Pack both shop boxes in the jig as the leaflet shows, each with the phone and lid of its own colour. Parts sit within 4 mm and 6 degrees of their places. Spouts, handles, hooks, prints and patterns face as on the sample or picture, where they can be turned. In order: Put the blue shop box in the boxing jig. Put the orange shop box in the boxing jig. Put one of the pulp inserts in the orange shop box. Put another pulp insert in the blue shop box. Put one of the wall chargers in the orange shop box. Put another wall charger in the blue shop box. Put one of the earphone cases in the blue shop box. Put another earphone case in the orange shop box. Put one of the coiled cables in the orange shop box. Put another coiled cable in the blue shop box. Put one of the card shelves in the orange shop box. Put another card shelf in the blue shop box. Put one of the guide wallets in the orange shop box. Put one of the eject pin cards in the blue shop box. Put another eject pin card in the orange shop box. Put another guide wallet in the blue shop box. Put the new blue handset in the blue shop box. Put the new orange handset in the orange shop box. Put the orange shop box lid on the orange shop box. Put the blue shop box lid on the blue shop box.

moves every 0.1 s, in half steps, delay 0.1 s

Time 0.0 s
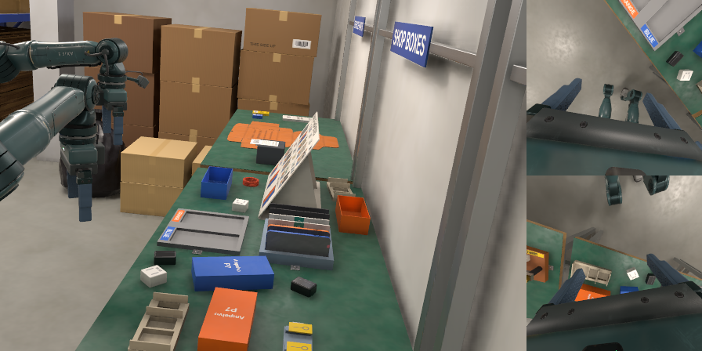C518 R421599478500600500453500588110e414557405 L409591574499600500547500412110e335549582

hold
R500494500 L500494500
R500480500e500482500 L500480500e500482500
R500464500e500464500 L500464500e500464500
R500454500e500456500 L500454500e501456498
R500452500e499456502 L500452500e501458498
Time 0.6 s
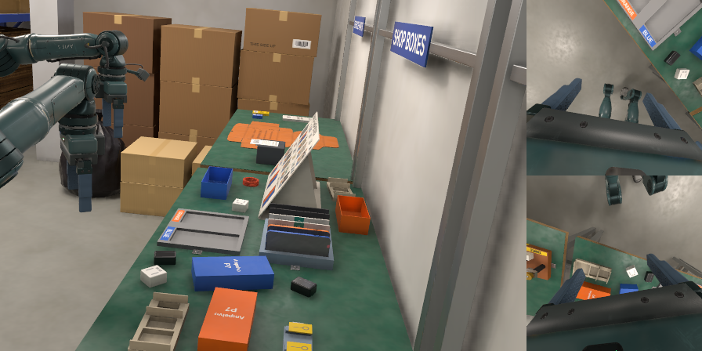C518 R421594478500600500453500588110e414553405 L409585574500600500547500412110e335545582

R500454500e499458502 L500454500e501458498
R500466500e501462498 L500466500e499460502
R500484500e501474498 L500484500e499472504
hold
hold
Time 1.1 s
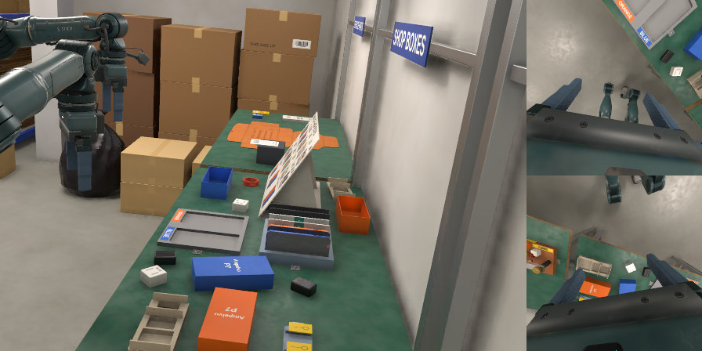C518 R421585478500600500453500588110e414543405 L409576574499600500547500412110e335535582

hold
hold
hold
B502501500
B508504501
B515508502
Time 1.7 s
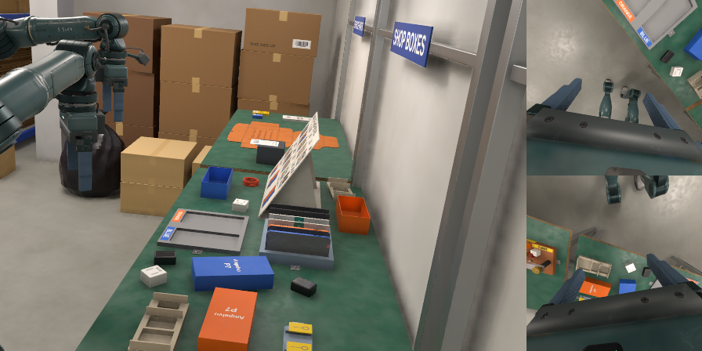C518 R421585478500600500453500588110e414543405 L409576575500600500547501412110e336535582

B521511502
B527514503
B532518504
B538521504
B543523504
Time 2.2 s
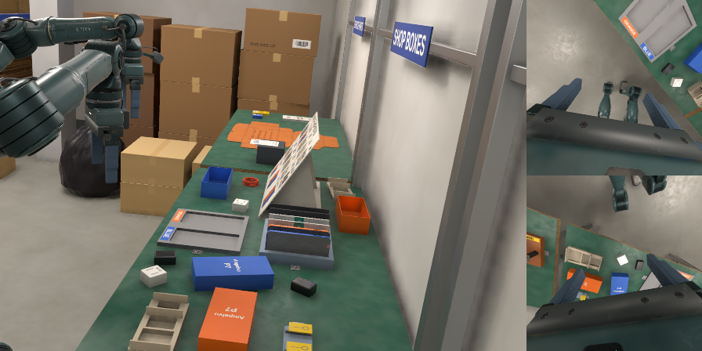C518 R430585493500600500452500588110e423543418 L417576590500600500549501413110e342535594

B547525505
B551528506
B555530506
B557531506
B559532506
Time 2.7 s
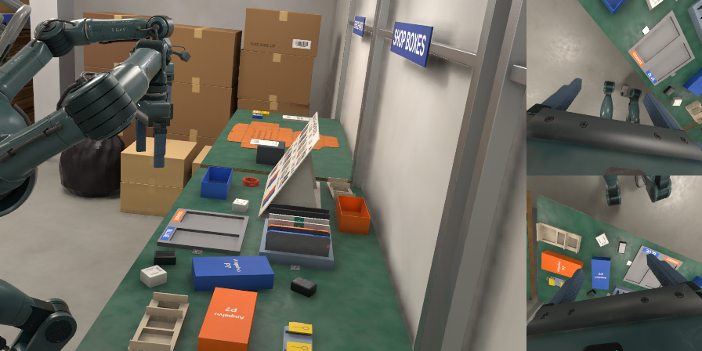C518 R447585522500600500450500587110e440543446 L432576619500600500550500414110e356535621

B560533507
B562533507
B562533507
B561533507
B560533506
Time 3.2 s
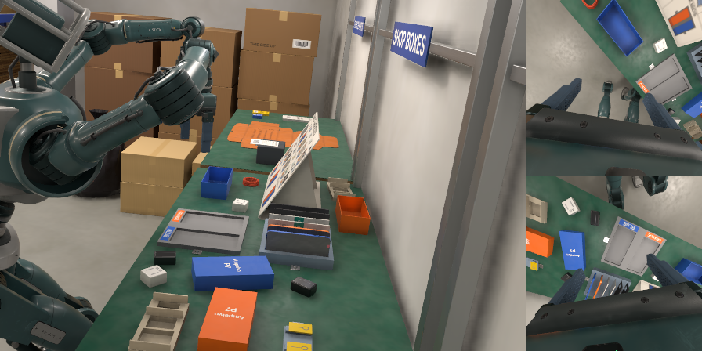C518 R467585558499600500448500585110e462543481 L449576654499600500553500415110e374535654

B558532506
B555530506
B552528506
B549526505
B545524505
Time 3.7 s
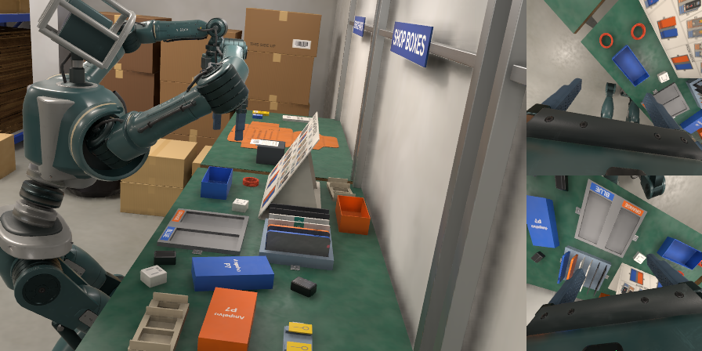C518 R484585592500600500446500584110e481543516 L464576687499600500555500416110e389535686

B540522505
B535519504
B529515503
B523512502
B517509502
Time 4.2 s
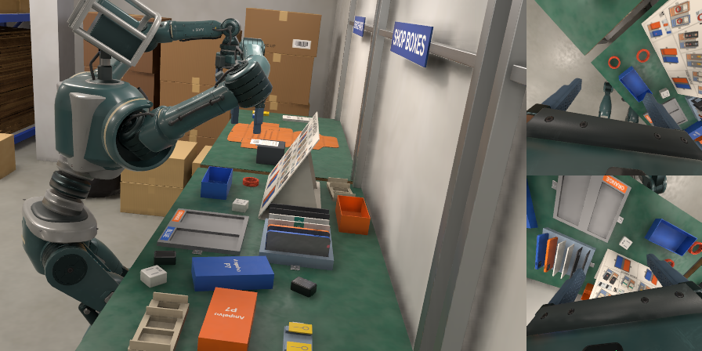C518 R494585613499600500445500583110e494543538 L473576708499600500556500417110e399535707

B511506501
hold
hold
hold
hold
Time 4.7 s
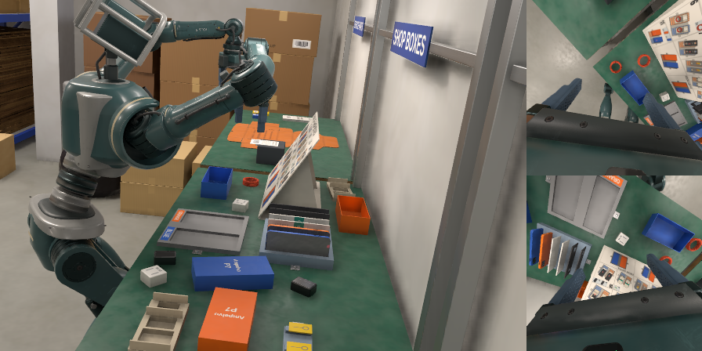C518 R496585617500600500445500583110e497543544 L475576712499600500556500417110e401535712

hold
hold
hold
R509504489500510500488 L500512490500494500488
R517510475501522498500 L498530476500486500500
R531520453503538500500 L498552456500474500500
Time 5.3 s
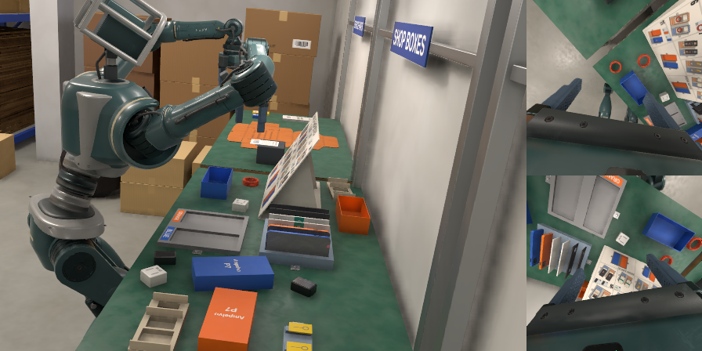C518 R497585616500600500447500585104e497543543 L475577711499600500558500418108e401535712

R545528434503554500500 L499572436500464500500
R555532421504564498500e487546422 L499586426500458500500e505496494
R558534414506570499500e481552420 L498594420500456500500e513494487
R561536413504574501500e479560426 L498594418498454499500e522496484
R565536419504572501500e479562439 L498594418498452499500e531500479
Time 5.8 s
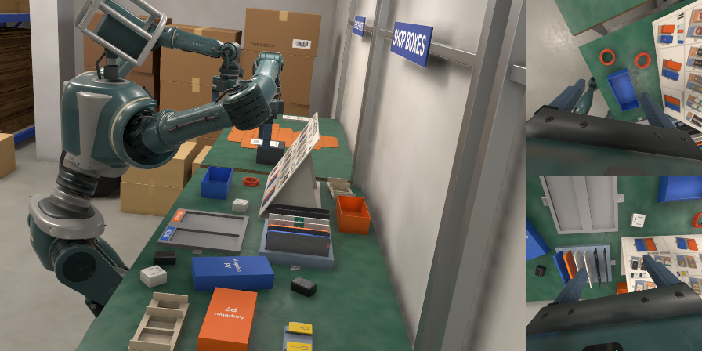C518 R509593598501600503497497600098e494554524 L474598694499600501581501442098e402534712

R575534432508572503500e482554454 L496596419500452500500e540500470
R585534444508570506500e491538473 L498596420500454500500e548502464
R601532464508566509500e502516497 L499590426498456499500e552504459
R609528485510562510500e515496519 L497580435498460499500
R612528505510560513500e528480542 L498562456498474499500
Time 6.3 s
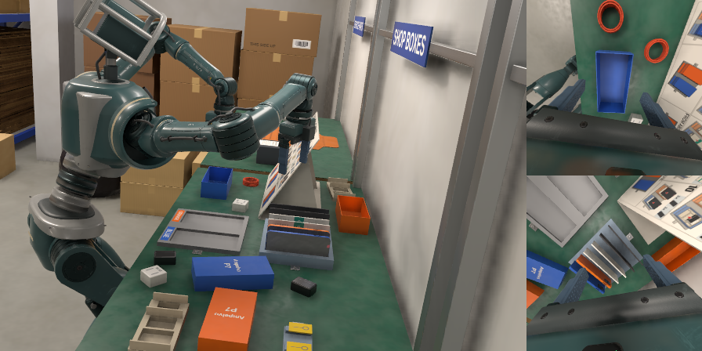C518 R531603580500600510561492579098e490566515 L472624672499600500598501482098e413535703

R611532522510560513500e538474562 L500542480500488500500
R602540545507560510500e547488576 L499522494
R590550564504560511500e550502589
R578558580503558510500e549506600 L500500500
R567560587501556508500e543510606
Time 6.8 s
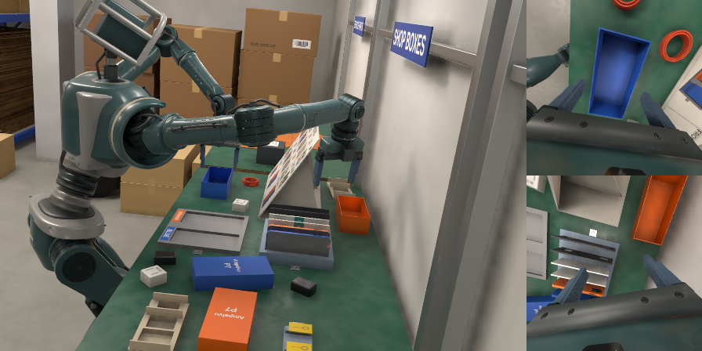C518 R559613586496598518595499532098e501563532 L472634666500600500600501495098e419536698

R556560585502546504500
R545560580503532500500
R529546560502518497500
R517530541504508495500
R506514522
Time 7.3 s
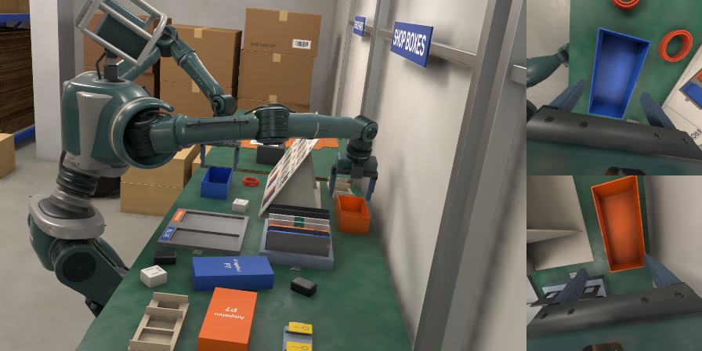C518 R573629605499598519600502494098e510569556 L472634666500600500600500495098e419536698

hold
hold
hold
hold
hold
R506504499 L499512502
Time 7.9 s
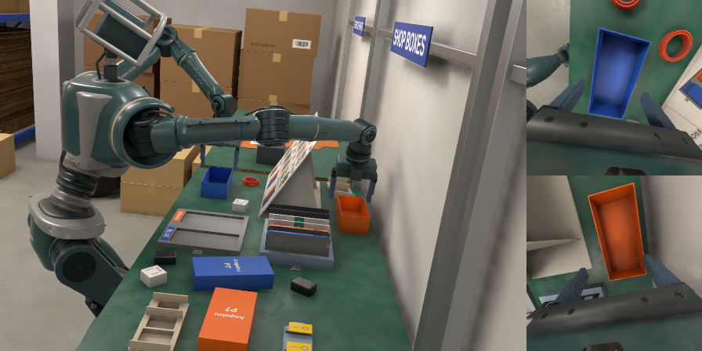C518 R574631607501598521600501493098e510570557 L472634666500600500600500495098e419536698

R512510497498500499500 L498526503498498499500
R518520496 L497542500e514530518
R519530495 L499550502500500500500e518540519
R512542497 L500542500e516532512
R504546498 L500528500e511522509
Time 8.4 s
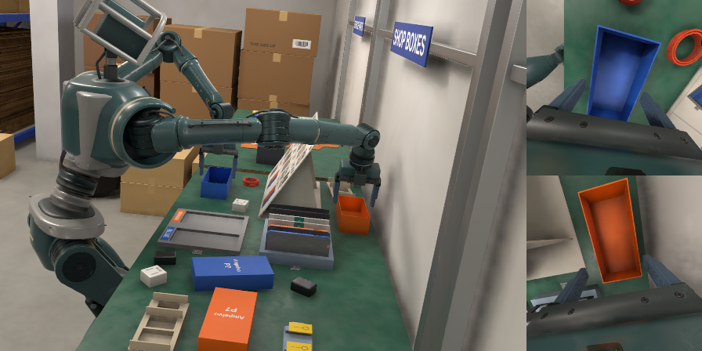C518 R578635606501598520600500493098e511573561 L471643666500600499600500495098e422542701

R501540498500502500500 L500512500
R500534500
R500526500
R500516500
R500508500
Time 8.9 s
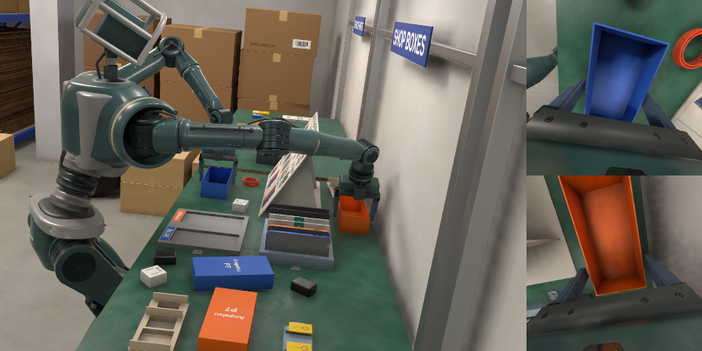C518 R578645606501598520600500492098e512578562 L471646666500600500600500495098e424545702

hold
hold
R500500500500500500484 L500500500500500500484
hold
hold
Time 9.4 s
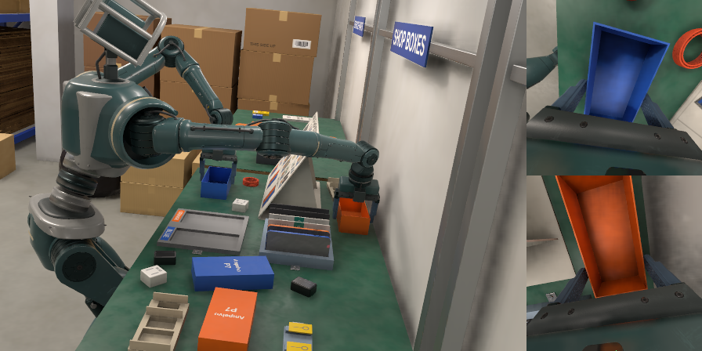C518 R578646606501598520600500492093e512578562 L471646666500600500600500495088e424545702

hold
hold
hold
R496486502498500496500
R494470501496500492500
R492452491494500491500
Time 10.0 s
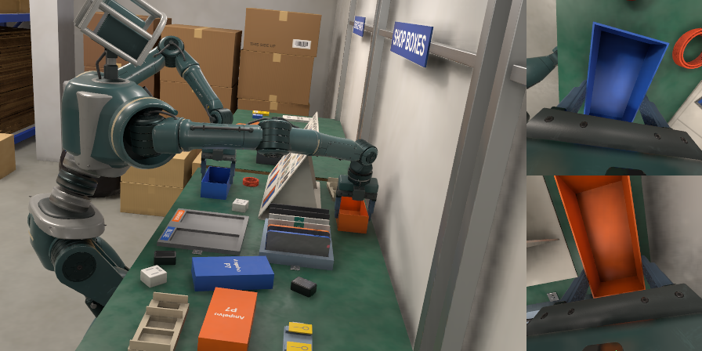C518 R578644606503598519600498492083e512577561 L471646666500600500600500495083e424545702

R489440479497496490500
R486438449500488493500
R485442421504482498500
R485444405504480501500
R484442399506478499500e469490416
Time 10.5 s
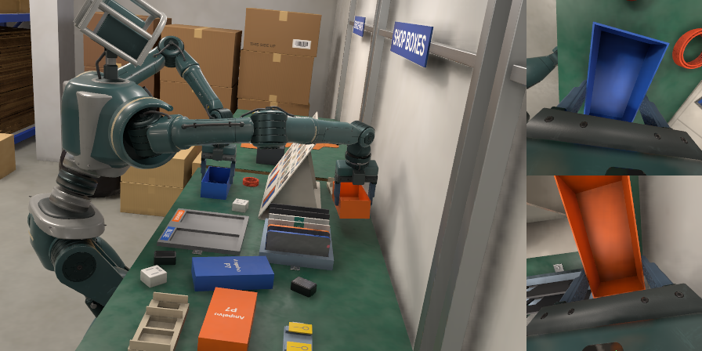C518 R574629593507598519600492502083e508568545 L471646666500600500600500495083e424545702

R482442398507476500500e466492423
R475444401507474500500
R458450413505468496500
R436460429502462494500
R410478459499456492500
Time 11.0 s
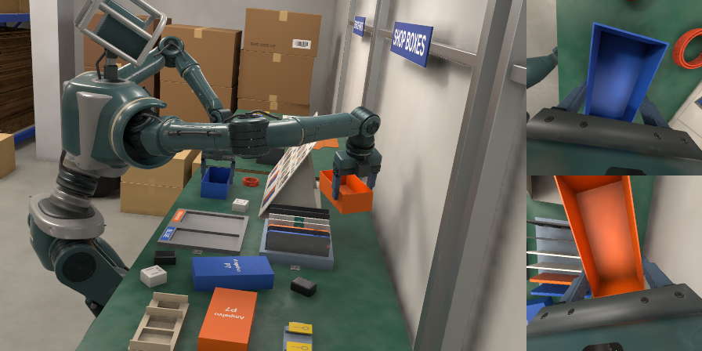C518 R565614567503596527595489528083e497568523 L471646666500600500600500495083e424545702

R393494486497452490500
R385506505496452489500
R381512514496452489500
R381512517497452490500
R383512518497452490500
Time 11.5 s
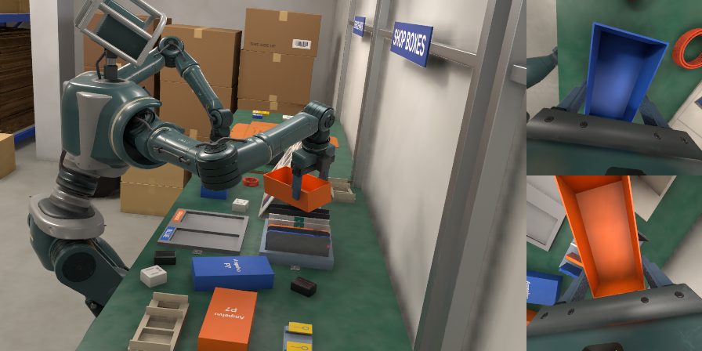C518 R535614566502597525572481567083e483581505 L471646666500600500600500495083e424545702

R383516524495452494500
R387522532492454497500
R394532547490456503500
R404540560487460510500
R415546571485466516500
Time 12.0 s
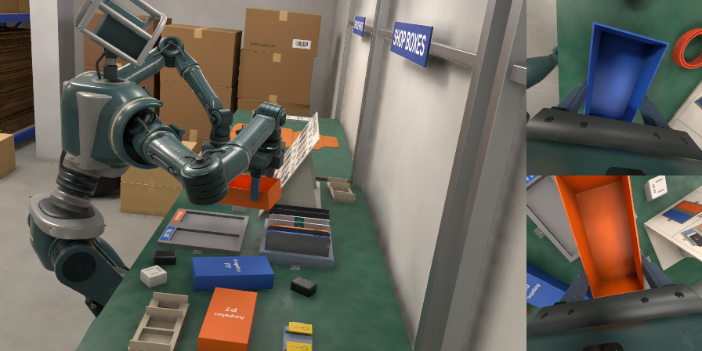C518 R505620576496598519537484592083e477587500 L471646666500600500600500495083e424545702

R423552574485468519500e568430562
R437562563487472517500e566438568
R453566545489476511500e556464568
R468558528491482508500
R482540517495488504500
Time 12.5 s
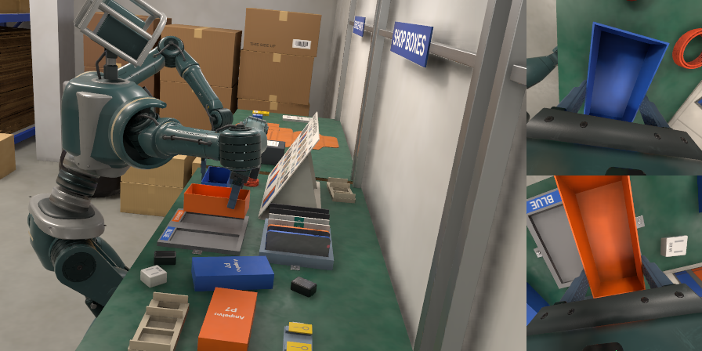C518 R489635592480598503511499599083e493573515 L471646666500600500600500495083e424545702

R492520507
hold
hold
R499508502497500500500
R496518502493500500500
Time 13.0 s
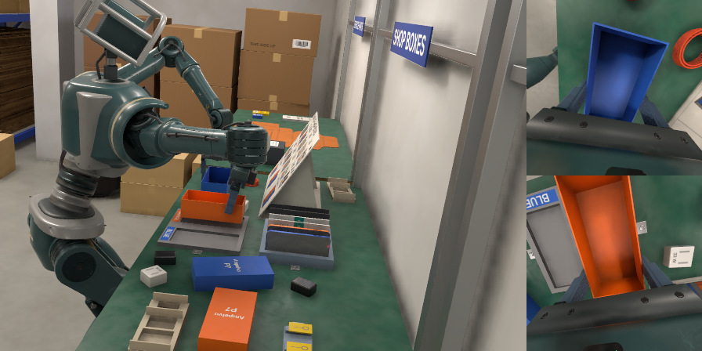C518 R487639594480598501508501600083e496572520 L471646666500600500600500495083e424545702

R496516502
R498508503
R498506503502500501500
R499506502504500501500
R501506498506500502500
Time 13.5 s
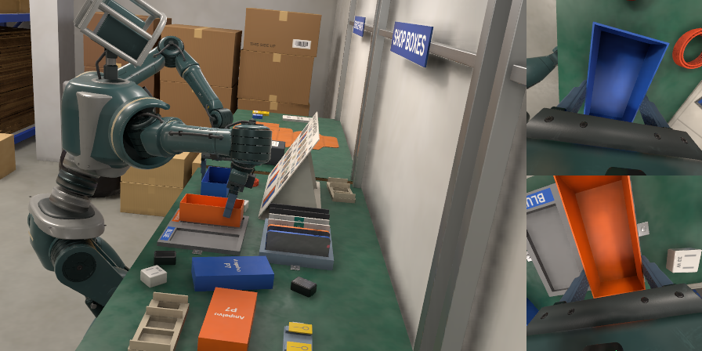C518 R487643594480598498508503600083e498572523 L471646666500600500600500495083e424545702

R501506498
R501510498502500501500
R501514498502500501500
R501512498
hold
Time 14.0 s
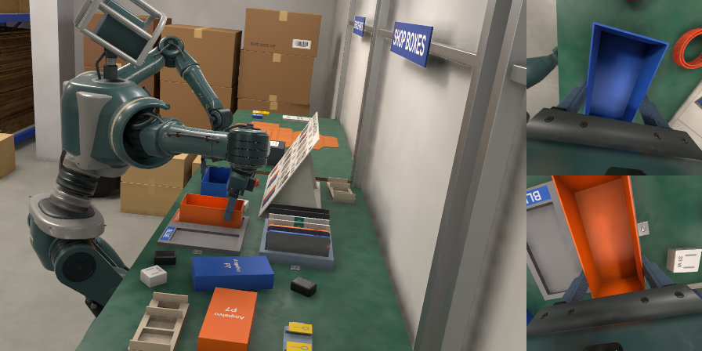C518 R487644594478598502508500600084e497574520 L471646666500600500600500495083e424545702

hold
R501494498
R501482498
R500470500
R500466500498500499500
R501484498
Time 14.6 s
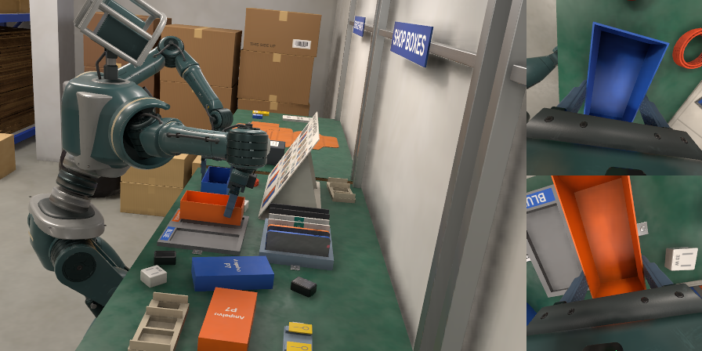C518 R487641594478598502508500600083e496574520 L471646666500600500600500495083e424545702

R501504498
R500510500
hold
hold
hold
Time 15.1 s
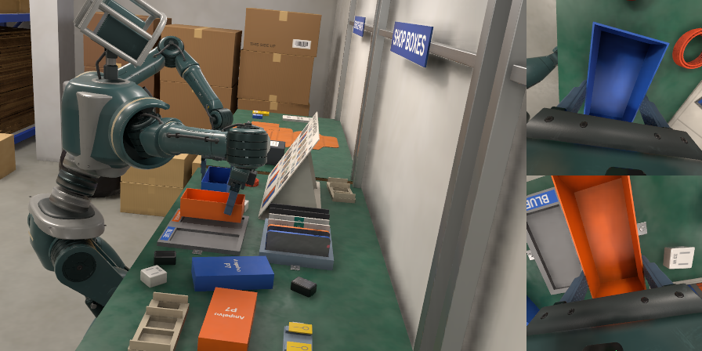C518 R487640594479598501508501600083e496573520 L471646666500600500600500495083e424545702

R501504498496500499500
R504508498491500496500
R504514498491500496500
R503516500494500498500
R500512503
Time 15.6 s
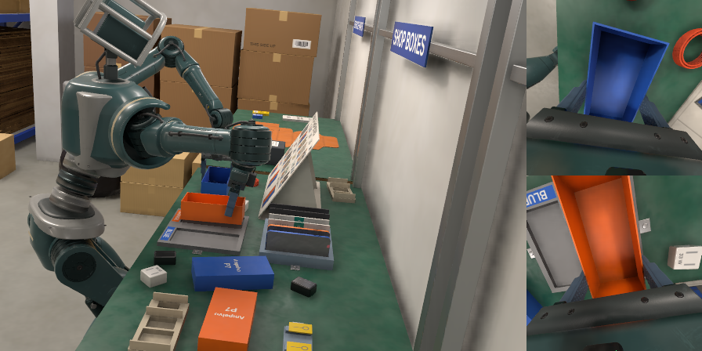C518 R488642593481598496508506600083e498572522 L471646666500600500600500495083e424545702

R498506503498500499500
R498502503500500500500
R498502503
R499502502503500502500
R497504500
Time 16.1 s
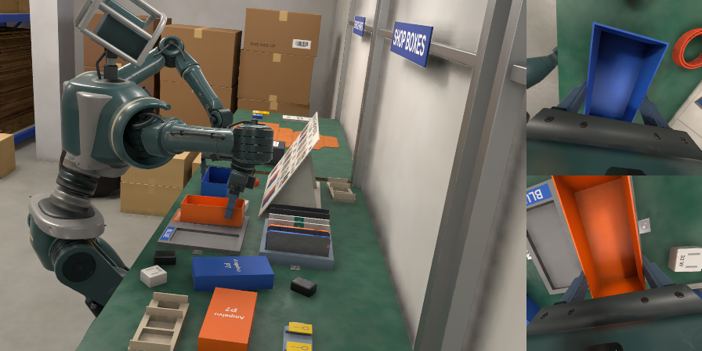C518 R487643594481598495508506599083e499572524 L471646666500600500600500495083e424545702

R498504499504500501500
R498504499506500502500
R498504499505500504500
R498506499503500502500
R500508497
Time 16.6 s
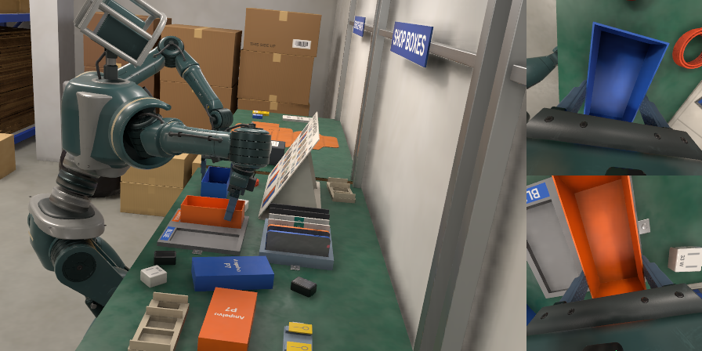C518 R487644594480598499508502600083e498574522 L471646666500600500600500495083e424545702

R502508497
R501506498
hold
hold
R500500500500500500511
hold
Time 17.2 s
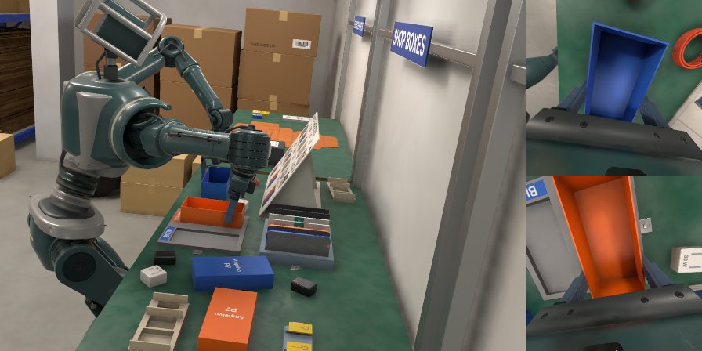C518 R487646594479598500508502600083e497575521 L471646666500600500600500495083e424545702

hold
hold
hold
hold
R500484500 L500488500500496500500
R501466498 L500474497500488500500
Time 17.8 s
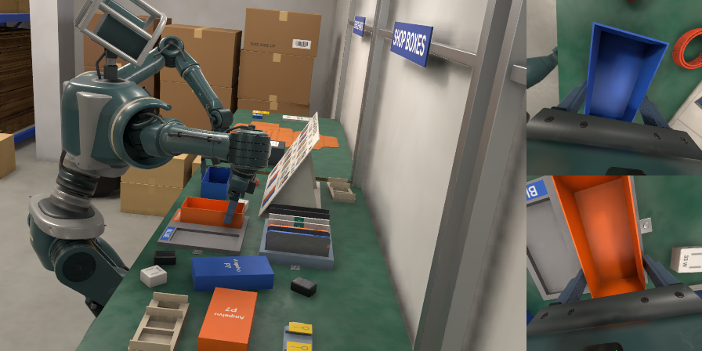C518 R487646593479598500508502600094e497575521 L471646666500600500600500496083e424545702

R504450495501504498500 L496470495500468500500
R512442491502510497500 L495472494500448500500
R531456476504526495500 L492472491500430500500
R553474460506544492500 L490472487500418500500e488458466
R569484447509558489500 L488470486499412502500e486456459
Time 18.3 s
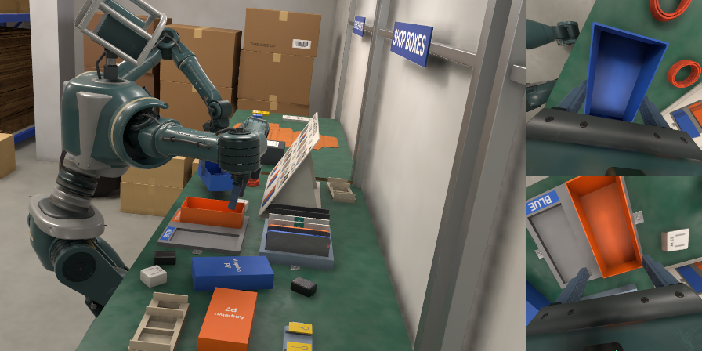C518 R492633590483598505523499597094e493575515 L470638665500600500591500541083e421538699

R576486440511566489500 L490468487499412502500e483458459
R580484438514568491500 L490470490500412500500e483460459
R580484438518568493500 L490470490500414500500e483460457
R582484439521568496500 L490470487500414500500e480464457
R582484439523568500500 L490470487499412502500e480476477
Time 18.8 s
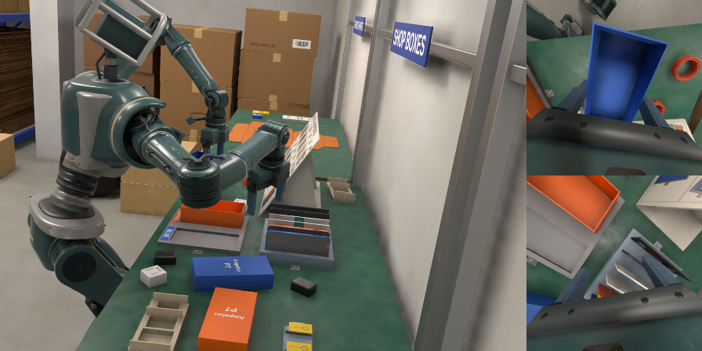C518 R513629572500597524575484564094e474589499 L467630661500600499530501595083e416527687

R579484440526566502500 L489470489499412502500e481484495
R580482438528564503500 L487470490500414500500e480486503
R580482438530564507500e481524495 L490474490500426500500e485490503
R579482440531562512500e490518500 L493482492499442502500e490494500
R580482438533560513500e497510500 L496498495500462503500e499498494
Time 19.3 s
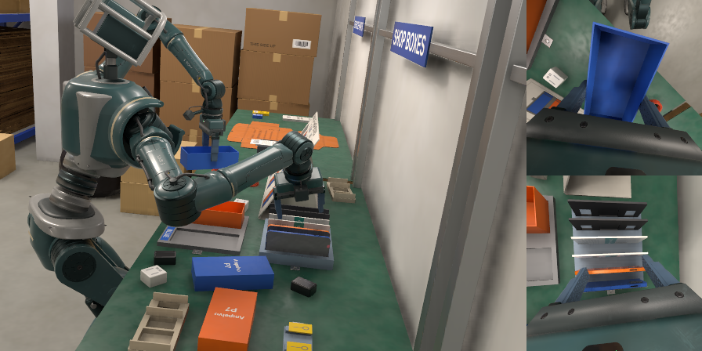C518 R535624555517588544598480501094e464598495 L464622658500600499455500590083e410521684

R579482440535558514500e502504501 L498512496500480500500
R570484445533550513500e508500503 L498512499
R557488455527540511500e508498503
R536502472518526509500e508500503
R518514486509512504500
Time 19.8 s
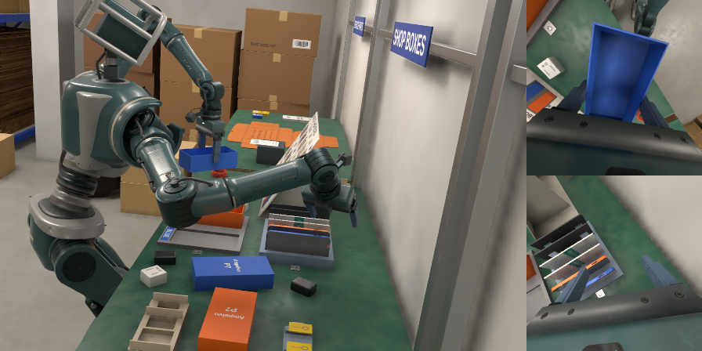C518 R553621540531576557588499453094e465599496 L463623658500600499443500582083e411521683

R508512496503504500500
R501506498
hold
R500500500
B500500501
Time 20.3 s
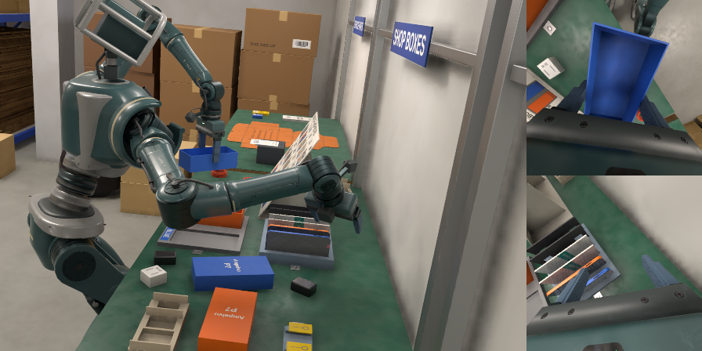C518 R554623539533575558587501450094e465599496 L463623658500600499444500583083e411521683

B500500510
B500502527
B500503545
L500502503500498500500 B500503556
B499504560
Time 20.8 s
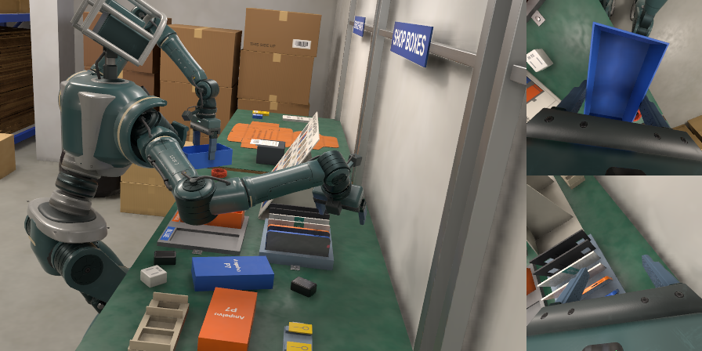C518 R560623556527575561591501459094e473599502 L458624665500600499436500577083e404521685

B499504556
B500503545
B500501530
hold
hold
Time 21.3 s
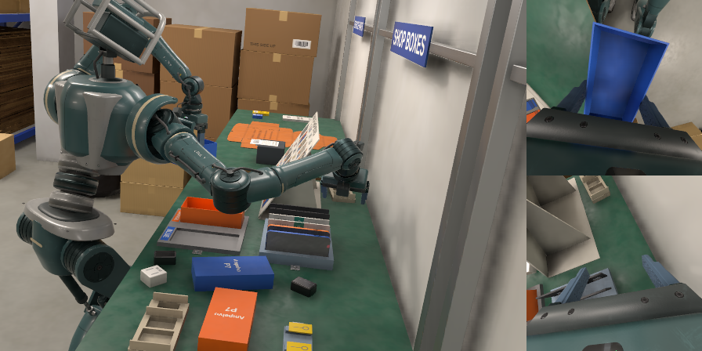C518 R565623586516575564597501475094e490599520 L446624677500600499423500564083e388521687

hold
hold
hold
R503506515501498498500
R508512536504498498500
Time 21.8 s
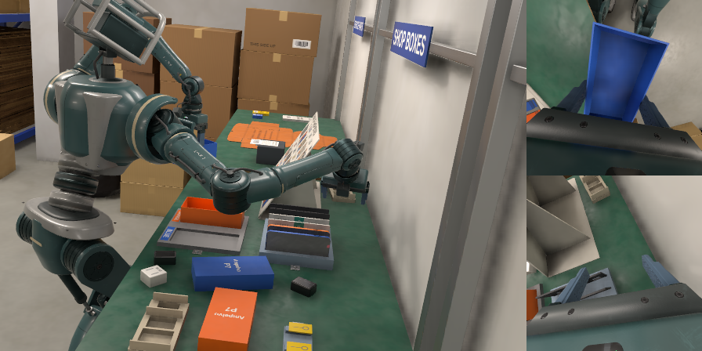C518 R565623585516575564597500475094e490599520 L446624676500600499424500564083e388521687

R512520567505496496500
R517528593506492495500
R519534610509490494500
R521536617510492493500
R523538621513494493500
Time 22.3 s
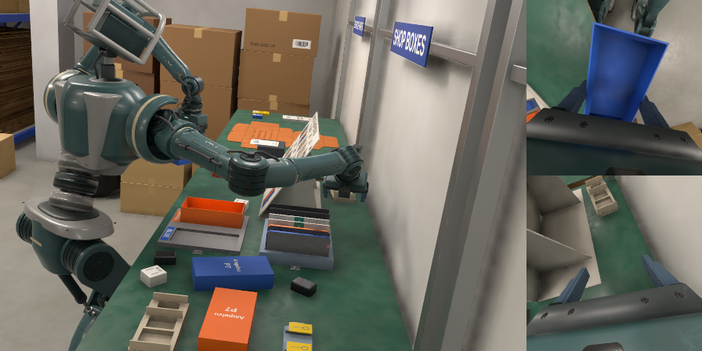C518 R570630608515570570598498481094e498591526 L446624676500600500424500564083e388521687

R522538620514494495500e558460585 Le500500500
R522536615516494499500
R522542630522492501500
R520542626522494504500
R518532602520496503500
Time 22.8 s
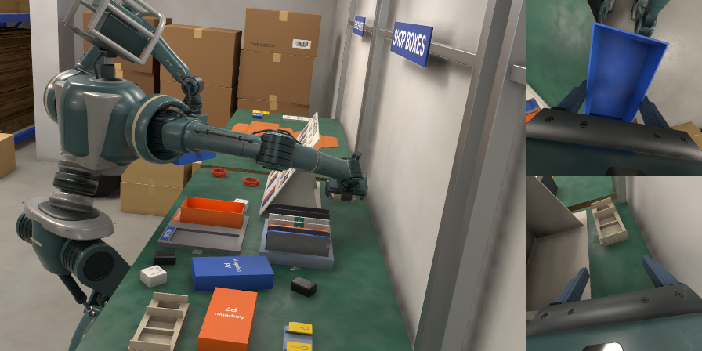C518 R576640640512559580599498487094e513582549 L446624676500600500424500564083e388521687

R511520571514496501500
R506512545510496500500
R503504522
hold
hold
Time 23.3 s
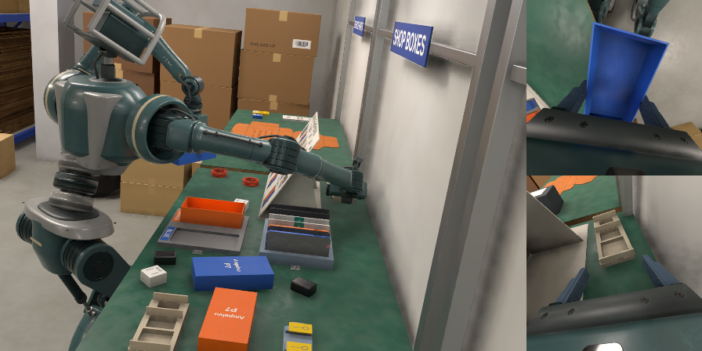C518 R579644654509550586599500490094e518589566 L446624676500600499424500564083e388521687

hold
hold
R504502508
R507506518
R504514531500498500500
R504522538
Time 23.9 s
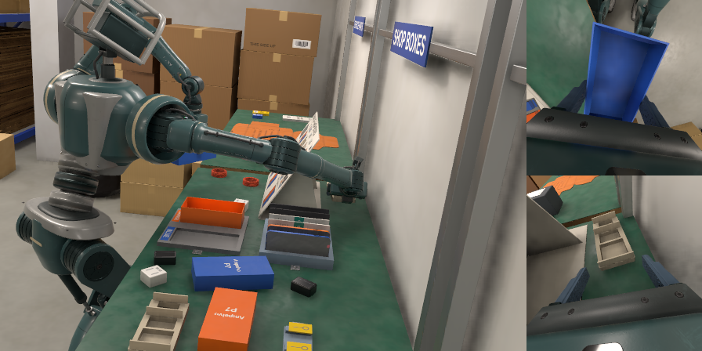C518 R580645656509550586600500490094e518590568 L446624676500600499424500564083e388521687

R505522539
R504520534
R502514527
R499510517
R501504508
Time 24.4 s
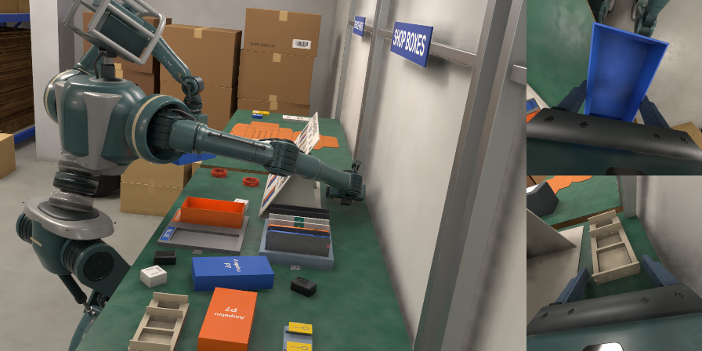C518 R581650666508550586600500491094e519595579 L446624676500600499424500564083e388521687

hold
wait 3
R501500498500500500481
hold
hold
hold
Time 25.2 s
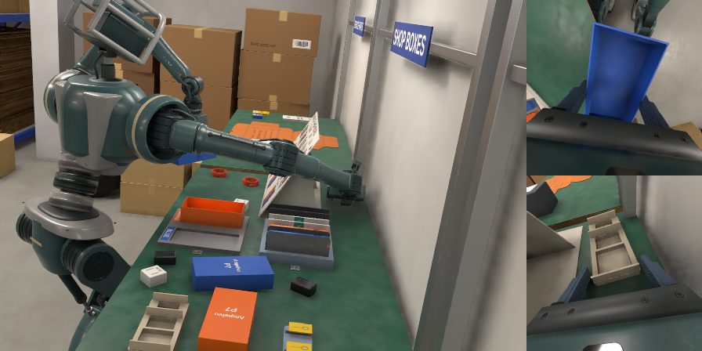C518 R581650666508550586600500491085e519595580 L446624676500600499424500564083e388521687

hold
hold
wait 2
R497490488
R493480472497502500500e502470458
R491468443497504500500e502458431
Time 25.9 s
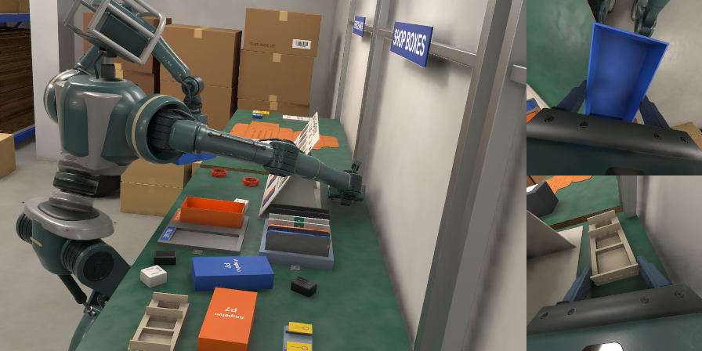C518 R581650665508551586600500491078e519595579 L446624677500600499423500564083e388521687

R486464416499504502500
R485466395497504500500
R485470385497504500500
R487472389497504500500
R487476402497504500500
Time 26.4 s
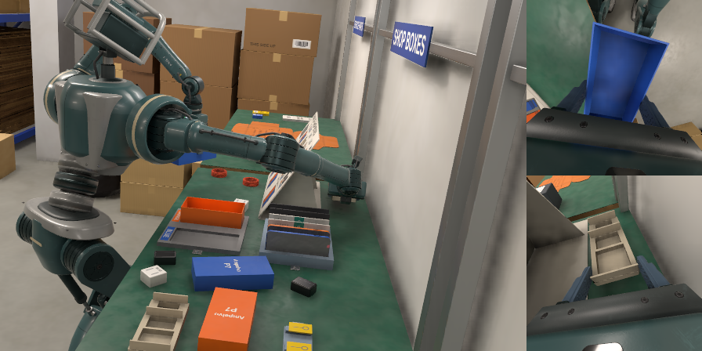C518 R577641642512553584599500486078e515585553 L446624676500600499424500564083e388521687

R492482428
R494490455499502502500
R497496480
hold
hold
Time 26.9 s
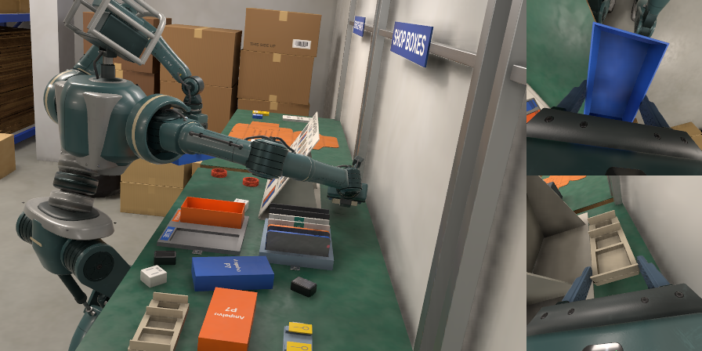C518 R574637624514554583599500483078e508584539 L446624676500600499423500564083e388521687

R499492492
R495482476498502499500
R490466457497504500500
R487452442496506502500
R480444427494506501500
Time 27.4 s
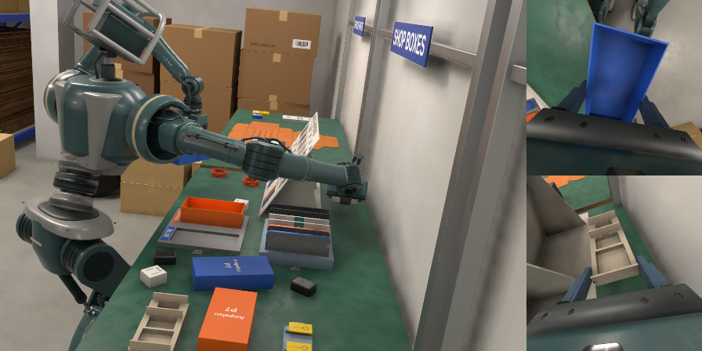C518 R573633619515555582598500482078e505584534 L446624676500600499424500564083e388521687

R476440416494506501500
R474442409493508502500e444518445
R471446410493508502500e442522451
R470452417496506502500
R475460431497504500500
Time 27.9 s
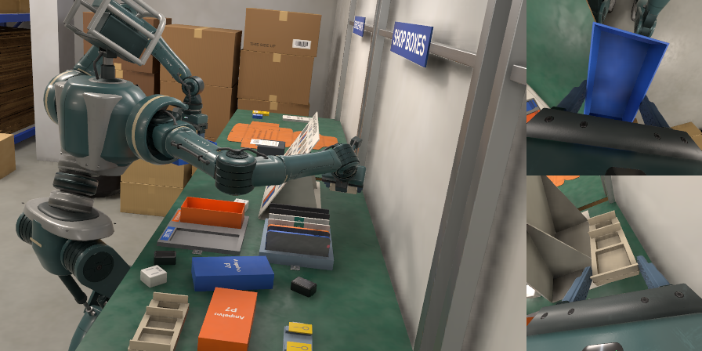C518 R566618596520561577597500474078e490589518 L446624676500600499424500564083e388521687

R482474451497502500500
R490484470499502502500
R495492486
hold
hold
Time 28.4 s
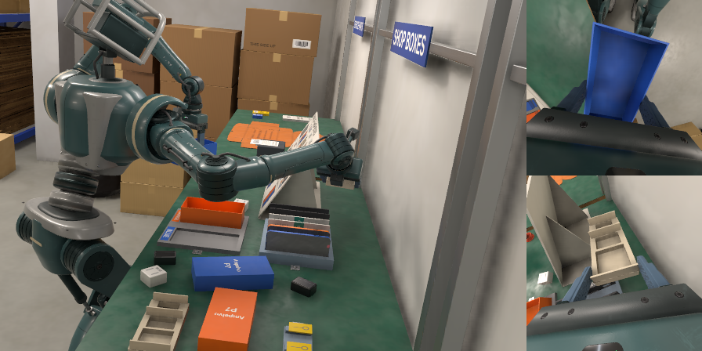C518 R561611584522562575596501471078e482590513 L446624676500600499424500564083e388521687

R500500500
B500500499
B499499495
B498496486
B497494475
R501500498500500500500 B495492465
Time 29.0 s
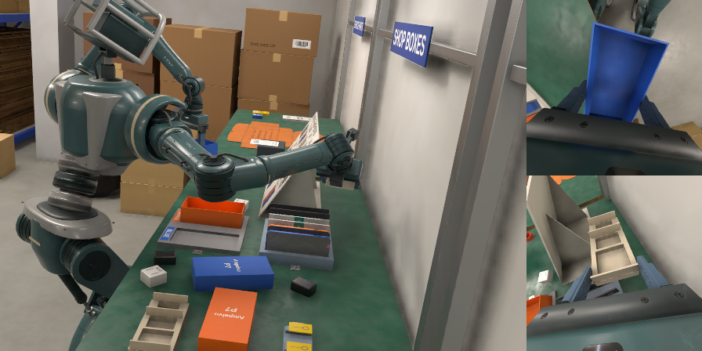C518 R561611581524562575595500470078e481590511 L447624675500600499425500566083e390521686

R500500500 B494490456
B493488448
B492486441
B491484435
B490483430
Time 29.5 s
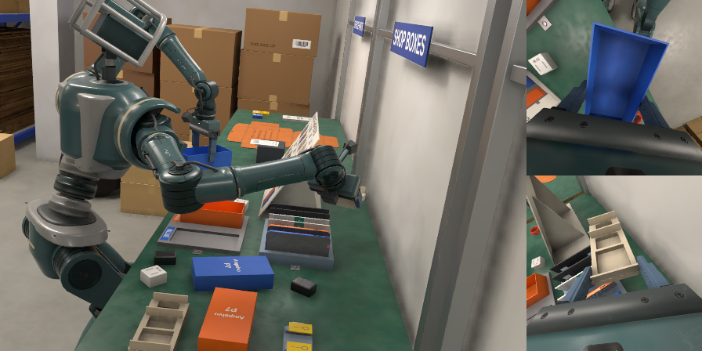C518 R555611544536562569588500453078e464590490 L461624657500600499438500578083e406521678

B489483426
B489483422
B489482421
B489482422
B489482424
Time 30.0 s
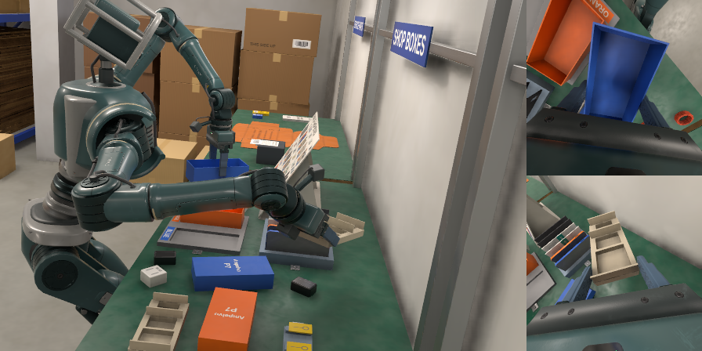C518 R533611488555562556571500430078e430590463 L474624624499600500463500593083e429521660

B489483426
B490484430
B491485436
B492487443
B493488450
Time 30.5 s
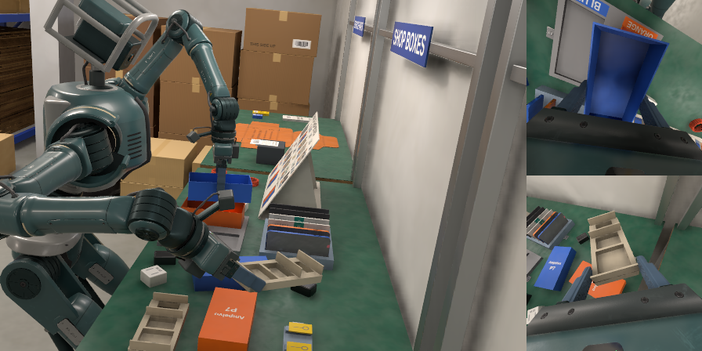C518 R497611443568562539549501413078e391590447 L478624590499600500489500599083e444521637

B494490459
B496493468
B497495478
B499497488
hold
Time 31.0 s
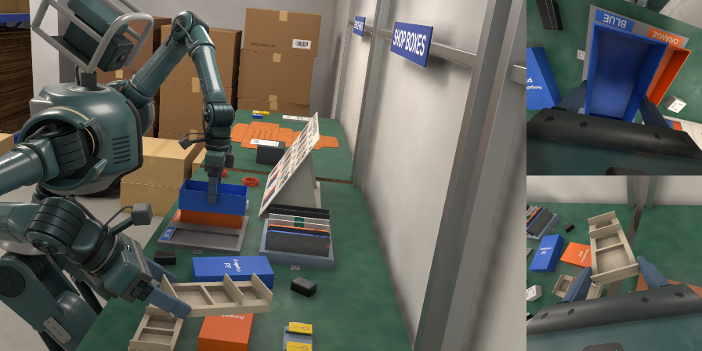C518 R474611424573562528536501407078e369590443 L476624571499600500504500600083e449521623

hold
hold
hold
hold
L496512495
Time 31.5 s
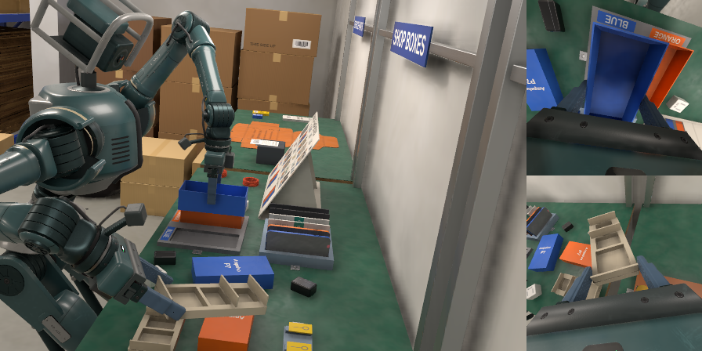C518 R473611423573562528535501406078e369590443 L476624571499600500505500600083e450521623

L493530487500502500500
L487550477
L485562471501504498500
L489556479e522526461
L494538491e525526487
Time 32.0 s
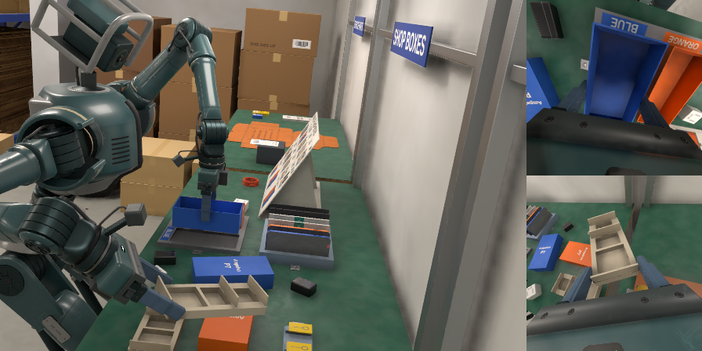C518 R473611423573562528535500406078e369590443 L473635566500600501507499600083e452525614

L498520496
hold
hold
hold
hold
hold
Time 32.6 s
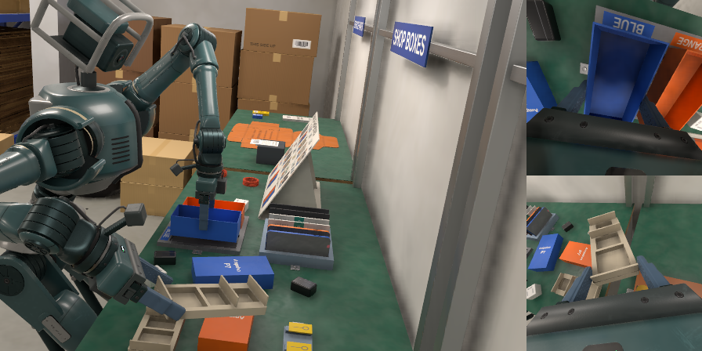C518 R473611423573562528535500406078e369590443 L473639565500600500507500600083e456528612

L499504502496500499500
L499510502491500498500
L500516500492500497500
L499516502
L496510502
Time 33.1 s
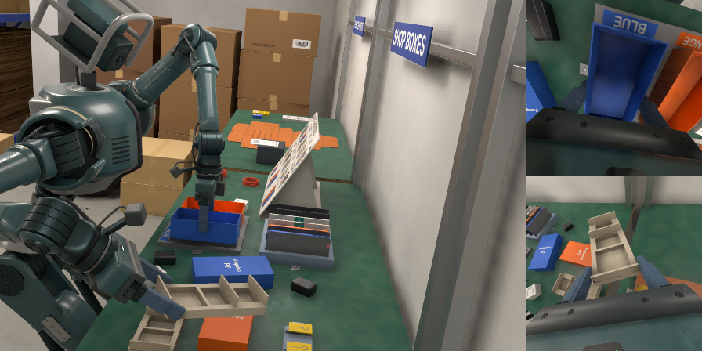C518 R473611423573562528535500406078e369590443 L473642565502600496507504600083e456529613

L496504505
L498502503
L497502500503500502500
L497504500
L498504499505500504500
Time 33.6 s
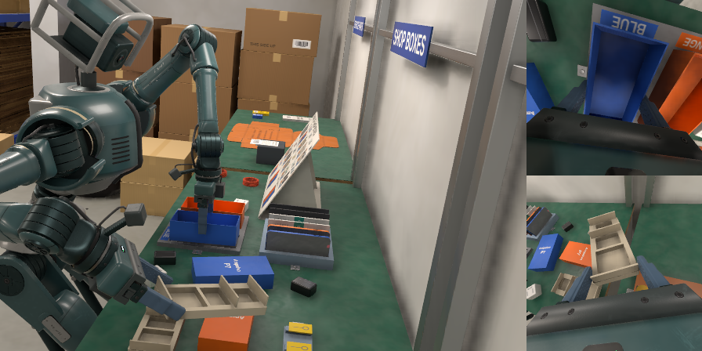C518 R473611423573562528535501406078e369590443 L472643566501600497507503600083e456529612

L498504499
L500504500504500501500e510510500
L500508500e513514503
L501510498502500501500e512514501
hold
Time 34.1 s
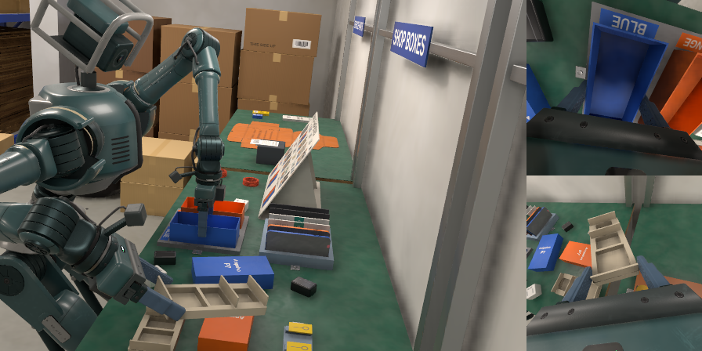C518 R473611423573562528535501406078e369590443 L472645565500600500507500600083e458531611

hold
hold
L500500500500500500511
hold
hold
hold
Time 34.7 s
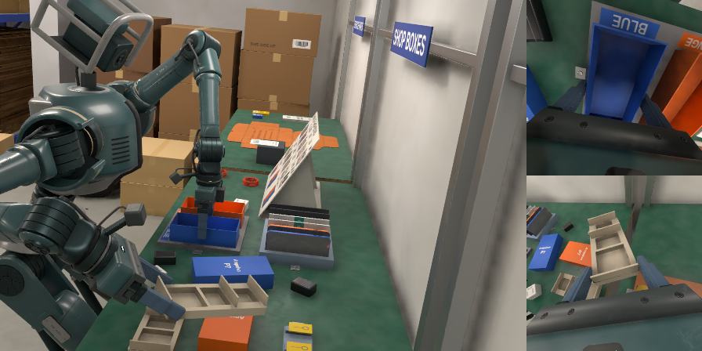C518 R473611423573562528535500406078e369590443 L472645565500600500507500600094e459532611

hold
hold
R502500514500498500500 L500486500500500500494
R504500534499496502500 L500466500
R505502562498494503500 L500440500
R509502587498492503500 L500418500
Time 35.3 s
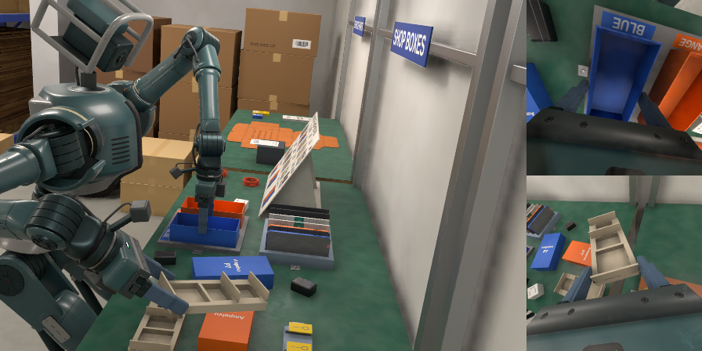C518 R474611428572563529537500407078e368590443 L472640565500600500507500600088e458531613

R511502607496490502500e496498502 L500402500
R513504618496488502500e500498500 L502396501
R512504620498486503500e508494496 L506402502499504502500
R512504620498486503500e516490492 L516414505496510502500
R513504621498486503500e531490489 L539438515491520506500
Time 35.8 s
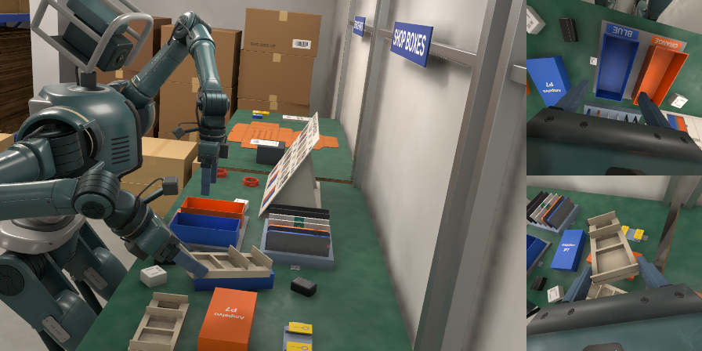C518 R478612459567566534547498412078e367588443 L473613565499600499510501600088e451522626

R513502621498488503500e541490486 L562466527486532509500
R513502621498488503500 L582488535481542508500
R512504620498486503500 L591498539477546507500
R512504620498486503500 L582502538478544506500
R513504621499486502500 L565506530482536504500
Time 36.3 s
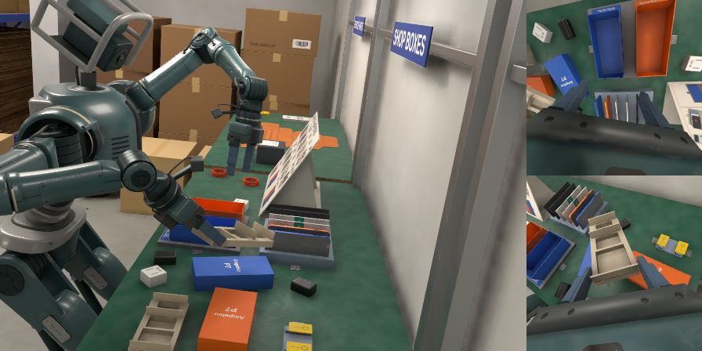C518 R482613492560569539557497418078e380585439 L493606573489598484542519589088e460532643

R512504620500486503500 L542514517489522501500
R513504618500488503500 L520520507496510499500
R512504620499488502500 L506514502498504499500
R512502620499486502500e629482528
R512502620499486502500
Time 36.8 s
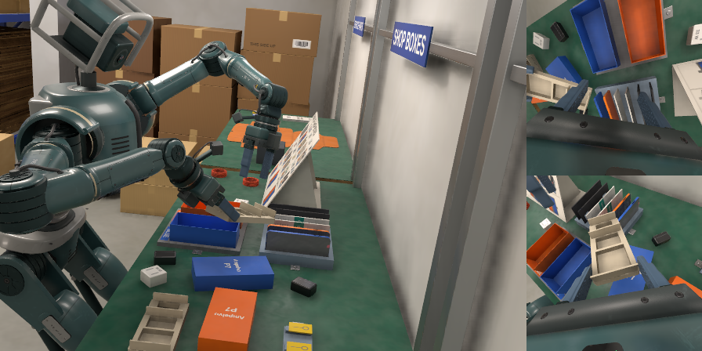C518 R487614525554571546567497426078e411581439 L501610577485597479555526580088e466542648

R513502618500486500500
R512502610502488501500
R509502597502490501500e593490563
R507502570500492500500e564490551
R503500542500494500500e536492532
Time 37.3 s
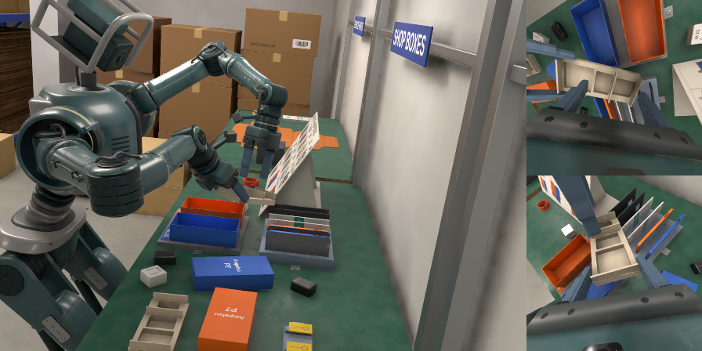C518 R491615555547572551575497434078e444578454 L501610577485597479555526580088e466542648

R501500518e515498514
R501500506
hold
hold
L497512498497500500472
L494524495494498501500
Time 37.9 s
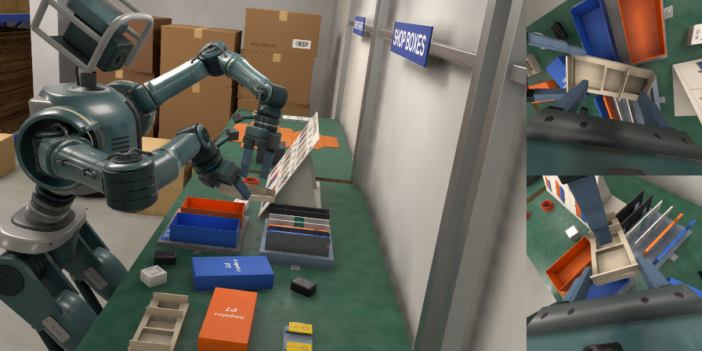C518 R491615559546572552576497435078e449577458 L501610576485597479555526580088e466542648

L493540492494498501500
L491548488
L493540490
L496526492e504504491
Le502500494
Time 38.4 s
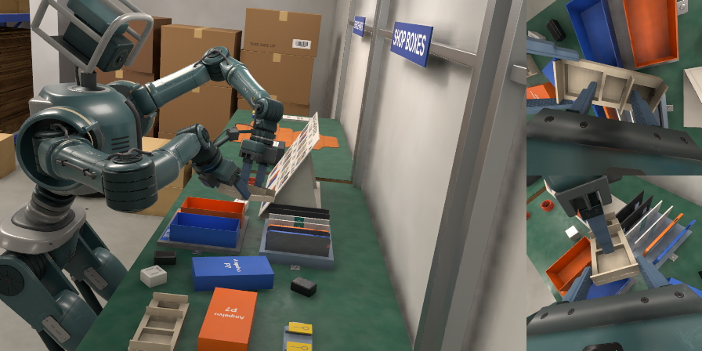C518 R491615559546572552576497435078e449577458 L499619574484596476554529579060e468546649

L498504499
hold
R500500500
L500498500499500502485
hold
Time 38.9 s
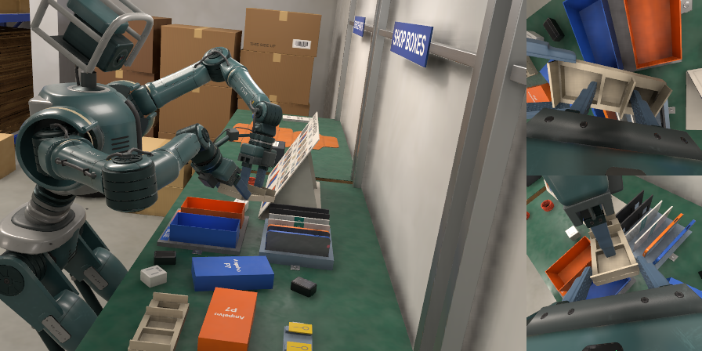C518 R491615559546572552576497435078e449577458 L498621574485596476554529579060e469546648

L500500500500500500500
hold
hold
hold
R500500500500500500515
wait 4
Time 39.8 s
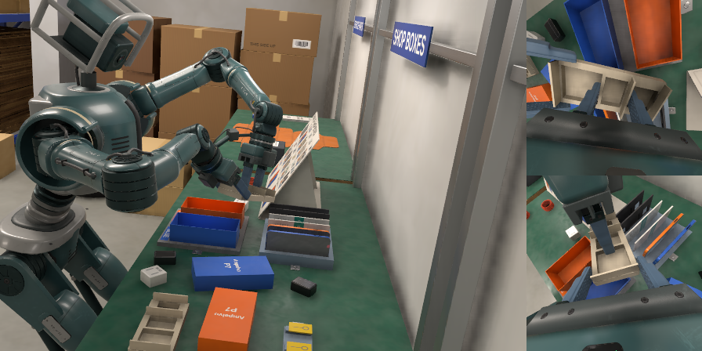C518 R491615559546572552576497435078e449577458 L498621574484596475554529579048e469546648

hold
hold
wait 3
R492488491500500500467
R485474481 L500500500500502500500
R479468469497496498500 L495502506501508496500
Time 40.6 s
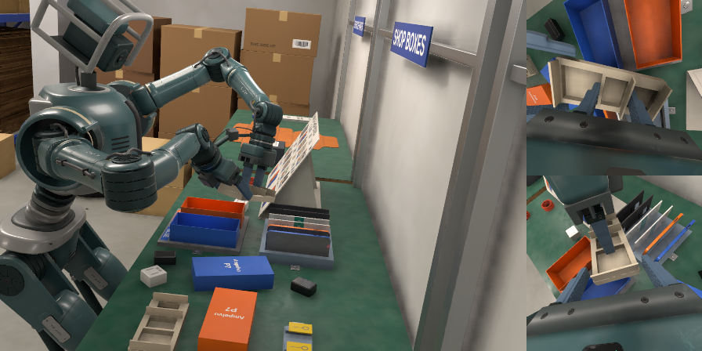C518 R491614558546572552576498435092e448576457 L499621574484596475554529579048e469546648

R474472455491492496500 L487506513500518493500
R476494439479478491500 L473512525504534488500
R477518425465462486500 L463516535506548482500
R478532410457450484500 L454518543507560480500e481488531
R477534402454444485500 L448520548509568479500e477488533
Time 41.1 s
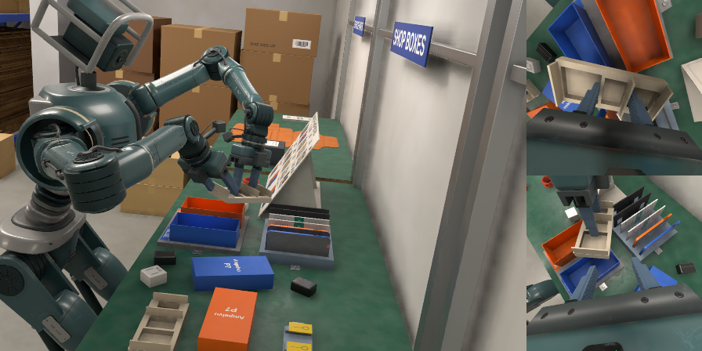C518 R484610544543577548585483451060e435575448 L493624579488597481574522564048e467545652

R477534399454440485500 L445522551510570480500e479492534
R475536398455436486500 L447522550512570484500e481494531
R475536398457434490500 L454522543511560489500e486496522
R475536398458434493500 L464520533509548492500
R476536396461432495500 L479520521506530495500
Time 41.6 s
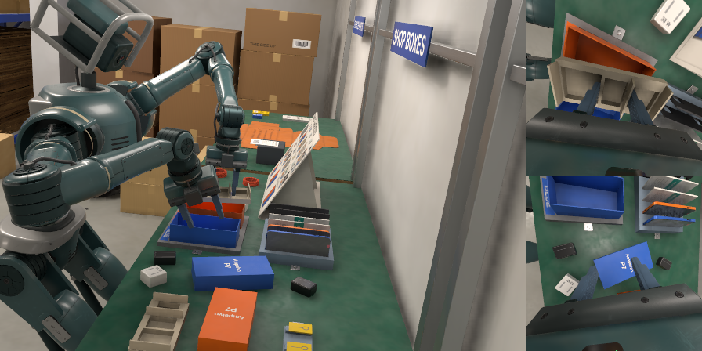C518 R476620516529590533592465516060e415579440 L479629592497600495600503507048e462543661

R476534396464430498500 L490522510504512498500
R476534396466428499500 L496516502503504500500
R475534398469430501500
R476532396469428504500
R475532398471428508500
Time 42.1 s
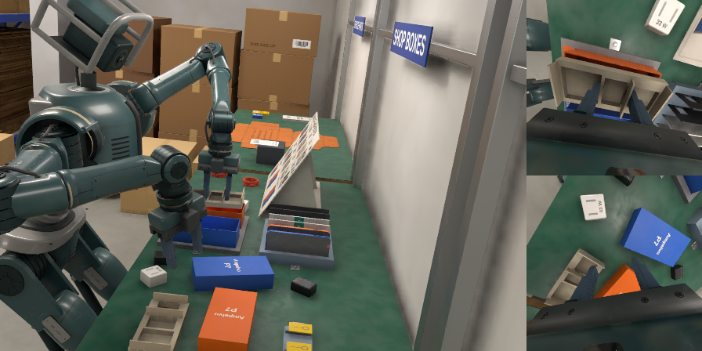C518 R468629488513598516559479578060e400583437 L476634595499600498600501492048e462544661

R478530407476434509500
R482528421481444508500
R489528449488462506500
R495526474494480505500
R497516490
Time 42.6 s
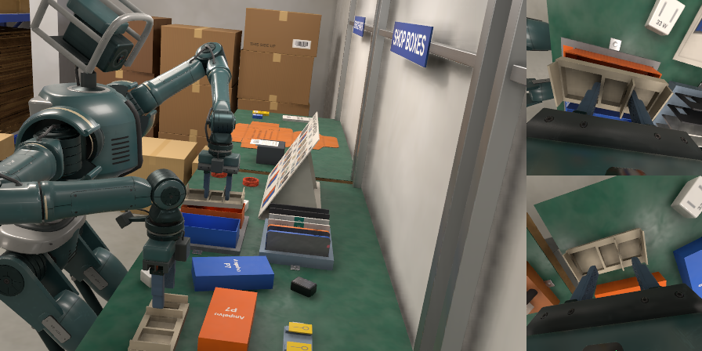C518 R462637465500600501510499600060e393584438 L476634595499600498600501492048e462544661

hold
hold
R502500501
hold
hold
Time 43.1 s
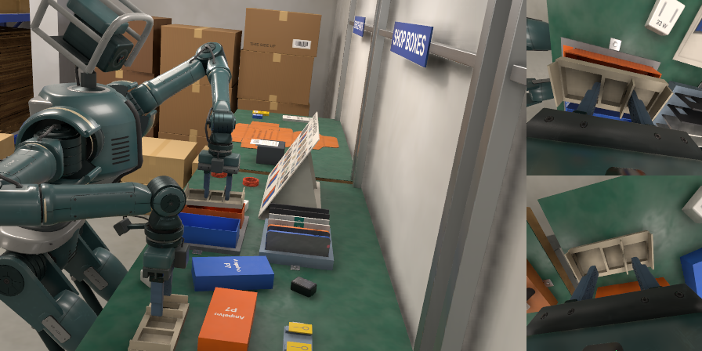C518 R462640464499600500507500600060e393584437 L476634595499600498600501493048e462544661

hold
R502500501
hold
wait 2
R500514500 L499504502496502505500
R501528498498500499500 L499510504493502510500
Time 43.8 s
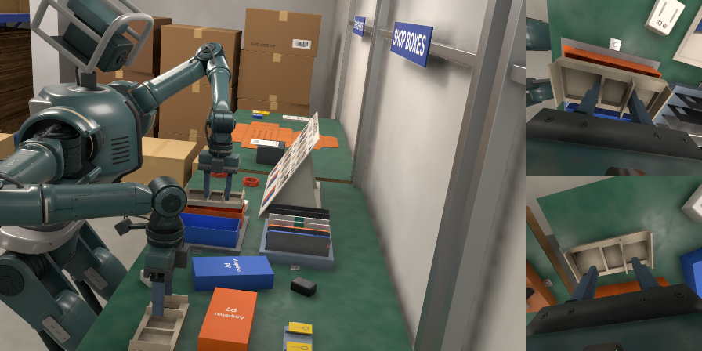C518 R462640464499600500507500600060e393584437 L476634595499600498600501493048e462544661

R501540498 L500514503494502508500
R498548499 L500516500496502505500
R498542499 L501510498
R500528500 L503504500497500500500
R500512500 L501504498496500499500
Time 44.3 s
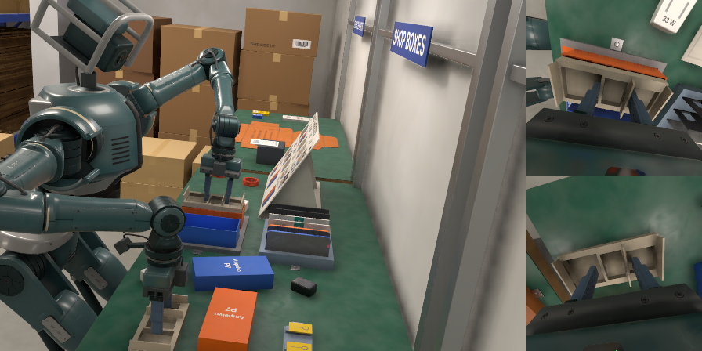C518 R462650464499600499507501600060e394584437 L476637596493600494599506491048e463548664

L500504500497500498500
L500504500497500498500
L500508500494500498500
L499522502
L499534502e513522500
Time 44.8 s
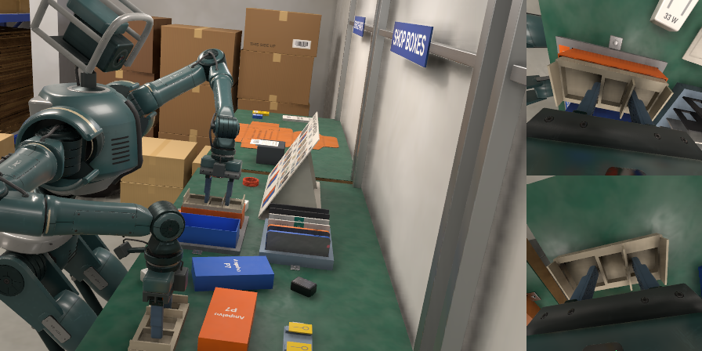C518 R462652464499600499507501600060e394584437 L476638595495599490599504490048e463549666

L499542502e517534501
L500544500e517534501
L500534500e513528500
L500522500e509522502
L500510500e503512502
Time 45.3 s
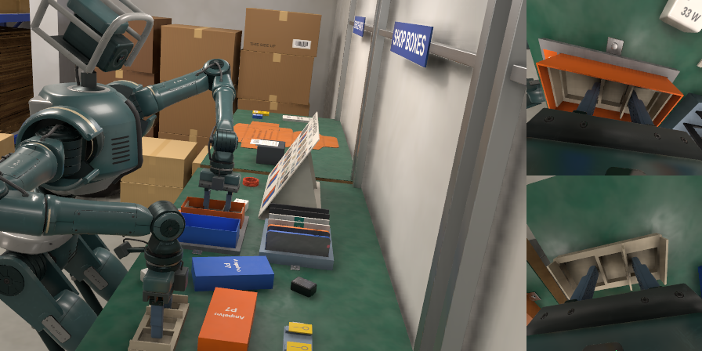C518 R462652464499600499507501600060e394584437 L476648596495599489599504490048e467557666

hold
hold
hold
R500500500500500500485 L500500500500500500508
hold
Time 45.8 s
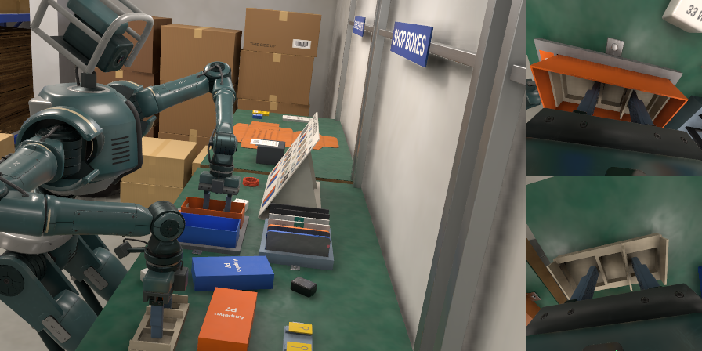C518 R462652464499600499507501600059e394584437 L476650596495599489599504490048e467558666

hold
hold
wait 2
R502486501 L500484500
R502470504 L500464500
R503454520500508500500 L502440501
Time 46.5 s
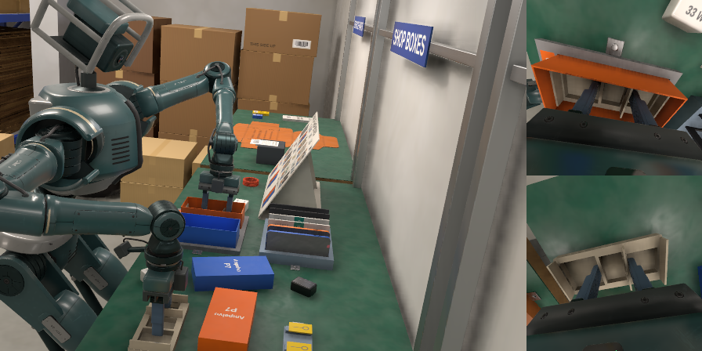C518 R462651464499600499507501600048e394584437 L476648596495599489599504490056e467558666

R504448541500520500500 L504430508
R507458573500534500500 L514448528504504498500
R510474599500544500500 L527476551505508496500
R513482611500550500500e588488510 L542500580508512496500e470508543
R512482613502552501500e598480517 L553512601511514496500e467528553
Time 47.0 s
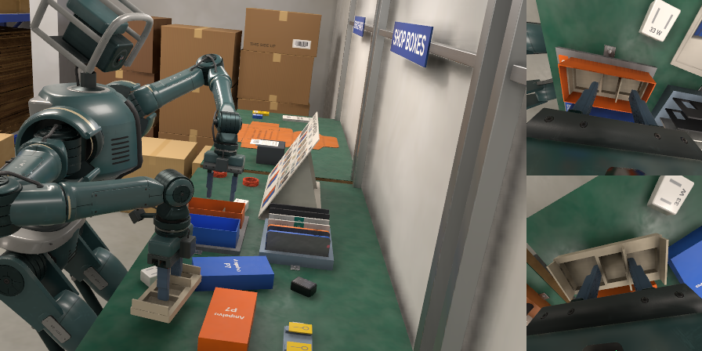C518 R464640479500600499530501595048e403584438 L480635602496600491599502487056e460554673

R512482613500554500500 L553514601511514496500e470540553
R512484613500554500500 L546514588508514496500
R512484613503554500500 L531520559507510498500
R512484613503554500500 L515524529e498520509
R512484613502552501500 L506516509e502516504
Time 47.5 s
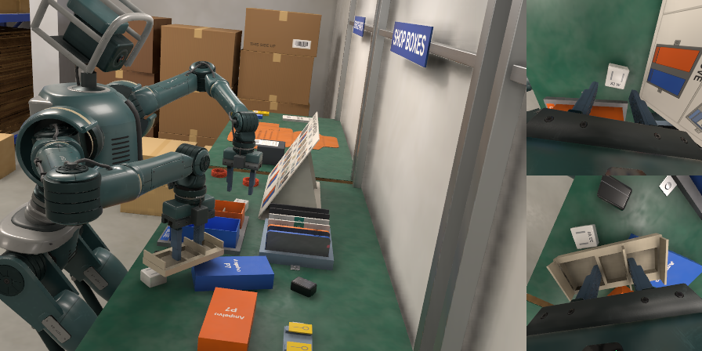C518 R468635511500600499572501569048e432579446 L492639625499600499597501475056e453561685

R512482615500552500500 L502504501501500498500
R511482614501554498500
R512482613501554498500
R513484611501552498500e566478598
R511486607501548498500e553478599
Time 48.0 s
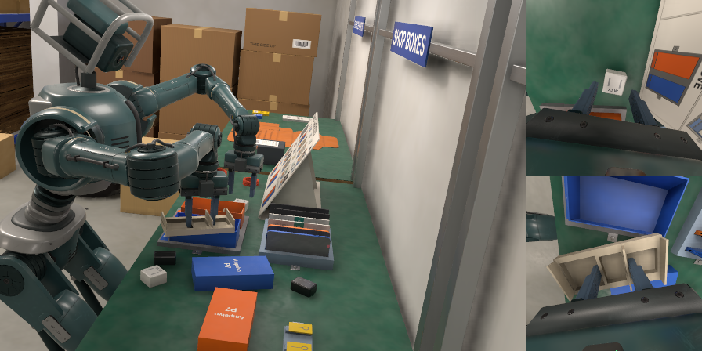C518 R473630542500600499597501526048e459574470 L493641626500600500597500475056e453563685

R509498587503540500500e538490582
R506512565502532501500e525500562 L500500500
R505526536500518500500
R503528515501506498500
R500518503501502498500
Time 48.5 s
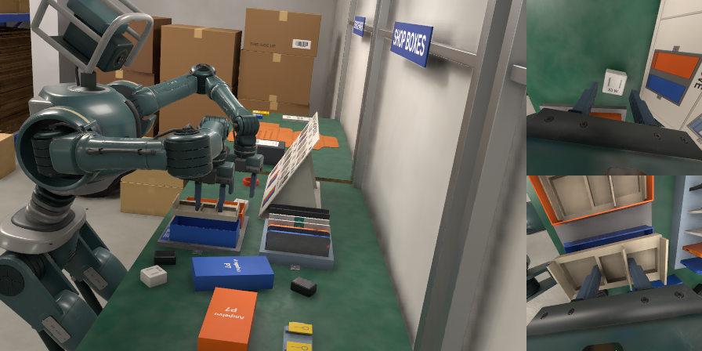C518 R476631563500600499600500493048e469572490 L493641626500600500597500475056e453563685

hold
hold
hold
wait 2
R501498498
hold
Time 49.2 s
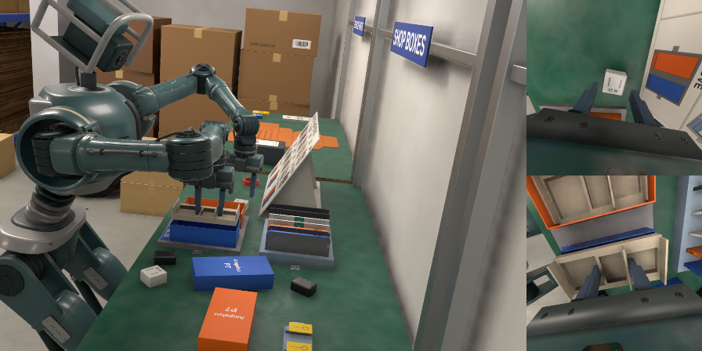C518 R476634564500600499600500492048e470573490 L493641626500600500597500475056e453563685

hold
hold
R497508500505500504500 L500520500500498500497
R497516500508502506500 L500538503500496500497
R500516500506502505500 L502540501
R501512498 L500532500
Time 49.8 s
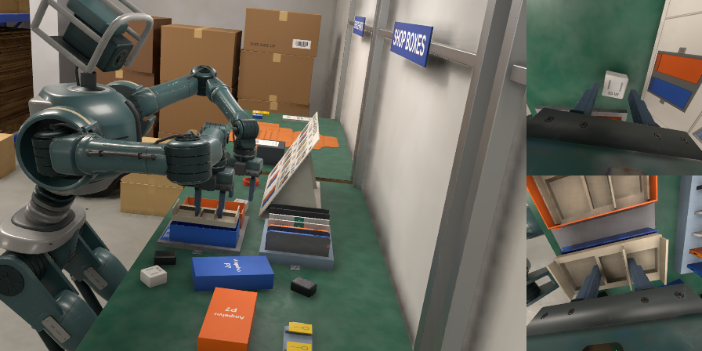C518 R475635563498600502600502491048e469575488 L493645626500600500597500476053e454565685

R502508497498500499500 L500518500e503516502
R503504500497500498500
R502504501494500498500
R500506500494500498500 L500500500
R497516500
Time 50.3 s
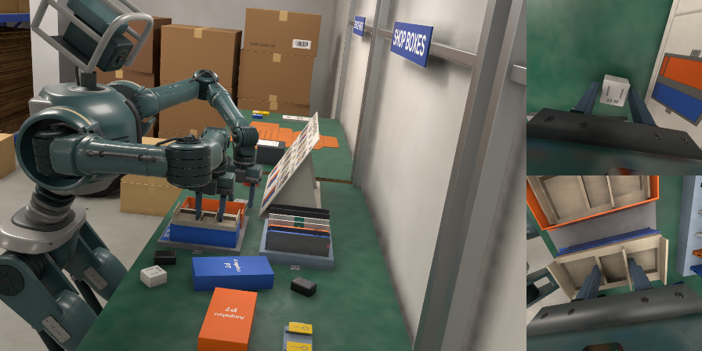C518 R476637563498600501600502491048e469575489 L493649626500600500597500477053e455568685

R497530500498500499500
R499542502
R500546500
R500538500
R500528500
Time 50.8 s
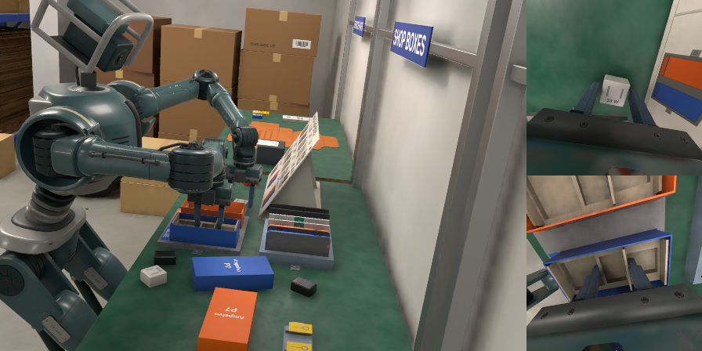C518 R475646563499600499600501491048e470580491 L493649626500600500597500477053e455568685

R500514500
hold
hold
R500500500500500500508 L500500500499500502486
hold
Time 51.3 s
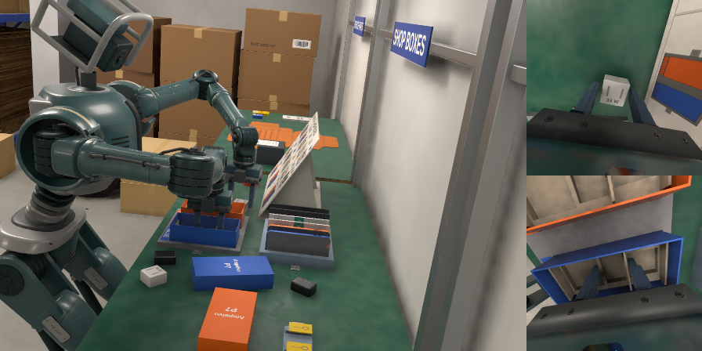C518 R476650563499600499600501491048e471582491 L493649626500600500597500477053e455568685

L500500500500500500500
hold
hold
hold
R500484500 L500484500
R500464500 L498464499
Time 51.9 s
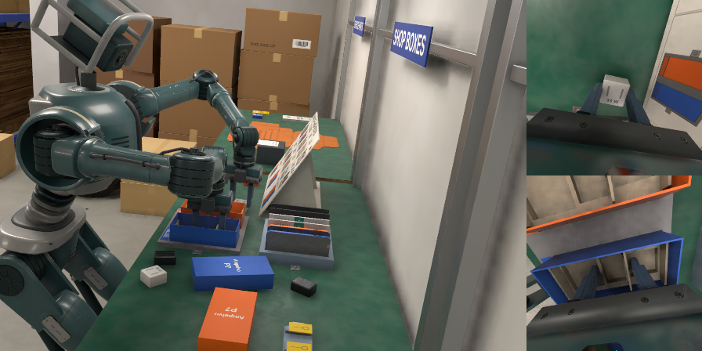C518 R475650563499600499600501491056e471582491 L493649626499600500597501477041e455568685

R498442499 L498440493500508500500
R498432493499502502500 L499426484500520500500
R489446471496510502500 L496438466500544500500
R479472449495520504500 L493462447500568500500e522476471
R466494419494530505500 L491478433500584500500e533480460
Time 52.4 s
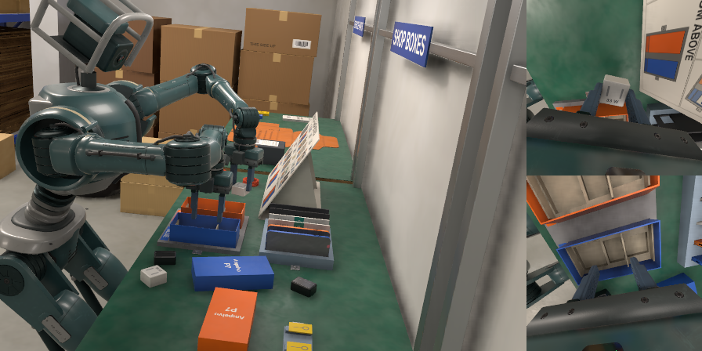C518 R474635559498600497599501486056e469574488 L492634621500600500589500453041e454563685

R457504394492540507500 L490484427500592500500e537486455
R452508385490544507500 L488488427500594500500e538494454
R453508384488544506500 L489488429500592500500e536494452
R452508382488544506500 L490490434500584500500e532496454
R452508385486544505500 L491492446500570500500e525498461
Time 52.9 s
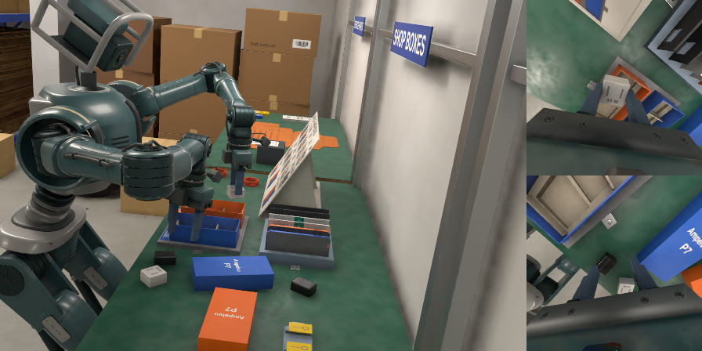C518 R461636530491599491586503449056e455574465 L489630601500600500522500402041e464559672

R456506396486540505500 L494504465500546500500
R464508415489532504500 L498516483500522500500
R477516445490522503500 L499514494497508500500
R489522471494510501500
R496514489
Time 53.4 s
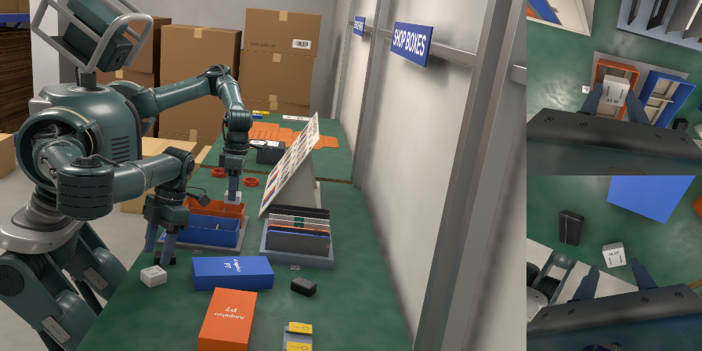C518 R451639508484598486567500426056e434577447 L488631595499600500492500400041e468560665

hold
R500502500
hold
R500504500499500502497 L503502500
R500518500499502502497e506500502 L503510500503500500500
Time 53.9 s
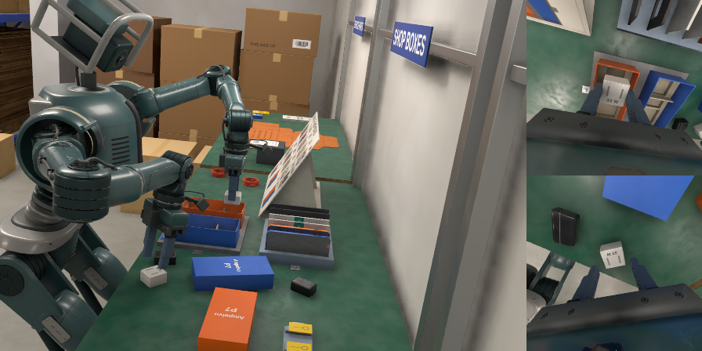C518 R450641507484598485567500426056e432578446 L488631595499600499492499400041e468560666

R500534500e506504502 L501524498
R500538500 L501540498
R502532501 L503552500
R502518501 L502550501
L500540500
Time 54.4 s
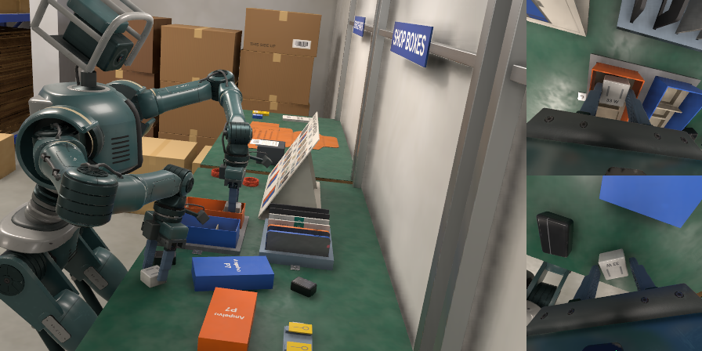C518 R450649507483597485566500425053e434580447 L488641594499600501492501400041e470564664

L498528499
L500520500
L500510500
hold
hold
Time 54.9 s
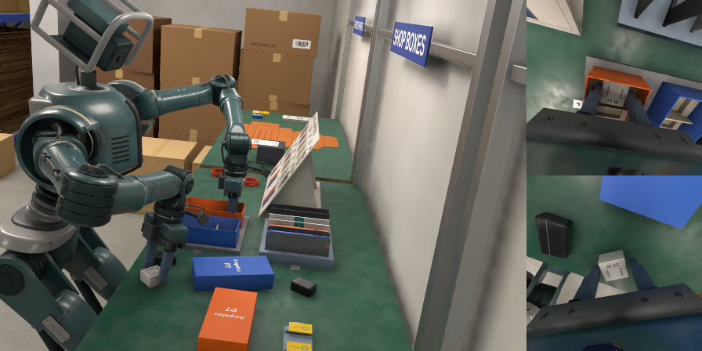C518 R450649507484597485566500425053e434580447 L488647594500600501492500400041e472568663

R500500500500500500487 L500502500500500500505
hold
hold
hold
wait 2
R500484500 L500486500
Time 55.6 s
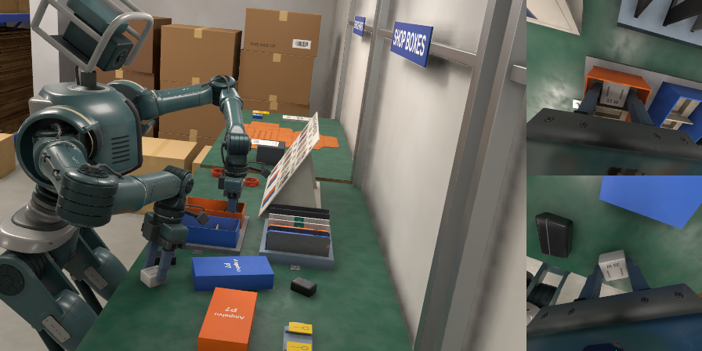C518 R450649507484597485566500425042e434580447 L488647594500600501492501400046e472568663

R500468503500496500500 L500468500
R507454513504484498500 L499448502500498500500
R518450526507468498500 L498438506500492500500e484466508
R530462546510446500500 L495448516500474500500
R539478560511428499500e557480541 L490464530500454500500
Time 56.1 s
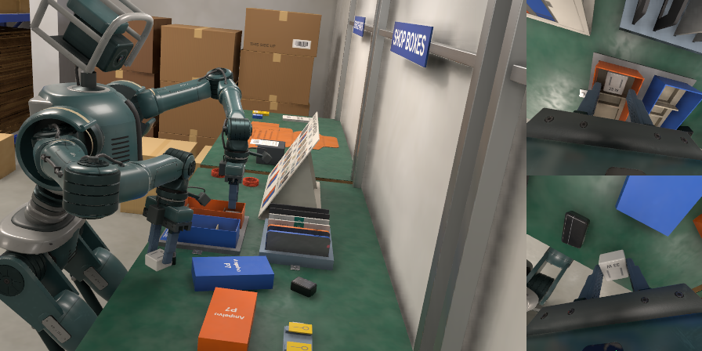C518 R453639512487598486579502438042e436577448 L488636595500600500497500400046e469562665

R543484568512420497500 L486472542500434500500
R542486570510418497500 L481474551500420500500
R543488568508416496500 L480474553500416500500e458484546
R545486570506414495500 L480476555499414502500e453482545
R543486568505416494500 L480474555499412502500
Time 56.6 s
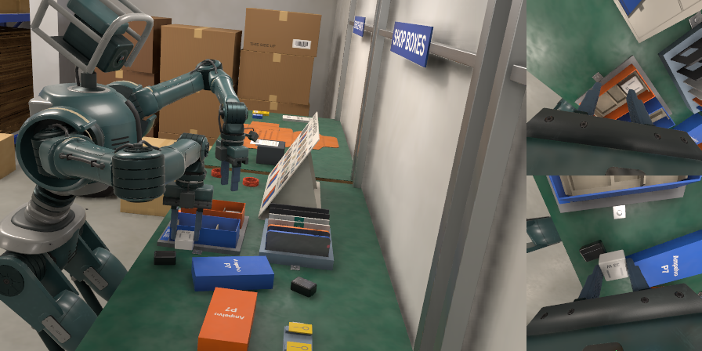C518 R466635530499599490599502512042e452573461 L484628608500600500562500421046e460558676

R543486568503416492500 L479474554500412500500
R543486568500416493500e536486558 L480476553502414501500
R543486568496416492500 L480476553502416501500
R545484570496416489500 L482480547500426500500
R542486567494418491500 L486486537500440500500
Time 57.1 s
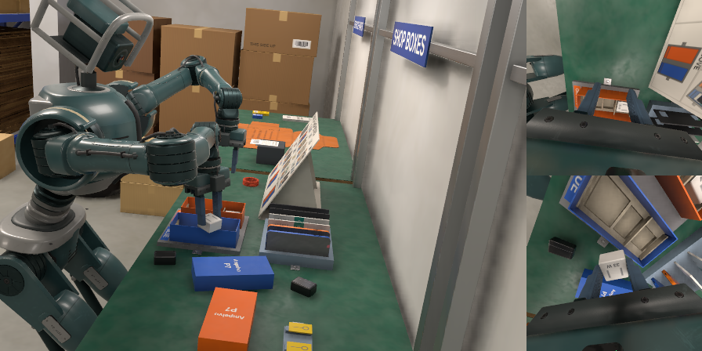C518 R478631549512599494560498580042e463571477 L478621623500600500600500491046e446557689

R538488559492428491500 L492500524502462501500e479502514
R531492549493440492500 L497514510500482500500
R520504530496460495500 L499512504500492500500
R509516514498482496500
R504514505500494497500
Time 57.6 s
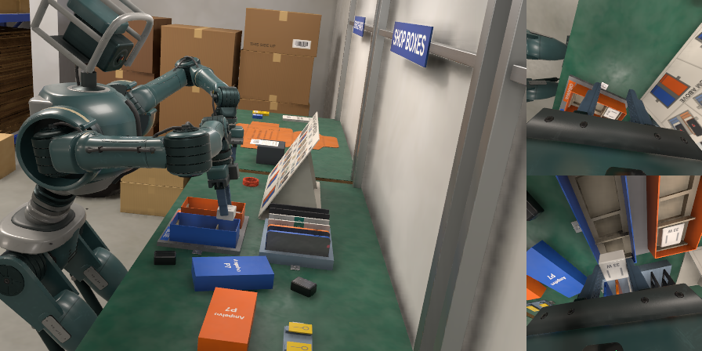C518 R487630562520598497510501599042e469570489 L477622627499600500599501517046e441559693

hold
hold
hold
R500518500
R500538500
R500554500
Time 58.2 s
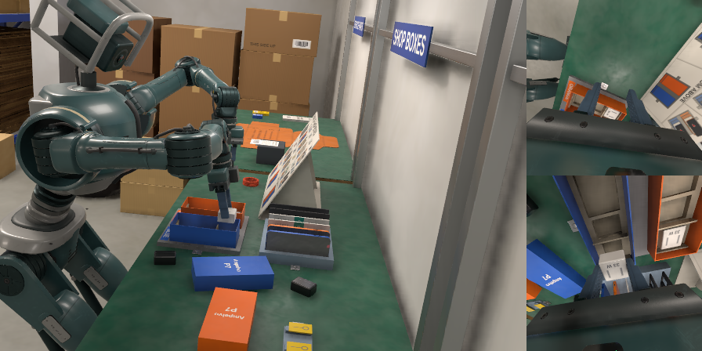C518 R487633562521598497509501600042e469572490 L477622627499600500599501517046e441559693

R500560500
R497550500
R498532499
R500516500
hold
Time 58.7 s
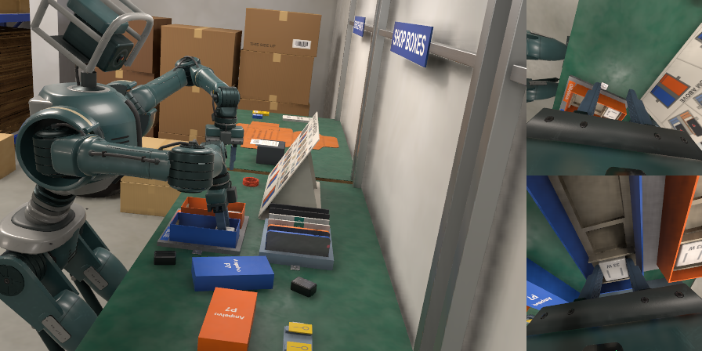C518 R487646562521598497509501600042e470579490 L477622627499600500599501517046e441559693

hold
hold
R500500500500500500505
hold
hold
hold
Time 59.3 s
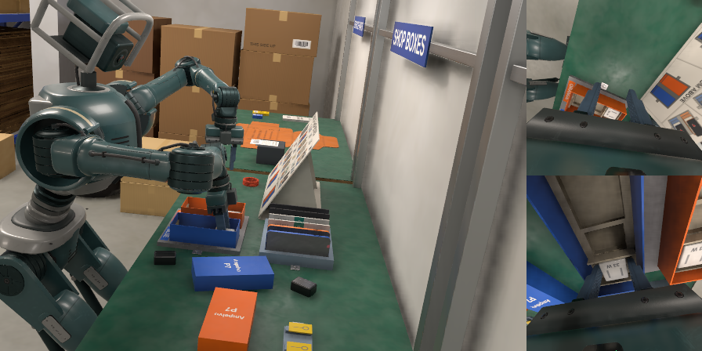C518 R487647562521598497509501600047e470579491 L477622627499600500599501517046e441559693

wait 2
R500486500 L500500500500500500516
R500466500
R501442498500502500500
R504426495500504500500 L500500497
R513434487503516502500 L497504485
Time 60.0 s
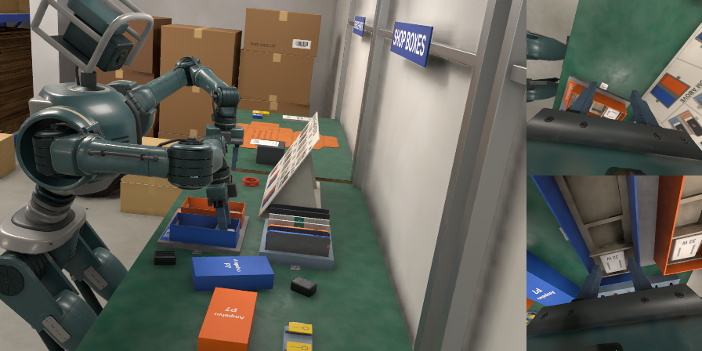C518 R487639562521598497509501600047e470575490 L477622627499600500599501517063e441559693

R525452474506532502500 L491506466
R543478457509550504500e486490466 L485512433
R554498443512566507500 L477516405
R563508435514574505500 L472520388e575460412
R564510433512576507500 L470520381e576462394
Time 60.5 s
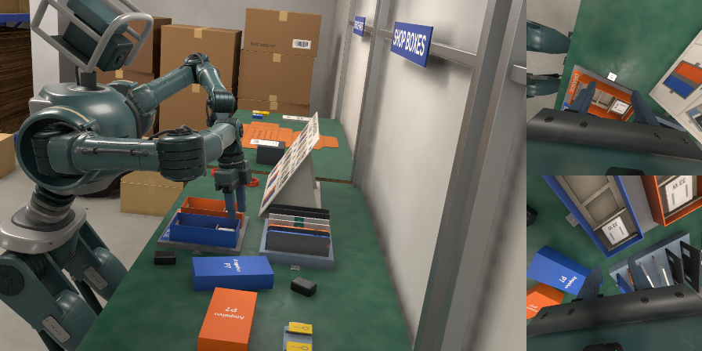C518 R496629553517599497545495589047e466571483 L473624614499600500599501517062e451554683

R564510433512578507500 L471522377e571470381
R561510433511576506500 L471522377
R563508435508578506500 L469520376
R563508435507578508500 L470520374
R563510435507576508500 L472522375
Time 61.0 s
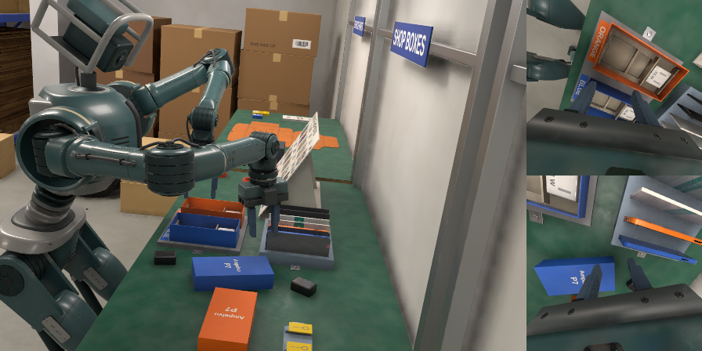C518 R512632533509600498594492533047e463575475 L464630581499600501599501517062e469547650

R563508435505576506500 L471522377e515508368
R563508435504578505500 L471520377
R559510437501576506500 L472520378
R550520448501562506500 L475520388
R539528462500544503500 L479518403498500499500
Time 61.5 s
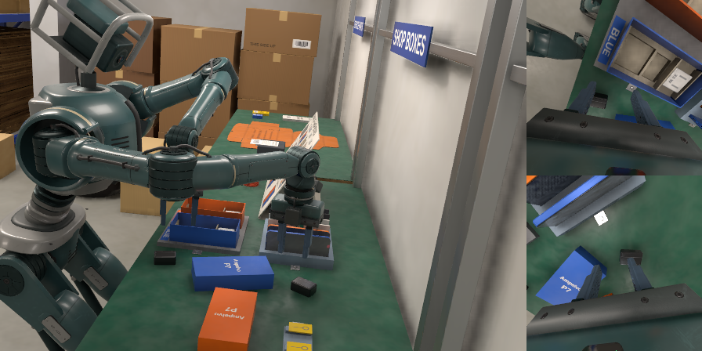C518 R529634515500600499592499460047e464578478 L455636547499600501599501517062e472551613

R521532479500526500500 L486522436
R509530492500510500500 L496524469
R504518498 L501514488
hold
R499500502498500499500 L502500501
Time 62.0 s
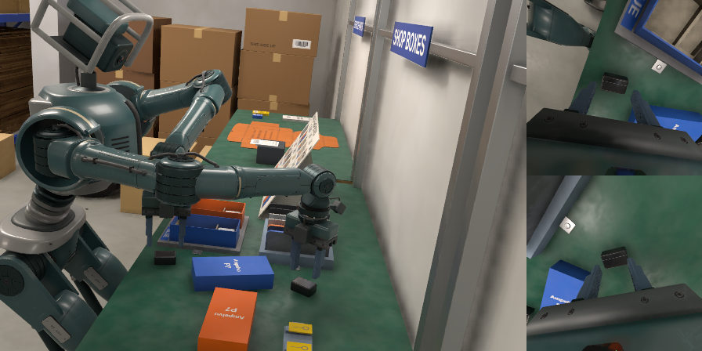C518 R534642509498600500580501440047e466582481 L452642532500600501599500517062e469556598

R499500502
R500500500
hold
hold
R501516498500498500516 L500516500
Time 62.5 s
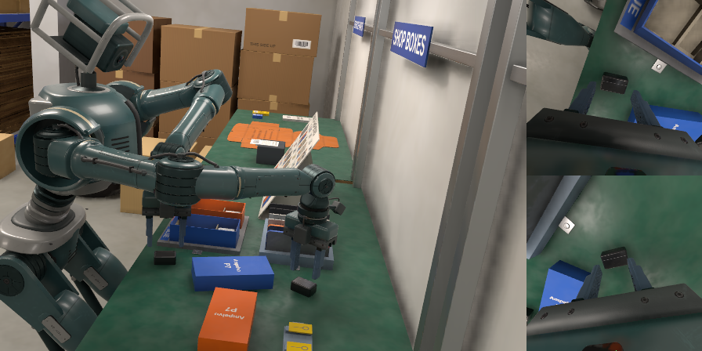C518 R534642509499600499580500440047e466582481 L452642532500600500599500517062e469556599

R504532498 L501530498500502500500
R503536500502498501500 L501534498
R500528500 L498528499
R500516500 L497516500
L500506500
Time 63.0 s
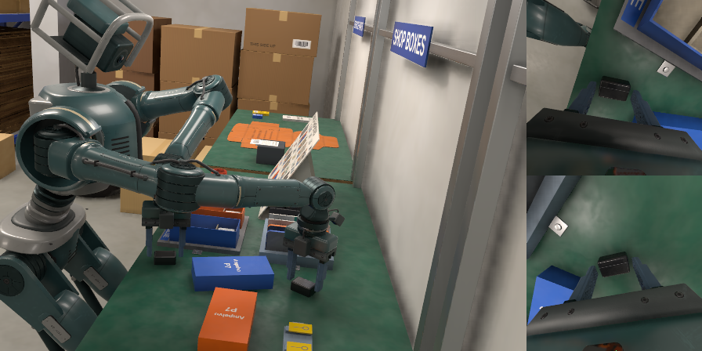C518 R534649509498600500581501442063e467585481 L452649532500600500599500516062e470560597

hold
hold
R500500500500500500487 L500498500500500500487
hold
L500500500
hold
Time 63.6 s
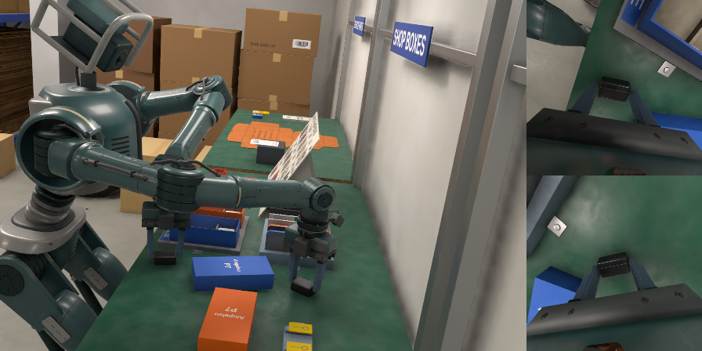C518 R535649509498600500581501441052e467586481 L452649532500600500599500516053e470560597

hold
hold
L500484500
L500466500
L504442508500506500500
L507426520500516500500
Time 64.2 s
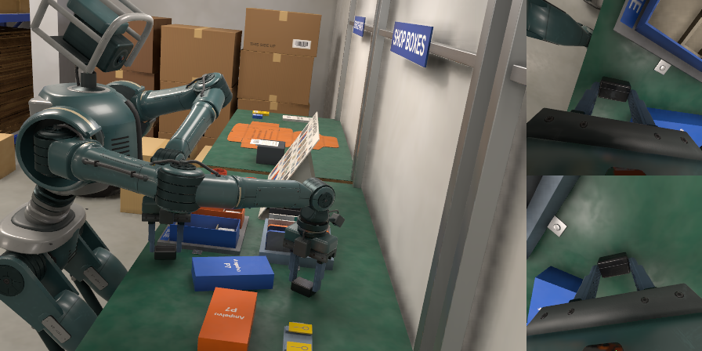C518 R535649509498600500581501441051e467586481 L452644532500600500599500515051e470558598

L518436546500536500500
L525458572502558501500
L533478588502570501500e519494593
L534490594500576500500
L536494598501580498500
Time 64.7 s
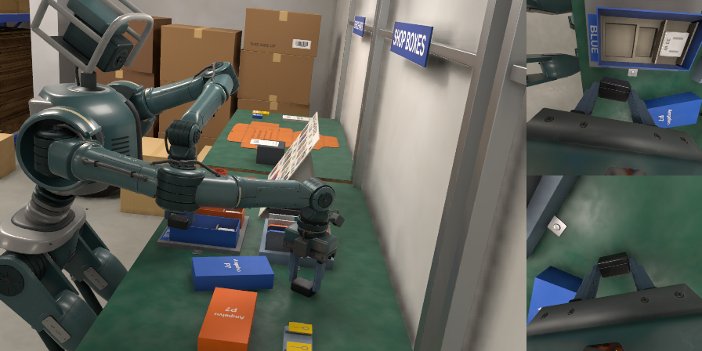C518 R535649509498600500581501441051e467586481 L459631549500600500595501468051e473553616

L536494598500582500500
L536494598502580501500
L536494598503580500500e488516604
L536494598501582498500e478516604
L534494597500580500500e471520601
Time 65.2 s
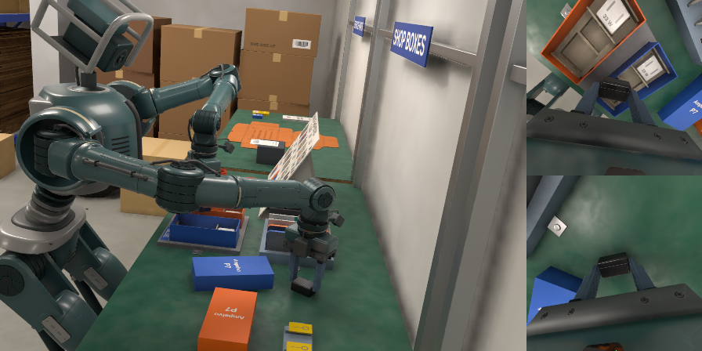C518 R535649509498600500581501441051e467586481 L469629576500600500545500411051e474557647

L532494587502570501500
L527496571503558500500
L518508546503540500500
L509518522500520500500
L502514507500508500500
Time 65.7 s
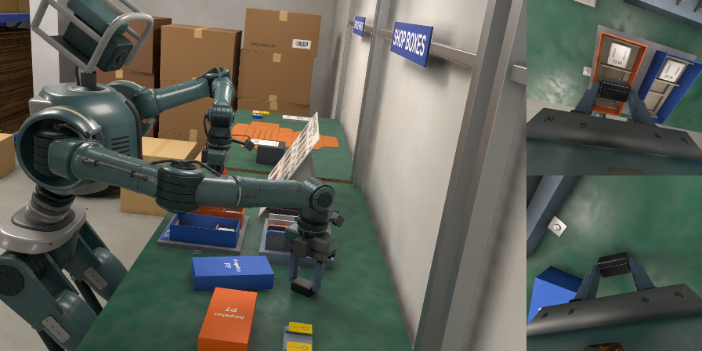C518 R535649509498600500581501441051e467586481 L476630595500600500494500400051e467563668

hold
hold
hold
L501516498
L501536498
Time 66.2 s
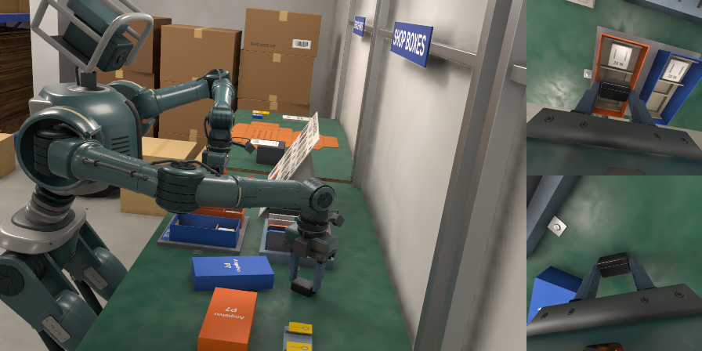C518 R535649509498600500581501441051e467586481 L476631595500600500492500400051e467564669

L500552500
L500558500
L500548500e508518493
L500532500
L500514500
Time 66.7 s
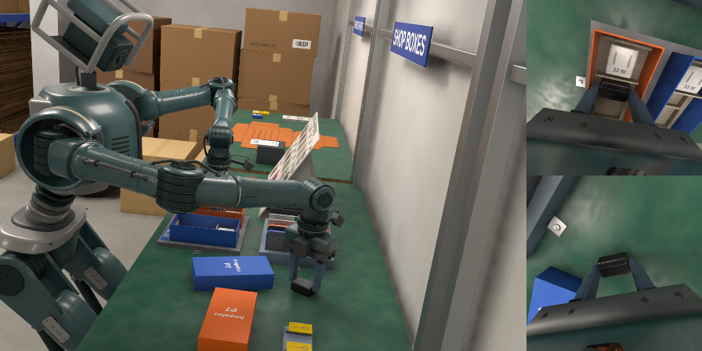C518 R535649509498600500581501441051e467586481 L476644595500600500492500400051e470570668

L500504500
hold
hold
L500500500502500501504
hold
hold
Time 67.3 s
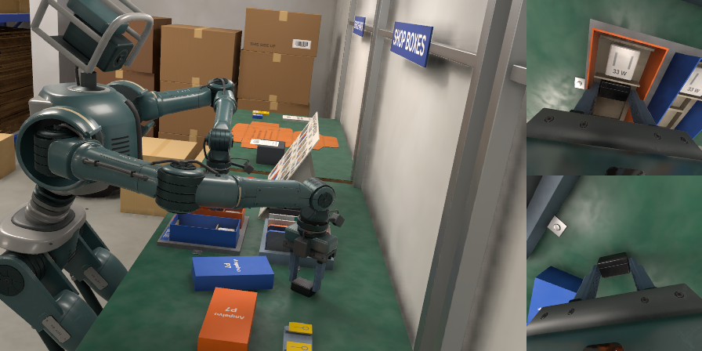C518 R535649509498600500581501441051e467586481 L476646595499600501492501400055e470571667

hold
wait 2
R497484500 L500486500500500500497
R495468504498502499500 L500468500
R481452515500510497500 L500444503498498499500
R463446532500518500500 L500428510500496500500
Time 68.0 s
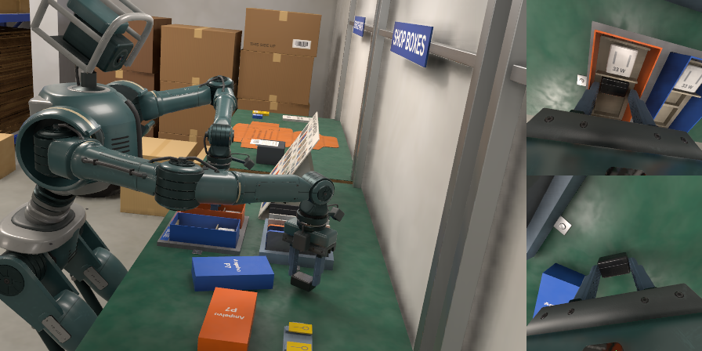C518 R534645509499600499580500440051e466584481 L476641595499600501492501400052e470569668

R439454554500528500500e487466477 L497438530500492500500
R421470570500538500500 L496462558500484500500
R410476578500544500500 L493488588500476500500e437502575
R409476579502546501500 L493504608500472500500e420514585
R409476579502546501500 L492512615500468500500
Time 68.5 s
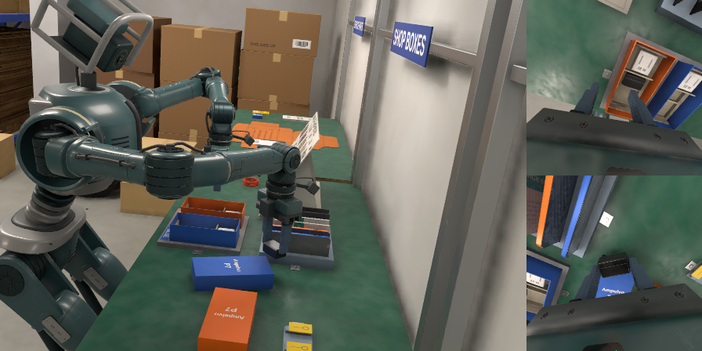C518 R515634527500600499557499418051e463576475 L475630611500600500507500400052e459565680

R409478579499544502500 L491514617500468500500
R408478581499544502500 L492514620502468501500
R409478579502544501500 L493512618502468501500
R410478578502544501500 L493512618501468498500
R412480576500544500500 L493514618501466498500
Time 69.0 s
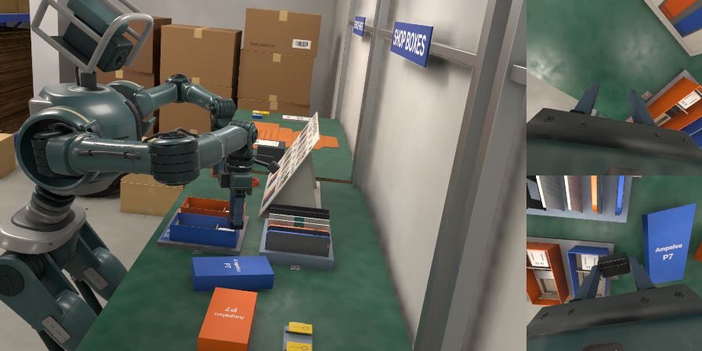C518 R490628549500600499518499402051e464571479 L474633643500600499537499407052e431576702

R426492564499538502500 L492514620502466501500
R446508547499528502500 L493512618502468501500
R468522528502516501500 L493512618503468500500
R486528512502508501500 L493512618503468500500e436532499
R496520502 L493512618500468500500
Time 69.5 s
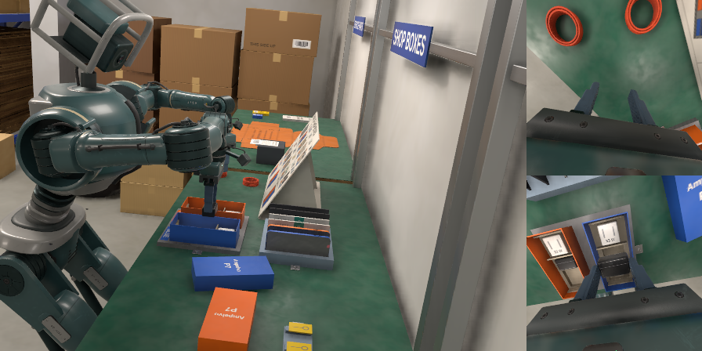C518 R475629563500600499492499400051e468568490 L472637675500600500564500423052e406586707

L495512615500468500500
L494512604502472501500
L496512585503476500500
L497516553503486500500
L501520526501494498500
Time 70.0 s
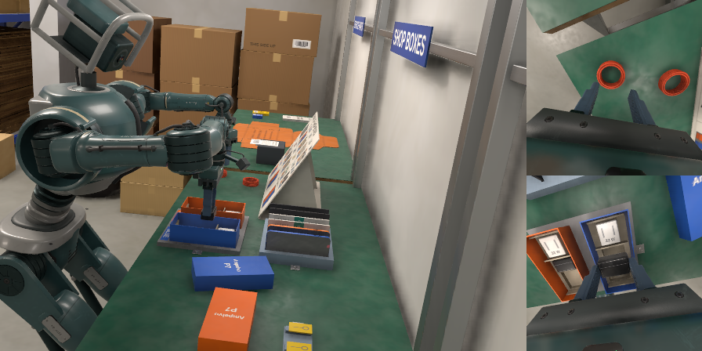C518 R475631563500600499491499400051e469569490 L471640702500600500582500442052e396590706

L501514508
hold
hold
hold
R499518502 L500504500502500501460
R499538502501500498500 L500508500500500503460
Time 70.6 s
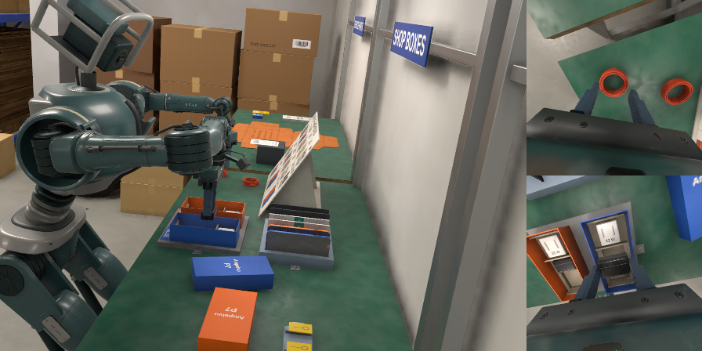C518 R475631563500600499491499400051e469569490 L471643704501600500582499443052e395590706

R500552500 L500514500499500502460
R500558500e505524504 L499520502
R500550500 L499524502
R500530500 L500524500
R500514500 L500522500e503506500
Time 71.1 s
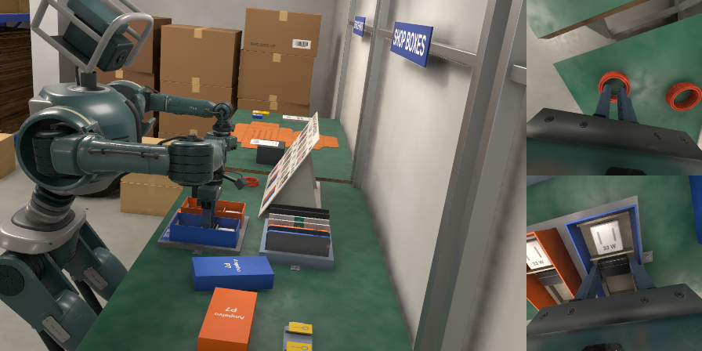C518 R475645563500600499491499400051e470575491 L471648705500600500582500443009e396590706

L500516500
L500512500
L500510500
hold
hold
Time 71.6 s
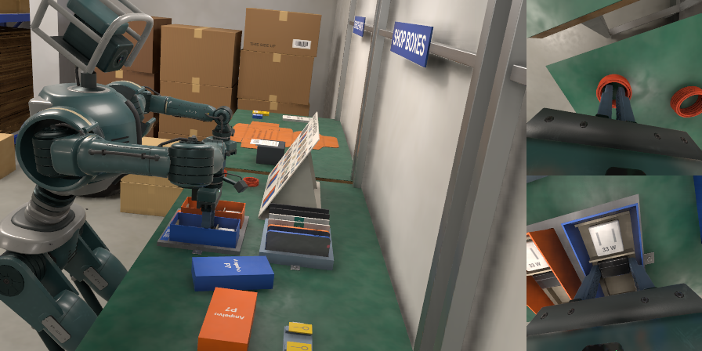C518 R475646563500600499491499400051e470576491 L471652705500600500582500443008e396591706

hold
R500500500500500500504 L500500500500500500514
hold
hold
hold
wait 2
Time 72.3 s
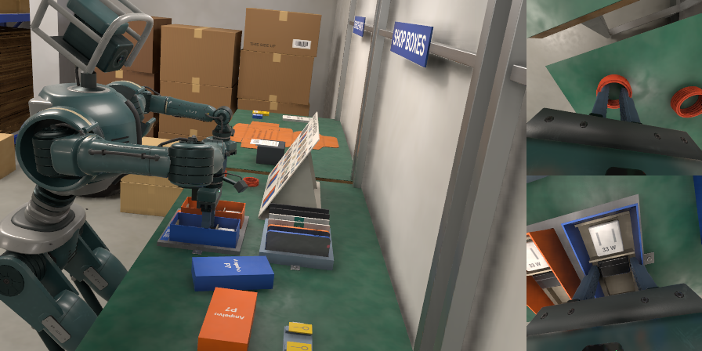C518 R475646563500600499491499400055e470576491 L471652705500600500582500443019e396591706

R500486500 L500486493
R500470500 L500472480500504500500
R500450493 L497472448500510500500
R499438482 L494478412500516500500
R498446453 L495480388500520500500
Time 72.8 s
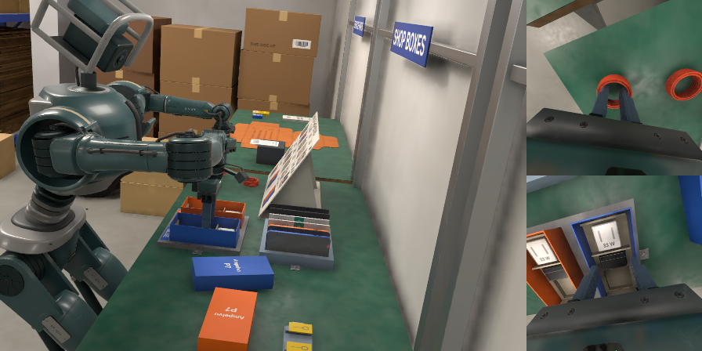C518 R475637562501600499491499400055e469573490 L470647696500600500579500439020e396590706

R496458424 L495480378500522500500e529496502
R496462404 L493480374499524502500
R496462394 L493478374499524502500
R494462390500500503500 L494480372500522500500
R495462391e420494414 L496480374500522500500
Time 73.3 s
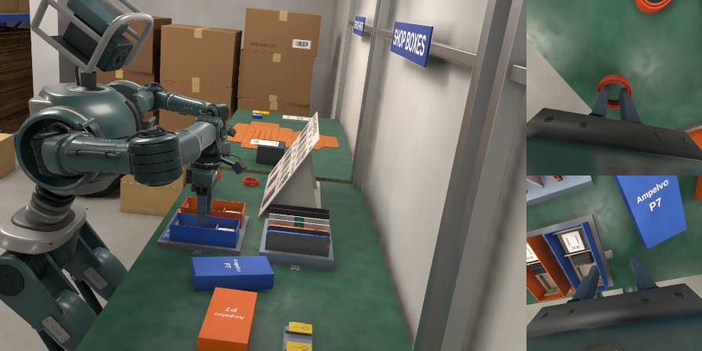C518 R473625539500600500491500400055e457568469 L468641663499600501564501424020e405587707

R495462391 L494480372499524502500
R495466398 L494480372497524500500e618448467
R496484416 L494480372497524500500e624444454
R497502438 L494480372497524500500e627442433
R500518464 L494482372499522502500e627446413
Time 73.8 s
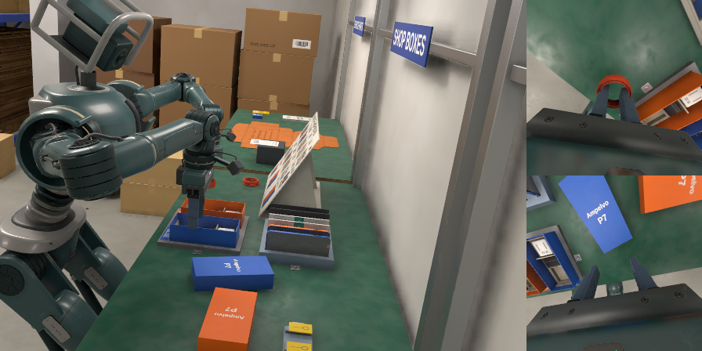C518 R471618512499600500491500400055e435569449 L465636628499600501546501411020e435574700

R499526484 L495480375500522500500e617452400
R501518496 L498482388497520500500e591462404
L497488405497518500500
L499502436497512500500
L500514467
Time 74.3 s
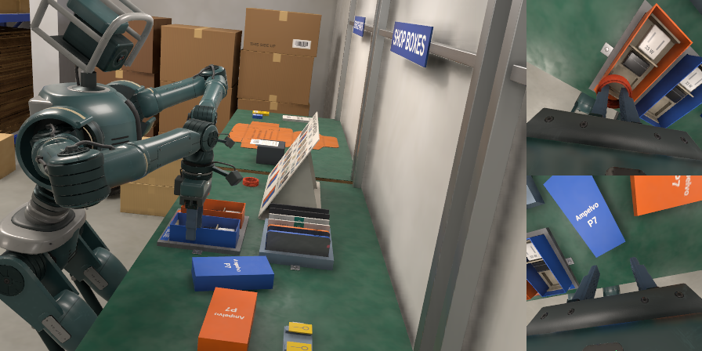C518 R471622509499600500491500400055e431572446 L463632599499600501528502404020e463562674

L501512488498502499500
L501504496
hold
hold
L499516502502500504500
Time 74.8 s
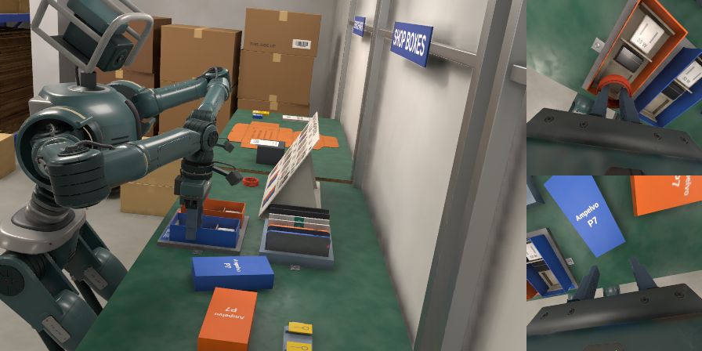C518 R471622509499600500491500400055e431572446 L463634596499600501527501404020e467563669

L499534502505500506500
L500548500507500508500
L500554500507500508500
L500542500506500505500
L503524500
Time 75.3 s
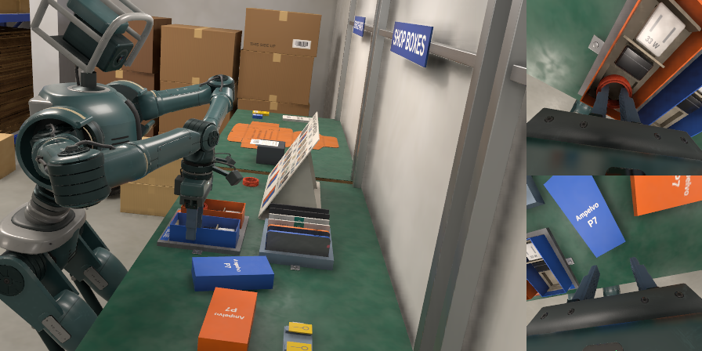C518 R471622509499600500491500400055e431572446 L463645597493600506526508404020e470568666

L501510498498500499500
L502504497497500498500e499496502
L501502498497500498500
L500502500495500496500
L499502502495500496500
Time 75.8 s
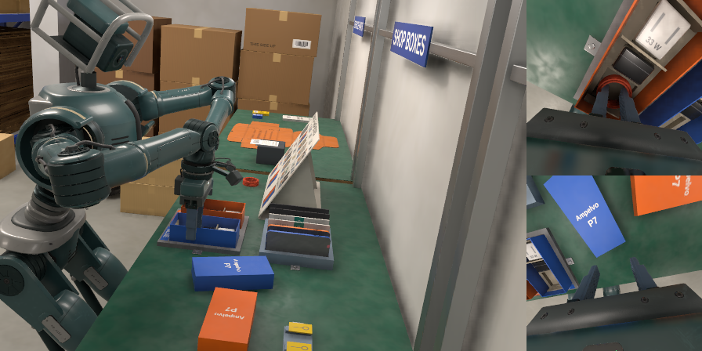C518 R471622509499600500491500400055e431572446 L463647596495600505527506404020e471569665

L500502500495500496500
L500502500495500496500
L499504502495500496500
L499508502
L499510502498500499500
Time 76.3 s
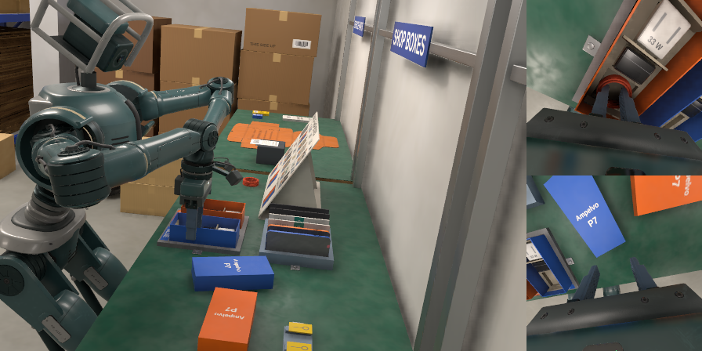C518 R471622509499600500491500400055e431572446 L463648596498600500527500404020e470570668

hold
L500502500
hold
hold
L500500500500500500490
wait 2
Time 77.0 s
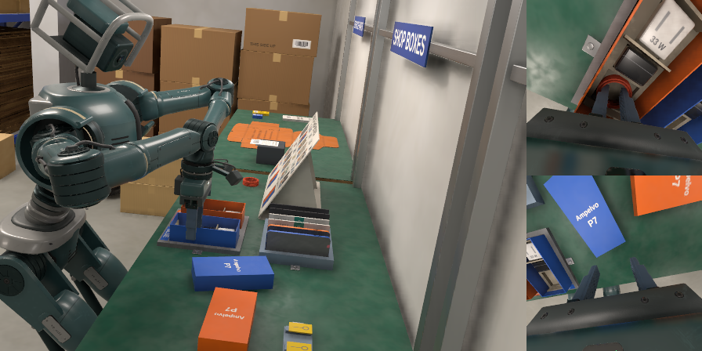C518 R471622509499600500491500400055e431572446 L463649597498600500527500404015e470571668

hold
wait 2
L500486500
L500468500
L502446501
L502434507500498500500
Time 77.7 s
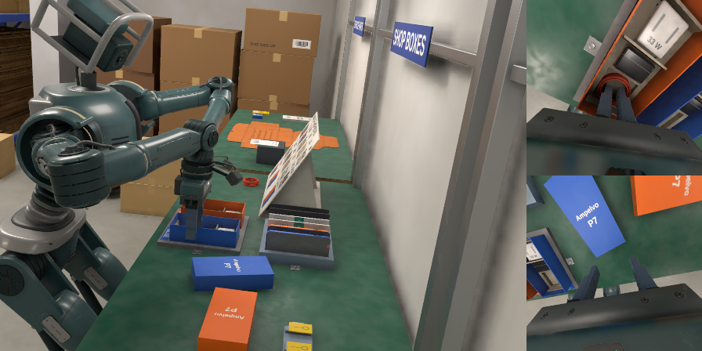C518 R471622509499600500491500400055e431572446 L463646597498600500527500404009e469569669

L509448527500494500500
L520474550500488500500e458490551
L529492577500482500500e442504566
L539502600503478500500
L543508611503476500500
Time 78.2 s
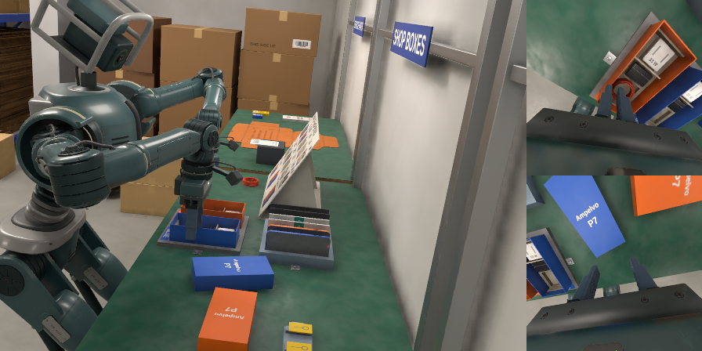C518 R471622509499600500491500400055e431572446 L467635607499600499535500406009e459565681

L544508614500476500500
L542508613500476500500
L544508614503476500500
L545508615503476500500
L545508612501476498500e447514523
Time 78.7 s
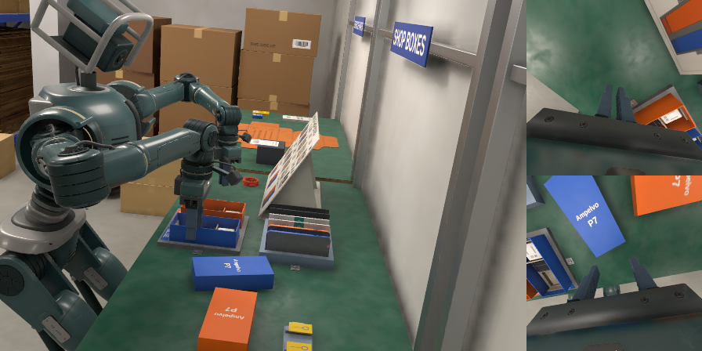C518 R471622509499600500491500400055e431572446 L480637638499600499556500417009e437574699

L544506614501474498500
L544506614503474500500
L545508612503476500500
L546508611501476498500
L539506598501478498500
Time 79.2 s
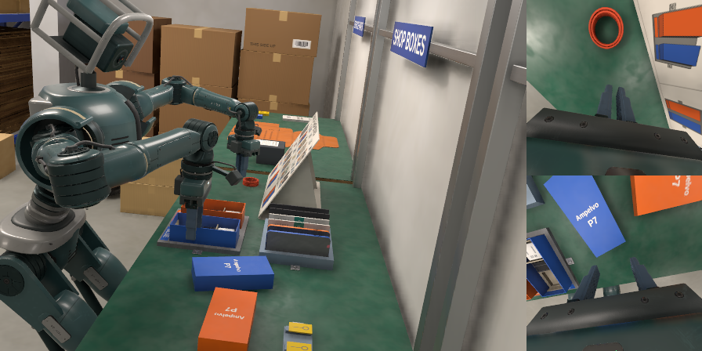C518 R471622509499600500491500400055e431572446 L493639669499600500574500432009e426578703

L532506583503482500500
L523514553503488500500
L512522524
L505514506
L502504501
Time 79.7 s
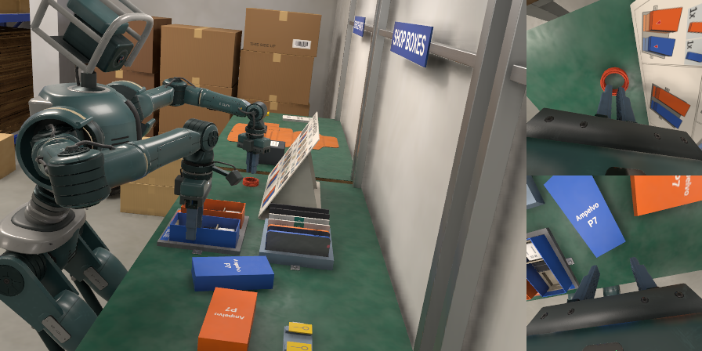C518 R471622509499600500491500400055e431572446 L500642687499600500582501443009e427579703

hold
hold
L501520498498500499500
L500538497
L498540499
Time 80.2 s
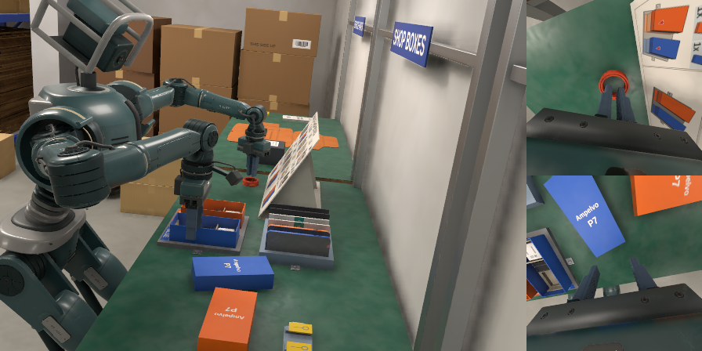C518 R471622509499600500491500400055e431572447 L500646687500600500582500443009e427580703

L500532500
L500520500e504498498
Le504492498
hold
hold
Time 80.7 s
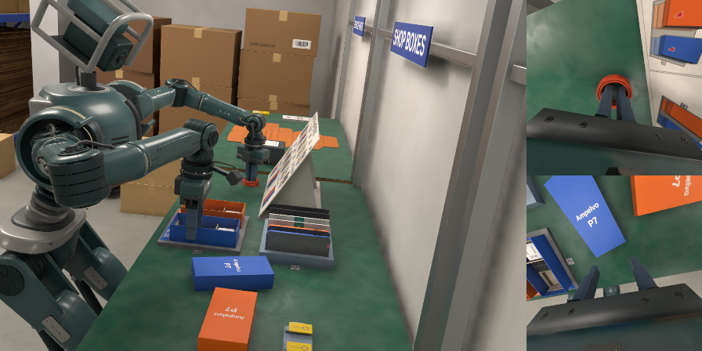C518 R471622509499600500491500400055e431572447 L500652687500600500582500443009e429580703

L500500500500500500512
hold
hold
hold
hold
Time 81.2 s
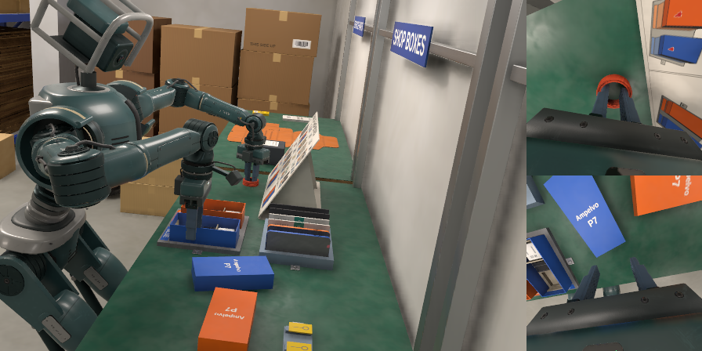C518 R471622509499600500491500400055e431572446 L500652687500600500582500443019e429580703

hold
L501484498
L499466494
L491452473500504500500
L483448447500508500500
L474462415500514500500
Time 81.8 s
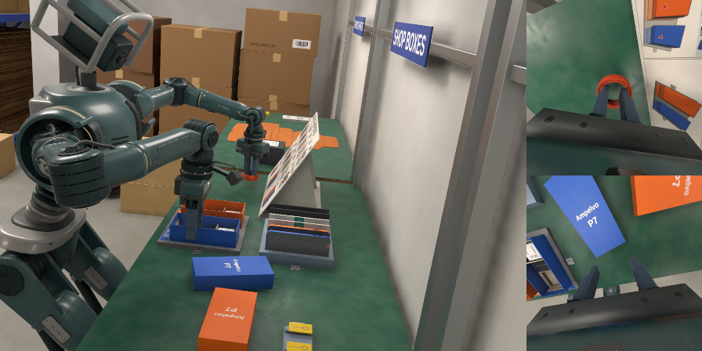C518 R471622509499600500491500400055e431572446 L499644683500600500581500442019e427579703

L467478392500518500500
L466484380500520500500
L464486379499520502500
L462486378499520502500e541476483
L464486376499520502500e556470473
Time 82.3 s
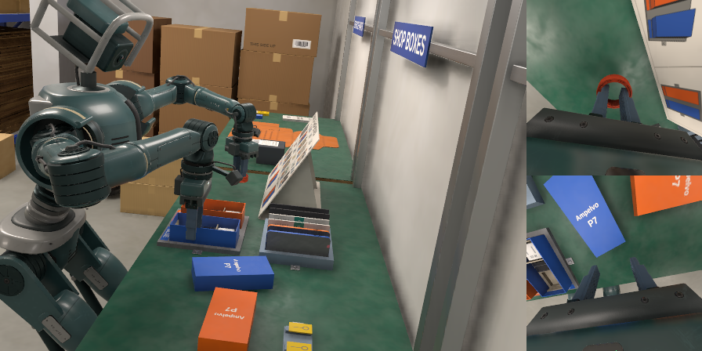C518 R471622509499600500491500400055e431572446 L489638653500600500570500428019e430577702

L464486379500520500500e564470466
L462486378500520500500e571468456
L462486378497520500500e577466443
L465486378497518500500
L465484378499518502500
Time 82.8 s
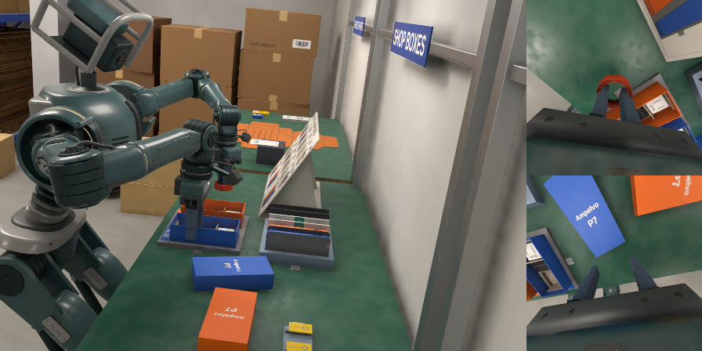C518 R471622509499600500491500400055e431572447 L478634620500600500555500417020e448568691

L464484376499520502500
L464486376497520500500e572468396
L464486376497520500500e563468385
L465486378499520502500
L467488382499520502500
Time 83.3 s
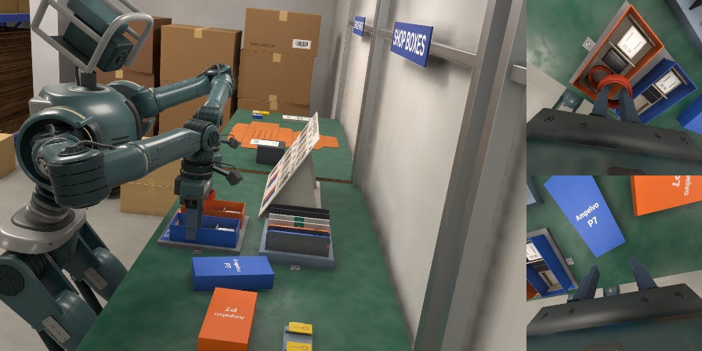C518 R471622509499600500491500400055e431572447 L467630587500600500539500408020e469559664

L469498398498516499500
L477510422498512499500
L488522453497508500500
L496528479
L499520494
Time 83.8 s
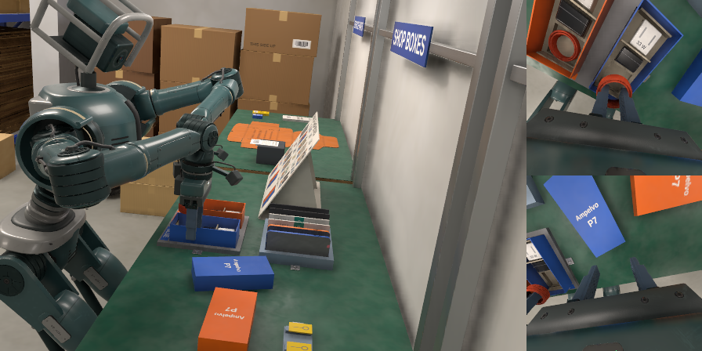C518 R471622509499600500491500400055e431572447 L461632566500600500527500404020e477559638

L501508498500500500500e499496494
hold
hold
hold
L499516502503500502500
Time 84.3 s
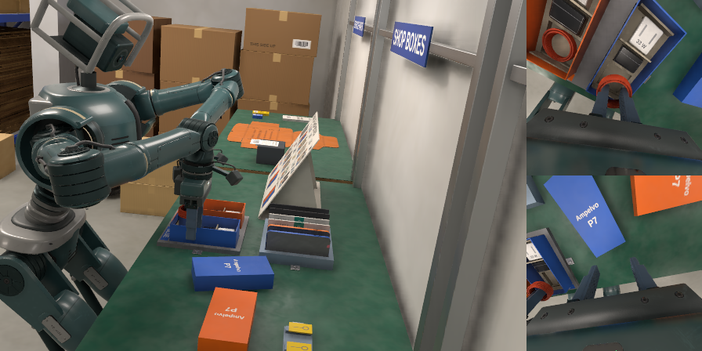C518 R471622509499600500491500400055e431572446 L461634566500600500527500404020e477559637

L497534500506500505500
L497548500507500508500
L497552500508500509500
L499542502
L500526500503502502500
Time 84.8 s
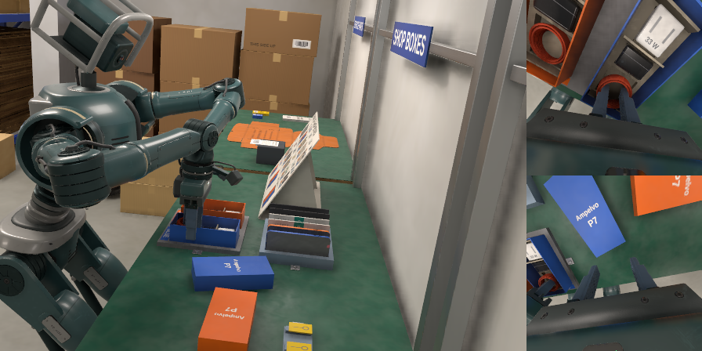C518 R471622509499600500491500400055e431572446 L460645566494600506527508404020e479565633

L501512498500500500500
L502504497497500498500
L501502498495500496500
L500502500495500496500
L500502500495500496500
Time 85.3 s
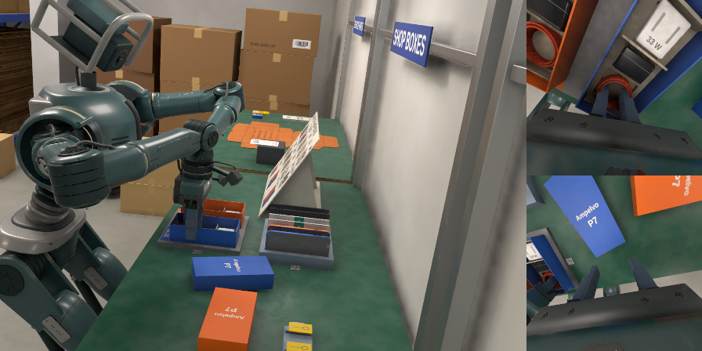C518 R471622509499600500491500400055e431572446 L460647565495600504527505404020e479568632

L500502500495500496500
L500502500495500496500
L500504500496500495500
L499508502
L499510502
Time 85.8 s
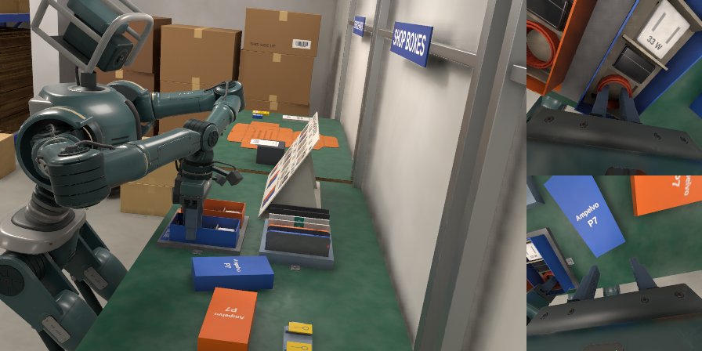C518 R471622509499600500491500400055e431572446 L460648565499600500527501404020e479567634

hold
L500502500
hold
hold
L500500500500500500490
hold
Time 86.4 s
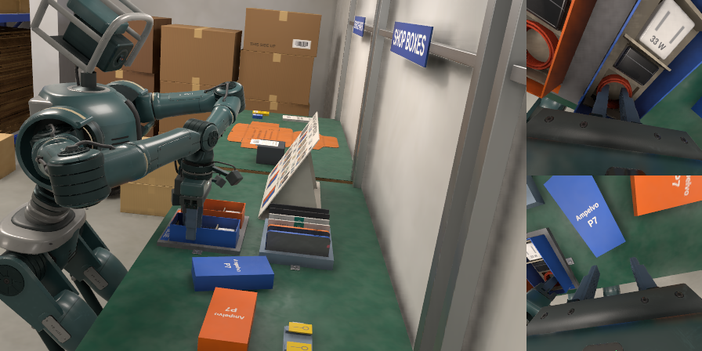C518 R471622509499600500491500400055e431572446 L460649566499600500527501404019e479568633

hold
hold
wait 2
L500484500500500500508
L500464500
L503442502
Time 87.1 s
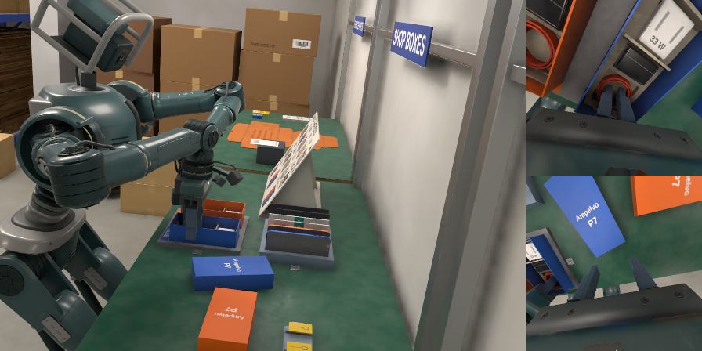C518 R471622509499600500491500400055e431572446 L460648566499600500527501404010e479567634

L510428503
L534442508500504500500
L565464514500510500500e493490532
L594476522500514500500e494500534
L611480527500514500500e496506532
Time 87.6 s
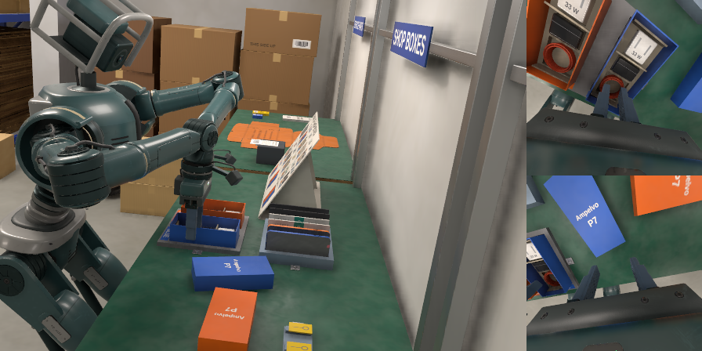C518 R471622509499600500491500400055e431572446 L468633567499600500523500403017e477561640

L619484528500516500500e499512524
L622482528500518500500e501514511
L621482530500516500500e503510500
L621482530501516498500e504512491
L622482528500518497500e509512474
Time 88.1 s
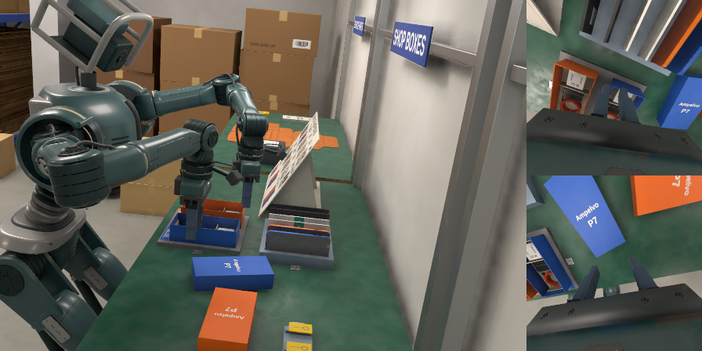C518 R471622509499600500491500400055e431572446 L501628574498600500509500400017e477564645

L617482524500518497500e510512464
L606484523501514498500
L587490518501512498500
L557504511500508497500
L529516505500504497500
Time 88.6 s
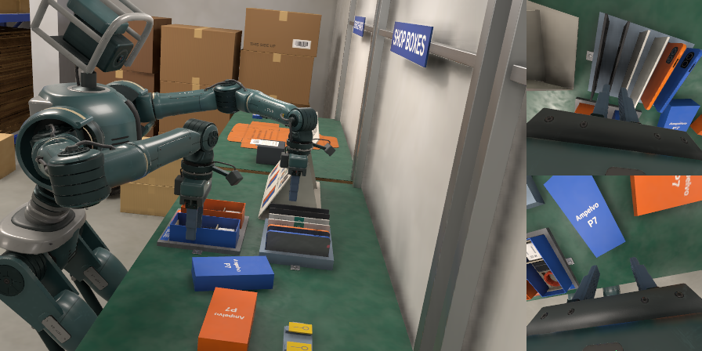C518 R471622509499600500491500400055e431572446 L531623581499600500494500400017e479568635

L512512501
hold
hold
L500512497
L500526497500502500500
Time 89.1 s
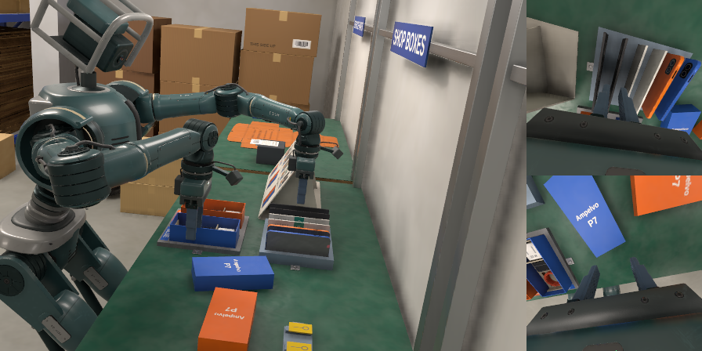C518 R471622509499600500491500400055e431572447 L535626581500600500493500400017e480570633

L498540496
L500544497
L500538500
L500526500
L500514500
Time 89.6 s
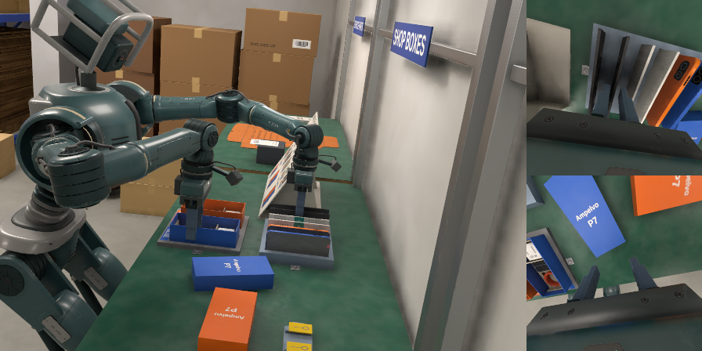C518 R471622509499600500491500400055e431572446 L535635581500600500492500400017e480574633

hold
hold
hold
L500498500500500500483
hold
hold
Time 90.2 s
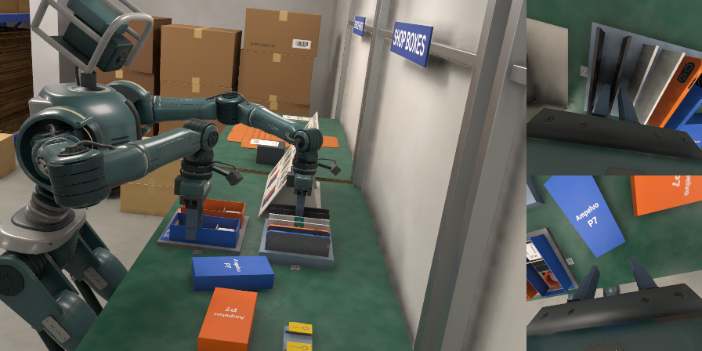C518 R471622509499600500491500400055e431572446 L535637581500600500492500400011e481575633

hold
hold
hold
R503498512503494500540 L500484497
R507494530506484499500 L498468499
R511490554511470499500 L492454501494500501500
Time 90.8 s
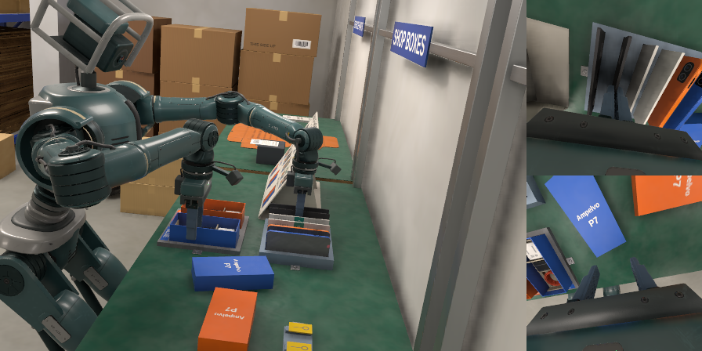C518 R472622510499600501493501400060e432572447 L535636581500600500492500400003e481575633

R517488576516458495500 L480450507484500501500
R521484591520448493500 L458456516470500503500
R525480602522442491500e556492543 L439468524460500502500
R526480608523442487500e555494547 L425470528454500505500
R523480608524442485500e554500551 L418468531451500505500
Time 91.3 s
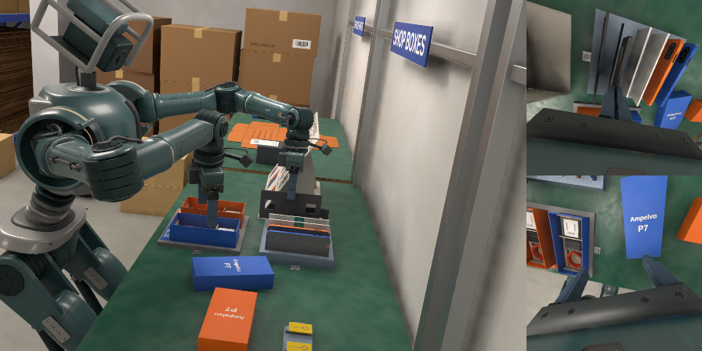C518 R477618531501599516534515407095e445571455 L526624584499598480492480402003e477571651

R523480605523442483500e551506552 L417466532448500505500
R525480605523444480500e549508555 L417466532446500504500
R525480605523446477500e544510554 L418466531449500504500
R525480605522446474500 L421466530451500505500
R524478604522446471500 L431470528456502504500
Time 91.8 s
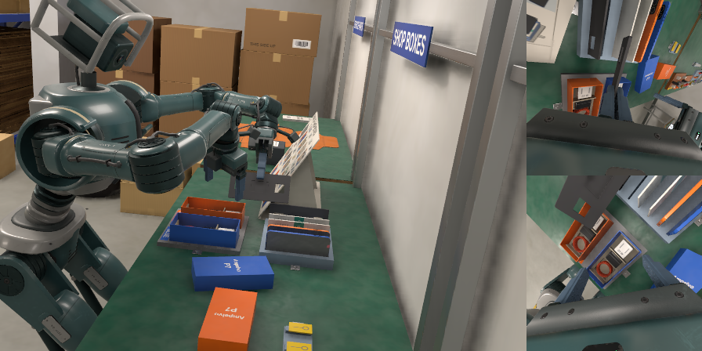C518 R485612560503593537580520443095e459572470 L504615593495578437494437422003e458580685

R523480601522448471500 L446480524465502503500
R523482588521456473500 L466500514476500502500
R519488570515466477500 L484516505489500501500
R512502544509480484500 L494514501
R504516521505490494500
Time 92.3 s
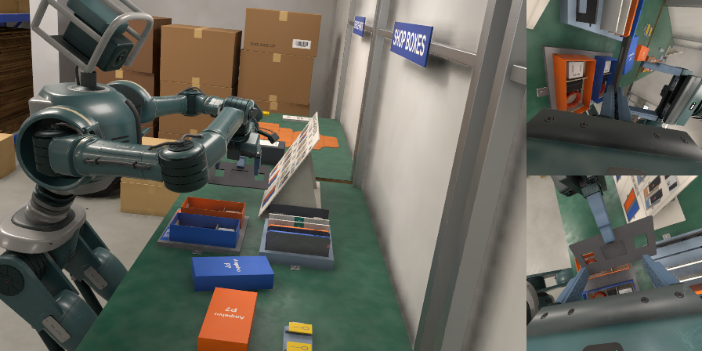C518 R492607586504584555599503487095e468576486 L491612598493557418496418443003e442586697

R501514506502496497500
hold
R500500500
hold
R502502501
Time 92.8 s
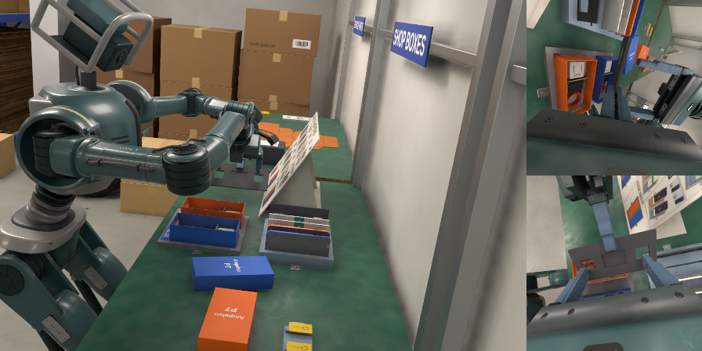C518 R492610588505582556600500492095e469578487 L491612598493557418496418443003e442586697

R503512510
R501526518
R501528521
R501524518
R500516510
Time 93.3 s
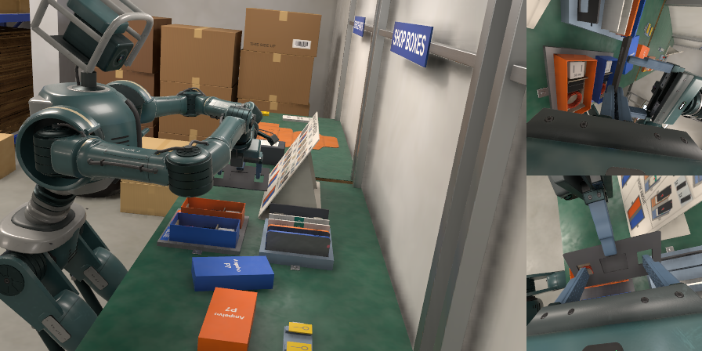C518 R493614592505582556600500491095e470580490 L491612598493557418496418443003e442586697

hold
hold
hold
R500498500500498500488
hold
R500500500
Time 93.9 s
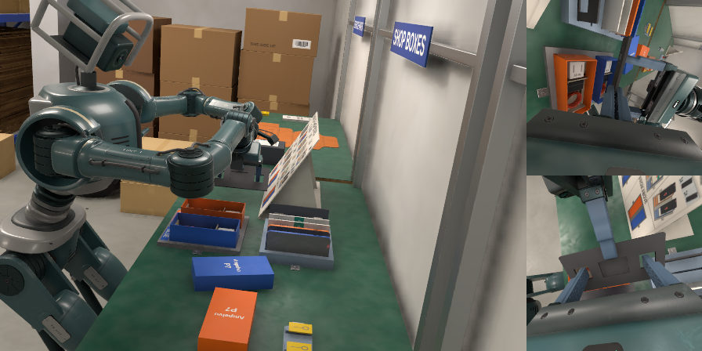C518 R493616593505582556600500492094e471581491 L491612598493557418496418443003e442586697

hold
hold
hold
L500500500500500500514
hold
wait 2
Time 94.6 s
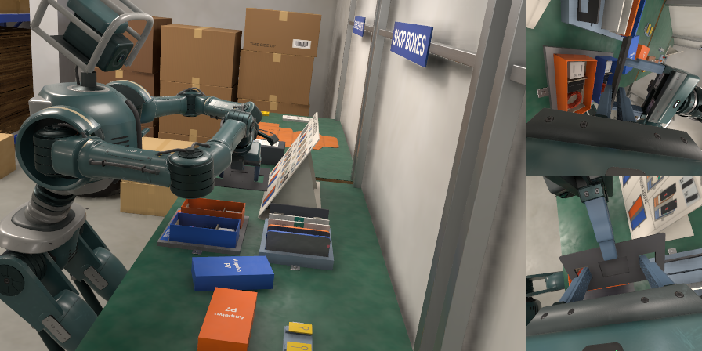C518 R493616593504582556600500492086e471581491 L491612598493557418496418443015e442586697

hold
hold
L500492513
L501484526
R494506501494502501500 L500480540504500498500
R486514502486502502500 L495484552511500499500
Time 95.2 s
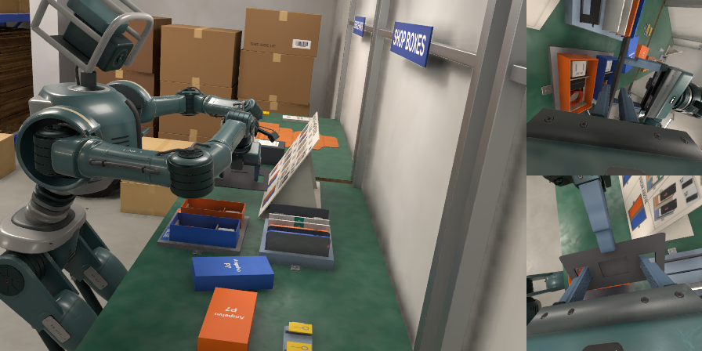C518 R493616593504583556600500492086e471581491 L491610602493558419496418442017e441586697

R475526503472500501500 L489498564526500499500
R466536502460500502500 L481514574538500499500
R456542502452500504500e508480536 L476520585547500498500e470478513
R452544501448502503500e505456589 L474522591550500498500
R458540503450502502500e500456596 L474522593551500496500
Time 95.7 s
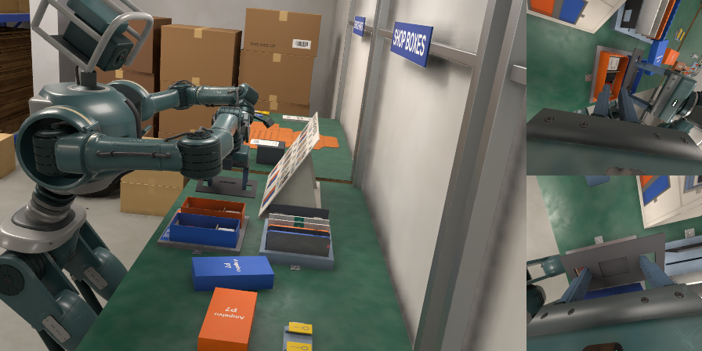C518 R483625594502596526600501491086e473575503 L487612622495580441494441420017e433582701

R465532503459500501500e496478580 L474522593551500496500
R477532500474500501500 L475520592551500499500
R490528500489500501500 L474518591551502499500
R496518499 L476516580545502497500
R497506500500500500500 L482516567537500498500
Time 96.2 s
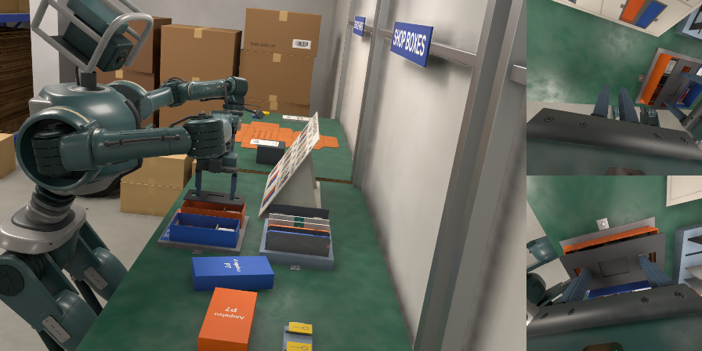C518 R477634594500600499600500491086e473570521 L480617648499599484492484402017e426580704

R500500500 L487520543523500500500
L494522521512500501500
L500514507
L500506500
hold
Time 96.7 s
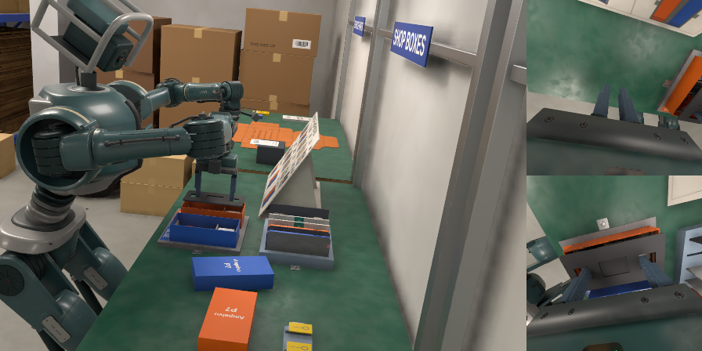C518 R477634594500600499600500491086e473571521 L478622656499600499492499400017e423581704

L500500500501500498500
hold
hold
R499510502504500501500
R496520502509498504500
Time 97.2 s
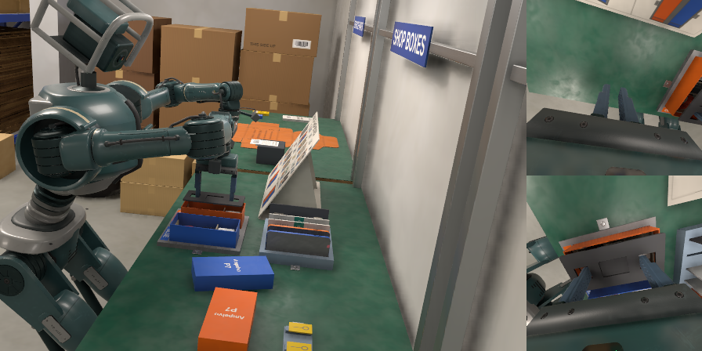C518 R477634594500600500600500491086e473571521 L478622656500600500492500400017e423581705

R498520499
R501514498
R501508498
R501504498498500499500
R501504498496500499500
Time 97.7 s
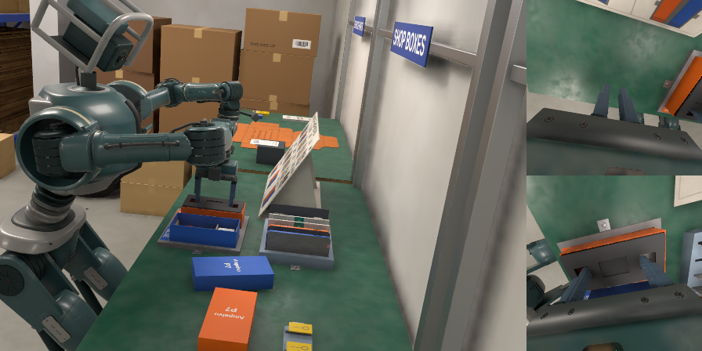C518 R477638594498600503600502491086e474574519 L478622656500600500492500400017e423581705

R500506500494500498500
R500510500
R500514500497500498500
R499518502
R499520502
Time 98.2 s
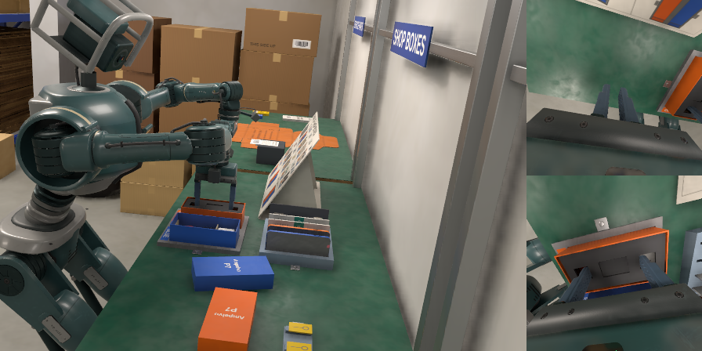C518 R477641594500600499600500491086e474574521 L478622656500600500492500400017e423581705

R500512500
hold
hold
R500500500500500500506
hold
hold
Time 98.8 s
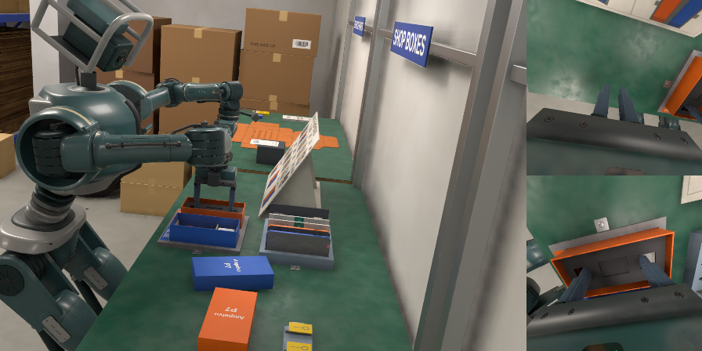C518 R477643594500600499600500491089e474575521 L478622656500600500492500400017e423581705

hold
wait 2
R500484500500500500504
R500466497
R500456480
R499454459
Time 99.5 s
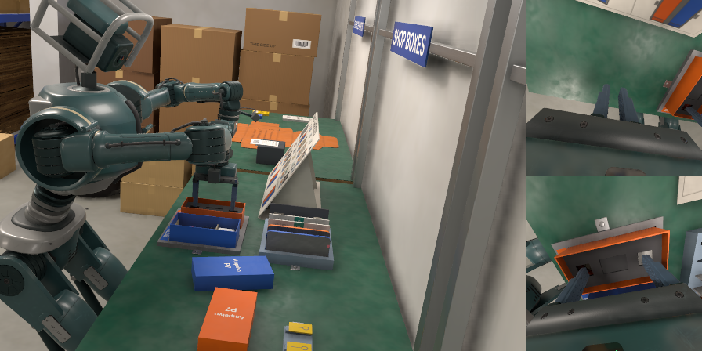C518 R477639594500600499600500491096e474574521 L478622656500600500492500400017e423581705

R497462425
R496474394
R497478379
R496478376
R495478375
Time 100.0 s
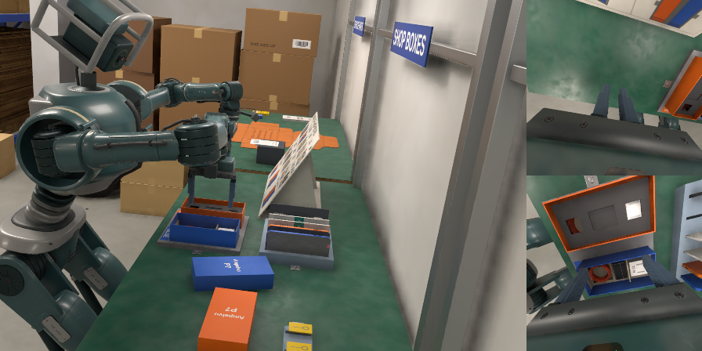C518 R475630572500600500600500491096e471568498 L478622656500600500492500400017e423581705

R495478375
R496478374e434496386
R496478374e423498390
R496478374e414506399
R495480375e408514409
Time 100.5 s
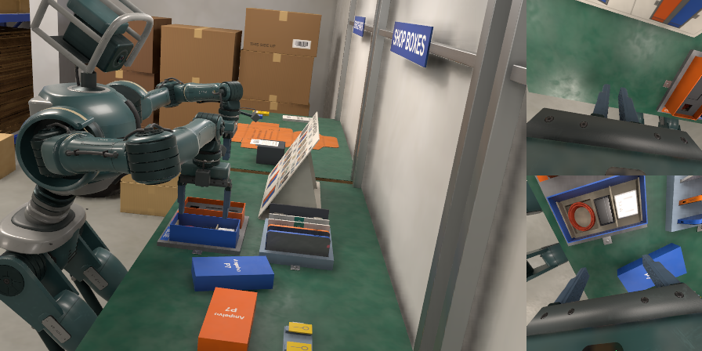C518 R473624537500600500600500491096e454567465 L478622656500600500492500400017e423581705

R497482389e414512429
R498486408
R498502440
R499514469
R501512488
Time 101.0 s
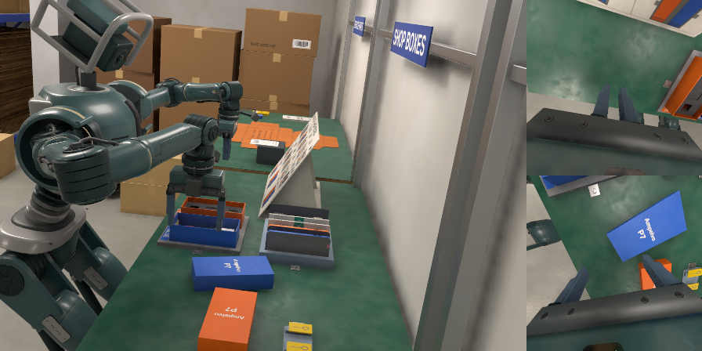C518 R471620510500600500600500491096e433571447 L478622656500600500492500400017e423581705

hold
R500502500
hold
hold
hold
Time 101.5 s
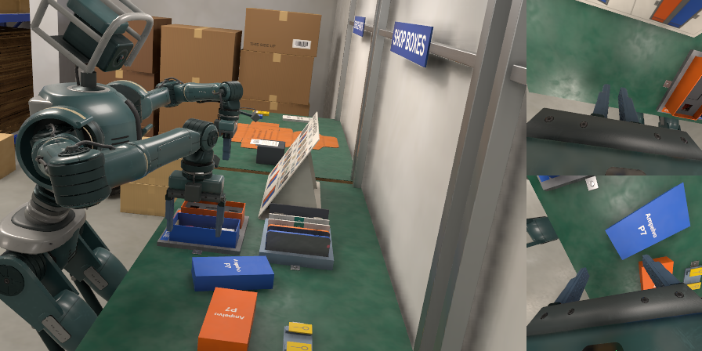C518 R471622509499600500600501491096e432572447 L478622656500600500492500400017e423581705

L510500487
L521502473498500496500
L538502451499500492500
L553502427500500487500e569488475
L565502411499500484500e586486463
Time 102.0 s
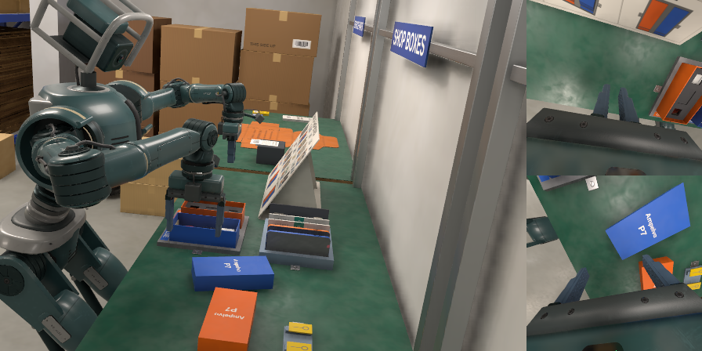C518 R471622509499600499600500491096e432572447 L484622647504600499492500400017e429581703

L570502405499500484500e590490455
L573504402498500483500e591490444
L573504402499500482500
L574502400499500482500
L573502402498500483500
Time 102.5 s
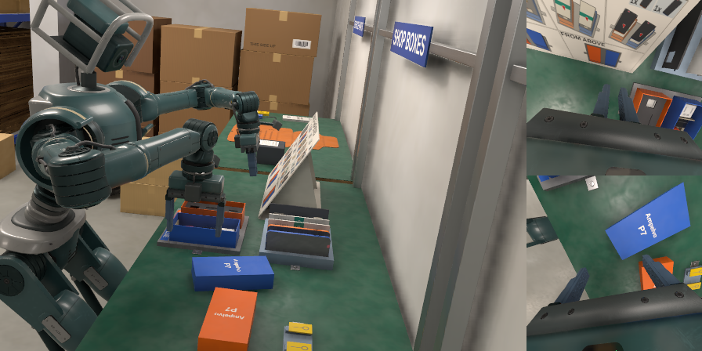C518 R471622509499600499600501491096e432572447 L503623621519598499492500400017e453578689

L574502403498500483500
L573504405499500482500
L563504415498500483500
L552504429498500486500
L534512458499500492500
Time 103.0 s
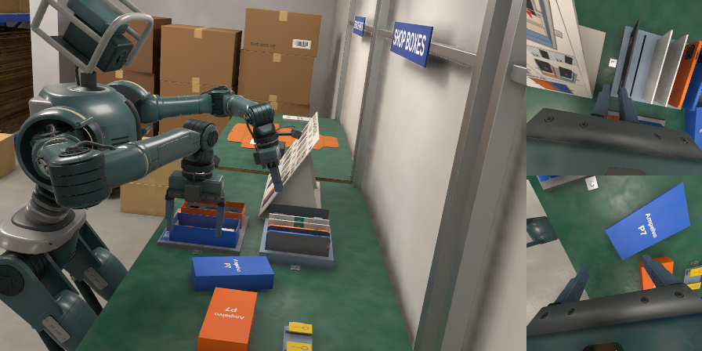C518 R471622509499600499600501491096e432572447 L522624595534594497492500400017e471578667

L517520481
L506514495500500497500
hold
hold
hold
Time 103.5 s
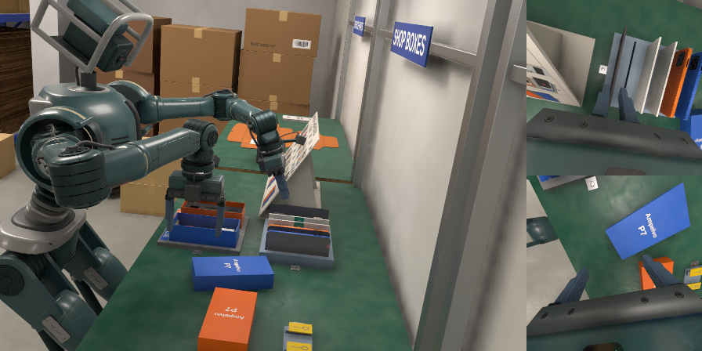C518 R471622509499600500600501491096e432572447 L525626591537593497492500400017e474579661

hold
L504512501
L509524502
L513536500
L516542499
L514536498
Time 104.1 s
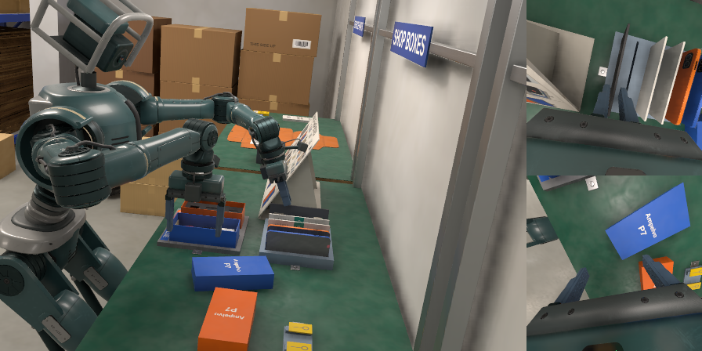C518 R471622509499600499600501491096e432572447 L527632591537593497492500400017e475581661

L510522500
L503510500
hold
L500500500
hold
L500500500500502500483
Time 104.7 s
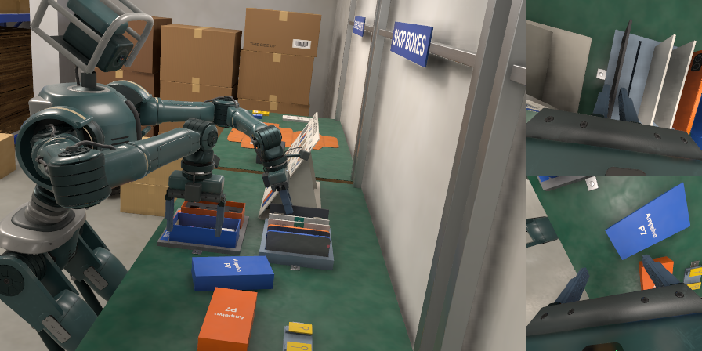C518 R471622509499600500600501491096e432572447 L529637590537593497492500400017e475584660

hold
hold
hold
hold
hold
R505496514506500499500 L500484500
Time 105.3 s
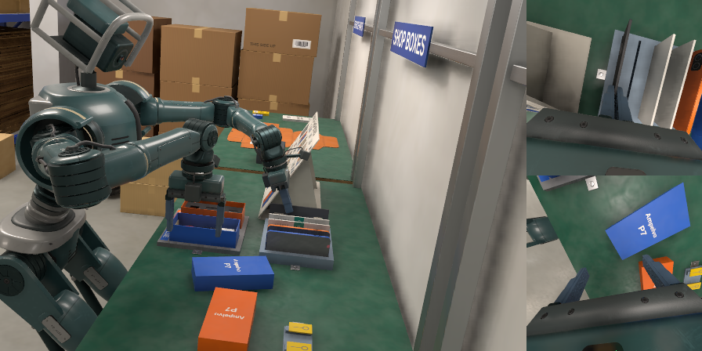C518 R471622509499600499600501491096e432572447 L529637590537593496491500400003e475584660

R511490531511500499500 L500464500
R521482559520500500500 L500436500498500499500
R528476585528500499500 L497416498496500499500
R535470602535500497500 L480418490487500500500
R537466609541500496500e541494532 L460436480477498500500
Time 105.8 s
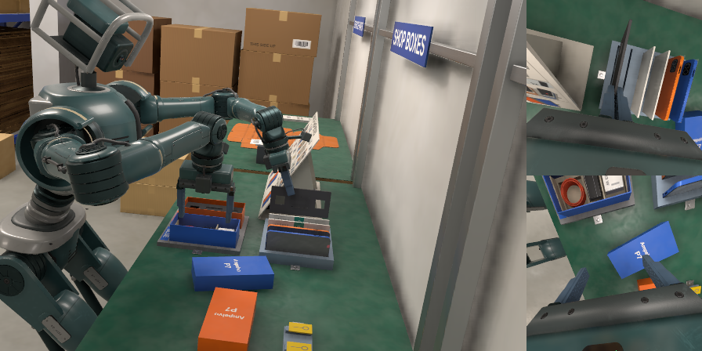C518 R477617524501599517600501491096e438572450 L528621590537593494491497400003e475578660

R538466612542500497500 L440462467463498502500
R537464609540500498500 L422486458452500504500e470520555
R533468598535500497500 L412496453448500503500
R529476580530500497500 L410498454445500503500
R520494550520500497500 L410498454445500503500
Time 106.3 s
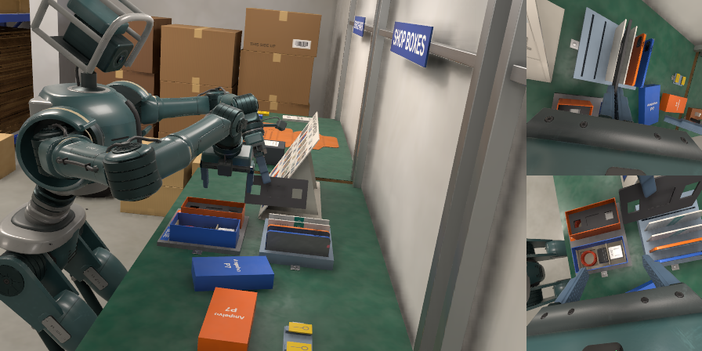C518 R487608552504586550600501492096e450572459 L508614580536584459493458409003e468580672

R509512524511500499500 L410498454446500504500
R503512510 L416496456449502504500
L425494463454502505500
L447494474466502504500
L467498484480502503500
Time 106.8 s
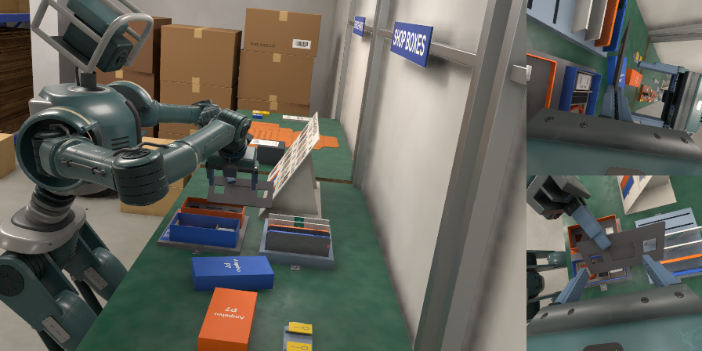C518 R490610558504582556600500492096e452575462 L485613569532558425496421438003e458593684

L483500492492502501500
hold
hold
L500500500500500500500
R500502500
R501514511
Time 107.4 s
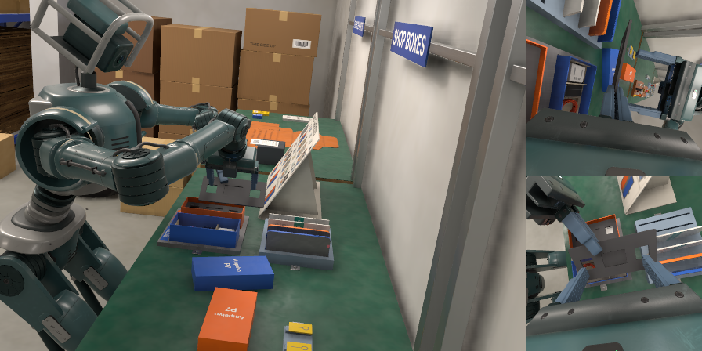C518 R490610558505582556600500492096e452575462 L482612568531553421496418443003e456596685

R501526521502500501500
R501530521
R501526518
R501514511
hold
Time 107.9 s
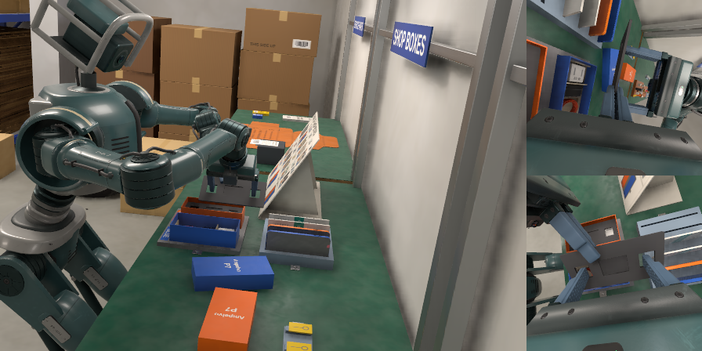C518 R490616562504582557600501492096e455577464 L482612568531553421496418443003e456596685

hold
hold
R498500499500500500488
hold
hold
hold
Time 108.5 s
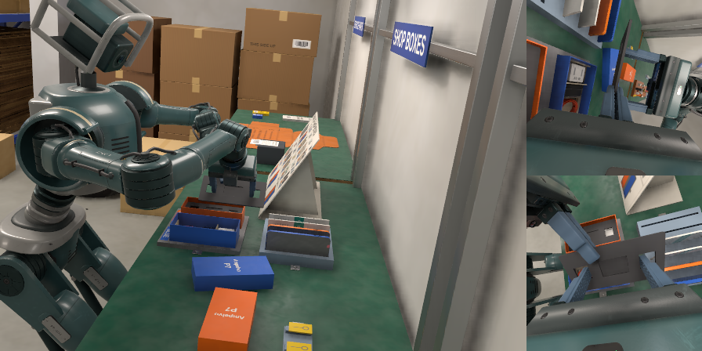C518 R490616562504582557600501492086e455578464 L482612568531553421496418443003e456596685

hold
hold
L501500498500500500514
hold
hold
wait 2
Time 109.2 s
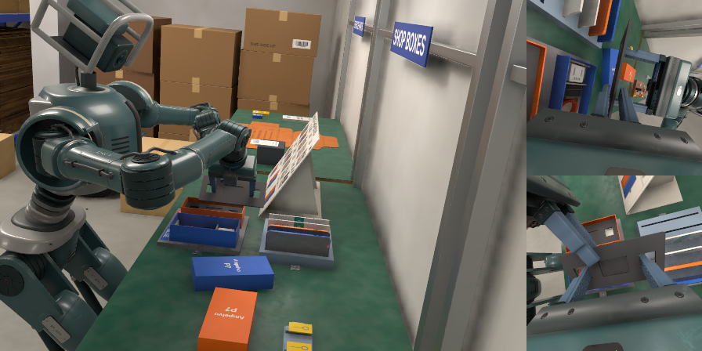C518 R490616562504582557600501492086e455578464 L482612568531553421496418443017e456596685

hold
L495492514
R500500500497500500500 L489484527
R494504501493500500500 L487482540504500501500
R486514502487500500500 L488486551512500504500
R474526501473500502500 L490500566526500512500
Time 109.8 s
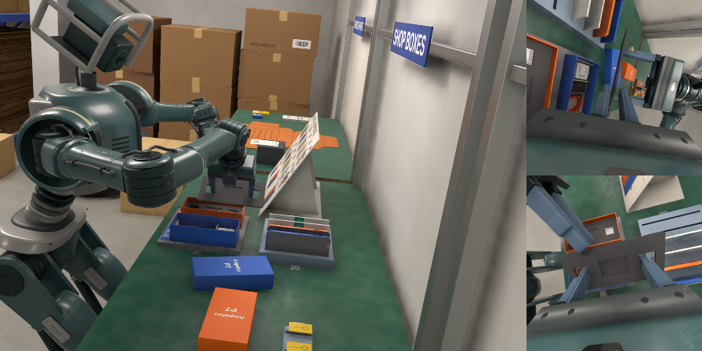C518 R489617562504584554600501492086e456577465 L480609575530555422497419441017e452593689

R464534500460500502500e528458546 L493516578538500516500
R456540502450500502500 L493520588544500518500
R452544501448500503500 L493522595550500520500
R458540498453500502500 L493522595550500520500
R466534499460500502500 L494520596550500520500
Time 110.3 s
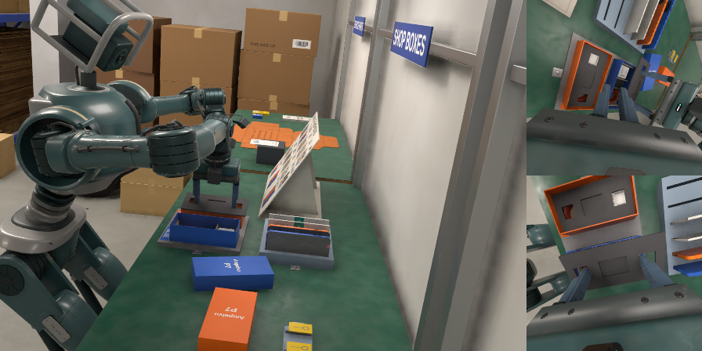C518 R478627563501599516600500492086e464567479 L478613598519584450507448415017e445585695

R477530500474500501500e515490539 L493518598551500522500e504478498
R489528501487500500500e509500527 L493518595550500520500e506480495
R496518499 L494516584545500517500e508486493
L497514570536498515500
L498518546526498509500
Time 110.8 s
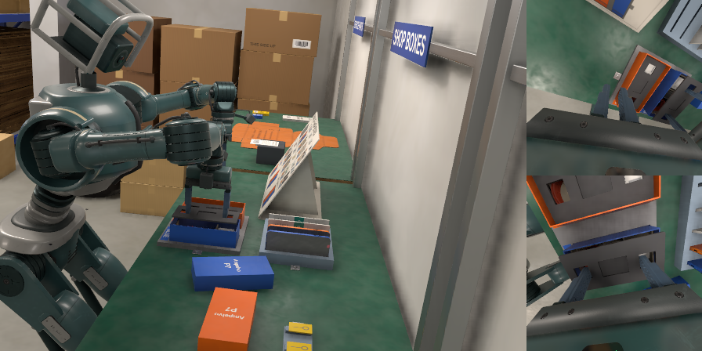C518 R474634563500600499600500491086e468565491 L477618623503600491512491401017e445580695

L499524522514500505500
L500518507
hold
hold
hold
R500510500506500502500 L511500489500502497500
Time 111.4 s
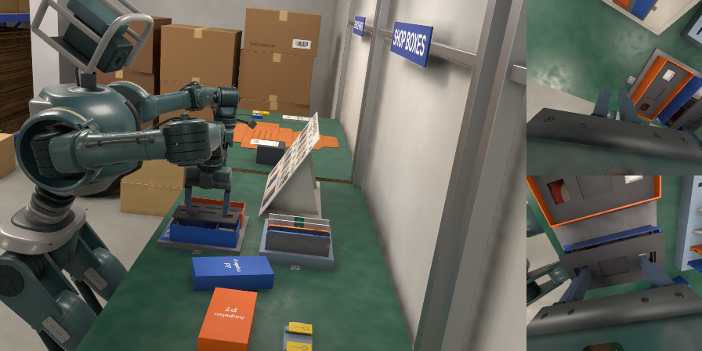C518 R474634563500600499600500491086e468565491 L477622627499600500513500401017e446581694

R499518502510500503500 L525500471
R498520499508500503500 L545500448500504497500
R501516498 L563502430501506496500
R502510497 L577504416499508494500
R502504497498500499500 L582504406499510494500
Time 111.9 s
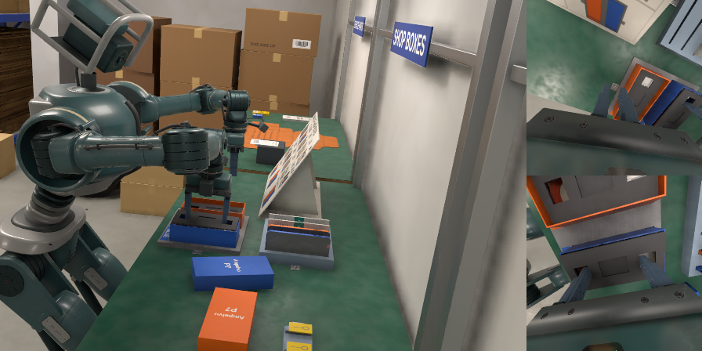C518 R474638563498600504600502492086e468569488 L488622614503600500509500400017e457580685

R501504498494500498500 L583502405500510493500
R500504500494500498500 L583502405500508493500
R500510500497500498500 L586502404499508492500
R499516502497500498500 L586502404499510492500
R499520502 L585502406499510492500
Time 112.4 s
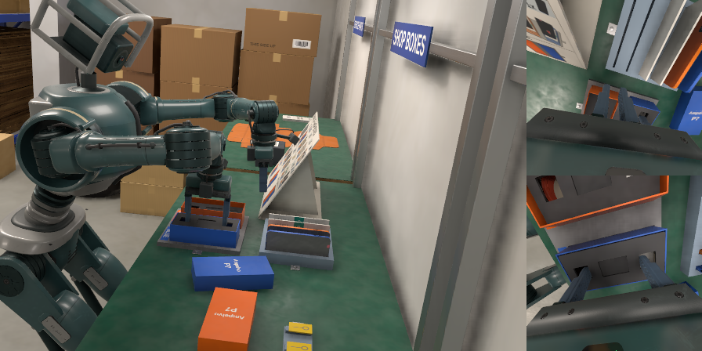C518 R474640563500600501600500491086e469569490 L511623588508600500500500400017e475580659

R500518500 L583502408500508493500
R500510500 L577502416500508493500
L563504430500508493500
L541512456
R500500500 L521518479498502496500
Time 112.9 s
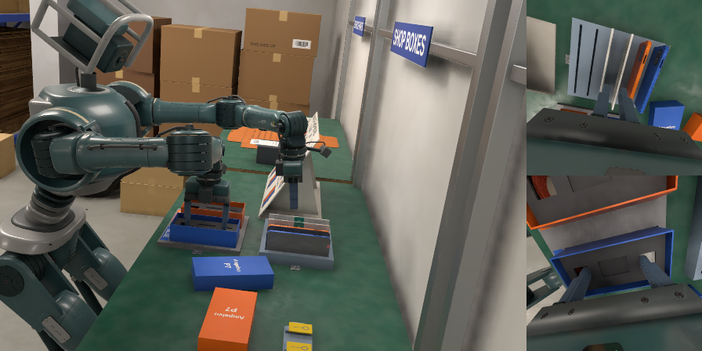C518 R474643563500600500600500491086e469570491 L530624565513599499492500400017e481578629

L510514493
hold
L500500500501500498500
hold
R500500500500500500506 L500502500
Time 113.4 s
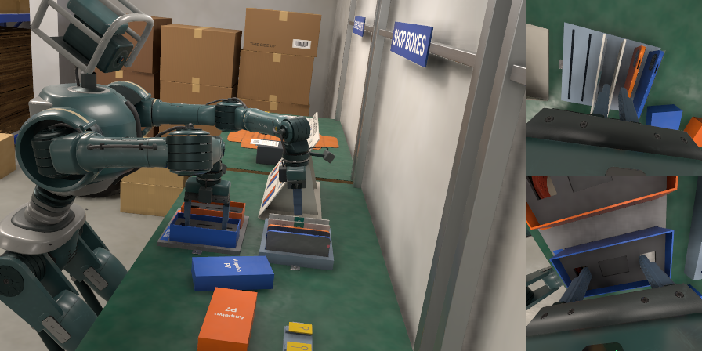C518 R474643563500600500600500491086e469570491 L532626563515599499492500400017e481579625

L501512498
L503524500
L506538499
L507544500
L506538499
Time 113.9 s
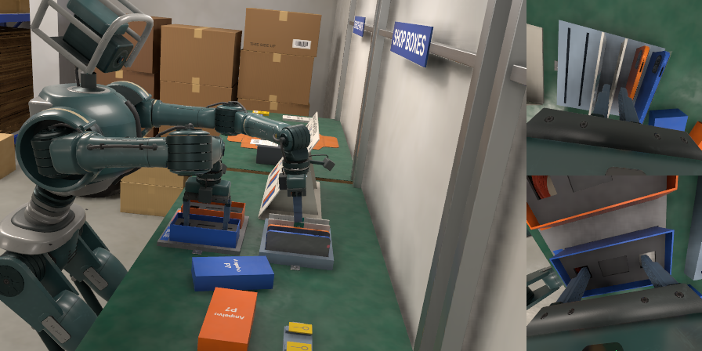C518 R474643563500600500600500491092e469570491 L533633563515599499492500400017e481582625

L503526500
hold
hold
L500500500
hold
R500498500 L500500500500500503483
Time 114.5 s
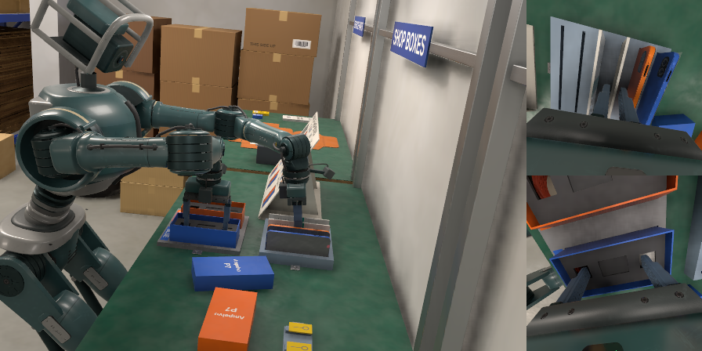C518 R474643563500600500600500491092e469570491 L533637563515599499492500400017e481585624

R500484500
R501468498500502500500 L500500500500500500500
R508462486500506500500
R519464469500514500500
R535480444500528500500
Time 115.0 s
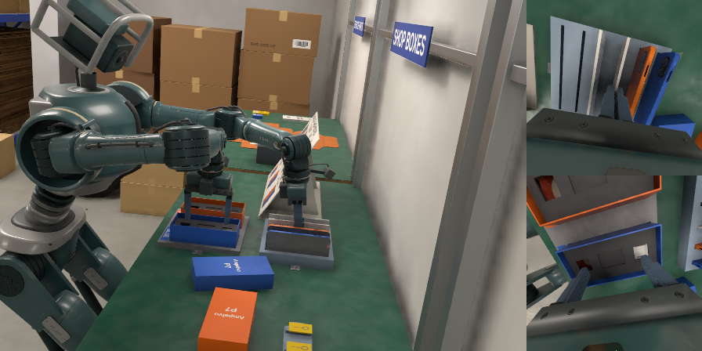C518 R475636561500600500599500488092e468568489 L533637563514599499492500400003e481585624

R552496419499540502500e470494434
R561506403499546502500
R564506400500548500500
R565506396500550500500
R565506396498550499500
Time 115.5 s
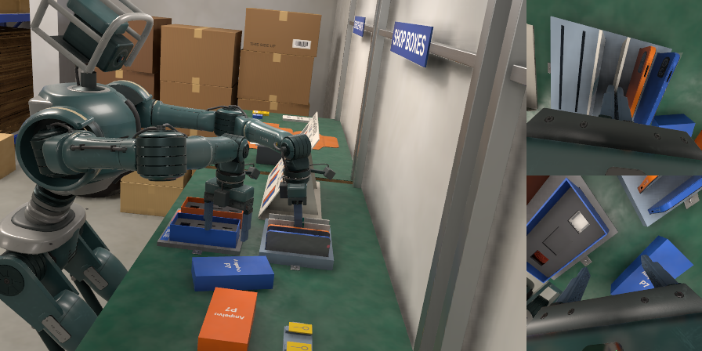C518 R490636536499600500586501450092e459567472 L533637563514599499492500400003e481585624

R566506394498552499500
R565506396500550500500
R563506397500550500500
R566506397497550500500e485506483
R566506397497550500500e495504494
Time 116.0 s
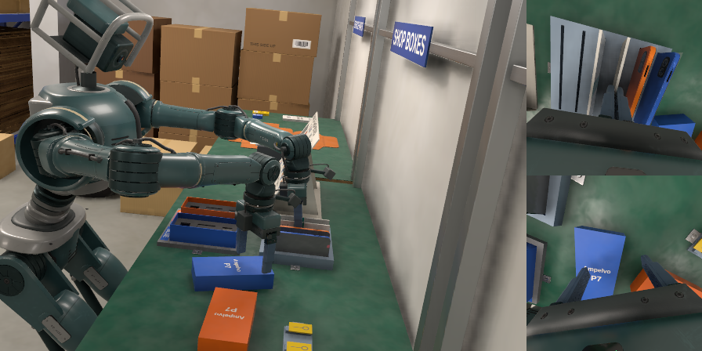C518 R506637507499600500552501415092e450571460 L533637563514599499492500400003e481585624

R566506397498550499500e497504498
R565506396498550499500
R565504399498548499500
R558506411498544499500
R550506425498538499500
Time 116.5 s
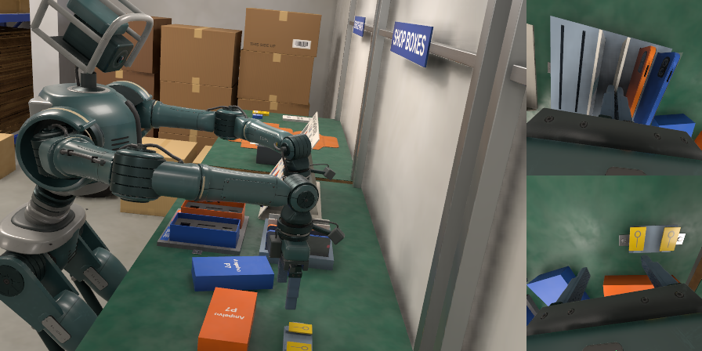C518 R523639478498600500507500400092e451574461 L533637563514599499492500400003e481585624

R532514454498522499500
R516520479498510499500
R508514493
hold
hold
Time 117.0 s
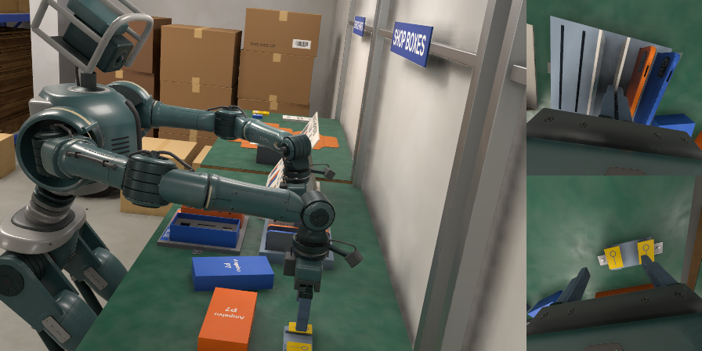C518 R529643468498600499492499400092e456577465 L533637563514599499492500400003e481585624

hold
hold
R503518500501502498460
R503534500503502500460
R501538498502500501460
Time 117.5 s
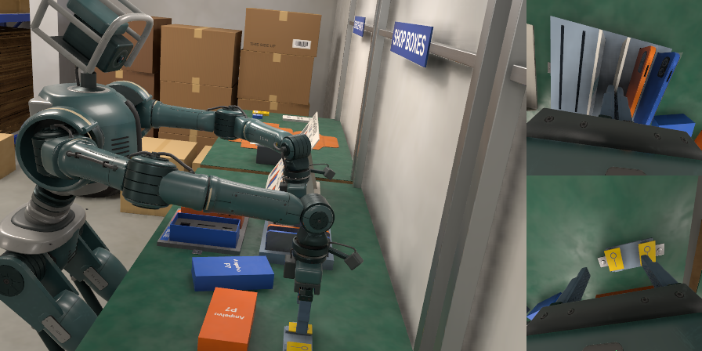C518 R529645468499600500491500400087e456578465 L533637563514599499492500400003e481585624

R500532500500500500460
R500518500498500499468
hold
hold
hold
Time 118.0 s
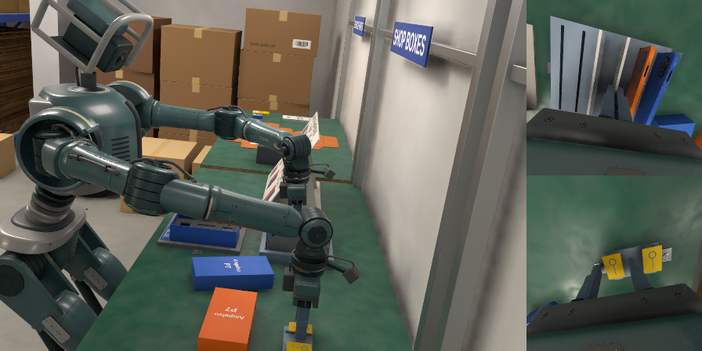C518 R529651468499600499491499400043e457581466 L533637563514599499492500400003e481585624

hold
hold
R502500501500500500486
hold
hold
hold
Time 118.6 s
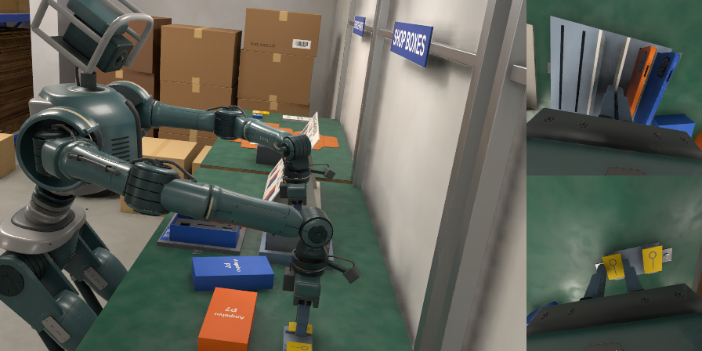C518 R529651468499600500491499400029e457581466 L533637563514599499492500400003e481585624

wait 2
R499486502
R496470505
R487456520
R474452541
R456464567
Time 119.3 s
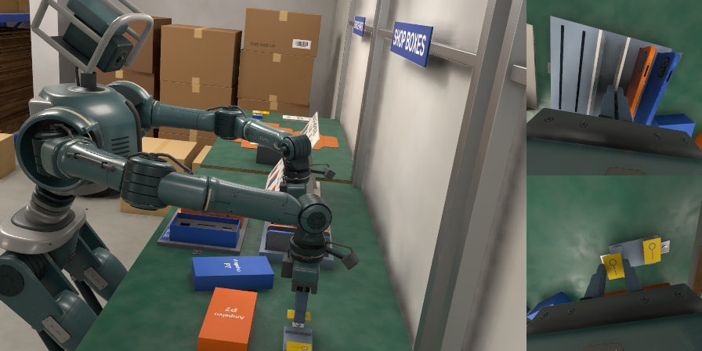C518 R527643471499600499491499400029e455578464 L533637563514599499492500400003e481585624

R444482590
R438490601502500501500e483476487
R437490603
R435490601
R435492604
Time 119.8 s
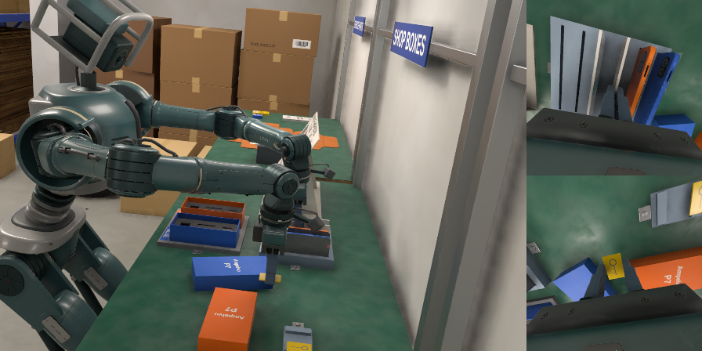C518 R512638497500600499491499400029e450571460 L533637563514599499492500400003e481585624

R435492604
R437492603
R438492601e524478534
R437490603e530478543
R437490603e532482547
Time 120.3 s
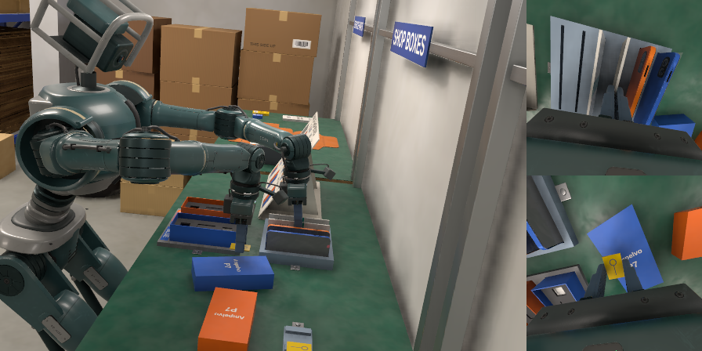C518 R496636526500600499491499400029e454567465 L533637563514599499492500400003e481585624

R437490603
R438492601
R439492599
R445492589
R454496573
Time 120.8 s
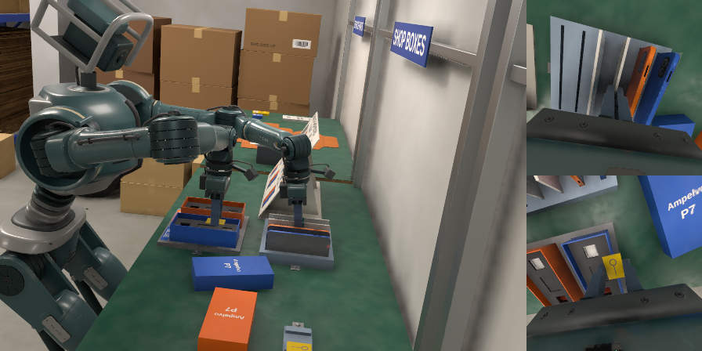C518 R479633554500600500491500400029e463562481 L533637563514599499492500400003e481585624

R470508545
R486518522
R497514508
hold
R500500500
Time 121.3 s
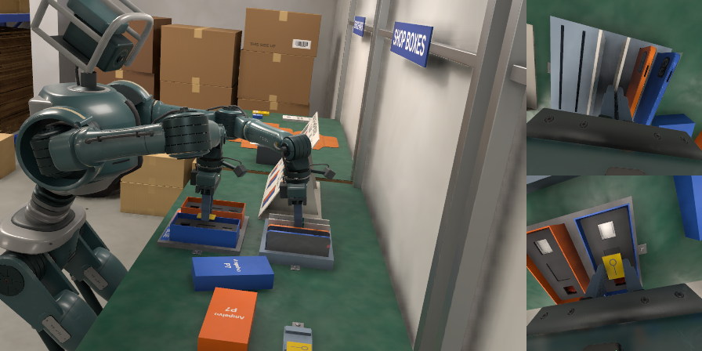C518 R474635563500600500491500400029e468562491 L533637563514599499492500400003e481585624

hold
R500502500
R501516498498498499500
R501528498
R500532500
R499528502
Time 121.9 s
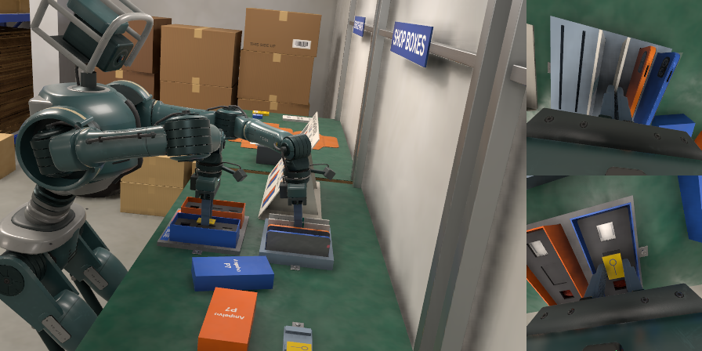C518 R474639563500600499492499400029e468564492 L533637563514599499492500400003e481585624

R500516500
hold
hold
R500500500500500500506
hold
hold
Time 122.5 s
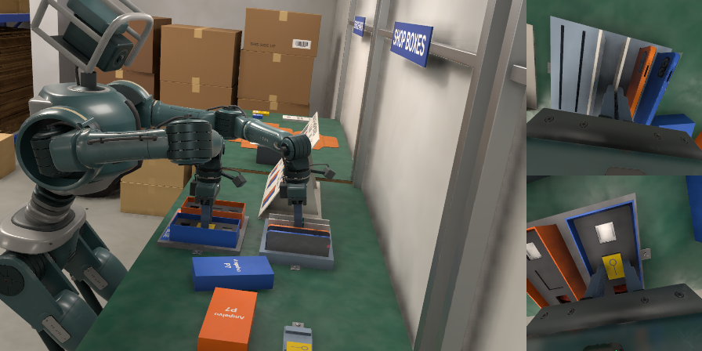C518 R474642563500600499492499400033e469566492 L533637563514599499492500400003e481585624

hold
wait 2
R500484500500500500506e496484499 L500486500
R502470497 L500466500
R508464483 L500438500
R518468463 L498418503
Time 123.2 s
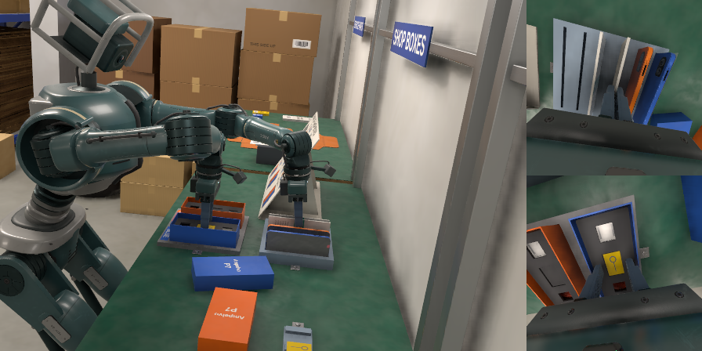C518 R474639563500600499492500400041e468563492 L533634563514599499492500400003e481583624

R533482437 L484414521
R547498412 L468424541500500503500
R552504399 L452450566
R556506394 L437472585501500506500
R557506393 L430484595500498507500
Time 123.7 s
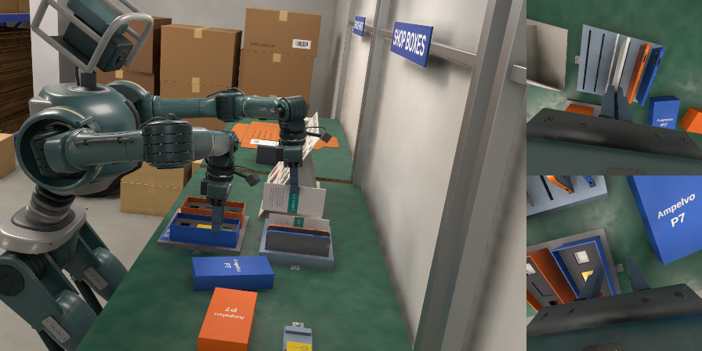C518 R484635543500600500492500400041e460564475 L527614572513599499492501400003e480573635

R555506391e457510442 L429486596500498507500
R554504393 L429488596502500507500
R557504393 L429488596502500507500e456494597
R557506393 L429488596500500507500e443480597
R558506391 L426488597500500507500
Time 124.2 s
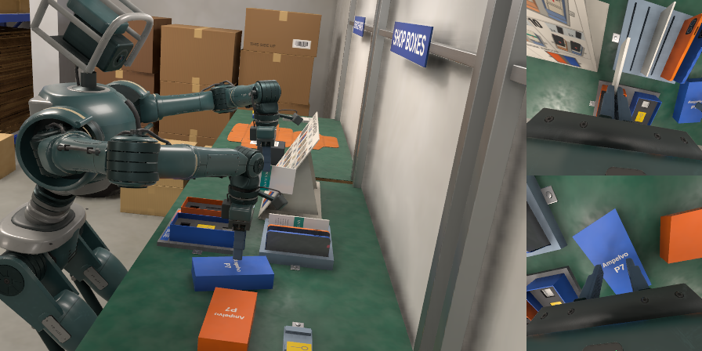C518 R498637513500600500492500400041e449568459 L508610598509600500492501400003e472573664

R556504394 L427488595500500507500
R556504394 L430488595502500507500
R557504393 L429486596502500507500
R556504394 L430490595500500507500
R557506393 L438508584501500506500
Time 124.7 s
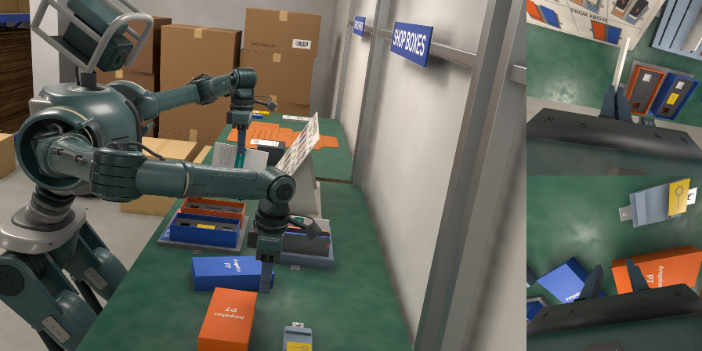C518 R513638482499600500492500400041e445572455 L489606625504600500492500400003e453573688

R557506395 L449530567501500506500
R551506408 L468556541
R543506424 L487572520
R531514453 L497562508
R516520479 L499540502
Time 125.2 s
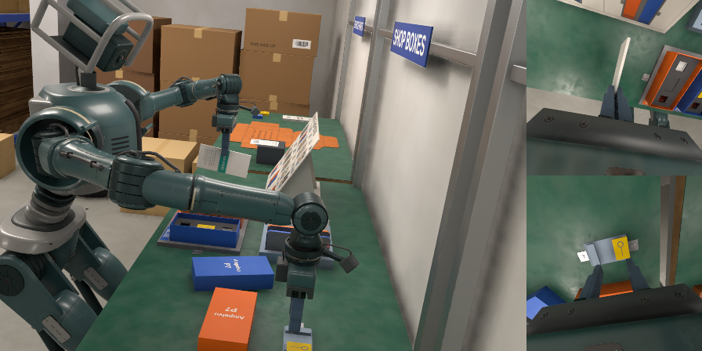C518 R525640455499600500492500400041e452577461 L478616641500600500492500400003e435580700

R506514495 L498520499
hold
L500500500
hold
R500504500
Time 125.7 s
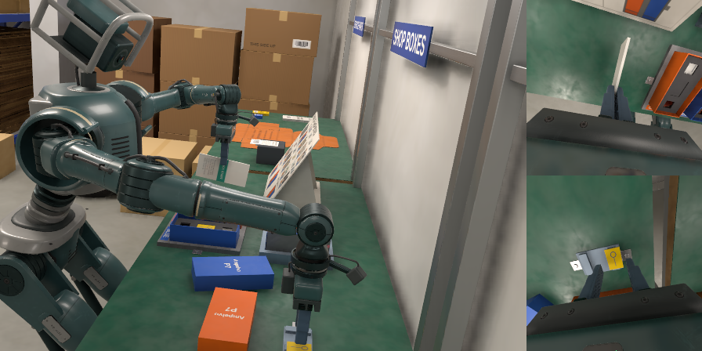C518 R527643452499600500492500400041e454579463 L477622641500600500492500400003e434581701

R501518498
R501532498
R502536501
R500532503
R500518500
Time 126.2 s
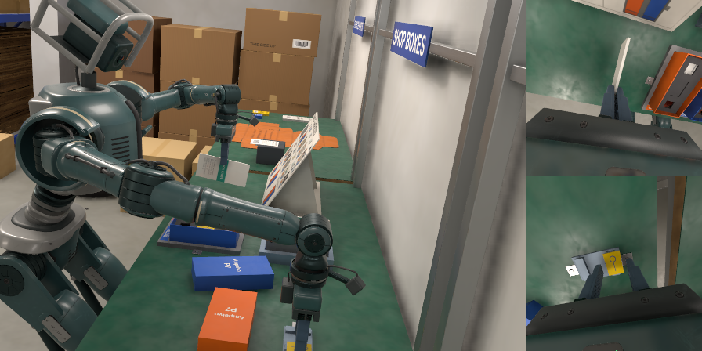C518 R527648452499600500492499400041e455582464 L478622641500600500492500400003e434581701

hold
hold
hold
R502500501500500500486
hold
hold
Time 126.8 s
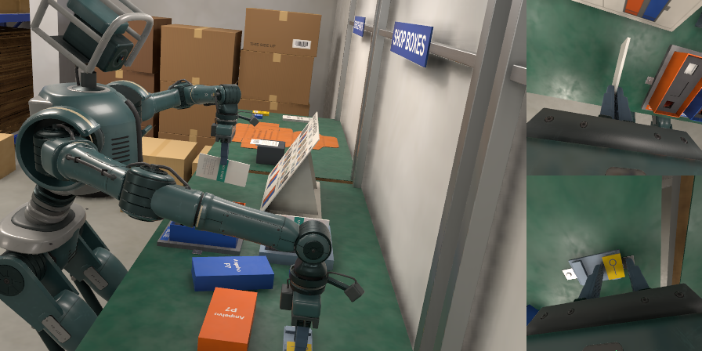C518 R527651452499600499492499400040e455583464 L478622641500600500492500400003e434581701

hold
hold
hold
R499484502
R496468505e496476495
R490456523 Le497492500
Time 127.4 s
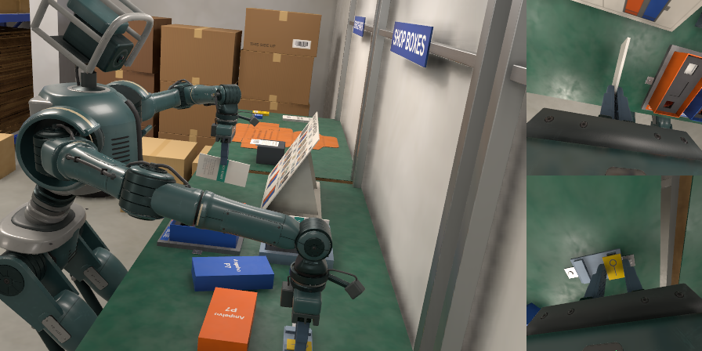C518 R527648453499600500492499400029e455582464 L478622641500600500492500400003e434581701

R482454547
R468466574
R460484598
R457492608
R456494613
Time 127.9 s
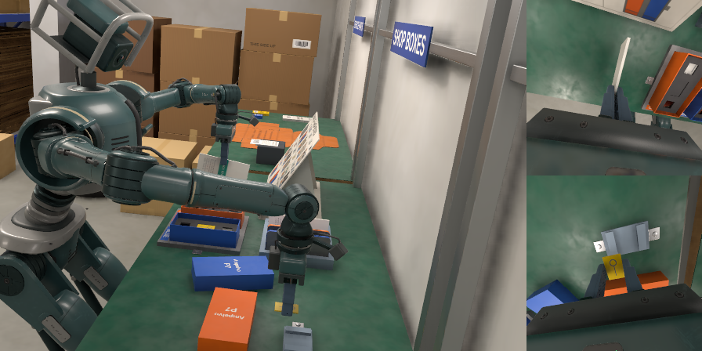C518 R521640471500600499492499400029e449574458 L478622641500600500492500400003e434580701

R455494614
R455494614
R455492614e515482519
R456492613e522480527
R456494613e527484533
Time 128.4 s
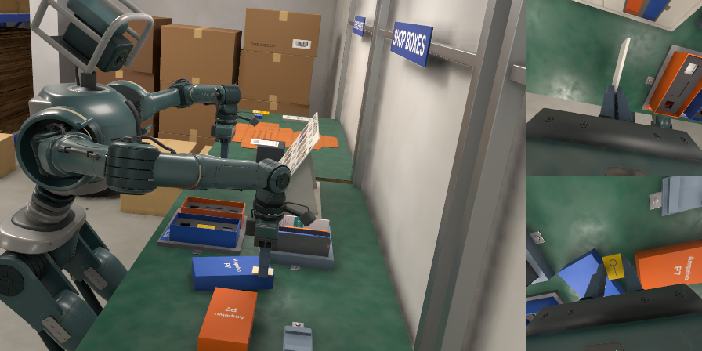C518 R509638503500600499492499400029e449570460 L478622641500600500492500400003e434580701

R458494611e531486539
R456494613e535486547
R455492614
R455494612
R456494610
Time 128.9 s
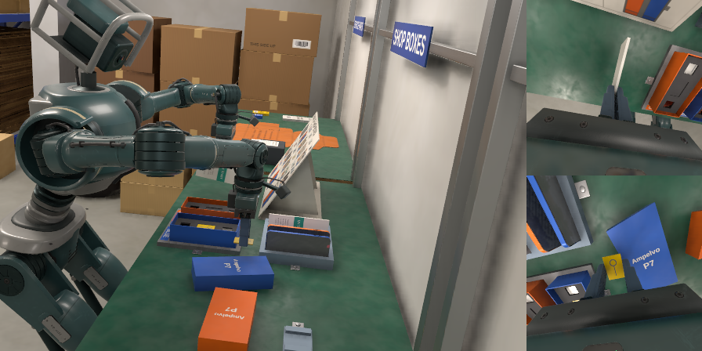C518 R498636535500600499492499400029e459566472 L478622641500600500492500400003e434580701

R456494610
R456494613
R456494613e528484592
R458492611
R456492613
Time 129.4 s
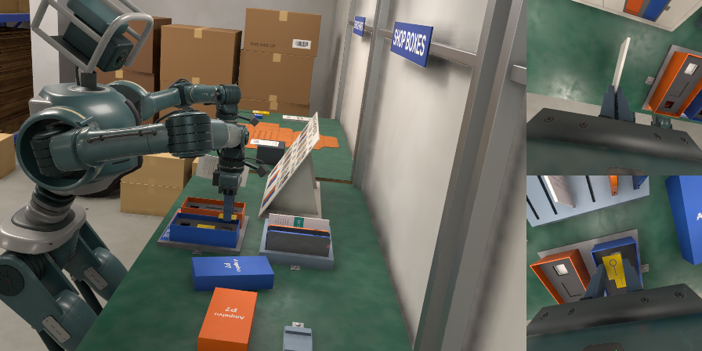C518 R487634566500600499492499400029e468562494 L478622641500600500492500400003e434580701

R456494610
R461496596
R469498580
R481508548
R490516523
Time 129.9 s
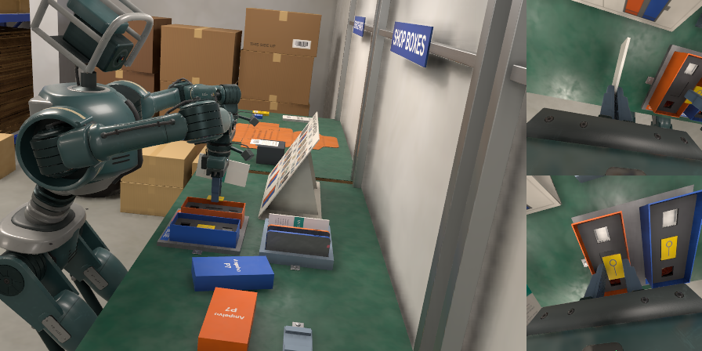C518 R477633593500600499492499400029e471562519 L478622641500600500492500400003e434580701

R497514508
hold
hold
hold
R502514501502502501500
R502530501
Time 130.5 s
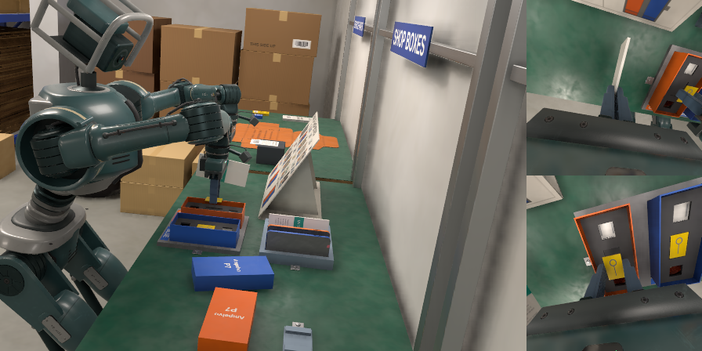C518 R477635594500600499492499400029e471563522 L478622641500600500492500400003e434580701

R503532500501500498500
R500526500
R498516499
hold
hold
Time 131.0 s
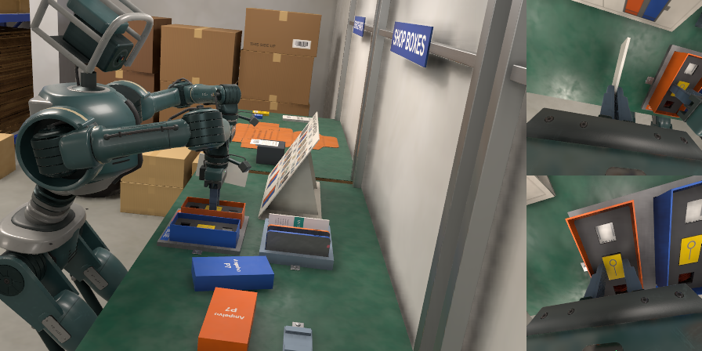C518 R477642594501600500491500400029e472567523 L478622641500600500492500400003e434580701

hold
R500500500500500500506
hold
hold
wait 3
R502484501500500500517
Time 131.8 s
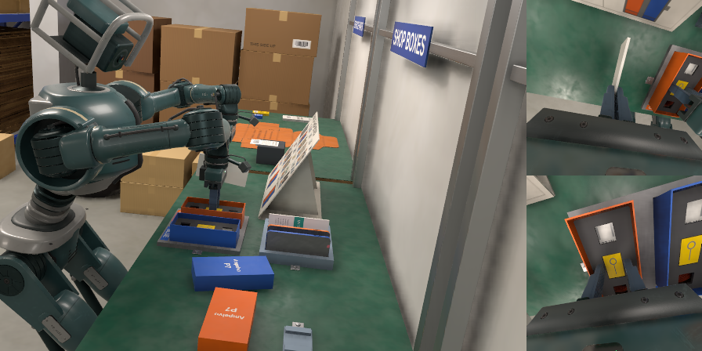C518 R477642594501600500491500400035e472567522 L478622641500600500492500400003e434580701

R500468500500498500500
R501460498501486498500
R500460500506470499500
R501466498510448497500
R501474496512428494500
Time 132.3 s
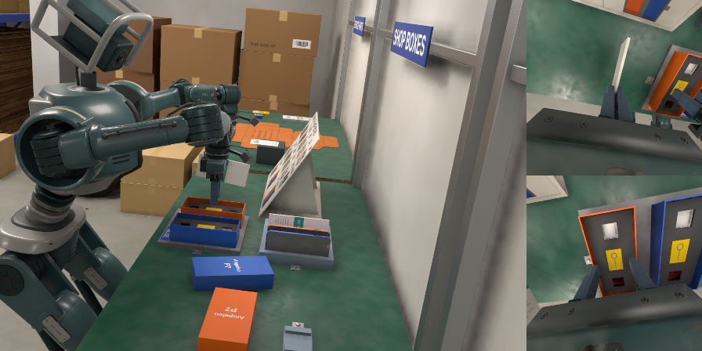C518 R477634594501600502503502400052e472563520 L478622641500600500492500400003e434580701

R501476496513416493500
R501474496516412489500 L501500498
R501472496515410487500 L504498488493500500500
R502474497516412482500 L509496474483500499500
R502474497516414479500 L516492452470498497500
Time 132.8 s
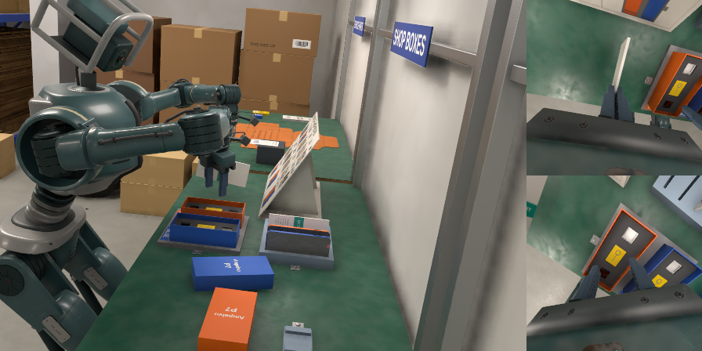C518 R477627593503599517573510432052e472566510 L478622639500600498492498400003e434580701

R502474494514412478500e496506462 L522488431456496494500
R501472496515412474500 L528484418448496495500
R502470497515414471500 L530482412442496496500
R504472495514416468500 L531480410441496495500
R501472496514416465500 L530480412441496495500
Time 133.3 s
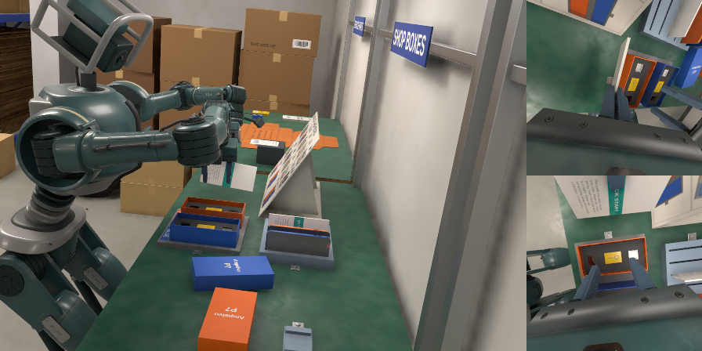C518 R478619592504594533599493508052e471568499 L484618621503591458495458409003e435582700

R501474496514418463500 L528480418445496496500
R502474497513418460500 L526480427450498497500e512514494
R504472495514420458500 L519484446461498498500
R502472494513424457500 L512490469476498499500
R501476496512434459500 L504496485488500499500
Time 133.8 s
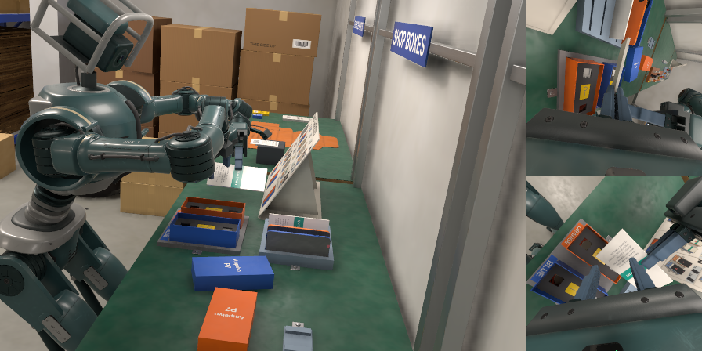C518 R479611590505587549556457571052e470573490 L490613600506561421496421439003e437587699

R501482498510444464500
R501498498507464478500
R500512500504482488500 L500500500
R500514500
hold
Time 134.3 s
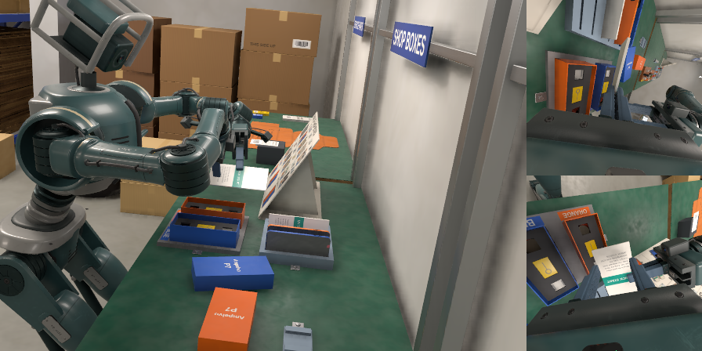C518 R479609590505582557508443581052e468578486 L491613598507557418496418443003e437588699

hold
hold
R500500500500500500535
hold
hold
hold
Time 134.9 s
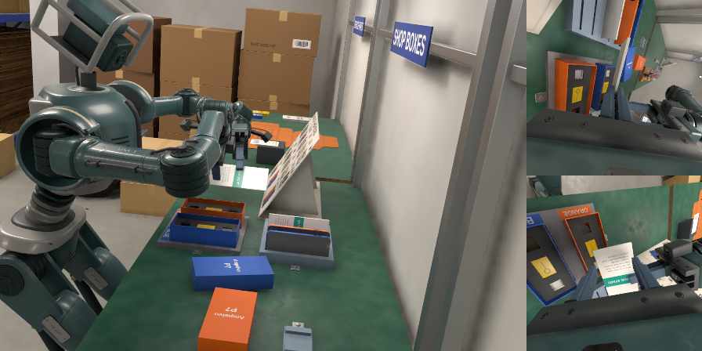C518 R479610590505582557507442581066e468579486 L491613598507557418496418443003e437588699

hold
hold
hold
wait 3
R499506504
R501520516e505500514
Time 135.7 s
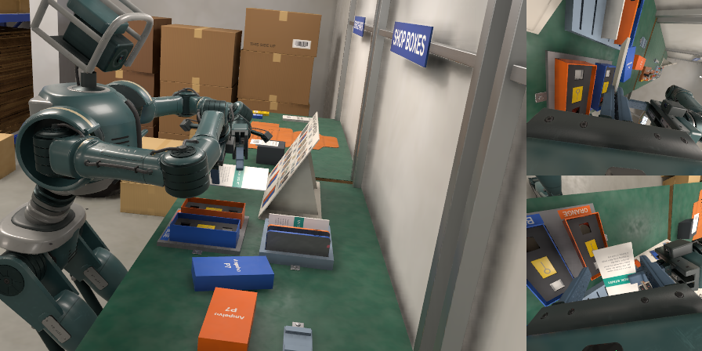C518 R479610590505582557507442581087e468579486 L491613598507557418496418443003e437588699

R500528523
R501528521500498500500
R502520514
R501510506
hold
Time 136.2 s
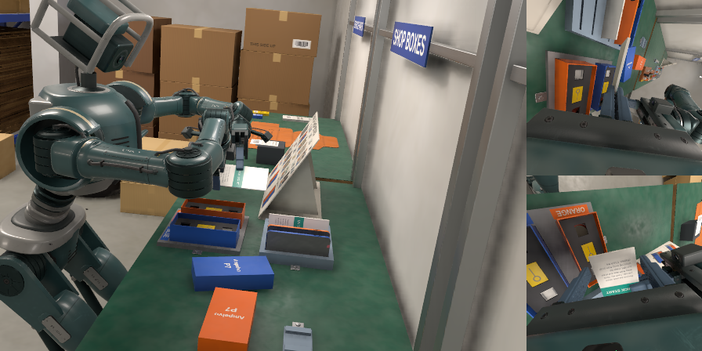C518 R479616594505582557507443582087e470580489 L491613598507557418496418443003e437588699

hold
hold
R500500500500500500486
hold
hold
hold
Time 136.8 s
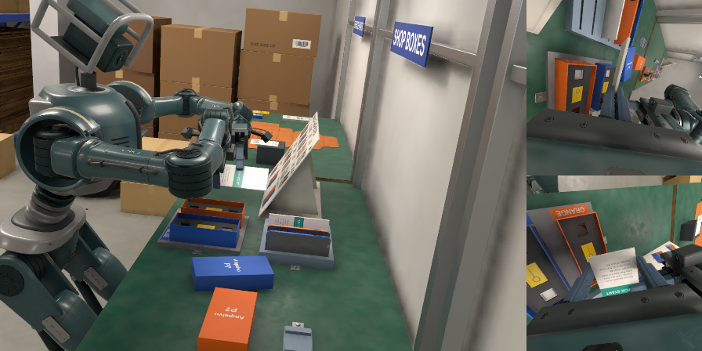C518 R479616594505582557507442582076e470581489 L491613598507557418496418443003e437588699

hold
hold
L500500500500500500514
hold
hold
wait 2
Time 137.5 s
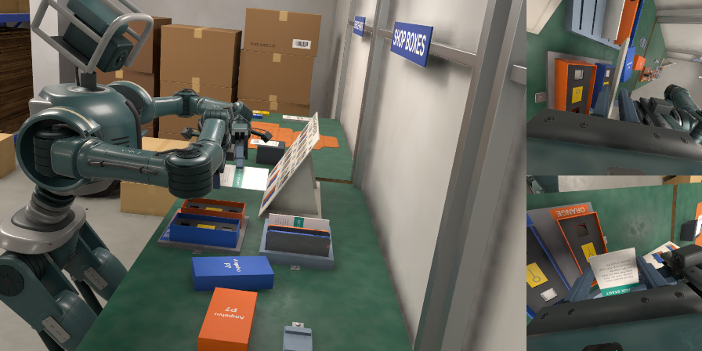C518 R479616594505582557507443582075e470581489 L491613598507557418496418443017e437588699

hold
L499490514
R499500502497500500500 L498480526
R493504502493500500500 L505480526506500499500
R487514500486500499500 L516488515512500501500
R476526499473500502500 L537504488523500503500
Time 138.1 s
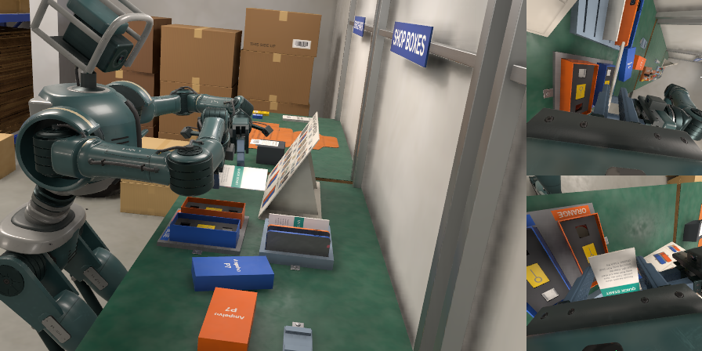C518 R478617595505584554507446584075e470580491 L492609603507559420495420440017e435587700

R464534500460500502500 L555520461536502502500
R459542501452502504500 L571528446544502501500
R454544500448502503500 L578530441549502502500e619460397
R457540500452500504500 L581528441550502503500e608450381
R464534500460500502500 L581528441552502502500
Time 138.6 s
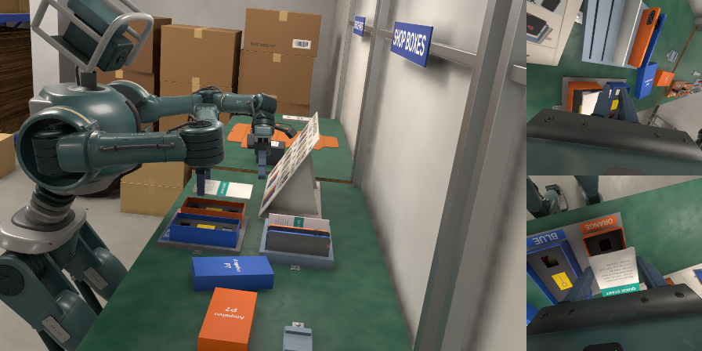C518 R467627595502599516509484598075e473571510 L509615590504585447495448415017e460581683

R477530500476500502500 L582528442553504503500
R489526501489500501500 L578526444550504503500
R496518499 L569524449543502503500
L560520458537502501500
L542520472527502501500
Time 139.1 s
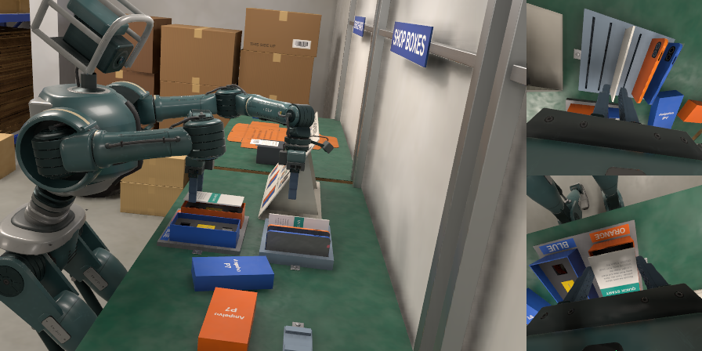C518 R463634595499600499509501600075e473571522 L530622575500600490493490401017e479572641

R500500500 L522526484514502501500
L509522494506500499500
hold
hold
hold
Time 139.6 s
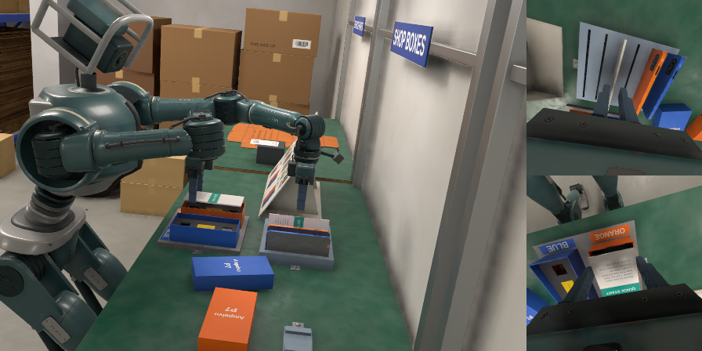C518 R463634595500600500509500600075e473571522 L534626572500600501492501400017e480574624

R500504500500500507500 L502512501
R503508500501498516500 L502526501499500502500
R503516500501498518500 L500540500
R503522500500500513500 L501546498
R501516498 L500538500
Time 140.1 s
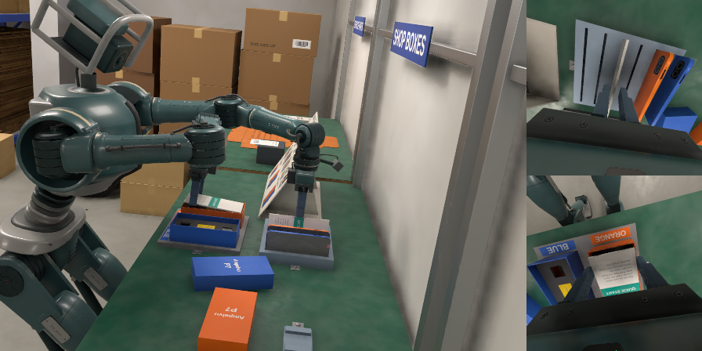C518 R463636595489599500508501600075e474575521 L534633572500600500492500400017e481576625

R500504500500500503500 L500526500
R500500500
L500504500
hold
hold
R500500500500500500508 L500500500500502500483
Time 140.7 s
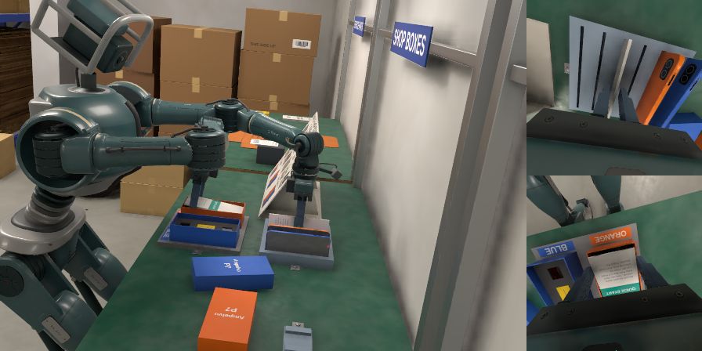C518 R463638595487599500508501600075e474577521 L534637572500600500492500400017e481579625

hold
hold
hold
hold
hold
R501484496501500498504 L500484500
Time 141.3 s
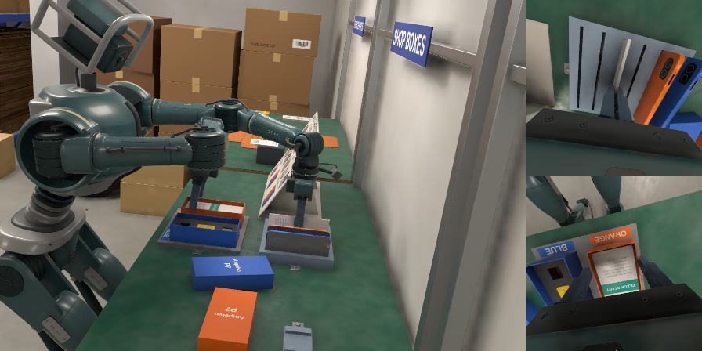C518 R464638595487599500508501600083e474577521 L534637572500600500492500400003e481579625

R504468488507500498500 L497468500
R512454464516502495500 L491454498494500501500
R523446440529502492500 L480448497487500500500
R527440425537502491500 L455456493475500503500
R529436419540504490500e464500346 L437466490460500502500
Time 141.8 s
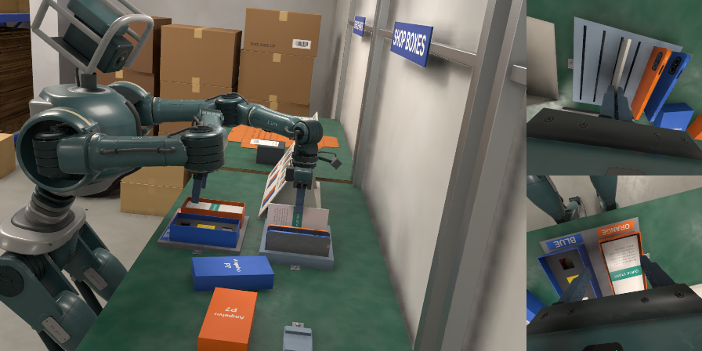C518 R466628587491599513509488599087e473574506 L532629572500600495492495400003e481575629

R532434416540504490500e446506347 L423470489452500504500
R530436417539502489500 L416466488448500505500
R527444425534502491500 L413466489448500505500
R525456438528502493500 L416464488448500505500
R516480459519502495500 L416464491446500504500
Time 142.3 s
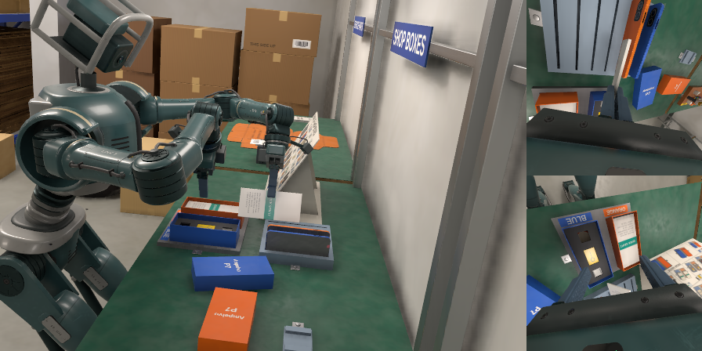C518 R474611565502587548508452587087e457578467 L511619569497589454493454412003e475580659

R509504479510502497500 L419464491449500504500e452540576
R503508492503500500500 L430470492456500504500e455532562
L444480495465500503500e462528546
L467500497478500503500
L486514499489500501500
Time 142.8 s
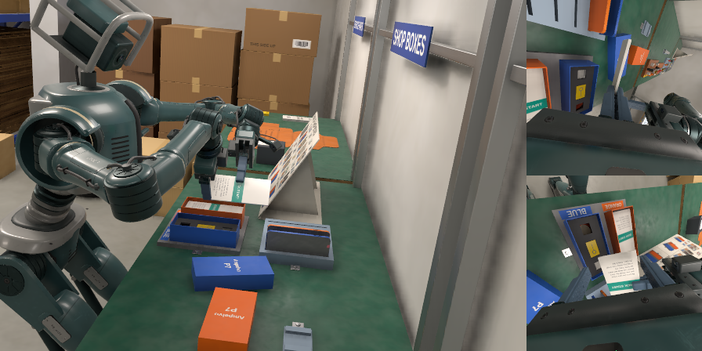C518 R476610559505582557507443582087e450581459 L491611567494561421496421439003e463590678

L494514498
hold
hold
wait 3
L502502501
hold
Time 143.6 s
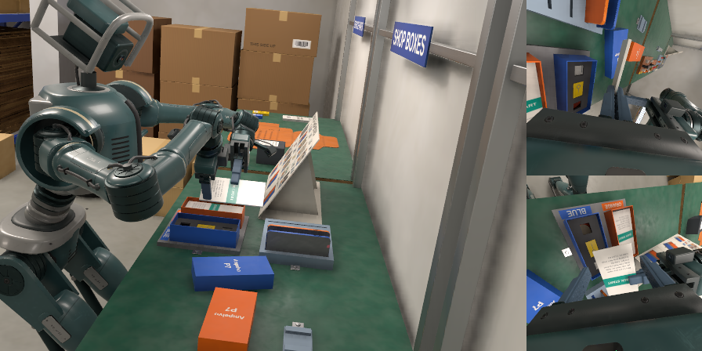C518 R476610559505582556507443582087e450581459 L489612567493557418496418443003e462592680

hold
hold
R501516511500498500500
R504530521
R503532522
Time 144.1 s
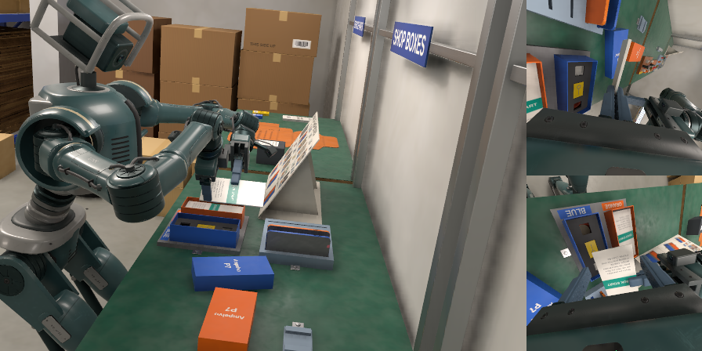C518 R476612560505583556507444582087e451582460 L489613567494557418496418443003e462593680

R501526518
R500514510
hold
hold
hold
R500500500500500500486
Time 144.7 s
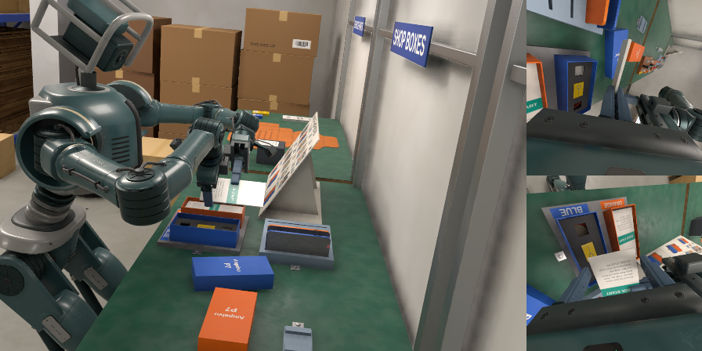C518 R476616564505583556507444582087e454584462 L489613567493557418496418443003e462593680

hold
hold
hold
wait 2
L500500500500500500514
hold
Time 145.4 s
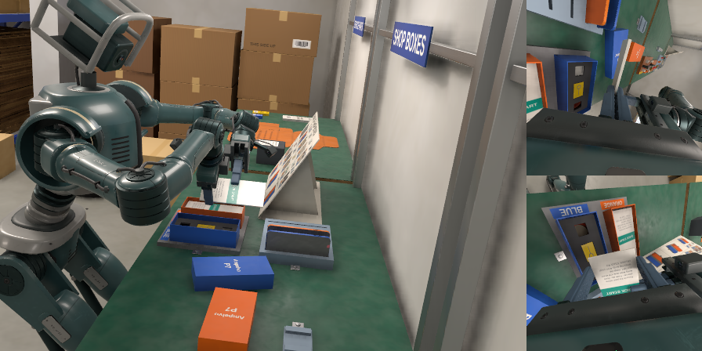C518 R476616564505583556507444582075e454584462 L489613567493557418496418443003e462593680

hold
hold
hold
hold
L500490513500500500505
R500502500 L503482525
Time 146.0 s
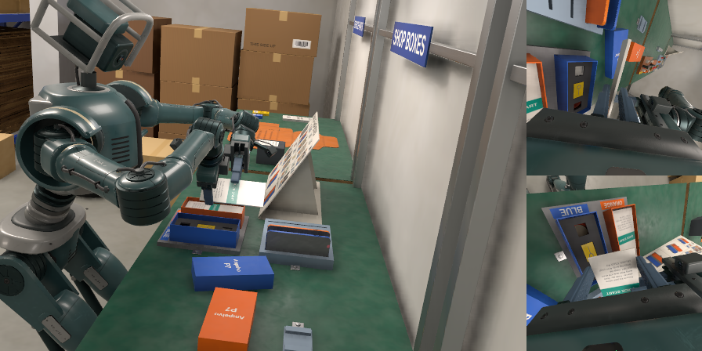C518 R476616564504583556507444582075e454584462 L489613568493557418496418443017e462593680

R494506501494500501500 L509480527504500498500
R487514500486500502500 L517486518511500496500
R474524501473500502500 L533502493522498494500
R464534500460500502500 L550520468534496491500
R457542500452500504500 L564528453543494487500
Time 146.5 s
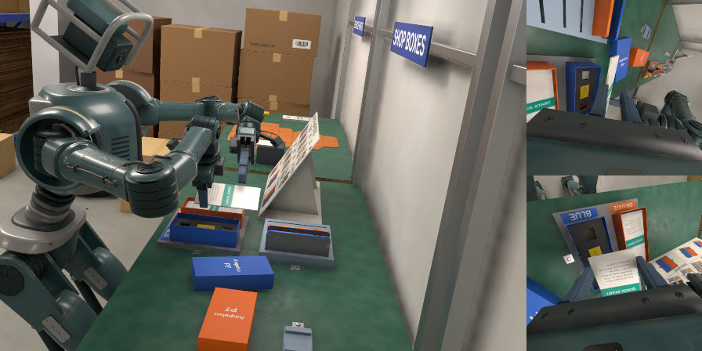C518 R472621564503590543507457590075e457582466 L495610570497567426494426433022e463589679

R453542499449500501500e547458584 L570530451548494484500
R456538499452500501500e541464584 L573532448551494483500
R464534498460500502500e530476579 L573530448551492483500
R477532500476500502500 L575530449551492483500
R487528500490500500500 L575528449549492482500
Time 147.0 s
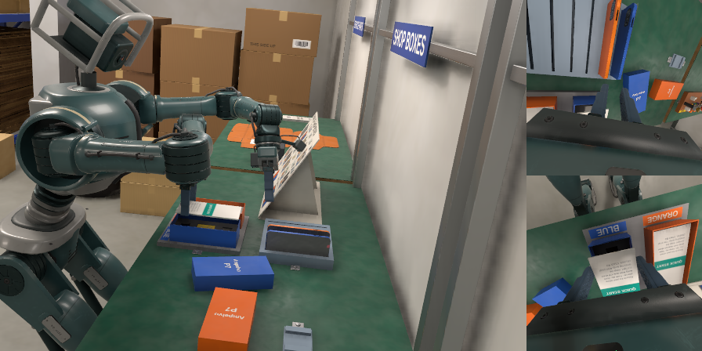C518 R461631564500600503508497600075e469573487 L514619556512592463490464407022e478576649

R496516499497500500500 L566524453545494484500
L554522463538496486500
L535524477524496488500
L517524488512498494500
L508518496
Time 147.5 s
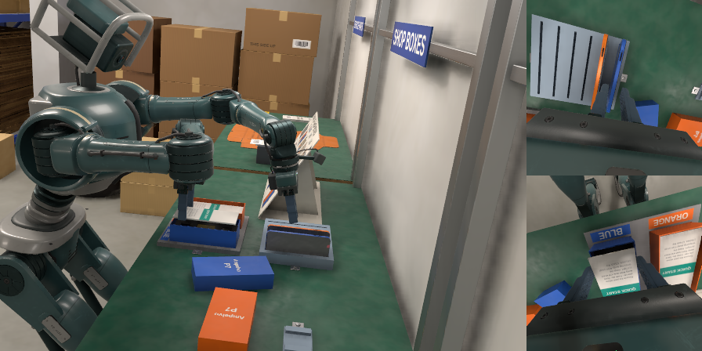C518 R460634564500600500508500600075e470574491 L528626546525597496492498400022e479571615

hold
hold
hold
hold
hold
R502504501500500507500 L503512500
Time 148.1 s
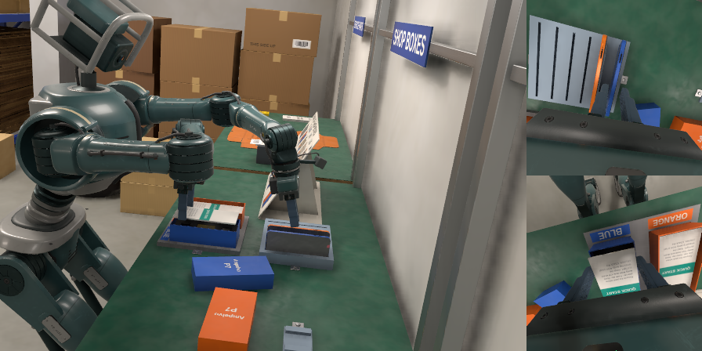C518 R460634564500600500508500600075e470574491 L529627546525597497492499400022e479572613

R502510501499502517500 L507526498501500498500
R503518500499502517500 L511540496
R503522500500500513500 L512548497
R500516500 L510540500
L507526500
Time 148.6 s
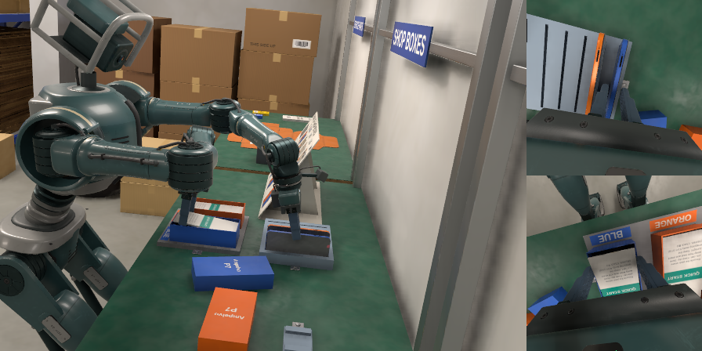C518 R461638564488599500509501600075e470578490 L531636545526597498492500400022e479577611

hold
hold
L500500500
hold
R500500500500500500508 L500500500500500500478
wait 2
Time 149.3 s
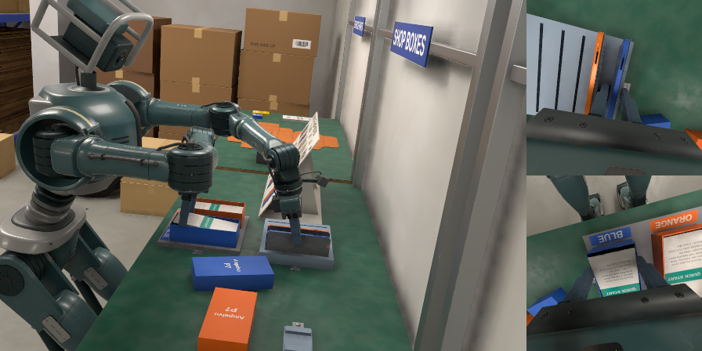C518 R461638564488599500509501600077e470578490 L532638545526597498492500400020e479579610

hold
hold
hold
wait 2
R501486496500500500504
R503474487
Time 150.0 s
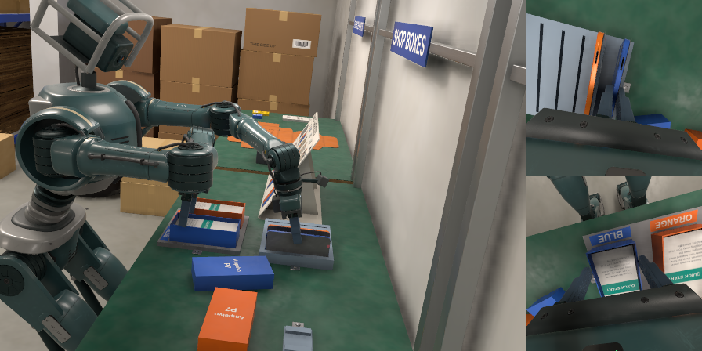C518 R461638564488599500509501600083e470578490 L532638545526597498492500400008e479579610

R509470462500500497500
R515468434499500494500
R519468409499500494500
R522470396499500494500
R523470391499500494500e430488404
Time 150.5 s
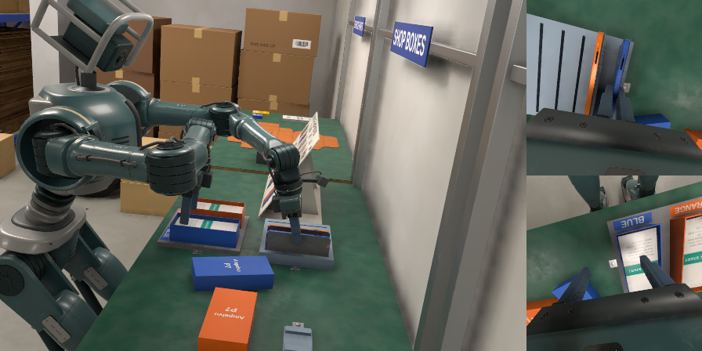C518 R464629547492600500509501600087e463575476 L532638545526597498492500400008e479579610

R524470390499500494500e422492410
R524470390498500493500e418494420
R523472394498500493500
R519476409499500494500
R518482428499500494500
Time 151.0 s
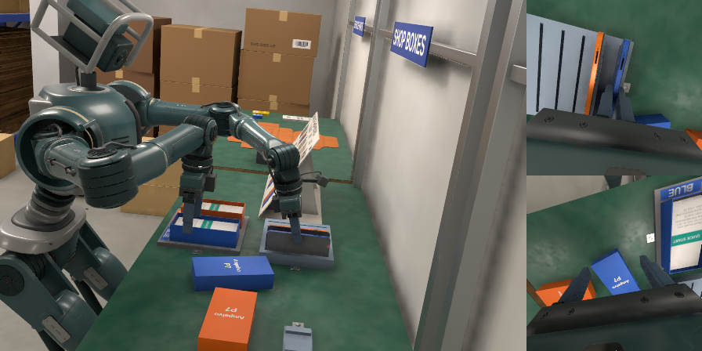C518 R469621518497600500509500600087e441573452 L532638545526597498492500400008e479579610

R512498454
R505512476
R502512491
hold
hold
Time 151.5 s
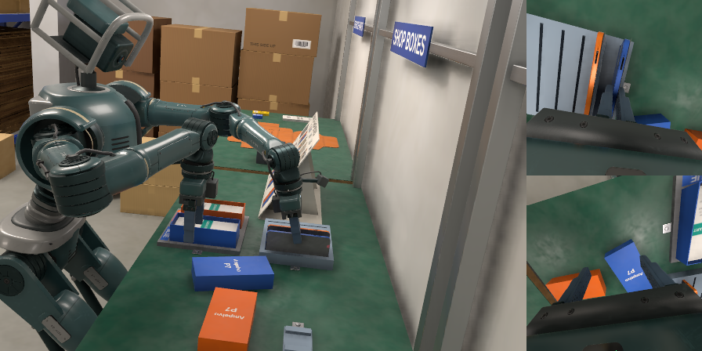C518 R471621508499600500509501600087e432576446 L532638545526597498492500400008e479579610

hold
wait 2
L500486500
R500500503 L500470500498500499500
R502496514506500499500 L495454504496500499500
R506492532511500499500 L484450508490500500500
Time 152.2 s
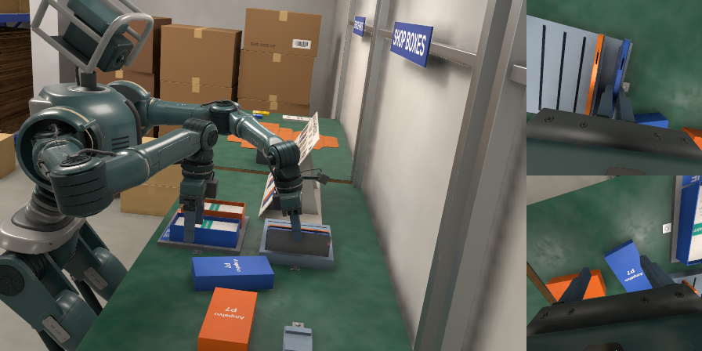C518 R471621509499600499509501600087e432576447 L532636545526597497492499400008e479577611

R511484559521500499500 L465458516477500500500
R514476584528500499500 L448470525466500502500
R517468603535500497500e536492525 L433474532458500503500e498498637
R519464613540500498500e539492528 L423474534452500504500e485512645
R520462616542500497500e540500530 L419472536449500504500e473524643
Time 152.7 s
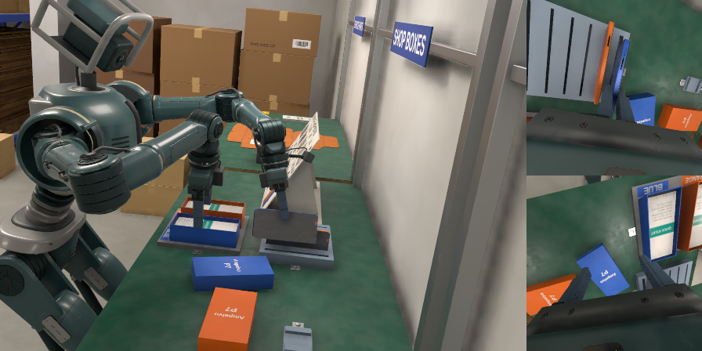C518 R475616527501598521509479597087e439575451 L521626550525593474492475403008e480573635

R519464613541500496500e540506530 L421474538449500504500e462532629
R516468598535500497500e535508530 L422472536451500505500
R515476579530500497500e529512525 L422470536451500505500
R510494550521500499500e516514515 L429472534455502503500
R505512524510500500500e506510505 L438476531462502504500
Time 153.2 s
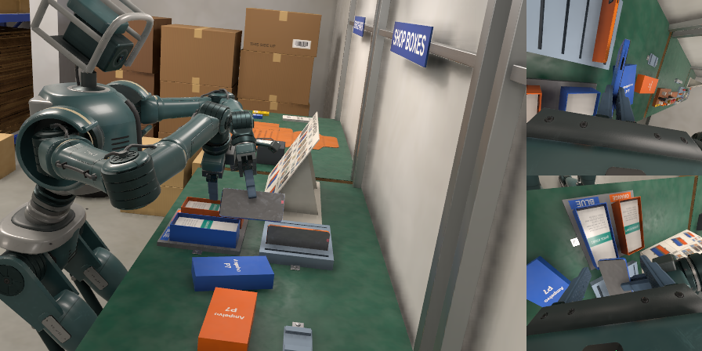C518 R480607555505585553507447585087e450576459 L499617561522572434494433426008e469581670

R501512508 L456482522472502504500
L473488512482500501500
L486496505492500501500
L496498502
hold
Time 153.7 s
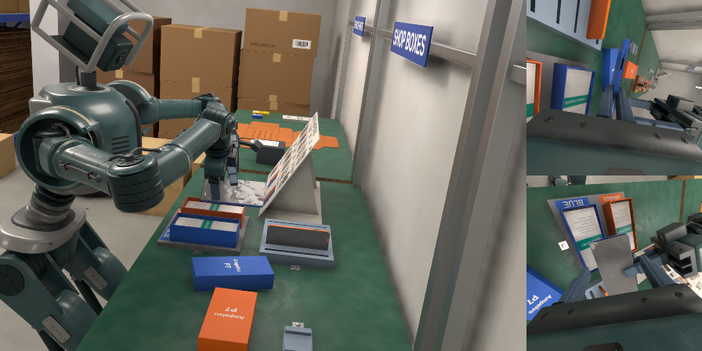C518 R481609558505583556507444582087e451577460 L488613566520555419496418443008e459587684

hold
R500514510501498498500
R501530518
R501532521
R501526518
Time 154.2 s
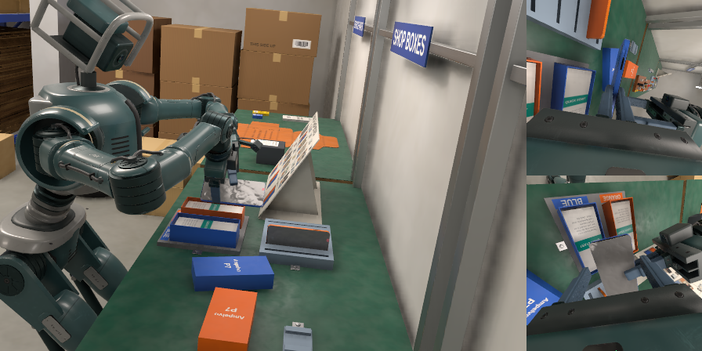C518 R481612560505582557506443582087e452579461 L489613566520556419496418443008e459587684

R501514511
hold
hold
R498500499500500500460
R500500500500500500460
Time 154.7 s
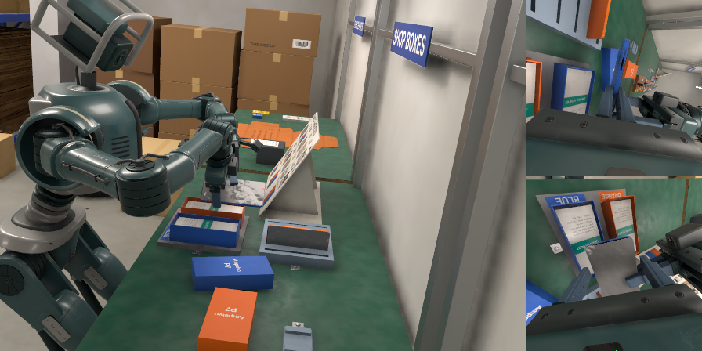C518 R482616563505582557506443582087e454580462 L489613566520556419496418443008e459587684

R500500500500500500460
R500500500500500500460
R500500500500500500490
R500500500500500500490
R500500500500500500490
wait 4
L500500500497500500514
hold
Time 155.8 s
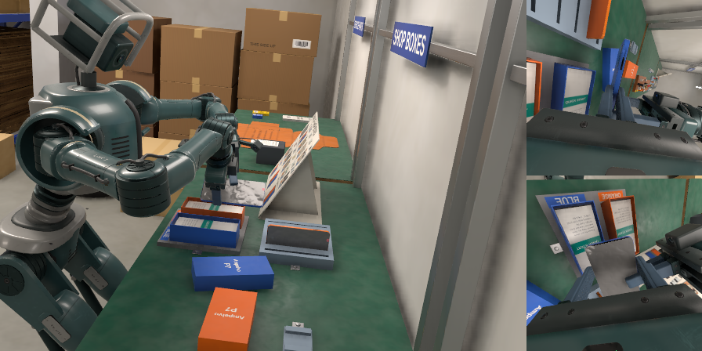C518 R482616563505582557506443582074e454580462 L489613566520556419496418443008e459587684

L500500500500500500500
hold
hold
hold
L495492514
R498500499 L493484525
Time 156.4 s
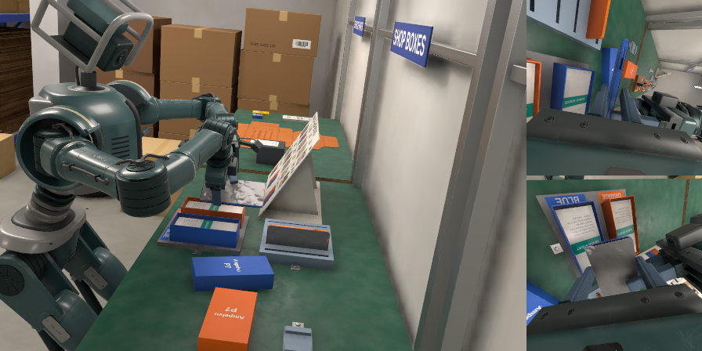C518 R482616563504582557506443582074e454580462 L489613566520555419496418443022e459587684

R493504500493500500500 L499480527504500501500
R486512502484500501500 L509486522512502501500
R475524503473500502500 L532502502523502500500
R465534503462500501500 L555518481534500501500
R459540501453500502500 L570526471544500501500
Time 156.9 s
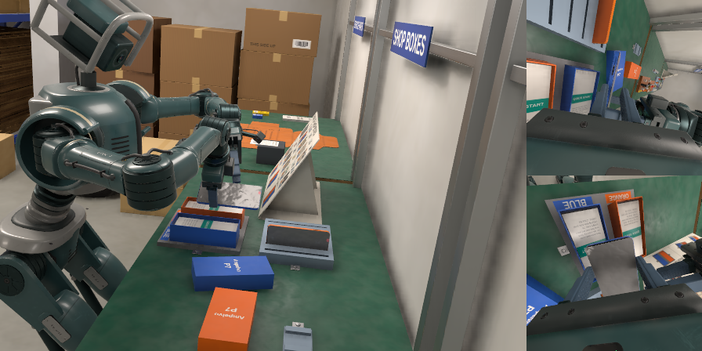C518 R478619563503588547507453588074e457578466 L491610571519562424495424436022e458584684

R454542500450502502500 L578530467550502500500
R456540502453502502500 L582530465553502503500
R464534500460500502500e529470577 L584528466553502503500e554458370
R477528500474500501500e517484553 L583526468552504502500e541458360
R488526499488500499500 L579524470550504503500e528474355
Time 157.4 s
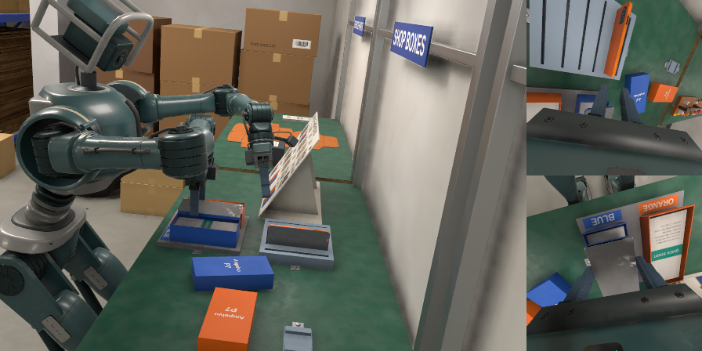C518 R467630564501600505509495599074e468569487 L513618562516590460495461408022e476574654

R496516499497500500500 L570522471546502502500e515488355
L562522475539502502500
L542522484527502501500
L522526494514500501500
L510518500506500499500
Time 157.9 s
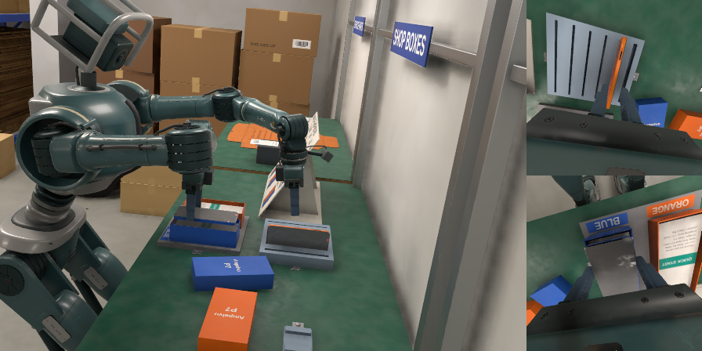C518 R466634564500600500509500600074e469569491 L530624555513599497492498400022e479571618

L503508500
hold
hold
R501504498501498506500 L503512500498500499500
R501510498501498511500 L506526499
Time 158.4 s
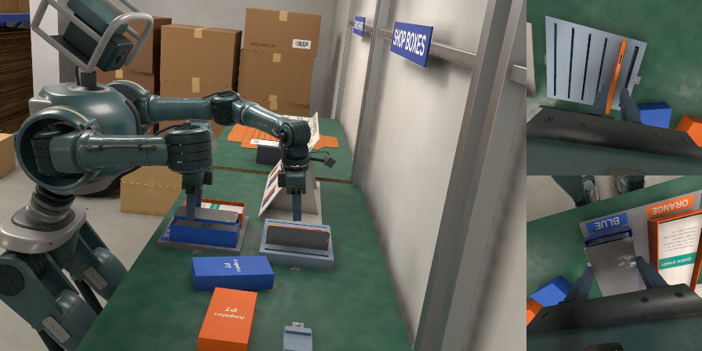C518 R466634564500600500509500600074e469569490 L531627554513599500492501400022e479572615

R501518498501498511500 L508542499
R500522500500498507500 L508550499
R500514500 L506542499
R500504500 L503526500
R498500499500500500500 L502512501
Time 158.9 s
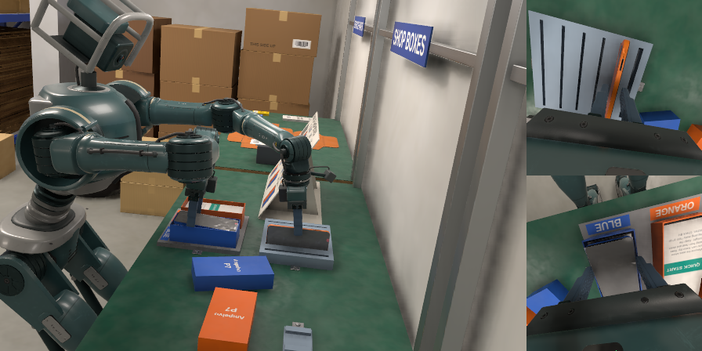C518 R466638564492600500507500600074e470573490 L533637554514599499492500400022e479578614

hold
L500500500
hold
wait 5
R500498500500500500510 L500500500500500500478
R500498500500500500508
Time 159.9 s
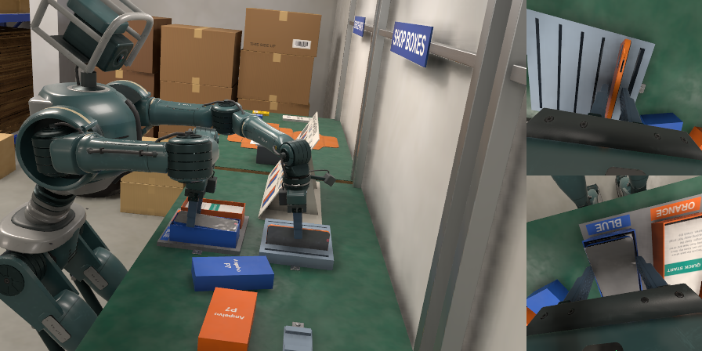C518 R466638564492600500507500600074e469573490 L533638554514599499492500400022e479578614

hold
hold
hold
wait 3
R500500500500500500506 L500486500
L497470500
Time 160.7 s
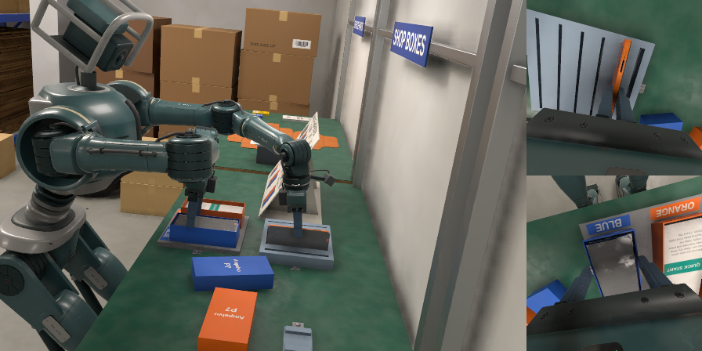C518 R466638564492600500507500600083e469573490 L533638554514599499492500400008e479578614

L494452505496500499500
R502498501 L486446515490500500500
R502488504503500500500 L468456531479500501500
R504474508506500499500 L452468549469500501500
R516456525515502497500 L441472561462500504500
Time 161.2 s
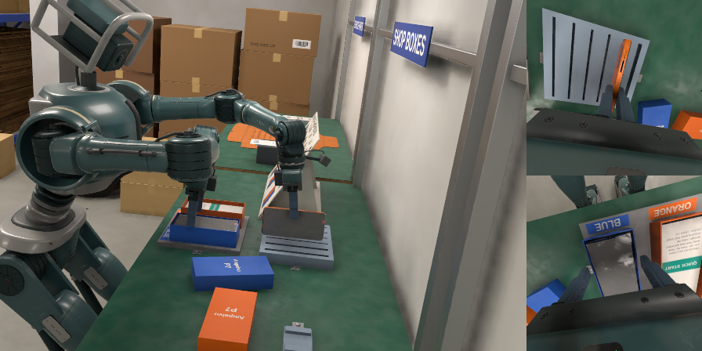C518 R466636564493600502507499600088e469573489 L528627559514598487492488401008e480573626

R528444542526502495500 L433470565456500504500
R536436555536502495500 L432472566456500504500
R543432563542502494500 L432470566456500504500
R544430564544502491500 L432468566456500504500
R543432563542504492500e498504493 L433468567456500504500e412532619
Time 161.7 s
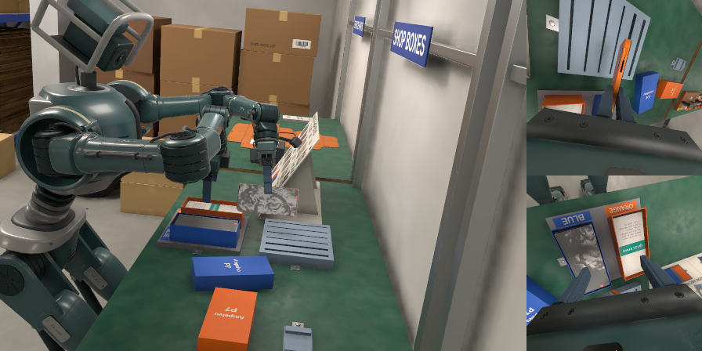C518 R475619577498595532508468595088e468572486 L510619577511586450493450414008e471578668

R537440554538504494500e500506497 L433468567455500503500e401530610
R529452545529502495500e501508498 L436468567458502503500
R518480526518500496500 L446476557465502503500
R509506512510500497500 L457486543470500503500
R505510504 L475502526482500501500
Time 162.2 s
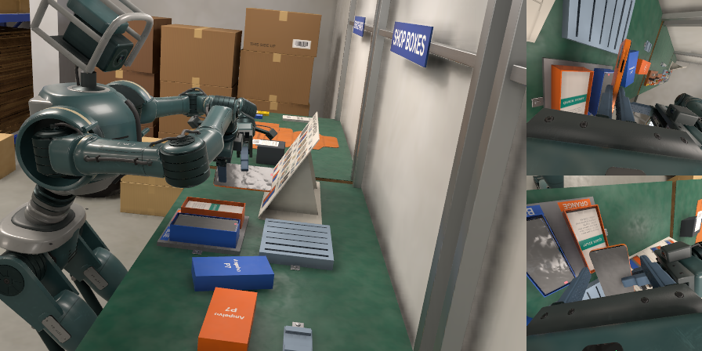C518 R484608589504583556507444583088e468574486 L493611594508562422495422438008e445586695

L487514513492500501500
L496512505
hold
hold
L500500500
R500502503
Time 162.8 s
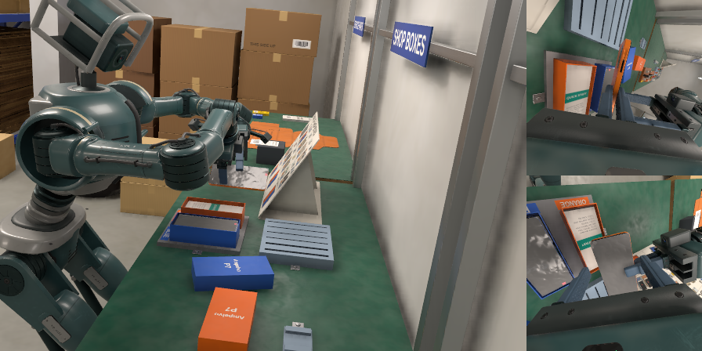C518 R484609589505582556507443582088e468575486 L491613597508557418496418443008e438588699

R499514512502500501500
R500528520
R499532522
R500526520
R500516510
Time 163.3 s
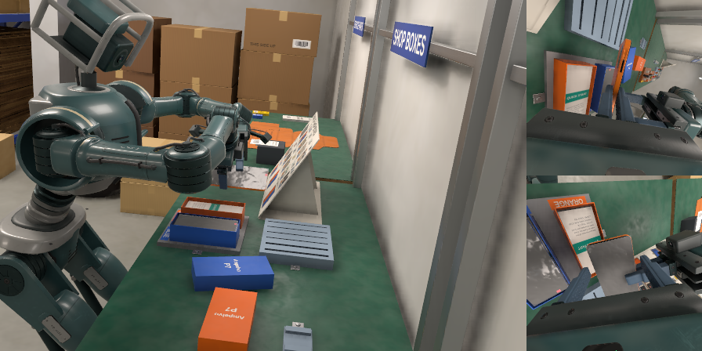C518 R484615593504582557507443582088e469578488 L491613597508557418496418443008e438588699

R500504503
hold
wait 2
R500500500500500500460
R500500500500500500460
R500500500500500500460
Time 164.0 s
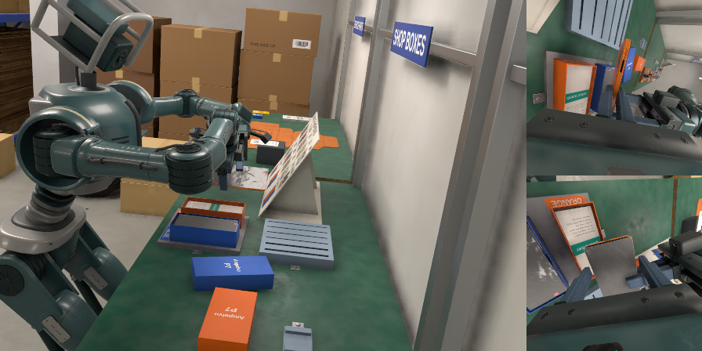C518 R484616594505582557508443582079e470578490 L491613597508557418496418443008e438588699

R500498500500500500460
R500500500500500500490
R500500500500500500490
R500500500500500500490
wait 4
L500500500500500500514
hold
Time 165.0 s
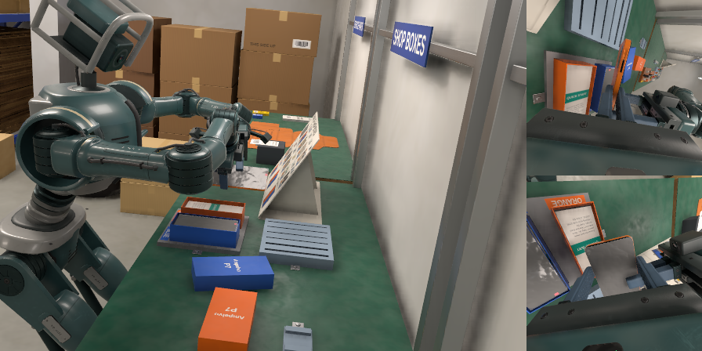C518 R484616594504582557508443582074e470578490 L491613597508557418496418443008e438588699

hold
hold
hold
hold
L499492512500500500540
L497484523500500500540
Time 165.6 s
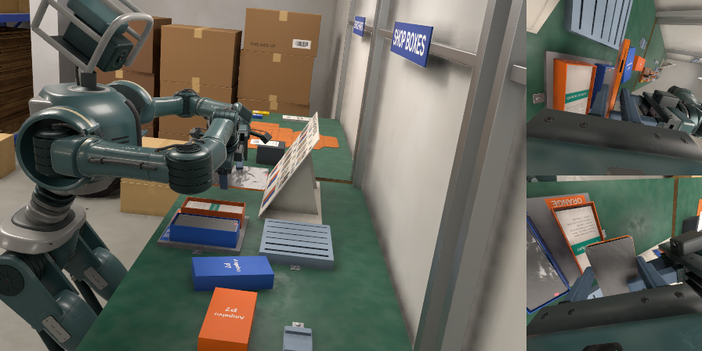C518 R484616594504582557508443582074e470578490 L491613597507557418496418443023e438588699

L495480536504500501540
L490484546510502500533
L487496550523500503500
L481512551536500505500
L476520557546500505500
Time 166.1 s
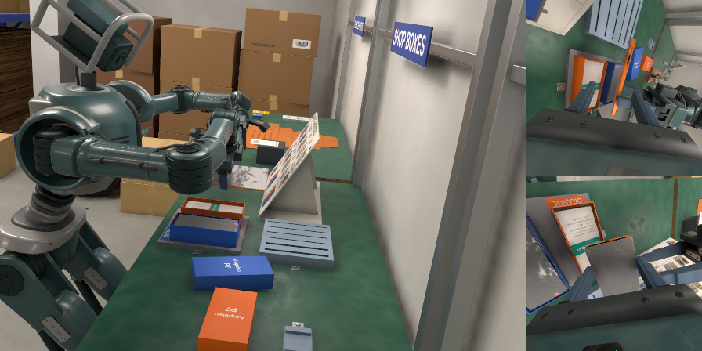C518 R484616594504582557508443582074e470579490 L489610609507567426497426433068e432585702

L476522565551500506500
L475522569552500507500
L475522569554502506500
L475520569554502506500
L475518569552500507500e512486494
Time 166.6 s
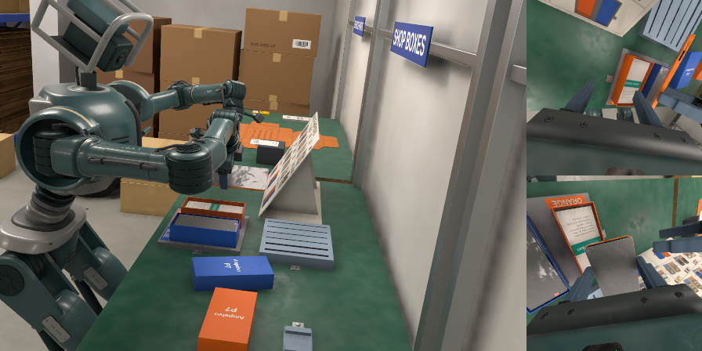C518 R484616594504582557508443582074e470578490 L482616627503594466499466406070e432582701

L477514560545500507500e508484496
L481512548536500505500e507492498
L488518531523500503500
L495522514512500501500
L496516505
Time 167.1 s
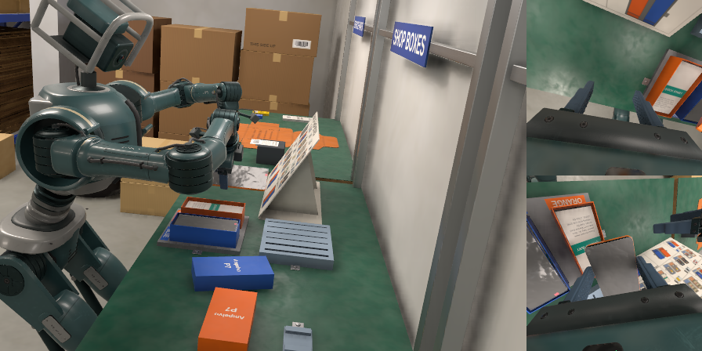C518 R484616594504582557508443582074e470578490 L478621641500600499500499400070e434580701

hold
hold
hold
R493504500493500500500 L501500498
R486512502484500501500 L501498498
R475524503474500501500
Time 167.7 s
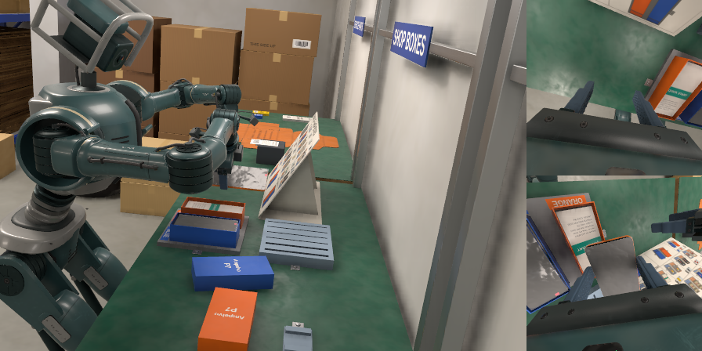C518 R484617594504583555508445583074e470578490 L478622641500600500500500400070e434581701

R466536502462500501500
R458542503453500502500 L500500500
R453542502448500503500
R457538500452498501500
R464534500462498501500
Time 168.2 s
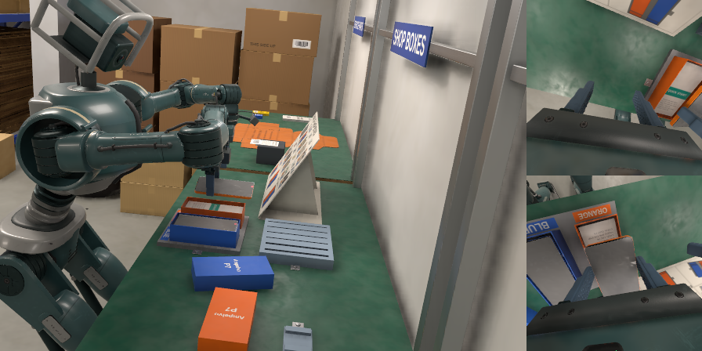C518 R474626595501598520509480597074e473570509 L478622641500600500500500400070e434581701

R477532500476500502500
R490528500487500500500
R497516500
hold
hold
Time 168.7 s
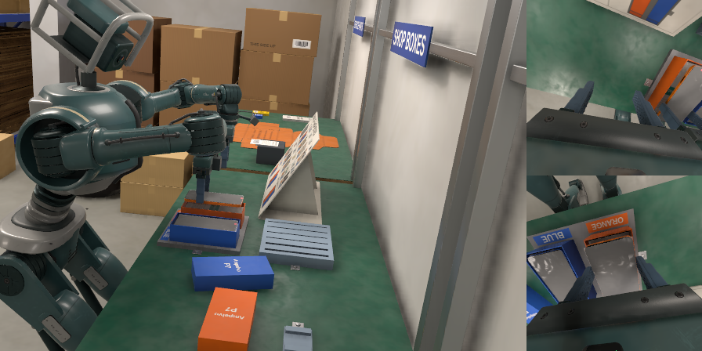C518 R468634595500600499508501600074e473569522 L478622641500600500500500400070e434581701

R501502498501500506500
R501508498501502511500
R501516498503502510500
R501520498502500507500
R500514500
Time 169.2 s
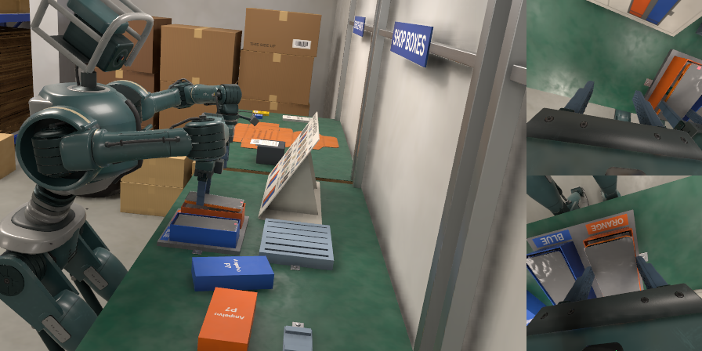C518 R468636595494600501509500600074e473572521 L478622641500600500500500400070e434581701

hold
R500498500500500500500
R500498500
R500498500500500500510
R500500500500500500508
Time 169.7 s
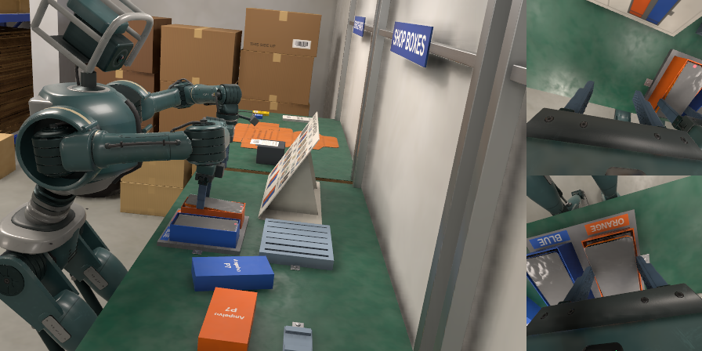C518 R469638595492600501509500600074e474574520 L478622641500600500500500400070e434581701

hold
R500500500
hold
hold
R500488493500502500521
R503478482500506500500
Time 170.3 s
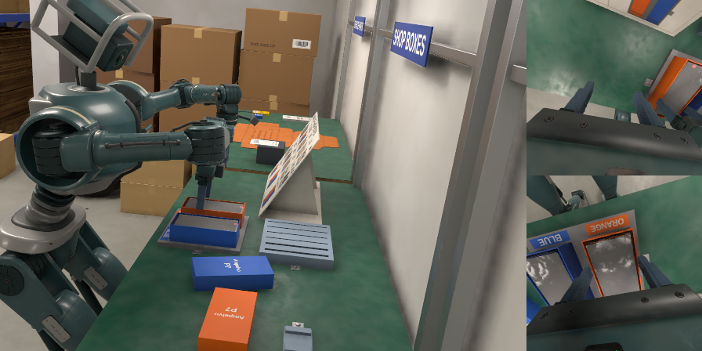C518 R468637595492600501509500600084e474574520 L478622641500600500500500400070e434581701

R511480456498516499500
R519490426498526499500e496480429
R523498401497536500500
R526500387496542499500
R529500383497542498500
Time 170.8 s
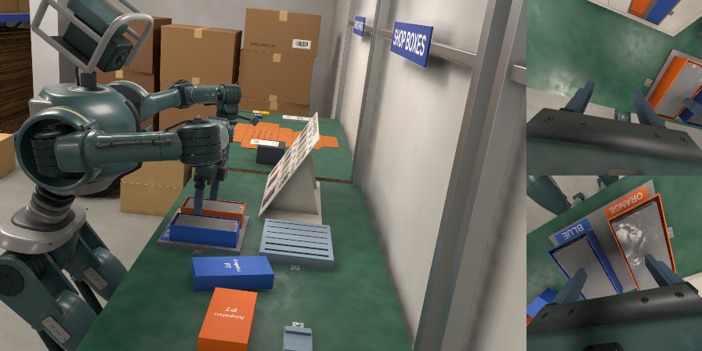C518 R472634576493600501532501595103e472570505 L478622641500600500500500400070e434581701

R528502381497542498500
R528502381496542499500
R528500381496542499500
R527500382496542499500e444498409
R527502382497542498500e437500414
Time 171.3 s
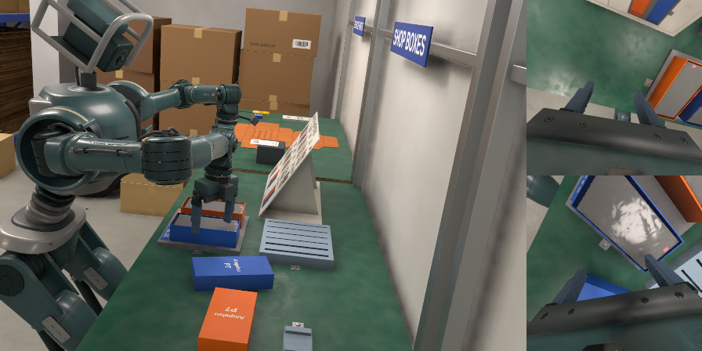C518 R479634543495600501567503574103e461570475 L478622641500600500500500400070e434581701

R529502383498542499500e434506422
R527500382498542499500e432508431
R528500385497540498500
R530502382496542499500
R528502381498542499500
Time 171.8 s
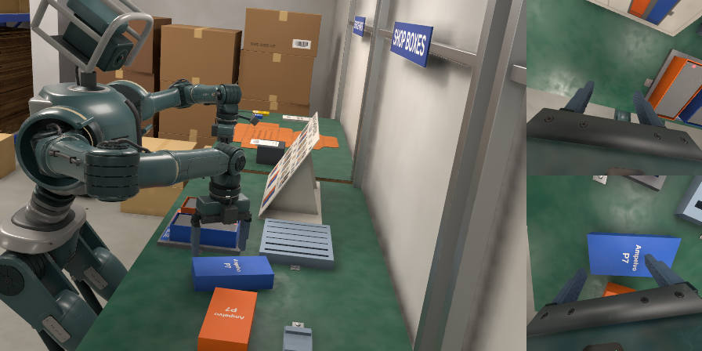C518 R486635510497600501591502542103e443571454 L478622641500600500500500400070e434580701

R527502382497542498500
R529500383497542498500
R528500388498540499500e460504480
R525502398498536499500
R519504416498530499500
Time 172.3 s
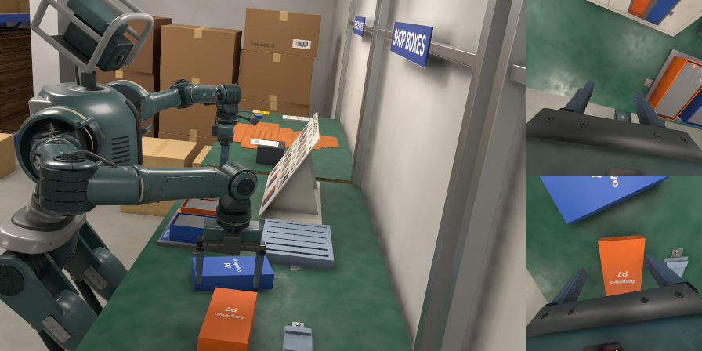C518 R492635478498600501600502503103e428575444 L478622641500600500500500400070e434581701

R513512447498520499500
R507518475498510499500
R503514492
R501506498
hold
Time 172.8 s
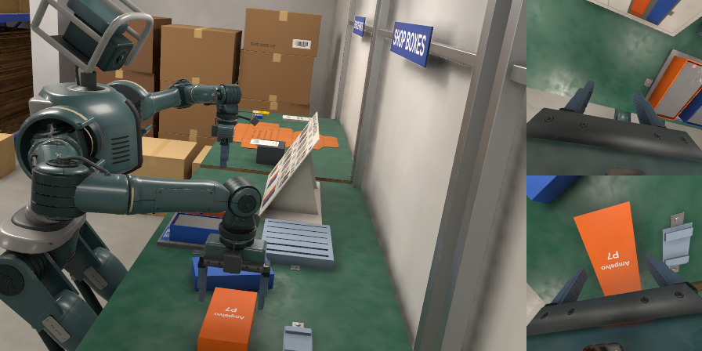C518 R494638467499600500599501490103e425576443 L478622641500600500500500400070e434580701

hold
hold
R500510500
R500522500
R500536500
R500542500
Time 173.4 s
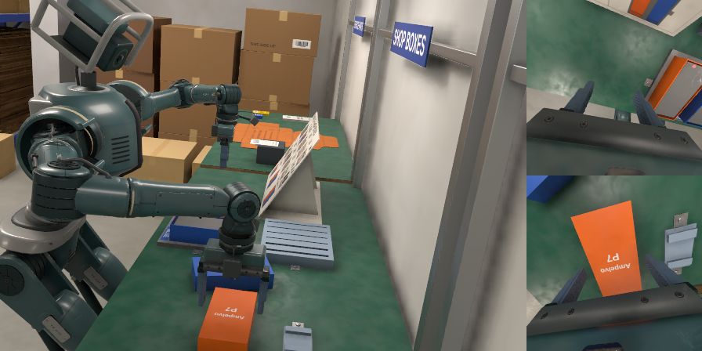C518 R494642467499600500599501490103e425577443 L478622641500600500500500400070e434580701

R498536499
R500522500500498497500
R500510500
R500504500500500500500
hold
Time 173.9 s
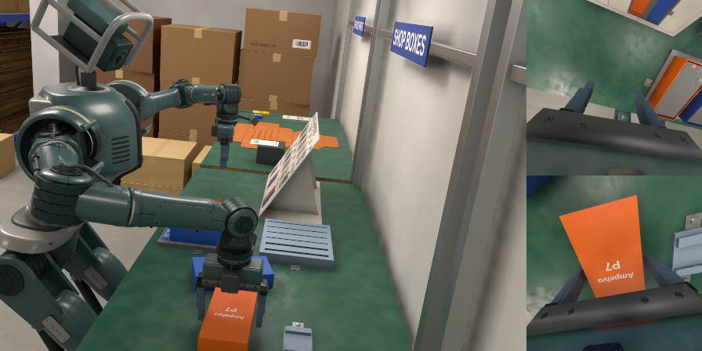C518 R494649467500600499600500491103e426579443 L478622641500600500500500400070e434580701

hold
R500498500500500500483
hold
hold
hold
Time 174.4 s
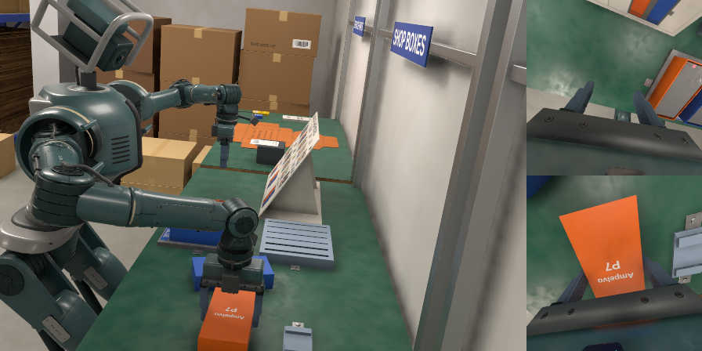C518 R494649467499600499600501490089e426579443 L478622641500600500500500400070e434580701

hold
hold
R500486500
R499468502
R498442509500498500500
R496426522500492500500
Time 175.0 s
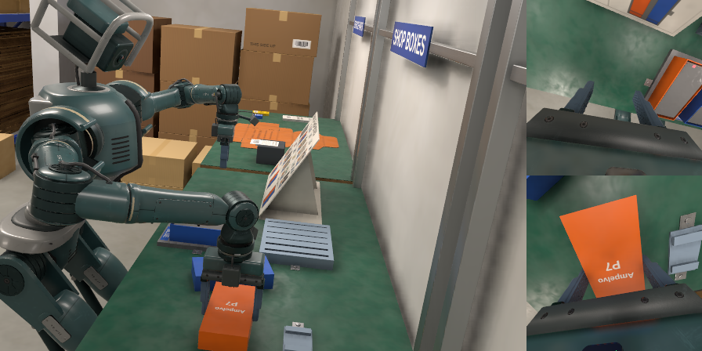C518 R494644468499600499600501491088e425579443 L478622641500600500500500400070e434580701

R491438551500482500500e508474506
R488458579500472500500
R483478601500464500500
R480490611500460500500
R478496617500458500500
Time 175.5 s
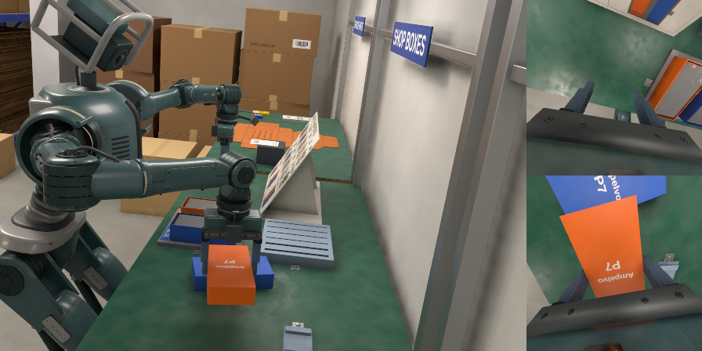C518 R492631487500600499599500515088e429573445 L478622641500600500500500400070e434581701

R480496618502458501500e556478538
R480496615502458501500
R480494615500458500500
R480496618500458500500
R481496617500458500500
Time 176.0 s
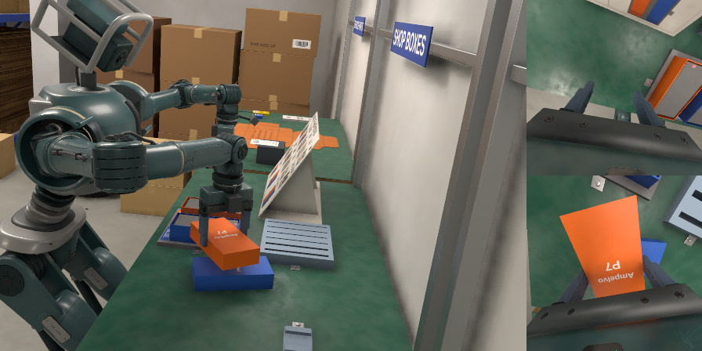C518 R487630520500600499585500553088e445569456 L478622641500600500500500400070e434581701

R480496615502458501500e563484579
R480494615502460501500
R480494615500458500500
R481496614500458500500
R481494617503458500500
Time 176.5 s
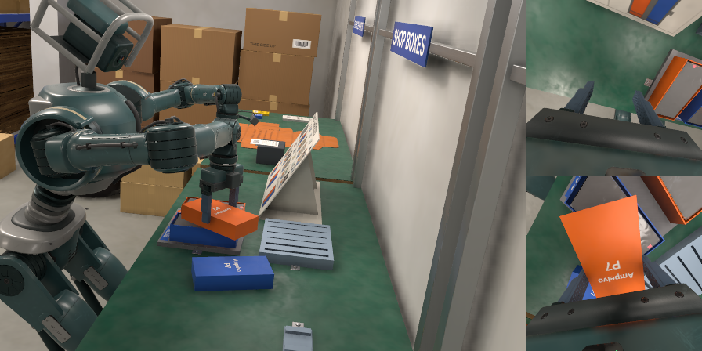C518 R482628552500600499557501582088e463565479 L478622641500600500500500400070e434581701

R481494617503460500500e533494606
R480496615500458500500
R481496614500460500500
R483496601500464500500
R486500580501470498500
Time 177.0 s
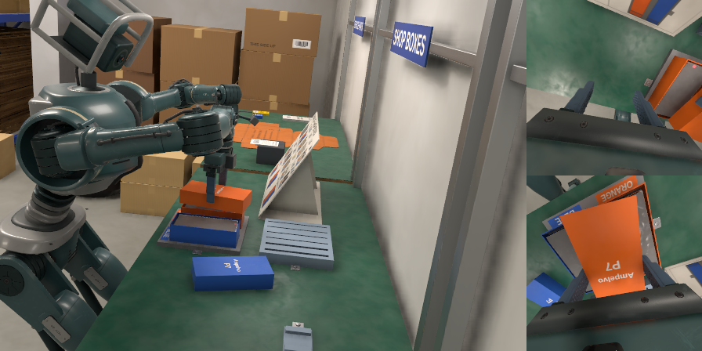C518 R478627584500600499521501598088e472565508 L478622641500600500500500400070e434581701

R492510550503482500500
R497518523503492500500
R500514507
hold
hold
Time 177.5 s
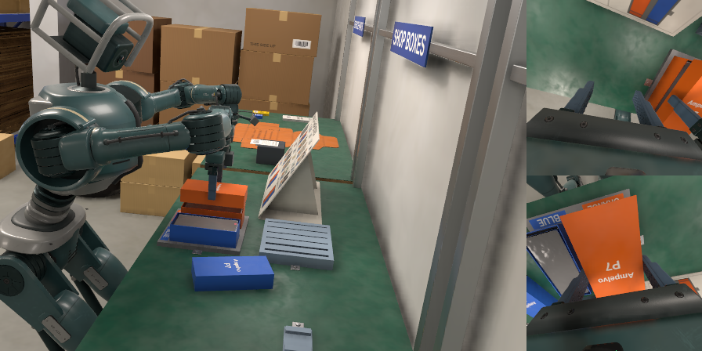C518 R477630594500600500509500600088e473567520 L478622641500600500500500400070e434581701

hold
R501508498503500502500
R502516497506500505500
R502516497
R500512500
R498508503
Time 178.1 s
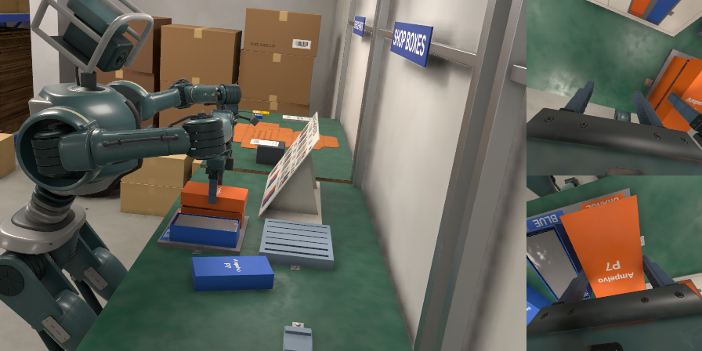C518 R477632593498600503509497600088e473570518 L478622641500600500500500400070e434581701

R498506503498500499500
R499504502497500498500
R499504502494500498500
R500512500
R501522498498500499500
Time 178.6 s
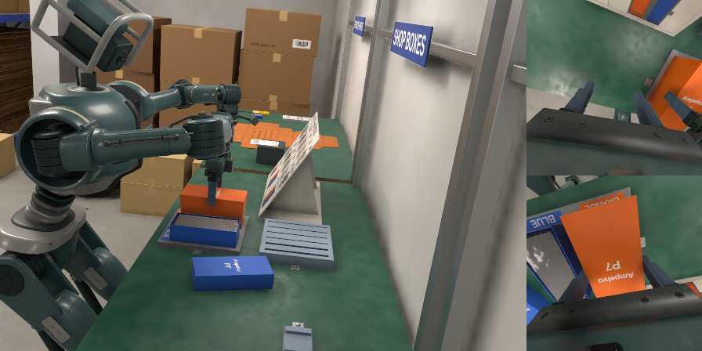C518 R477634594500600500509500600088e473570520 L478622641500600500500500400070e434581701

R501534498
R500542500
R500538500
R500528500
R500516500
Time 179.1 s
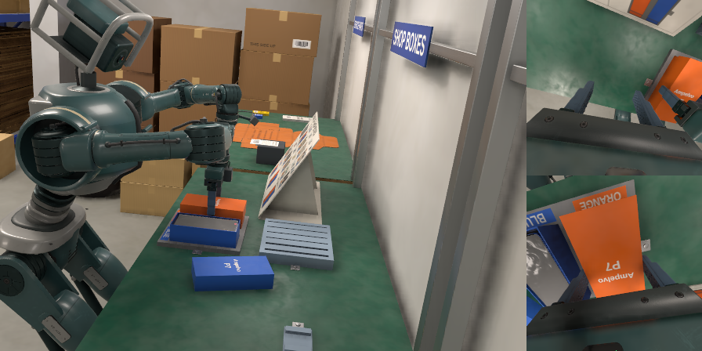C518 R477642594500600499509501600088e474574521 L478622641500600500500500400070e434581701

hold
hold
R500506500499500502510
hold
hold
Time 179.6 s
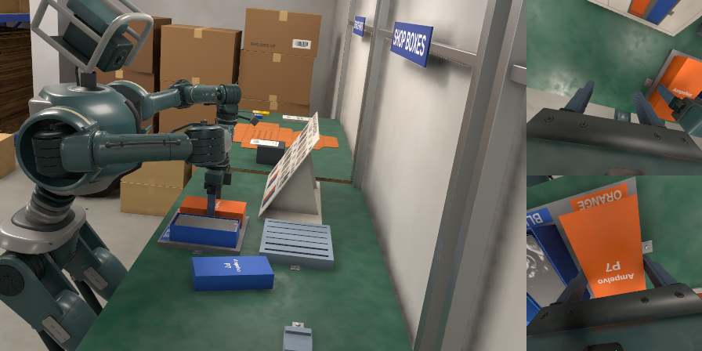C518 R477644594500600499509501600097e474575522 L478622641500600500500500400070e434581701

hold
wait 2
R500484500500500500505
R501468498
R503458487500498500500
R507456470500496500500
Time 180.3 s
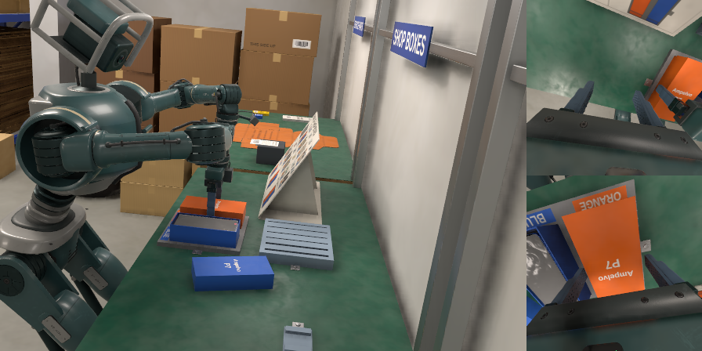C518 R477640594499600499509501600103e473573521 L478622641500600500500500400070e434581701

R514470443500494500500
R521490413500490500500e496486416
R527500392500488500500
R529502383500488500500
R530502382500488500500
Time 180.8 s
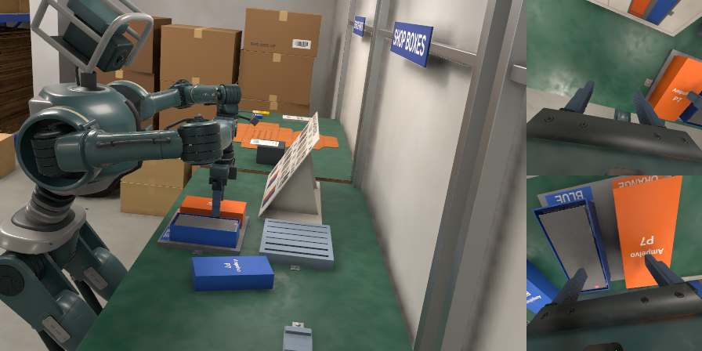C518 R481634575500600499501501600103e472569503 L478622641500600500500500400070e434581701

R530502382500488500500
R530502382498488499500
R530502379498488499500e451504407
R528502381499486502500e446504413
R529502383499486502500e444508422
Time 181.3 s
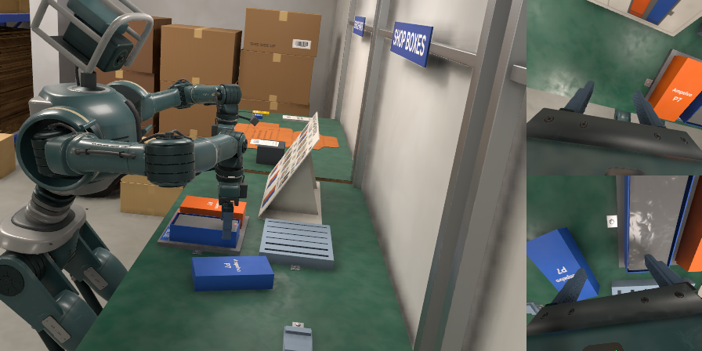C518 R488635542500600500490500599103e461571473 L478622641500600500500500400070e434581701

R526502397500490500500e449506438
R521504413498492499500e456508452
R514512445498494499500
R508518473
R503514492
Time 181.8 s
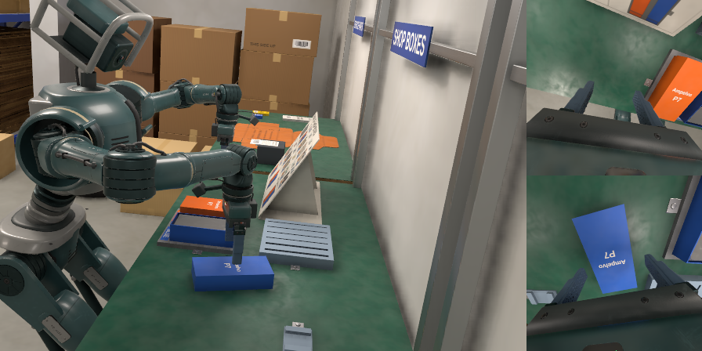C518 R493636516500600500480500598103e448574458 L478622641500600500500500400070e434581701

hold
hold
hold
hold
R500510500
R500522500500498500500
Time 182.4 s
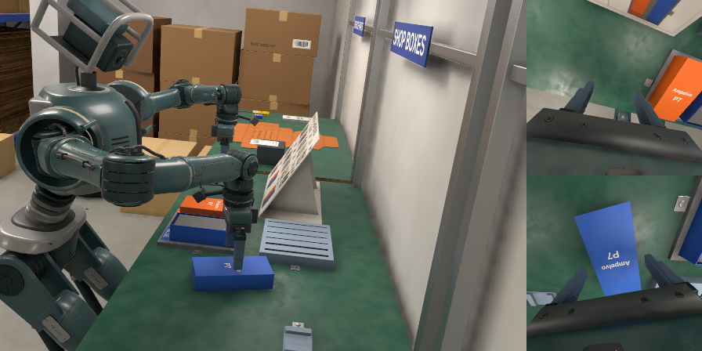C518 R494638515500600499480501598103e448574458 L478622641500600500500500400070e434581701

R500536500
R500544500
R500536500
R500524500
R500512500
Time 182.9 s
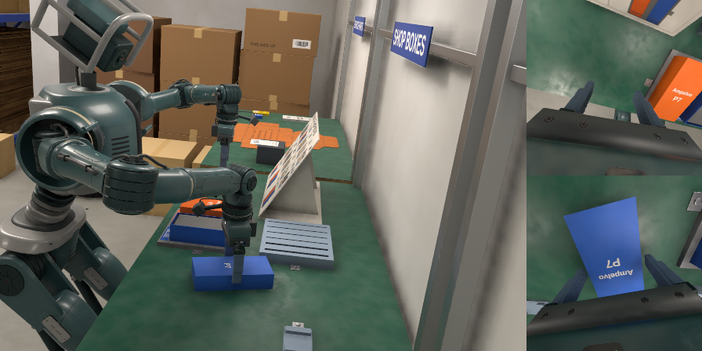C518 R494647515500600499479501598103e449578458 L478622641500600500500500400070e434581701

hold
hold
R500500500499500502483
hold
hold
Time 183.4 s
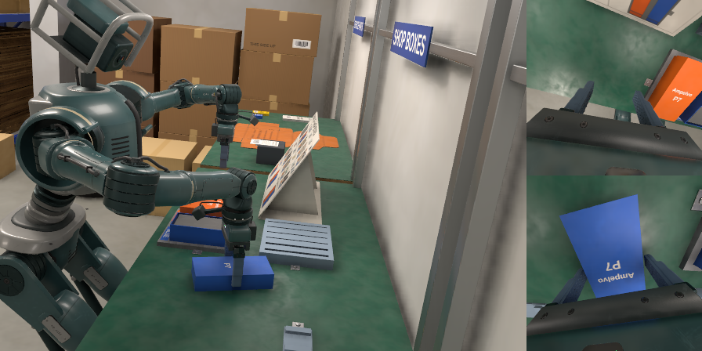C518 R494649515499600499479501598097e449579458 L478622641500600500500500400070e434581701

hold
hold
hold
R499484502
R496466505
R491450521501504498500
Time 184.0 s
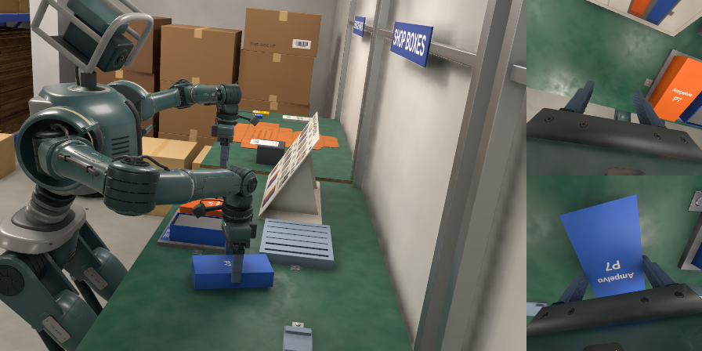C518 R493646516499600499479501598088e449579458 L478622641500600500500500400070e434581701

R481440541500508500500
R468446571500514500500e526464532
R457458596502518501500
R453464605502518501500
R453466605500518500500
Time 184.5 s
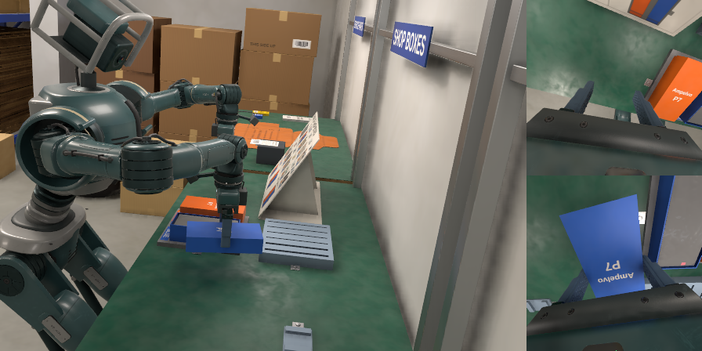C518 R486633534500600500491500600088e455571465 L478622641500600500500500400070e434581701

R453466605500518500500
R457468598502518501500e536470581
R462484582502516501500e528476572
R471502561500512500500e520488556
R485518536
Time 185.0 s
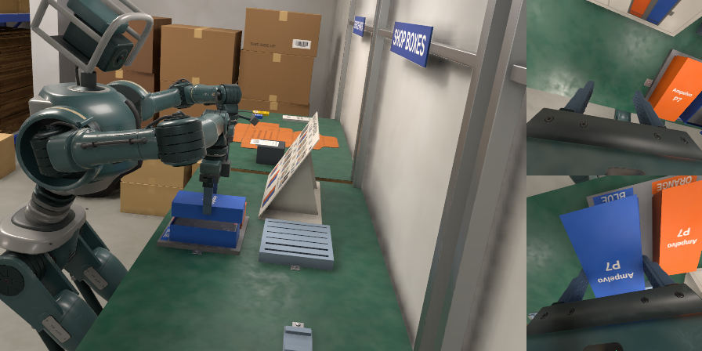C518 R475626560500600499507501600088e466564485 L478622641500600500500500400070e434581701

R495526516502502501500
R498518503
R498506499
hold
hold
R504508498504500501500
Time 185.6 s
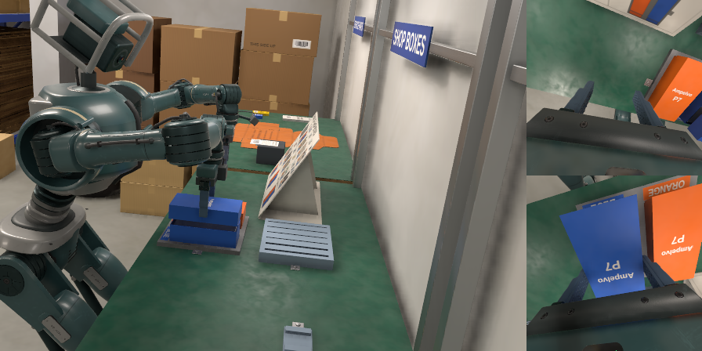C518 R474630563500600500509500600088e468565490 L478622641500600500500500400070e434581701

R505518496508500503500
R502518497
R500512500502500501500
R498508503
R498504503498500499500
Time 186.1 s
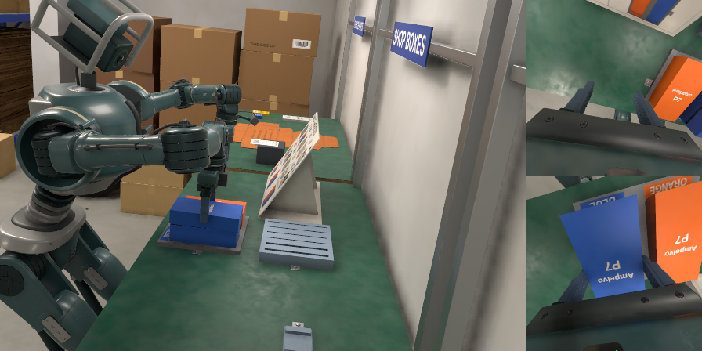C518 R474633563498600503509497600088e468568488 L478622641500600500500500400070e434581701

R499502502497500498500
R500504503495500496500
R502512501
R500522500497500500500
R500536500
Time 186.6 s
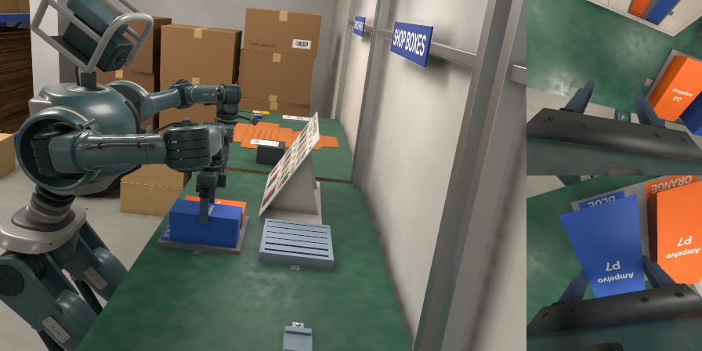C518 R474635563500600500508500600088e469568490 L478622641500600500500500400070e434581701

R500544500
R500538500
R500528500
hold
R500508500
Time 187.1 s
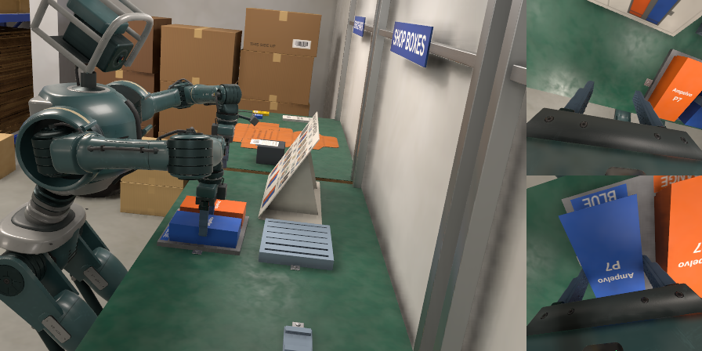C518 R474643563499600499508501600088e470572491 L478622641500600500500500400070e434581701

hold
hold
R500506500500500500510
hold
hold
hold
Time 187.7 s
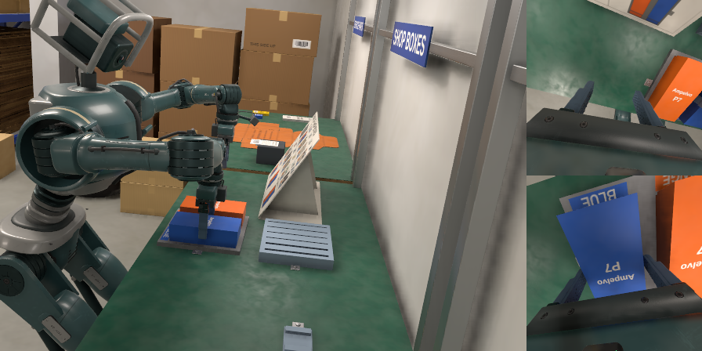C518 R474644563499600499508501600098e470573491 L478622641499600500500500400070e434581701

hold
hold
R501484498
R500466497
R499450484
R498444466
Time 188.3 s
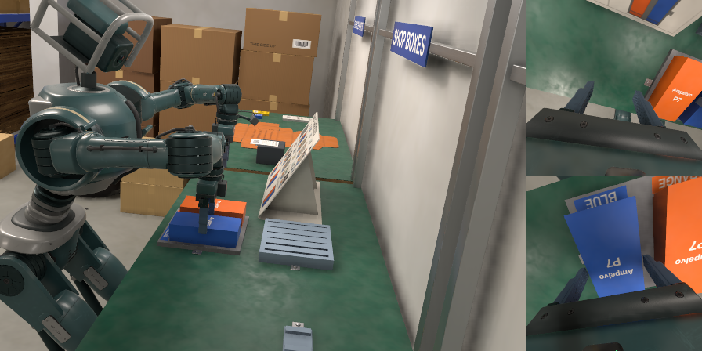C518 R474639563499600500508500600098e469571490 L478622641500600500500500400070e434581701

R498452433e465470433
R497464402
R498468385
R498466380
R497466379498498499500
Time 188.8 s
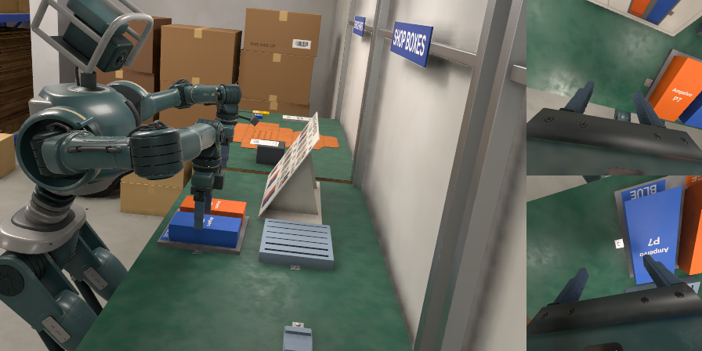C518 R473627539500600500509500600098e457566470 L478622641499600500500500400070e434581701

R496468384e408508412
R499470393e414506432
R498478410
R498496443
R499512472
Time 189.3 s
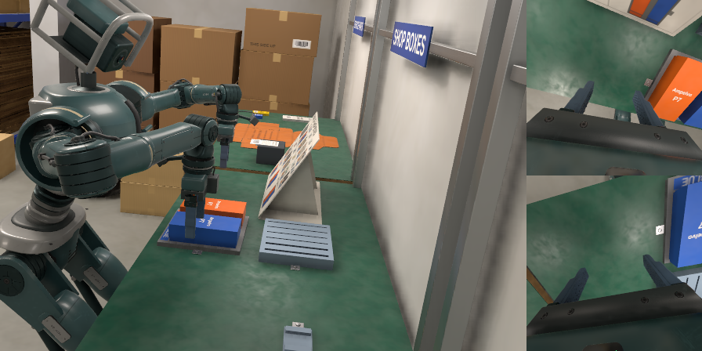C518 R471620511500600500508500600098e434568448 L478622641500600500500500400070e434581701

R501512488
hold
hold
hold
hold
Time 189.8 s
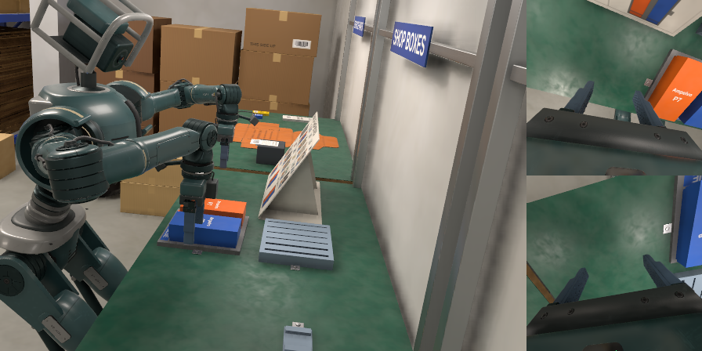C518 R471622509500600499508501600098e431570446 L478622641500600500500500400070e434581701

hold
hold
hold
hold
hold
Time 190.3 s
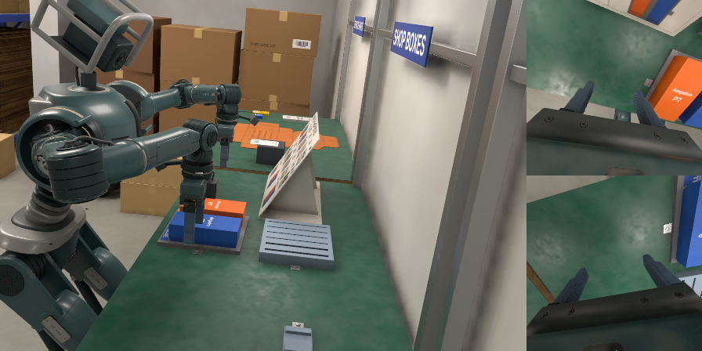C518 R471622509500600499508501600098e431570447 L478622641500600500500500400070e434581701

done
